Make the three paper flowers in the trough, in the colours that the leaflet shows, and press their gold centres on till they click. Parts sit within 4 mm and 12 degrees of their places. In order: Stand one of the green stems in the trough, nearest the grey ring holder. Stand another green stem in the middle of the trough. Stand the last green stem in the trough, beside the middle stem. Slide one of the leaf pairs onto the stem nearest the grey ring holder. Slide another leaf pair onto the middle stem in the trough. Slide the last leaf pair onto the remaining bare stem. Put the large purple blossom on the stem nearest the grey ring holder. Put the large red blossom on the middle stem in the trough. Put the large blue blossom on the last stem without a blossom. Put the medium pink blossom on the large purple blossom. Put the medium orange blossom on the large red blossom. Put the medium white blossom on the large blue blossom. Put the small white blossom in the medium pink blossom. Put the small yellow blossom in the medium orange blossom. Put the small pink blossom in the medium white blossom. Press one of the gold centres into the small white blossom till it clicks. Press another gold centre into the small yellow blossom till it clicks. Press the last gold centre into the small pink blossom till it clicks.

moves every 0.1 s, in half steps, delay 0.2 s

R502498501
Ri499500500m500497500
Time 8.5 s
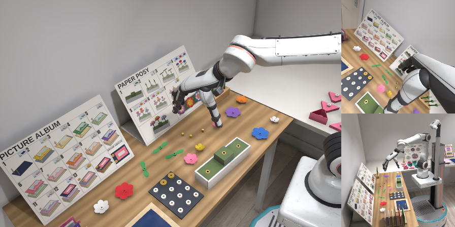C541 R509668440500600500417500555136t521485675i530648677m506649678r482650673l460647646e640603403

Ri497500500m500473498r500485502l500497502
R500500500i494500500m501437479r501441491l502469509
Ri493500499m502423446r502416458l509424494
Rm503443439r503428424l511413455
Rm502476456r501466433l506444432
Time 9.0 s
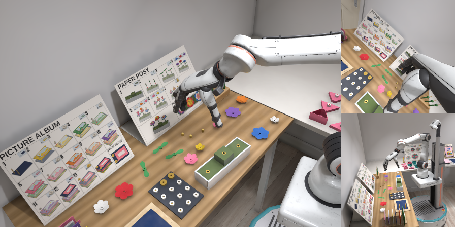C541 R509668440500600500417500555119t521485675i525648677m506601667r483609671l461628653e640603403

Rr501494464l502483451
Rm500498491r501500491l501501481
Ri499501500m500500493r501501497l501501494
R505500511t500506501i499496500l501501494
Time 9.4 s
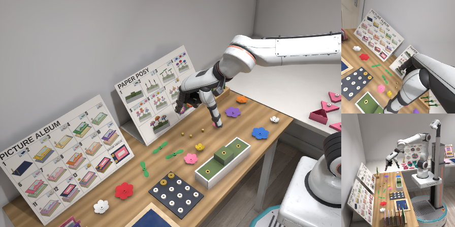C541 R508668440500600500417500555097t521484675i522643678m509562612r485557596l469554591e640603403

R512502528t500511501i500490500r500500499
R521504555t500513501i500488500l500501498
R530506581500502500500t500513500i500489500
R538510604501506502500t500513500i500488500
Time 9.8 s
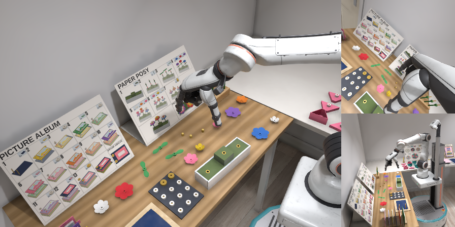C541 R510669444500600500417500555085t522493676i521635678m509562606r486557594l470555585e640603402

R544514619501506502500t500513500i500488500
R548518628502506501500t500513500i500489500
R548520628502508501500t500512500i500488495
R547522624502508501500t500510499i500488489
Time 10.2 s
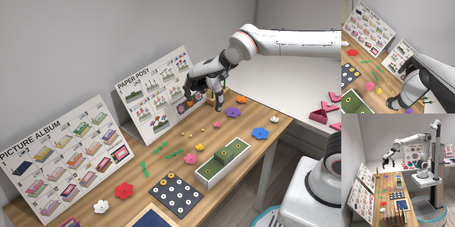C541 R518671467499600499418500558061t522509677i521620678m509562605r486557594l469556584e636602399

R546526628504508501500t500509494i501488482
R546530626504508501500t500510486i502491483
R547534622504508501500t501509484i501497491
R547538622504508499500t500503491i501498496
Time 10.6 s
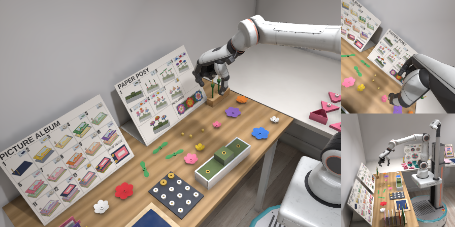C541 R528676494498600500421499562039t522523673i522604663m509562605r486557594l469556584e627601404

R545540623504508499500t501505490
R542544621504508501500t500504498i501497499m500500499r500500499l501500499
R544546619504508501500t501502496i500499500m501500500r500501500l501500500
R543550617504508501500t500501501i500497499m500500499r500500499
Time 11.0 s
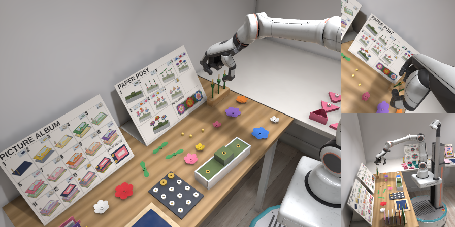C541 R538685521498600500425498566029t523531658i524600656m509562605r486557594l469556584e618602418

R541554615504508501500t500500497i499501500m500500501r500500501
R537552600504506501500
R529546579
R518536553i500501500
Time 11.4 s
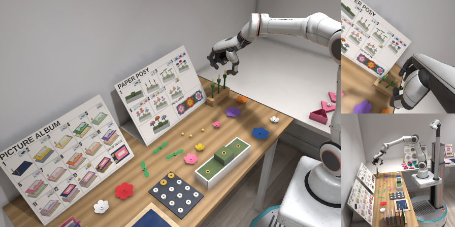C541 R547696546497600501428498570026t523533656i524599656m509562605r486557594l470556584e613607436

R509526527
R503514510
hold
R499500496
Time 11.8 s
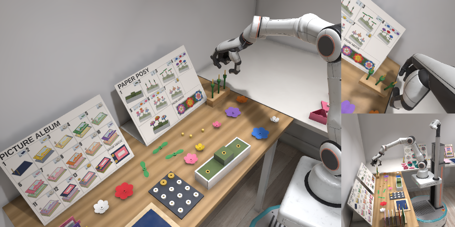C541 R551704557497600502429497570027t523533655i523600656m509562606r486557594l470555584e612610443

hold
R499498498
hold
Rt501505500i500497500
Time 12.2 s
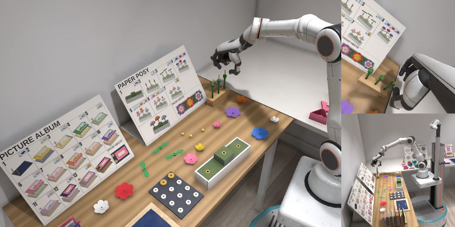C541 R551704557497600503429496570027t523533655i523600656m509562606r486557594l470555584e612610443

R500502494t501507500i500495500
R501504487
R500510485i501495500
R501516487t500502500i500495500
R500524494
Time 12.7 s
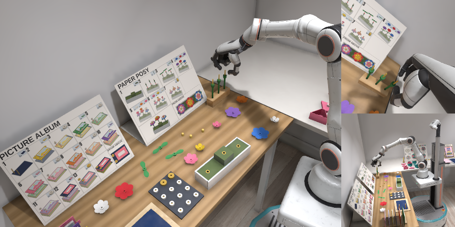C541 R551705556497600503429496570019t524539655i524596656m509562606r486557594l470555584e612609442

R499526498t500502500i500498500
R500522500t501502499i501496499m500500498r500500498l500500499
R500514500t501500500i500499500m500500499r500500499l500500501
R501504498t500501499i500497499l500500499
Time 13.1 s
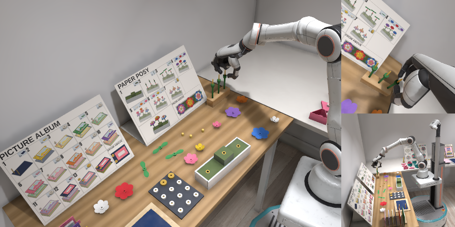C541 R551711555497600502429496570015t524541655i524592656m509562606r486557594l470555584e611610443

R501500498t500499501i500501501m500500501r500500501l500500501
Ri500501500
hold
R501498498
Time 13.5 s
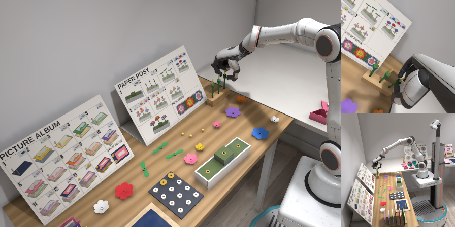C541 R551712555497600503429496570014t524541655i525592657m509562605r486557594l469555585e611610443

hold
R501496498
R501496496
hold
R501498498
hold
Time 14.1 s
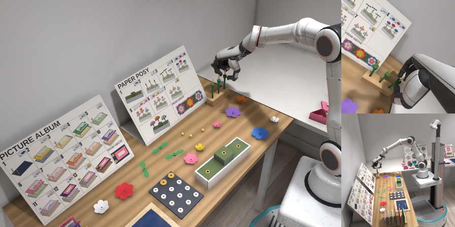C541 R551712555497600503429496570014t524541655i525592656m509562605r486557594l469555585e611610443

Rt500501500
Rt500505500i500494501
Ri501490501
Rt500504500i500495500
Rt500502500i501495499
Rt500502500
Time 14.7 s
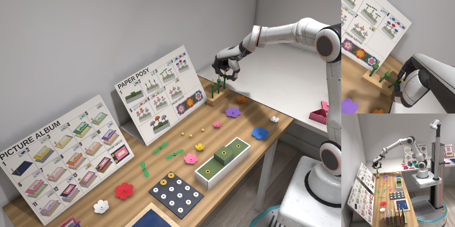C541 R551712555497600503429496570006t524546655i525585657m509562605r486557594l469555585e611610443

Rt500503500
Rt500499499i500499499
Rt500500499m500500498r500500498l501500498
Rt500501499i500497499m500500497r500501496l501501497
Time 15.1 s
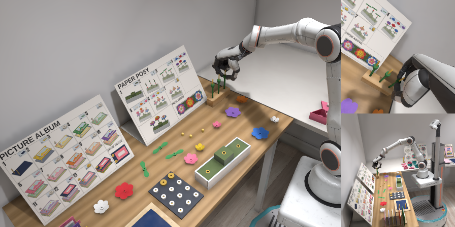C541 R551712555497600503429496570004t524547655i526584657m509562605r486557594l469555585e611610443

Rm500500496l501501496
Ri500498500m500500497r500501497
hold
R501496498m500500499l500500499
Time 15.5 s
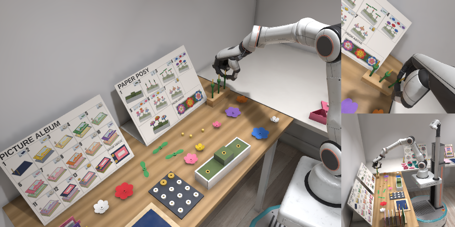C541 R551712555497600503429496570004t524547655i526582657m509562601r486558590l470557581e611610443

R501492498m500500499
R501482498
R499472498
R500456500
R501438498
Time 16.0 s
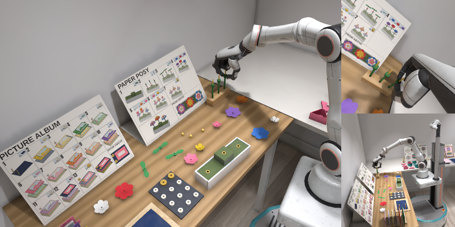C541 R551709554497600503429496570004t524547655i526582657m509562600r486558589l470557580e612609442

R501424498
R501420496
R501440496500500500500
R501472496
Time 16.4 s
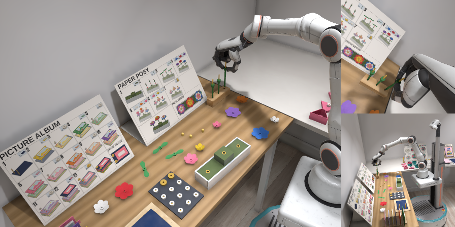C541 R551696554497600503429496570004t524547655i526582657m509562600r486558589l470557580e613608438

hold
hold
hold
hold
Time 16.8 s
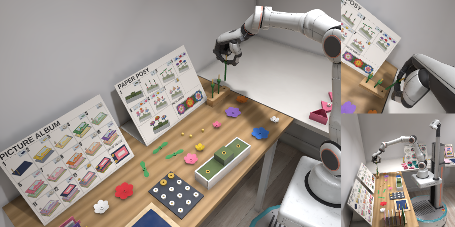C541 R551691554497600503429496570004t524547655i526582657m509562600r486558589l470557580e613607437

R498462492
R495424483
R493394465500502500500
R488390445
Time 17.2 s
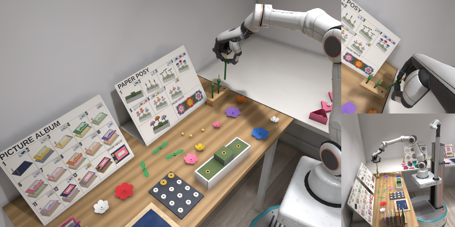C541 R550683553497600503429496570004t524547655i526582657m509562600r486558589l470557580e614606434

R480398423500502500500
R474414401
R472440385
R469462376498502499500
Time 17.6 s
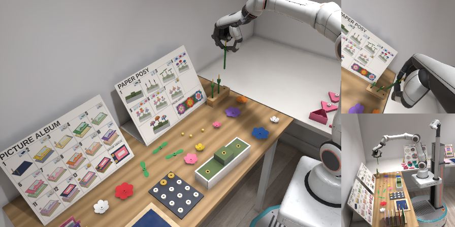C541 R546662537496600504430495572004t524547655i526582657m509562600r486558589l470557580e618602420

R466484370
R466498370
R466512372498500499500
R466522372
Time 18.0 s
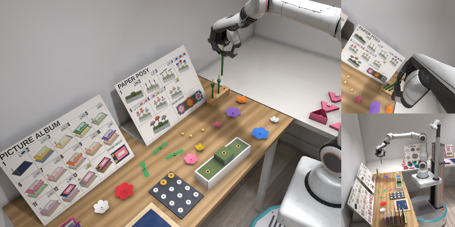C541 R539657510497600504431495573004t524547655i526582657m509562600r486558589l470557580e627601403

R467532374496502499500
R466540372
R467544376
R468548378498500501500
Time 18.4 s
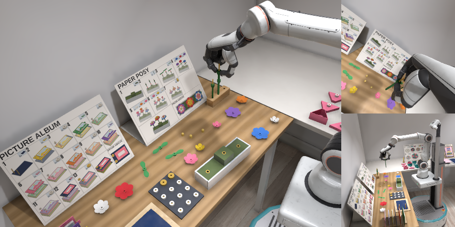C541 R532663483497600504433495574004t524547655i526582657m509562600r486558589l470557580e639603394

R468554380
R469558382496500499500
R470560386496502499500
R470564386
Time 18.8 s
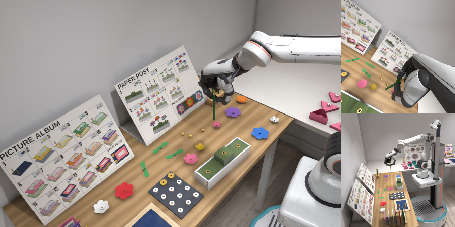C541 R525675457497600504433495574004t524547655i526582657m509562600r486558589l470557580e649605397

R471568392
R474566401
R482556426
R489542451
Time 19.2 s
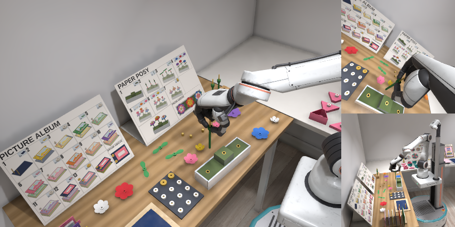C541 R518688434497600505434495575004t524547655i526582657m509562600r486558589l470557580e647604406

R492530471
R495522481
R497512490498500501500
hold
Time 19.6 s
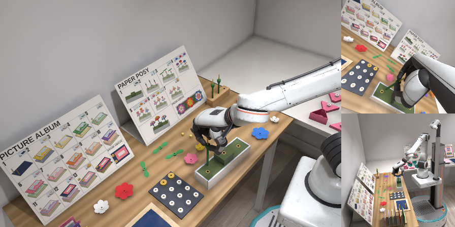C541 R516696426497600504434496575004t524547655i526582657m509562600r486558589l470557580e642603408

R502500501
hold
hold
hold
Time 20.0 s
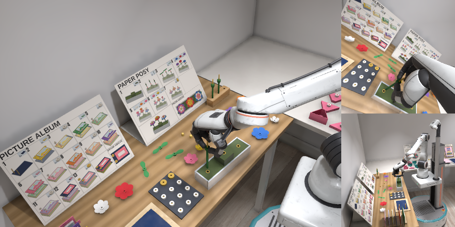C541 R516696425497600503434496575004t524547655i526582657m509562600r486558589l470557580e642603408

R501498502
R499498504
R501500504
hold
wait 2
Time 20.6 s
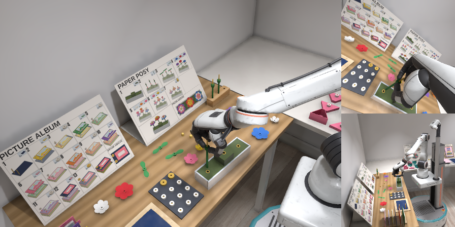C541 R516696426497600503434496575004t524547655i526582657m509562600r486558589l470557580e642603408

R501504498
R501510496502500499500
R501514496
R501512496502500501500
R501510498
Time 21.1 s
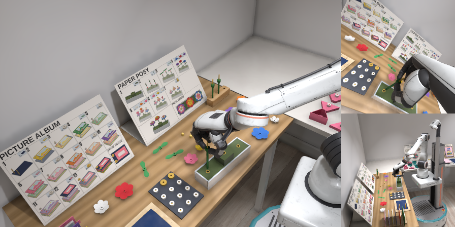C541 R516698425497600504434495575004t524547655i526582657m509562600r486558589l470557580e641603408

R502510501
R501508504
R501508504
R501506504
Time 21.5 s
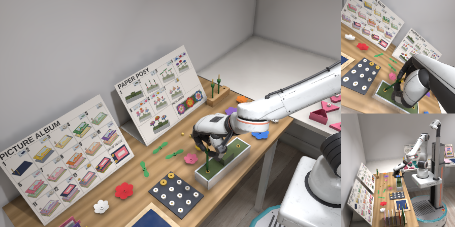C541 R516700425497600505434494575004t524547655i526582657m509562600r486558589l470557580e641603408

R501504502
hold
hold
R502500501
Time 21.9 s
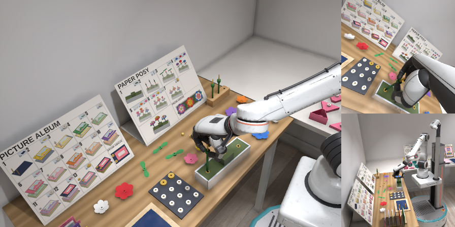C541 R516701425497600505434494575004t524547655i526582657m509562600r486558589l470557580e640603408

hold
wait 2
R502494499
R501490498
R501484498
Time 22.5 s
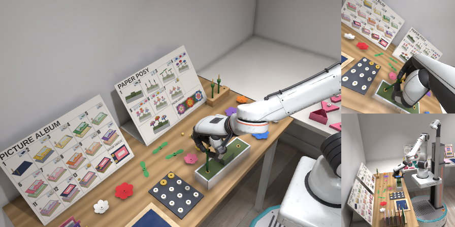C541 R516701425497600505434494575004t524547654i526582657m509562600r486558589l470557580e641603408

R501484498
hold
R501496502
hold
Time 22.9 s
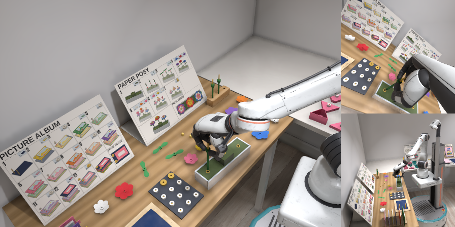C541 R516699424497600505434494575004t524547654i526582657m509562600r486558589l470557580e642603408

hold
R500502500504500501500
R499506498508500500500
R499508498508500500500
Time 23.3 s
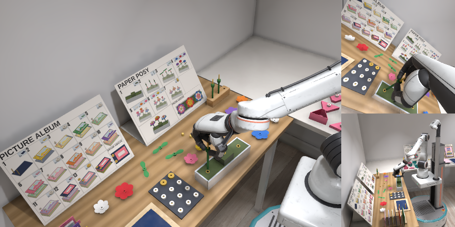C541 R516699425496600506434493575004t524547654i526582657m509562600r486558589l470557580e641603408

R499506498509500502500
R500506500
R502508501
R501510504
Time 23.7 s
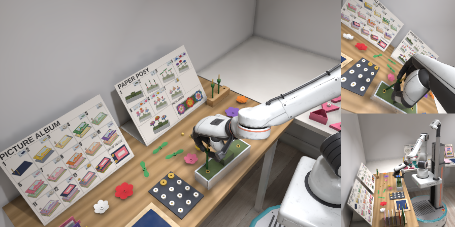C541 R516700424496599512434488574004t524547654i526582657m509562600r486558589l470557580e640603409

R502508506
R501506504
R502504501
hold
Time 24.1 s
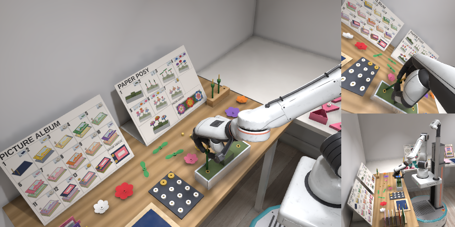C541 R516702425496599512434489574004t524547654i526582657m509562600r486558589l470557580e639602408

hold
hold
R500494500
R501488498
R501484498
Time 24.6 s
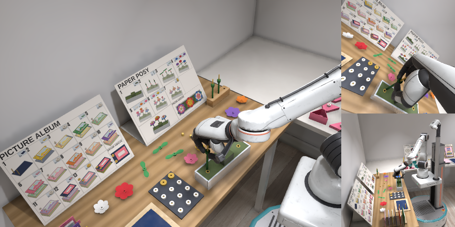C541 R516702425496599512434489574003t524547654i526582657m509562600r486558589l470557580e639602409

R502484499
hold
hold
R500500500
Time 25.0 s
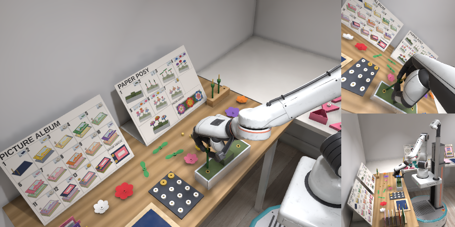C541 R516699424496599512434488574003t524547654i526582657m509562600r486558589l470557580e640603409

hold
hold
R502502501494500500500
R501504502487500499500
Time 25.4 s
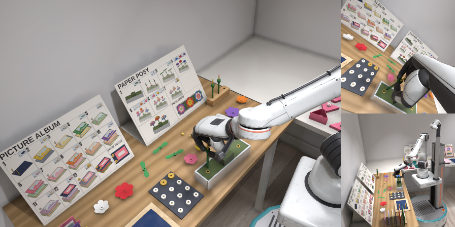C541 R516699424496599512434488574003t524547654i526582657m509562600r486558589l470557580e640603409

R500506500488500501500
R500506500490500501500
R501506502
R501506504
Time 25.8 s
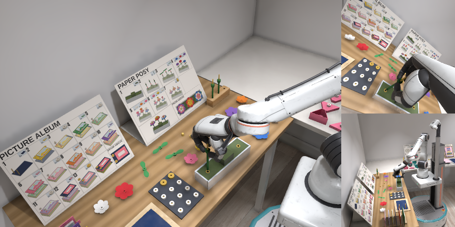C541 R516701424496600504434494575003t524547654i526582657m509562600r486558589l470557580e641603408

R501508504
R502508506
R501506504
R502504501
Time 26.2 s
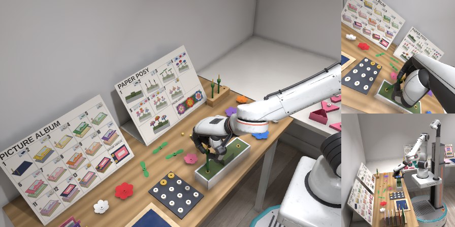C541 R516702424496600503434495575003t524547654i526582657m509562600r486558589l470557580e640603408

hold
hold
hold
R500508500
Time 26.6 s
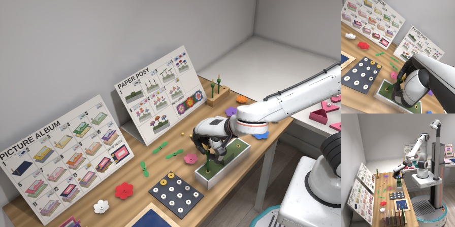C541 R516703424496600503434495575003t524547654i526582657m509562600r486558589l470557580e640603408

R500518500
R502530499
R502536499
R501530502
R501514502
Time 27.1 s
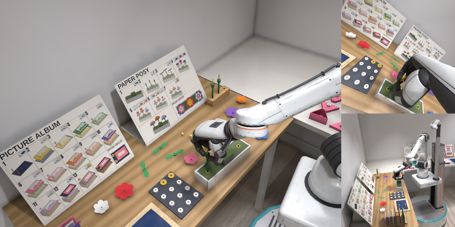C541 R516708424496600503434495575003t524547654i526582657m509562600r486558589l470557580e637602407

hold
R502500499
hold
hold
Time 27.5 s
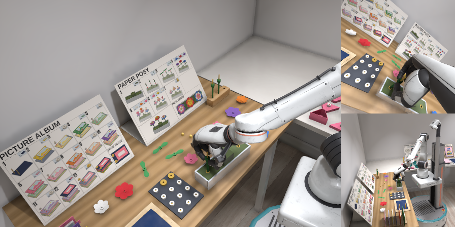C541 R516711424496600503434495575003t524547654i526582657m509562600r486558589l470557580e636602407

hold
Rt500501500
Rt500499500i500501500
Rt500498500i500502500
Rt500497500i500503500
Rt500497500i499503500
Rt500494500i499508500m500500502r500500502l500500502
Rt499489501i498512500m500500503r500500503
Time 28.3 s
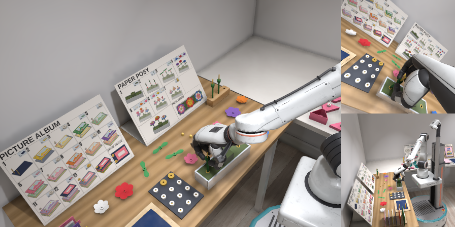C541 R516711424496600503434495575007t524545655i526585657m509562600r486558589l470557580e636602407

Rt499488502i498513500m500500503l500500502
Rt499493501i499509500m500500503r500499502l500499502
Rt500498499m500500503r500499502
hold
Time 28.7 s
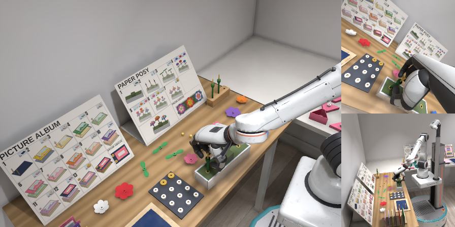C541 R516711424496600503434495575025t523533656i524598657m509562603r486558592l469556583e636602407

Rl501500501
hold
R501498502
R501492502
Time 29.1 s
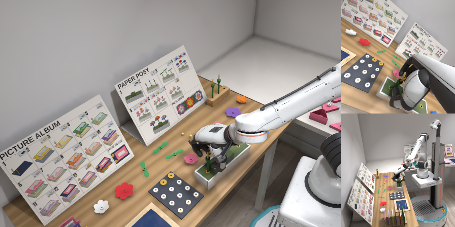C541 R516711424496600503434495575027t524533655i524600657m509562605r486557593l470556584e636602407

R502482501
R502460499
R501438504
R505428517
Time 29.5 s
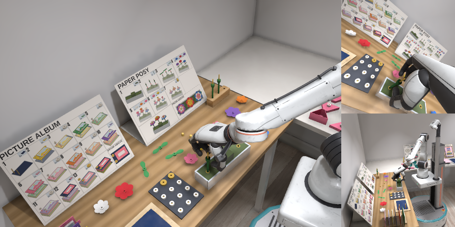C541 R516709424496600503434495575027t524533655i524600657m509562605r486557594l470556584e638602408

R508428537
R516440574
R524452605500498500500
R526466623500496500500
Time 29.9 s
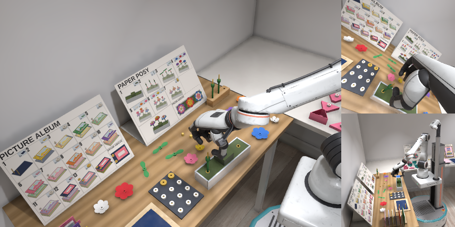C541 R517694430496600503434495575027t524533655i524600657m509562605r486557594l470556584e646604406

R528478629
R530488635
R530492635504500501500
R530498635504498499500
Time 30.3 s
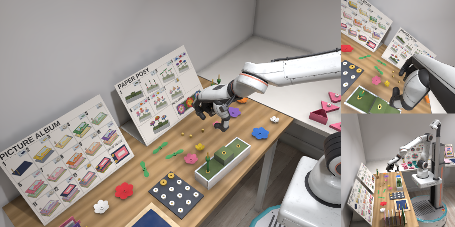C541 R523687456496600501432497573027t524533655i524600657m509562605r486557594l470556584e645604397

R529504633
R529508633504500501500
R530512635504500501500
R531514632
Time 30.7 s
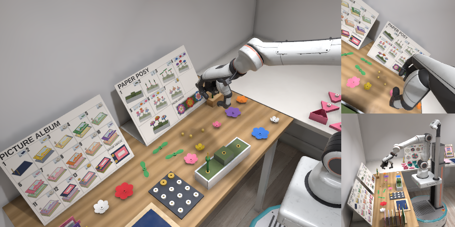C541 R529687485497600501431497572027t524533655i524600657m509562605r486557594l470556584e632602399

R531518632504498499500
R529522633
R528528629
R527532625504500501500
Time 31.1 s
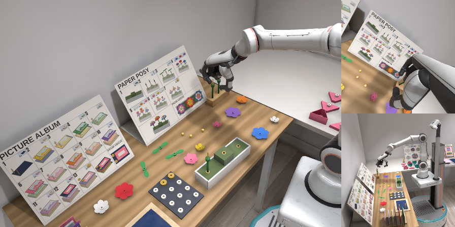C541 R535690514497600501430497571027t524533655i524600657m509562605r486557594l470556584e619602413

R528536621504498501500
R521540596
R516540570
R509534541
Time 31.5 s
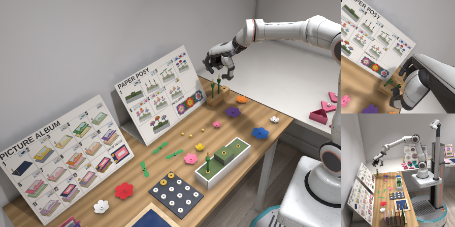C541 R541697540497600502428497570027t524533655i524600657m509562605r486557594l470556584e612606432

R505526519
R501516504
hold
hold
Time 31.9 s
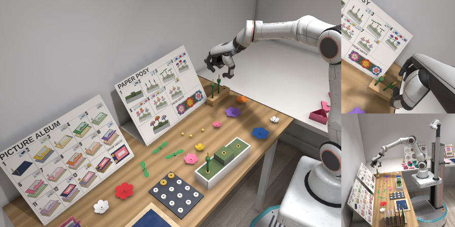C541 R542704549497600502429496570027t524533655i524600657m509562605r486557594l470556584e610608438

hold
hold
hold
R499498498
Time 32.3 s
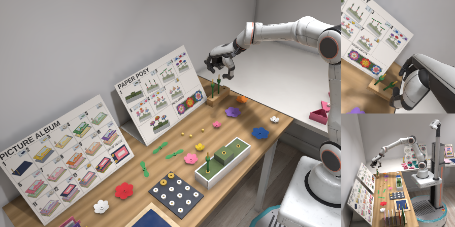C541 R542704549497600503429496570027t524533655i524600657m509562605r486557594l470556584e611608437

R499498496
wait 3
R502500493t501507500i501495500
R503504489
R505510486i500495500
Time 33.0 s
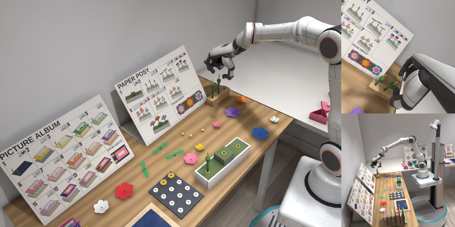C541 R542704548497600503429496570027t524533655i524600657m509562605r486557594l470556584e611608437

R503516487i500495500
R502522493
R501526498t500501500
R501524498t499499500i500498499
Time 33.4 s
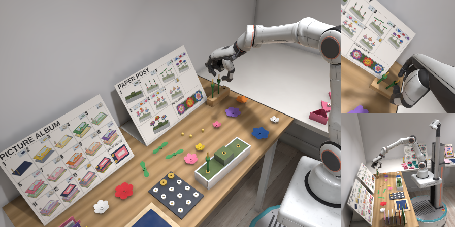C541 R543707546497600503429496570016t525540655i524593657m509562605r486557594l470556584e611607436

R499514498t500503499i501494498m500500497r500501497l500500498
R499506498t500499500i500499500m499500500r499500500l501500500
Rt500501500i500501500m500500501r500500501l500500501
hold
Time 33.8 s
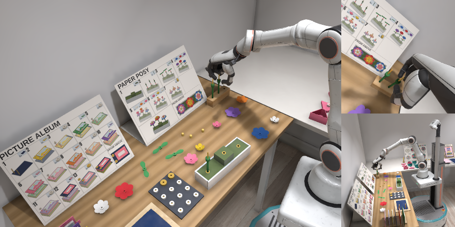C541 R543712546497600503429496570013t524541654i525589656m509562604r486557592l470556583e610608438

hold
Rt500503500i500497500
Rt500508500i501492500
Rt500501500i500499500l501500499
Rt500501500i500500499m500500497r500500497l501500498
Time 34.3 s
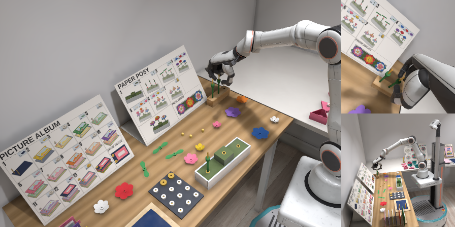C541 R542712546497600503429496570012t524542654i525590656m509561605r486557594l470556585e610608438

Rt500501500i500497500m499500500r499500500l501500500
Rt500503500i500496501
Rt500504500m500500502r500500501l500500501
Rt500504500i500496500
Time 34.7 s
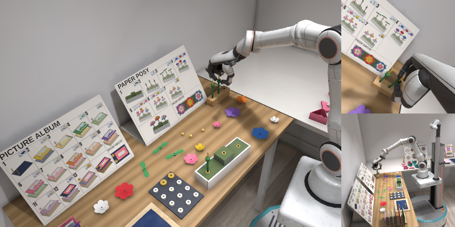C541 R542712546497600503429496570007t524546655i525587656m509561604r486557593l470556584e610608438

hold
Rt500499500i500499499
Rt500499499i500499499m500501498r500500498l500500498
Rm500500497r500501497l500500497
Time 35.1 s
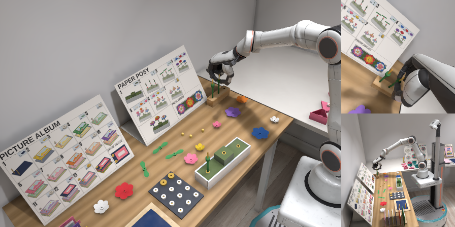C541 R542712546497600503429496570003t524548655i525584657m509561605r486557594l470556585e610608438

Rt500502499i500498499m500500496r500501496
Rm500500497l501501498
Rm500500497l501501498
R502494499
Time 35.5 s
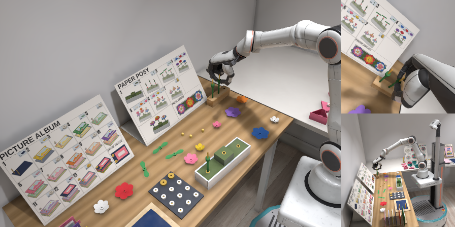C541 R542712546497600503429496570004t524548654i525584657m509562602r486558590l469556582e610608438

R502488499r500500499
R501480498
R501472498
R499456498
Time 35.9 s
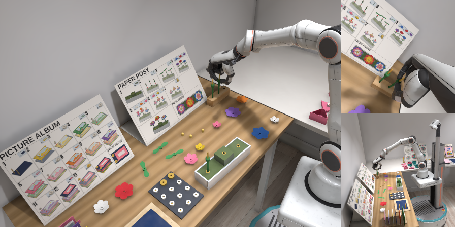C541 R543710546497600503429496570003t524548654i525584657m509562600r486558589l470557580e610608437

R501442498
R504446493
R509460487
R523478469498496499500
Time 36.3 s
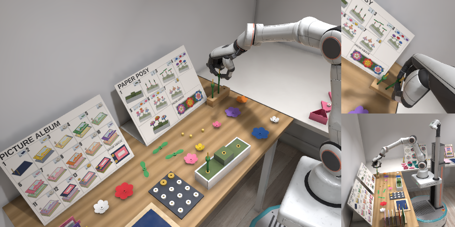C541 R543701546497600503429495570003t524548654i525584657m509562600r486558589l470557580e612606433

R536488449
R542496441500496500500
R541500444500494500500
R526502466
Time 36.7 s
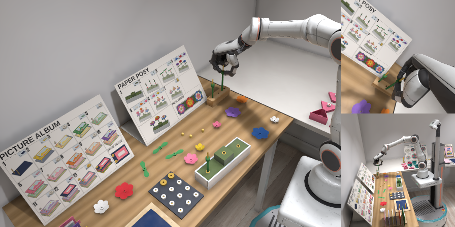C541 R548696538497600503428496569003t524548654i525584657m509562600r486558589l470557580e617603424

R509502487
hold
hold
hold
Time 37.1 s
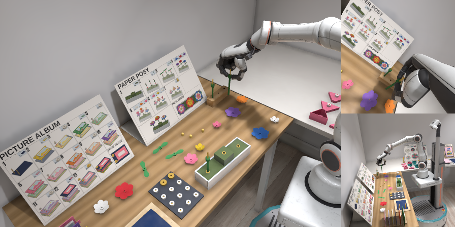C541 R552697532497600503426495567003t524548654i525584657m509562600r486558589l470557580e619602420

hold
B500502499
B500509497
B500520494
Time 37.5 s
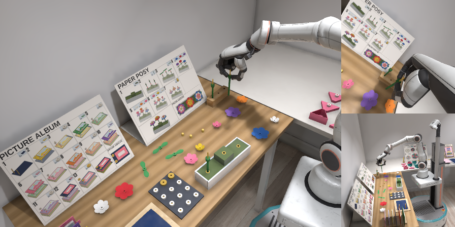C541 R553697532497600503426496567003t524548654i525584657m509562600r486558589l470557580e618602420

B501531490
B501540487
B501547484
B501555481
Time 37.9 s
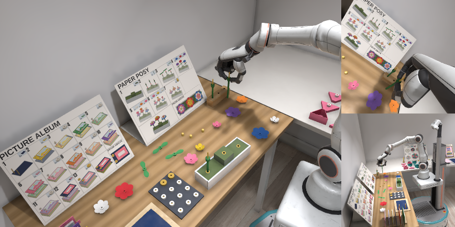C541 R549697524497600503428496569003t524548654i525584657m509562600r486558589l470557580e612602411

B502561479
B502564479
B502567478
B502568477
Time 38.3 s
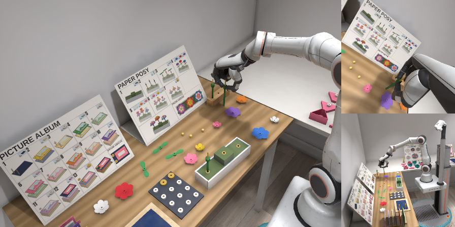C541 R542697508497600503432496573003t524548654i525584657m509562600r486558589l470557580e598602391

B502567477
B502565478
B502561479
B501555482
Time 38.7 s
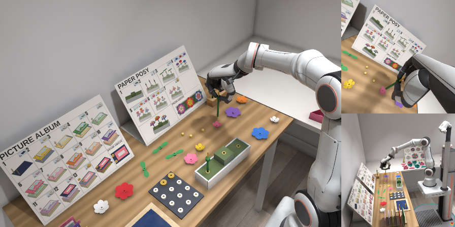C541 R533697491498600503437496578003t524548654i525584657m509562600r486558589l470557580e581602370

B501548484
B501539487
B501529490
B500520493
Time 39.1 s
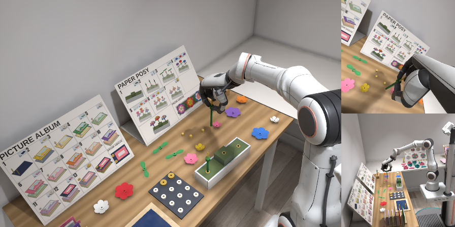C541 R525697478498600504441496581003t524548654i525584657m509562600r486558589l470557580e567602356

B500510496
hold
hold
hold
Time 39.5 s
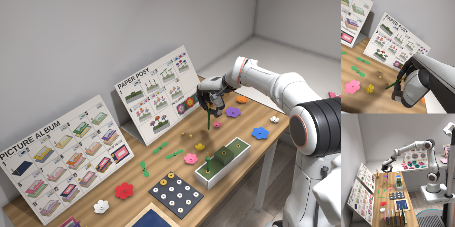C541 R523697475498600503442496582003t524548654i525584657m509562600r486558589l470557580e563602352

hold
R507492480
R513486457500498500500
R519478431500494500500
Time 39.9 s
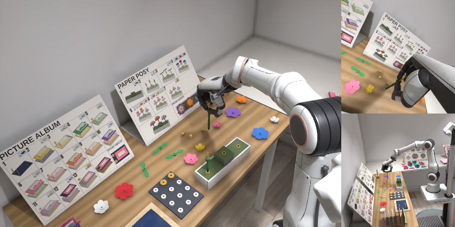C541 R524697474498600503442496582003t524548654i525584657m509562600r486558589l470557580e564602351

R525472413500492500500
R529468399500490500500
R531470397498490501500
R527478408496490499500
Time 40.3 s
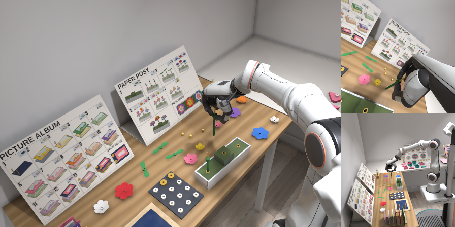C541 R529691457497600505438495578003t524548654i525584657m509562600r486558589l470557580e567601332

R522488426496492499500
R514504453
R507514471
R503514489
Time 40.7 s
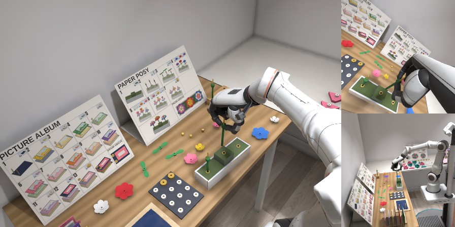C541 R534688440497600505434494575003t524548654i525584657m509562600r486558589l470557580e567604315

R501504498498498499500
hold
hold
hold
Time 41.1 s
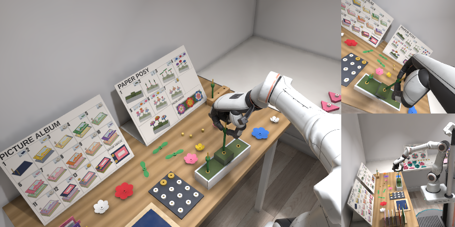C541 R534690439497600503434496575003t524548654i525584657m509562600r486558589l470557580e567604315

hold
hold
R502502501
hold
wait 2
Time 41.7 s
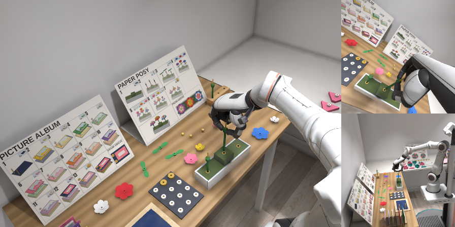C541 R534690439497600503434496575003t524548654i525584657m509562600r486558589l470557580e567604316

R499500498
R497504497498500499500
R497506497
R499506496
R499506498
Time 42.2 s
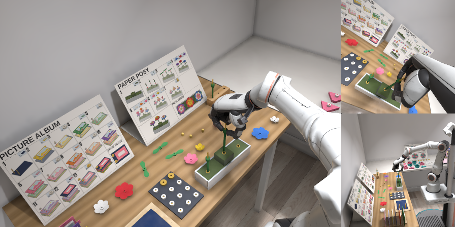C541 R534691439498600502434497575003t524548654i525584657m509562600r486558589l470557580e567604316

R500506500
R501508504
R501508504
R501508502
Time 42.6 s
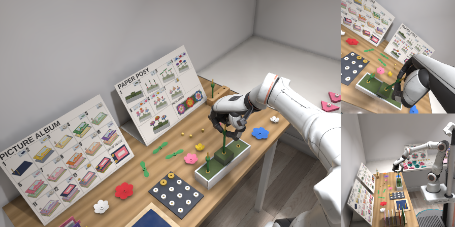C541 R534693439498600502434497575003t524548654i525584657m509562600r486558589l470557580e567604317

hold
R500502500
R500500500
hold
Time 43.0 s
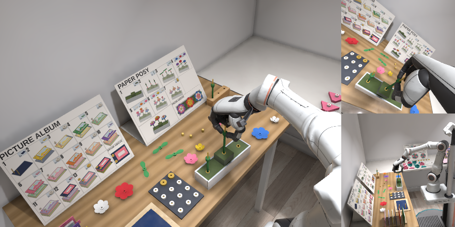C541 R534694439498600502434497575003t524548654i525584657m509562600r486558589l470557580e567604317

hold
R500508500
R499516498
R501526498
R502530499
R500524500
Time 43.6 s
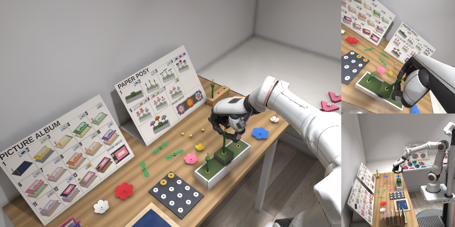C541 R534697439498600502434497575003t524548654i525584657m509562600r486558589l470557580e567603318

R500512500
hold
hold
R500500500
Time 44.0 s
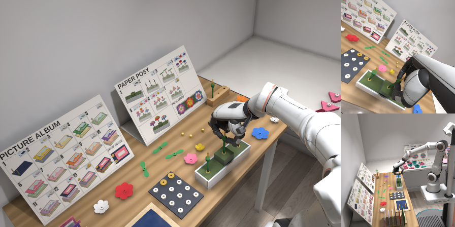C541 R534701439498600502434497575003t524548654i525584657m509562600r486558589l470557580e567603319

hold
Rt501501500i500499500
hold
Rt500499500i500501500
Rt500498500i500502500
Rt500497500i500503500
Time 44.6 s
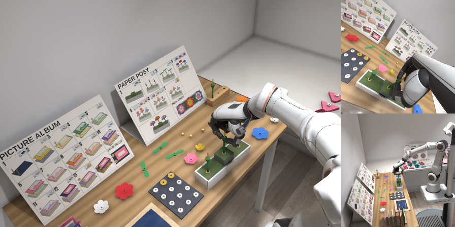C541 R534701439498600502434497575004t525548654i525584657m509562600r486558589l470557580e567603319

Rt500497500
Rt500494500i499507500m500500502r500500502l500500502
Rt499488502i498512499m500500503r500500503
Rt499489500i498512499l500500502
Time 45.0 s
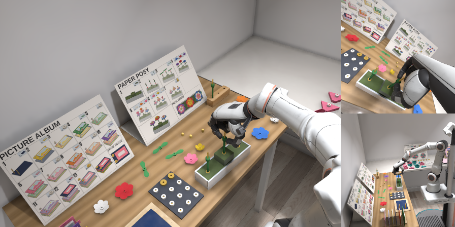C541 R534701439498600502434497575008t524545654i525587657m509562600r486558589l470557580e567603319

Ri499508500m499500504r500500503l500500502
Rr500499502l500499502
Rt500499500
R500498500
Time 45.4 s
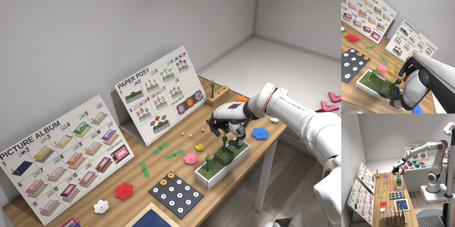C541 R534701439498600502434497575026t523533654i523600656m509561604r486558592l470556583e567603319

R500492500l501500501
R500482500
R500460500
R501442502
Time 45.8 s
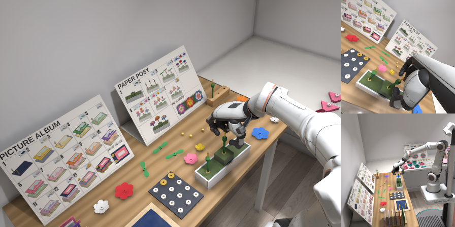C541 R534699439498600502434497575027t523532655i523600656m508561605r486557593l470556585e567603319

R501438518
R501448541
R502464578
R503478611500498500500
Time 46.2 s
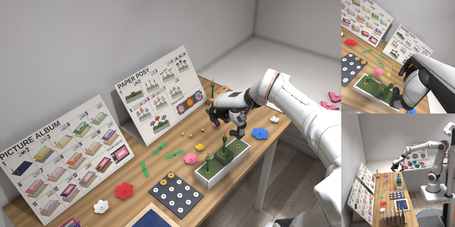C541 R534687443498600502434497575027t523532655i523600656m508561605r486557593l470556585e567603319

R502492632500496500500
R500502634
R501508636502498501500
R500512634504498501500
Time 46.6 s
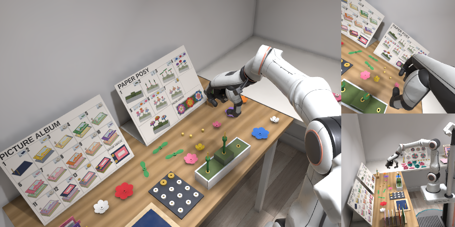C541 R534684469498600501432499574027t523532655i523600656m508561605r486557593l470556585e565602347

R502518632504498501500
R502520632
R502524626505498503500
R501526620507498502500
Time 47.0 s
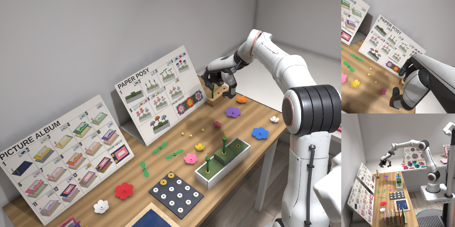C541 R534688499499600500431499572027t523532655i523600656m508561605r486557593l470556585e565610376

R503528611
R501528599507498502500
R501532591
R502538584
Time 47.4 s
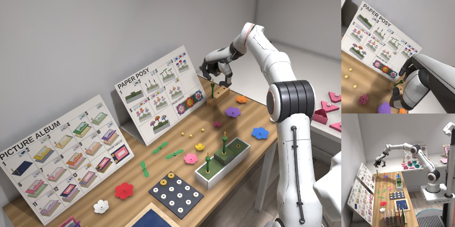C541 R535694523498600501429498571027t523532655i523600656m508561605r486557593l470556585e565626399

R499542573
R500538546
R499526521
R500508506
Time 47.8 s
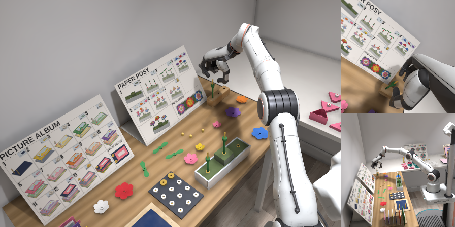C541 R535703538497600501429497571027t523533655i523600656m508561605r486557593l470556585e565645414

hold
hold
R499498498
hold
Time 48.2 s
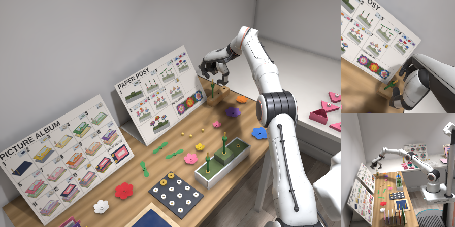C541 R535705539497600503429496571027t523533655i523600656m508561605r486557593l470556585e565645414

hold
hold
R501496496
hold
hold
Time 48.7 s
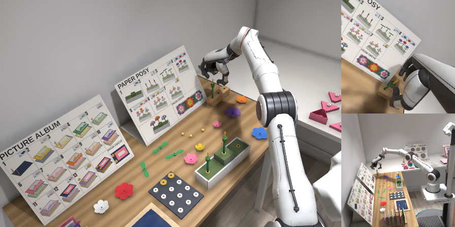C541 R535705539497600503429496571027t523533655i523600656m508561605r486557593l470556585e565645414

R499498496
Rt500503500i500499500
R498498494t501507500i501495500
R500500492
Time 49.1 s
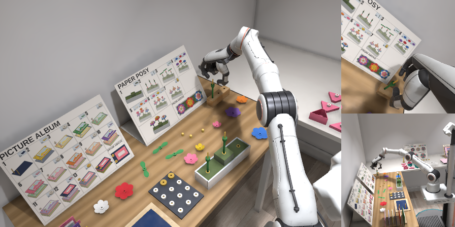C541 R535705539497600503429496571026t523533655i523600656m508561605r486557593l470556585e565645414

R499506488500498500500i501495500
R499510488t500502500i500495500
R497516490
R498524494t500502500
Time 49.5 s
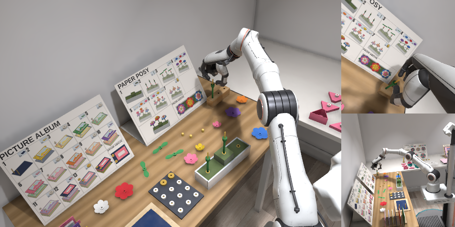C541 R535707538497600503429496570017t524539655i525594657m508561605r486557593l470556585e565642413

R499524498t500500499i500498499l500500499
R499516498t500504498i501494497m500501497r499501497l500500497
R499508498t500499500i500498500m500501500r499500500l500499500
Rt500503499i500496499m500500499r500500499l500500499
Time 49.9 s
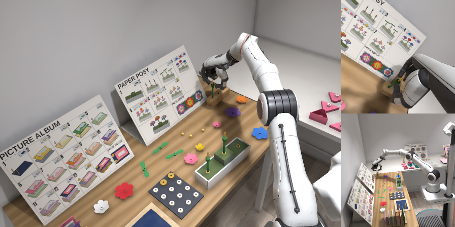C541 R534711537497600503429496570014t524541654i525591656m508561604r486557593l470556584e565642413

Rt500499501i499503501m500500503r500500502l500500502
Rm500500502
hold
hold
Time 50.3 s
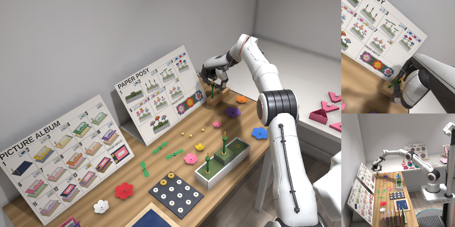C541 R534712537497600503429496570013t524542654i524591656m509561605r486557593l469555584e565643413

Rt500504500i500497500
Rt500505500i501491500
Ri501490500
Ri500495500
Rt500501500i500496500
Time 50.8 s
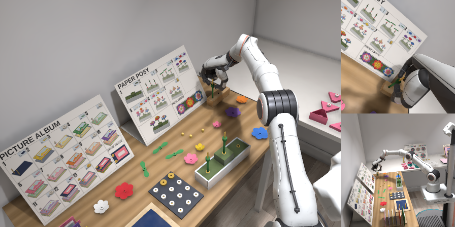C541 R534712537497600503429496570008t524545654i525587657m509561605r486557594l469555585e565643413

Rt500502500
Rt500503500
Rt500500499i500499499m500500499r500500499l501500499
Rm500500497r500500497l501500497
Rt500499500m500500496
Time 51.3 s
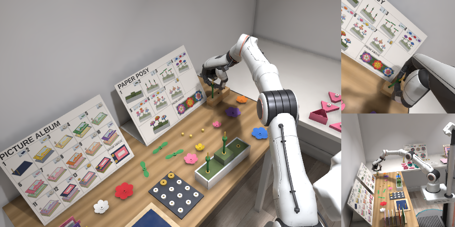C541 R534712537497600503429496570004t524547655i525584657m509561605r486557593l470555585e565643413

Rt500502500i500497499r500500497l500501497
R499492496m500500498r500501498
R499486496i500498500m500500498
R499474498
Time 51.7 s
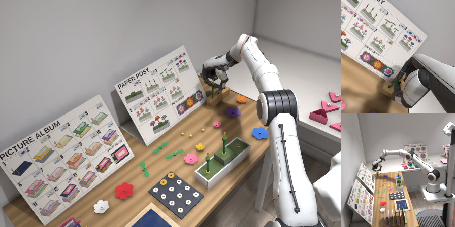C541 R534712537497600503429496570004t524547654i526582656m509561601r486557590l470556581e565642413

R501462498r500500499l501500499
R500444494
R503434487
R507444463
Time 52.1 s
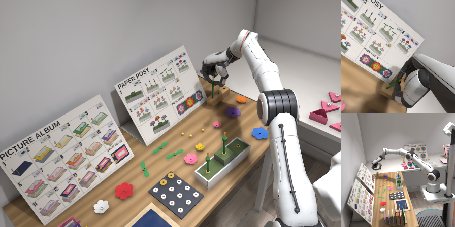C541 R534704537497600503429496570004t524547655i525583657m509561600r486558589l470557580e565642412

R512462435
R515476417498502501500
R517482415
R510490446498502499500
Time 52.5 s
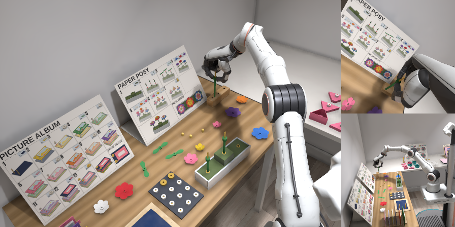C541 R537695525497600503429495571004t524547655i525583657m509561600r486558589l470557580e566627400

R503496481
hold
hold
R508494461
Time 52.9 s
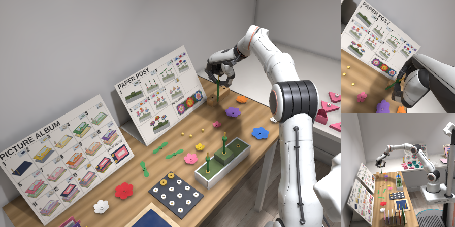C541 R538695519497600503430496571004t524547655i525583657m509561600r486558589l470557580e566621394

R516490419500502500500
R524486388
R525490377500504500500
R524496372
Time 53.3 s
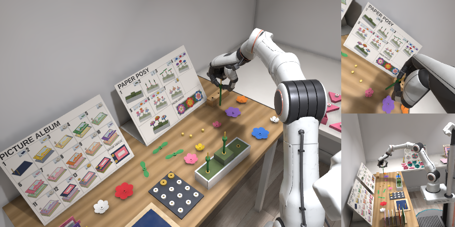C541 R541693505497600503431496572004t524547655i525583657m509561600r486558589l470557580e567612380

R523498370498502499500
R525500369496502499500
R526504371496502499500
R523510384496502499500
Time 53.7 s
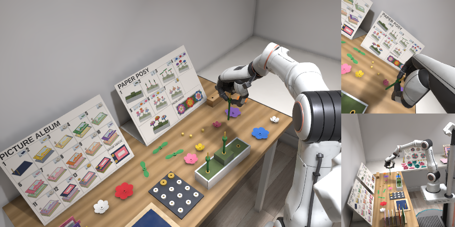C541 R546693477497600505433495574004t524547655i525583657m509561600r486558589l470557580e567603354

R518514402496502499500
R512516437
R507518463
R504512484
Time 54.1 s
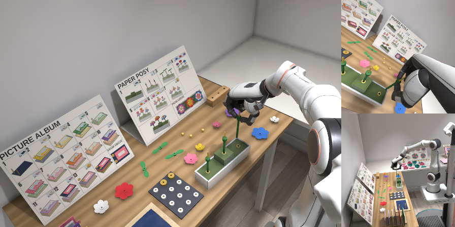C541 R550696456497600505434494575004t524547655i525583657m509561600r486558589l470557580e566601335

hold
hold
hold
hold
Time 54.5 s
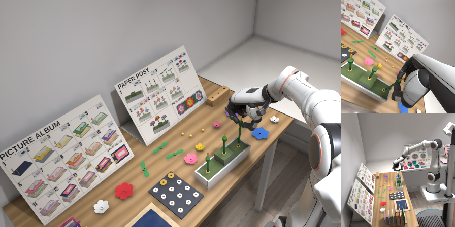C541 R551697454497600503434496575004t524547655i525583657m509561600r486558589l470557580e565601334

hold
R500500500
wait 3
R499504496
R498508494
R498510494
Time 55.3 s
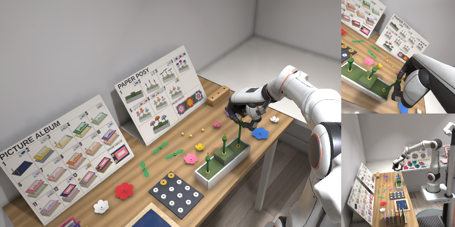C541 R551698454497600503434496575004t524547655i525583657m509561600r486558589l470557580e565601335

R499508496
R499508498
R500508500
R501508502
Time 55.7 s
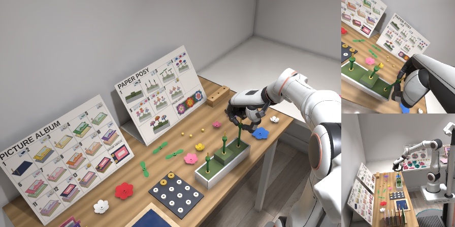C541 R551700453497600503434496575004t524547655i525583657m509561600r486558589l470557580e565601334

R501508504
R501506502
R500504500
hold
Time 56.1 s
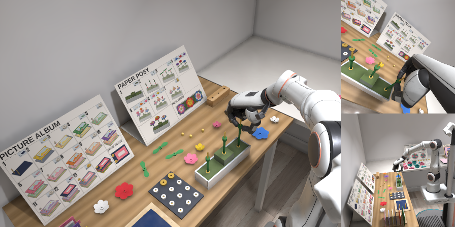C541 R551702454497600502434496575004t524547655i525583657m509561600r486558589l470557580e566601336

hold
hold
R499508498
R499518498
R499530498
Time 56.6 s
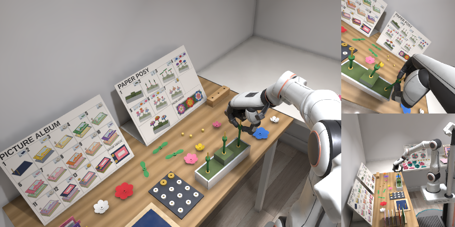C541 R551702454497600503434496575004t524547655i525583657m509561600r486558589l470557580e566601336

R500534500
R500528500
R499516498
hold
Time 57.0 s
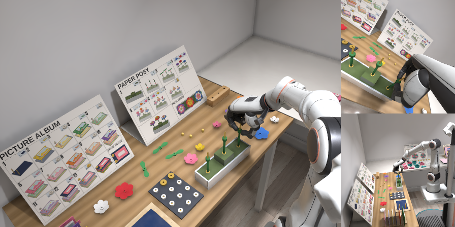C541 R551709454497600502434497575004t524547655i525583657m509561600r486558589l470557580e566601339

hold
hold
Rt501501499
Rt500501500i500499500
Rt500499500i500501500
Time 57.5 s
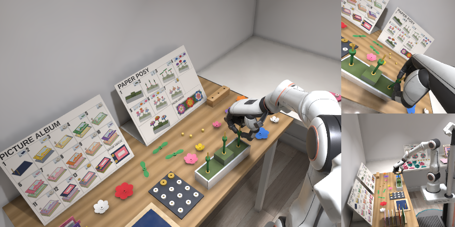C541 R550710454497600503434496575004t524547655i525583657m509561600r486558589l470557580e566601339

Rt500499500i500502500
Rt500498500i500502500
Rt500497500i500503500
Rt500494500i499507500m500500501r500500501l500500501
Rt499491501i498511499m500500503r500500503l500500502
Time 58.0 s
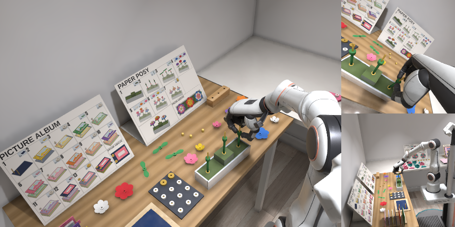C541 R550710454497600503434496575006t524545655i525585657m509561600r486558589l470557580e566601339

Rt500494500
Rm500500503r500500503l500500502
Ri500501500m500500503r500500503l500499502
Rt500501500
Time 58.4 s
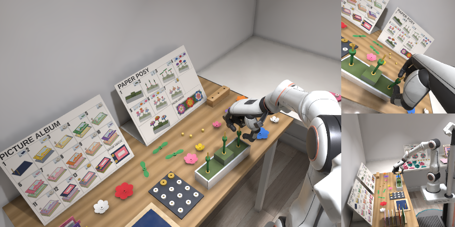C541 R550710454497600503434496575020t524537655i524595656m509561602r486558591l470556582e566601339

Rt500501500l501499502
R502492499
R502482499
R500462500
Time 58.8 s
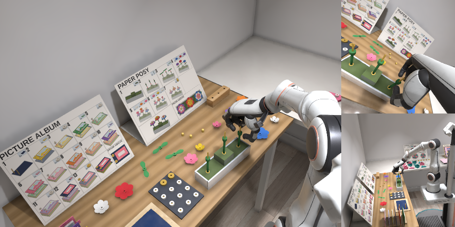C541 R550710454497600503434496575019t524538655i524596657m509561605r486558594l470555584e566601339

R498444501
R488436501
R472440505500498500500
R438458514498484501500
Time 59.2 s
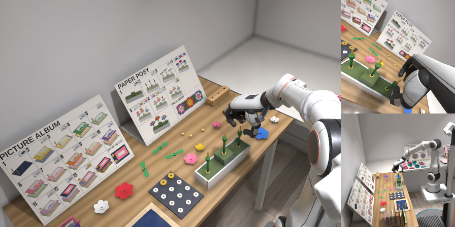C541 R550701454497600503434496575019t524538655i524596657m509561605r486558594l470555585e565601334

R406478521498470501500
R383500521498462499500
R372512515499456498500
R370526510500454500500
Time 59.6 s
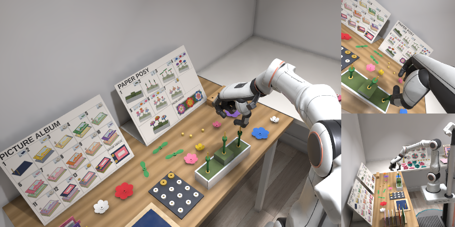C541 R535693457498600502424497565019t524538655i524596657m509561605r486558594l470555585e566601342

R371534503499454502500
R375540496499456502500
R377546489501456502500
R378552483501456504500
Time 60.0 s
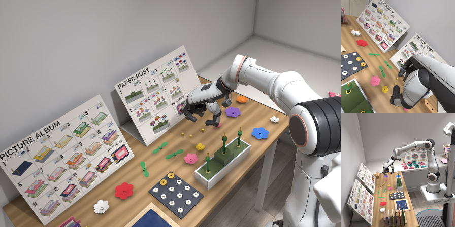C541 R507699459500600500406500535019t524538655i524596657m509561605r486558594l470555585e561604359

R380554478501456504500
R387556470501456502500
R391562463501456502500
R395568453501456502500
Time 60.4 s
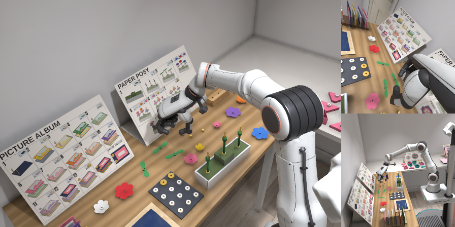C541 R481710456502600500400502502019t524538655i524596657m509561605r486558594l470555585e550610373

R404566449501460502500
R423562450501472504500
R446552459501486504500
R468540471501494504500
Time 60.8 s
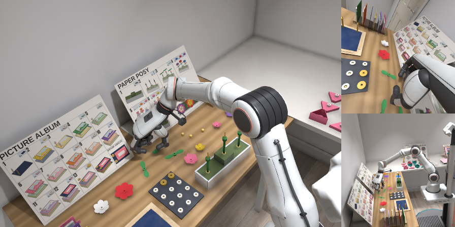C541 R459724446503600500404503472019t524538655i524596657m509561605r486558594l470555585e537618381

R485528483
R496512493
hold
hold
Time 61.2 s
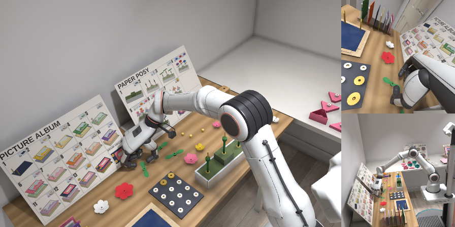C541 R453732441502600501405502467019t524538655i524596657m509561605r486558594l470555585e534620381

R502500501
R502502499t500502500i500497500
R506508498t500504500i500495500
R509516496
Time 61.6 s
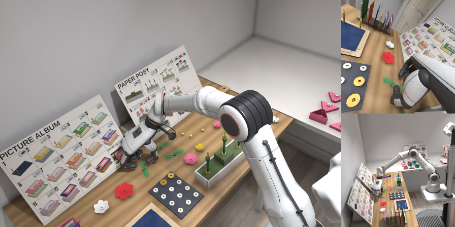C541 R452732441502600501405502468019t524538655i524596657m509561605r486558594l470555585e534620382

R511524495t500499500i500499500
R509526496t501503499i501496498m500501499r500500498l500500499
R506522498t500499500i500499500m500501501r500499500l500501500
R502514499t500501499i500497499m500500501
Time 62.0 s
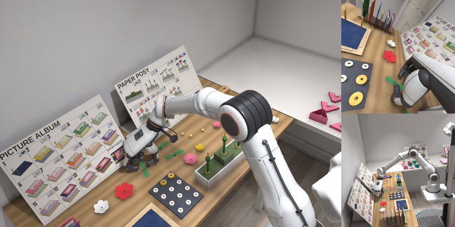C541 R454737440502600501405502468015t524540655i524592657m509561605r486558594l470555585e534620382

Rt500506498i501493498m500500497r500500497l500501497
R502504499t501511497i502490497m500499495r500500496l501500496
Rt501509498i501492498r500500496l501501496
Rt500496502i499507503m500500503r500500503l500500502
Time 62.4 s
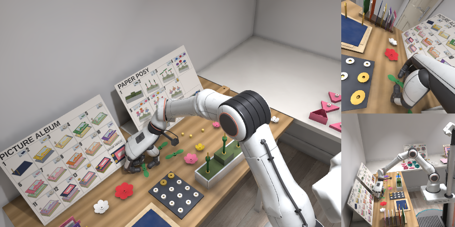C541 R454739440501600501405501468008t524544653i525586654m509562603r486557592l470556583e534621383

Rt499493503i497511505m500500503r500500503
Rt499492503i497512505m500500503l500499504
Rt500494502i498510504m500501502r499500501
R501506498
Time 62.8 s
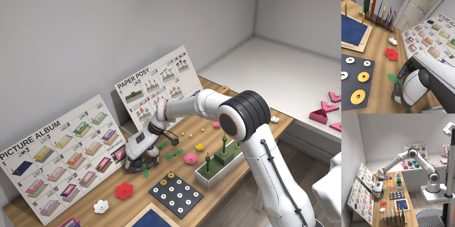C541 R454739440501600501405501468008t524545654i525587655m509561604r486557593l470556584e534621383

Rt500497501i498508503
Ri499507504
hold
Rt500501500i499505502
Rt501505499i500499500m500500499r500501499l500500499
R501504498t500508498i500496499m500499495r500500496l501500496
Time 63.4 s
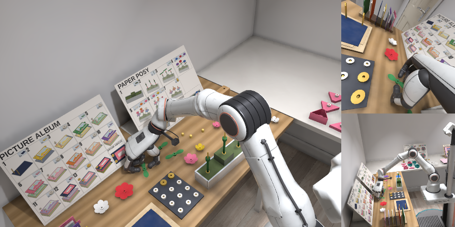C541 R454739440501600501405501468015t524541655i525591656m509562605r486557593l470556585e534621383

R501500498t501508498i501495499
Rm500500495r500500496l501501496
R501496498i500498500m500500495r500500496l501501496
Rt500502500i500498500r500501496
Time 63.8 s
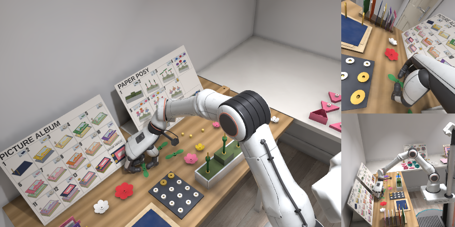C541 R454739440501600501405501468004t525549653i526587654m509561600r486557589l470556581e534621383

R502496499t500502500i500498500m500500496r500501496l501501497
R502496499t500502500i501497500m500500496r500501496l500501497
Rt499501502i500499503m499500509r500500508l500498507
Rt499502502i500498502
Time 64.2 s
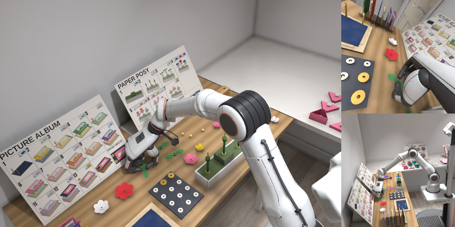C541 R454739440501600501405502468001t525551653i526584654m509562595r486557585l470558577e534621383

R502496499i499497502
Rt500499500i499500500m500501503
R502492499t500500499i500498499m500501500l500500499
R504470499t501502498i501497497m500501497r500501496l501501497
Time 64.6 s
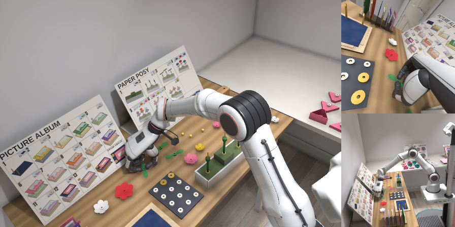C541 R454738440501600501405502468000t524552655i525584657m509561604r486557593l470555585e534620383

R510442497500504500500t501504499i501495498m500500495r500500496l501501496
R529422492500516500500t501504499m500500495r500500496l501501496
R543420489500526500500t500501501i500498501m500500504r500500503l500499503
R531446492500520500500i500501501m500500505r500500503l500499503
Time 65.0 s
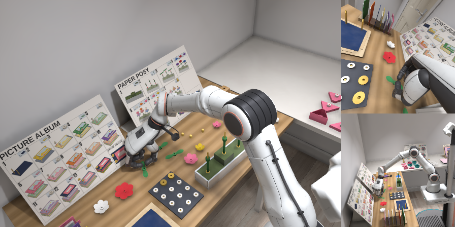C541 R457728439501600501404502473000t525555653i526580655m509562600r486557590l470556581e538615377

Ri500500501m500500505r500500504l500499504
Ri500499500r500500501l500500501
Rt500502499i500496499m500501498r500500498l500501498
R498502501t499496500i499503500m500501501r499500500l500501500
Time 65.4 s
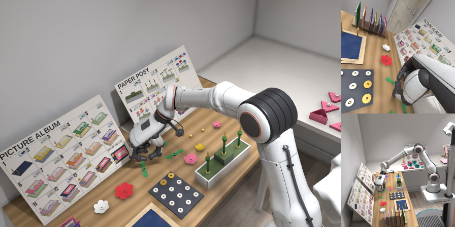C541 R461721439501600501402501481000t525555654i526580656m509561605r486557594l470555584e543611372

R483518505500496500500t499490501i498509501r500500501
R465538509500492500500t499484501i498515501m500500502r500500502l501500502
R463552508500490500500t500486501i499513500
R470548506500492500500t500492500i499508500
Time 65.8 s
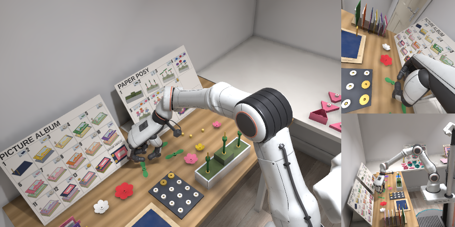C541 R457725440502600500402502478007t524546655i525588657m509562605r486557594l470556584e539614376

R486528502501496502500
R498508501501498502500
hold
R502498499
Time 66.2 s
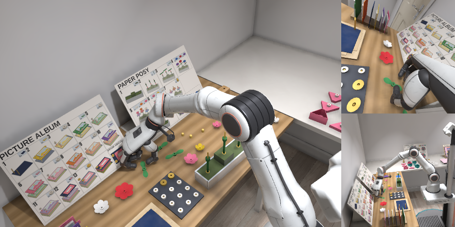C541 R453732441502600500403502474019t524538655i524595657m509562605r486557594l470556585e535618380

Rt500505500i500497500
R505506497t500504499i500498499
R507516496t501509497i501493497m500500497r500500497l500500497
R508524498t500499500i500499500m499500500r500500499l500499500
R508524498t501504499i501494498m500500498r500500498l500500498
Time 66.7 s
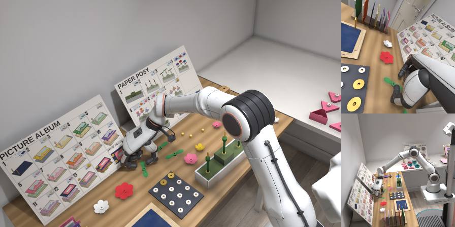C541 R453734440502600500403502474014t524542654i524593656m509562605r486557594l470556585e535619381

R506518498t501509497i502489496m500500496r500501496l500501497
R502512499t500498500i500500501m500500501r500500501l500500501
R502506499t500503500i500497500m500500501r499500500l501500500
Rt499493503i498506503m500500503r500500503l500500502
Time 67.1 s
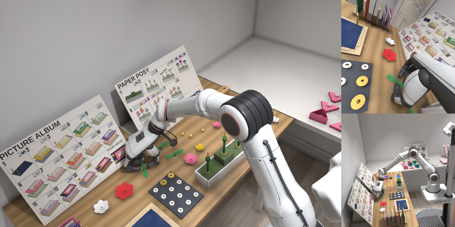C541 R454738440502600500403502474002t525549652i526584653m509562601r486558590l469556581e534620382

Ri499504502m500500502r500500502l500500501
Ri499505502
Ri499504502
R501502498i499504502
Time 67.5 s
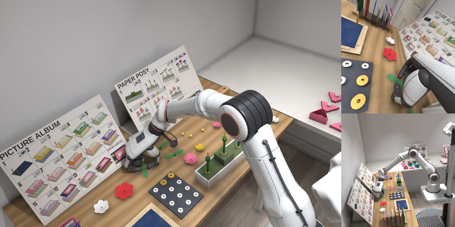C541 R454739440502600500403502474010t524543654i525588655m509561605r486557593l469556584e534620382

R501504498
hold
Ri499504503
hold
Ri499505503
Rt500504500i499501502
R501502498t500506500i500497501
R501500498i500496501
R501500498i500496501
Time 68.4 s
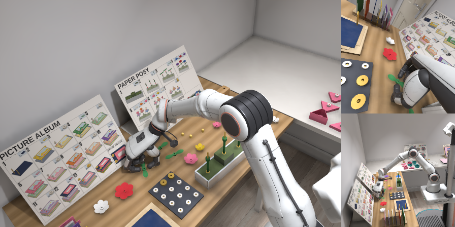C541 R454739440501600500403501474010t524544655i525589656m509561605r486557594l469555584e534620382

R502500499t500502500i500496500
Rt500502500i500495500
R502498499t500503500
Rt500503500i500496501
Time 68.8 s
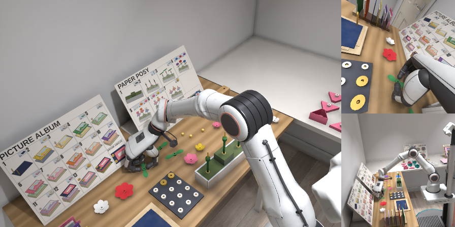C541 R454739440502600500403502474003t524549655i525585656m509561605r486557594l469555584e534620382

Rt500499500i500499500
R502498499t501501499i501498499m500501499r500500499l501500499
R502498499t501502498i501497497m500500496r500500496l501501497
Rt501504498i501496498m500500495l501501496
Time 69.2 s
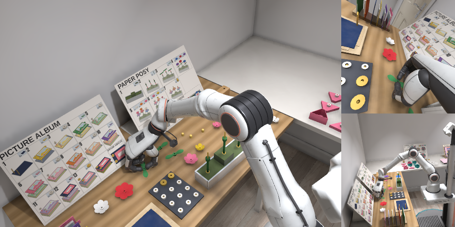C541 R454738440502600500403502474001t524550655i526582657m509561605r486557594l469555584e534620382

R501492498i500497499m500500495r500500496
R506468498t500504499m500500495r500500496l500501497
R512440497500504500500i500496499m500500496r500500496l500501497
R528420495501516502500t500505498i501495498m500500496r500501496l500501497
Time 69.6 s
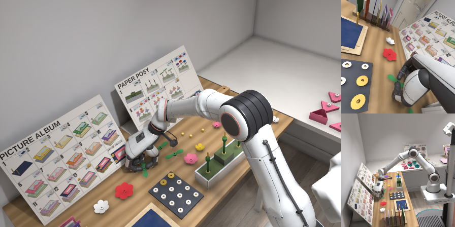C541 R454737440502600500403502474000t525550654i526581656m509562599r486557589l470556580e535619381

R541420489500524500500t500506498i501494498m500500496r500501496l501501497
R531448492500516500500m500500496r500501496l501501497
R512482497499506498500i501494497m500500496r499501496l500501497
hold
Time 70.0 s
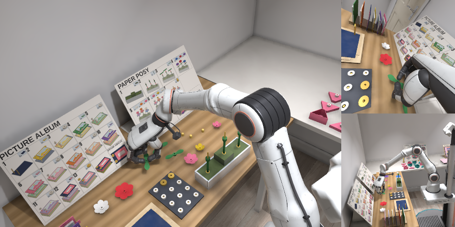C541 R460721439501600501401501486000t524550655i526581657m509562594r486558584l470558576e544611371

Rm500501497r499501498l500501498
R506494498500502500500m500502498r500502498
R530472494500512500500
R557446487500522500500
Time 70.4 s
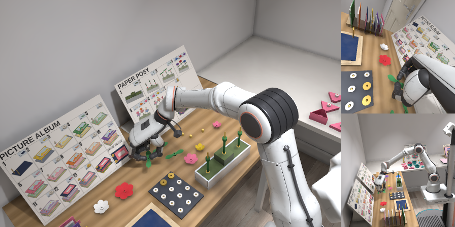C541 R461721439502600500401502487000t524550655i526581657m509562590r486559581l469559573e544611371

R582428482500532500500
R598426478500538500500
R610430477500540500500
R611438475499538498500t501507497r499501499l500500499
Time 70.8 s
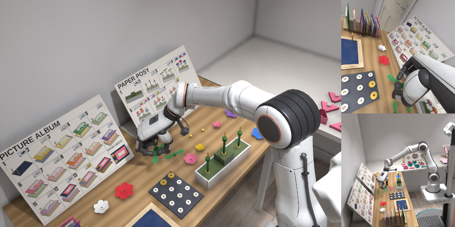C541 R474709436501600500400501507000t524550655i526580657m509564589r486560580l469560573e557603354

R613444474497538497500
R614450476497538497500
R602466479499530496500
R586480481498520494500
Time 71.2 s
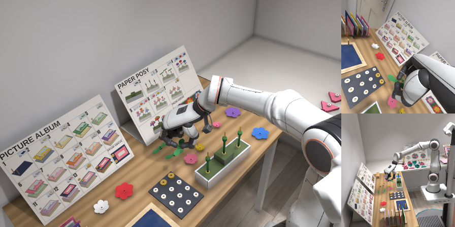C541 R498696431499600500407499536000t524551655i526581657m509564589r485561579l469560572e569602330

R559496487497510495500
R535504493
R518506497
hold
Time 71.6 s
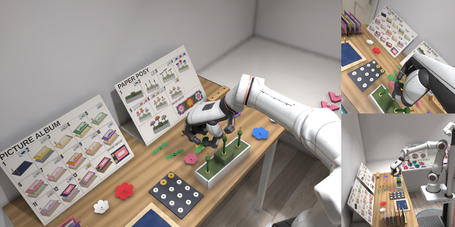C541 R514693427499600500412500548000t524551655i526581657m509564589r485561579l469560572e570603319

hold
hold
R504506491499494498500
R508512483500490500500
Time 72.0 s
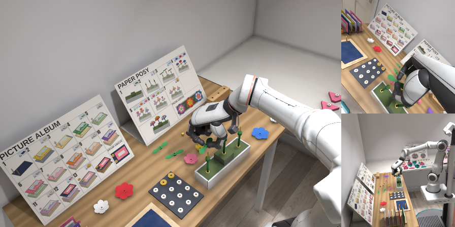C541 R516693427501600499412501548000t524551655i526581657m509564589r485561579l469560572e570603319

R508514483500490500500
R505512488500492500500
R502512493
R502510499
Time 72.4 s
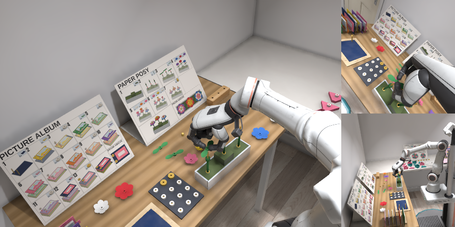C541 R517696424501600499409501542000t524551655i526581657m509564589r485561579l469560572e570603318

R499510504
R498510507
R499508504
R500504500
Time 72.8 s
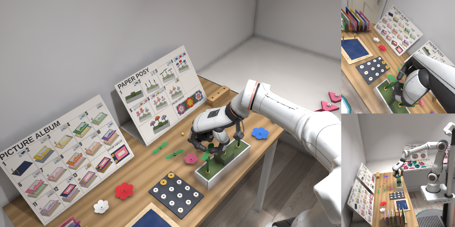C541 R517698424501600499409502541000t524551655i526581657m509564589r485561579l469560572e570603320

hold
hold
hold
hold
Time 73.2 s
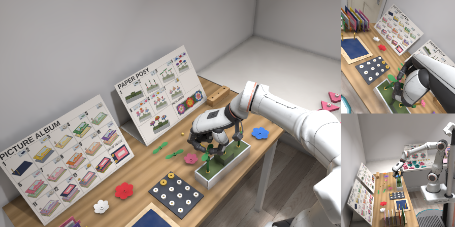C541 R517699424501600499409502541000t524551655i526581657m509564589r485561579l469560572e570603320

R502508499
R501516498
R501522498
R502522499
R500518500
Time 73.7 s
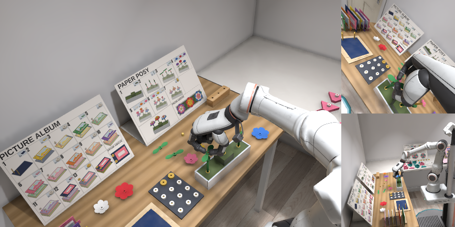C541 R517702424501600499409502541000t524551655i526581657m509564589r485561579l469560572e570603321

R500512500
R500506500
hold
hold
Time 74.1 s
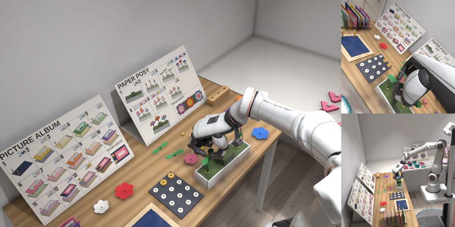C541 R517705424501600499409502541000t524551655i526581657m509564589r485561579l469560572e569603322

Rt500505497i501496498
Rt500502499i500499499
Rt500499500i500501500
Rt500498500i500501500
Rt500497500i500502500
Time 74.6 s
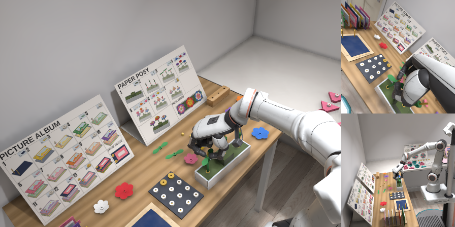C541 R517705424501600499409502541000t524551655i526581657m509564589r485561579l469560572e569603322

Rt500494500i499507500m500499505r500498503l500499502
Rt500490501i499511500m500498510r500497509l501497507
Rt499490500i498512500m500497511r500499507l501498505
Rt500493500m500500509r500499504l501498508
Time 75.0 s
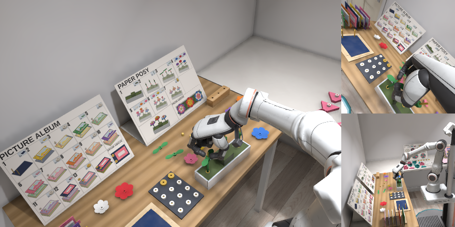C541 R517705424501600499409502541007t524546655i525585657m509563592r485559581l468559573e569603322

Rm500500506r500500503l501499506
Rm500501504
Rr500500503
Rr500500503l501500502
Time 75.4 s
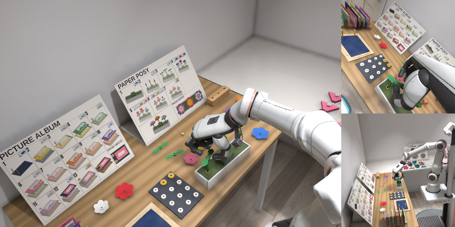C541 R517705424501600499409502541020t524537655i524595657m509562603r486558588l469556582e569603322

R502492499r500500503
R502480499m500500501r500500503
R500458500r500499502
R497440503
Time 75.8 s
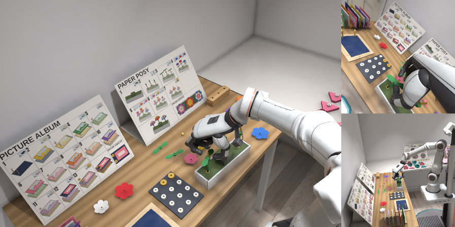C541 R517703424501600499409502541020t524537655i524596657m509562605r486558592l470556585e570603321

R487436514500506500500
R478444525498516501500
R468458537498528501500
R464472545500538500500
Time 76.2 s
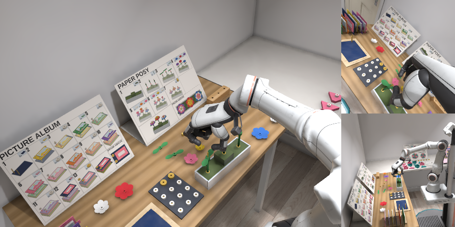C541 R514691427501600499411501546020t524537655i524596657m509562605r486557594l470556585e571603319

R460482546502542499500
R460488544502542499500
R461492541502538501500
R461496541502538501500
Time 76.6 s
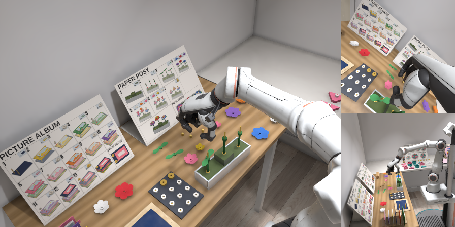C541 R506686436502600497429503571020t524537655i524596657m509562605r486557594l470556585e571602325

R461502541502538501500
R461504541504538501500
R461508541504538499500
R459512542502538499500
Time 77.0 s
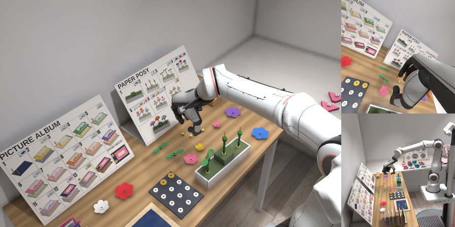C541 R498686446500600497452502588020t524537655i524596657m509562605r486557594l470556585e569601333

R457518542502540499500
R457522542502542499500
R457528542504544499500
R457534540504546499500
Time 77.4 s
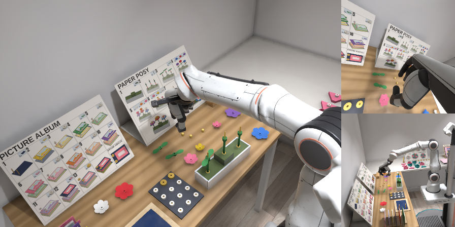C541 R489690455500600497481503598020t524537655i524596657m509562605r486557594l470556585e561602345

R460540535502546499500
R463546533502546499500
R468552527501546498500
R472558520499544498500
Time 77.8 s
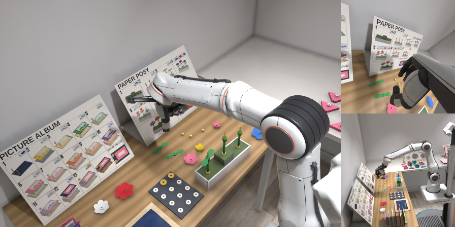C541 R480698463499600498516502599020t524537655i524596657m509562605r486557594l470556585e547605357

R478562512500544500500
R484566508502544499500
R487566506502544499500
R492566502500542500500
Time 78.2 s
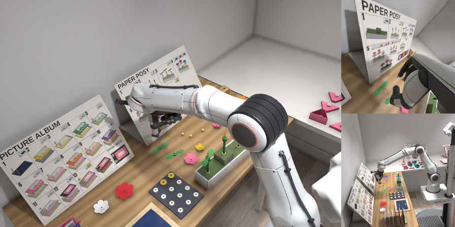C541 R474711467499600499548502587020t524537655i524596657m509562605r486557594l470556585e534613368

R496568499500534500500
R498566499499524498500
R499552498
R502536499500502500500
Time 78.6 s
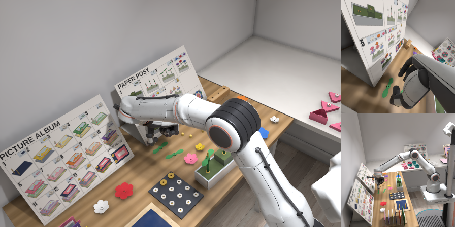C541 R473726467499600499570501572020t524537655i524596657m509562605r486557594l470556585e524622376

R502516499
hold
hold
hold
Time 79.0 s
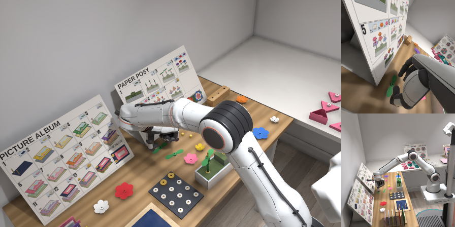C541 R473731467499600499570501571020t524537655i524596657m509562605r486557594l470556585e522623377

hold
hold
R502496499
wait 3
R498508499t500505500i501495500
R493518498
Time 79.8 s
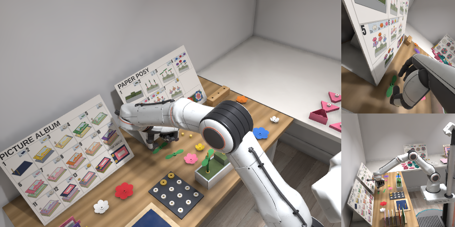C541 R473731467499600499570501571020t524537655i524596657m509562605r486557594l470556585e523623377

R493526498500498500500
R496526499t500503498i500496498m500500499r500500499l500500499
R499522498t500499500i500499500m499500500r500500501l500499500
R501514498t500499499i500497499r500501500
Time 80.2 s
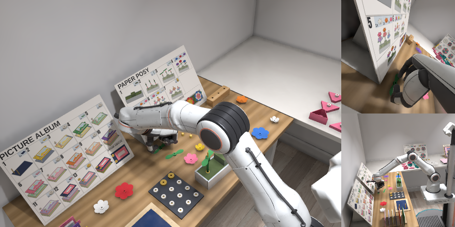C541 R471736467499600499570501572012t524543655i525591656m509562605r486557593l470556585e520625378

R502506499t500504498i501494498m500500497r500501497l501500497
Rt500504499i500495499m500500495r500500496
Ri500497500r500500496l502501496
Rt500500501i499501501m500500495r500500496l501501496
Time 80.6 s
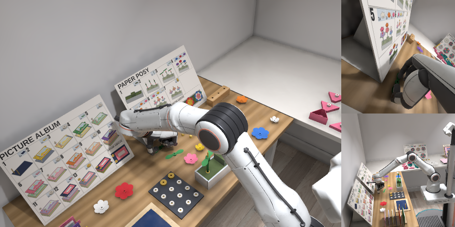C541 R471738467499600499570501572007t524545653i525585654m509562602r486557591l470556582e520626379

Rt500500501i500499501m500500496r500500496
Rt500502500i500496500m500500496r500501496l500500497
R501500498t501503500m500500496r500501496l500501497
R501500498t501504499i501495499m500500496r500501496l500501497
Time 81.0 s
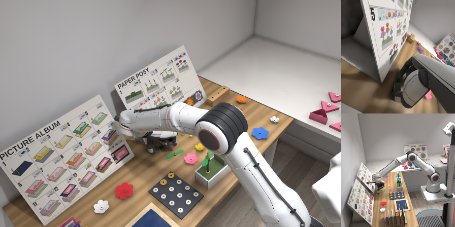C541 R471738467499600499570501572005t524547653i526584655m509562597r486557586l470556578e520626379

Rt500504499m500500496r500501496l500501497
Ri500496500m500501496r500501497l500501497
Rt500503500r499501497
Rt500504499m500502498r499502498l500501498
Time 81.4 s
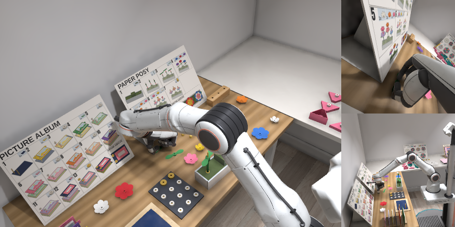C541 R471738467499600499570501572001t525549653i526581655m509562591r486559582l469558574e520626378

R504500499i501495499l500501499
Rt500505499m500501499r500502499
R502500499
R502498499
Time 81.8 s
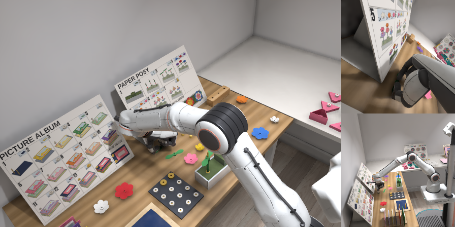C541 R471738467499600499570501572001t525549654i526580656m509564589r486560580l469559572e520626378

R503492497t501506498i501494498
R505468497
R511440495t500505498i500496498
R528418490500496500500t500504498m500500501l501500501
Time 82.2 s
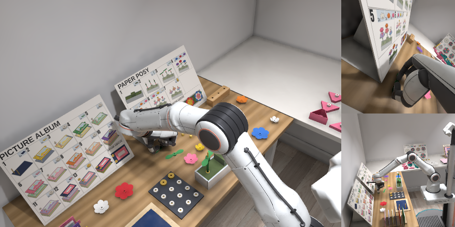C541 R471735467499600499570501572001t525549654i526580657m509564589r486561580l469559572e521625378

R541418483500492500500t500503499i500498499m500499503r500499502l501499502
R530448488m500499504r500499503l501499503
R511484495t501504499i501496498l501499502
R502502499498500499500t501504498m500500501r499500500l501500500
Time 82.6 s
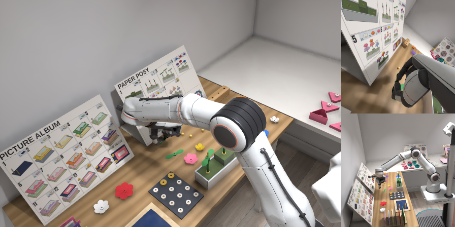C541 R477720464498600500567501574001t524550654i526580657m509563591r486560582l469558574e530616371

Rt501503499i501497498
Rm500500501r500500501l501500501
R505494497
R526472489500496500500t500503499m500500502
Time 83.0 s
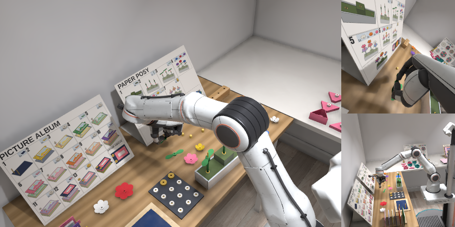C541 R477720464499600499567502574000t525549655i526580656m509563593r485560582l469558575e529616371

R551446480500492500500
R575426470500490500500
R590422464500490500500t500504498i500496498
R597424462500488500500m500500498r500500498l500500499
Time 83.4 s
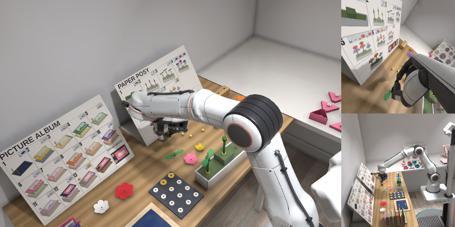C541 R487711461499600499563502578000t525549655i526580656m509563594r486560584l470558576e539609364

R601430459499488498500t501505498i501495498m500501497r500501497l500501498
R601436459498488499500t501506497m500501496l500501497
R605438458498490499500i501494497r499501497
R609442457499490498500m500500498
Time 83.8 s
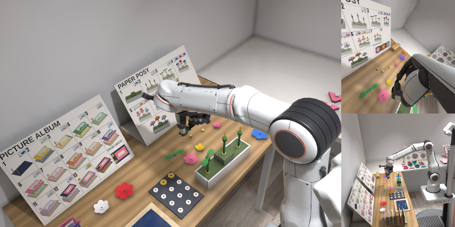C541 R508695452498600499555502583001t525549655i526580657m509564591r486561581l469559574e559602346

R604448456499490498500t501507497
R593460461499492498500i501493497
R577476469499494496500
R555492479
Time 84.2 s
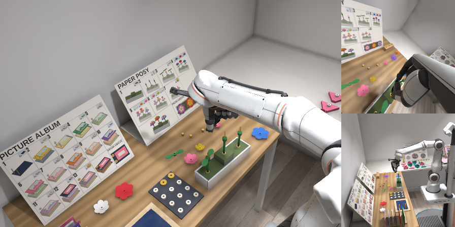C541 R530684443498600500549501587001t525550655i526580657m509564590r485561580l469559573e573602325

R532502487
R515504494
Rt500506498i501494497
Rt500504499i501496498
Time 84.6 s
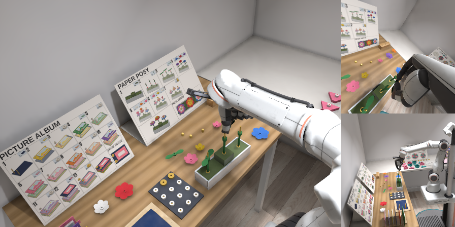C541 R538684439499600499548501588001t525550655i526580657m509563589r485561580l469559573e576604319

Rt500503499m500500502r500500502l501499502
Rm500499503r500499503
Rm500499504r500499503l501499503
R500500500r500499502
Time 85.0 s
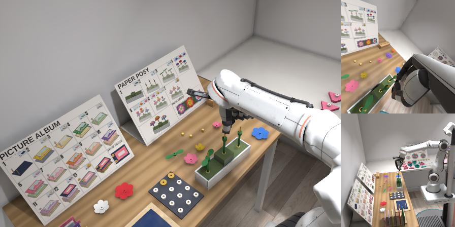C541 R538684439500600499548501588001t525549655i526579657m509563591r485560582l469558574e576604319

hold
hold
R489508499497500490500
R478514495497500480500
R476518496499500480500m500500501l501500501
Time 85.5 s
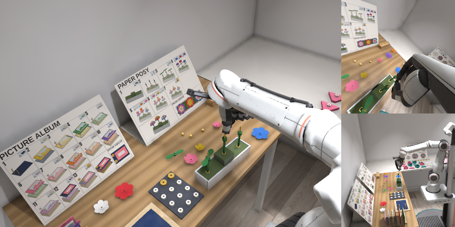C541 R538684439500600499548501588000t525549655i526579657m509562594r486559584l469558576e576603321

R484516496498500484500t501504498i501496497l501500500
R493514498497500490500t501505498i501495497m500501499r500501499l501500499
R500510500t501506498m500501497r500501497l500501498
R505510503t500505498l500501497
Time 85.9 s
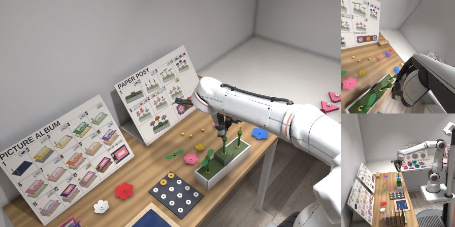C541 R535687438514599497548496588000t525549655i526579657m509562594r486559584l469558576e573602327

R507510502501500502500t500504498i500497498l500501499
R504508501m500500501r500500501l501500501
R502504499m500499502r500499502l501499502
R500502500m500499503r500499502l501499502
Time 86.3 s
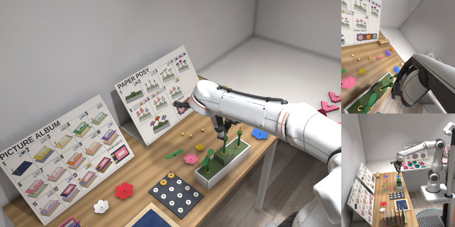C541 R536690439514599497548496588001t525549655i526579657m509563591r486560581l469559574e573602328

hold
hold
R500508500
R499516498
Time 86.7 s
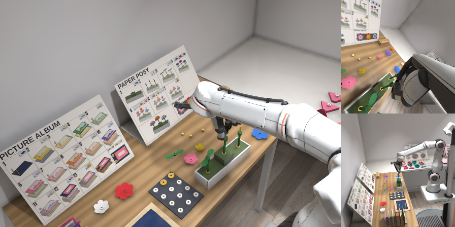C541 R535690439514599497548496588000t525550655i526580656m509562594r486559583l469558576e573602328

R499522498
R500524500
R500520500
R500512500
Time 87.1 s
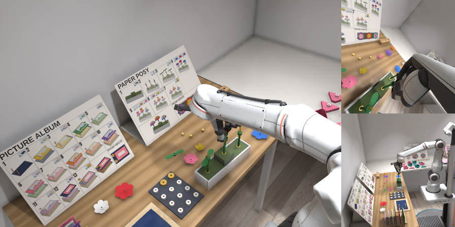C541 R535694439514599497548496588000t525550655i526580656m509562594r486559583l469558576e572602329

hold
R502502499
Ri501495498
Rt501504499m500501499
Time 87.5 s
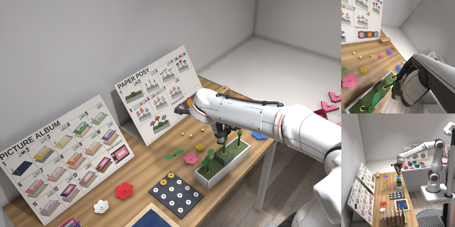C541 R535696439514599497548496588000t525550655i526580656m509562594r486559583l469558576e572602329

Rt501503499i501496498r500501499l500500499
Rt500501499i500499499m500500499r500500499l500500499
Rt500499500i500501500m500499501r500499500l500500501
Ri500502500r500500501l500500501
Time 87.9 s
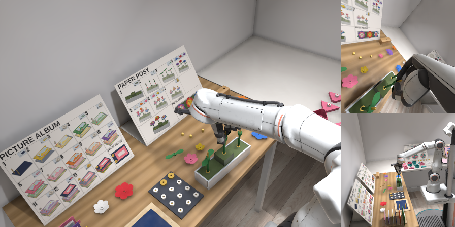C541 R535696439514599497548496588000t525550655i526580657m509563593r486560583l469558575e572602329

Rt500497500i500503500
Rt500496500i499504500
Rt500493501i499508501m500500502r500499501l501500501
Rt499487502i497514500m500500503r500499503l501498504
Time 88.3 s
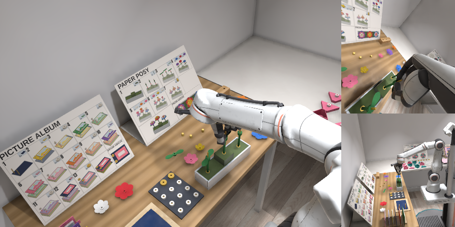C541 R535696439514599497548496588002t525548654i526582656m509562594r486559584l469558576e572602329

Rt499484503i498516500m500500503r500501505l501498505
Rt499486503i498514500m500500508r500500505l501499506
Rt499491500i498509500m500500508r500500504l501499503
Rt500499499i500503501m500500507r500498505l501500503
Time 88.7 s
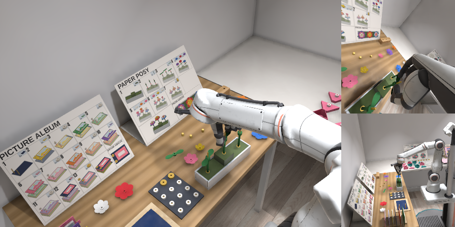C541 R535696439514599497548496588022t524536655i524596655m509562597r486559588l469556580e572602329

Rt500505499i500499501
Rt501509499i501495500m500500498r500499500l500501499
Rt501510498i501493498m500499495r500500496l501500496
Rl501501496
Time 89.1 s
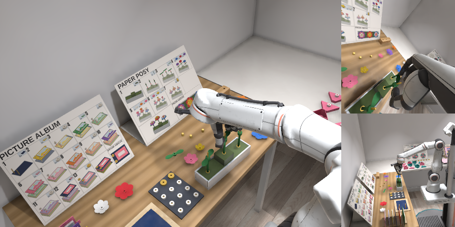C541 R535696439514599497548496588025t524535654i523601656m509562605r486557593l470556584e572602329

R500500500m500500495r500500496l501501496
R500492500i500498500m500500495r500500496l501501497
R500482500t500501500r500501496l500501497
R502464499t499495502i499502502m500500507r500500506l500499506
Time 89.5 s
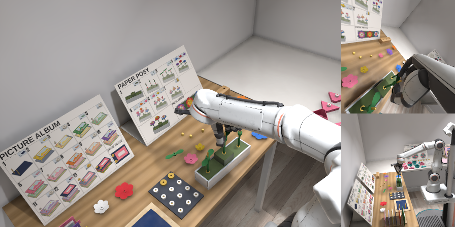C541 R535696439514599497548496588013t525543652i524595654m509561599r486557588l470557579e572602329

R498454501t499494502i499502502r499499504l500499504
R485464506r499500503l500499503
R467488515500496500500r500500503l500500502
R443518526499484502500r500500503
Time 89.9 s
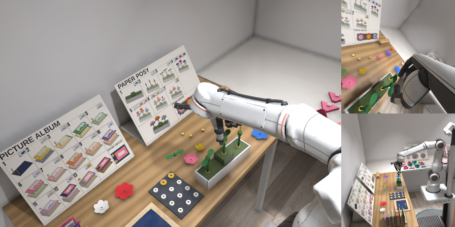C541 R535689439514599498548496588018t524539654i524596656m509561604r486557591l470556582e573602328

R422542533500472506500i500499500
R412560536500466508500
R408570537501464510500
R408576537501462512500
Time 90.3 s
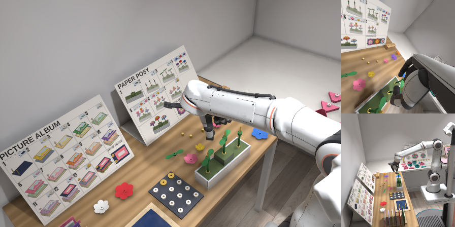C541 R521694445512599498535497594020t523538654i524596656m509561605r486557593l470556584e567601337

R415580537499462513500
R419584536499462513500
R424586533499464513500
R437582527501468512500
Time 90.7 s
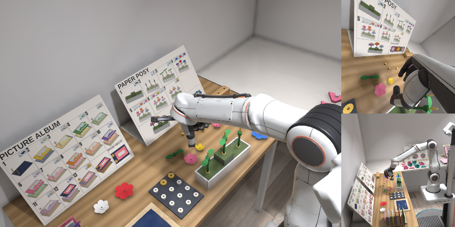C541 R501711453507600498508501600019t524538654i524595656m509561605r486557593l470556584e556602350

R452576521501474512500
R472556512
R489538505502496506500
R498518501
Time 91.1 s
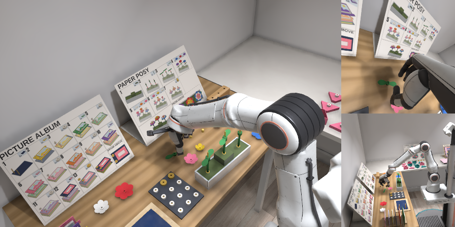C541 R488729458502600497486503599019t524538654i524595656m509561605r486557593l470556584e548606361

hold
R502498499
hold
hold
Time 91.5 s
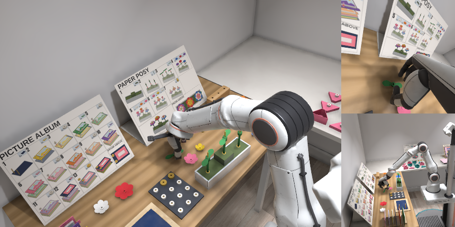C541 R487733459500600498485502599019t524538654i524595656m509561605r486557593l470556584e547607362

hold
R499506496t501505500i501495500
R497516490
R497524490500498500500
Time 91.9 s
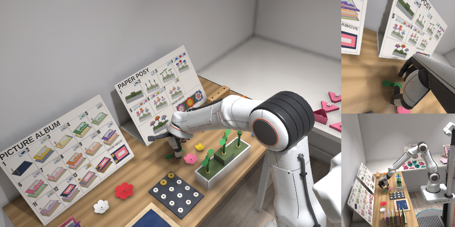C541 R487733459500600498485502599018t524538654i524594656m509561605r486557593l470556584e547607362

R497526495t500503499i500497499m500500499r500500499
R499522496t500498500i499500500m500501501r500500501
R501516498t500499499i500498499m500501500r500501500
Rt500504498i501494498m500500497r500501497l501500498
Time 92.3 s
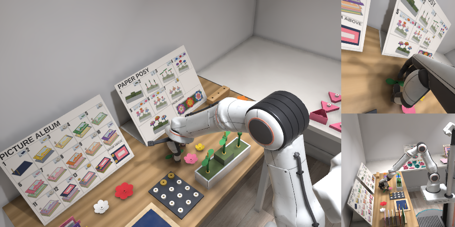C541 R486738457500600498485502599011t524543654i525590656m509561604r486557593l470556584e545608364

R501504498t501509497i502491497m500499495r500500496l501501496
Rt500500501i499503502m499500501r500499501l500500501
Rr500500503
Ri498510504m500500503r500500503l500500502
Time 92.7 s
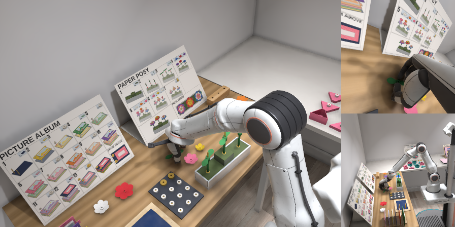C541 R486739457500600498485502599003t525548652i526583653m509561601r486557591l470556582e545608364

Ri498508504m500500502l501500501
R502504499t500499501i498507504m500500501
Rt500499501i498507504
R502506499
hold
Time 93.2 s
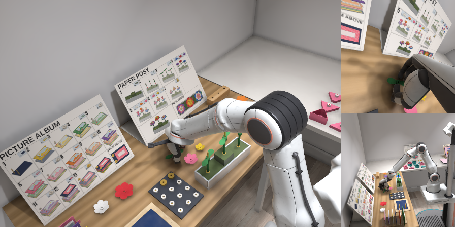C541 R486739457500600499484501599012t524543655i525590655m509562606r486557594l470556585e545608364

Ri498507504
hold
R504506499499500498500t500503500i499502503
R504504499t500506500i500497502
R504500499t500505500i500496501
Rt500504500i500496501
Rt500502500i500495500
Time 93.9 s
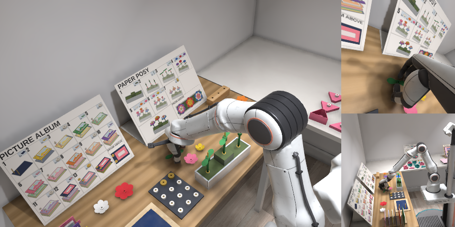C541 R486738458500600499484501599007t524546655i525589656m509562605r486557594l470556585e545608364

R501500498t500502500i501495500
Rt500503500i501495500
Rt500503500i500495501
R502498499t500504500
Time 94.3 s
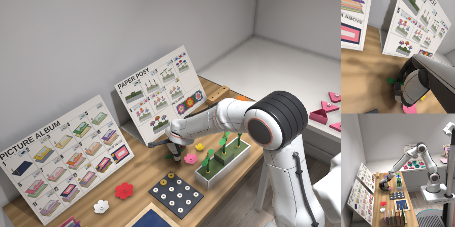C541 R486738457500600499484501599001t524549655i526583656m509561605r486557594l470556585e545608364

R502498499t500501499i500499499m500500499r500500499
R502498499t501502498i501498498m500500497r500500497l500500497
Rm500499495r500500496l500500496
R502494499t501504498i501496498m500500495r500500496
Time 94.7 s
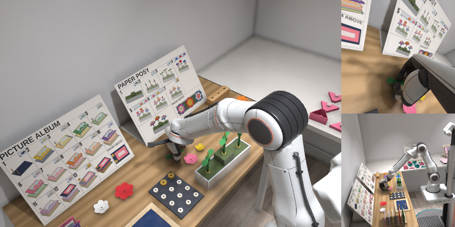C541 R486738457500600498485502599000t524551655i526581657m509561605r486557594l470556585e545608364

R502478499t500505498i500495498m500500495r500500496l501501496
R502458501m500500495r500500496
R511442510500496500500t501506498i501494498m500500496r500500496l501501497
R517436516500490500500m500500496r500501496l500501497
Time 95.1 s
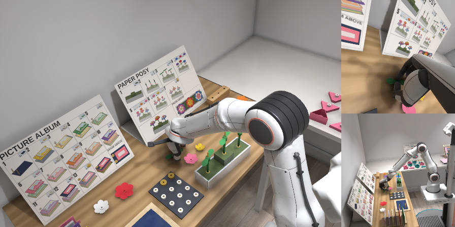C541 R486735457500600499484501599000t524551655i526581656m509561599r486557588l470557579e547607362

R520444520500490500500i501494497m500500496r500501496l500501497
R519458518498490501500
R513476511m500501497r499501497l500501497
hold
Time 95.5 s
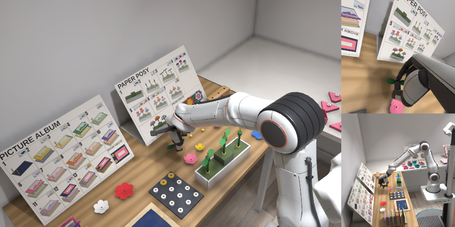C541 R489723461501600499479501598000t524551655i526580657m509561593r486558584l470558576e552605358

Rm500502498r499502498l500501498
hold
R504496499
R514482507500496500500m500501499r500502498l500500499
R527466516500490500500
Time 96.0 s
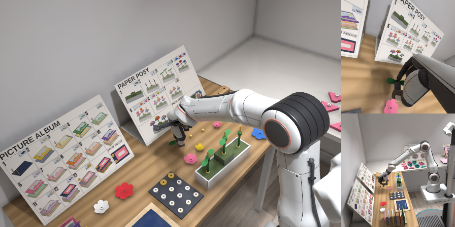C541 R490721462500600498477502597000t525550655i526580657m509563590r486559581l469559573e552605358

R541452522501486502500
R552448524501484502500
R559448521500482500500
R564450516500482500500
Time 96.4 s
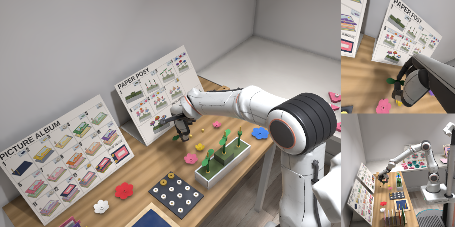C541 R497714466500600498469502595000t525550655i526580657m509564589r486561579l469559572e557603355

R572452508500482500500
R582452503500480500500
R588456495500480500500
R594458488499478498500
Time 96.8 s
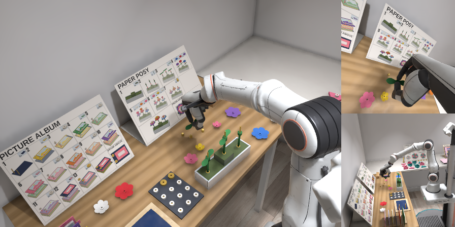C541 R511703469500600499456501590000t525550655i526580657m509564589r486561579l468559572e562602350

R605462476499476498500
R611466466498476499500
R603476460498478499500
R589488460498484499500
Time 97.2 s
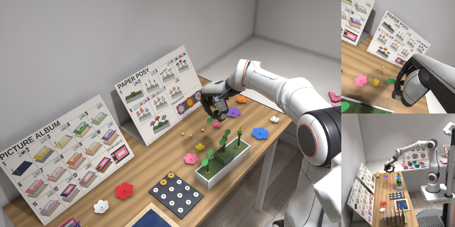C541 R533694465500600500442500581000t525550655i526580657m509564589r486561579l468559572e566601342

R564502467
R538508478495496497500
R516508490
R505506497497500497500
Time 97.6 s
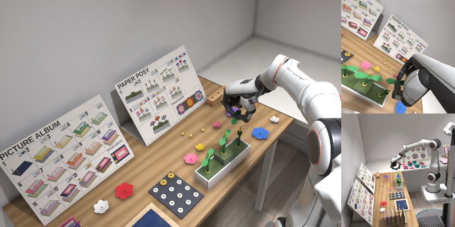C541 R549692458500600500435499576000t525550655i526580657m509564589r486561579l468559572e566601337

hold
hold
hold
hold
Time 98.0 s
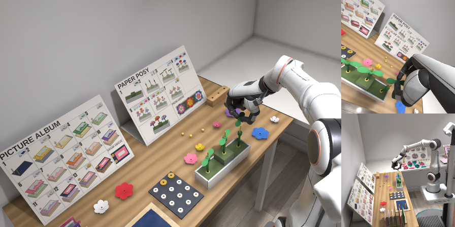C541 R551693457501600499434501575000t525550655i526580657m509564589r486561579l468559572e566601337

R501506489495500495500
R501512479490502492500
R500514477490502492500
R500514484493502496500
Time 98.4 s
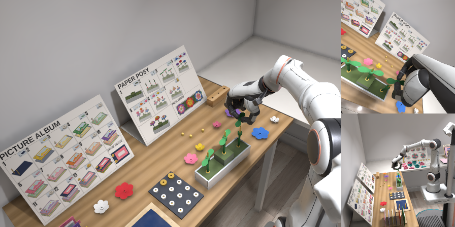C541 R551694455503600496434505575000t525550655i526580657m509564589r486561579l468559572e566601337

R500512494
R500508500498500499500
R501508504
R500510506
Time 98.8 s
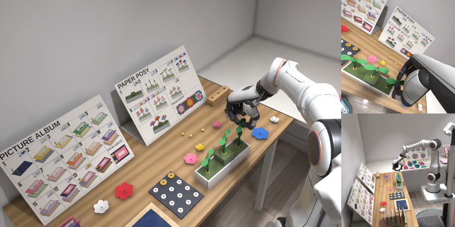C541 R551697453506600492436510576000t525550655i526580657m509564589r486561579l468559572e566601338

R499508502t500507497
R500504500
R501502498
hold
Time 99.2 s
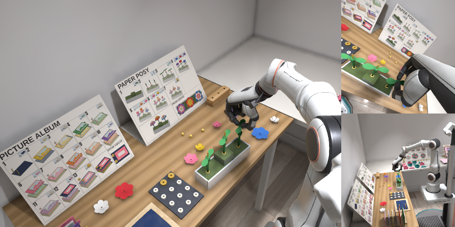C541 R551699453506599491435511576000t524550655i526580657m509564589r486561579l468559572e566601339

hold
hold
R499506498
R499516498
R499522498
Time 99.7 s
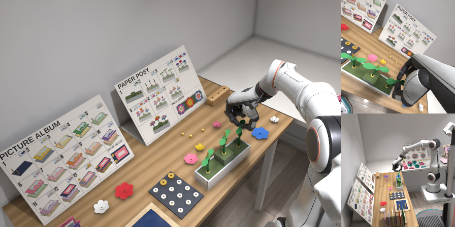C541 R551699453506599491435511576000t524551655i526580657m509564589r486561579l468559572e566601339

R499522498
R499518498
R500512500
R500506500
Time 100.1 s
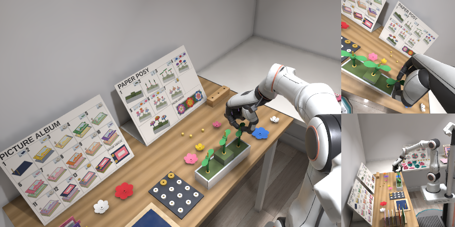C541 R551704453506599491435511576000t524551655i526580657m509564589r486561579l468559572e566601340

hold
hold
hold
Rt500503499i500497499
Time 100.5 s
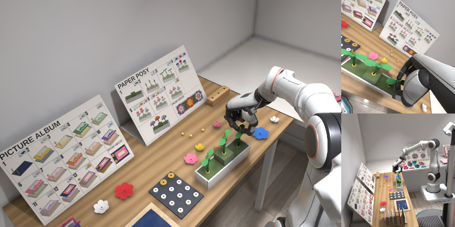C541 R551705453506599491435511576000t524551655i526580657m509564589r486561579l468559572e566601341

Rt500501500i500499500
Rt500499500i500501500
Rt500498500i500502500
Rt500497500i500503500
Rt500493500i499508500m500498506r500499502l500499502
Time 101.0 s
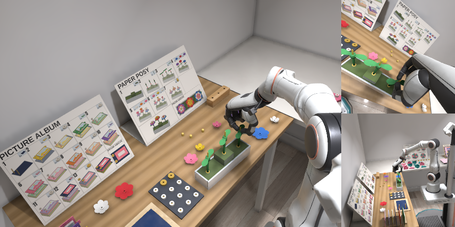C541 R551705453506599491435511576001t524550655i526581657m509564589r486561579l468559572e566601341

Ri499508500m500497510r500497509l501497508
Rm500497511r500498507l501498506
Rm500500509l501498508
Rm500501506r500497505l501499506
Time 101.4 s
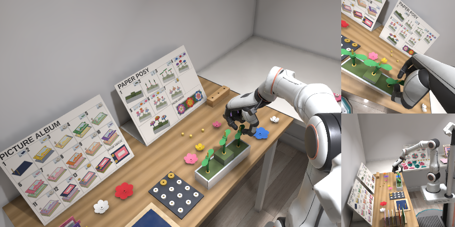C541 R551705453506599491435511576011t524543655i525589657m509561599r486558586l469557578e566601341

Rm500500503r500497505
Rm500500502
R499494498r500501502
R499488498r500501502
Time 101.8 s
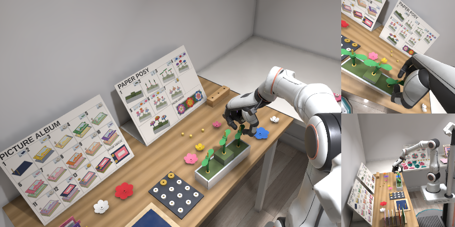C541 R551705453506599491435511576012t524543655i525590657m509561604r486556591l469555584e566601341

R500472500
R500456500r500501502
R502448506501498502500
R502458514501496502500
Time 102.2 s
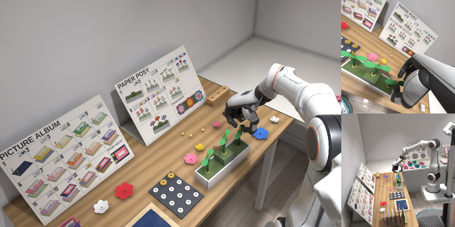C541 R551700453506599492435510576012t524543655i525590657m509561605r486557593l470556584e566601339

R503476536501490502500
R505498565502482501500
R507512583502480501500l500500501
R507516583503484503500
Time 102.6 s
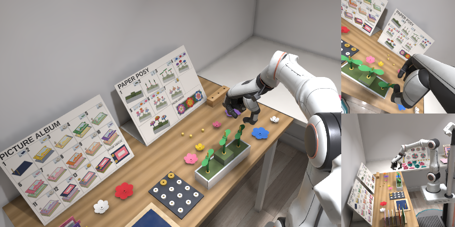C541 R552694461506600493430509570012t524543655i525590657m509561605r486557594l470556584e567602346

R505512559503488503500
R503506526
hold
hold
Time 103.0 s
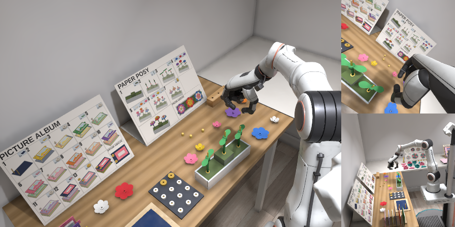C541 R553697474505600494423507563012t524543655i525590657m509561605r486557594l469556585e568604361

hold
hold
R499498498
hold
hold
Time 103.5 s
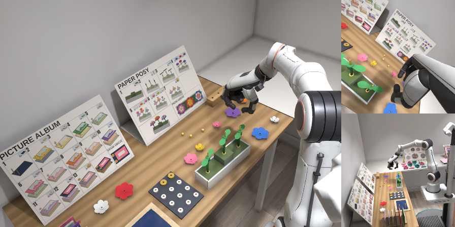C541 R553696474505600495423507564012t524543655i525590657m509561605r486557594l469556585e568604361

R499498498
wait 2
Rt500499501i499502502
Rt500490511i497514513
Rt500474520i496535521
Rt500457520i496548516
Rt500453509i500540505
Rt498468500
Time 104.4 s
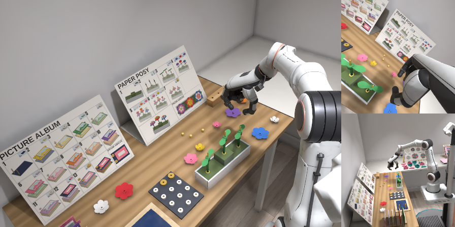C541 R553696474505600495423507564042t524525671i521616676m509562605r486557594l469556585e568604361

Ri502509498
Rt498495498
Ri500502500
Rt499499500
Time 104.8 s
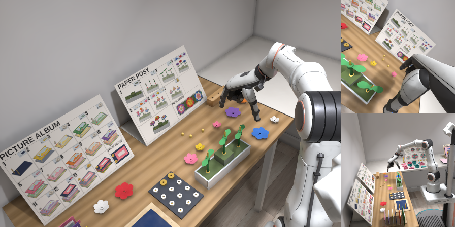C541 R553696474505600495423507564098t522486675i522648676m509562605r486557594l469556585e568604361

R501502504t500510502i500489502
R503512526500496500500t500516502i500483502
R506526552501492502500t500516501i500484501
R507542581503484503500t500511500i500488500
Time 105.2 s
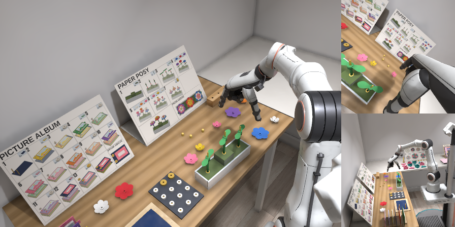C541 R553697475505600495423507564091t521489676i522642678m509562605r486557594l469556585e568605363

R510552599505478503500t500509500i500495500
R509556603505476505500t500506500i500495500
R510552599505476505500i500496500r500500499l501500499
R510556591505476505500t500511500i500486500m500500497r500500497l501500497
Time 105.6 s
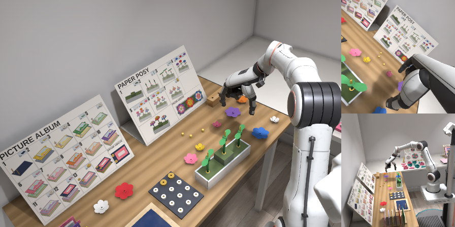C541 R554706494503600497415505553067t522506677i522627678m509562605r486557594l469556585e572616387

R507564581505478505500t500503500i500496500m499500500r500500499l501500500
R506566562505482505500t500499500i500503500r500500501l500500501
R503556536m500500502
R502538516504498501500
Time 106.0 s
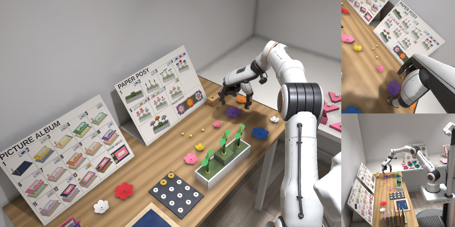C541 R556720513500600498407501537056t522513677i522618678m509562604r486557593l470555584e575636408

R501516502
hold
hold
R499496498
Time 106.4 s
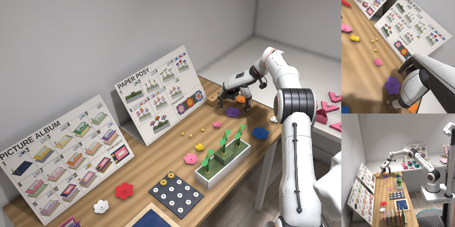C541 R556727516500600500406500535063t521508677i522625678m509562605r486557594l470556585e576640410

hold
R499500498t500504500i500495500
R499508498t500507500i500493500m500500499r500500499l500500499
R499516498t500501500i500499500m500500501l501500500
R499522498t500502500i500497500m500500501
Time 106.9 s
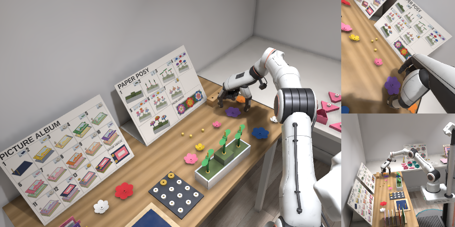C541 R556728517500600500406499535058t522511677i522621678m509562605r486557594l470556585e576640410

R499522498i499500500m500500501
R499516498i500499500
R499508498
hold
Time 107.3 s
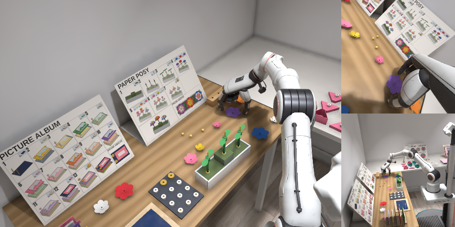C541 R556733517500600500406500535056t522513677i521619678m509562606r486557593l470556585e576641411

hold
Rt500504500i500496500
Ri500495500
hold
Rt500504500i500495500
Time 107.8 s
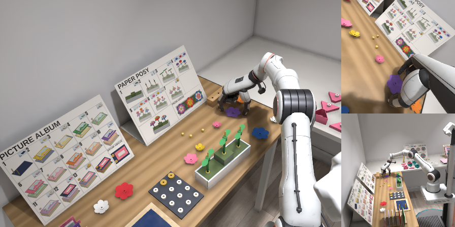C541 R556733517500600500406500535055t522513677i522618678m509562606r486557593l470556585e575641411

Rt500504500i500495500
Rt500505500
hold
Rt500505500
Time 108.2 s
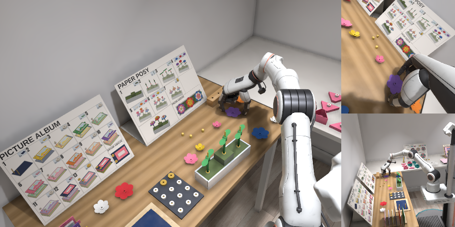C541 R556733517500600500406500535050t522516677i521613678m509562606r486557593l470556585e576641411

hold
Rt500502500i500498500m500500499
R499498498t500501500m500500498r500500498l500500498
R499494498i500497500m500500497
R499488498t500502500m500500497r500500497l500500498
R501478498
R501472496m500500498l500500499
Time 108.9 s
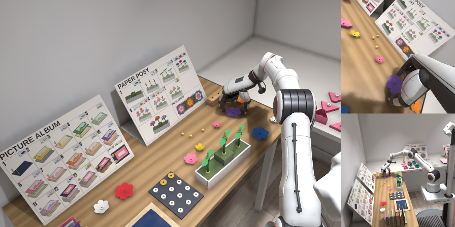C541 R556732517500600500406500535048t521517677i521611678m509562603r486557591l470556583e576641411

R499480496
R499492498
hold
hold
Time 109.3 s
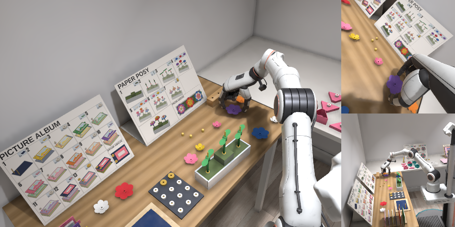C541 R556728517500600500406499535048t521517677i521611678m509562601r486557590l470556582e575640410

R494480493
R487458489
R471432477500504500500
R456416460500510500500
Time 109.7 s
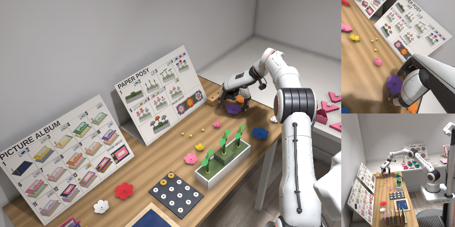C541 R555725516499600500406499535048t521517677i521611678m509562601r486557590l470556582e575638409

R443408441500514500500
R439410425500518500500
R440418414500518500500
R444424407498518501500
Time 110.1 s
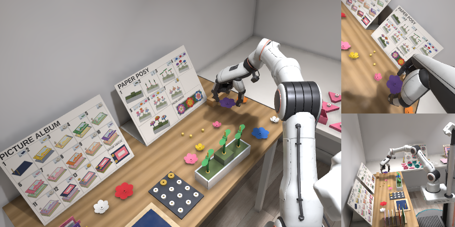C541 R544706504499600501410499545048t521517677i521611678m509562601r486557590l470556582e569621393

R444430397498518501500
R448434390498518501500
R450440383498518501500
R453446378498518499500
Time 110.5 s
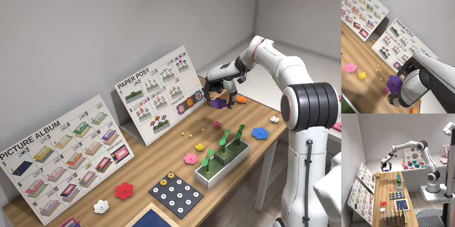C541 R532691483499600501418499557048t521517677i521611678m509562601r486557590l470556582e565606367

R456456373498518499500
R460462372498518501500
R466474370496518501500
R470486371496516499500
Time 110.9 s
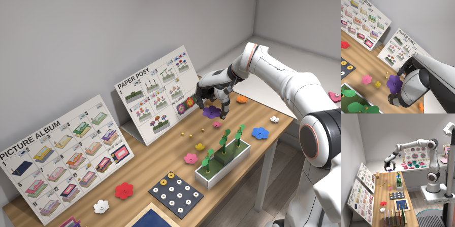C541 R522682456499600502427498568048t521517677i521611678m509562601r486557590l470556582e566601336

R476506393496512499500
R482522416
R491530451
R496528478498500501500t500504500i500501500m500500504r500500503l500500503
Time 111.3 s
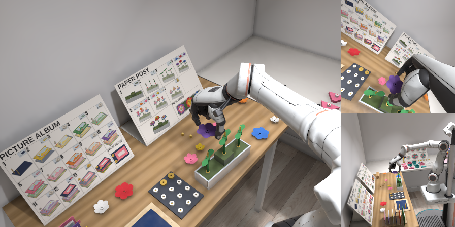C541 R517683433499600502434499575046t521518677i521610678m509562601r486557590l470556582e574605313

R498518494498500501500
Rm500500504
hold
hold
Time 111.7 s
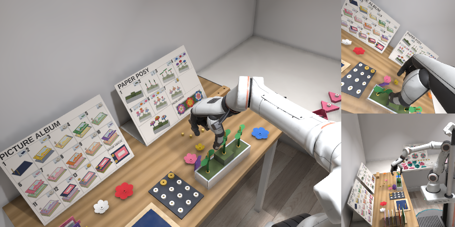C541 R516687429499600501434499575043t522522677i521610678m509562605r486557593l469556584e575606311

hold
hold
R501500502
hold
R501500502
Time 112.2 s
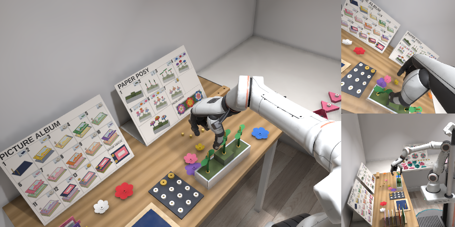C541 R516687430499600501434499575043t522522677i521610678m509562606r486557593l469556585e575606311

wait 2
Rt500499500i500502500
Rt500493501i500508501
Rt500486502i500517502
Rt500472500i500530499
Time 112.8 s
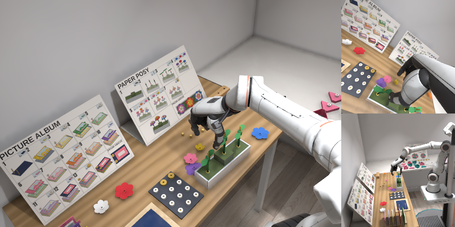C541 R516687430499600501434499575046t522520677i521613678m509562606r486557593l469556585e575605312

Rt500473498i500529497
Rt500483498
Rt500491498
Rt500494499
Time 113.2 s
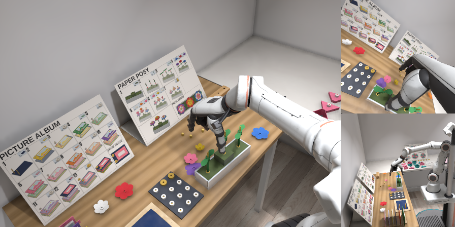C541 R516687430499600501434499575092t521491677i521647677m509562606r486557593l469556585e575605312

Rt500495499
hold
R499500502t500507501i500498501
R489502513498498501500t500512502i500493502
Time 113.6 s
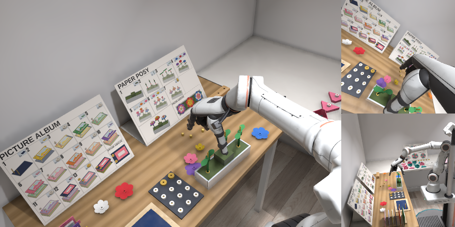C541 R516687430499600501434499575099t521484675i521648676m509562606r486557593l469556585e575605312

R478506525498492501500t500514501i500489501
R470510535495480505500t500510501i500488501
R469512539494470508500i500488500
R470516541492464508500i500488500
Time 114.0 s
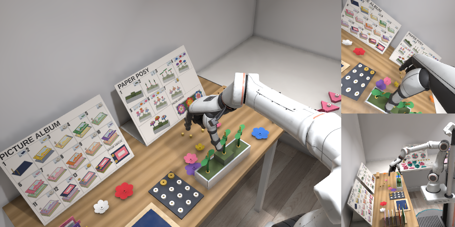C541 R512688434498600498429500570079t521498678i521636678m509562606r486557593l469556585e572603320

R467520540490462509500t500501498i500488500
R468526535488464509500t500507499i500489500
R473528530490466509500t500509499i500488500
R477532523489468507500t500510500i500488494
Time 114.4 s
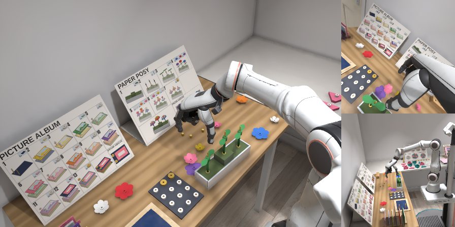C541 R504692442495599490412501548067t522503677i521621678m509562606r486557593l469556585e565601341

R480534518489470507500t500511500i500488487
R484538510491470504500t500511499i502488479
R489542505490470503500t500510496i502490485
R491546498488468503500t500509491i502490491
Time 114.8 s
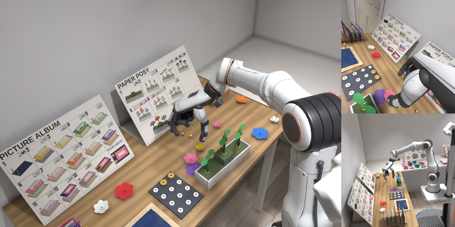C541 R500700446495598481403500525045t522516677i522604665m509562606r486557593l469556585e560604360

R494548493486466504500t501510484i502490499
R500552485486462502500t501509482i501494500
R503554481485460500500t501510487i500495500
R505554480485460498500t501510494i500497500
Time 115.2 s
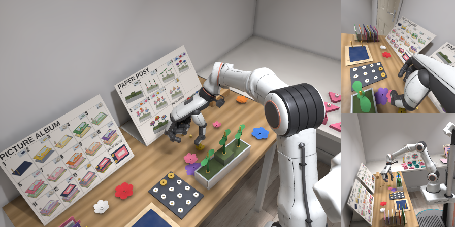C541 R499710444500596471400500498025t523530661i525592657m509562606r486557593l469556585e556610376

R505554480484460496500t501509498
R506554482486462495500t501506499
R504550484489466497500t501504500
R503544487493480498500
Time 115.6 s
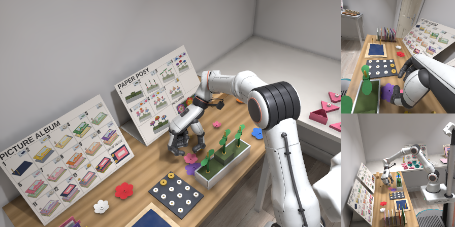C541 R500722440512592463405500469014t524540655i525590657m509561606r486557593l469556585e550620389

R502538491t500503500
R503522495t500500499i500497499m500500499
Rt500500499i500499500m500501500
R502498499500500500500t500501500
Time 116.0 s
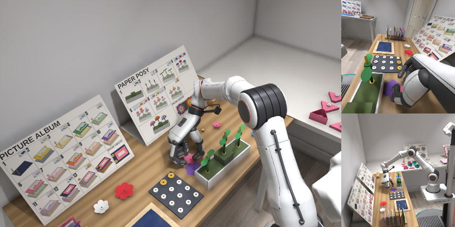C541 R501730438516591462408500460010t524544655i525589657m509561605r486557593l469556585e547624394

Ri500501500m500500501
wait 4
R501498496
hold
hold
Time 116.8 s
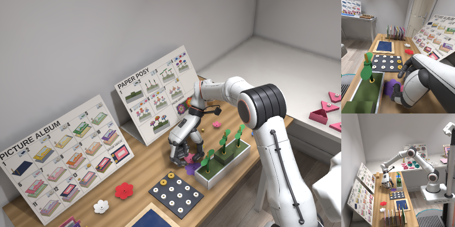C541 R501730438516591462408500460010t524544655i525589657m509562606r486557593l469556585e547624394

hold
R508506500501500498500
R516516498t501504498i501495498m500500498r500500499l501500499
R519522495t500502500i500498500m499500500r500500501l501500500
R517522493t500503499i500496499m500500499r499500500
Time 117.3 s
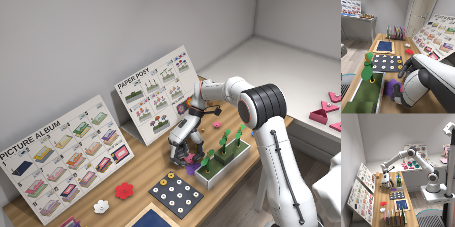C541 R502731438517591462408501460010t524544655i525589657m509562606r486557593l469556585e547624394

R511518493t500509497i501491496m500500496r499501497l500501497
R504514493t500499500i500499500m500500501r499500500l500500501
R501508496t501504499i501495499m500500499r500500499l500500499
R501502496t500496503i499504503m500500503r500500502l500499502
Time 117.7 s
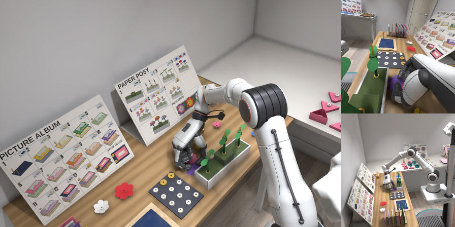C541 R505736436517591462408501460000t525551652i526582654m509561602r486558592l470556583e548625395

Rt499497503m500501502
Rt499495504
Rr500500501l501500500
R503504497t498494504
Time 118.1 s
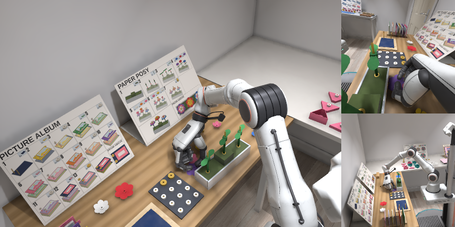C541 R505737436517591462408501460001t525551653i525585657m509562605r486557593l469555585e548625395

Rt498499503i500497500
R503502497t499503502i501495500
R503500497
R501498498i500496500
Rt500498500i500498499m500500499
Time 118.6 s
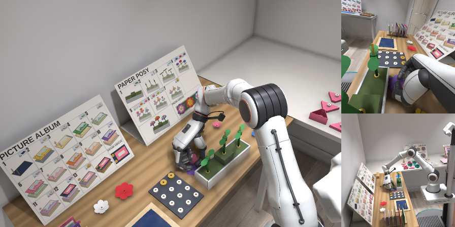C541 R505736436517591462408501460000t525553654i526582657m509562606r486557594l470555585e548624395

Rt500500499i501496498m500500497r500500497l500500498
Rt500502498i501495496m500499495r500500496l501500496
Rm500500495r500500496l501501496
Rt500504499i500496499m500500495r500500496l501501496
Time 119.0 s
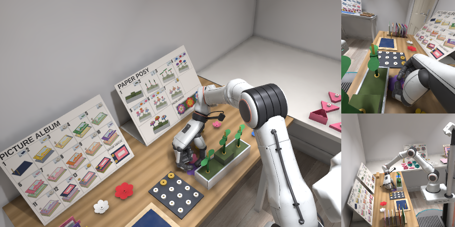C541 R505736436518591462408501460000t525553653i527579656m509562603r486557591l470556583e548624395

Rm500500495r500500496l501501496
R501496498t499498502i499503503m500500506r500500505l500499504
R499494496t499498502l500499506
R496494493r500501505
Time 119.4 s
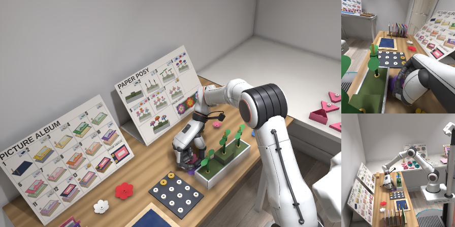C541 R505736436517591462408501460000t525556653i527576655m509561598r486557588l470556579e548624395

R489494489r500500502
R485494483
R481492482
R479490483
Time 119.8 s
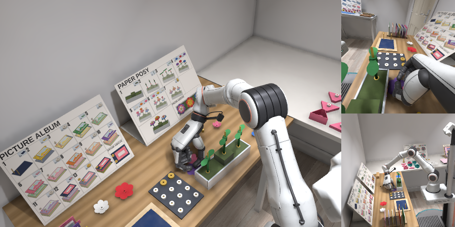C541 R503735434518591462408501460000t524554655i526579657m509562605r486557594l470555585e547623393

R478486487
R480480493
R481472499500500500500
R485472504
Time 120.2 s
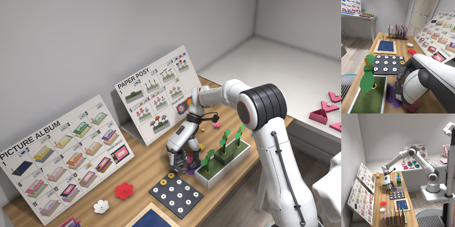C541 R498732432518591462408501460000t524554655i526579657m509562605r486557594l470555585e546622391

R491480504
hold
hold
hold
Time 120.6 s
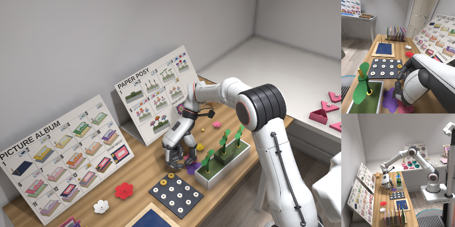C541 R495728432518591462408501460000t524554655i526579657m509562605r486557594l470555585e545622390

R514502505t500497500i500503500
R523506510t500492500i499508500
R531512517t500488500i498511499
R533516516i499509500
R531518515
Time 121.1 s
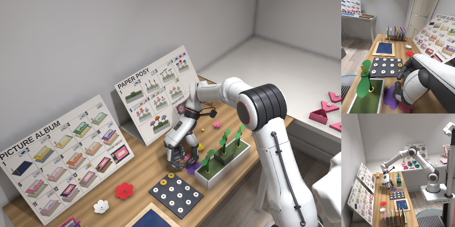C541 R499730434518591462408501460003t524549655i525584657m509562605r486557594l470555585e546622392

R525516510
R516514506
R509510502
R505508497
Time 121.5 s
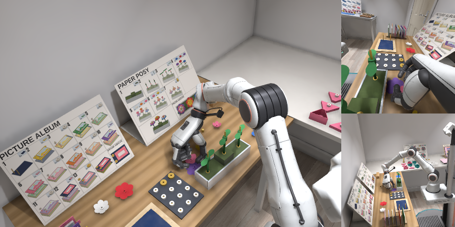C541 R505734437518591462408501460013t524542655i525591657m509562605r486557594l470555585e548624395

R505510495
R502510493
R501508496
R501506496
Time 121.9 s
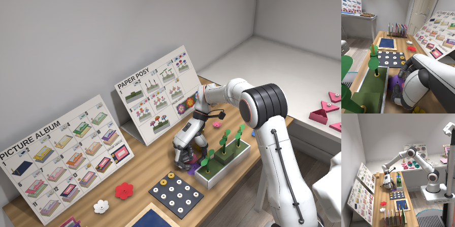C541 R506736437518591462408501460014t524542655i525591657m509562605r486557594l470555585e548625395

hold
R503502497
hold
Ri499500500
Rt500501500
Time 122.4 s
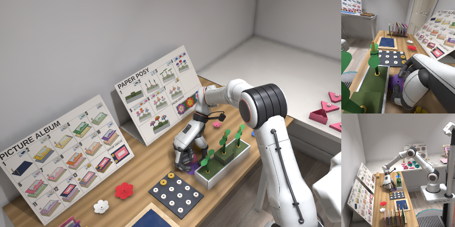C541 R506737437518591462408501460013t524542654i525591656m509562605r486557594l470555585e548625395

hold
R501500498498496507500t501501500
R501498498495492514500
R501498498492492517500
R501498498491492515500t500500501
R501500498494494510500
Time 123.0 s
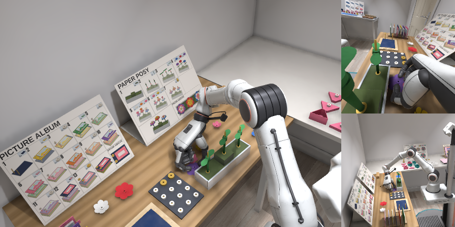C541 R506737436513591461410494457013t525543654i524591656m509562605r486557594l470555585e549627398

hold
Rt499499501
hold
Rt499501500i500497500
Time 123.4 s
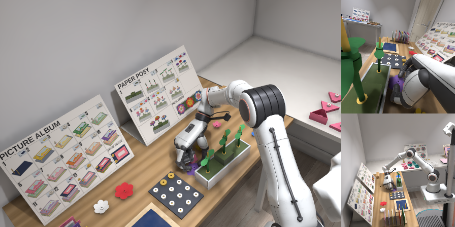C541 R505737436509590458412488454012t525543654i524591656m509562605r486557594l470555585e549628399

Rt499504500i501495500
hold
Ri500495500
Rt499502501i500495500
Ri499500500
Rt500502500i500501499
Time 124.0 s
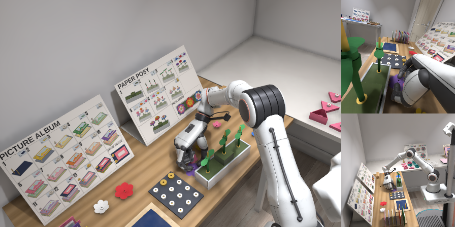C541 R505737436509590458412488454005t525547654i525586657m509562605r486557594l470555585e549628399

Rt500503500i500501499
Rt500503501
Rt499503501
Rt499503501
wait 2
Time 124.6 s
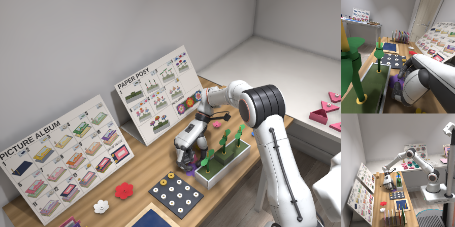C541 R505737436509590458412488454001t525552654i525588657m509562605r486557594l470555585e549628399

Rt500502501
hold
R499500498t500502500
Rt500502500
R501498498
Rt499502500
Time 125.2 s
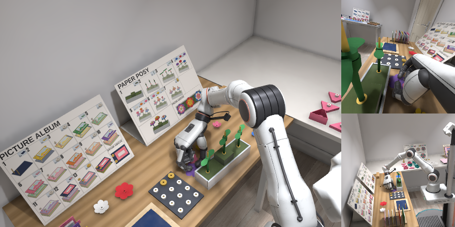C541 R505737436509590458412488454000t525554654i525588657m509562605r486557594l470555585e549628399

Rt500502500
Rt500502500
hold
Rt500502501
Rt500502500
Rt500498500
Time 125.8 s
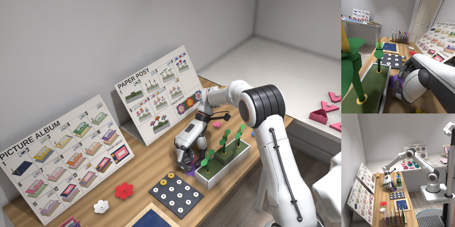C541 R505737436509590458412488454000t525558655i525588657m509562605r486557594l470555585e549628399

Rt500500498i501496498m500500498r500501498l500500498
Rt500502497i501494497m500499495r500500496l501500496
Rt500505498i501494498r500500496
Rt500504498i500496498m500500495r500500496l501501496
Rt500502499i500497499m500500495r500500496l501501496
Ri500498499r500500496
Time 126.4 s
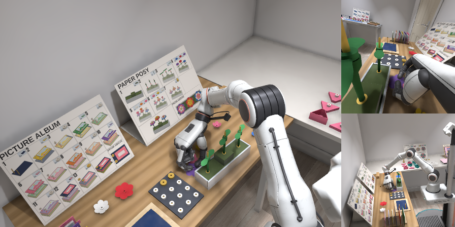C541 R505737436509590458412488454000t525556654i525587656m509561601r486557590l470556581e549628399

Rm500500496r500501496l500501497
Rm500501497
Rm500501499r499502498
R499496498
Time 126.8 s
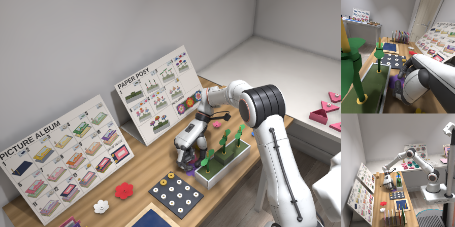C541 R505737436509590458412488454000t525556654i525587656m509561595r486557585l470557577e549628399

hold
hold
hold
R499496498
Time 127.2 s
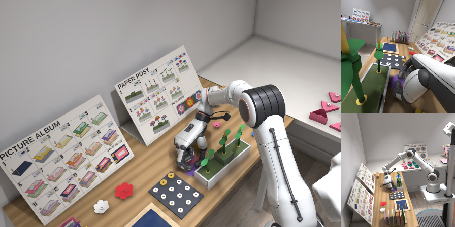C541 R505736436509590458412488454000t525556654i525587656m509562595r486559584l470557576e549628399

R497496497
R494494491
R488494487
R484490486
R481490484
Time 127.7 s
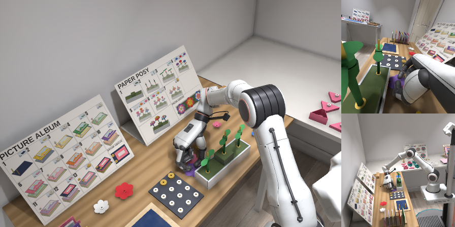C541 R504736435509590458412488454000t525556654i525587656m509562595r486559584l470557576e548627398

R482486488
R482480494
R480474503
R481472505
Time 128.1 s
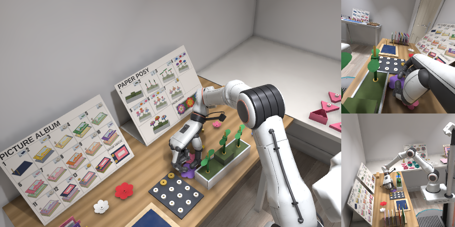C541 R500733433509590458412488454000t525556654i525587656m509562595r486559584l470557576e547626396

R489480505
hold
hold
hold
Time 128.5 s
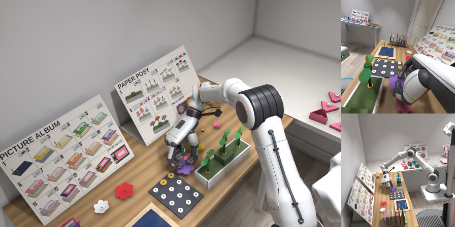C541 R497729434509590458412488454000t525556654i525587656m509562595r486559584l470557576e546626395

hold
R488490503
R473482509
R458476515507506502500
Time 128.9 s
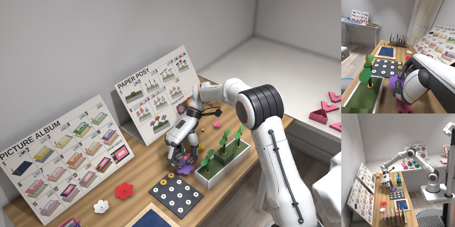C541 R496728434509590458412487454000t525556654i525587656m509562595r486559584l470557576e546626396

R453474519514512505500
R457472516522516505500t501503499i501497498m500500499r500501499
R464476512526520505500m500501498r500501498l500501498
R472480510529522507500t501504498i501496498m500501497r500501497
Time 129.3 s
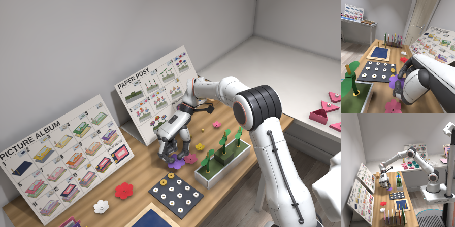C541 R486724438505594465409490459000t525556654i525587656m509562595r486559584l470557576e544623392

R473482509531522506500m500501496r500501497l500501497
R473484509530522504500t500505498i500495499r500501497
R475484507532522502500m500501498r499502498l500501498
R477486506531522500500
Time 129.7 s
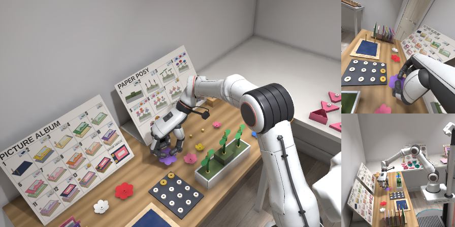C541 R479720442499599484404494473000t525556654i525586656m509563591r486560581l469559573e547615381

R479486506531520500500t501506497m500500499
R483488507531520498500
R485488504530522496500
R484490502530522496500
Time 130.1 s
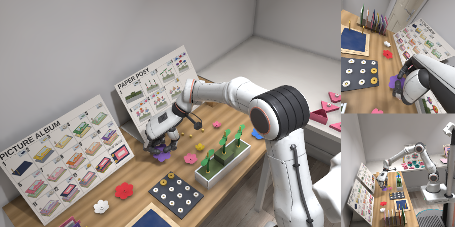C541 R474718445500600506401500487000t525556654i525586657m509564589r485561580l468560572e550608368

R486492502530522494500
R488494501529520492500
R492494500529518492500
R494494500525516493500
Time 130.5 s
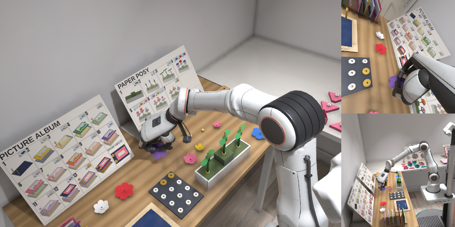C541 R471717447507597525400506504000t525556654i525586657m509564589r485561580l468560572e552605358

R496496499521514492500
R496498499517512493500
R496498499513510494500
R498498499511508495500
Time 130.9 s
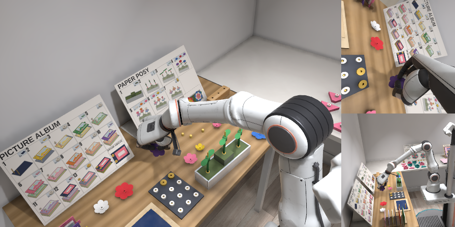C541 R470716448516591538402510517000t525556654i525586657m509564589r485561580l468560572e552604353

R500498500511508495500
R499498498511508495500
R499500498509508496500
R499500498509506494500t500505498i501494497r500500499
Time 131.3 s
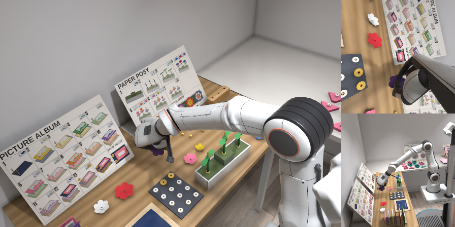C541 R470716448522587543404512524000t525556654i525586657m509564589r485561580l468560572e552603352

R502500499511506493500
R501500498511508493500
R501500498511510493500
R500500500514512490500
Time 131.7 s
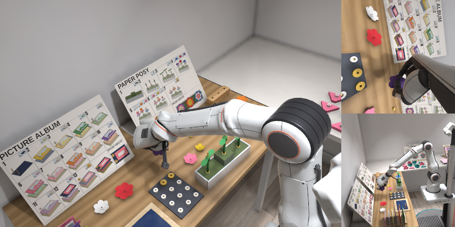C541 R470716448528583548406515530000t525556655i525586657m509564589r485561579l468560572e550604352

R500502500515514488500
R498504499519516485500
R499506498520520482500
R499508498522520480500
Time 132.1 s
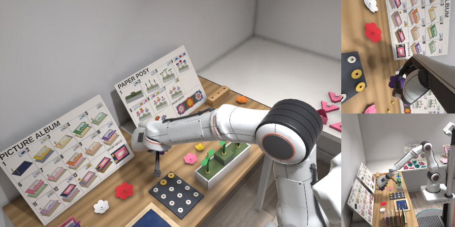C541 R471717448540575553411519541000t525556655i525586657m509564589r485561579l468560572e546605352

R498510499521520478500
R498510499519522478500
R499512498519522476500
R499514498518520475500
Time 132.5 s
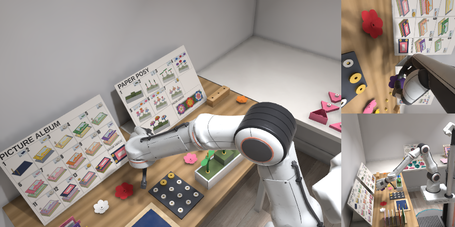C541 R471718449559560554422524558000t525556655i525586657m509564589r485561579l468560572e534609355

R499516498516520473500
R501516498514522474500
R501518498514522474500
R502520499513520472500
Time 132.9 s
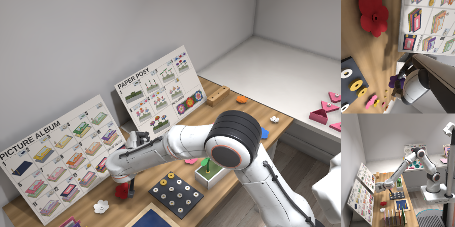C541 R471720448576542550437528572000t525556655i525586657m509564589r485561579l468560572e519617359

R502522499509518473500
R501526498506514482500
R503526497503508489500
R504516499i501496498
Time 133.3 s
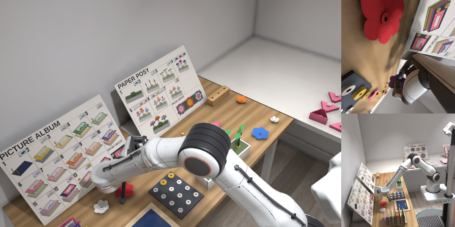C541 R472724448588525541452532582000t525556655i525586657m509564589r485561579l468560572e507629363

Rt500503498i501498499r500500501
Ri500498499m500500502r500499502l501499502
Rm500499504r500499503l501499503
Rm500499504r500499503l501498503
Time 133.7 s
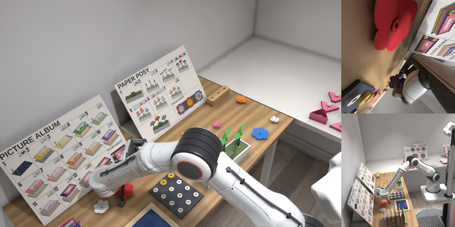C541 R472726448589522540454533583000t525556654i525586657m509564589r486561580l468559573e505631364

Rm500499503l501499502
R504498501
hold
hold
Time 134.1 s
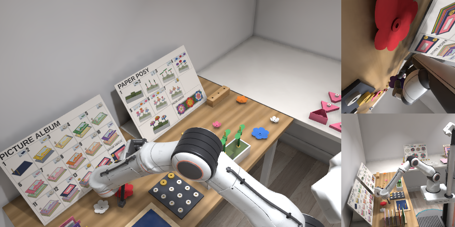C541 R472726448589523540454533583000t525556654i525586657m509562594r486559583l469558576e505631364

hold
R502504501m500500501r500500501l501500501
R502510501
R502512499
R502508499
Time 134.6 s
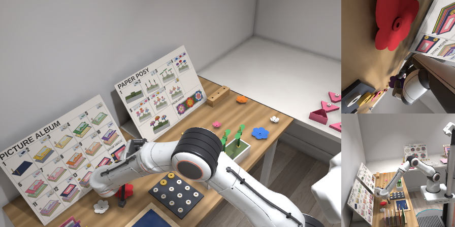C541 R472727448589523540454533583000t525556654i525586657m509562595r486560584l469558576e504632364

R502506499
hold
hold
hold
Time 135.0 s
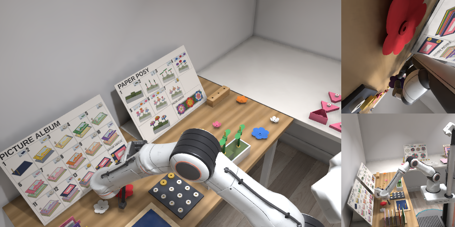C541 R472729448589522540454533583000t525556654i525586657m509562595r486560584l469558576e504633364

R502498499t500501499i500499499
R499498498t501500500i500499500
R495498497t500499500i500501500
R490498494t500498500i500502500
R485498491499500502500t500497500i500503500
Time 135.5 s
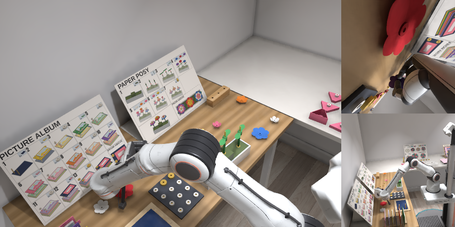C541 R471729448589523540454533583000t526556654i525587657m509562595r486560584l469558576e503633364

R480498489498500507500t499488501i499508500m500499505r500498504l500499502
R476498488496500509500t499483502i499512500m500499508r500498506l500500504
R473496484495500512500t498483500i498511500m499500508r500498507l500500504
R469492483492500517500i499505500m499500505r500499504l500500504
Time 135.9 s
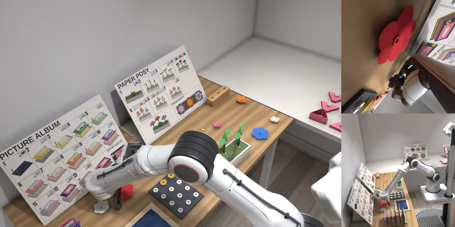C541 R467729445588527540453532582012t525545655i524595657m509561599r486558588l469557578e502633363

R469490483491500519500m500500503r500500503
R469482485490500523500i500499500m500500502r500500502
R474474486488500526500r500500502l501499502
R481464491487500528500i500499500
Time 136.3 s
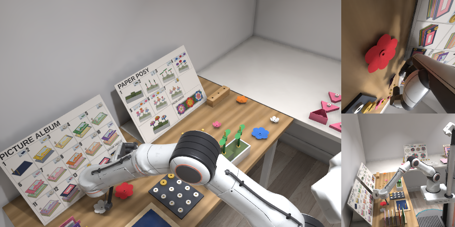C541 R459728442583540538448531580025t523535654i523600657m509561605r486557593l469557582e504630361

R488460493485500531500
R495472497489500521500l501499501
R502490499
hold
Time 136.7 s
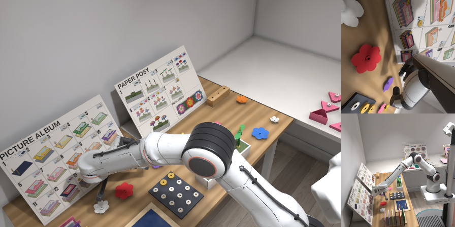C541 R455722440574558534443528577024t523534654i523599657m509562605r486557594l470556584e512622360

hold
hold
R507496504498508507500
R513494509496516516500
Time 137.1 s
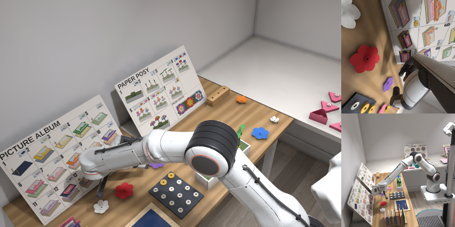C541 R455722440574559533443528577024t523534654i523599657m509562605r486557594l470555584e513622360

R516492514494524522500
R518494514493530529500
R518494514494532533500
R518494514496532532500
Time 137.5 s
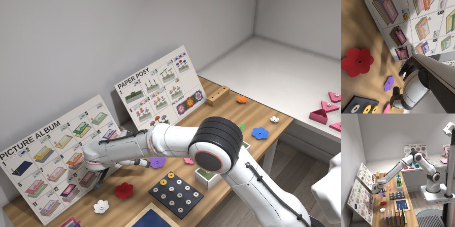C541 R457722441568571519452523585024t523534654i523599657m509562605r486557594l470555584e516621362

R518492514498532532500
R520494511498532532500
R520494511500532531500
R521494511502532531500
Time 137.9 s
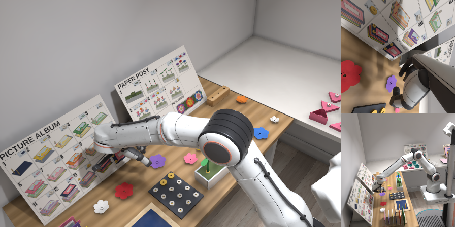C541 R460722443551586502470516594024t523534654i523599657m509562605r486557594l470555584e522617364

R521494509503526528500
R519496509504522522500
R512498505503512512500
hold
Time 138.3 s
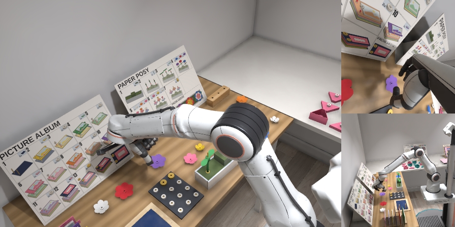C541 R463722445532594495487509599024t523534654i523599657m509562605r486557594l470555584e529613363

R502498499500500500500
hold
hold
hold
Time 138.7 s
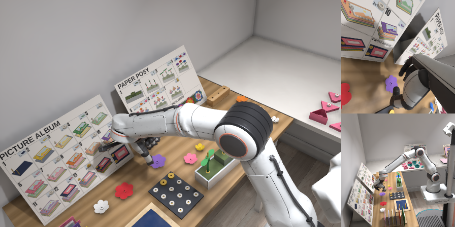C541 R463722445531595495489509599024t523534654i523599657m509562605r486557594l470555584e529613363

Rt501496505i499505507
Rt500484517i497521518
Rt500467522i497538520
Rt502458515i500537512
Rt500468504i502527501
Rt498484499i501511498
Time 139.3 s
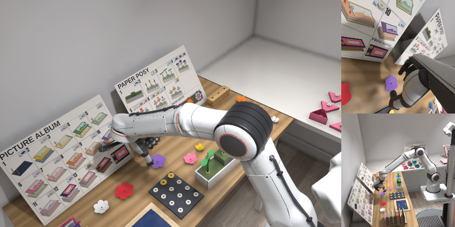C541 R463722445531595495489509599064t523510675i520630678m509562605r486557594l470555584e529613363

Rt497493499
Rt498497499
hold
hold
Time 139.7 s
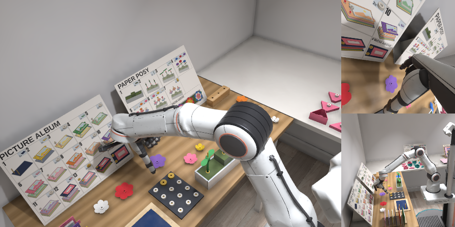C541 R463722445531595495489509599098t522485676i521648676m509562605r486557594l470555584e529613363

R511482503502506506500t500510502i500488502
R519468508503514512500t500516502i500483502
R521462509504516515500t499516501i500484501
R516472506504516515500t499511500i500489500
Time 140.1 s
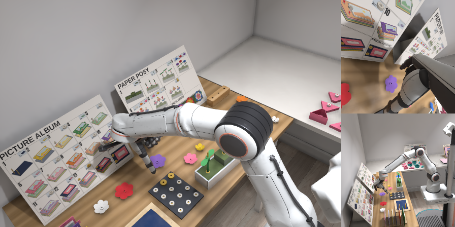C541 R464720446528596495492508599090t522489676i521641678m509562605r486557594l470555584e532612362

R514490505504516515500t500509500i500496500
R514510505504516515500t500505500i500496500
R513532503507520517500t500501500i500499500
R510542499509524520500t500507500i500491500m500500498r500500498l500501499
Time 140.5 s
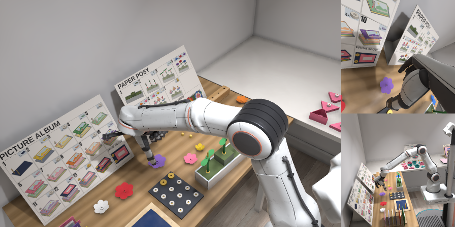C541 R467716447516599495503504600067t521506677i521627678m509562605r486557594l470555584e536609360

R508544498509520518500t500501500i500499500m500500501r500501500l500501500
R506536498507514513500t500506500i500494500m500500499r500500499
R504518499t500498500i500503500m500500501r500500501l500500501
R501504498502502501500
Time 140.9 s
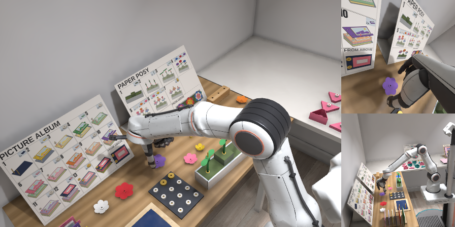C541 R467725448502600499518500598061t521510677i521622678m509562605r486557593l470556584e536609360

Ri500504500
hold
R502500499t500502500i500498500
R502506499t500504500i500496500
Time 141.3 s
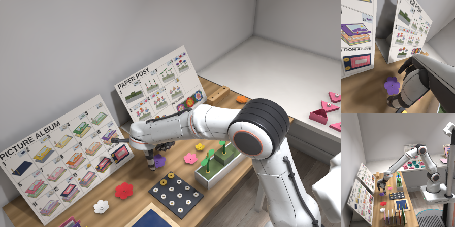C541 R467727448500600501520499598063t521509677i521624678m509562605r486557594l469556585e536609360

R502514499
R502522499t500502500
R502524499t501512500i501488500m500500497r500500497l501500498
R502520499t500501500i500499500m500500501r499500500l501500500
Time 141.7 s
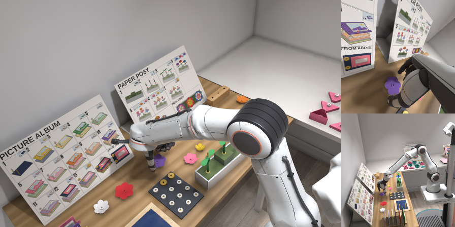C541 R467729448501600501520499598058t521512677i521621678m509562605r486557594l469556585e535610361

R502512499t500510499i500489499m500500498r500500498l501500498
R502506499t499495500i499506500m500500502r500500501l500500501
Rt500495500i500504500r500500501
R504504499500500500500t500493500i500508500
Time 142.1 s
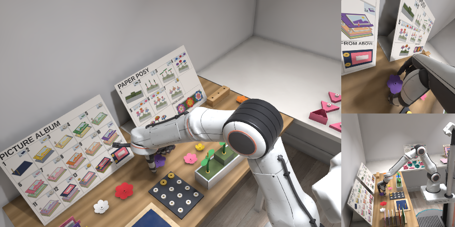C541 R467733448500600501520499598048t522518677i521613678m509562604r486557593l470556583e534611362

R503504497
Rt500495500i500503500
Rt500502500i500498500
R502502499t500506500i500495500
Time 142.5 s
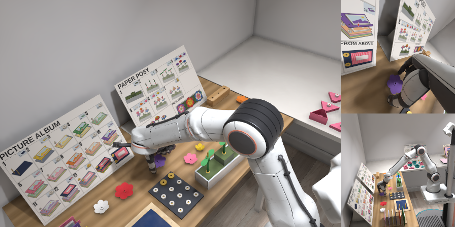C541 R467733448500600500520500598057t521513677i521620678m509562606r486557594l470556585e534611362

R504500499t500505500
Rt500505500i500495500
Rt500505500i500495500
Ri500495500
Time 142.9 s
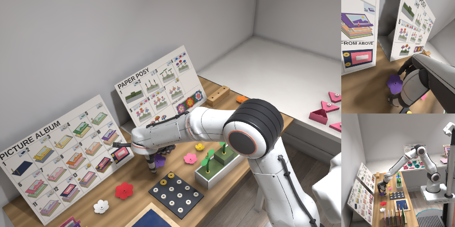C541 R467733448500600500520500598050t522517677i521615678m509562606r486557594l470556585e534611362

hold
Rt500501500i500499500
Ri500499500m500500498r500500498l501500499
Rt500502500i500498500m500500497r500501497l501500498
Rm500500497
R501500498m500500498l500500498
R501496498
R502490499
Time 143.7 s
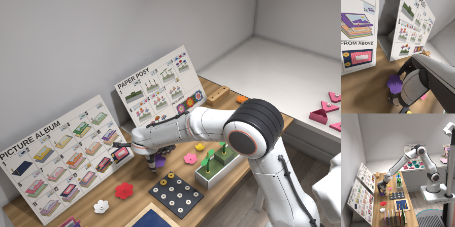C541 R467733448500600500520499598048t522518677i521613678m509562603r486558591l470556583e534611362

R502478499
R502472499
R502480499
R502492499
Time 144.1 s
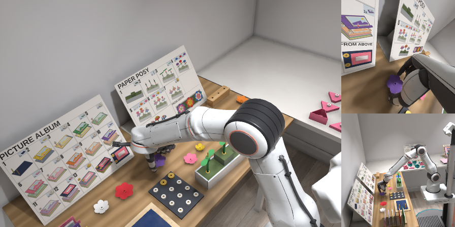C541 R467730448500600501520499598048t522518677i521613678m509562602r486558591l470556582e535610361

hold
hold
R502476501500498500500
R505450503500494500500
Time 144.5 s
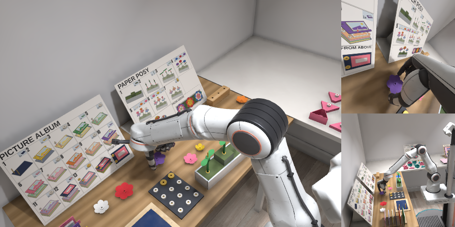C541 R467728448500600501520499598048t522518677i521613678m509562602r486558591l470556582e535610361

R513422511500480500500
R525404516500466500500
R545398513501458502500
R561404504499456502500
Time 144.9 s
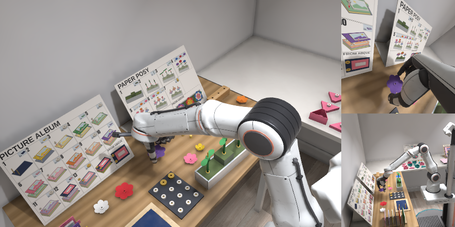C541 R470713450501600501505499600048t522518677i521613678m509562602r486558591l470556582e545606355

R571416494500458500500
R576430482500460500500
R575448472500464500500
R573458470498468501500
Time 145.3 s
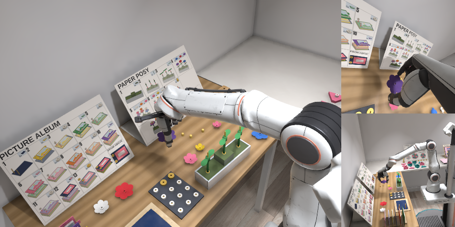C541 R484696449500600501473499596048t522518677i521613678m509562602r486558591l470556582e562601342

R568468468498470501500
R565474464498470501500
R566478460498470499500
R563484458498472499500
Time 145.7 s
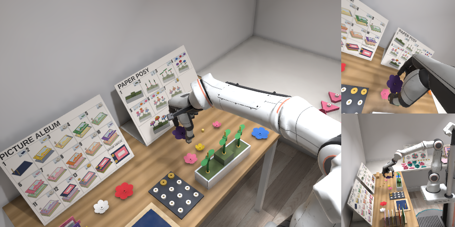C541 R499688442499600502451498587048t522518677i521613678m509562602r486558591l470556582e572602328

R562488459498474499500
R558494460498480499500
R547502467496488499500
R531510477496496499500
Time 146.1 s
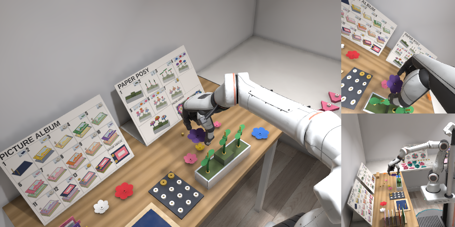C541 R512685433499600502435498576048t522518677i521613678m509562602r486558591l470556582e575605315

R515510488
hold
R502502499
hold
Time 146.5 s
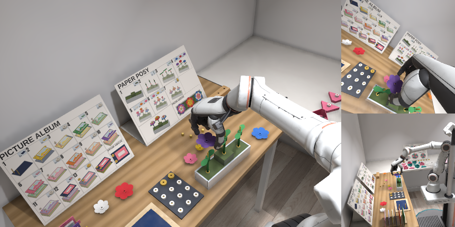C541 R516686429499600501434499575048t522518677i521613678m509562602r486558591l470556582e575606311

R501502498
R502508483499500498500
R503518470
R502522468499500498500
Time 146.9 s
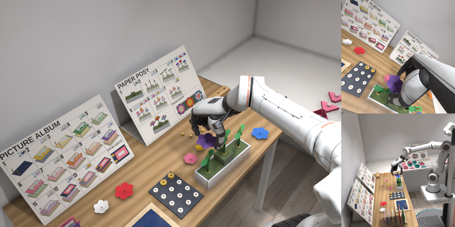C541 R517687428500600500434500575048t522518677i521613678m509562602r486558591l470556582e575606310

R502522475
R501516487
R499510498
R499508504
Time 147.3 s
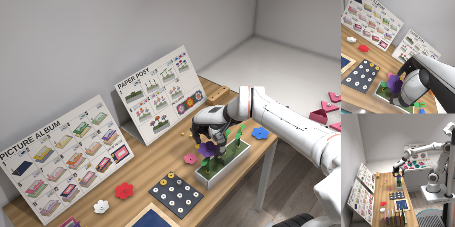C541 R517692423501600501434500575048t522518677i521613678m509562602r486558591l470556582e578608306

R500508506
R501508504
R501506502
hold
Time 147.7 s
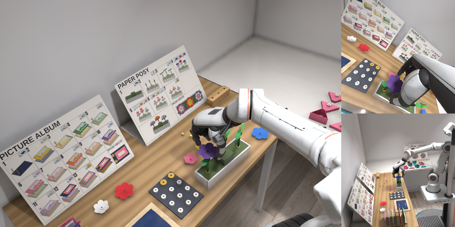C541 R517694424501600500434500575048t522518677i521613678m509562602r486558591l470556582e577607308

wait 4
R500500500
hold
hold
R500506500
R499514498
R499518498
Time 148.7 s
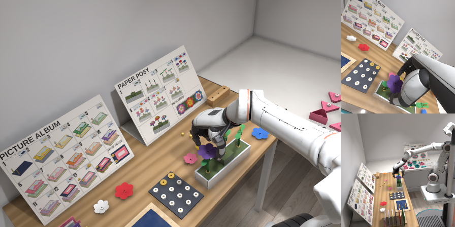C541 R517694424501600500434500575048t522518677i521613678m509562602r486558591l470556582e577607308

R500518500
R501514502
R500510500
R500504500
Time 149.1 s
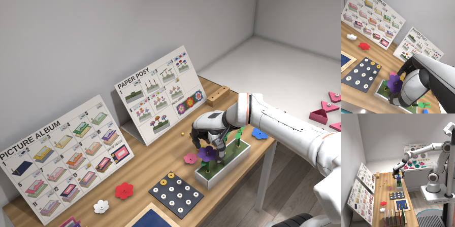C541 R517698423501600500434501575048t522518677i521613678m509562602r486558591l470556582e577607309

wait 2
Rt500501500i500499500
Rt500501500i500499500
Rt500499500i500501500
Rt500498500i500502500
Rt500497500i500503500
Rt500496500i500503500
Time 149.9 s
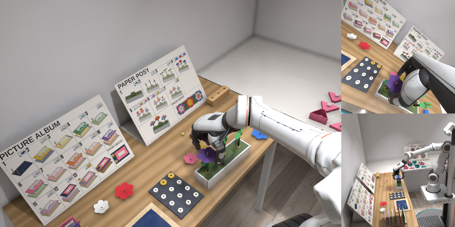C541 R517699423501600500434500575048t521518677i521613678m509562602r486558591l470556582e577607309

Rt500492500i500509500m500500501r500500501l500500501
Rt500493500i500509500m500500502r500500502l500500502
Rm500500503
Rr500500502l501500502
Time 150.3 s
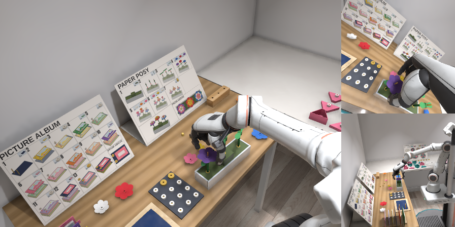C541 R517699423501600500434500575058t521512677i521620678m509562602r486558591l469556582e577607309

hold
hold
R502494499
R502484499
R492472502
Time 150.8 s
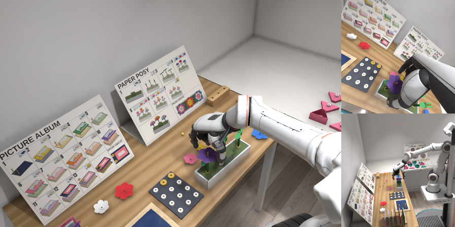C541 R517699423501600500434500575063t521509677i521624678m509562605r486558594l470556585e577607309

R479462506
R459464511500504500500
R440480514500510500500
R423498514500514500500
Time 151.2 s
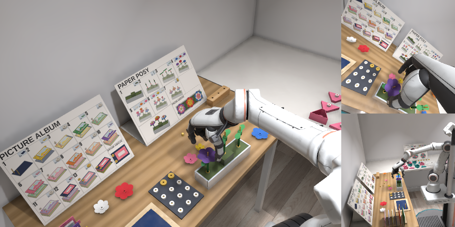C541 R512691425501600500435500576063t521509677i521624678m509562605r486558594l470556585e578606310

R417504514500516500500
R414506510501518502500
R413510508502520501500
R408514504502522501500
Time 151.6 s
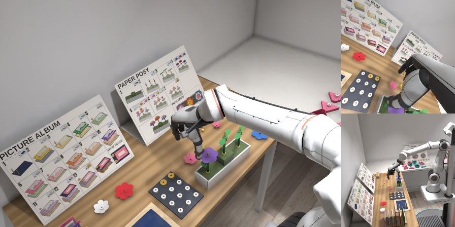C541 R495692427502600499445501583063t521509677i521624678m509562605r486558594l470556585e577603323

R403518501501522504500
R396524497501524504500
R388532490502526501500
R383542481502528501500
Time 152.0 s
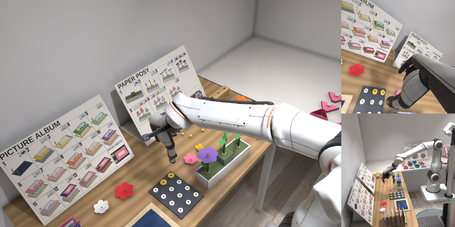C541 R473696428501600500460501592063t521509677i521624678m509562605r486558594l470556585e567601337

R385550472501528502500
R393560464501528502500
R408572456503528503500
R430580454503524503500
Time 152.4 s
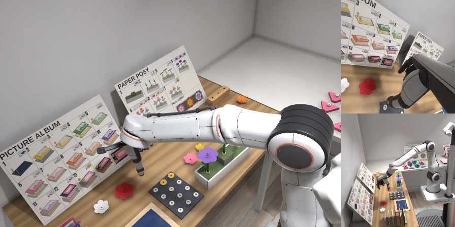C541 R448706422501600500481500598063t521509677i521624678m509562605r486558594l470556585e545604348

R457578464501516502500
R479566477499510502500
R493546489
R501524496
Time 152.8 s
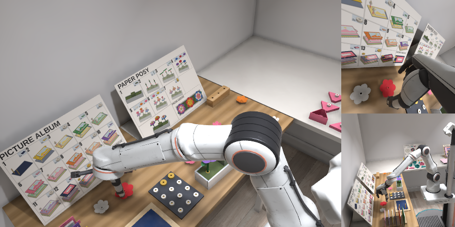C541 R437723415501600501495499600063t521509677i521624678m509562605r486558594l470556585e529610350

hold
hold
hold
hold
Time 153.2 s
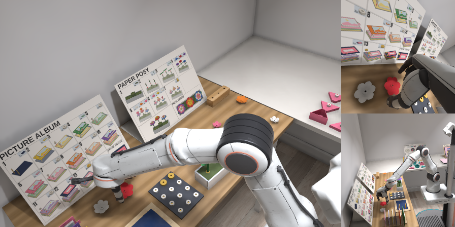C541 R437726414500600501495499600063t521509677i521624678m509562605r486558594l470556585e528611351

hold
hold
R504498501
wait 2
R502496499
hold
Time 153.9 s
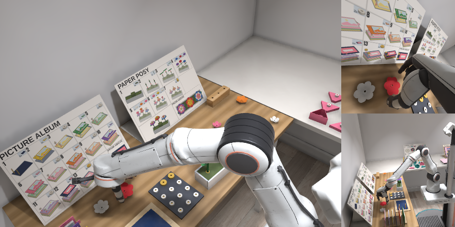C541 R437726414500600500495500600063t521509677i521624678m509562605r486558594l470556585e528611351

R502498499t500503500i500498500
R502508499t500505500i500495500
R504516499t500503500i500497500
R504524499t500514500i501486500m500500497r500500497l500500498
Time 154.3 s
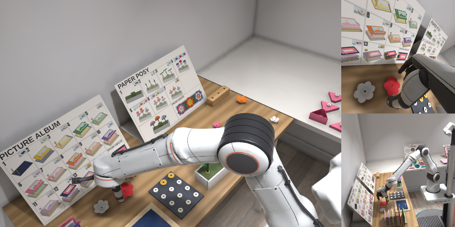C541 R437727414500600500495500600060t522511677i521622678m509562605r486558594l470556585e528611351

R502526499t500503500i501497500m500500501r500499500l500499500
R502520499t500513499i501487499m500500498r500500498l500500498
R502512499t500494500i500506500m500500502r500500502l500500501
hold
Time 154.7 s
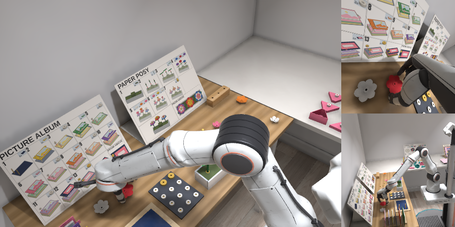C541 R437732414500600500495500600047t522519677i522614678m509562605r486557593l469555584e526612352

Rt500492500i499508500
Rt500494500i499506500
Rl501500500
Rt500503500i500498500
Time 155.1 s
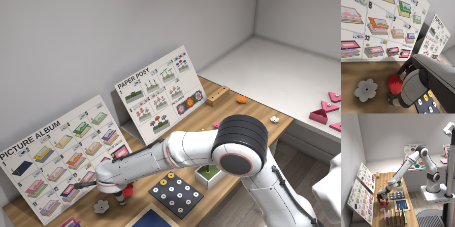C541 R437733414500600500495500600056t521513677i521620678m509562605r486557594l469556584e525612352

R504500501t500505500i500493500
Ri500490500
R504498501t500505500i500495500
Rt500504500i501495500
R504500499t500504500
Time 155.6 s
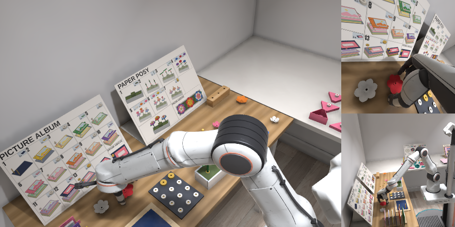C541 R437733414500600500495500600051t522516677i521614678m509562605r486557594l470556584e526612352

Rt500504500
Rt500501500i500498500m500500499r500500499
Rm500500498r500500498l500500498
Rm500500497r500500497
Rt500501500i500497500m500500497r500500497l500500498
R502498499
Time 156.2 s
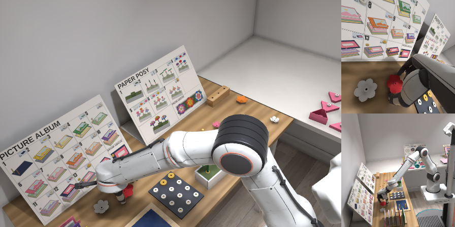C541 R437733414500600500495500600048t522518677i521613678m509562603r486557592l470556583e526612352

R502494499
R502488499
R502478499
R502472499
R502480499
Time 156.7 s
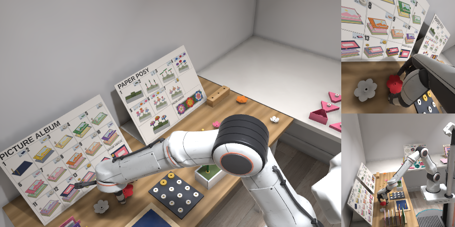C541 R437731414500600500495500600048t522518677i521612678m509562602r486557590l470556582e527612351

hold
hold
R507480502
R516458504
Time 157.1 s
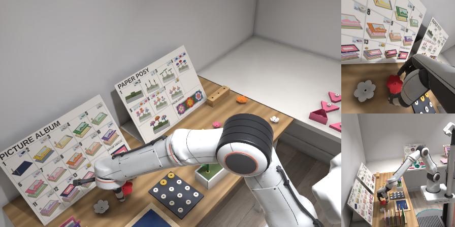C541 R437728414500600500495500600048t522518677i521612678m509562602r486557590l470556582e528611351

R540434510500504500500
R564420516500508500500
R591414523500512500500
R607418528500514500500
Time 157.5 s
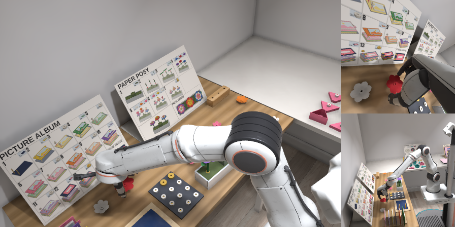C541 R443718416500600501497499600048t522518677i521612678m509562602r486557590l470556582e538606349

R616426531499514498500
R622432532499514498500
R625438533499516498500
R625442533499516496500
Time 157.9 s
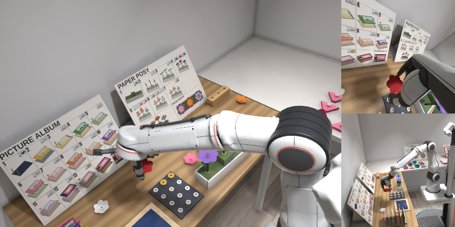C541 R465701422499600501506499600048t522518677i521612678m509562602r486557590l470556582e558602342

R627444535499516496500
R629448534501516496500
R631452534501514496500
R631456536501514496500
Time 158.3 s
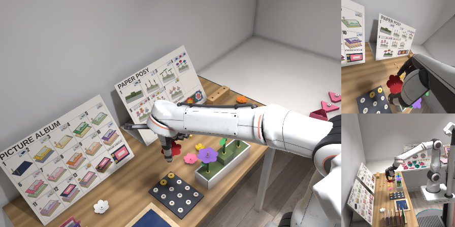C541 R492689429498600500518500598048t522518677i521612678m509562602r486557590l470556582e573602332

R631458536501516498500
R629462534501516498500
R618472533501512496500
R600482527
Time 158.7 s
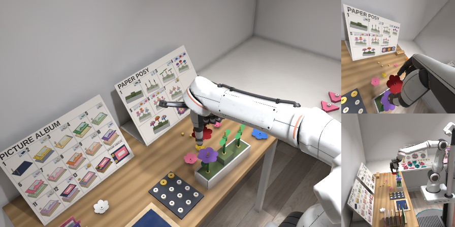C541 R520680436498600501528500596048t522518677i521612678m509562602r486557590l470556582e579604319

R567494519501504496500
R540504510
R518506506
hold
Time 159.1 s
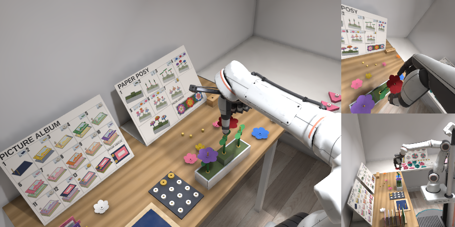C541 R538677441499600500532500595048t522518677i521612678m509562602r486557590l470556582e577605314

hold
hold
hold
hold
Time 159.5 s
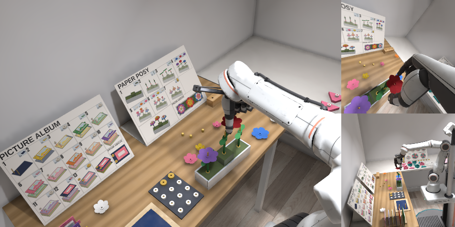C541 R540677441500600501532499595048t522518677i521612678m509562602r486557590l470556582e577605314

R500502500
hold
hold
hold
R483508492499500498500
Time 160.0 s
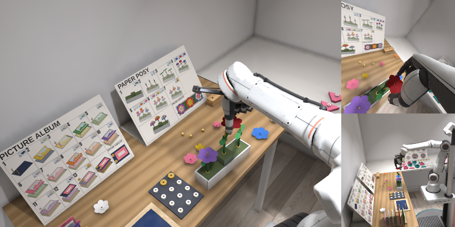C541 R539678441500600501532499595048t522518677i521612678m509562602r486557590l470556582e577605314

R469516485
R469522485499498496500
R479520489
R488516495
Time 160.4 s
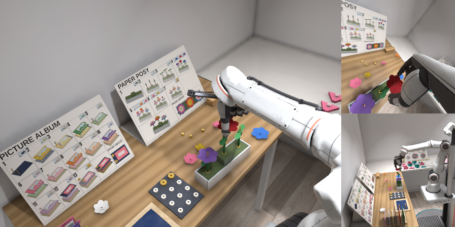C541 R535680439502600501532499595048t522518677i521612678m509562602r486557590l470556582e578605316

R498510499
R503508503
R505508503
R502506501
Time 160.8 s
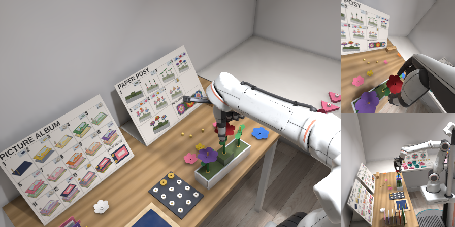C541 R534683439503600500532499595048t522518677i521612678m509562602r486557590l470556582e578604317

R502504499
hold
hold
R500500500
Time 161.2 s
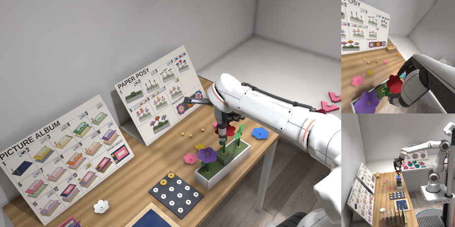C541 R534684439502600500532499595048t522518677i521612678m509562602r486557590l470556582e578604317

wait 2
R500506500
R500514500
R500518500
R500518500
R500514500
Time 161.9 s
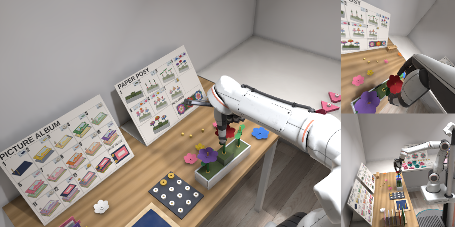C541 R534687439502600500531499595048t522518677i521612678m509562602r486557590l470556582e577604318

R500510500
hold
hold
hold
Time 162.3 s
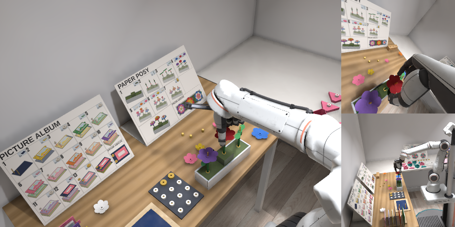C541 R534689439502600500532499595048t522518677i521612678m509562602r486557590l470556582e577604318

Ri500499500
Rt500501500i500499500
Rt500499500i500501500
Rt500498500i500502500
Rt500497500i500503500
Rt500496500i500503500
Rt500492500i500509500m500500502r500500501l500500501
Rt500493500i500510500m500500503r500500502l500500502
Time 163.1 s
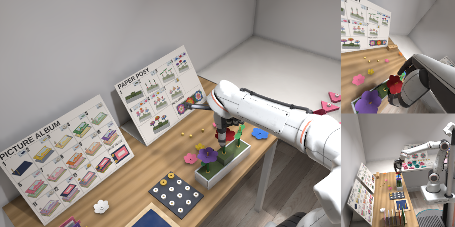C541 R534689439502600500531499595052t522515677i521615678m509562602r486557590l470556582e577604318

Rr500500503
Rm500500502
R500494500l501500501
R500482500
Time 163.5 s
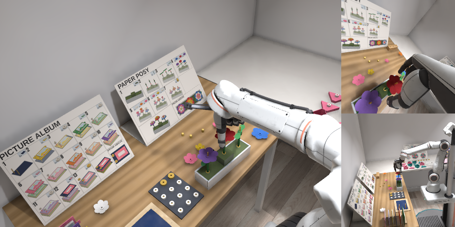C541 R534689439502600500531499595063t521508677i521625678m509562605r486557593l469556584e577604318

R502464501
R504446507
R512444528500494500500
R526456557500482500500
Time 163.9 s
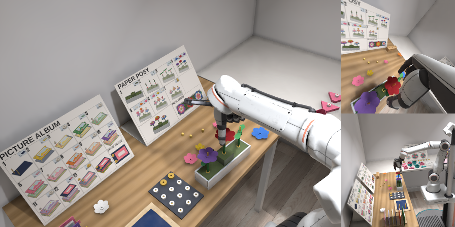C541 R534682439502600500532499595064t521508677i521625678m509562605r486557594l470555584e578604317

R541480584498472501500
R553504600501466502500
R562524600502464501500
R564538584504466501500
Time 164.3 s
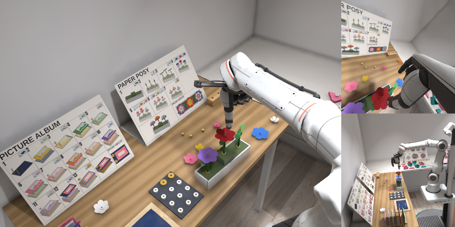C541 R542677456502600499513501599064t521508677i521625678m509562605r486557594l470555584e570602324

R564546570504468501500
R563550558505472503500
R560554548505474503500
R558558538504474501500
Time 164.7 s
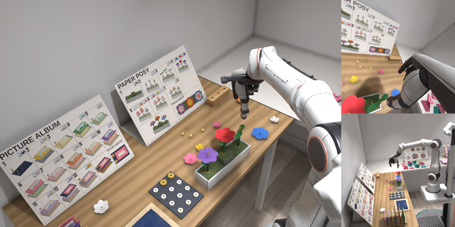C541 R555687472501600499487501599064t521508677i521625678m509562605r486557594l470555584e566601339

R558564530504474501500
R556568523502472501500
R556576514502470501500
R557586506502470501500
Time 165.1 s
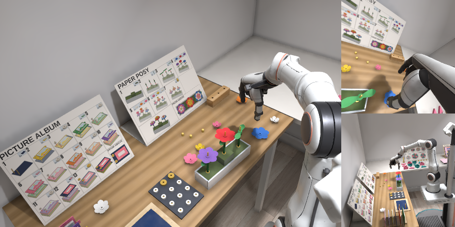C541 R567700479501600500467500594064t521508677i521625678m509562605r486557594l470555584e568602353

R551590499502474501500
R540590494500478500500
R525576493500486500500
R511550495
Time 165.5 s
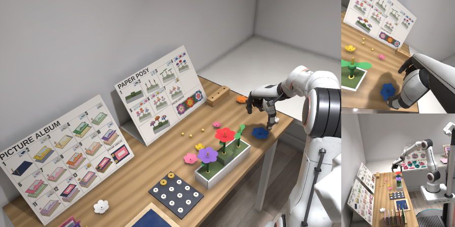C541 R578719480500600500448500585064t521508677i521625678m509562605r486557594l470555585e574606366

R505526497
R499510498
hold
hold
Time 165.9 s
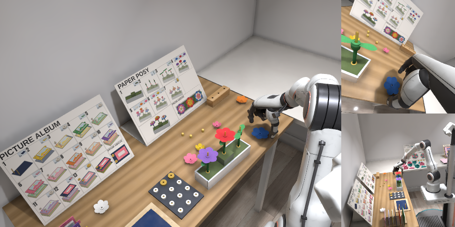C541 R580727479499600500446499584064t521508677i521625678m509562605r486557594l470555585e576608370

hold
R499498498
hold
R499496496
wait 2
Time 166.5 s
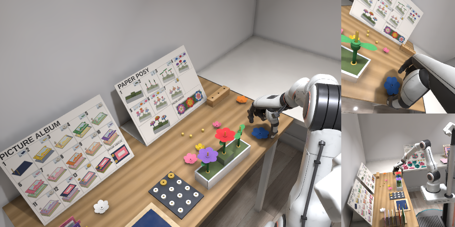C541 R580727479500600501446499584064t521508677i521625678m509562605r486557594l470555585e576608370

hold
R498508499t500502500i500498500
R498518499t500505500i500496500
R499524498i500496500
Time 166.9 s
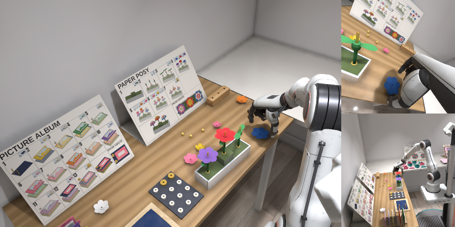C541 R580727479500600501446499584064t521508677i521625678m509562605r486557594l470555585e576608370

R499526498t500503500
R499522498t500513500i501487500m500500497r500500497l500500498
R499514498t500502500i500498500m500500501r499500500l501500500
R499504498t500511499i501489499m500500498r500500498l500500498
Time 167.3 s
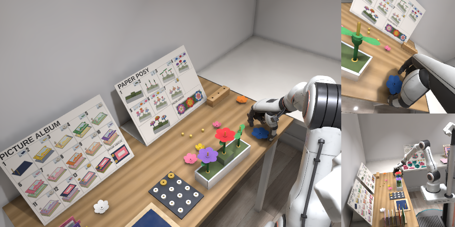C541 R579733479500600500446500584054t522514677i521618678m509562605r486557593l470555584e577609373

Rt499495500i499506500m500500502r500500502l500500501
Rl500500501
Rt499493500i499508500
Rt500494500i500505500
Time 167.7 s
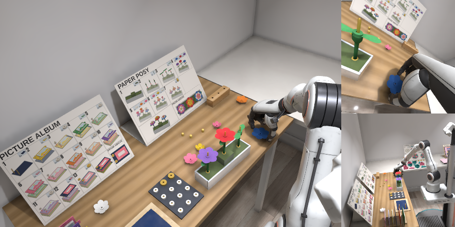C541 R580733479500600500446500584051t521516677i521617678m509562605r486557593l470555584e577609373

Rt500502500i500498500
Rt500505500i500495500
R499500498i500490500
Rt500505500i500496500
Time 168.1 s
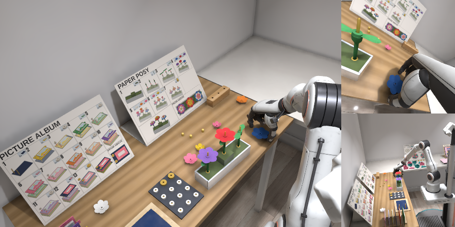C541 R580733479500600500446500584055t521514677i521619678m509562606r486557594l470555585e577609373

Rt500505500i500495500
hold
Rt500504500
Rt500501500
Rm500500498r500500498l501500498
Rt500502500i500497500m500500497r500500497
Rm500500497l500501497
R499500498m500500498
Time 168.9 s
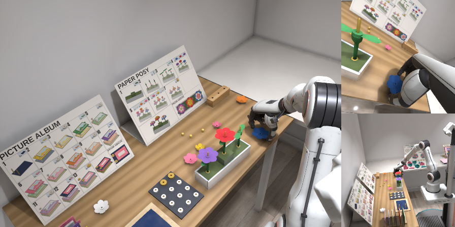C541 R580733479500600500446500584048t521517677i521612678m509562604r486557592l470555583e577609373

R499496496
R499490496
R499478498
R500472500
R500480500
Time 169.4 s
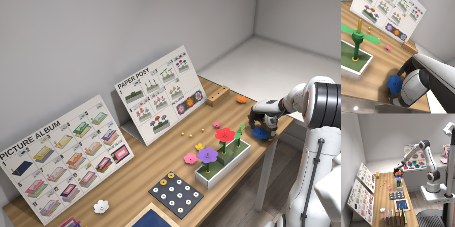C541 R579732479500600500446499584048t521517677i521612678m509562602r486557591l469556582e576609372

hold
hold
R497476497500498500500
R495446495
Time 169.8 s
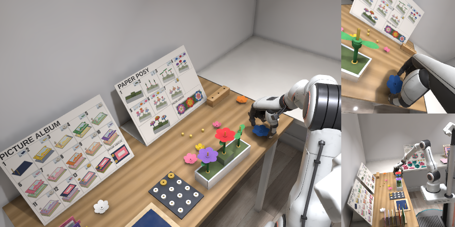C541 R580728479500600501446499584048t521517677i521612678m509562602r486557591l469556582e576608371

R487412491500494500500
R477392483500490500500
R462380473500490500500
R445382463498490501500
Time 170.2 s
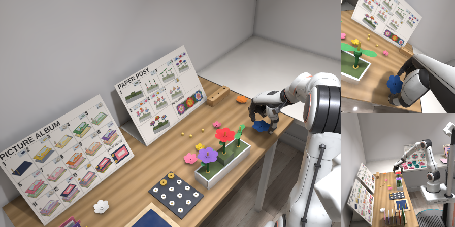C541 R578715478500600501444499583048t521517677i521612678m509562602r486557591l469556582e573605362

R427394451498490501500
R417412443496490501500
R417438443496490501500
R425462450498492501500
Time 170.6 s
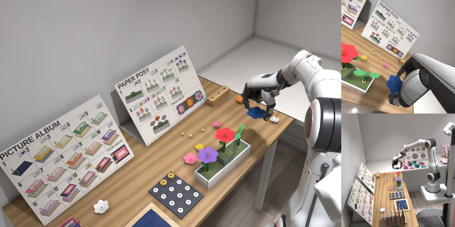C541 R565691469500600502438499578048t521517677i521612678m509562602r486557591l469556582e567602346

R445492463
R467508478
R487512489497498503500
R497504497
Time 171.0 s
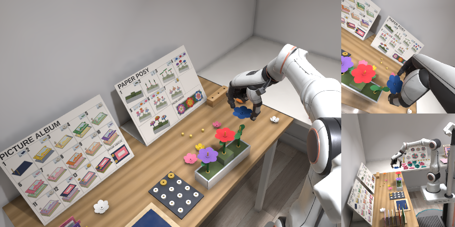C541 R551685460501600502435499576048t521517677i521612678m509562602r486557591l469556582e566601336

hold
hold
hold
hold
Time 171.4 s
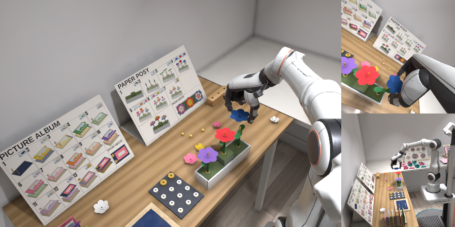C541 R550686459500600500434500575048t521517677i521612678m509562602r486557591l469556582e566601337

hold
R500500500
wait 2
R501508481
R501518467502500499500
R501520467
R502518475
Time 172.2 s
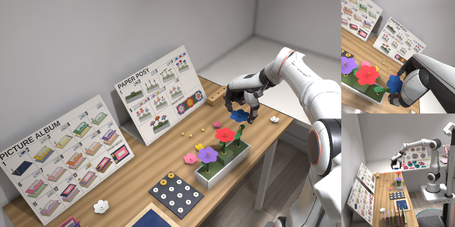C541 R550688457500600500434500575048t521517677i521612678m509562602r486557591l469556582e565601334

R501514487499500498500
R499512496
R499508502
R499508504
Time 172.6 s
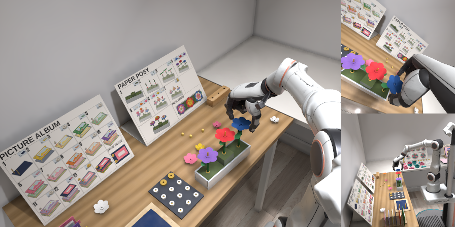C541 R550692452500600501434499575048t521517677i521612678m509562602r486557591l469556582e565601331

R499506504
R500506500
hold
hold
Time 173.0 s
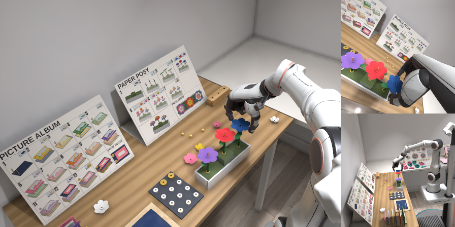C541 R550693453501600501434500575048t521517677i521612678m509562602r486557591l469556582e565601332

hold
R500506500
R499512498
R499518498
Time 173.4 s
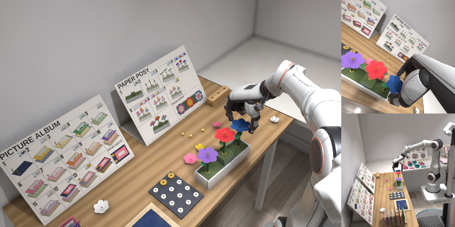C541 R550694453500600501434499575048t521517677i521612678m509562602r486557591l469556582e565601333

R500518500
R500514500
R500510500
hold
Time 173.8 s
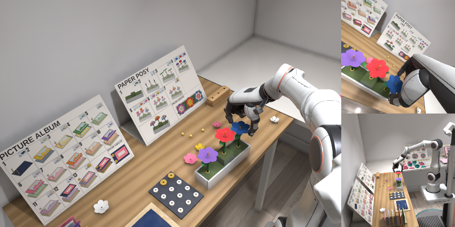C541 R550698453500600501434500575048t521517677i521612678m509562602r486557591l469556582e565601334

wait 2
Rt500501500i500499500
Rt500501500i500499500
Rt500499500i500501500
Rt500498500i500502500
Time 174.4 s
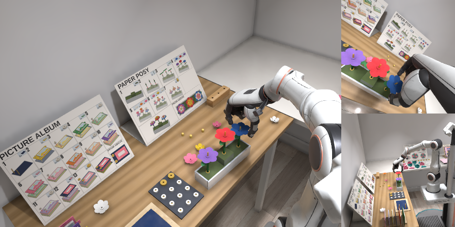C541 R550699453500600501434500575048t521517677i521612678m509562602r486557591l469556582e566601334

Rt500497500i500503500
Rt500496500i500503500
Rt500496500i500507500m500500501r500500501l500500501
Rt500498500i500505500m500500502r500500502l500499502
Rm500500503l500500502
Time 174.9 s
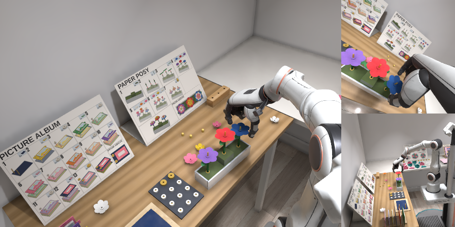C541 R550699453500600501434500575054t521513677i521616678m509562602r486557591l469556582e565601334

Ri501501500r500500502l501500502
R501496498l501500501
R501488498
R500476500t501501500
R500466500
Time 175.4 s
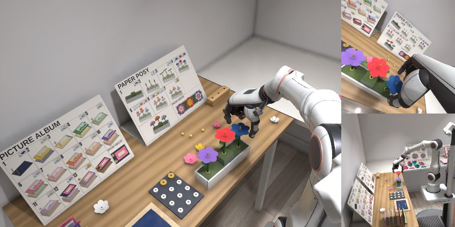C541 R550698453500600501434500575057t521513677i521620678m509562605r486557594l470556584e565601333

R499470498
R500484500
hold
hold
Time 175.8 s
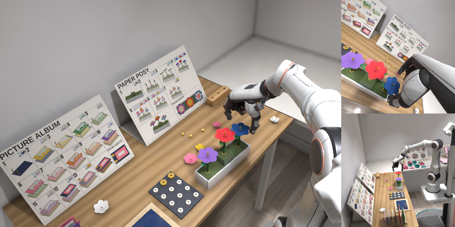C541 R550692453501600501434499575056t522513677i522620678m509562605r486557594l470556584e565601332

hold
Rt500499500i500501500m500500501
Rt500493501i502508501m499501517
Rt500483501i507514501m498520549
Rt500478500i508523499m499552566
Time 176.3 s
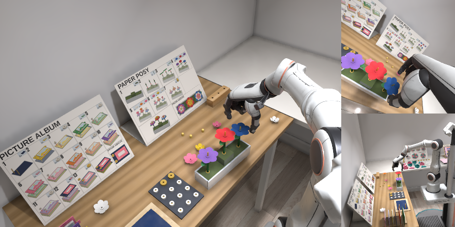C541 R550692453501600501434500575057t521513677i522621678m509562606r486557594l470556584e565601332

Rt500479497i508516499m501582552
Rt500487497i506509499m502559524
Ri504506499m502534503
Rm501514500
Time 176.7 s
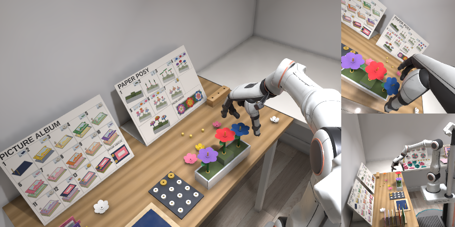C541 R550692453501600501434500575125t521488676i531644678m508626678r486557594l470556584e565601332

Rm500510500
hold
R496496501t500510502i500494501m500494500
R485480506t500516502i500488501m500488500
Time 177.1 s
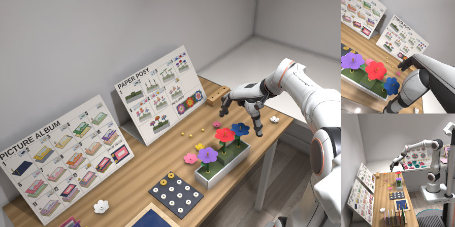C541 R550692453500600501434500575136t521484675i534648677m509649678r486557594l470556584e565601332

R474466511500506500500t500517502i500487501
R466458513502520499500t500512500i500489500m500489500
R464458512502532499500t500510500i500489500m500488500
R464458512501536498500t500510500i500490500m500488500
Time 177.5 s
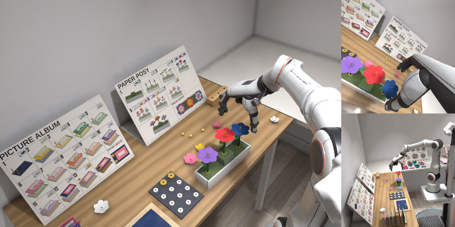C541 R546687455501600501437500578114t521501677i534635678m509638678r486557594l470556584e566601330

R464460514501536498500t500511500i500490500m500488500
R464462514502536499500t500509500i500490500m500488500
R464466512502534499500t500508500i500490500m500489500
R461472510503532497500t500503500i500498500m500497500
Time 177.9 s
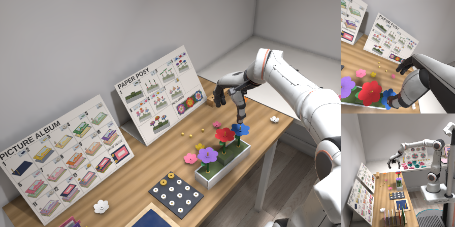C541 R539679458502600501460500592088t521513677i533622678m509622678r486557594l470556584e567602327

R462476512503532497500t500497500i500500499m500499500
R463484510502528499500t500501500i500497500m500498500
R465490509500526500500t500509499i500494500m500493499r500500499l500500499
R465498507499526498500t500499499i500499500m500499499r499500500l500499500
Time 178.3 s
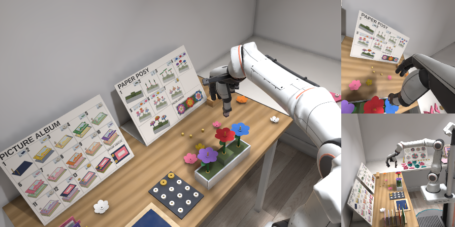C541 R531673461504600502484499599079t521516677i533617678m509616678r486557594l470556584e568602330

R462508506501528498500t500501500i500499500m500501500l500500501
R458520505501532498500m500502500r500500501
R455530502499538498500i500499500
R456544499499544498500
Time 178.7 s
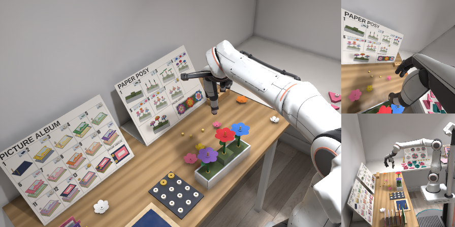C541 R523673462505600501505498600074t521519677i533614678m509614678r485557594l469555585e567601336

R458552497499546498500
R463558493499546496500
R468560490499546496500
R472562487497548497500
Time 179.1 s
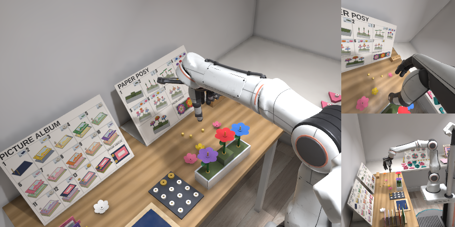C541 R513683462506600500538498593072t521520677i533613678m509613678r486557594l469556585e559602348

R476562486497548497500
R479564483497546497500
R482564480498546499500
R486562477496546499500
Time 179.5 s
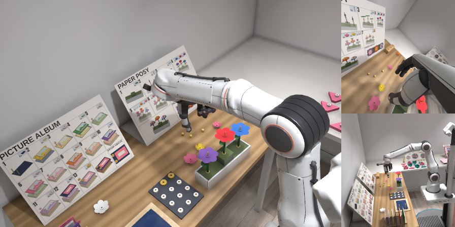C541 R508696459508600497568497573072t521520677i533613678m509613678r486557594l469556585e547606359

R488560476496546499500
R490560478496546499500
R494560477496542499500
R496564476496534499500
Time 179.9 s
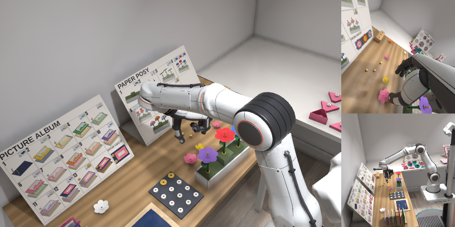C541 R504710454507599493589497545072t521520677i533613678m509613678r486557594l469556585e537612369

R496560478498522499500
R498548484498510501500
R499532490
R503514495
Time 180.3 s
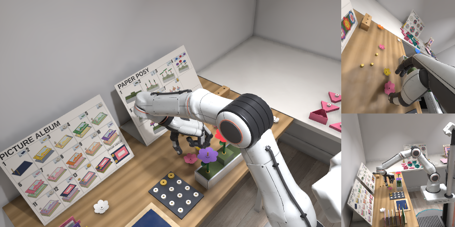C541 R502723450507599490597496524072t521520677i533613678m509613678r486557594l469556585e531617375

hold
hold
hold
hold
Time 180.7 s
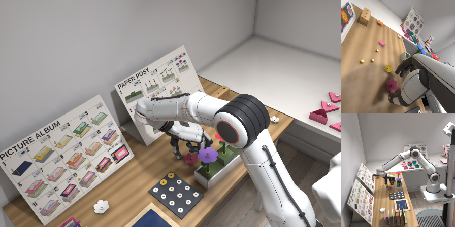C541 R503726449506599489597497524072t521520677i533613678m509613678r486557594l469556585e531617375

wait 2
R502496499
hold
R502498499
hold
Rt500501500i500499500
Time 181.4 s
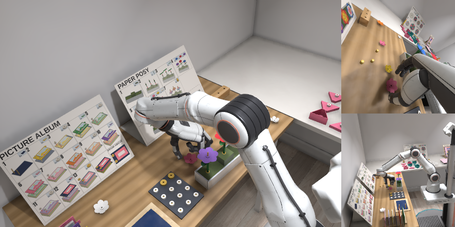C541 R503726449506599489597497524072t521520677i533613678m509613678r486557594l469556585e531617375

R500506500t500505500i500495500m500496501
R500514500
R500522500m500496500
R500526500t500505499i500498500r500500499l501500499
R502524499t500500499i501500500r500500499l501500500
R501516498i501500500m500499500r499500500
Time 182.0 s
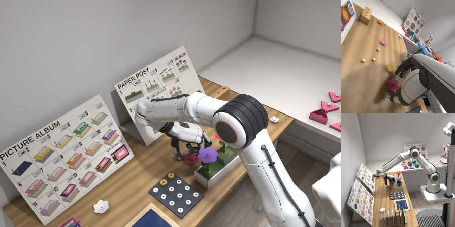C541 R502730449506599489597497524063t522524677i533608678m509609678r486557594l469556585e529619376

R501506498t500498500i500501500r500500501
Rt500498501
Ri499500500
R503504497t500497501
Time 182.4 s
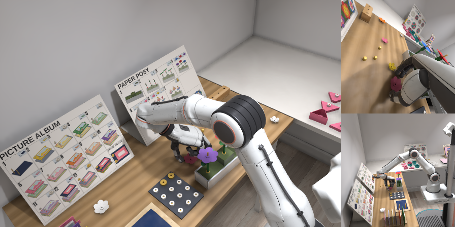C541 R502732449505599489597497524060t521527676i534608678m509608678r486557594l470556585e529619377

Rt500498501i500499500m500499500
Rt500503500i500495500m500495500
R501504498t500504500
R501502498t500504500i500495500m500495500
Rt500504500i500495500m500495500
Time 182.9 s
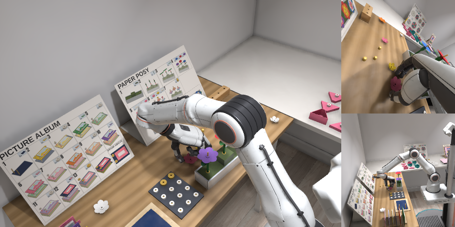C541 R502732449505599489597498524056t521527677i533605678m509605678r486557594l470556585e529619377

Rt500504500
Rt500505500
Rt500502500r500500499l500500499
Rt500502500r500500497l500500498
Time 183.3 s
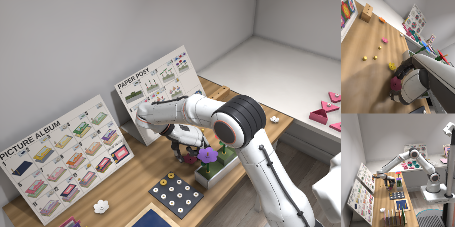C541 R502732449505599489597498524049t521529677i533600678m509600678r486557594l470556585e529619377

R504500499t500503500i500498500m500498500r500500496l500500497
R504494499l500500497
R502478499r500501497
R500458500500498500500t500504499l501501498
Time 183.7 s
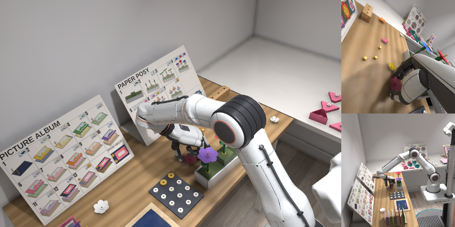C541 R502732449505599489597498524048t521530677i533599678m509599678r486557591l470556583e529619377

R497450505500484500500
R496454507500466500500
R496458507502456499500i500498499m500498499
R495458505502456499500
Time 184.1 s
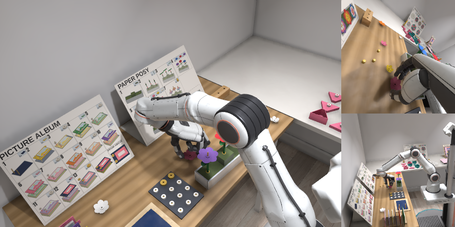C541 R502724450506599489595497532047t521531677i534599678m509599678r486558589l470557580e532615372

R495462505500460500500
R497468505500466500500m500499500
R501480502502480499500m500501500
R502490499502492499500i500501501m500502501r500500503l500500502
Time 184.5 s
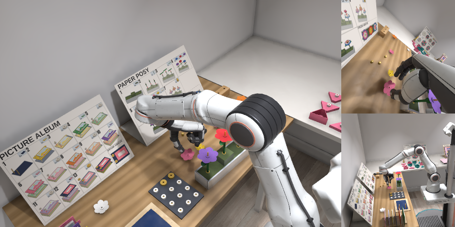C541 R501716452510599492580497560043t521534676i534598677m509597677r486558589l470557580e538610365

hold
Rl500500502
Rt500499501i500502500m500502500r499500503l500499502
R499504498501492502500t500493501i500507500m500507500
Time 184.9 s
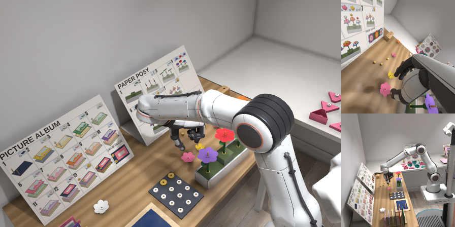C541 R501714452511599493576497565044t521534676i534599678m509599678r486558591l470557582e539610364

R499510496501480504500t500488501i500513500m500512500r500499502l500499502
R501514496503468503500t500488500i500512500m500512500
R501514496505460505500
R501516496505454505500
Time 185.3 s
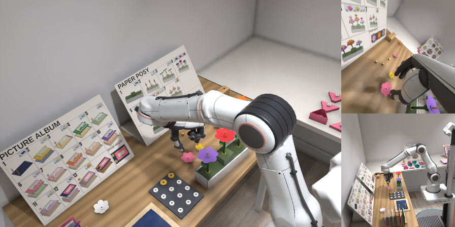C541 R500716452510599494569497572061t521526677i534608678m509608678r486557594l469555584e542608361

R501516496504452507500
R501516496504450507500
R501516496504452507500
R501516496502454508500
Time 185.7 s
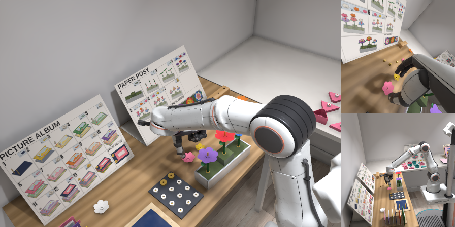C541 R500720451508600500540497592071t521520677i534613678m509613678r486557594l469555585e550604354

R501516498503452510500
R504514499502460508500
R504514499502472506500
R502510499501484504500
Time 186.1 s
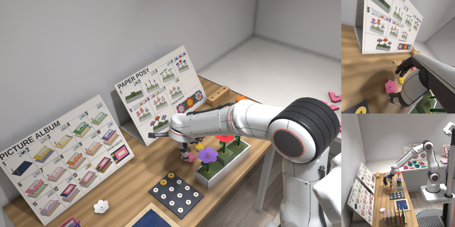C541 R499724451502600503505497600071t521520677i534613678m509613678r486557594l469555585e556603350

hold
hold
hold
R501508498t500504500i500499500m500498500
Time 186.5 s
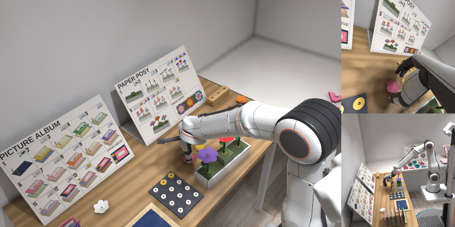C541 R499726451500600503495497600071t521520677i534613678m509613678r486557594l469555585e557602349

R501518498m500499500
R501526498t501510499i500496499m500496499r500500498l501500499
R501528498t500502500i500498500m500497500r499500500l501500500
R501522498t500504500i500497500m500497500r500500499
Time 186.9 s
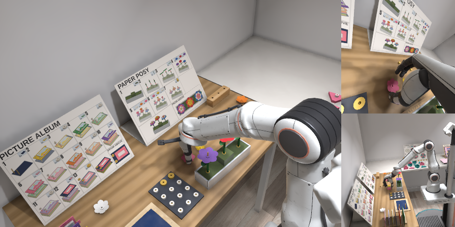C541 R499728451500600503495497600067t521524677i534612678m509612678r486557594l469555585e555603351

R502514499t500511499i499494500m500494499r500501497l500501497
Rt500498500i500498500m500499500r500501500l500500501
Rt500497500r500500501l500500501
Rt500492500
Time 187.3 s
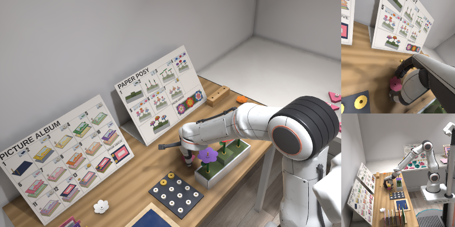C541 R499732450500600503495497600055t522530676i533606678m509606677r486557592l470556583e554603353

Rt500492500
Rt500499501i500497500m500497500
Rt500503501i500495500m500495500
Ri500495500m500495500
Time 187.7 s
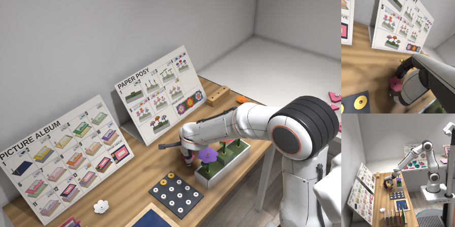C541 R499733451500600503495497600060t522526676i534608678m509608678r486557594l470556585e554603353

Rt500505500i500495500m500495500
Rt500505500i500496500m500496500
Rt500505500
Rt500502500i500499500m500499500
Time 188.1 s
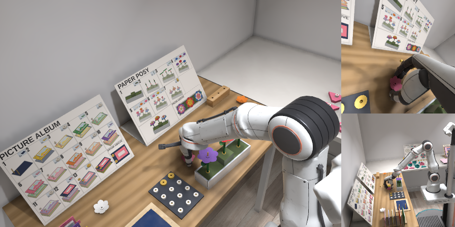C541 R499732450500600502495498600052t522528677i534601678m509602678r486557594l470556585e554603353

Rt500504499i500499500m500499500r500500498l501500498
Ri500498500m500498500r500501497l501500497
R502502501r500500496
Rr500501497l500501498
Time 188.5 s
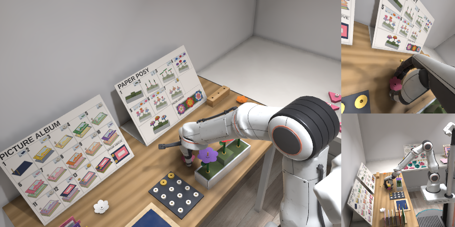C541 R499732450500600502495498600049t521529677i534599678m509600678r486557593l470556584e554603353

Rt500504500l500501498
R500500500
hold
hold
R502498499
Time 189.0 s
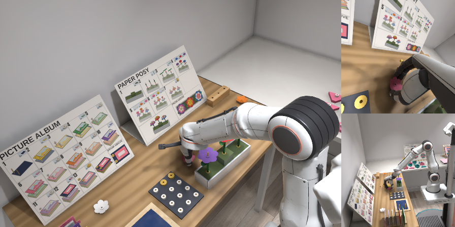C541 R499732450500600503495497600048t521529677i534599678m509599678r486558589l470557580e554603353

R502490499
R502474499
R501458502
R499444504500492500500
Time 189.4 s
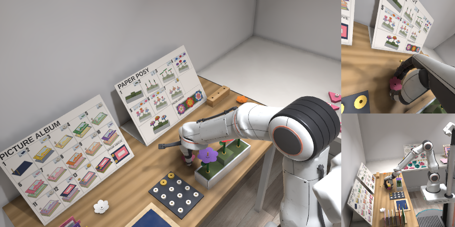C541 R499730450500600503495497600048t521530677i534599678m509599678r486558589l470557580e555603351

R498438507500484500500
R496442509500482500500
R496454509498484501500
R499474504498490501500
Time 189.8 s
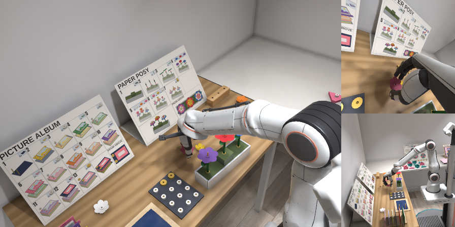C541 R498718452500600504486496599048t521530677i534599678m509599678r486558589l470557580e560602346

hold
R502498499
hold
hold
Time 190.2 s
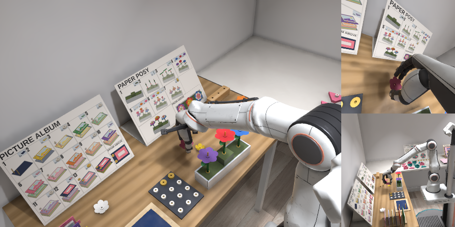C541 R498715453500600503482497598048t521530677i534599678m509599678r486558589l470557580e561602345

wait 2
R499500498
R499502498
hold
R502500499
hold
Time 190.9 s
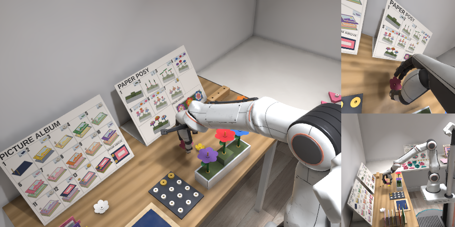C541 R498715452500600503482497598048t521530677i534599678m509599678r486558589l470557580e561602345

hold
R501478502500494500500
R499458504500486500500
R503442503501482502500
R508440498501480502500
R511438489500478500500
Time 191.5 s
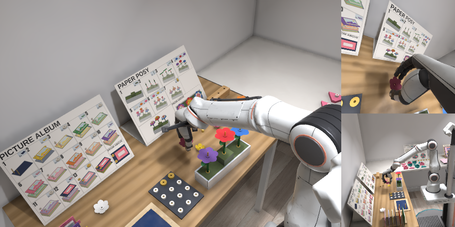C541 R498709453500600503475497597048t521530677i534599678m509599678r486558589l470557580e563601342

R517438479500478500500
R526440466500476500500
R536442455498472501500
R543450443498470501500
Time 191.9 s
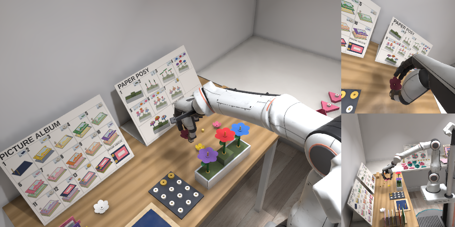C541 R501696450499600504460496592048t521530677i534599678m509599678r486558589l470557580e569601332

R547458436498470501500
R546470432498472501500
R541482437498476499500
R533498452496486499500
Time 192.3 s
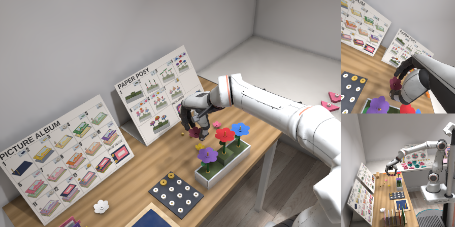C541 R510686438498600504441495580048t521530677i534599678m509599678r486558589l470557580e575604316

R523508469
R512510484
hold
hold
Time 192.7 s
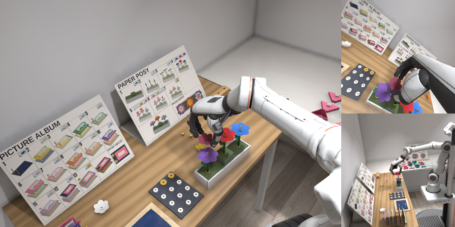C541 R516685428497600503434496575048t521530677i534599678m509599678r486558589l470557580e576607308

hold
R503510487498500499500
R502520475
R501524473498500499500
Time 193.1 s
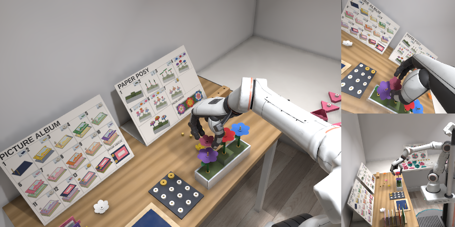C541 R516686428498600502434497575048t521530677i534599678m509599678r486558589l470557580e576607308

R501522481
R502516491
R500510500
R499508504
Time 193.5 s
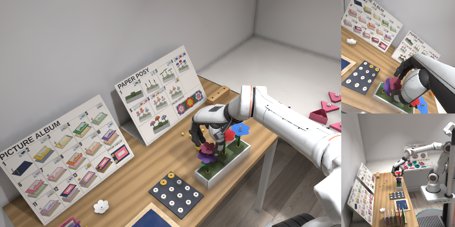C541 R517691423499600501434499575048t521530677i534599678m509599678r486558589l470557580e577608305

R500510506
R501508504
R501506502
hold
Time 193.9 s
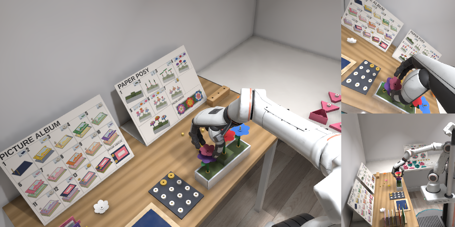C541 R516693424499600501434499575048t521530677i534599678m509599678r486558589l470557580e577607307

hold
hold
R501506498
R501514498
R500514500
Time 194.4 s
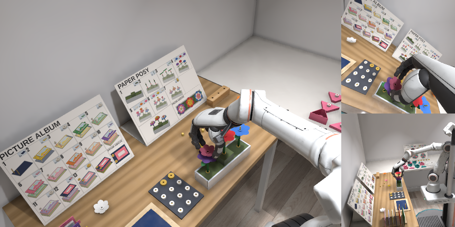C541 R516693424499600501434499575048t521530677i534599678m509599678r486558589l470557580e577607307

R501508502
R500504500
hold
hold
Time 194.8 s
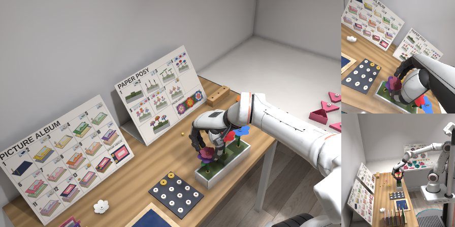C541 R516696423499600501434499575048t521530677i534599678m509599678r486558589l470557580e577607307

hold
Rt501502500i500499500
Rt501500500i500499500m500499500
Rt500499500i500501500m500501500
Rt499498500i500502500m500502500
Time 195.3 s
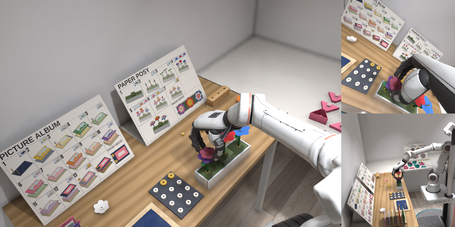C541 R516696423499600501434499575048t522530677i534599678m509599678r486558589l470557580e577607307

Rt499498500i500503500m500503500
Rt500497500i500503500m500504500
Rt500493500i500509500m500509500r500500502l500499502
Rt500491500i500511500m500511500r500500503l500500502
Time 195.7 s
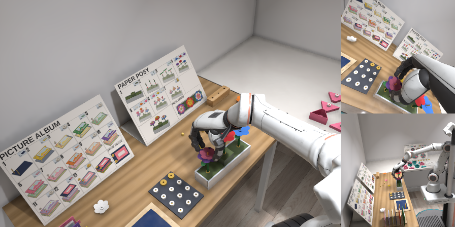C541 R516696423499600501434499575053t521527677i534602678m509602678r486558589l470557580e577607307

Rt500494500l500500502
Rr500499502l500500502
Rr500499502
hold
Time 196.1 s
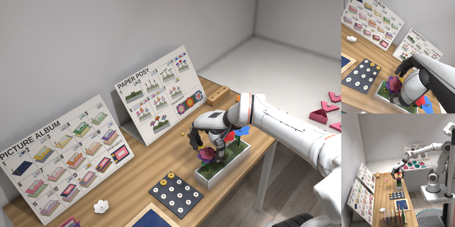C541 R516696423499600501434499575072t521520677i534612678m509613678r486557592l469556583e577607307

R502492501l501499501
R502480501
R501454504500502500500
R501420510
R507400527499504498500
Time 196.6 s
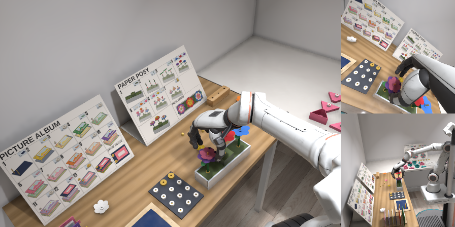C541 R517693423499600501434499575072t521519677i534613678m509613678r486557594l470555584e577608306

R514396552499510498500
R521416579500514500500
R530440606500516500500
R537468623500518500500
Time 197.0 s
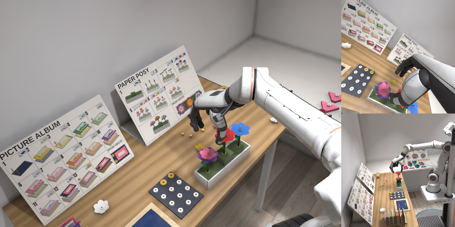C541 R518673431499600501438498579072t521519677i534613678m509613678r486557594l470555584e574605311

R541490630500518500500
R544510627502518499500
R546524626504520499500
R547536624504520499500
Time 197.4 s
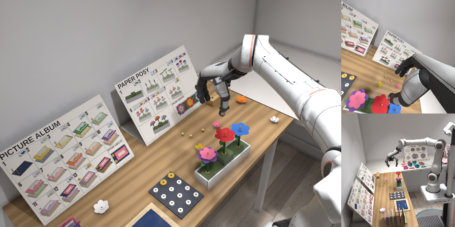C541 R526667457499600500449500586072t521520677i534613678m509613678r486557594l470555584e567601333

R548544620504518499500
R552552617506518500500
R552558612506520500500
R553564608506520498500
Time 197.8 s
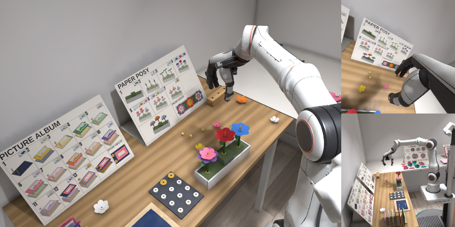C541 R537675484499600500461500592072t521520677i534613678m509613678r486557594l470555584e564603355

R552568604506518498500
R554574602506518498500
R554578595504518499500
R557584590504520499500
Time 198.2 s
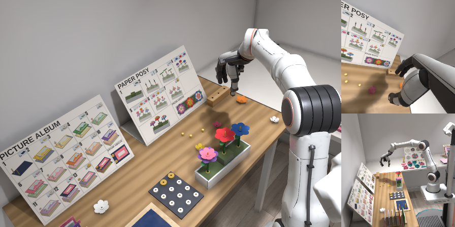C541 R548689507499600500474499597072t521520677i534613678m509613678r486557594l470555584e565610376

R558586586506520500500
R558588578506518500500
R558592570506514498500
R550584555506510498500
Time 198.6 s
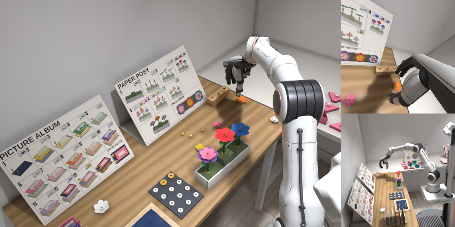C541 R560707527499600501488499599072t521520677i534613678m509613678r486557594l470555584e568622395

R537566538
R523544523
R513530511
R509520504
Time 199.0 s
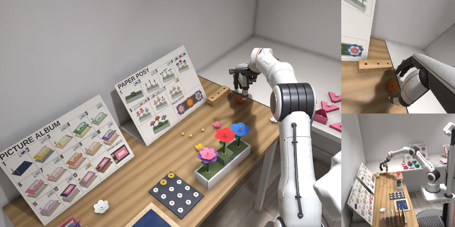C541 R570723538499600502493498600072t521520677i534613678m509613678r486557594l470555584e571632405

hold
hold
R499498498
hold
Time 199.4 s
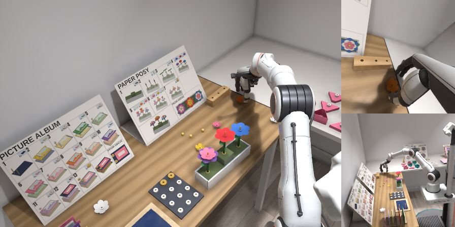C541 R571727539499600503494497600072t521520677i534613678m509613678r486557594l470555584e571633406

hold
hold
R499496496
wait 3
R497506497t500505500i500495500m500495500
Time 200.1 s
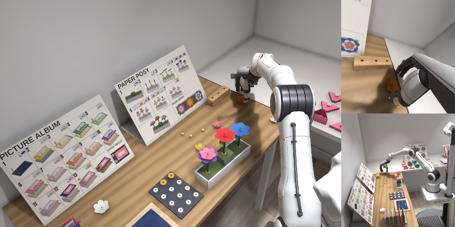C541 R571727539499600503494497600072t521520677i534613678m509613678r486557594l470555584e571633406

R497514497t500510499i500495499m500495499r500500499l500501499
R498522499t500502500i500498500m500498500r499500500l500501500
R498522501t500505499i500496499m500496499
R498516499t500498500i500500501m500499500r500500501l500500501
R499510496500502500500i500499500
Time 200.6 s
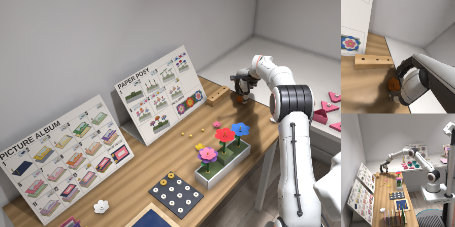C541 R571731539499600503494497600062t521525677i534609678m509609678r486557593l470556584e571635407

Ri500501500
hold
hold
Rt500504500i500495500m500495500
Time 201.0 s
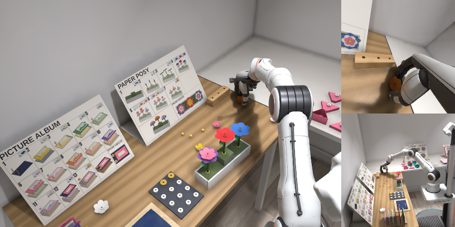C541 R571732539499600503494497600060t521526676i534608678m509608678r486557594l469556585e571635407

hold
Rm500495500
Rt500504500i500496500m500495500
Rt500504500i500496500
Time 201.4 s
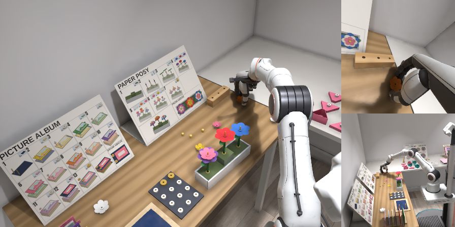C541 R570733539499600502494498600053t521528676i534603678m509603678r486557594l469556585e571635407

Rt500504500
Rt500505500
Rt500502500r500500499
Rr500501497l501500498
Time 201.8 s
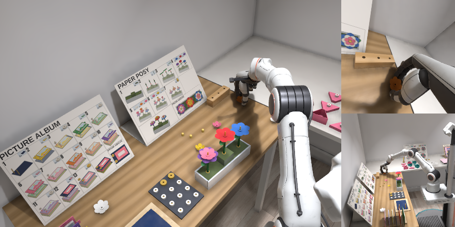C541 R570732539499600502494498600049t521529677i534599678m509599678r486557594l469556585e571635407

Rt500503500i500498500m500498500r500501496l501500497
R499500498l501500497
Rr500500498l500500498
Rr500500498l500500498
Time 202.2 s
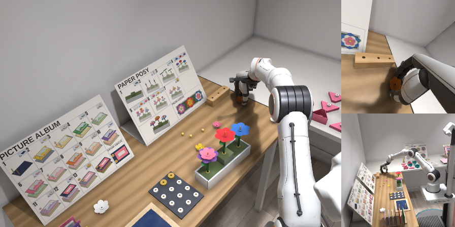C541 R570732539499600502494498600048t521529677i534599678m509599678r486558590l470556582e571635407

hold
R501500498
hold
R501498498
R499494498
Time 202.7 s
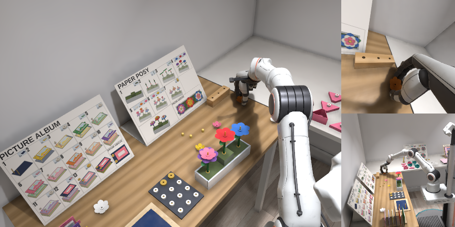C541 R571732539499600502494498600048t521529677i534599678m509599678r486557589l470556580e571635407

R499482496
R499468496
R496450486
R492436471500502500500
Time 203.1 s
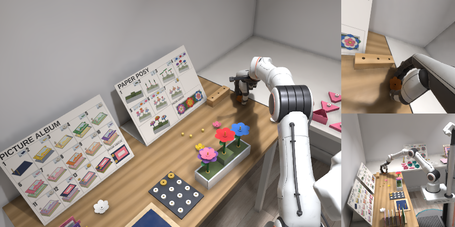C541 R570729539499600503494497600048t521530677i534599678m509599678r486557589l470556580e571634406

R487432460500504500500
R486442454500506500500
R488462464
R493482481498502499500
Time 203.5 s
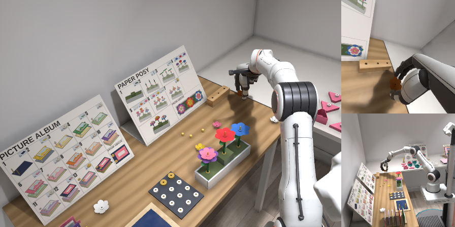C541 R568716532499600504497496600048t521530677i534599678m509599678r486557589l470556580e569624397

hold
hold
hold
R492474471500504500500
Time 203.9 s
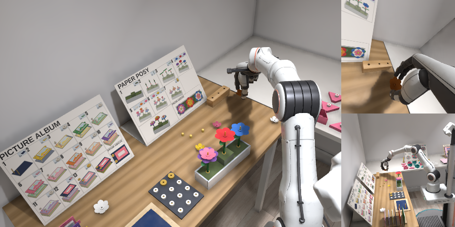C541 R567715530500600503498497600048t521530677i534599678m509599678r486557589l470556580e568622395

R482452441500508500500
R472436416500510500500
R468436403500512500500
R464436396498514501500
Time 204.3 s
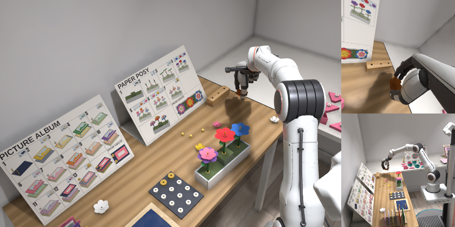C541 R564707519500600503503497600048t521530677i534599678m509599678r486557589l470556580e566614384

R463438390498514499500
R462442388496512499500
R465446389496512499500
R464450387496514499500
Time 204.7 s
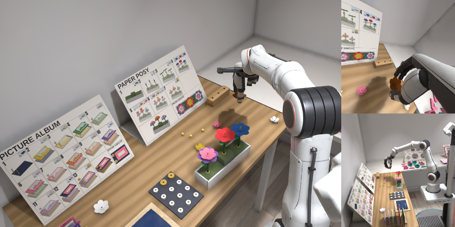C541 R556694497500600505513495599048t521530677i534599678m509599678r486557589l470556580e564604360

R462452386496514499500
R461454384494512500500
R461456382494512502500
R461462384496512501500
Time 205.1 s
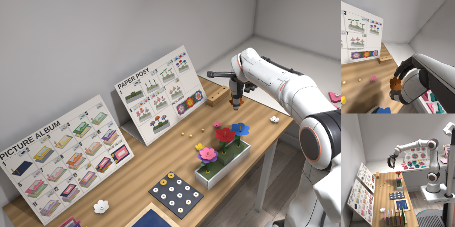C541 R548683473501600505524495597048t521530677i534599678m509599678r486557589l470556580e566601337

R462466388496512499500
R468476403494508500500
R473486420
R482500447
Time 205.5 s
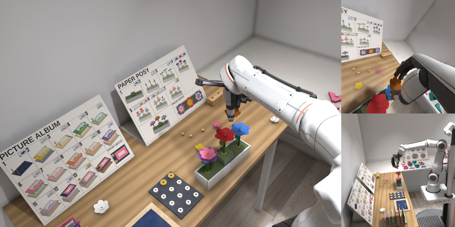C541 R541676449501600505532495595048t521530677i534599678m509599678r486557589l470556580e574604318

R490506470
R494506487
hold
hold
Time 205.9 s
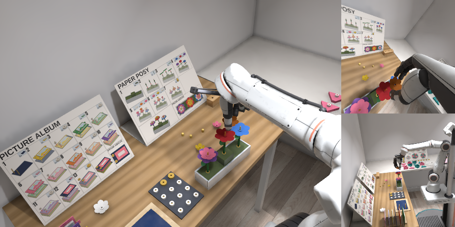C541 R538676441501600504532496595048t521530677i534599678m509599678r486557589l470556580e578605314

hold
hold
hold
R500502500500502500500
hold
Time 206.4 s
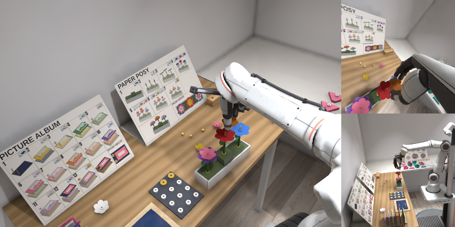C541 R538676441501600503532497595048t521530677i534599678m509599678r486557589l470556580e578605314

hold
hold
R488508495498498501500
R479518489496498501500
R476524488494498502500
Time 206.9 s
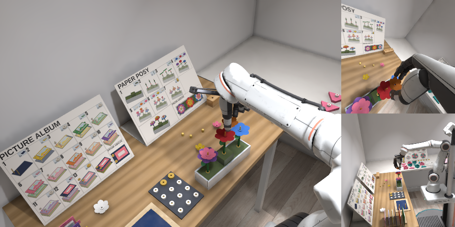C541 R537677441501600503532497595048t521530677i534599678m509599678r486557589l470556580e578605315

R483522492
R493516496
R500510500
R502508501
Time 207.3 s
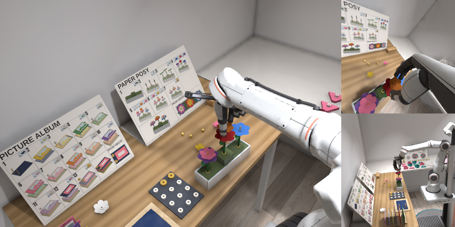C541 R533682439500600500531500595048t521530677i534599678m509599678r486557589l470556580e578604317

R505510503
R504508501
R502504501
R500500500
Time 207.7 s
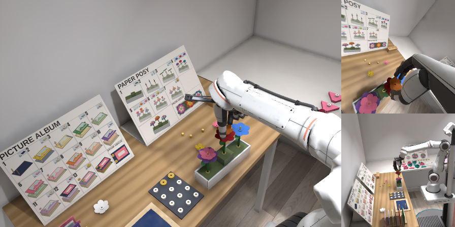C541 R534684439500600499531501595048t521530677i534599678m509599678r486557589l470556580e577604317

R500500500
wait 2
R500506500
R500514500
R500514500
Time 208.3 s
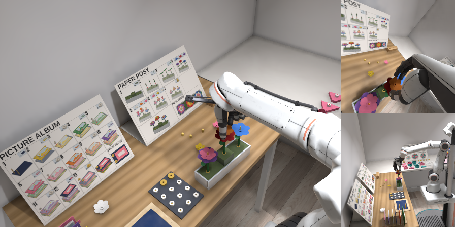C541 R534684439500600500531500595048t521530677i534599678m509599678r486557589l470556580e577604317

R500510500
hold
hold
hold
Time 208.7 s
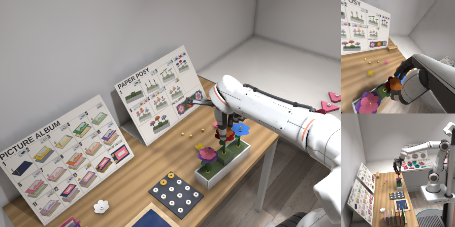C541 R534687439500600500531500595048t521530677i534599678m509599678r486557589l470556580e577604317

Rt500502500
Rt500501500i500499500m500499500
Rt500499500i500501500m500501500
Rt500498500i500502500m500502500
Rt500497500i500503500m500503500
Rt500497500i500504500m500504500
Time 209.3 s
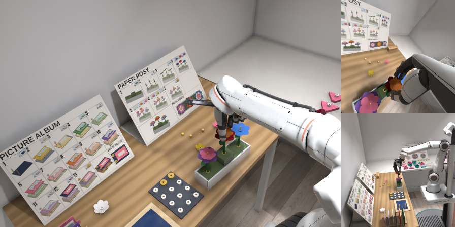C541 R534687439500600500531500595050t521528677i534599678m509600678r486557589l470556580e577604317

Rt500493500i500509500m500509500r500500502l500500502
Rt500492500i500512500m500512500r500500503
Rt500494500i500509500m500509500l500500503
Rr499500503
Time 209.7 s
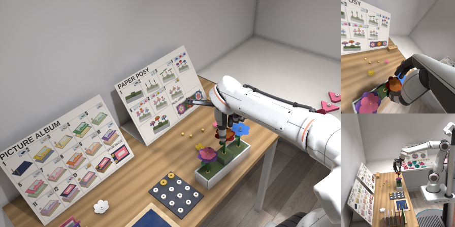C541 R534687439500600500531500595065t521522677i534609678m509609678r486557590l469556582e577604317

Rl501500502
hold
R500492500r500500501
R500480500
R491468496
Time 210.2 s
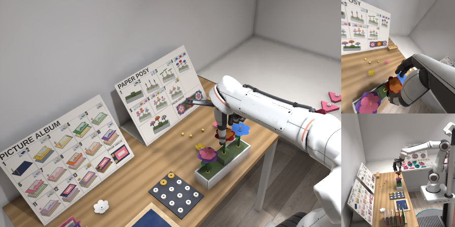C541 R534687439500600500531500595072t521519677i534613678m509613678r486557593l470556584e577604317

R472464489
R443474480500492500500
R411498468500478500500
R386518460500468500500
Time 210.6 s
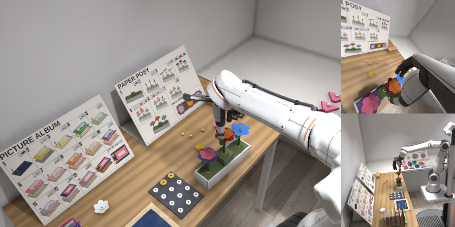C541 R529680438500600500531500595073t521519677i534613678m509613678r486557594l470556584e579604318

R377532456498462501500
R375538457498460501500
R377542456501460502500
R379546456499458504500
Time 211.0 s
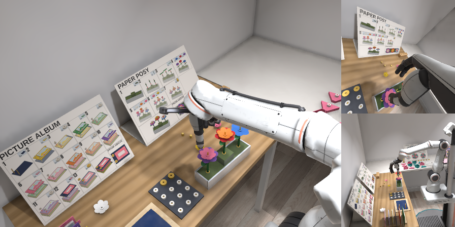C541 R505684429502600501507499600073t521519677i534613678m509613678r486557594l470556584e579603325

R381548457499458504500
R381548457499460504500
R381548457500460506500
R381550457500460506500
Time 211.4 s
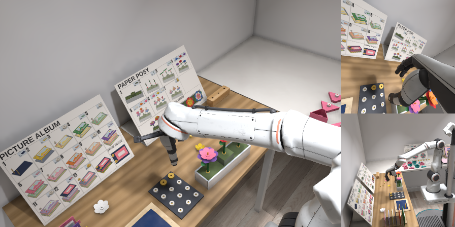C541 R479694420502600502477499597073t521519677i534613678m509613678r486557594l470556584e571601334

R383552458499460504500
R385554458499460504500
R386556460500460506500
R388556459500460506500
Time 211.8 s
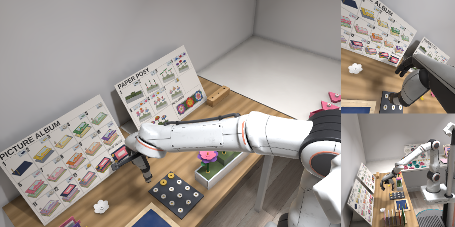C541 R453705411502600502449499586073t521519677i534613678m509613678r486557594l470556584e556602342

R390558461500460506500
R402554466500470506500
R420548472500484506500
R447538481
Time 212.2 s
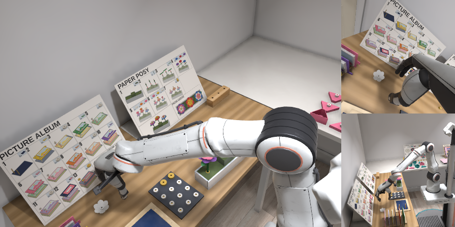C541 R428718402500600502427499568073t521519677i534613678m509613678r486557594l470556584e538606348

R470528489
R487516497
R496504499
hold
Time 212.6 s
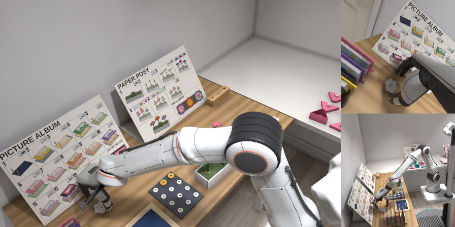C541 R417726398499600502424498565073t521519677i534613678m509613678r486557594l470556584e530609350

hold
hold
hold
hold
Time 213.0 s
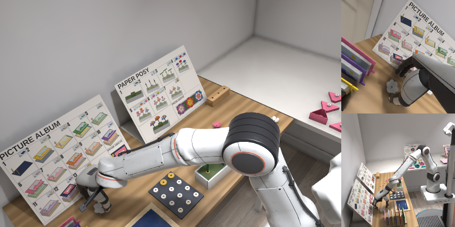C541 R417726398498600502424497565073t521519677i534613678m509613678r486557594l470556584e530609350

R504496501
hold
R504498501
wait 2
R504506499t500503500i500497500m500497500
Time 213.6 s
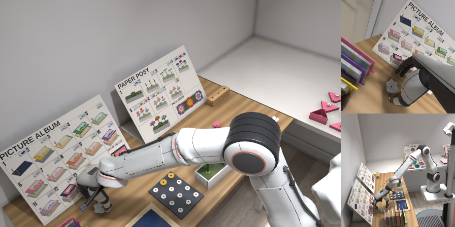C541 R417726398498600502424497565073t521519677i534613678m509613678r486557594l470556584e531609350

R505516497500498500500t500505500i500495500m500495500
R505524495
R503526497t500504499i500498500m500498499
R504522499t501511498i499495499m500495498r500500497l500500497
R502512499t500501500i499500500m501500500r500500501l500499500
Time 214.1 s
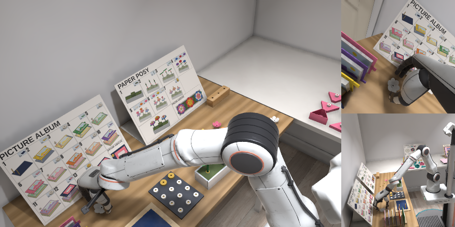C541 R418730398498600502424497564064t521523677i534608678m509609678r486557594l470556584e529610350

R502504501i500501500r500500501l500500501
Rm500502501
Rt500496500
Rt500496500
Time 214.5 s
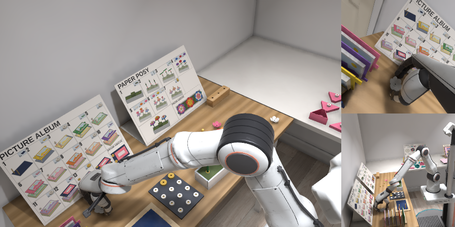C541 R417732398498600502424497564059t521528677i533608678m509608678r486557594l470555584e528611351

Rt500502500i500497500m500497500
R504500499t500504500i500495500m500495500
Ri500495500m500495500
Rt500504500i500495500m500495500
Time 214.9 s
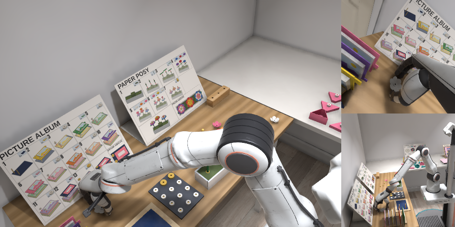C541 R418732398498600502424497564057t521527677i534606678m509605678r486557594l469556585e528611351

Rt500504500i500495500m500496500
Rt500504500m500497500
Rt500505500
Rt500503500r500500498l501500499
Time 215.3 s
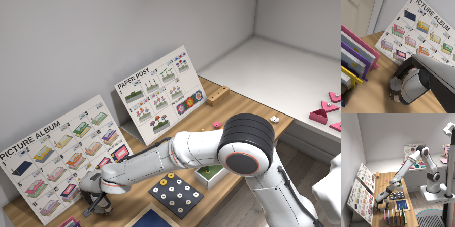C541 R418732397498600502424497564049t521529677i534600678m509600678r486557594l469556585e528611351

Rr500500497l501500497
R502500501t500503499i500498499m500497499r500500496
R502498501l500500497
Ri500498500r500501498
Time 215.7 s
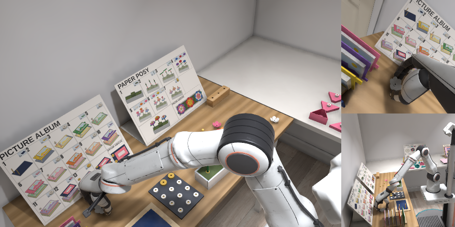C541 R418732397498600502424497564048t521530677i534600678m509600678r486557591l470556582e528611351

Rt500504500m500499500r500501498
hold
hold
R502494501
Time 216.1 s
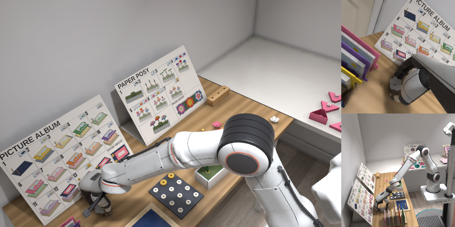C541 R418732398498600502424497564048t521530677i534599678m509599678r486558589l470556581e528611351

R502488501
R504474501
R511456503
R528438513
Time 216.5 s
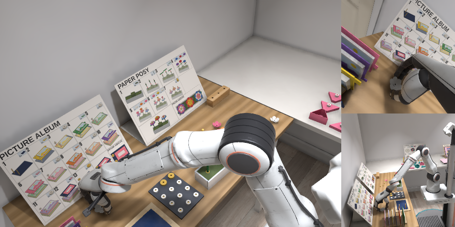C541 R418730398498600502424497564047t521530677i534599678m509599678r486558589l470556581e529610350

R547432521
R556440523500502500500
R551454522
R533476514
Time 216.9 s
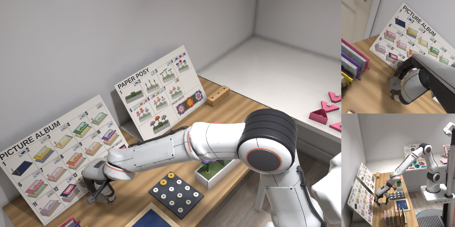C541 R426717401497600502424496565047t521530677i534599678m509599678r486558589l470556581e541605348

hold
hold
hold
R528480513499502498500
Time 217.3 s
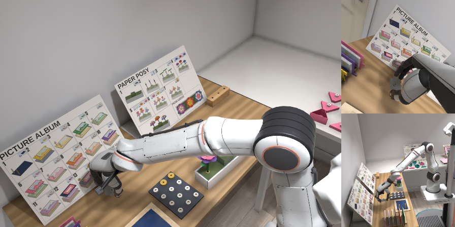C541 R430714403497600502424497565047t521531677i534599678m509599678r486558589l470556581e544604347

R559460526
R586448537498504501500
R601446544500504500500
R608444550500504500500
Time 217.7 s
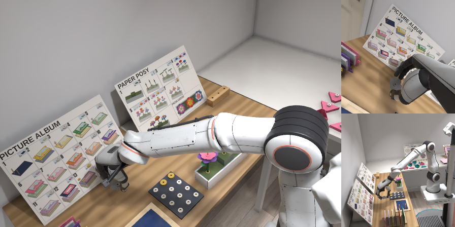C541 R440707408498600502425497566047t521531677i534599678m509599678r486558589l470556581e553602344

R611446551499504498500
R613452551499504498500
R613454551499504498500
R613456551499504498500
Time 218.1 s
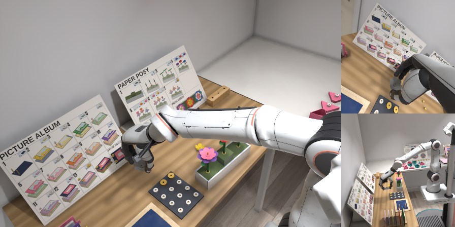C541 R464696419497600502427496569047t521531677i534599678m509599678r486558589l470556581e569601335

R615460552499504496500
R615462552501504496500
R616464554501506496500
R618466554
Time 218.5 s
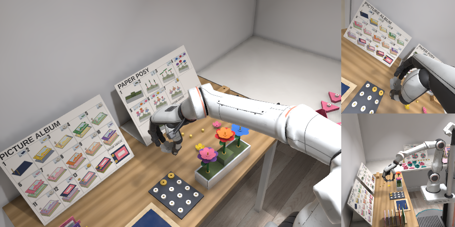C541 R488687430496600502429496570047t521531677i534599678m509599678r486558589l470556581e574602325

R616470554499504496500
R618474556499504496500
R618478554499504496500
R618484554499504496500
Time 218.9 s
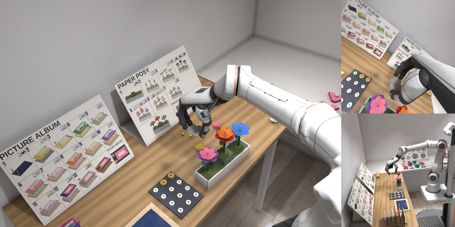C541 R513681441497600502431496573047t521531677i534599678m509599678r486558589l470556581e571603321

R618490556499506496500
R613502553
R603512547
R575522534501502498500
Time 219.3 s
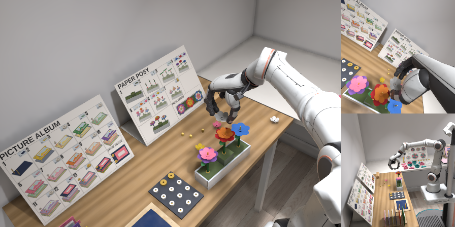C541 R538678452497600502433496575047t521531677i534599678m509599678r486558589l470556581e566602328

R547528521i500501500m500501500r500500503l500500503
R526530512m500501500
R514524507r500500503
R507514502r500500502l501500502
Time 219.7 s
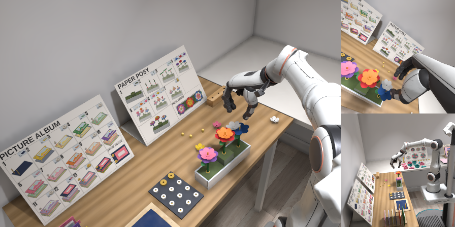C541 R549684458497600502434496575044t521534677i534599678m509599678r486558591l469556583e565601334

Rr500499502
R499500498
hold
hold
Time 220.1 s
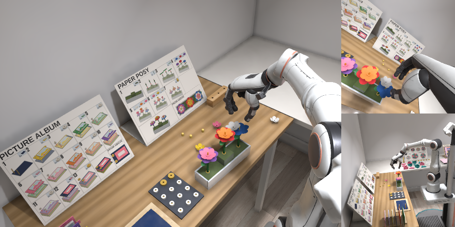C541 R550686458498600503434497575044t521534677i534599678m509599678r486557593l470556585e566601335

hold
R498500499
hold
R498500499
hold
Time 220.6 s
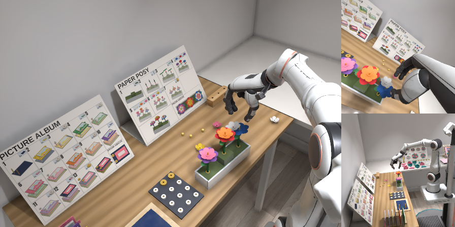C541 R550686458498600503434497575044t521534677i534599678m509599678r486557594l470556585e566601335

hold
hold
R489502497497500495500t500494500i500506500m500506500
R476504496494500487500t500491500i500509500m500509500
R468508496493500481500
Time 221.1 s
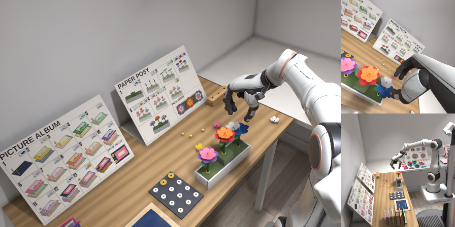C541 R549686458499600502434498575046t521533677i534600678m509600678r486557594l470556585e566601335

R468512496492500479500
R470516497494500479500
R475516498494500479500
R483514498493500483500
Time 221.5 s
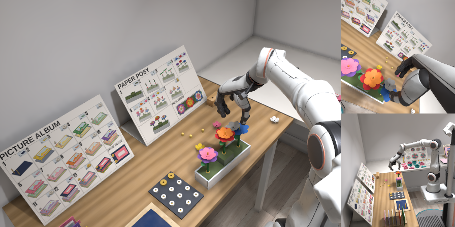C541 R543689457514599496435513575062t521525677i534608678m509608678r486557594l470556585e566601337

R491512498494500487500
R498508499498498492500
hold
hold
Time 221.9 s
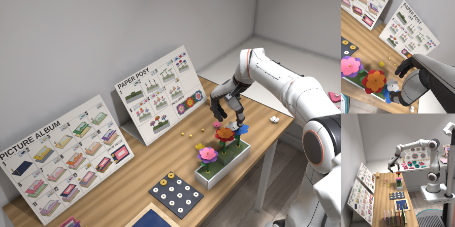C541 R541692456525597492437522574062t521525677i534608678m509608678r486557594l470556585e565601340

hold
R502506499
R504514499501502498500
R505518497
R505518497
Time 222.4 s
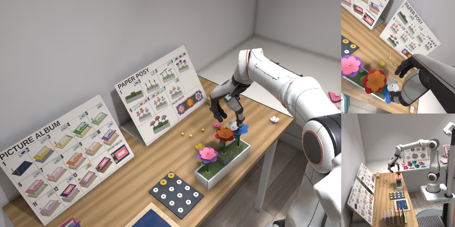C541 R542692457525597493437522574062t521525677i534608678m509608678r486557594l470556585e565601340

R506516498
R506514498
R503510497
R501506498
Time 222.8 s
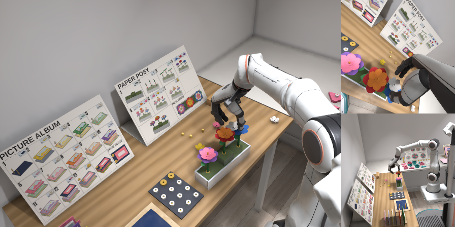C541 R543696456526596493437522575062t521525677i534608678m509608678r486557594l470556585e565601341

hold
hold
hold
Rt500506500i500495500m500495500
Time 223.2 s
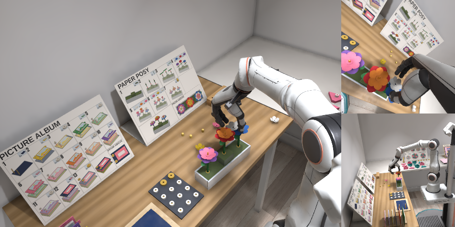C541 R543698456526596493437522575062t521525677i534608678m509608678r486557594l470556585e565601341

R502500499
Rt500506500i500495500m500495500
Rt500504500i500495500m500495500
Rt500502500i500499500m500499500r500500499l500500499
Ri500499500m500499500r500500498l500500498
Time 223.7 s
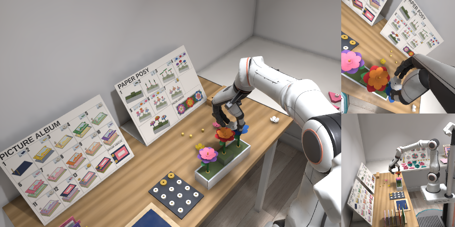C541 R543698456526596493437522575049t521531677i534602678m509602678r486557594l470556585e565601341

R499500498t500503500i500499500m500499500r500501497l500501497
Rr500501497l501501497
Ri500498500r500501497
Rt500503499m500498499
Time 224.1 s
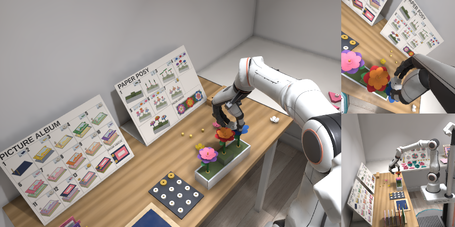C541 R543698456526596493437522575048t521532677i534601678m509602678r486558591l470556582e565601341

Rl500500499
hold
R500498500
R498494501
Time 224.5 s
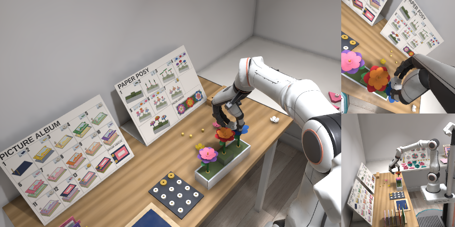C541 R543698456526596493437522575047t521532676i534601678m509601678r486558589l470557580e565601341

R498488501501500502500
R498480501502500506500
R506474500503500512500
R518468499505500519500
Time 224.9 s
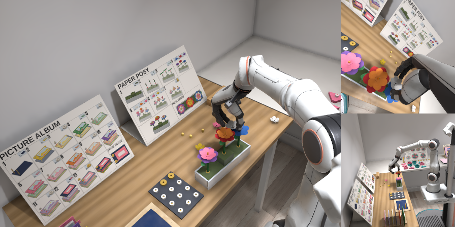C541 R543696456524597493437521575047t521532676i534601678m509601678r486558589l470557580e566601340

R529466501509500525500
R536468503510500528500
R532474504509500525500
R526480504505500519500
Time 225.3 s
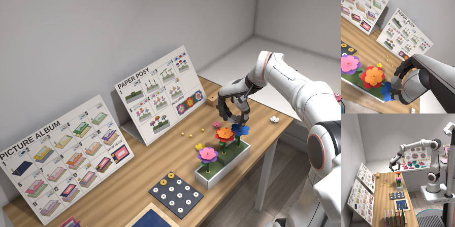C541 R547689457507600499434505575047t521532676i534601678m509601678r486558589l470557580e566601335

R515488502503500510500
R506496500501500504500
hold
hold
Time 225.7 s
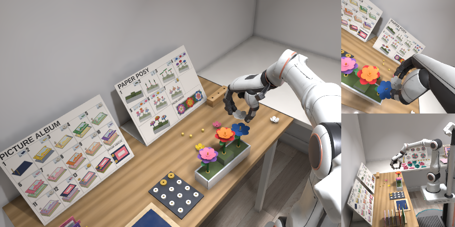C541 R550686458498600503434497575047t521532676i534601678m509601678r486558589l470557580e566601335

hold
R498510486501498496500
R499522473504496493500
R499528471506496492500
R500526477502498493500
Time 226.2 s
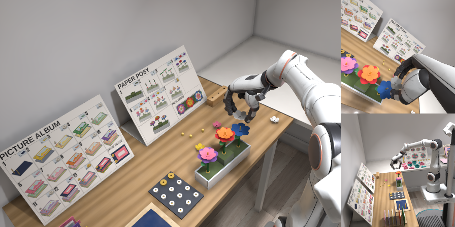C541 R550688456500600503433498574047t521532676i534601678m509601678r486558589l470557580e565601332

R499518490501498496500
R499512498
R499508502
R499508504
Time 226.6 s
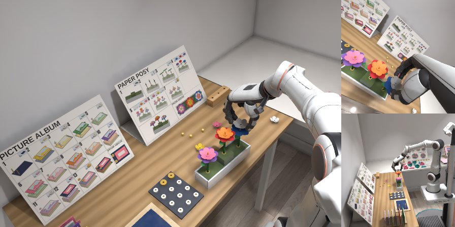C541 R550693452504600506432498573047t521532676i534601678m509601678r486558589l470557580e565602329

R501506504
R500506500
hold
hold
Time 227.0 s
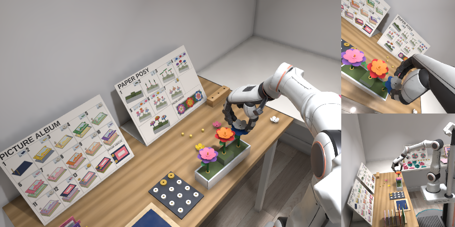C541 R550695453504600505432499573047t521532676i534601678m509601678r486558589l470557580e565601331

hold
hold
R502504499
R502508499
R499510498
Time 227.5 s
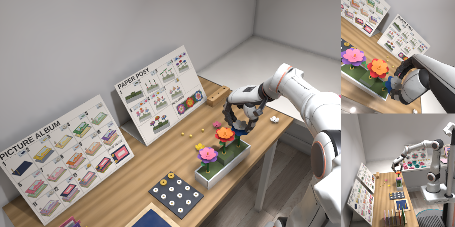C541 R550695453504600505432499573047t521532676i534601678m509601678r486558589l470557580e565601331

R499506498
hold
R500500500
hold
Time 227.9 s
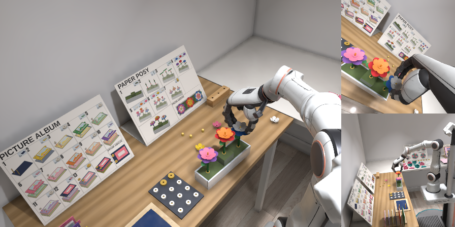C541 R550697453504600505432499573047t521532676i534601678m509601677r486558589l470557580e565601331

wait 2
Rt501502500m500499500
Rt500501500
Rt500499500i500501500m500501500
Rt500499500i500502500m500502500
Rt500498500i500503500m500503500
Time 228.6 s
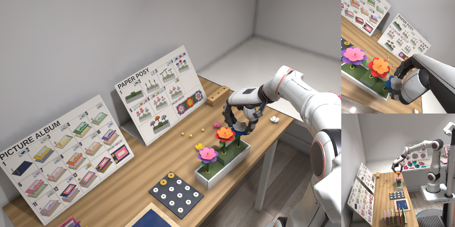C541 R550697453504600505432499573048t521531677i534601678m509601678r486558589l470557580e565601331

Rt500497500i500503500m500503500
Rt500495500i500506500m500505500r500500502l500500501
Rt500495500r500500503l500500502
hold
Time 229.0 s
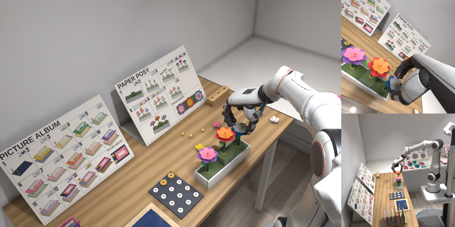C541 R550697453504600505432499573055t521528677i534605678m509605678r486558589l470557581e565601331

Rr500500503l500500502
R500498500r500499502l500499502
R500486500
R502472501l501499501
R516468512
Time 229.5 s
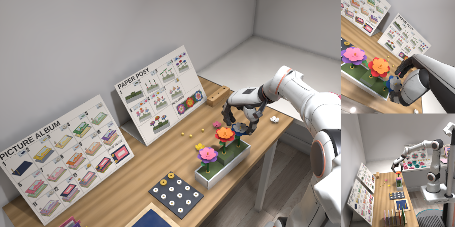C541 R550697453504600505432499573062t521525677i534608678m509608678r486557593l469556584e565601331

R532478527500502500500
R557502551499506502500
R579522572497510503500
R592540583497512503500
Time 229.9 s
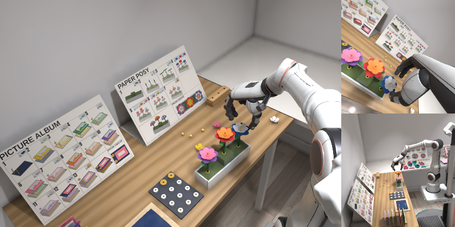C541 R555691457504600506433498574062t521525677i534608678m509608678r486557593l470555584e566601336

R597548586501514502500
R595554585501514502500
R595558585501514502500
R592566583502514501500
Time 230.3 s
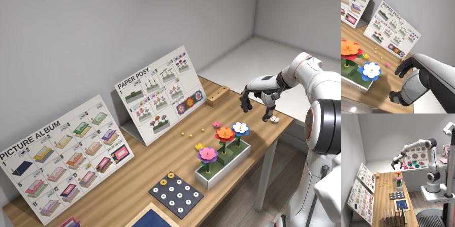C541 R574700475501600503439498580062t521525677i534608678m509608678r486557593l470555584e572604359

R586570576502514501500
R575572565502512501500
R561572552504510499500
R538558533504506499500
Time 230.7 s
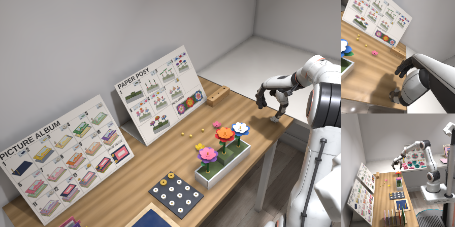C541 R594714492498600501447498585062t521525677i534608678m509608678r486557593l470555584e583613379

R517540516
R503518505
hold
hold
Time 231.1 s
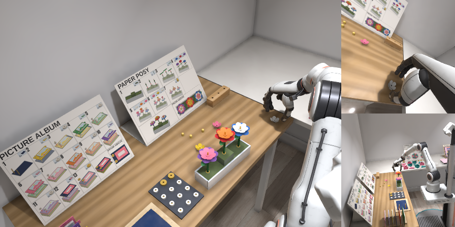C541 R601726499498600501450498587062t521525677i534608678m509608678r486557593l470555584e586618386

hold
R497508497t500503500i500496500m500498500
R497516495t500505500i500494500m500496500
R497524495t500505500i500494500m500496500
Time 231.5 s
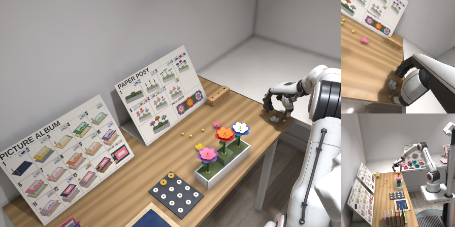C541 R601726499498600502450497587062t521525677i534608678m509608678r486557593l470555584e586618386

R497524497t500504500m500496500
R499520496t500507499i499496499r499500499l500500499
R499512498t500501500i500499500r499500500l500500501
Rt500504500i500497500m500498500l500501500
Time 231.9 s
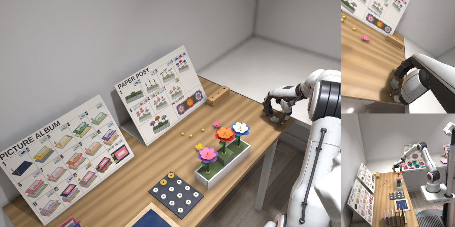C541 R600731498498600502450497587051t521530677i534602678m509603678r486557593l470555584e587619387

Rt500498500i500501500m500499500r500500501l500500501
Ri500501500
Rt500498500
hold
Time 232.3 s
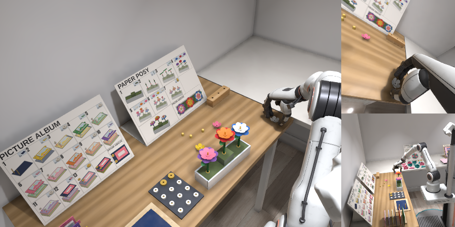C541 R600732498498600502450497587048t521532676i534601678m509601678r486557594l469555585e587619387

hold
Rl501500500
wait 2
Rt500505500i500495500m500496500
hold
Ri500495500m500496500
Rt500503500i500497500m500496500
Rt500501500m500499500r500500499l500500499
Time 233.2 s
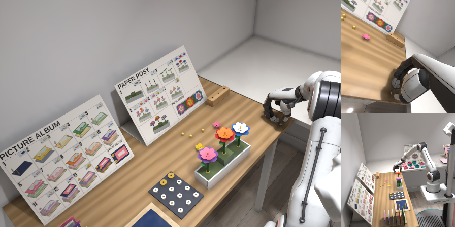C541 R600732498498600502450497587040t522536676i534596678m509597678r486557594l470555585e587619387

Rm500499500r500501500l501500500
Rt500501500i500498500r500500499l500500499
Rm500499500r500500498l500500498
Ri500499500m500500501r500499500l500500501
Rt500502500i500499500m500499500r500500499l501500499
Ri500498500r500501498l501501498
Rr500501497
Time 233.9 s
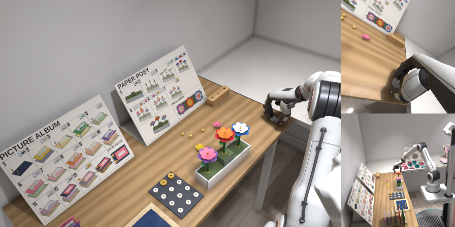C541 R600732498498600502450497587036t522537676i534594678m509595678r486557593l470555584e587619387

Rt500502500m500499500r500501497
Rl500500499
R499496498
R499492498t500501500r500500501
R497474497l500500501
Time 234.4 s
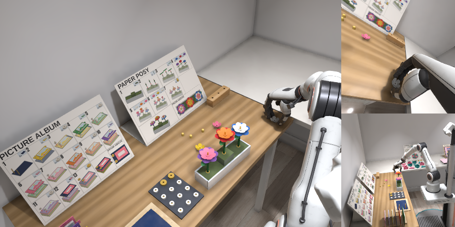C541 R600732498498600502450497587035t522538677i534593679m509594678r486558589l470556581e587619387

R494446493
R484424488502496499500r500500501
R472414474500490500500l501499501
R472430474498488499500r500500501
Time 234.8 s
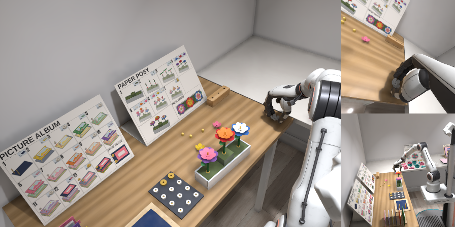C541 R600725497498600503450497587035t521537677i534593679m509594678r486558590l469556582e585616383

R484466486
R495494497498498501500
hold
hold
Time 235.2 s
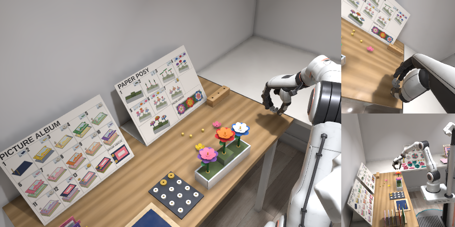C541 R595713494499600503445497583035t521537677i534593679m509594678r486557591l470555583e582613378

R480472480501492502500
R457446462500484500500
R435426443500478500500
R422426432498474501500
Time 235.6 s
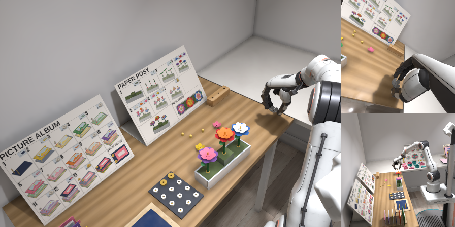C541 R592710492498600503442497581035t521537677i534593678m509594678r486557591l470555583e580610374

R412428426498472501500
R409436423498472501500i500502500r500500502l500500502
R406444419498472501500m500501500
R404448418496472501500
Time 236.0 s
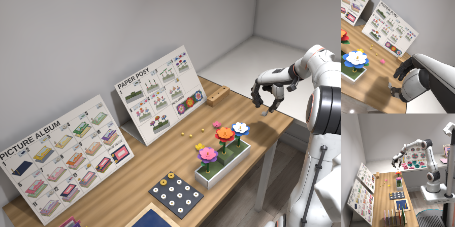C541 R576695477498600503428497569033t522538677i534592678m509594678r486557592l470555583e573604359

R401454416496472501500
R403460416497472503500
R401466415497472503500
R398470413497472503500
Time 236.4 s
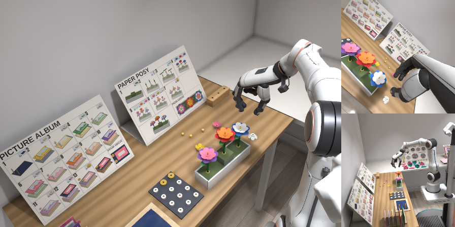C541 R555684460499600503415497553035t522539677i534594678m509595678r486557593l470555585e567601344

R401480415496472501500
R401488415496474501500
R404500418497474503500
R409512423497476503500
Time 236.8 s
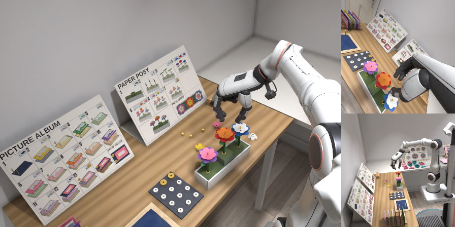C541 R534679442499600502406498535035t522539677i534594678m509595678r486557593l470555585e566601330

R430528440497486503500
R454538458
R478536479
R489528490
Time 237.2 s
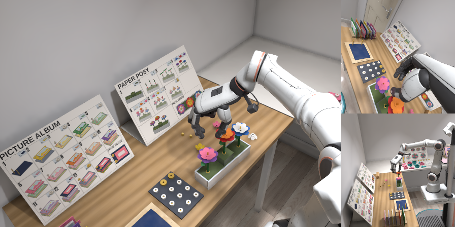C541 R517683427499600501402499522035t522539677i534594678m509595678r486557593l470555585e568602324

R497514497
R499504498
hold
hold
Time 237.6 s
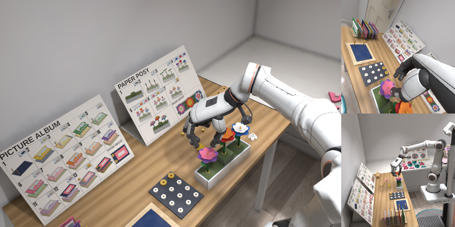C541 R515687425498600501403498522035t522539677i534594678m509595678r486557593l470555585e568602324

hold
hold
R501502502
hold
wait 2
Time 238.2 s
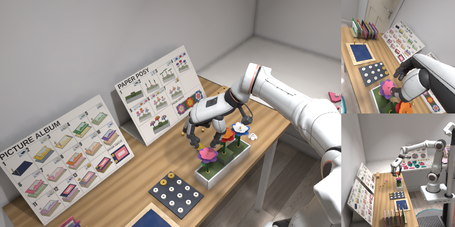C541 R515688426497600501403497522035t522539677i534594678m509595678r486557593l470555585e568602324

Rt500498500i500503500m500499500
Rt499487502i498516503m499487492
Rt500474503i496529503m498473468
Rt500458501i493538501m499471447
Rt501460497i494535496m502484444
Rt500472496i492523495m503494461
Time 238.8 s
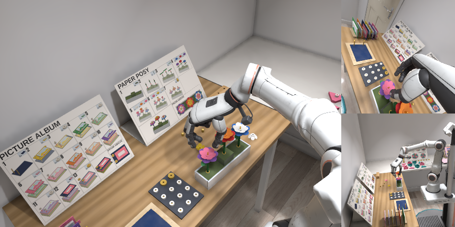C541 R515688426497600501403497522053t521520680i531617682m505573657r486557593l470555585e568602324

Rt500486497i494512496m500499483
Rm500498493
hold
hold
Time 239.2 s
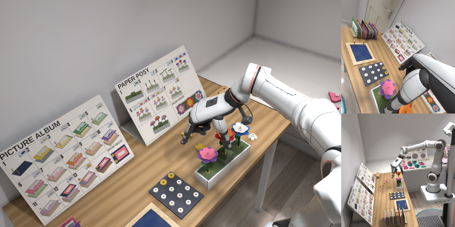C541 R515688426497600501403497522097t522485676i522645677m509562608r486557593l470555585e568602324

R511486510t500508501i500496501
R525472522500502500500t500514502i500490502
R543454538495510503500t500516501i500488501
R557440553491520504500t500513500i500492499
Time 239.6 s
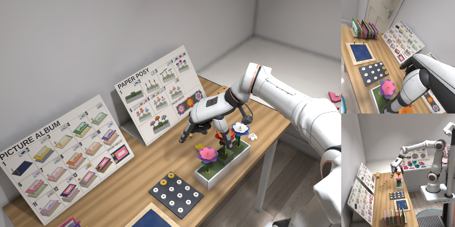C541 R516686427497600501403497522092t522489676i522644678m508562606r486557593l470555585e568602325

R574438569487530506500t500510499i500495498
R583448579483534507500t500512500i500493499
R590476584483536507500t499514500i499489500
R591508586486536508500t500513500i500487500
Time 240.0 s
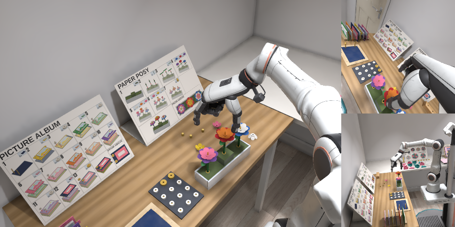C541 R529674439492600494408495539069t522506676i522631678m508561606r486557593l470555585e566601334

R587544580486536510500t500510496i500488500
R584572575489538511500t500508492i500488494
R578592568489538511500t500509484i500488487
R570600560491538513500t501507485i502488480
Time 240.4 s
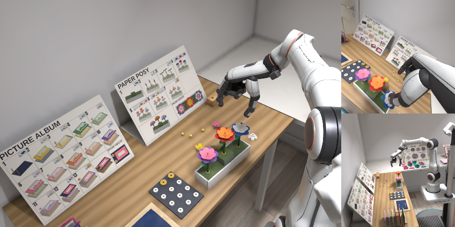C541 R548678457482597486422494562046t522522675i522616678m508561606r486557593l470555585e569602351

R564610555493540512500t500503492i502489485
R560614548493540514500t502505493i502490492
R557618543495540514500t502510495i501490498
R550618539497538513500t502511495i501494499
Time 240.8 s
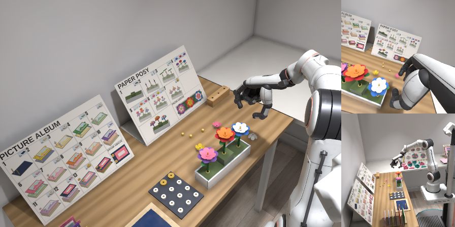C541 R562699470467593484443494582029t522530660i523600657m508561606r486557593l470555585e576607366

R539606529498528509500t501508499i501495500
R526588520501516504500t500504500
R513558511t500501500i500498500
R505536503t500501500
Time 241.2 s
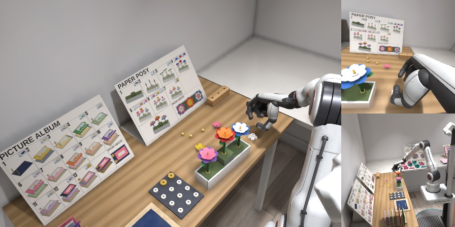C541 R571723478455589489463493593014t524541655i525592657m508561605r486557593l470555585e584613379

Rt500498500i500498499
R499504498t500502499i500495498m500501497r500500498l500500498
Rt500501500i500499500m500501500r500500501l501500500
Ri500501500r500500501
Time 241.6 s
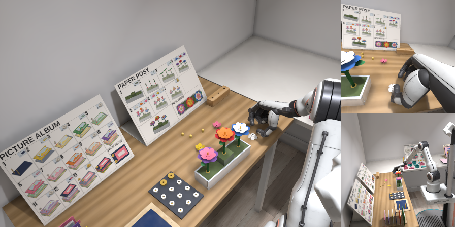C541 R573730479455589491465492593013t524541655i525591657m508561605r486557593l470555585e585615381

Rl500500501
hold
R498498499
R497496497
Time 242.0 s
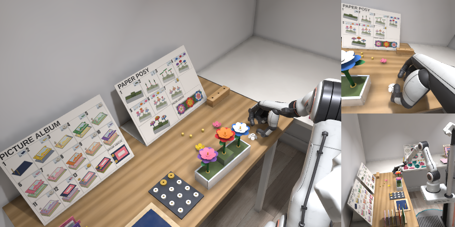C541 R573730479455589491465492593012t524543655i525591656m508562605r486557594l469555585e585615381

hold
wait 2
R497506490t500501500i500499500
R495514483t500505498i500496498m500500498r500500498l501500498
R493520481498500501500t500501500i500499500m500500501r499500500l501500500
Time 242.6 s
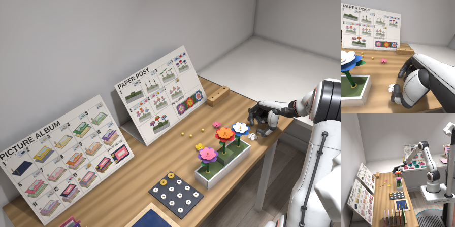C541 R572730479455589491465492593012t524543655i525591656m508562605r486557594l469555585e584614380

R490520486t500505498i500495498m500500498r500500498l501500498
R492518492t501507497i501493497m500500495r500500496l501500496
R493512496t501509496i501491496m500500495
Rt500497501i500501501m500500503r500500502l500500502
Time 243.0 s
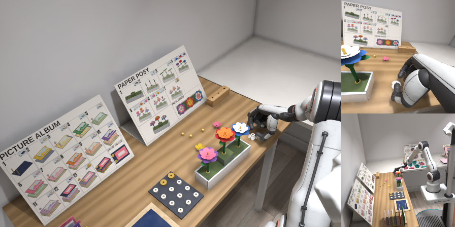C541 R571734475455589490465493593007t524547653i525588655m509562604r486557593l470555583e584615381

R498502499t499493503i499505503m500499505r500500503l500500503
Rm500500503
Rm500501502r500500502l500500502
Rt500499501l500500501
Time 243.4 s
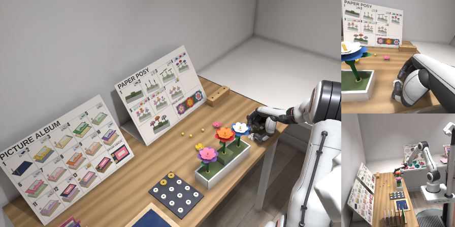C541 R570736475455589490465493593006t524547654i525588656m509561604r486557593l470555583e584615381

hold
Rt500505500i500498500
R498498499t500506500i500495500
hold
Rt500503500i500495500
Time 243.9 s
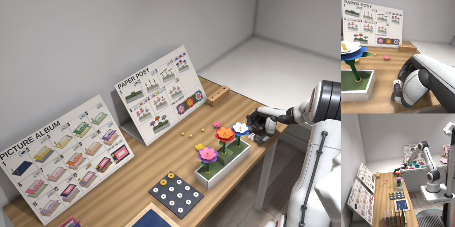C541 R570735475455589490465493593005t524548655i525587656m509562605r486557594l470555585e584615381

Rt500502500i500495500
R499498498t500502500i500495500
Rt500503500i501495500
Rt500504500i500500499
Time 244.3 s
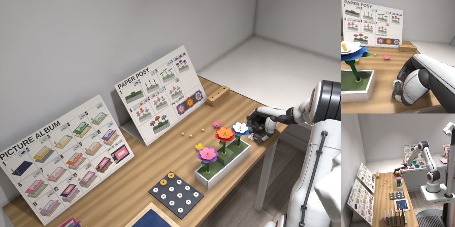C541 R570735475455589490465493593000t524551655i525582657m509562605r486557594l470555585e584615381

Rt500500499i500498499
Rt500501498i500496497m500500499r500500499l500500499
Rt500503498i501493497m500500495r500500496l501501496
Rt501505498i502493497
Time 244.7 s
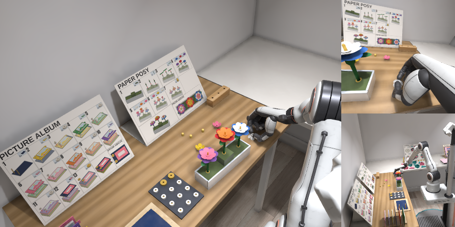C541 R570735475455589490465493593000t524552655i525582657m509562605r486557594l470555584e584615381

Ri501493497m500500495r500500496l501501496
Rt501506497m500500496r500500496l501501496
R499498498m500500496r499500496
Ri501494497m500500496r499500496l500501497
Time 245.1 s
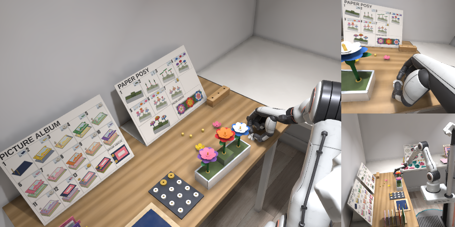C541 R570735475455589490465493593000t525551655i526581657m509562599r486557589l470557579e584615381

Rm500500496r500501496l500501497
Rm500500496r500501496l500501497
Rm500500496r500501496l500501497
Rm500501496l500501497
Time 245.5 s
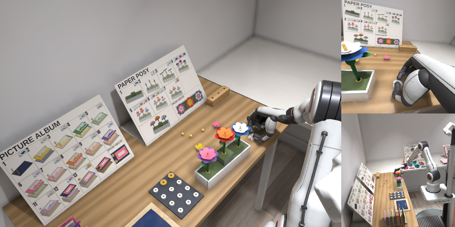C541 R570735475455589490465493593000t525551655i526581657m509562594r486558584l470558575e584615381

R498496499r500502498
R498492499
R499486498
R499482498m500501499r499502499
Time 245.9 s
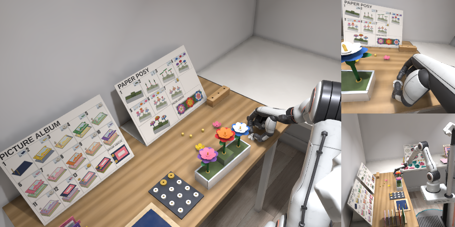C541 R570735475455589490465493593000t525551655i526581657m509563590r486559581l469559572e584615381

R499480498
R499482498
hold
hold
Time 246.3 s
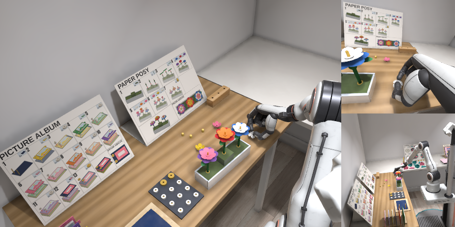C541 R570731475455589490465493593000t525551655i526581657m509564589r486561580l469559572e583613379

hold
R492486508
R484472519501500498500
R476460527502502493500
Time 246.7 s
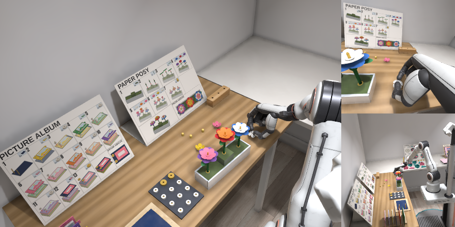C541 R569730476455589490465493593000t525551655i526581657m509564589r486561580l469559572e583613379

R471458530503506487500
R474466526506508476500
R480476518508510469500
R486482510507512465500
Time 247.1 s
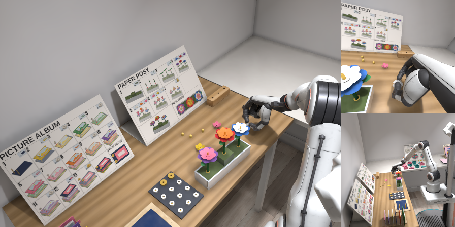C541 R565723482464593493468494594000t525551655i526581657m509564589r486561580l469559572e577610375

R487484507507512465500
R487486507507512465500
R489490507506510467500
R491492506504508474500
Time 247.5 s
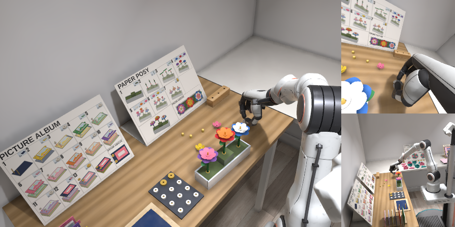C541 R563720485488599500475497597000t525551655i526581657m509564589r486561580l469559572e570606366

R495494503502508477500
R496498499503506479500
R496498499503504481500
R496498501502504483500
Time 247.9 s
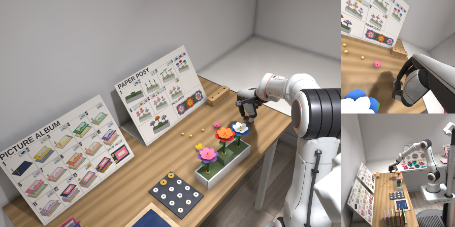C541 R563719486505600502481499598000t525551655i526581657m509564589r486561580l469559572e567605363

R496498501500506485500
R496498501500506484500
R498500501500506484500
R498500501501506481500
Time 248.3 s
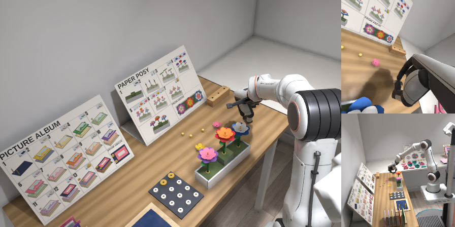C541 R563719487517599502484500599000t525551655i526581657m509564589r486561580l469559572e565605363

R498500499501506479500
R498502499500508477500
R498504499499508473500
R498506499498510468500
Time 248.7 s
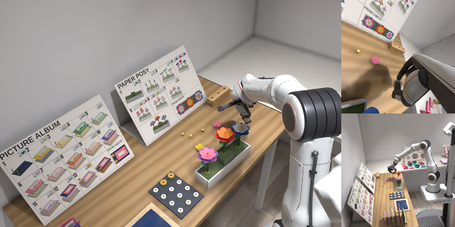C541 R563719487531595501490502599000t525551655i526581657m509564589r486561580l469559572e562605364

R498508501497512466500
R496512501497512464500
R498514499497510464500
R498518499494510462500
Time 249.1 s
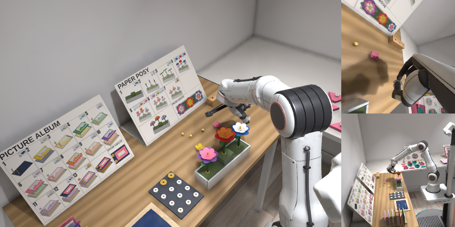C541 R564720487552585496499505600000t525551655i526581657m509564589r486561580l469559572e557608371

R498520499494512462500
R498526499492512463500
R497526497492512463500
R499528496491512465500
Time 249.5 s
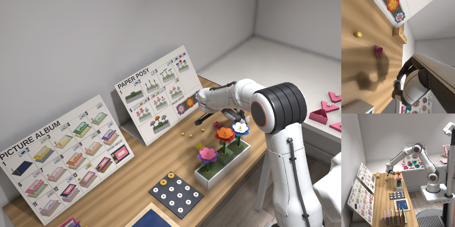C541 R564723487572568488509508599000t525551655i526581657m509564589r486561580l469559572e549615382

R499530496491510467500
R501532498494506479500
R499530498
R501518496
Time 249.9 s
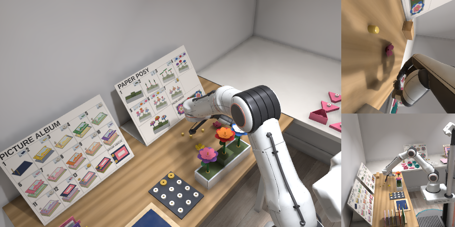C541 R564729487584551480518510598000t525551655i526581657m509564589r486561580l469559572e541625393

R501506496
hold
hold
hold
hold
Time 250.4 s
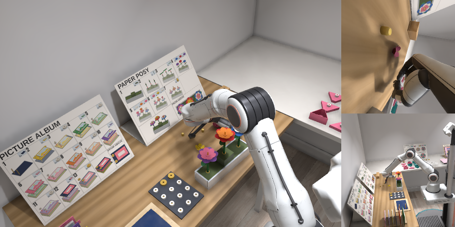C541 R564731486584550479518510598000t525551655i526581657m509564589r486561580l469559572e540626394

R504498499
hold
hold
hold
R499504498
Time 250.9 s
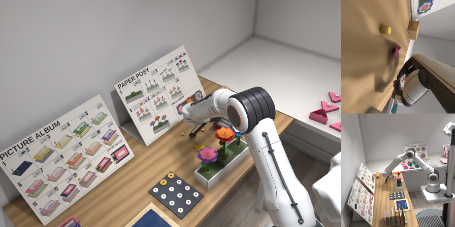C541 R565731487584550479518510598000t525551655i526581657m509564589r486561580l469559572e540626394

R499508498
R501508498
R501504498
hold
hold
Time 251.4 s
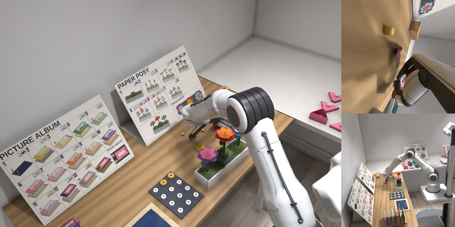C541 R565733486584550479518510598000t525551655i526581657m509564589r486561580l469559572e540627394

hold
R499498498t500503499i501497499
R498498499t501500500i500499500
R494498500501502502500t500499500i500501500
R490498503501502504500t500498500i499502500
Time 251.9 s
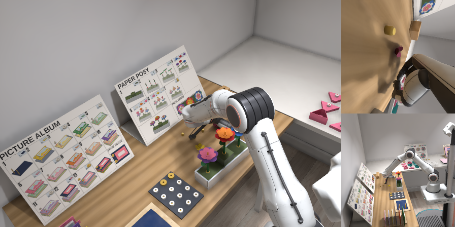C541 R564733486584550479518510598000t525551655i526581657m509564589r486561580l469559572e540627394

R485498504502500508500t500497500i500503500
R480498503503500512500t500493500i499507500m500498506r500499502l501498504
R476496504505500517500t499488501i498512499m500497510r500497509l500498504
R474492505506500521500t499488500i498513499m500498512r500499507l501498509
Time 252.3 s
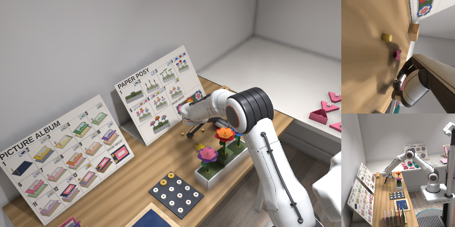C541 R561733487581555479518510598005t525547655i525585657m509564590r486561580l469559573e540627394

R474484505507500525500m500500509r500499504l501498507
R479480506507500527500m500501506r500500503l500500504
R483470505509500533500i500501500r500500503l500500503
R486466502509500533500m500500502r500500503
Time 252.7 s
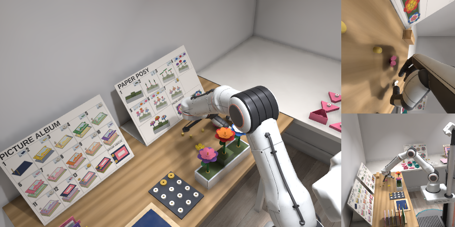C541 R555732489570569482517508598022t524536655i524597656m509562603r486558588l469556581e542622390

R492474500506500523500r500500503
R498490501l501499501
R500498500r500499502l501499501
Rr500499502
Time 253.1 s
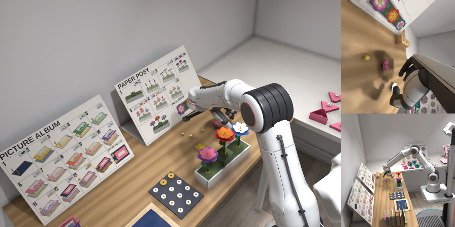C541 R552728490558580485515507599023t524535655i524598656m509562605r486558592l469556584e547617384

R501496498500498500500
R501484498501494504500
R501466496502486508500
R502432493504478514500
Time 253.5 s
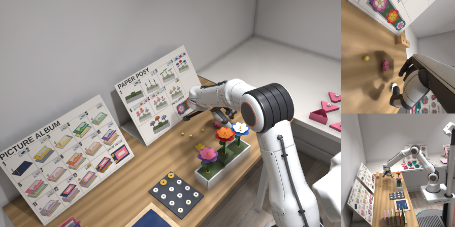C541 R552727490558580486513507599023t524535655i524598656m509562605r486557594l470555584e547616383

R504404493505472519500
R509388494504468524500
R509392494500468523500
R507418496501474518500
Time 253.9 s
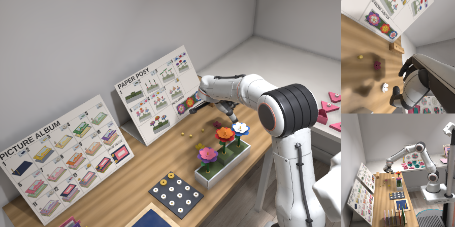C541 R552709489549587500492505600023t524535655i524598656m509562605r486557594l470555584e556607367

R506450498501480512500
R506488498498480509500
R506514498496478509500
R508530498497474511500
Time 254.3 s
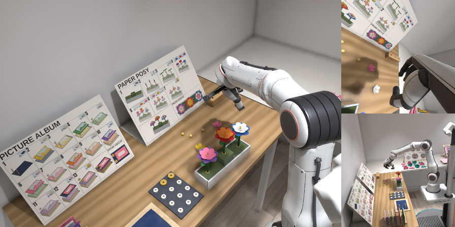C541 R553698489540591508473503596023t524535655i524598656m509562605r486557594l470555584e561604358

R508536498499472511500
R510534497498472509500
R510532497498474509500
R508528498498478509500
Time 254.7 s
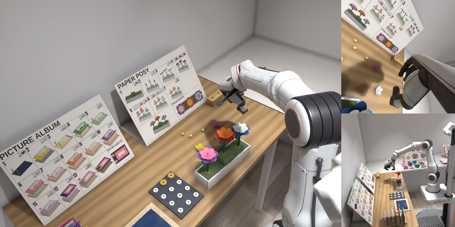C541 R554706489532594513454503589023t524535655i524598656m509562605r486557594l470555584e563604359

R507528496498478507500
R509528496498476507500
R511530495498476507500
R511534495496472509500
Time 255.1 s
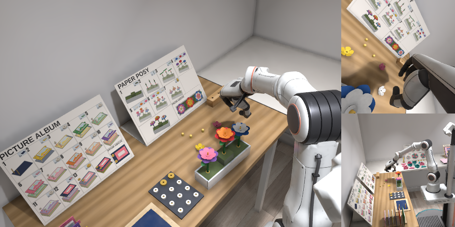C541 R555712489526595517439502579023t524535655i524598656m509562605r486557594l470555584e565604361

R511540495494470510500
R514538496494472510500
R511536495494476508500
R507522496
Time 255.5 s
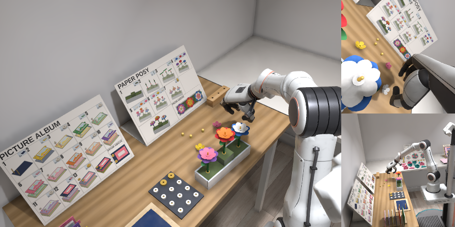C541 R557720488516597518424501565023t524535655i524598656m509562605r486557594l470555584e568607369

R503506497499496502500
hold
R499498498
hold
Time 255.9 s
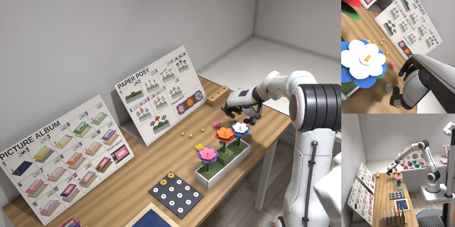C541 R558723488513598517420500560023t524535655i524598656m509562605r486557594l470555584e569608372

hold
hold
R498500499
hold
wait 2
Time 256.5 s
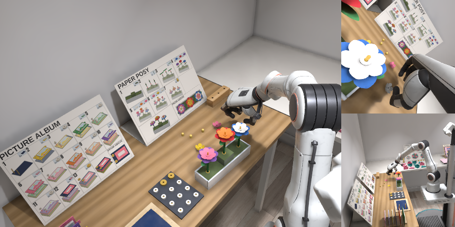C541 R557723488513598517420500560023t524535655i524598656m509562605r486557594l470555584e569608372

Rt500499502i500502503m500500502
Rt500492511i500512514m499501517
Rt500475521i501531521m498516546
Rt501459519i506542517m498558566
Rt498461509i507532507m501576554
Rt498475500i504518499m502562525
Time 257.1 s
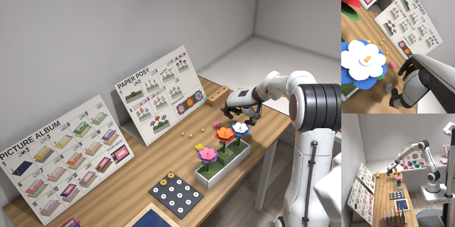C541 R557723488513598517420500560054t524519672i524621676m507568638r486557594l470555584e569608372

Ri505507498m502533502
Rt499495499m501516499
Rm500510500
hold
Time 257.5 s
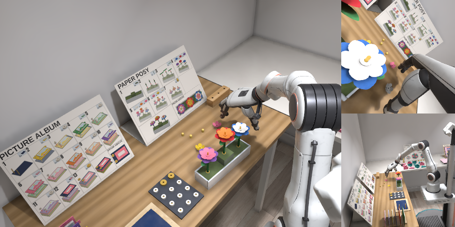C541 R557723488513598517420500560136t522486676i531646678m509642677r486557594l470555584e569608372

R501496498t500507501i501499500m500496500
R504488499498496501500t500513501i501493500m500490500
R506480498497492503500t500515501i500490500m500488500
R508474498495484505500t499513500m500488500
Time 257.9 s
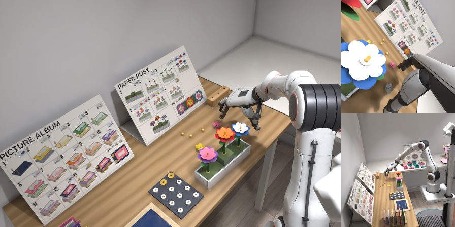C541 R558723488513598517420500559135t522488676i533643679m509646678r486557594l470555584e570608372

R508472498493478506500t499513500i500492499m500488500
R508474498493478506500t500513500i500489500m500488500
R508478498493480504500t500514500i500489500m500488500
R508486498493484504500t500512500i500488500m500488500
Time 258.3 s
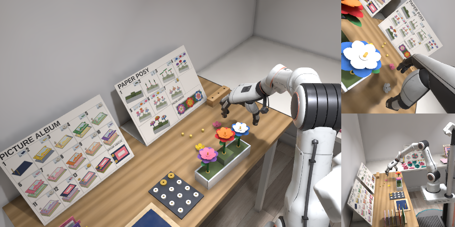C541 R559717488508599515413500548103t521506677i533632678m509630678r486557594l470555584e572609375

R506494498495488503500t500510500i500489500m500488500
R504506499495488503500t500509500i500489500m500488500
R504516499493484504500t500507500i500488500m500490500
R504524501491478504500t500501500i500495500m500495500
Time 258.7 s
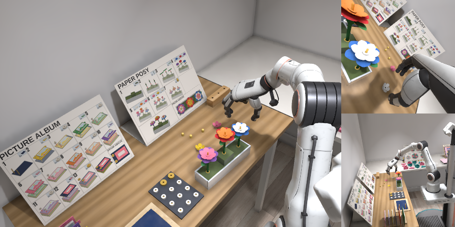C541 R560715487503599512408499538074t521521677i533617678m509615678r486557594l470555584e573612379

R502530501489474505500t500502500i500495500m500497500
R502532501488472503500t500504499m500497499r500500499
R502528501490476503500t500499500m500499500r500500501
R500524500492484502500t500503500i500497500m500498500r500500499
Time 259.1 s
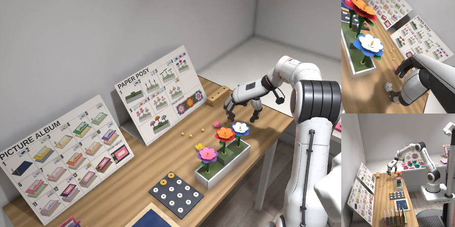C541 R560721487499600505402498521061t521525677i533608678m509608678r486557594l470555584e576619390

R499520498496490501500t500499501i500499500m500501501r500500501
R499512498
Rt500499500i500501500m500501500
R499498498500500500500
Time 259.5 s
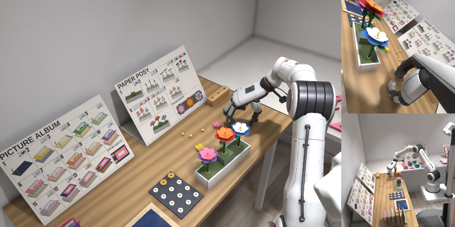C541 R561726487497600500401497510057t521527677i533606678m509606678r486557594l470555584e577624395

hold
Rt500503500i500497500m500497500
R501506496i500498500m500498500
R503514495t501514498i500493499m500493498r500500497l500501498
R503520495t500503500i500497500m500497500r500500499l500501500
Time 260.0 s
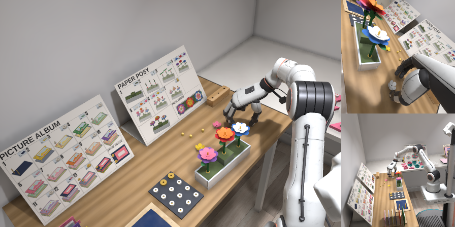C541 R561727487497600500401497510055t521529677i533604678m509605678r486557594l470555584e577624396

R503522495t501510498i500494499m500494499r500500498l500500499
R501518496t499495501i500501500m500501501r500500502l501500501
R499512496
R499504498t499494501m500502501
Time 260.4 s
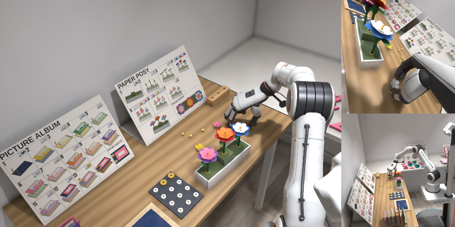C541 R561732487497600500401497510041t522537675i533599677m509600677r486557592l470556584e578625397

R499500498
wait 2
Rt500503500i500499500m500497500
Rt500505500i500497500m500495500
Rt500505500m500495500
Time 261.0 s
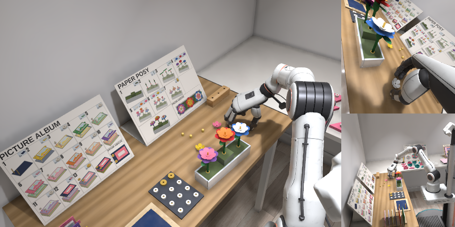C541 R561732487497600500401497510048t521532676i533601678m509601678r486557594l470556584e578625397

Rt500505500i500497500m500496500
Ri500497500
Ri500497500
Ri500501501m500499500
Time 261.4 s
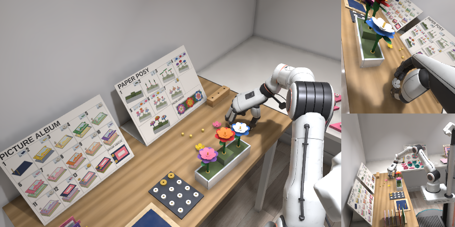C541 R561732487497600500401497510038t521538677i533598678m509595678r486557594l470556584e578625397

Rt500502499i500501500m500498499r500500498l500500499
Rr500500496l500500497
Rt500502500i500499500m500498500
Rm500498500r500501497
Rl500500499
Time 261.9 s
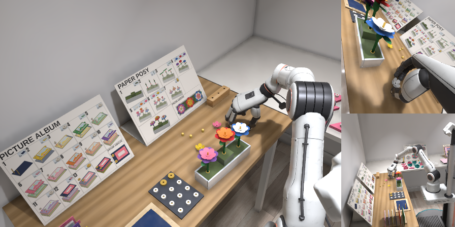C541 R561732487497600500401497510036t521539676i533597678m509594678r486557591l470556582e578625397

Rr500501498
Rt500502499m500497499
Ri500499500l501500499
R499494498t500502500
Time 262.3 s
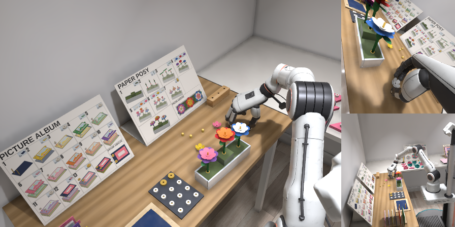C541 R561732487497600500401497510035t521539677i533597678m509594678r486558589l469556581e578625397

R499490498
R499476498
R498460499m500498500
R493440498r500500501
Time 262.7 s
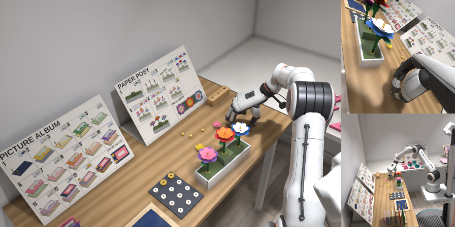C541 R561731487497600500401497510035t521538677i533596678m509594678r486558588l470556580e578624396

R486428495l500500501
R484432494500502500500t500501500i500501500
R482444494r499500502
R488468495498502501500l500500501
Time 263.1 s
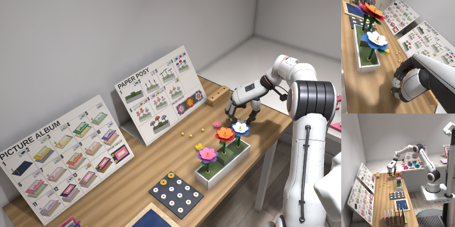C541 R559718487497600501401497510035t521538677i533596678m509594679r486558589l470556581e576620392

Rm500499499
R499500498l501500501
Rr500499501
R498496499m500499500
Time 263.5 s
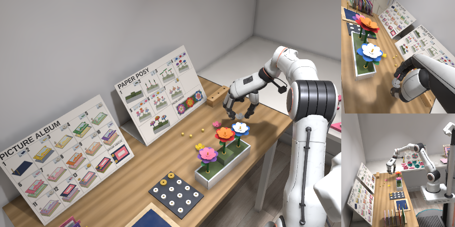C541 R557713486497600500401497511036t521538677i533597678m509594678r486558591l469556582e575619390

R491482496l500500501
R481464491
R469446483500502500500
R459436478500504500500
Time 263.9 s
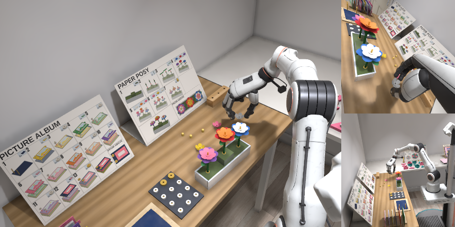C541 R556711486497600500401497511036t521538677i533597678m509594678r486557592l470556583e574618389

R451432472
R449434464500502500500
R449440456500504500500
R447444448
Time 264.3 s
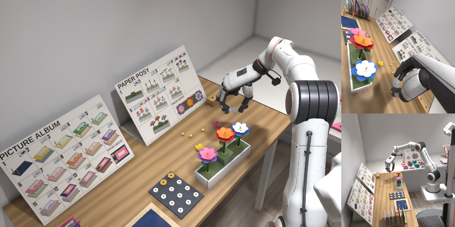C541 R547697481497600501401497513036t521538677i533597678m509594678r486557592l469556583e570612379

R447450442499504502500
R448454437
R451460430498502501500
R454466427498502501500
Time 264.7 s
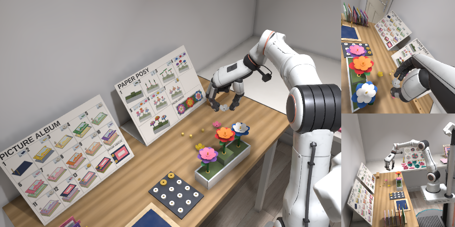C541 R535686470497600501401497517036t521538677i533597678m509594678r486557592l469556583e567606365

R457474424498504501500
R459480422
R462486419500504500500
R465492414
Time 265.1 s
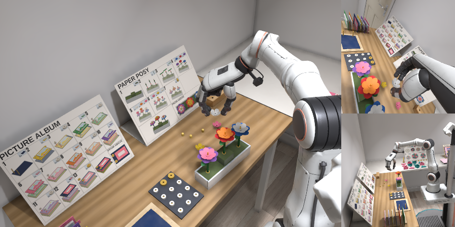C541 R525680454498600501402498519036t521538677i533597678m509594678r486557592l469556583e565602348

R469500413499502502500
R472512418499502502500
R478524431
R483534444
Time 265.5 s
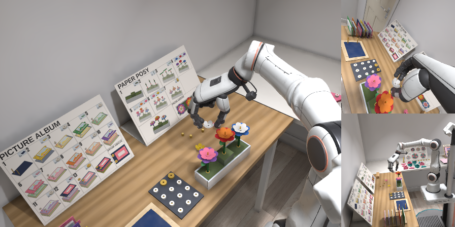C541 R518679436497600501402497521036t521538677i533597678m509594678r486557592l469556583e567601330

R491534467498500501500
R498528484
R501516496
hold
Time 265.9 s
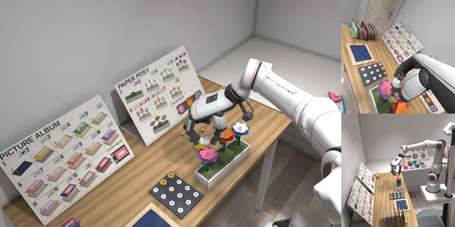C541 R515686426498600501402497522036t521538677i533597678m509594678r486557592l469556583e569602323

hold
hold
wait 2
R501500502
hold
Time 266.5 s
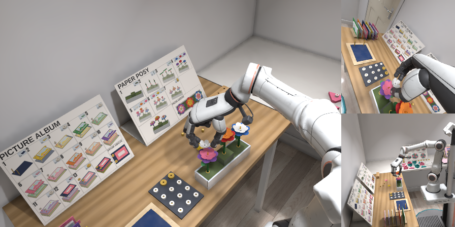C541 R515687425497600501402497522036t521538677i533597678m509594678r486557592l469556583e568602324

hold
hold
R508506492
R515514486500498500500
R515516486498496501500
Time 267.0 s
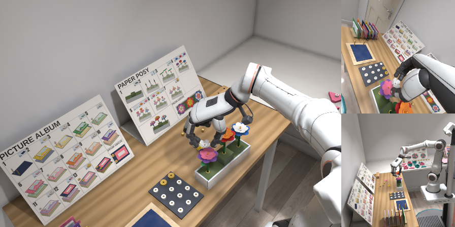C541 R515687425497600501402497522036t521538677i533597678m509594678r486557592l469556583e568602323

R511516489
R505514495499498498500
R500510500
R497508503
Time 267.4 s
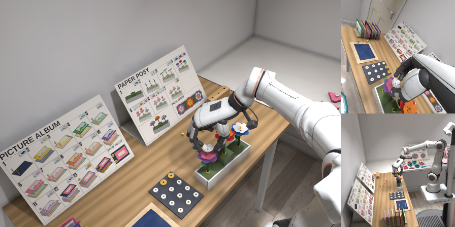C541 R518691423497600500402497520036t521538677i533597678m509594678r486557592l469556583e568602323

R497508503
R499506502
R500504500
hold
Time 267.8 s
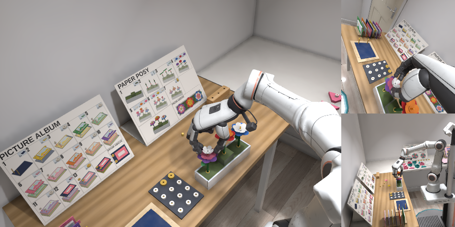C541 R517693423498600500402498519036t521538677i533597678m509594678r486557592l469556583e568602324

hold
hold
R502504499
R502506499
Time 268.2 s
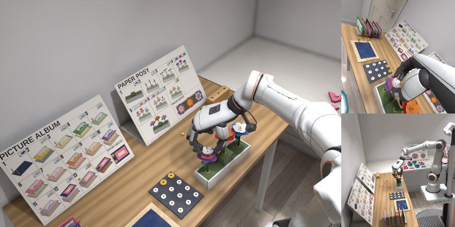C541 R517693423498600500402498519036t521538677i533597678m509594678r486557592l469556583e568602324

hold
R500502500
hold
hold
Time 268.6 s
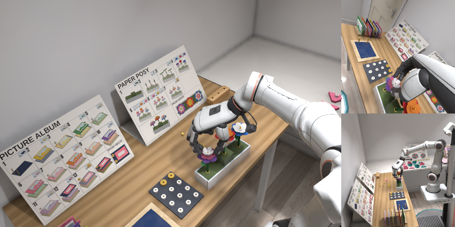C541 R517694423498600500402498519036t521538677i533597678m509594678r486557592l469556583e568602324

hold
Rt500501500m500499500
Rt500499500m500501500
Rt500498500i500502500m500502500
Rt500497500i500503500m500503500
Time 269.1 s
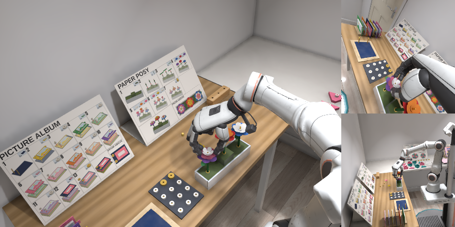C541 R517695423498600500402498519036t521538677i533597678m509594678r486557592l469556583e568602324

Rt500497500i500504500m500503500
Ri500501500m500503500r500500501
Ri500499500l500500501
R502496499i500498500r500500502
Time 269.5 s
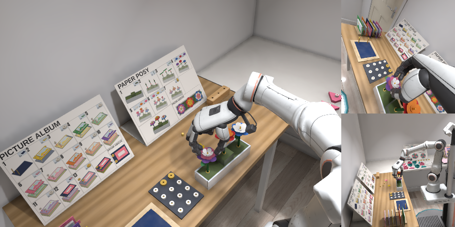C541 R517695423498600500402498519043t521535677i533600678m509598678r486557592l469556583e568602324

R502486499l501500501
R500472500m500499500
R496456507
R493446520500496500500
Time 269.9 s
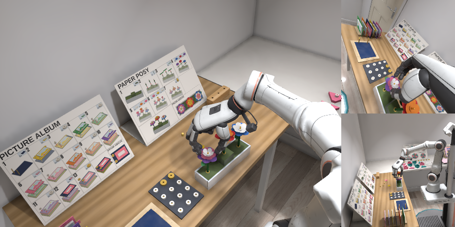C541 R517692423498600500402498520043t521534677i533598678m509599678r486557594l470556584e568602323

R485456552500490500500
R474478581498484501500
R469510601498480501500
R470534607500478500500
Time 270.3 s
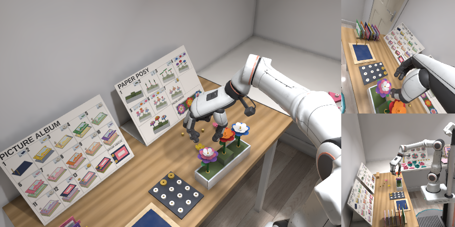C541 R514683433498600500401498513042t521534677i533598678m509598678r486557594l470556584e566601335

R478560603501478502500
R484582597503476503500
R496604578503476503500
R509616556502478501500
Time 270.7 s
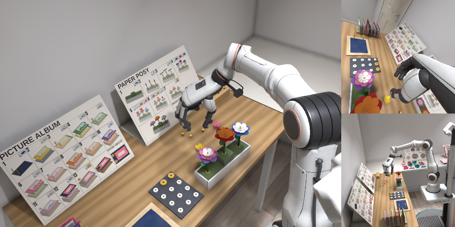C541 R509694456498600499400498495042t521534677i533598678m509598678r486557594l470556584e561606365

R516616531502480501500
R519606509504482501500
R514578498504490501500
R509552496
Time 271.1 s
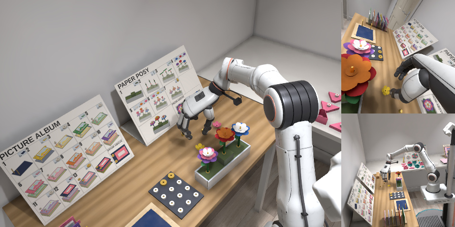C541 R511718464497600498402497479042t521534677i533598678m509598678r486557594l470556584e559614383

R505524497
hold
hold
hold
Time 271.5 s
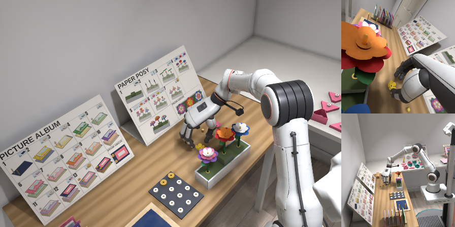C541 R512726463497600499402497478042t521534677i533598678m509598678r486557594l470556584e559615385

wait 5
R503506497t500497500i500503500m500504500
R505516497500498500500
R505524497
R503526497
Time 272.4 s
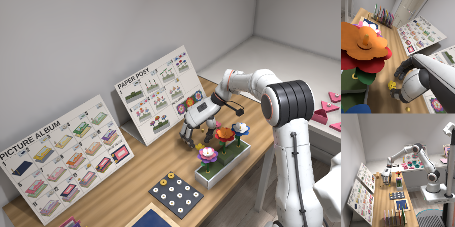C541 R512727463497600499402497478045t521533677i533600678m509600678r486557594l470556584e559616386

R501522498
R501514498
R501506498
hold
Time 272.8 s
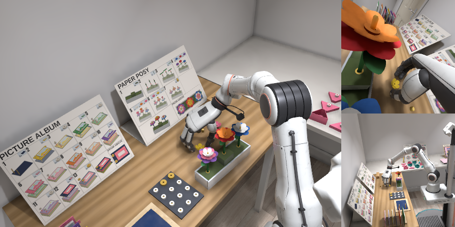C541 R513732463497600499403497477049t521531677i533601678m509602678r486557594l470556584e558617388

hold
Rt500507500i500495500m500494500
hold
Ri500495500m500494500
Rt500504499m500498499
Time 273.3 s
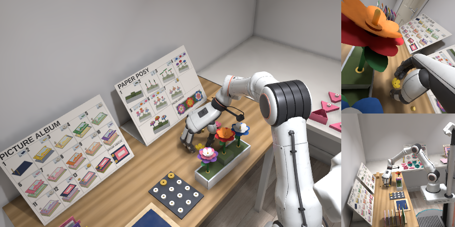C541 R513732463498600499403498477044t521534677i533599678m509599679r486557594l470556584e558617388

Rt500504499i500498500m500498499r500500498l500500498
Rt500502500i500498500r501500500l500500501
Rt500501500i500499500l500500501
Rt500502500r500500499l501500500
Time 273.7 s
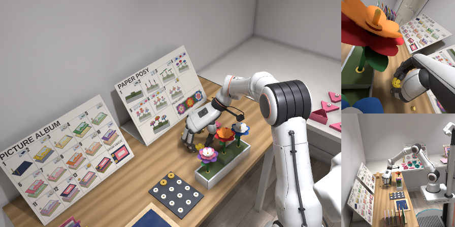C541 R513733463498600499403497477035t521539677i533595678m509595678r486557593l470556583e558617388

Ri500498500m500498500r499501497l501500497
hold
Rl500500498
Rm500499500
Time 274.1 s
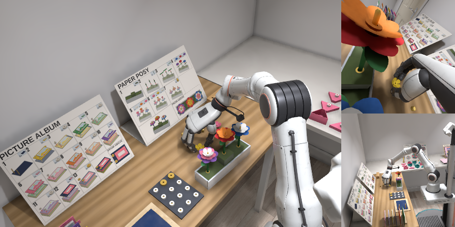C541 R513732463498600499403497477034t521539677i533595678m509594678r486557591l470556583e558617388

R499498498
R499494498
R499484498t500501499i500499499r500500501l501500501
R502470499
R502456501500502500500
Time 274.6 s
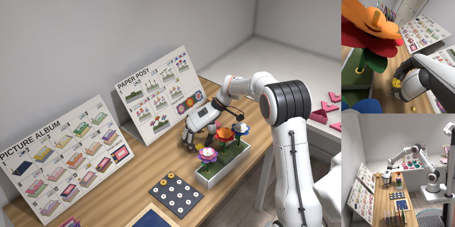C541 R513731463497600499403497477034t521538677i534594678m509594678r486558591l470556582e558617387

R501444504500506500500t501503500
R500438506500510500500r500500499l500500499
R500444508500510500500t501504500
R500462506500508500500r500500498l500500498
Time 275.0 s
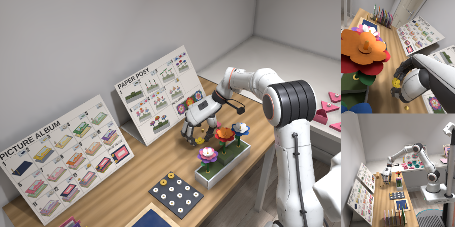C541 R513720464497600500402497482034t521539677i534594678m509594678r486558591l470556583e559614383

R501482502t500502499
hold
Rl501500500
Rt500502500r500500501
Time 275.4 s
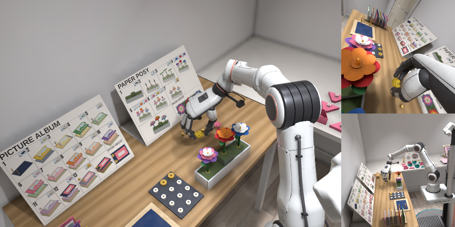C541 R513715465497600500401497485034t522539676i534594678m509594678r486557589l470556581e560613381

R500488500500502500500t500503500r500501500
R501466504500506500500
R506442507500512500500
R509426504500516500500r500500499
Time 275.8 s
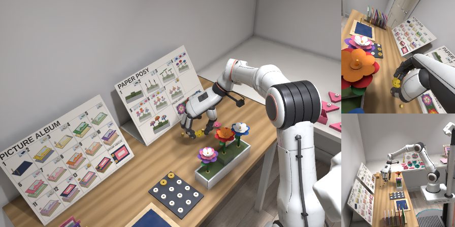C541 R513712465497600500401497487034t522539677i534594678m509594678r486558590l470556581e560612380

R515418494500518500500t500502499m500499499
R522416482500518500500t500501500r500499500
R531420469500518500500i500499500r500500501
R536428457500518500500t500502500
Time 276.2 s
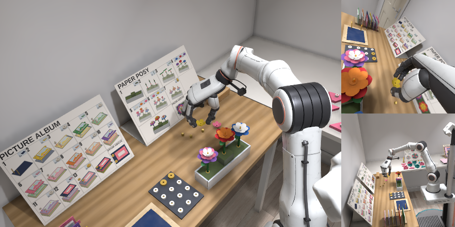C541 R516695465497600500400497500034t521539676i534594678m509594678r486558589l470556581e562607370

R538440447500518500500t500503499
R540450440498518501500r500500499
R539460436498518499500
R539470436498514499500
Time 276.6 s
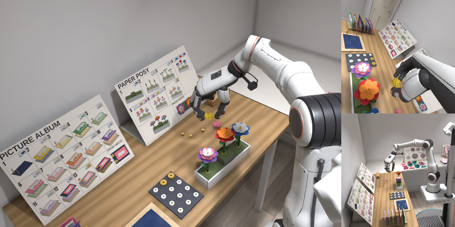C541 R524682454496600501401496514034t521539676i534594678m509594678r486558590l470556581e565602352

R533486444498508499500
R524500458498504499500l500500499
R512506476
R506504490
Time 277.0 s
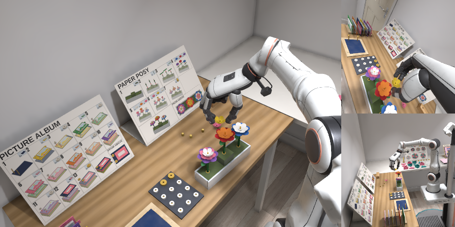C541 R531678442496600502403496522034t521539676i534594678m509594678r486558589l470556581e566601337

hold
hold
hold
hold
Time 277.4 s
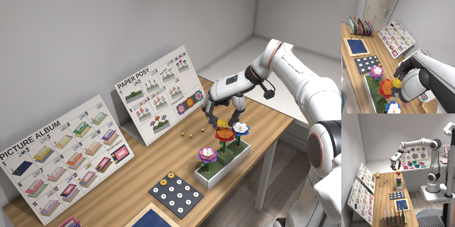C541 R532679441497600501403497522034t521539676i534594678m509594678r486557589l470556580e566601336

R508506490
R514514482501498502500
R516516481
R511516487501498502500
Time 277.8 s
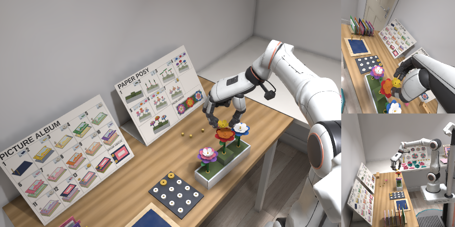C541 R533680439497600501402496521034t521539676i534594678m509594678r486558589l470556580e566601335

R505514495
R500510500
R499508502
R497508503
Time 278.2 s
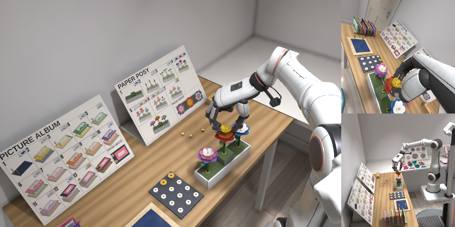C541 R534683438495600501402495521034t521539676i534594678m509594678r486558589l470556580e566601334

R498508501
R500506500
hold
hold
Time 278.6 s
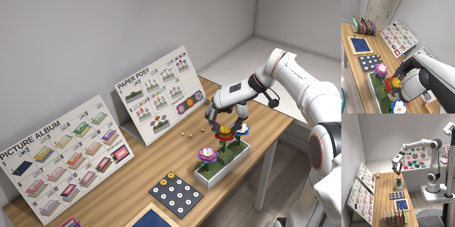C541 R534685438496600501402496521034t521539676i534594678m509594678r486558589l470556580e566601335

hold
R499502498
R499506498
hold
hold
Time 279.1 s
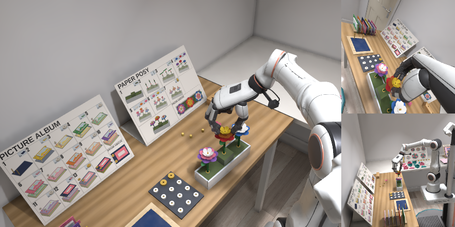C541 R534686438496600501402496521034t521539676i534594678m509594678r486558589l470556580e566601335

hold
Rt500501500
Rt500499500i500501500m500501500
Rt500498500i500502500m500502500
Rt500498500i500503500m500503500
Rt500498500
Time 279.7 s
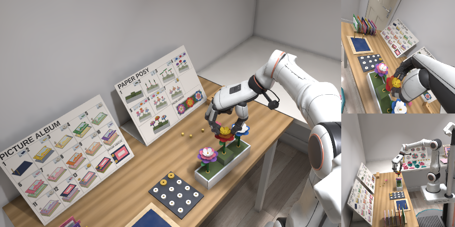C541 R534686438496600501402496521036t521538676i534595678m509595677r486558589l470556580e566601335

R502498499
R502484499
R501470502r500500502l500500501
R499466519500502500500t500499500m500501500r500500503l500500502
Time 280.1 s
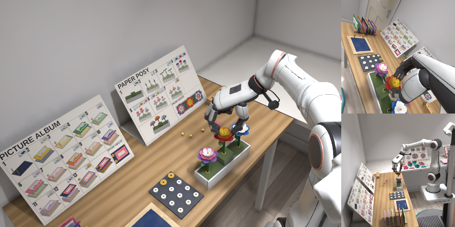C541 R534685438496600501402496521039t521536676i534598678m509597677r486558589l470556580e566601335

R500474546500506500500
R501496582498522501500r500500503l500500503
R503520611500536500500
R502542624500544500500l501500502
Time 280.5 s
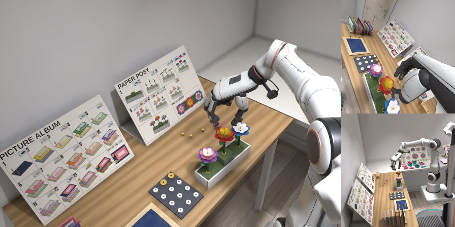C541 R534680448496600501404496528040t521536676i534598678m509598677r486557592l469556582e566601342

R500556624502548499500t500499500
R501570622504552499500
R501580614506550498500
R502594601508550498500
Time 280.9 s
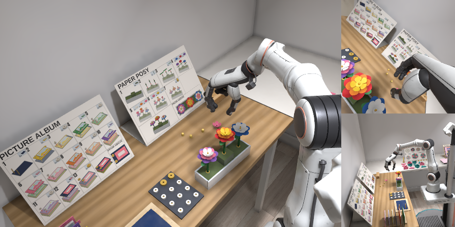C541 R535692475497600499419498559041t521535676i534598678m509598677r486557593l470556584e566604360

R502604584508548498500
R501608560506542498500
R499600535506532498500
R498576517508520498500
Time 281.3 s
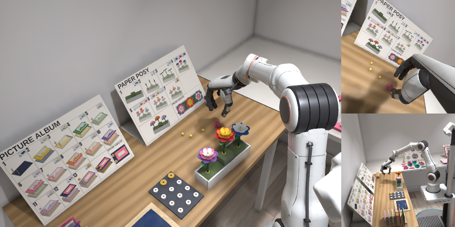C541 R535714494498600499444500583041t521535676i534598678m509598677r486557593l470556584e564609375

R499548504
R499522498
R501506498
hold
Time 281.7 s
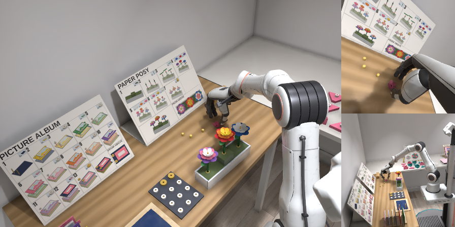C541 R535726496499600502451498587041t521535676i534598678m509598677r486557593l470556584e563612379

hold
R499506496t500497500i500504500m500504500
R498514494t500496500
R498522494
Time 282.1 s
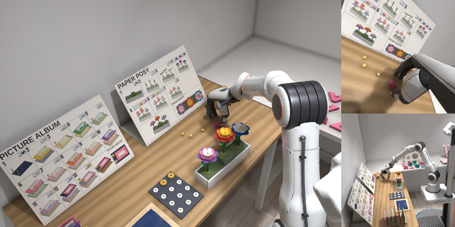C541 R535727496499600503451497587043t521534676i534598678m509599677r486557593l470556584e563612379

R499524496
R499522498
R499514498
hold
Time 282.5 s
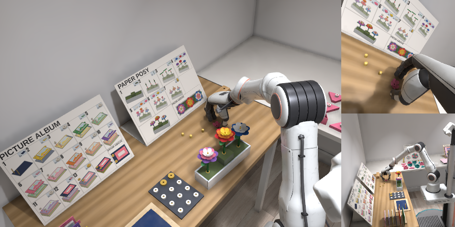C541 R535732496499600502451497587049t521531676i534602678m509602678r486557593l470556584e562613381

hold
Rt501503500i500497500m500498500
Rt501505500i500495500m500496500
Ri500495500
Rt500504500i500495500m500496500
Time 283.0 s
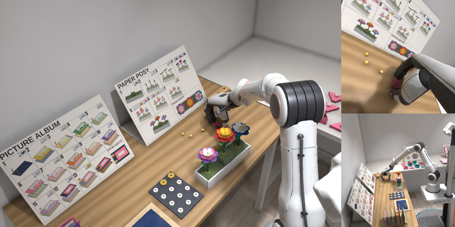C541 R535733496499600502451497587045t521533676i534599678m509600677r486557593l470556584e562613381

Rt500503500m500496500
Rt500503500
Rt500501500i500499500m500499500
Rt500501500i500498500r499500498l500500498
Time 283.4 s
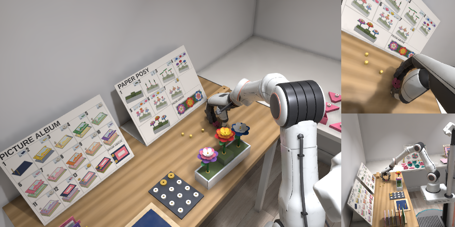C541 R535733496499600502451497587036t522537676i534594678m509595678r486557593l470556584e562613381

Rr499500497l500500497
Rt500501500m500499500r500500496
Rt500502500i500498500l500500498
hold
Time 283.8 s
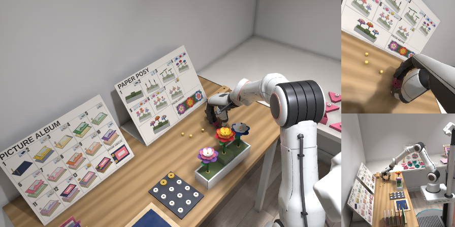C541 R534732496499600503451497587035t522537676i534593678m509595678r486557591l470556582e562613381

Rm500499500
Rt500503500
Ri499498500
R502496499t500502499i499498499
R502490499
R501476498
R499460496t500502500r499500501l501500501
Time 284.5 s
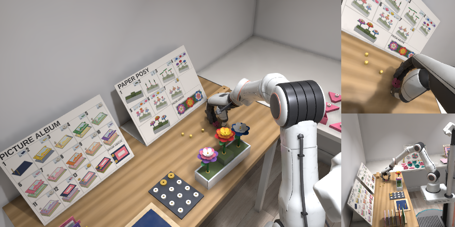C541 R535732496499600502451497587034t521538677i534593678m509594678r486557589l469556581e562613381

R502444493500504500500t500503500m500499500r499500500l501500500
R504434491500508500500
R505434486500510500500r500501499
R506446484498510501500
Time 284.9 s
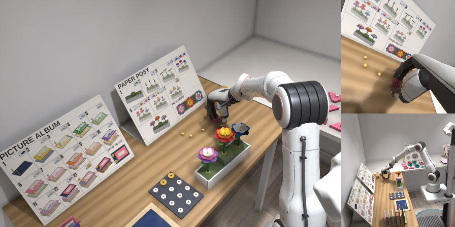C541 R535723495499600503453497588034t521538677i533592678m509594678r486557590l470556581e563609375

R506470490498506501500
hold
hold
R499500498
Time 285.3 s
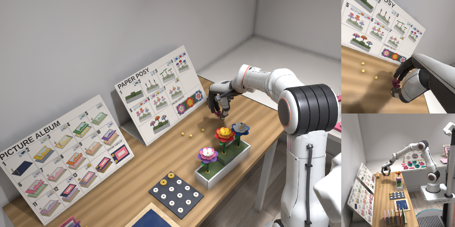C541 R536713493498600503458497591034t521538677i533592678m509594678r486558589l470556581e563607370

R499496496500502500500
R503480489500504500500
R508460481500508500500
R515442469500512500500
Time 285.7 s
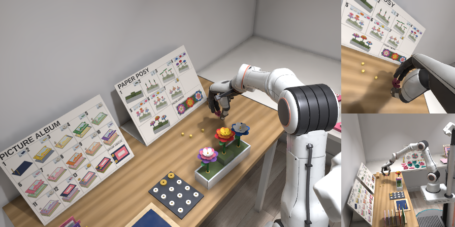C541 R536713493499600502459497591034t521538677i533592678m509594678r486558589l470556581e563607369

R518434458499516498500
R522434449499518498500
R524438442499516498500
R528444435499516498500
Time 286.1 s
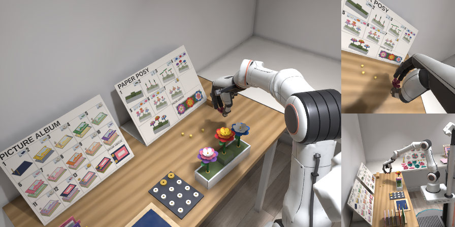C541 R539701486499600503469497595034t521538677i533592678m509594678r486558589l470556581e564603355

R530450432498518499500
R531458430498518499500
R531466428498516499500
R531478430498512499500
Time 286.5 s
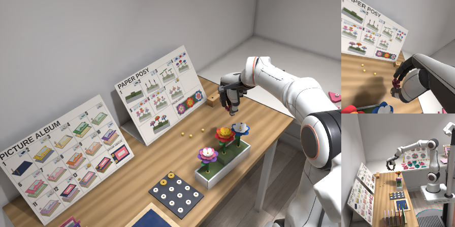C541 R545690472499600504482496598034t521538677i533592678m509594678r486558589l470556581e566601336

R527488437496510499500
R521502453
R513512470498502499500
R507512486
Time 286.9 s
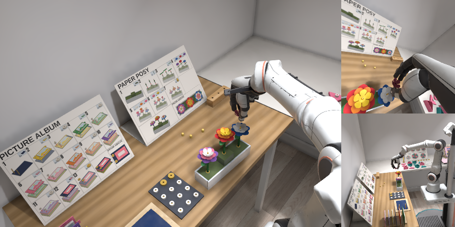C541 R551685458499600504491496600034t521538677i533592678m509594678r486558589l470556581e567603321

Rt501502500r500500501
hold
hold
R492506492497500495500i500499500
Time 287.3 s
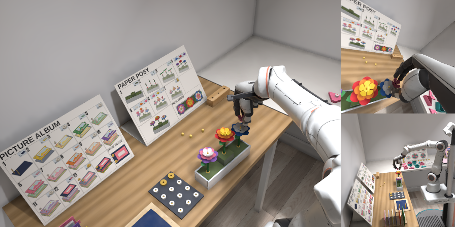C541 R552687455500600503491497600034t521538677i533592678m509594678r486558589l470556581e567603320

R486512485496500493500t500502500l500500501
R484516486496500493500r500500501
R489514490498500494500
R495512495t500501499r500500501l501500501
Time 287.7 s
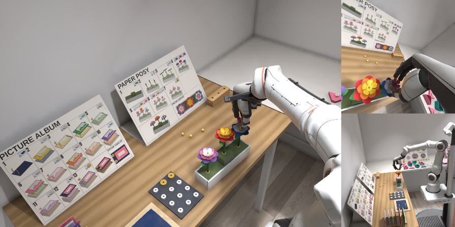C541 R551689453503600501491499600034t522538677i534593678m509594678r486558590l470556581e568603320

R499508498
R501508502498500501500r500500501
R503508503
R503508503t500503500
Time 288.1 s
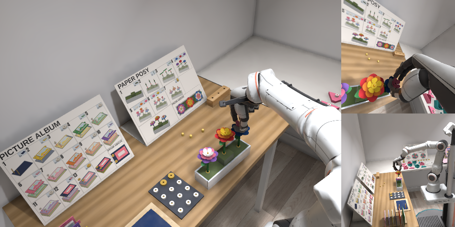C541 R550692452505600501491500600035t522537676i534593678m509594678r486558591l470556582e568603320

R500506500i500498500r500500499l500500499
Rr500500498l500500498
R500500500
hold
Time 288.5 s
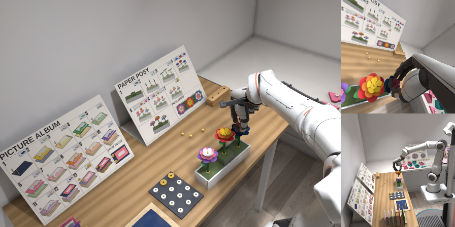C541 R550693453505600500491501600034t522538677i534593678m509594678r486558591l470556582e568603321

hold
Rt500502500i500499500l501500501
Rr500500501
R500500500
Rt500501499r500500501l500500501
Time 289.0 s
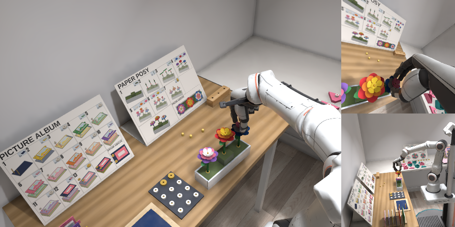C541 R550693453505600500491500600034t522537677i534593679m509594678r486558590l470556581e568603321

Rr500500501
R500500500
hold
hold
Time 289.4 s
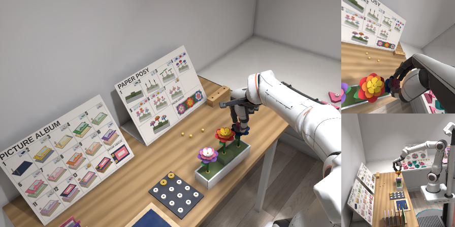C541 R550693453505600500491500600035t521537676i534592679m509594678r486557591l470556582e568603321

R500502500t500502500
R500506500
hold
hold
hold
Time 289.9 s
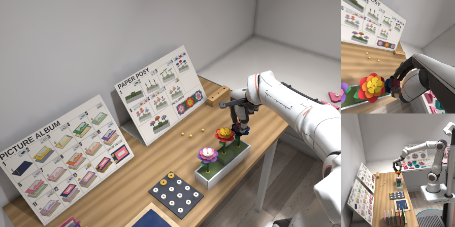C541 R550694453505600500491501600035t521537677i534592679m509594678r486557591l470556582e568603322

Rt500501500
Rt500500499i500499500
Rt500499500i500501500m500501500
Rt500498500i500502500m500502500
Rt500497500i500503500m500503500
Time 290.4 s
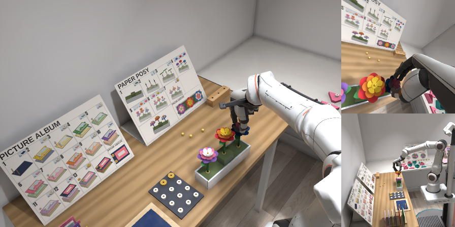C541 R550694453505600500491500600035t521536676i534592679m509594678r486557591l470556582e568603322

Ri500504500m500503500
Rt500499500i500505500r500500501l500500501
Rt500501500i500503499r500500502l500500502
R499492498m500501500
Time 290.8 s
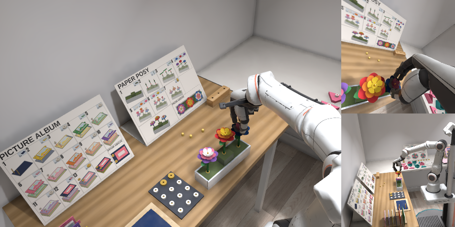C541 R550694453505600500491500600042t521534676i534597679m509597678r486557591l470556583e568603322

R499480498
R494464502r500500501
R485452506500502500500
R463450516501504502500
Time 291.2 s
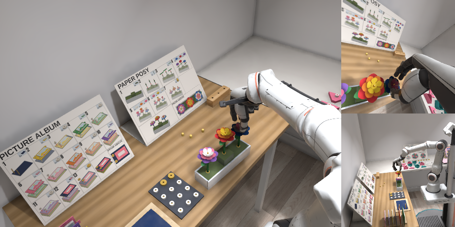C541 R549690453505600500491500600042t521535676i534598678m509598678r486557593l469556584e568603320

R431456529499508504500
R406478537499510504500
R399508541499512504500
R406532537499510504500
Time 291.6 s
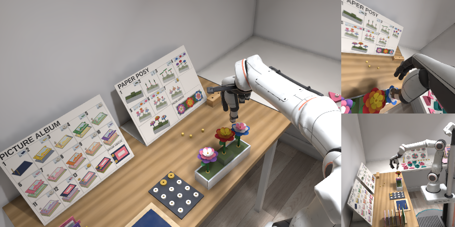C541 R536681458503600500497500600042t521535676i534598678m509598678r486557594l469556584e569602327

R425542528501508504500
R451536519
R479516508
R498502501501500504500
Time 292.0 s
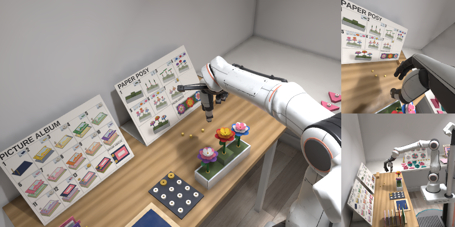C541 R519689465502600499503501600042t521535676i534598678m509598678r486557594l469556584e564601341

hold
hold
Rt500498501i499502501m500499499
Rt500488502i498515503m499487492
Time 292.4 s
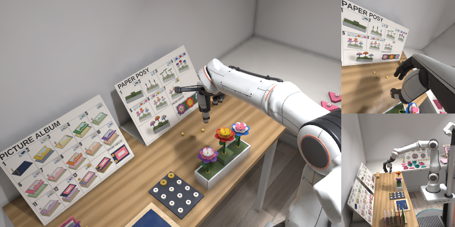C541 R519689465500600500503500600042t521535676i534598678m509598678r486557594l469556584e564601341

Rt500471503i496530503m498469469
Rt500458499i494541499m499469448
Rt501466498i490534496m502482444
Rt500476496i491520495m502496464
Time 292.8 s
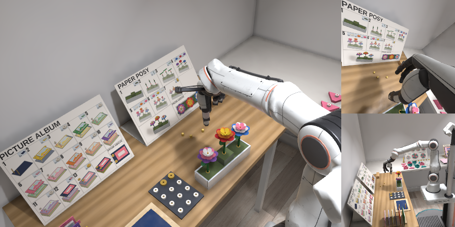C541 R519689465500600500503500600069t521508679i530628681m507568646r486557594l469556584e564601341

Rm501497485
Rm500497492
hold
Ri500503499m500500496
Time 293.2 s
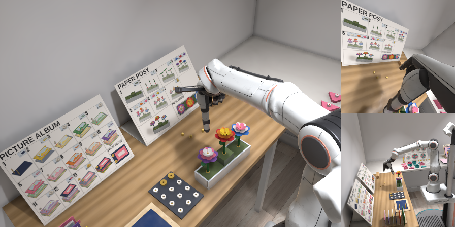C541 R519689465500600500503500600098t521485675i521646677m509562609r486557594l469556584e564601341

R500500500t500508502i500496501
R497506503t500514502i500490501
R492512508t500516501i500488501
R489518511t500511500i500491499
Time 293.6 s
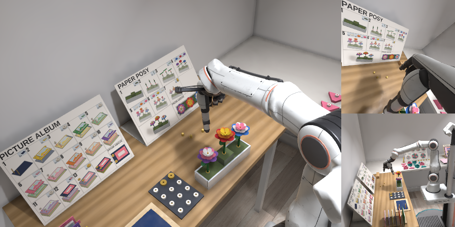C541 R518690466500600500503500600088t521491677i521640679m509562606r486557594l469556584e564601341

R487522514t500509499i500492499
R484528517t500511500i500490500
R479532522t500512500i500488500
R476538525t500512500i500488500
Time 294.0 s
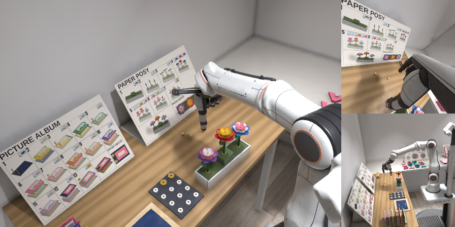C541 R515695469500600499503501600067t522506676i521627678m509562606r486557594l469556584e562602346

R472540528t500510499i500489497
R472542528t500509495i500488489
R472542528t500509489i501488482
R472542528t501509484i502489482
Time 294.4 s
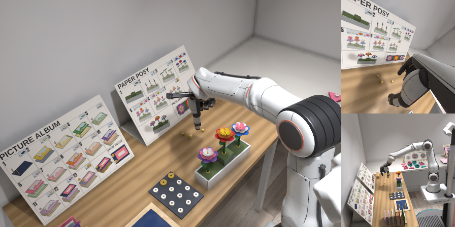C541 R509704475500600499503501600045t522520675i521611674m509562606r486557594l469556584e557603356

R472544528t500504490i502490489
R472544528t501504490i502490496
R476546525t502508493i501494499
R479544522t502512494i501495500
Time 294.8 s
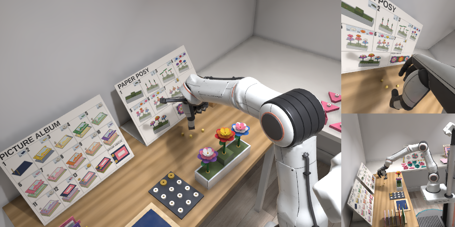C541 R503714481500600499503501600029t522529661i524596656m509562605r486557594l469556584e551607365

R482544519t501510497i500495500
R487540514t500507499
R492536508t500502500
R495530505t500501500i500499500
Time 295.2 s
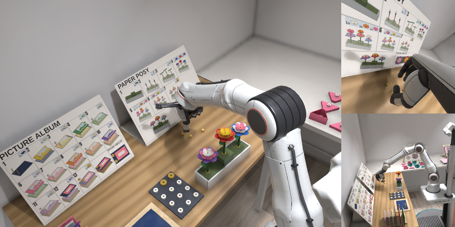C541 R499724486500600499503501600014t524541654i525590657m509562605r486557594l469556584e546611373

R499524502t500501500
R500518500t500499500i500499500
R501510498t501502499i501496498m500500498r500500498l501500499
R501504498t500502500i500499500m499500500r499500500l501500500
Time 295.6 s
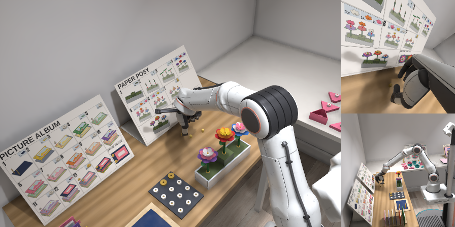C541 R498730487500600499503501600012t524542654i525590657m509562605r486557594l469556584e545613376

Rt500503499i500498499m500500499r500500499
Rt500501501i499502501m500500501r500500501
hold
hold
hold
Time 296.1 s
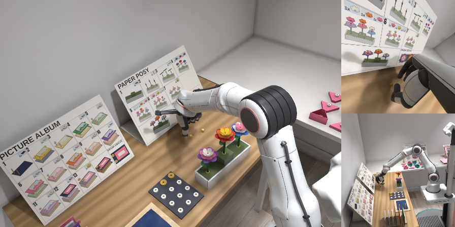C541 R498730487500600500503500600010t524544655i525589657m509562605r486557594l470556584e545613376

hold
R501496498
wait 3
R497500497
R494504491
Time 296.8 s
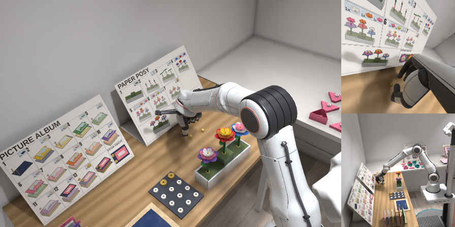C541 R498730487500600500503500600010t524544655i525589657m509562605r486557594l470556584e545613376

R491508488
R491514490
R494520493
R499524496
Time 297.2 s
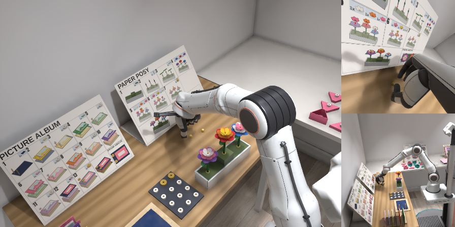C541 R496732485500600500503500600010t524544655i525589657m509562605r486557594l470556584e544613376

R502520499
R504514499
hold
hold
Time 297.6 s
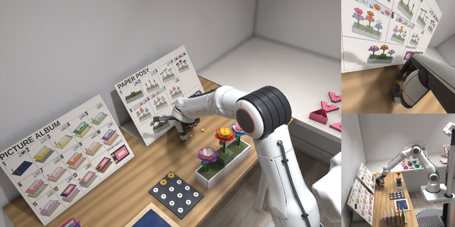C541 R496737485500600499503501600010t524544655i525589657m509562605r486557594l470556584e542614378

hold
Rt500505500i501495500
hold
Rt500505500i501495500
Rt500503500i500495500
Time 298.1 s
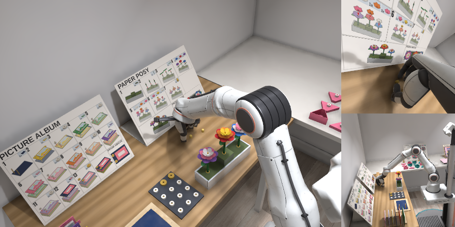C541 R496737485500600500503500600007t524546655i525587657m509562605r486557594l470556584e542614378

Rt500502500i500495500
Rt500502500i500495500
Rt500503500
Rt500500499i500499499
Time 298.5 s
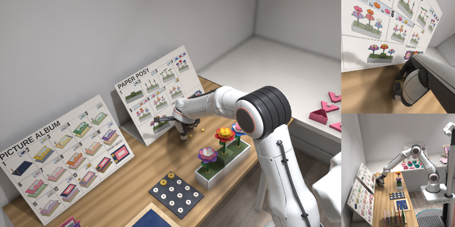C541 R496737485500600500503500600000t524550655i526581657m509561605r486557594l470556584e542614378

Rt500501498i500498498m500500498r500500498l500500498
Rm500500496r500500496l500500497
Rt500502499i500497499m500500495r500500496l500500496
Rm500500496r500500496l501501497
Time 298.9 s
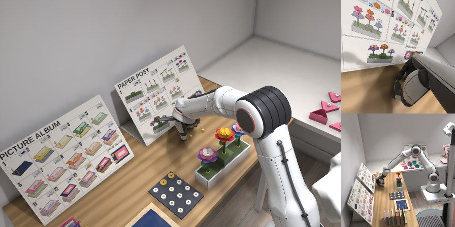C541 R496737485500600500503500600000t524551654i526580656m509562604r486557593l470556583e542614378

Rm500500496r500501497l501501497
Rr499501497l500501498
hold
Rl500500499
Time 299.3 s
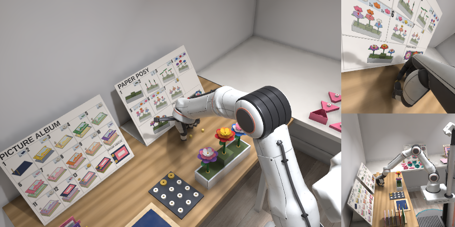C541 R496737485500600500503500600000t524551654i526579656m509562598r486558588l470557579e542614378

R500496500
R500492500
R501482498
R501470498
R499456498500496500500
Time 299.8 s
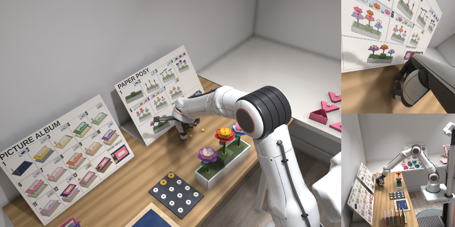C541 R496736485500600500503500600000t524551654i526579656m509562597r486558586l469557578e543614377

R499444496500488500500
R498442494500484500500
R500450494500480500500
R500460494500480500500
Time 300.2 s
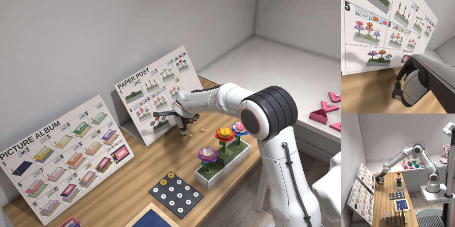C541 R495726484500600500498500600000t524551654i526579656m509562597r486558586l469557578e546611372

R500468492500484500500
R500482494
R501492498499496502500
hold
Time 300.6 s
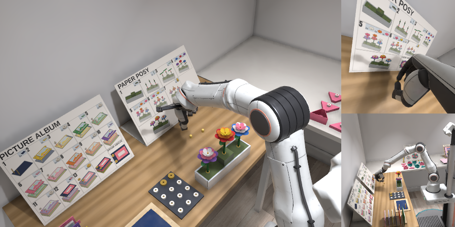C541 R495719483501600500485500599000t524551654i526579656m509562597r486558586l469557578e549609369

R502498499500500500500
hold
hold
R501498498
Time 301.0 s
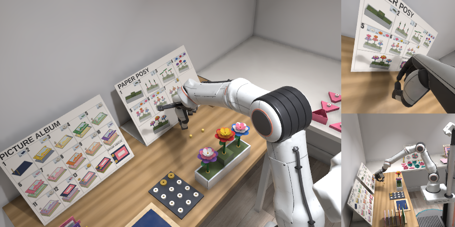C541 R495718483500600500484500599000t524551654i526579656m509562597r486558586l469557578e549609369

hold
hold
R501498498
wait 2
R501490496500496500500
R502482491500490500500
R503472487500486500500
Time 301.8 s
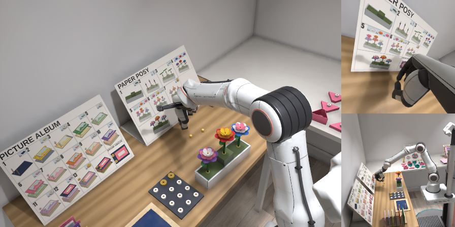C541 R495718483500600500483500599000t524551654i526579656m509562597r486558586l469557578e549608369

R504466482500482500500
R504460476501476502500
R507458471501474502500
R512456466498474501500
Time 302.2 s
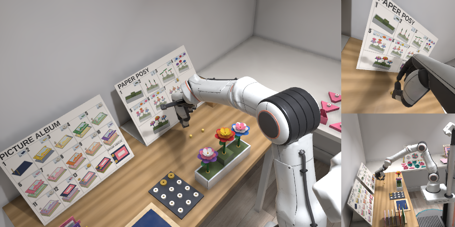C541 R495711479500600500470500595000t524551654i526579656m509562597r486558586l469557578e553606364

R512460460498472501500t501502500m500501499
R512464458498470501500
R515464455498470501500
R518466450498468501500
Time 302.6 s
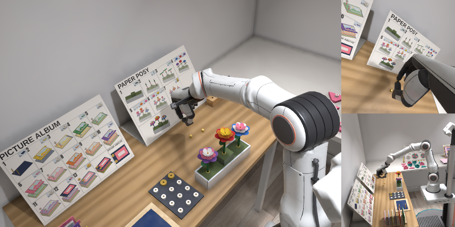C541 R498703471501600501450499587000t525551655i526579656m509562597r486558586l469557578e558603356

R520466443498466501500
R521470441496466501500
R522472436496464501500
R526476435496462501500
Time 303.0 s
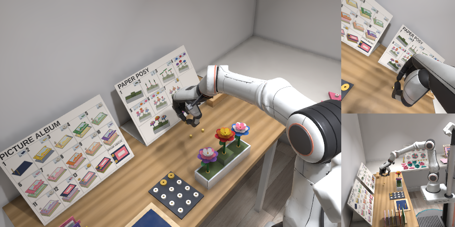C541 R502696460500600501430499572000t525551655i526579656m509563596r486558586l469557578e563602346

R526478433496462501500
R528482433496462501500
R529488430496462499500
R528492433496462499500
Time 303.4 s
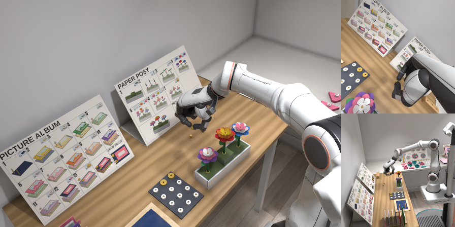C541 R507691445500600502413499549000t525551655i526579656m509563596r486558586l469557578e566601336

R526496435496464499500
R527504439496472499500
R525512446496482499500
R518518460
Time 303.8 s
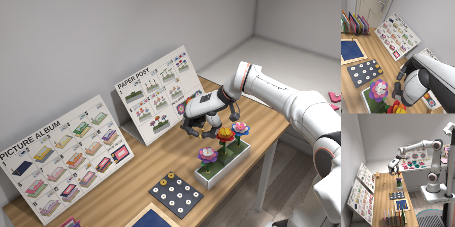C541 R513690432499600502403499526000t525551655i526579656m509563596r486558586l469557578e568602329

R512520474
R505514488495498497500
hold
R500500500
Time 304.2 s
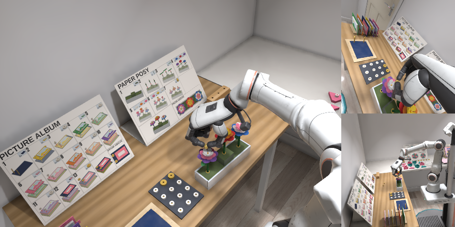C541 R515694425500600501402500522000t525551655i526579656m509563596r486558586l469557578e568602325

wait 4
R500500500
hold
hold
R505502497
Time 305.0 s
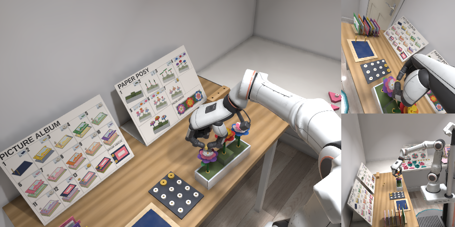C541 R515694425500600500402500522000t525551655i526579656m509563596r486558586l469557578e568602326

R508506492
R510506489
R506506492
R503506497
R500508500
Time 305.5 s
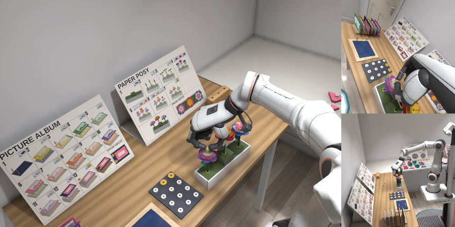C541 R517695424500600500402500522000t525551655i526579656m509563596r486558586l469557578e568602325

R499508502
R497510505
R499512502
R500514500
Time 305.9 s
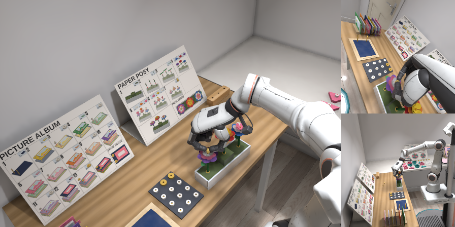C541 R517697424500600500402500522000t525551655i526579656m509563596r486558586l469557578e568602326

hold
hold
R502500499
R502496499
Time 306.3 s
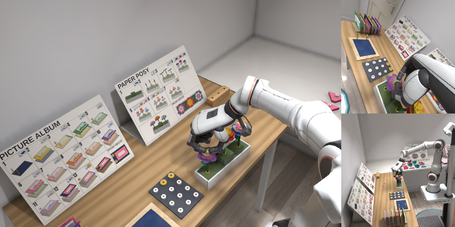C541 R516699424500600500402500522000t525551654i526579656m509563596r486558586l469557578e568602326

R500492500
R498492501t501503499i500499500
R500494500
hold
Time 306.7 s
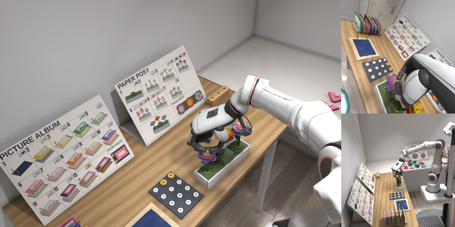C541 R516698424500600500402500522000t525551655i526579656m509563596r486558586l469557578e568602326

Ri500498500
hold
hold
hold
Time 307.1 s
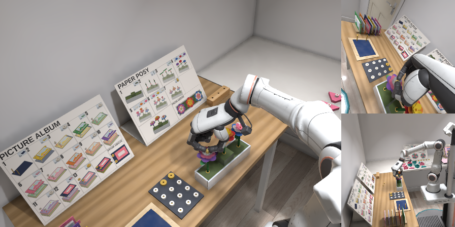C541 R516698424500600500402500522000t525552655i526579657m509563596r486558586l469557578e568602326

R500500500
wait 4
Rt500501499i500499499
Rt500500501i500499500
Rt500499500i500501500
Rt500498500i500502500
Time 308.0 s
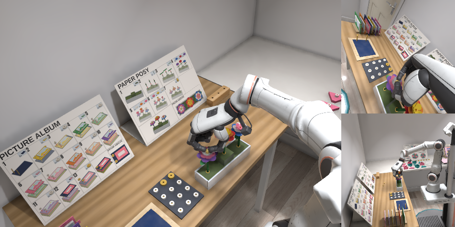C541 R516698424500600500402500522000t525551655i526579657m509563596r486558586l469557578e568602326

Rt500497499i499504500
Rt500496500i499506500m500500503r500500503l500500502
Rt499498500m500498505r500498504l501498504
Rm500498506r500498504l501499505
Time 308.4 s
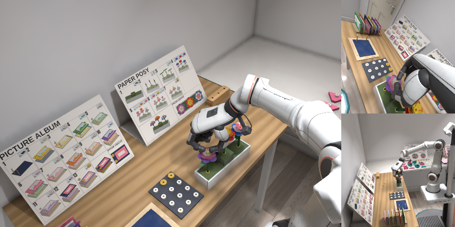C541 R516698424500600500402500522003t525549655i525583657m509563597r486558587l469557578e568602326

Rm500499505r500500503l501499504
Rr500500503
R500492500m499501502
R500480500m499501502r500500502l500500501
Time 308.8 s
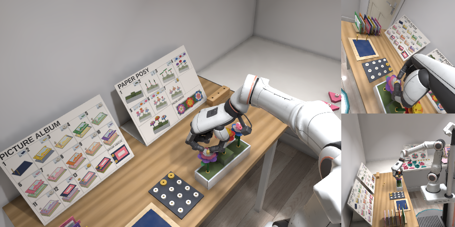C541 R516698424500600500402500522004t524548655i525586657m509561603r486557592l470555584e568602326

R500478500r500501501
hold
Ri500499499
hold
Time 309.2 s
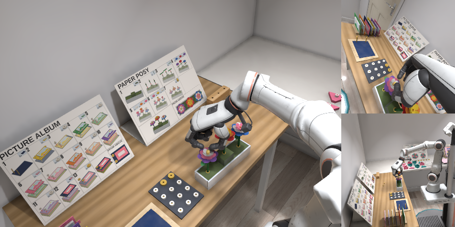C541 R516694424500600500402500522005t524548655i525586657m509561605r486557594l469555585e568602325

hold
R502484514t500497500i500503500
R500466531
R500446556500498500500t500497500
R500432577500496500500
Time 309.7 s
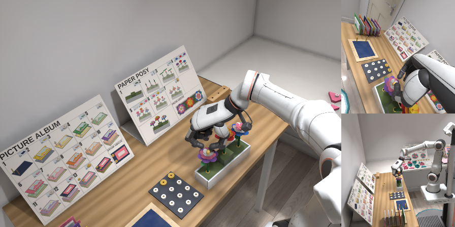C541 R516692426500600500402500522007t524546655i525587657m509562605r486557594l469555585e568602327

R500434595500496500500
R500452603500496500500
R500490608500496500500
R500528608500496500500
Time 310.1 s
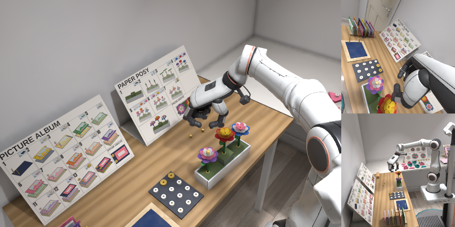C541 R516679444500600500402500519009t524545655i525589657m509562605r486557594l469555585e565601345

R500566601501496502500
R500590595502496501500
R500606585504496501500
R500612579504494501500
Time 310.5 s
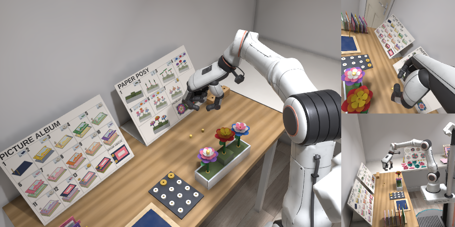C541 R516687466500600498401501516009t524545655i525589657m509562605r486557594l469555585e562607370

R500618570
R500618564504496501500
R499608552
R500590539504498501500
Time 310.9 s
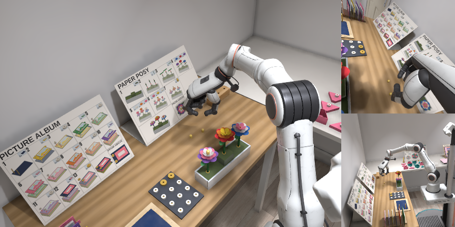C541 R516711483500600498401501512009t524545655i525589657m509562605r486557594l469555585e560619390

R500564523
R501540510
R501516502
hold
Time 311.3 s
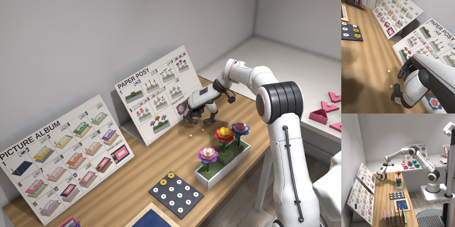C541 R516729491500600499400500510009t524545655i525589657m509562605r486557594l469555585e559626399

hold
hold
hold
hold
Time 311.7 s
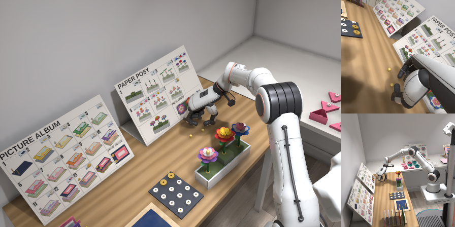C541 R516730491500600500401500510009t524545655i525589657m509562605r486557594l469555585e559626399

hold
R499498496
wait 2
R501498498
hold
R503498495
R506500492
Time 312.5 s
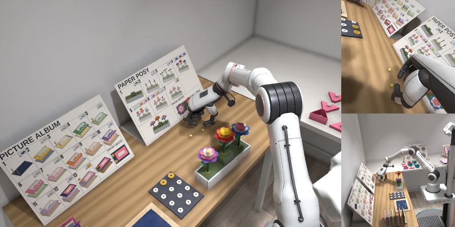C541 R516730491500600500401500510009t524545655i525589657m509562605r486557594l469555585e559626399

R510506491
R510512491
R508516492
R505520495
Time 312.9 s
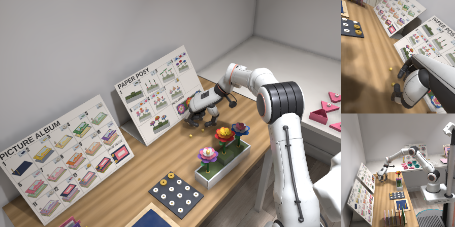C541 R517732490500600500401500510009t524545655i525589657m509562605r486557594l469555585e560625398

R501522498
R501516498
R501508498
hold
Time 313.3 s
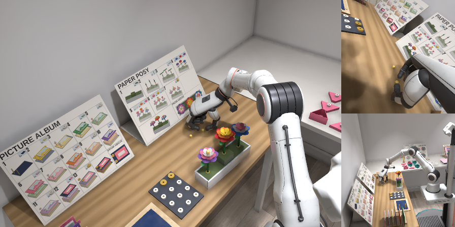C541 R518737489500600500401500510009t524545655i525589657m509562605r486557594l469555585e560626399

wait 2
Rt500507500i500495500
hold
Ri500495500
Ri500494500
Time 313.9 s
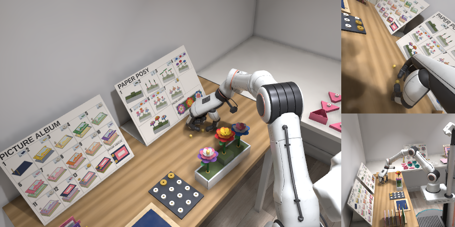C541 R518737489500600500401500510005t524548655i525587657m509562605r486557594l469555585e560626399

Rt500501500
Rt500502500
Rt500499500i500498499
Rt501501499i501497498m500500498r500500498l501500498
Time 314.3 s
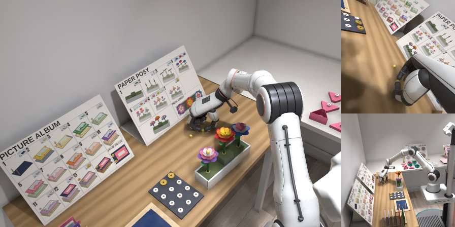C541 R518737489500600500401500510000t524552655i526581658m509561605r486557594l469555585e560626399

Rm500500496r500500496l501501496
Rt500502499i500497499m500500495r500500496
Rm500500496r500500496l501501496
Rm500500496r500501497l500501497
R499498498m500501497r500501497
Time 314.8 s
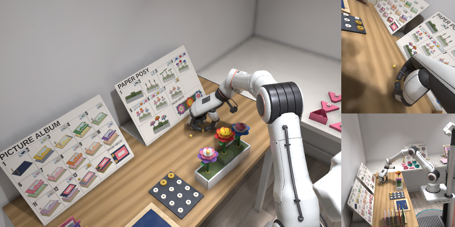C541 R518737489500600500401500510000t525552654i526579656m509561601r486557590l470556581e560626399

hold
R499496498t500502499i500498499
R501492498
R501482498
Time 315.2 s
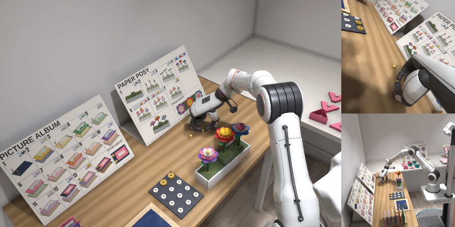C541 R518737489500600500401500510000t524552655i526579657m509562597r486558587l469557578e560626399

R501468498
R501452496
R502438491500502500500
R503432487
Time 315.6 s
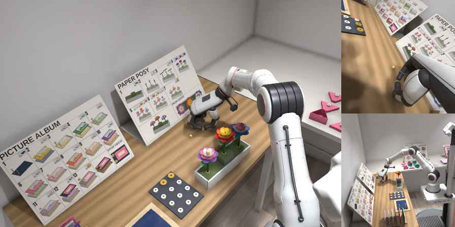C541 R518732489500600500401500510000t524552655i526579657m509562597r486558587l469557578e560624397

R506438482500502500500
R505458486
R502482491498502501500
hold
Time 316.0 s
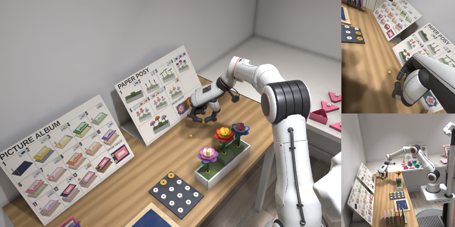C541 R519719487500600501401500512000t524552655i526579657m509562597r486558587l469557578e561619391

hold
hold
R503478489
R506456478499502498500
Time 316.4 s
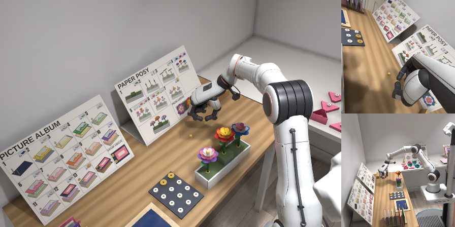C541 R519718486500600500401500512000t524552655i526579657m509562597r486558587l469557578e561619391

R511436464500504500500
R512428453500504500500
R517424440500504500500
R520424426498506499500
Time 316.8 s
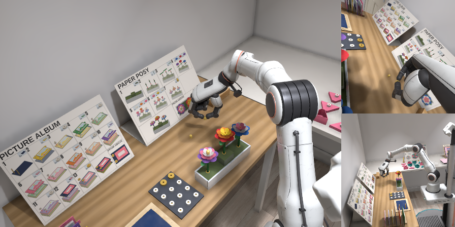C541 R520708481500600500401500514000t524552655i526579657m509562597r486558587l469557578e562612381

R524428417498506499500
R525434413498504499500
R526444410498504501500
R526454410498504501500
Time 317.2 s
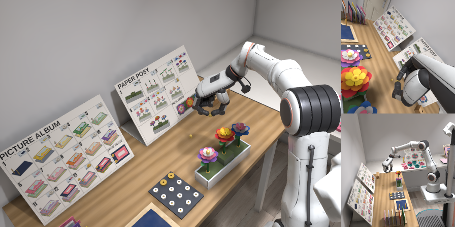C541 R525693465500600501402500519000t524552655i526579657m509562597r486558587l469557578e565604360

R524466417496504499500
R520480428
R515498448
R510508466
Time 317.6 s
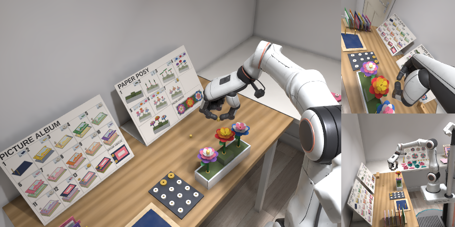C541 R530684447499600501402499522000t524552655i526579657m509562597r486558587l469557578e566601341

R504508484
R501502496498500499500
hold
hold
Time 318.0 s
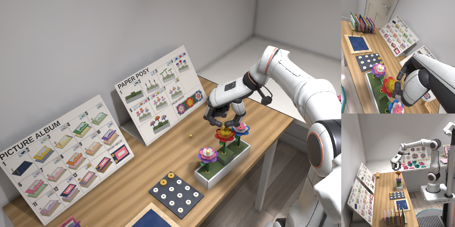C541 R532685440500600500402500522000t524552655i526579657m509562597r486558587l469557578e566601337

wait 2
R502500499
hold
R500500500
R500500500
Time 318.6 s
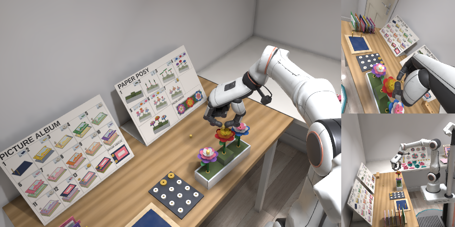C541 R532685441500600500402500522000t524552655i526579657m509562597r486558587l469557578e566601337

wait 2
R505502495
R510506489
R509506487
R508506490
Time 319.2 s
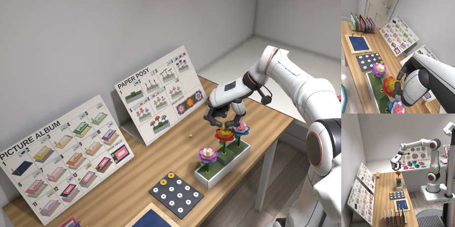C541 R533685440500600500402500522000t524552655i526579657m509562597r486558587l469557578e566601337

R503506495
R500508500
R497508503
R497510503
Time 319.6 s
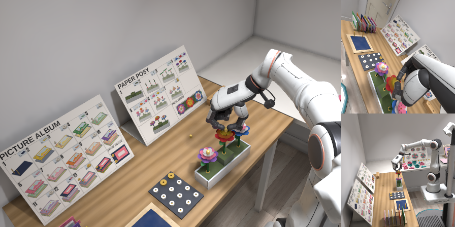C541 R534687438500600500402500522000t524552655i526579657m509562597r486558587l469557578e566601336

R499512502
R502514499
R501510498
hold
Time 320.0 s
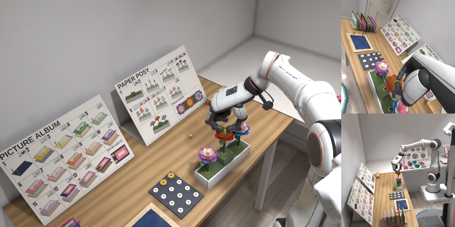C541 R533689439500600500402500522000t524552654i526579657m509562597r486558587l469557578e566601337

R499500498
R500496500
R500492500
R500492500
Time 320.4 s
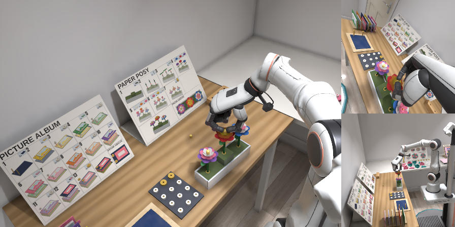C541 R533690439500600500402500522000t524552654i526579656m509562597r486558587l469557578e566601337

R500494500
hold
hold
hold
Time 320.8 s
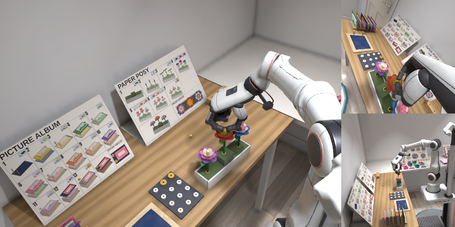C541 R533689439500600500402500522000t524552654i526579656m509562597r486558587l469557578e566601337

R500500500
R499502498
hold
hold
R500500500
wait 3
Rt500501500i500499500
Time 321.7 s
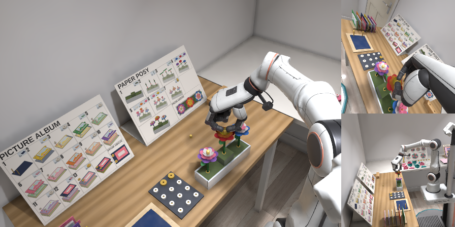C541 R533689439500600500402500522000t524552654i526579656m509562597r486558587l469557578e566601337

Rt500499500i500499500
Ri500501500
Rt500498500i500502500
Rt500496500i499506500m500500502r500500502l500500501
Rt500497500m500500503r500500503l500499503
Rm500500503l501498504
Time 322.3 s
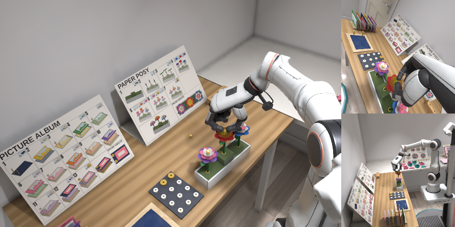C541 R533689439500600500402500522000t524550655i526580657m509562597r486558587l469557578e566601337

Rm500500503r500500503l501498504
R502492499m500500503r500500503l500500502
R502480499m500500503r500500503l500500502
R499478498m500500503r500500503
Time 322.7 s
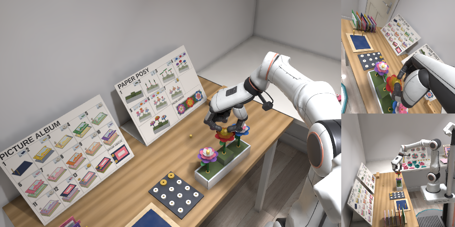C541 R533689439500600500402500522005t524548655i525585657m509562601r486558590l470555583e566601337

Rm500500503
R500498500
hold
hold
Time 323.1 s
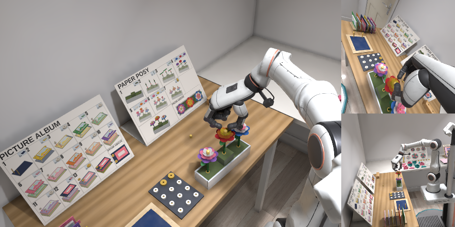C541 R533686439500600500402500522005t524548655i525586657m509562604r486557594l469555584e566601336

R489492513t500497500i499503500
R477486531
R461482556500498500500t500497500i500503500
R449484573500496500500
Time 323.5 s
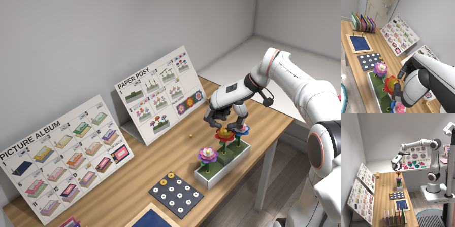C541 R532685441500600500402500522007t524546655i525587657m509562605r486558594l469555584e566601339

R441502584500494500500
R436526587502494501500
R440554584503494503500
R444572577503496503500
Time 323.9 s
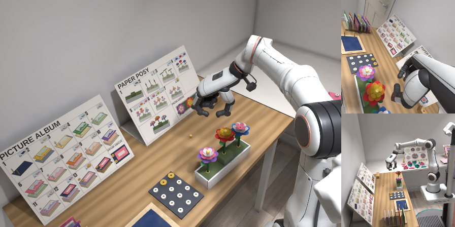C541 R521684457501600498402501518010t524544654i525589657m509562605r486558594l469555584e563604359

R450588569502496501500
R456598559505494503500
R464606551505494503500
R470608543505496503500
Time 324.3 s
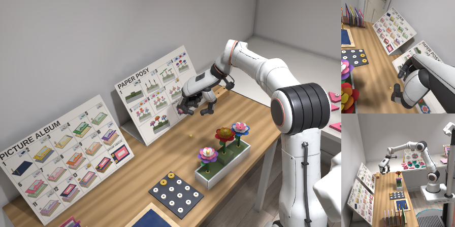C541 R509701474501600498401502514010t524544654i525589657m509562605r486558594l469555584e558612379

R477600531505496503500
R486586518
R494562508504498501500
R499538502
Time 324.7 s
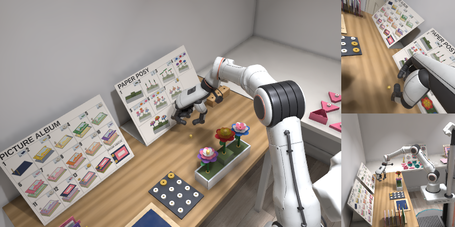C541 R502723482501600498401501510010t524544654i525589657m509562605r486558594l469555584e554621392

R502516499
hold
R501498498
hold
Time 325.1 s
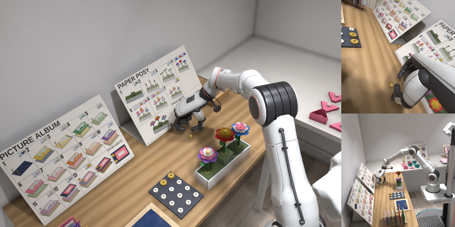C541 R502731483501600499400501510010t524544654i525589657m509562605r486558594l469555584e554622394

R501500498
R504506493
R510514489
R511522489
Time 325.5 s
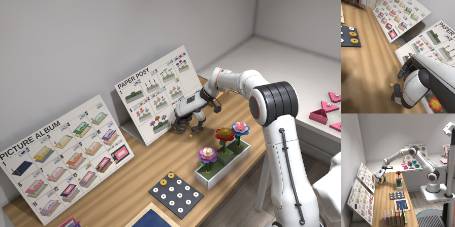C541 R502731483500600500400500510010t524544654i525589657m509562605r486558594l469555584e554622394

R508524492
R503522495
R501512498
R501504498
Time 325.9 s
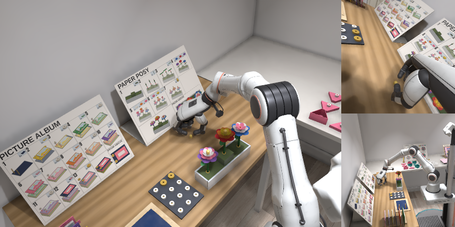C541 R504736481500600500400500510010t524544654i525589657m509562605r486558594l469555584e554623395

hold
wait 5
R499496498
hold
hold
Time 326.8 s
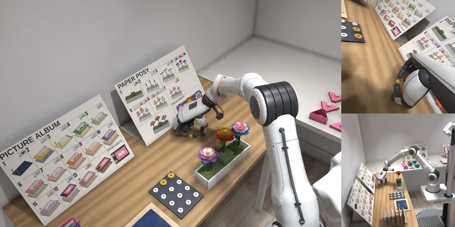C541 R504737481500600500400500510010t524544654i525589657m509562605r486558594l469555584e554623395

hold
Rt500507500i500495500
hold
Ri500494500
Ri501494500
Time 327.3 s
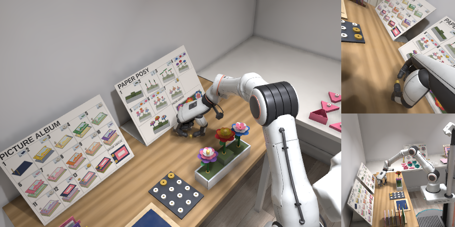C541 R504737481500600500400500510003t524549655i525586657m509562605r486558594l469555584e554623395

Rt500501500
Rt500502500
Rt500503500
Rt500500499i500497498m500500499r500500499l501500499
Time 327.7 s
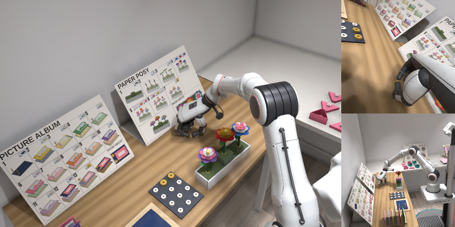C541 R504737481500600500400500510000t524552655i526581657m509562605r486558594l469555584e554623395

Rm500500496r500500496l501501497
Rt500501499i500496498m500500495l501501496
Rm500500495r500500496
Ri500498500m500500496r499501496l500501497
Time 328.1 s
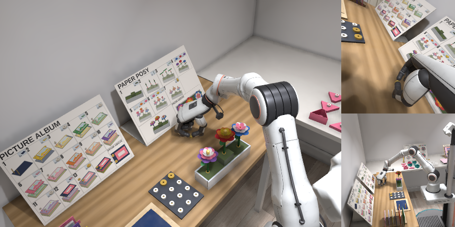C541 R504737481500600500400500510000t524551654i526579656m509562602r486558591l470556581e554623395

hold
hold
R501498498m500500499r500500499
R501494498
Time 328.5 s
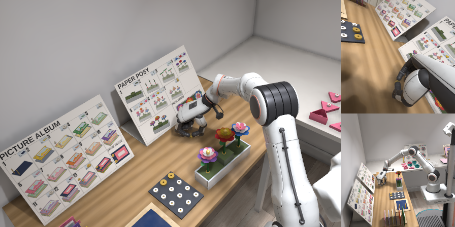C541 R504737481500600500400500510000t524551655i526579657m509562598r486558587l470557579e554623395

R501484498
R501470498
R503454497
R507438496500502500500
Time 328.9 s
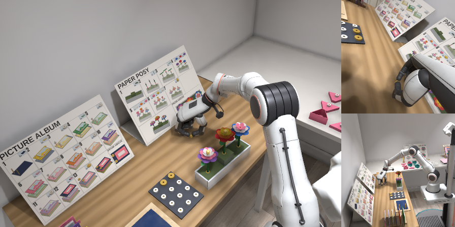C541 R504734481500600500400500510000t524551655i526579657m509562597r486558587l470557578e555622393

R511434493
R514442490500504500500
R510460491
hold
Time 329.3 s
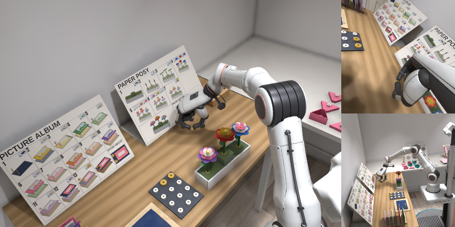C541 R506721480500600500401500512000t524551655i526579657m509562597r486558587l470557578e557617387

R501496498
R502500499
hold
hold
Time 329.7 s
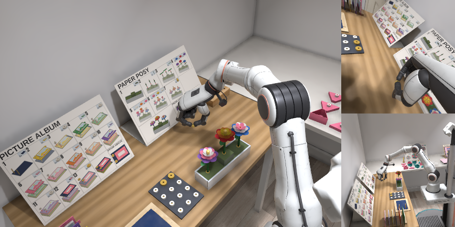C541 R506719480500600500401500512000t524551655i526579657m509562597r486558587l470557578e557616386

R509480494
R519460487500502500500
R532442479500504500500
R542436472500504500500
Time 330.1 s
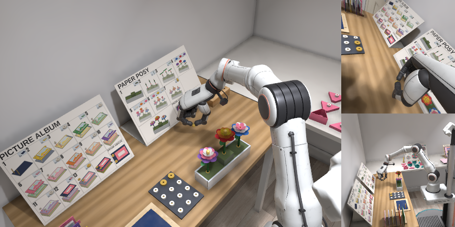C541 R509715479500600500401500513000t524551655i526579657m509562597r486558587l470557578e558615384

R557432466500504500500
R570434459498506501500
R577442455498506499500
R580450452498506499500
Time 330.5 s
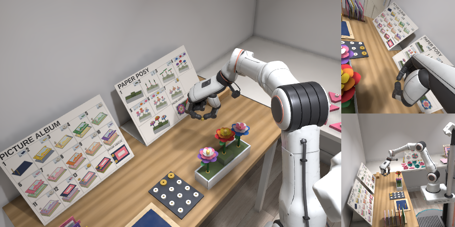C541 R520701472499600501401499517000t524551655i526579657m509562597r486558587l470557578e563608372

R582460451498504499500
R582470451498504499500
R575484455496504499500
R563496463495502497500
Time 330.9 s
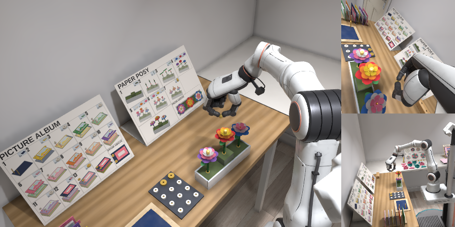C541 R538692462499600502402499521000t524551655i526579657m509562597r486558587l470557578e567604359

R545508474
R527514485
R512512491498500499500
hold
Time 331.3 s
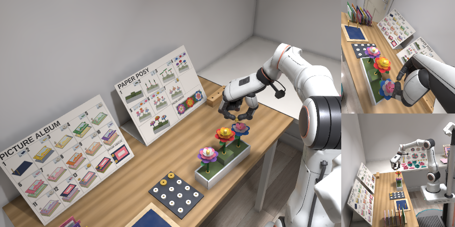C541 R548693456499600500402499522000t524551655i526579657m509562597r486558587l470557578e568603355

hold
hold
R506502492
R511504487
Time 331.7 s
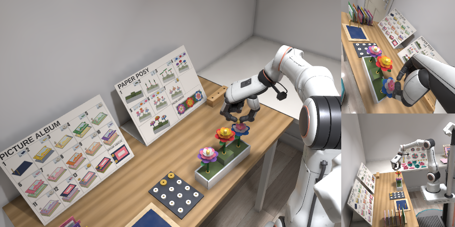C541 R548694455500600500402500522000t524551655i526579657m509562597r486558587l470557578e568603355

R511506489
R508506492
R505508495
R499508498
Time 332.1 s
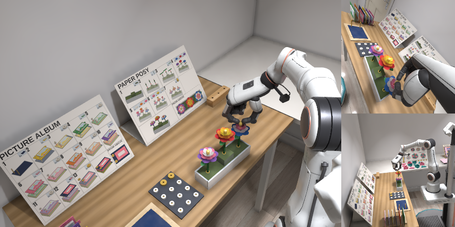C541 R550695453500600500402500522000t524551655i526579657m509562597r486558587l470557578e568603353

R497508503
R497508503
R498512501
R499514498
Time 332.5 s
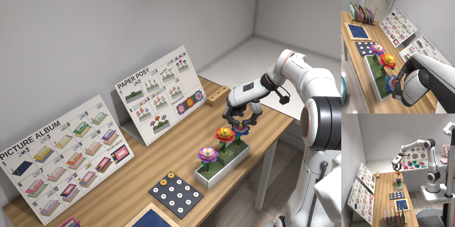C541 R550697454500600500402500522000t524551655i526579657m509562597r486558587l470557578e568603354

hold
hold
R501500498
R499496498
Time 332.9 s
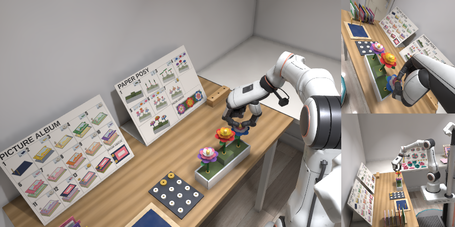C541 R550699454500600500402500522000t524551654i526579657m509562597r486558587l470557578e568603355

R500492500
R498490501
hold
hold
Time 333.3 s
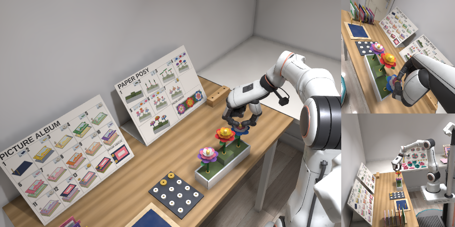C541 R550698454500600500402500522000t524551655i526579657m509562597r486558587l470557578e568603354

hold
hold
R500502500
hold
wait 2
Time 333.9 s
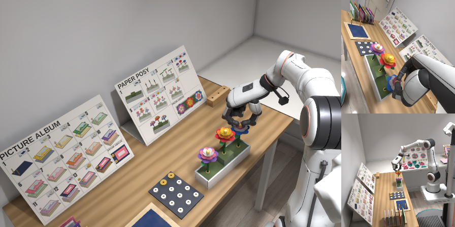C541 R550698454500600500402500522000t524551655i526579657m509562597r486558587l470557578e568603355

hold
Rt501502499i500499500
R501500498t500501500
Rt500499500i500501500
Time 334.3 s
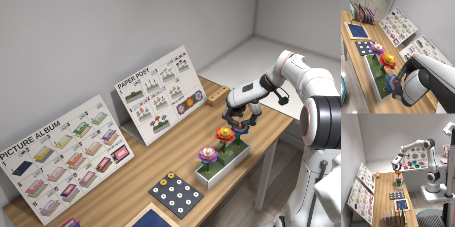C541 R550698454500600500402500522000t524551655i526578657m509562597r486558587l470557578e568603355

hold
Rt500498500i500502500
Rt500495500i499506500m500500502r500500502l500499502
Rt500497500i499506500m500500503r500500503
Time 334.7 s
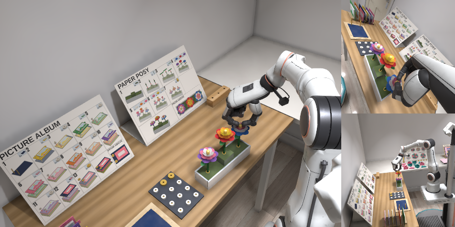C541 R550698454500600500402500522000t524550655i526579657m509562597r486558587l470557578e568603355

Rl500500502
Rm499500503r500500503l500500502
Rm499500503r500500503l500500502
Rm500500503r500500503l501500502
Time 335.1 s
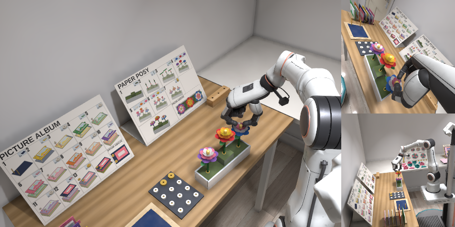C541 R550698454500600500402500522005t524547655i525585657m509562600r486558590l469557581e568603355

R499490498m500500503l501500502
R499478498m500500503r500499502
R500478500l500499501
R500490500l500499501
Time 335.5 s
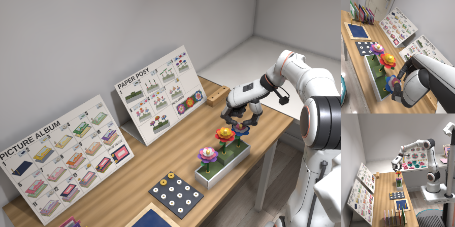C541 R550696454500600500402500522005t524547655i525586657m509562604r486558593l470557583e568603354

hold
R499500498
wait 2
R502490499l501500500
R506478500
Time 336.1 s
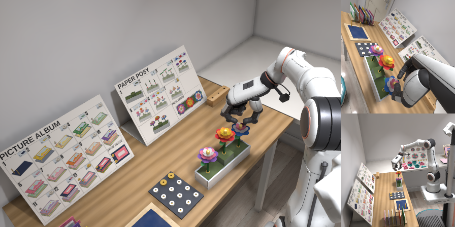C541 R550695454500600500402500522005t524547655i525586657m509562605r486557594l469556584e568603354

R524460506
R543446515
R566436524
R579436527
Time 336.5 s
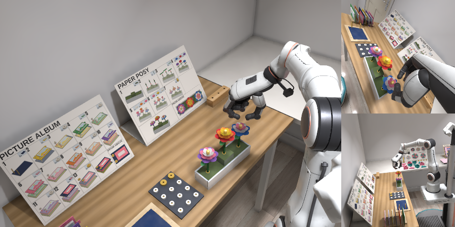C541 R555687455500600500402500522005t524547655i525586657m509562605r486557594l470556584e569603354

R575444524
R557458518
R530476511
hold
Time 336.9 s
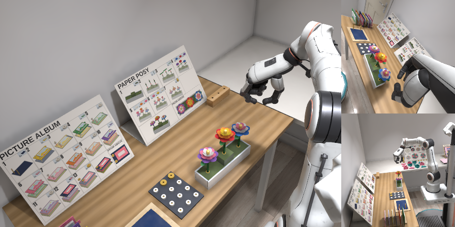C541 R570675460499600500402499522005t524547655i525586657m509562605r486557594l470556584e573604360

hold
R499500498
hold
hold
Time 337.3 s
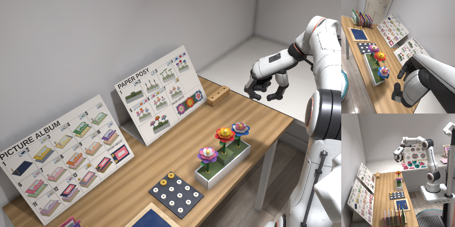C541 R571674461500600500402500522005t524547655i525586657m509562605r486557594l470556584e573605361

hold
hold
hold
hold
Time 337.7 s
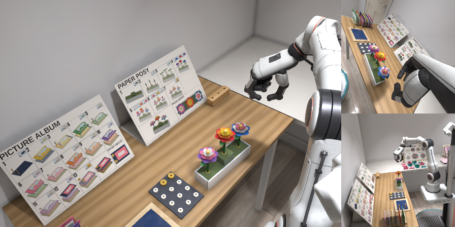C541 R571674461500600500402500522005t524547655i525586657m509562605r486557594l470556584e573605361

hold
hold
hold
hold
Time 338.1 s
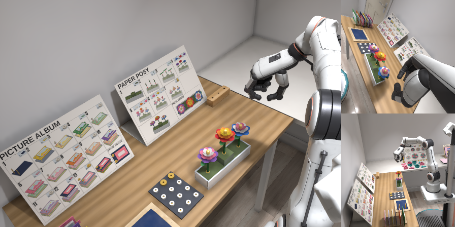C541 R571674461500600500402500522005t524547655i525586657m509562605r486557594l470556584e573605361

done
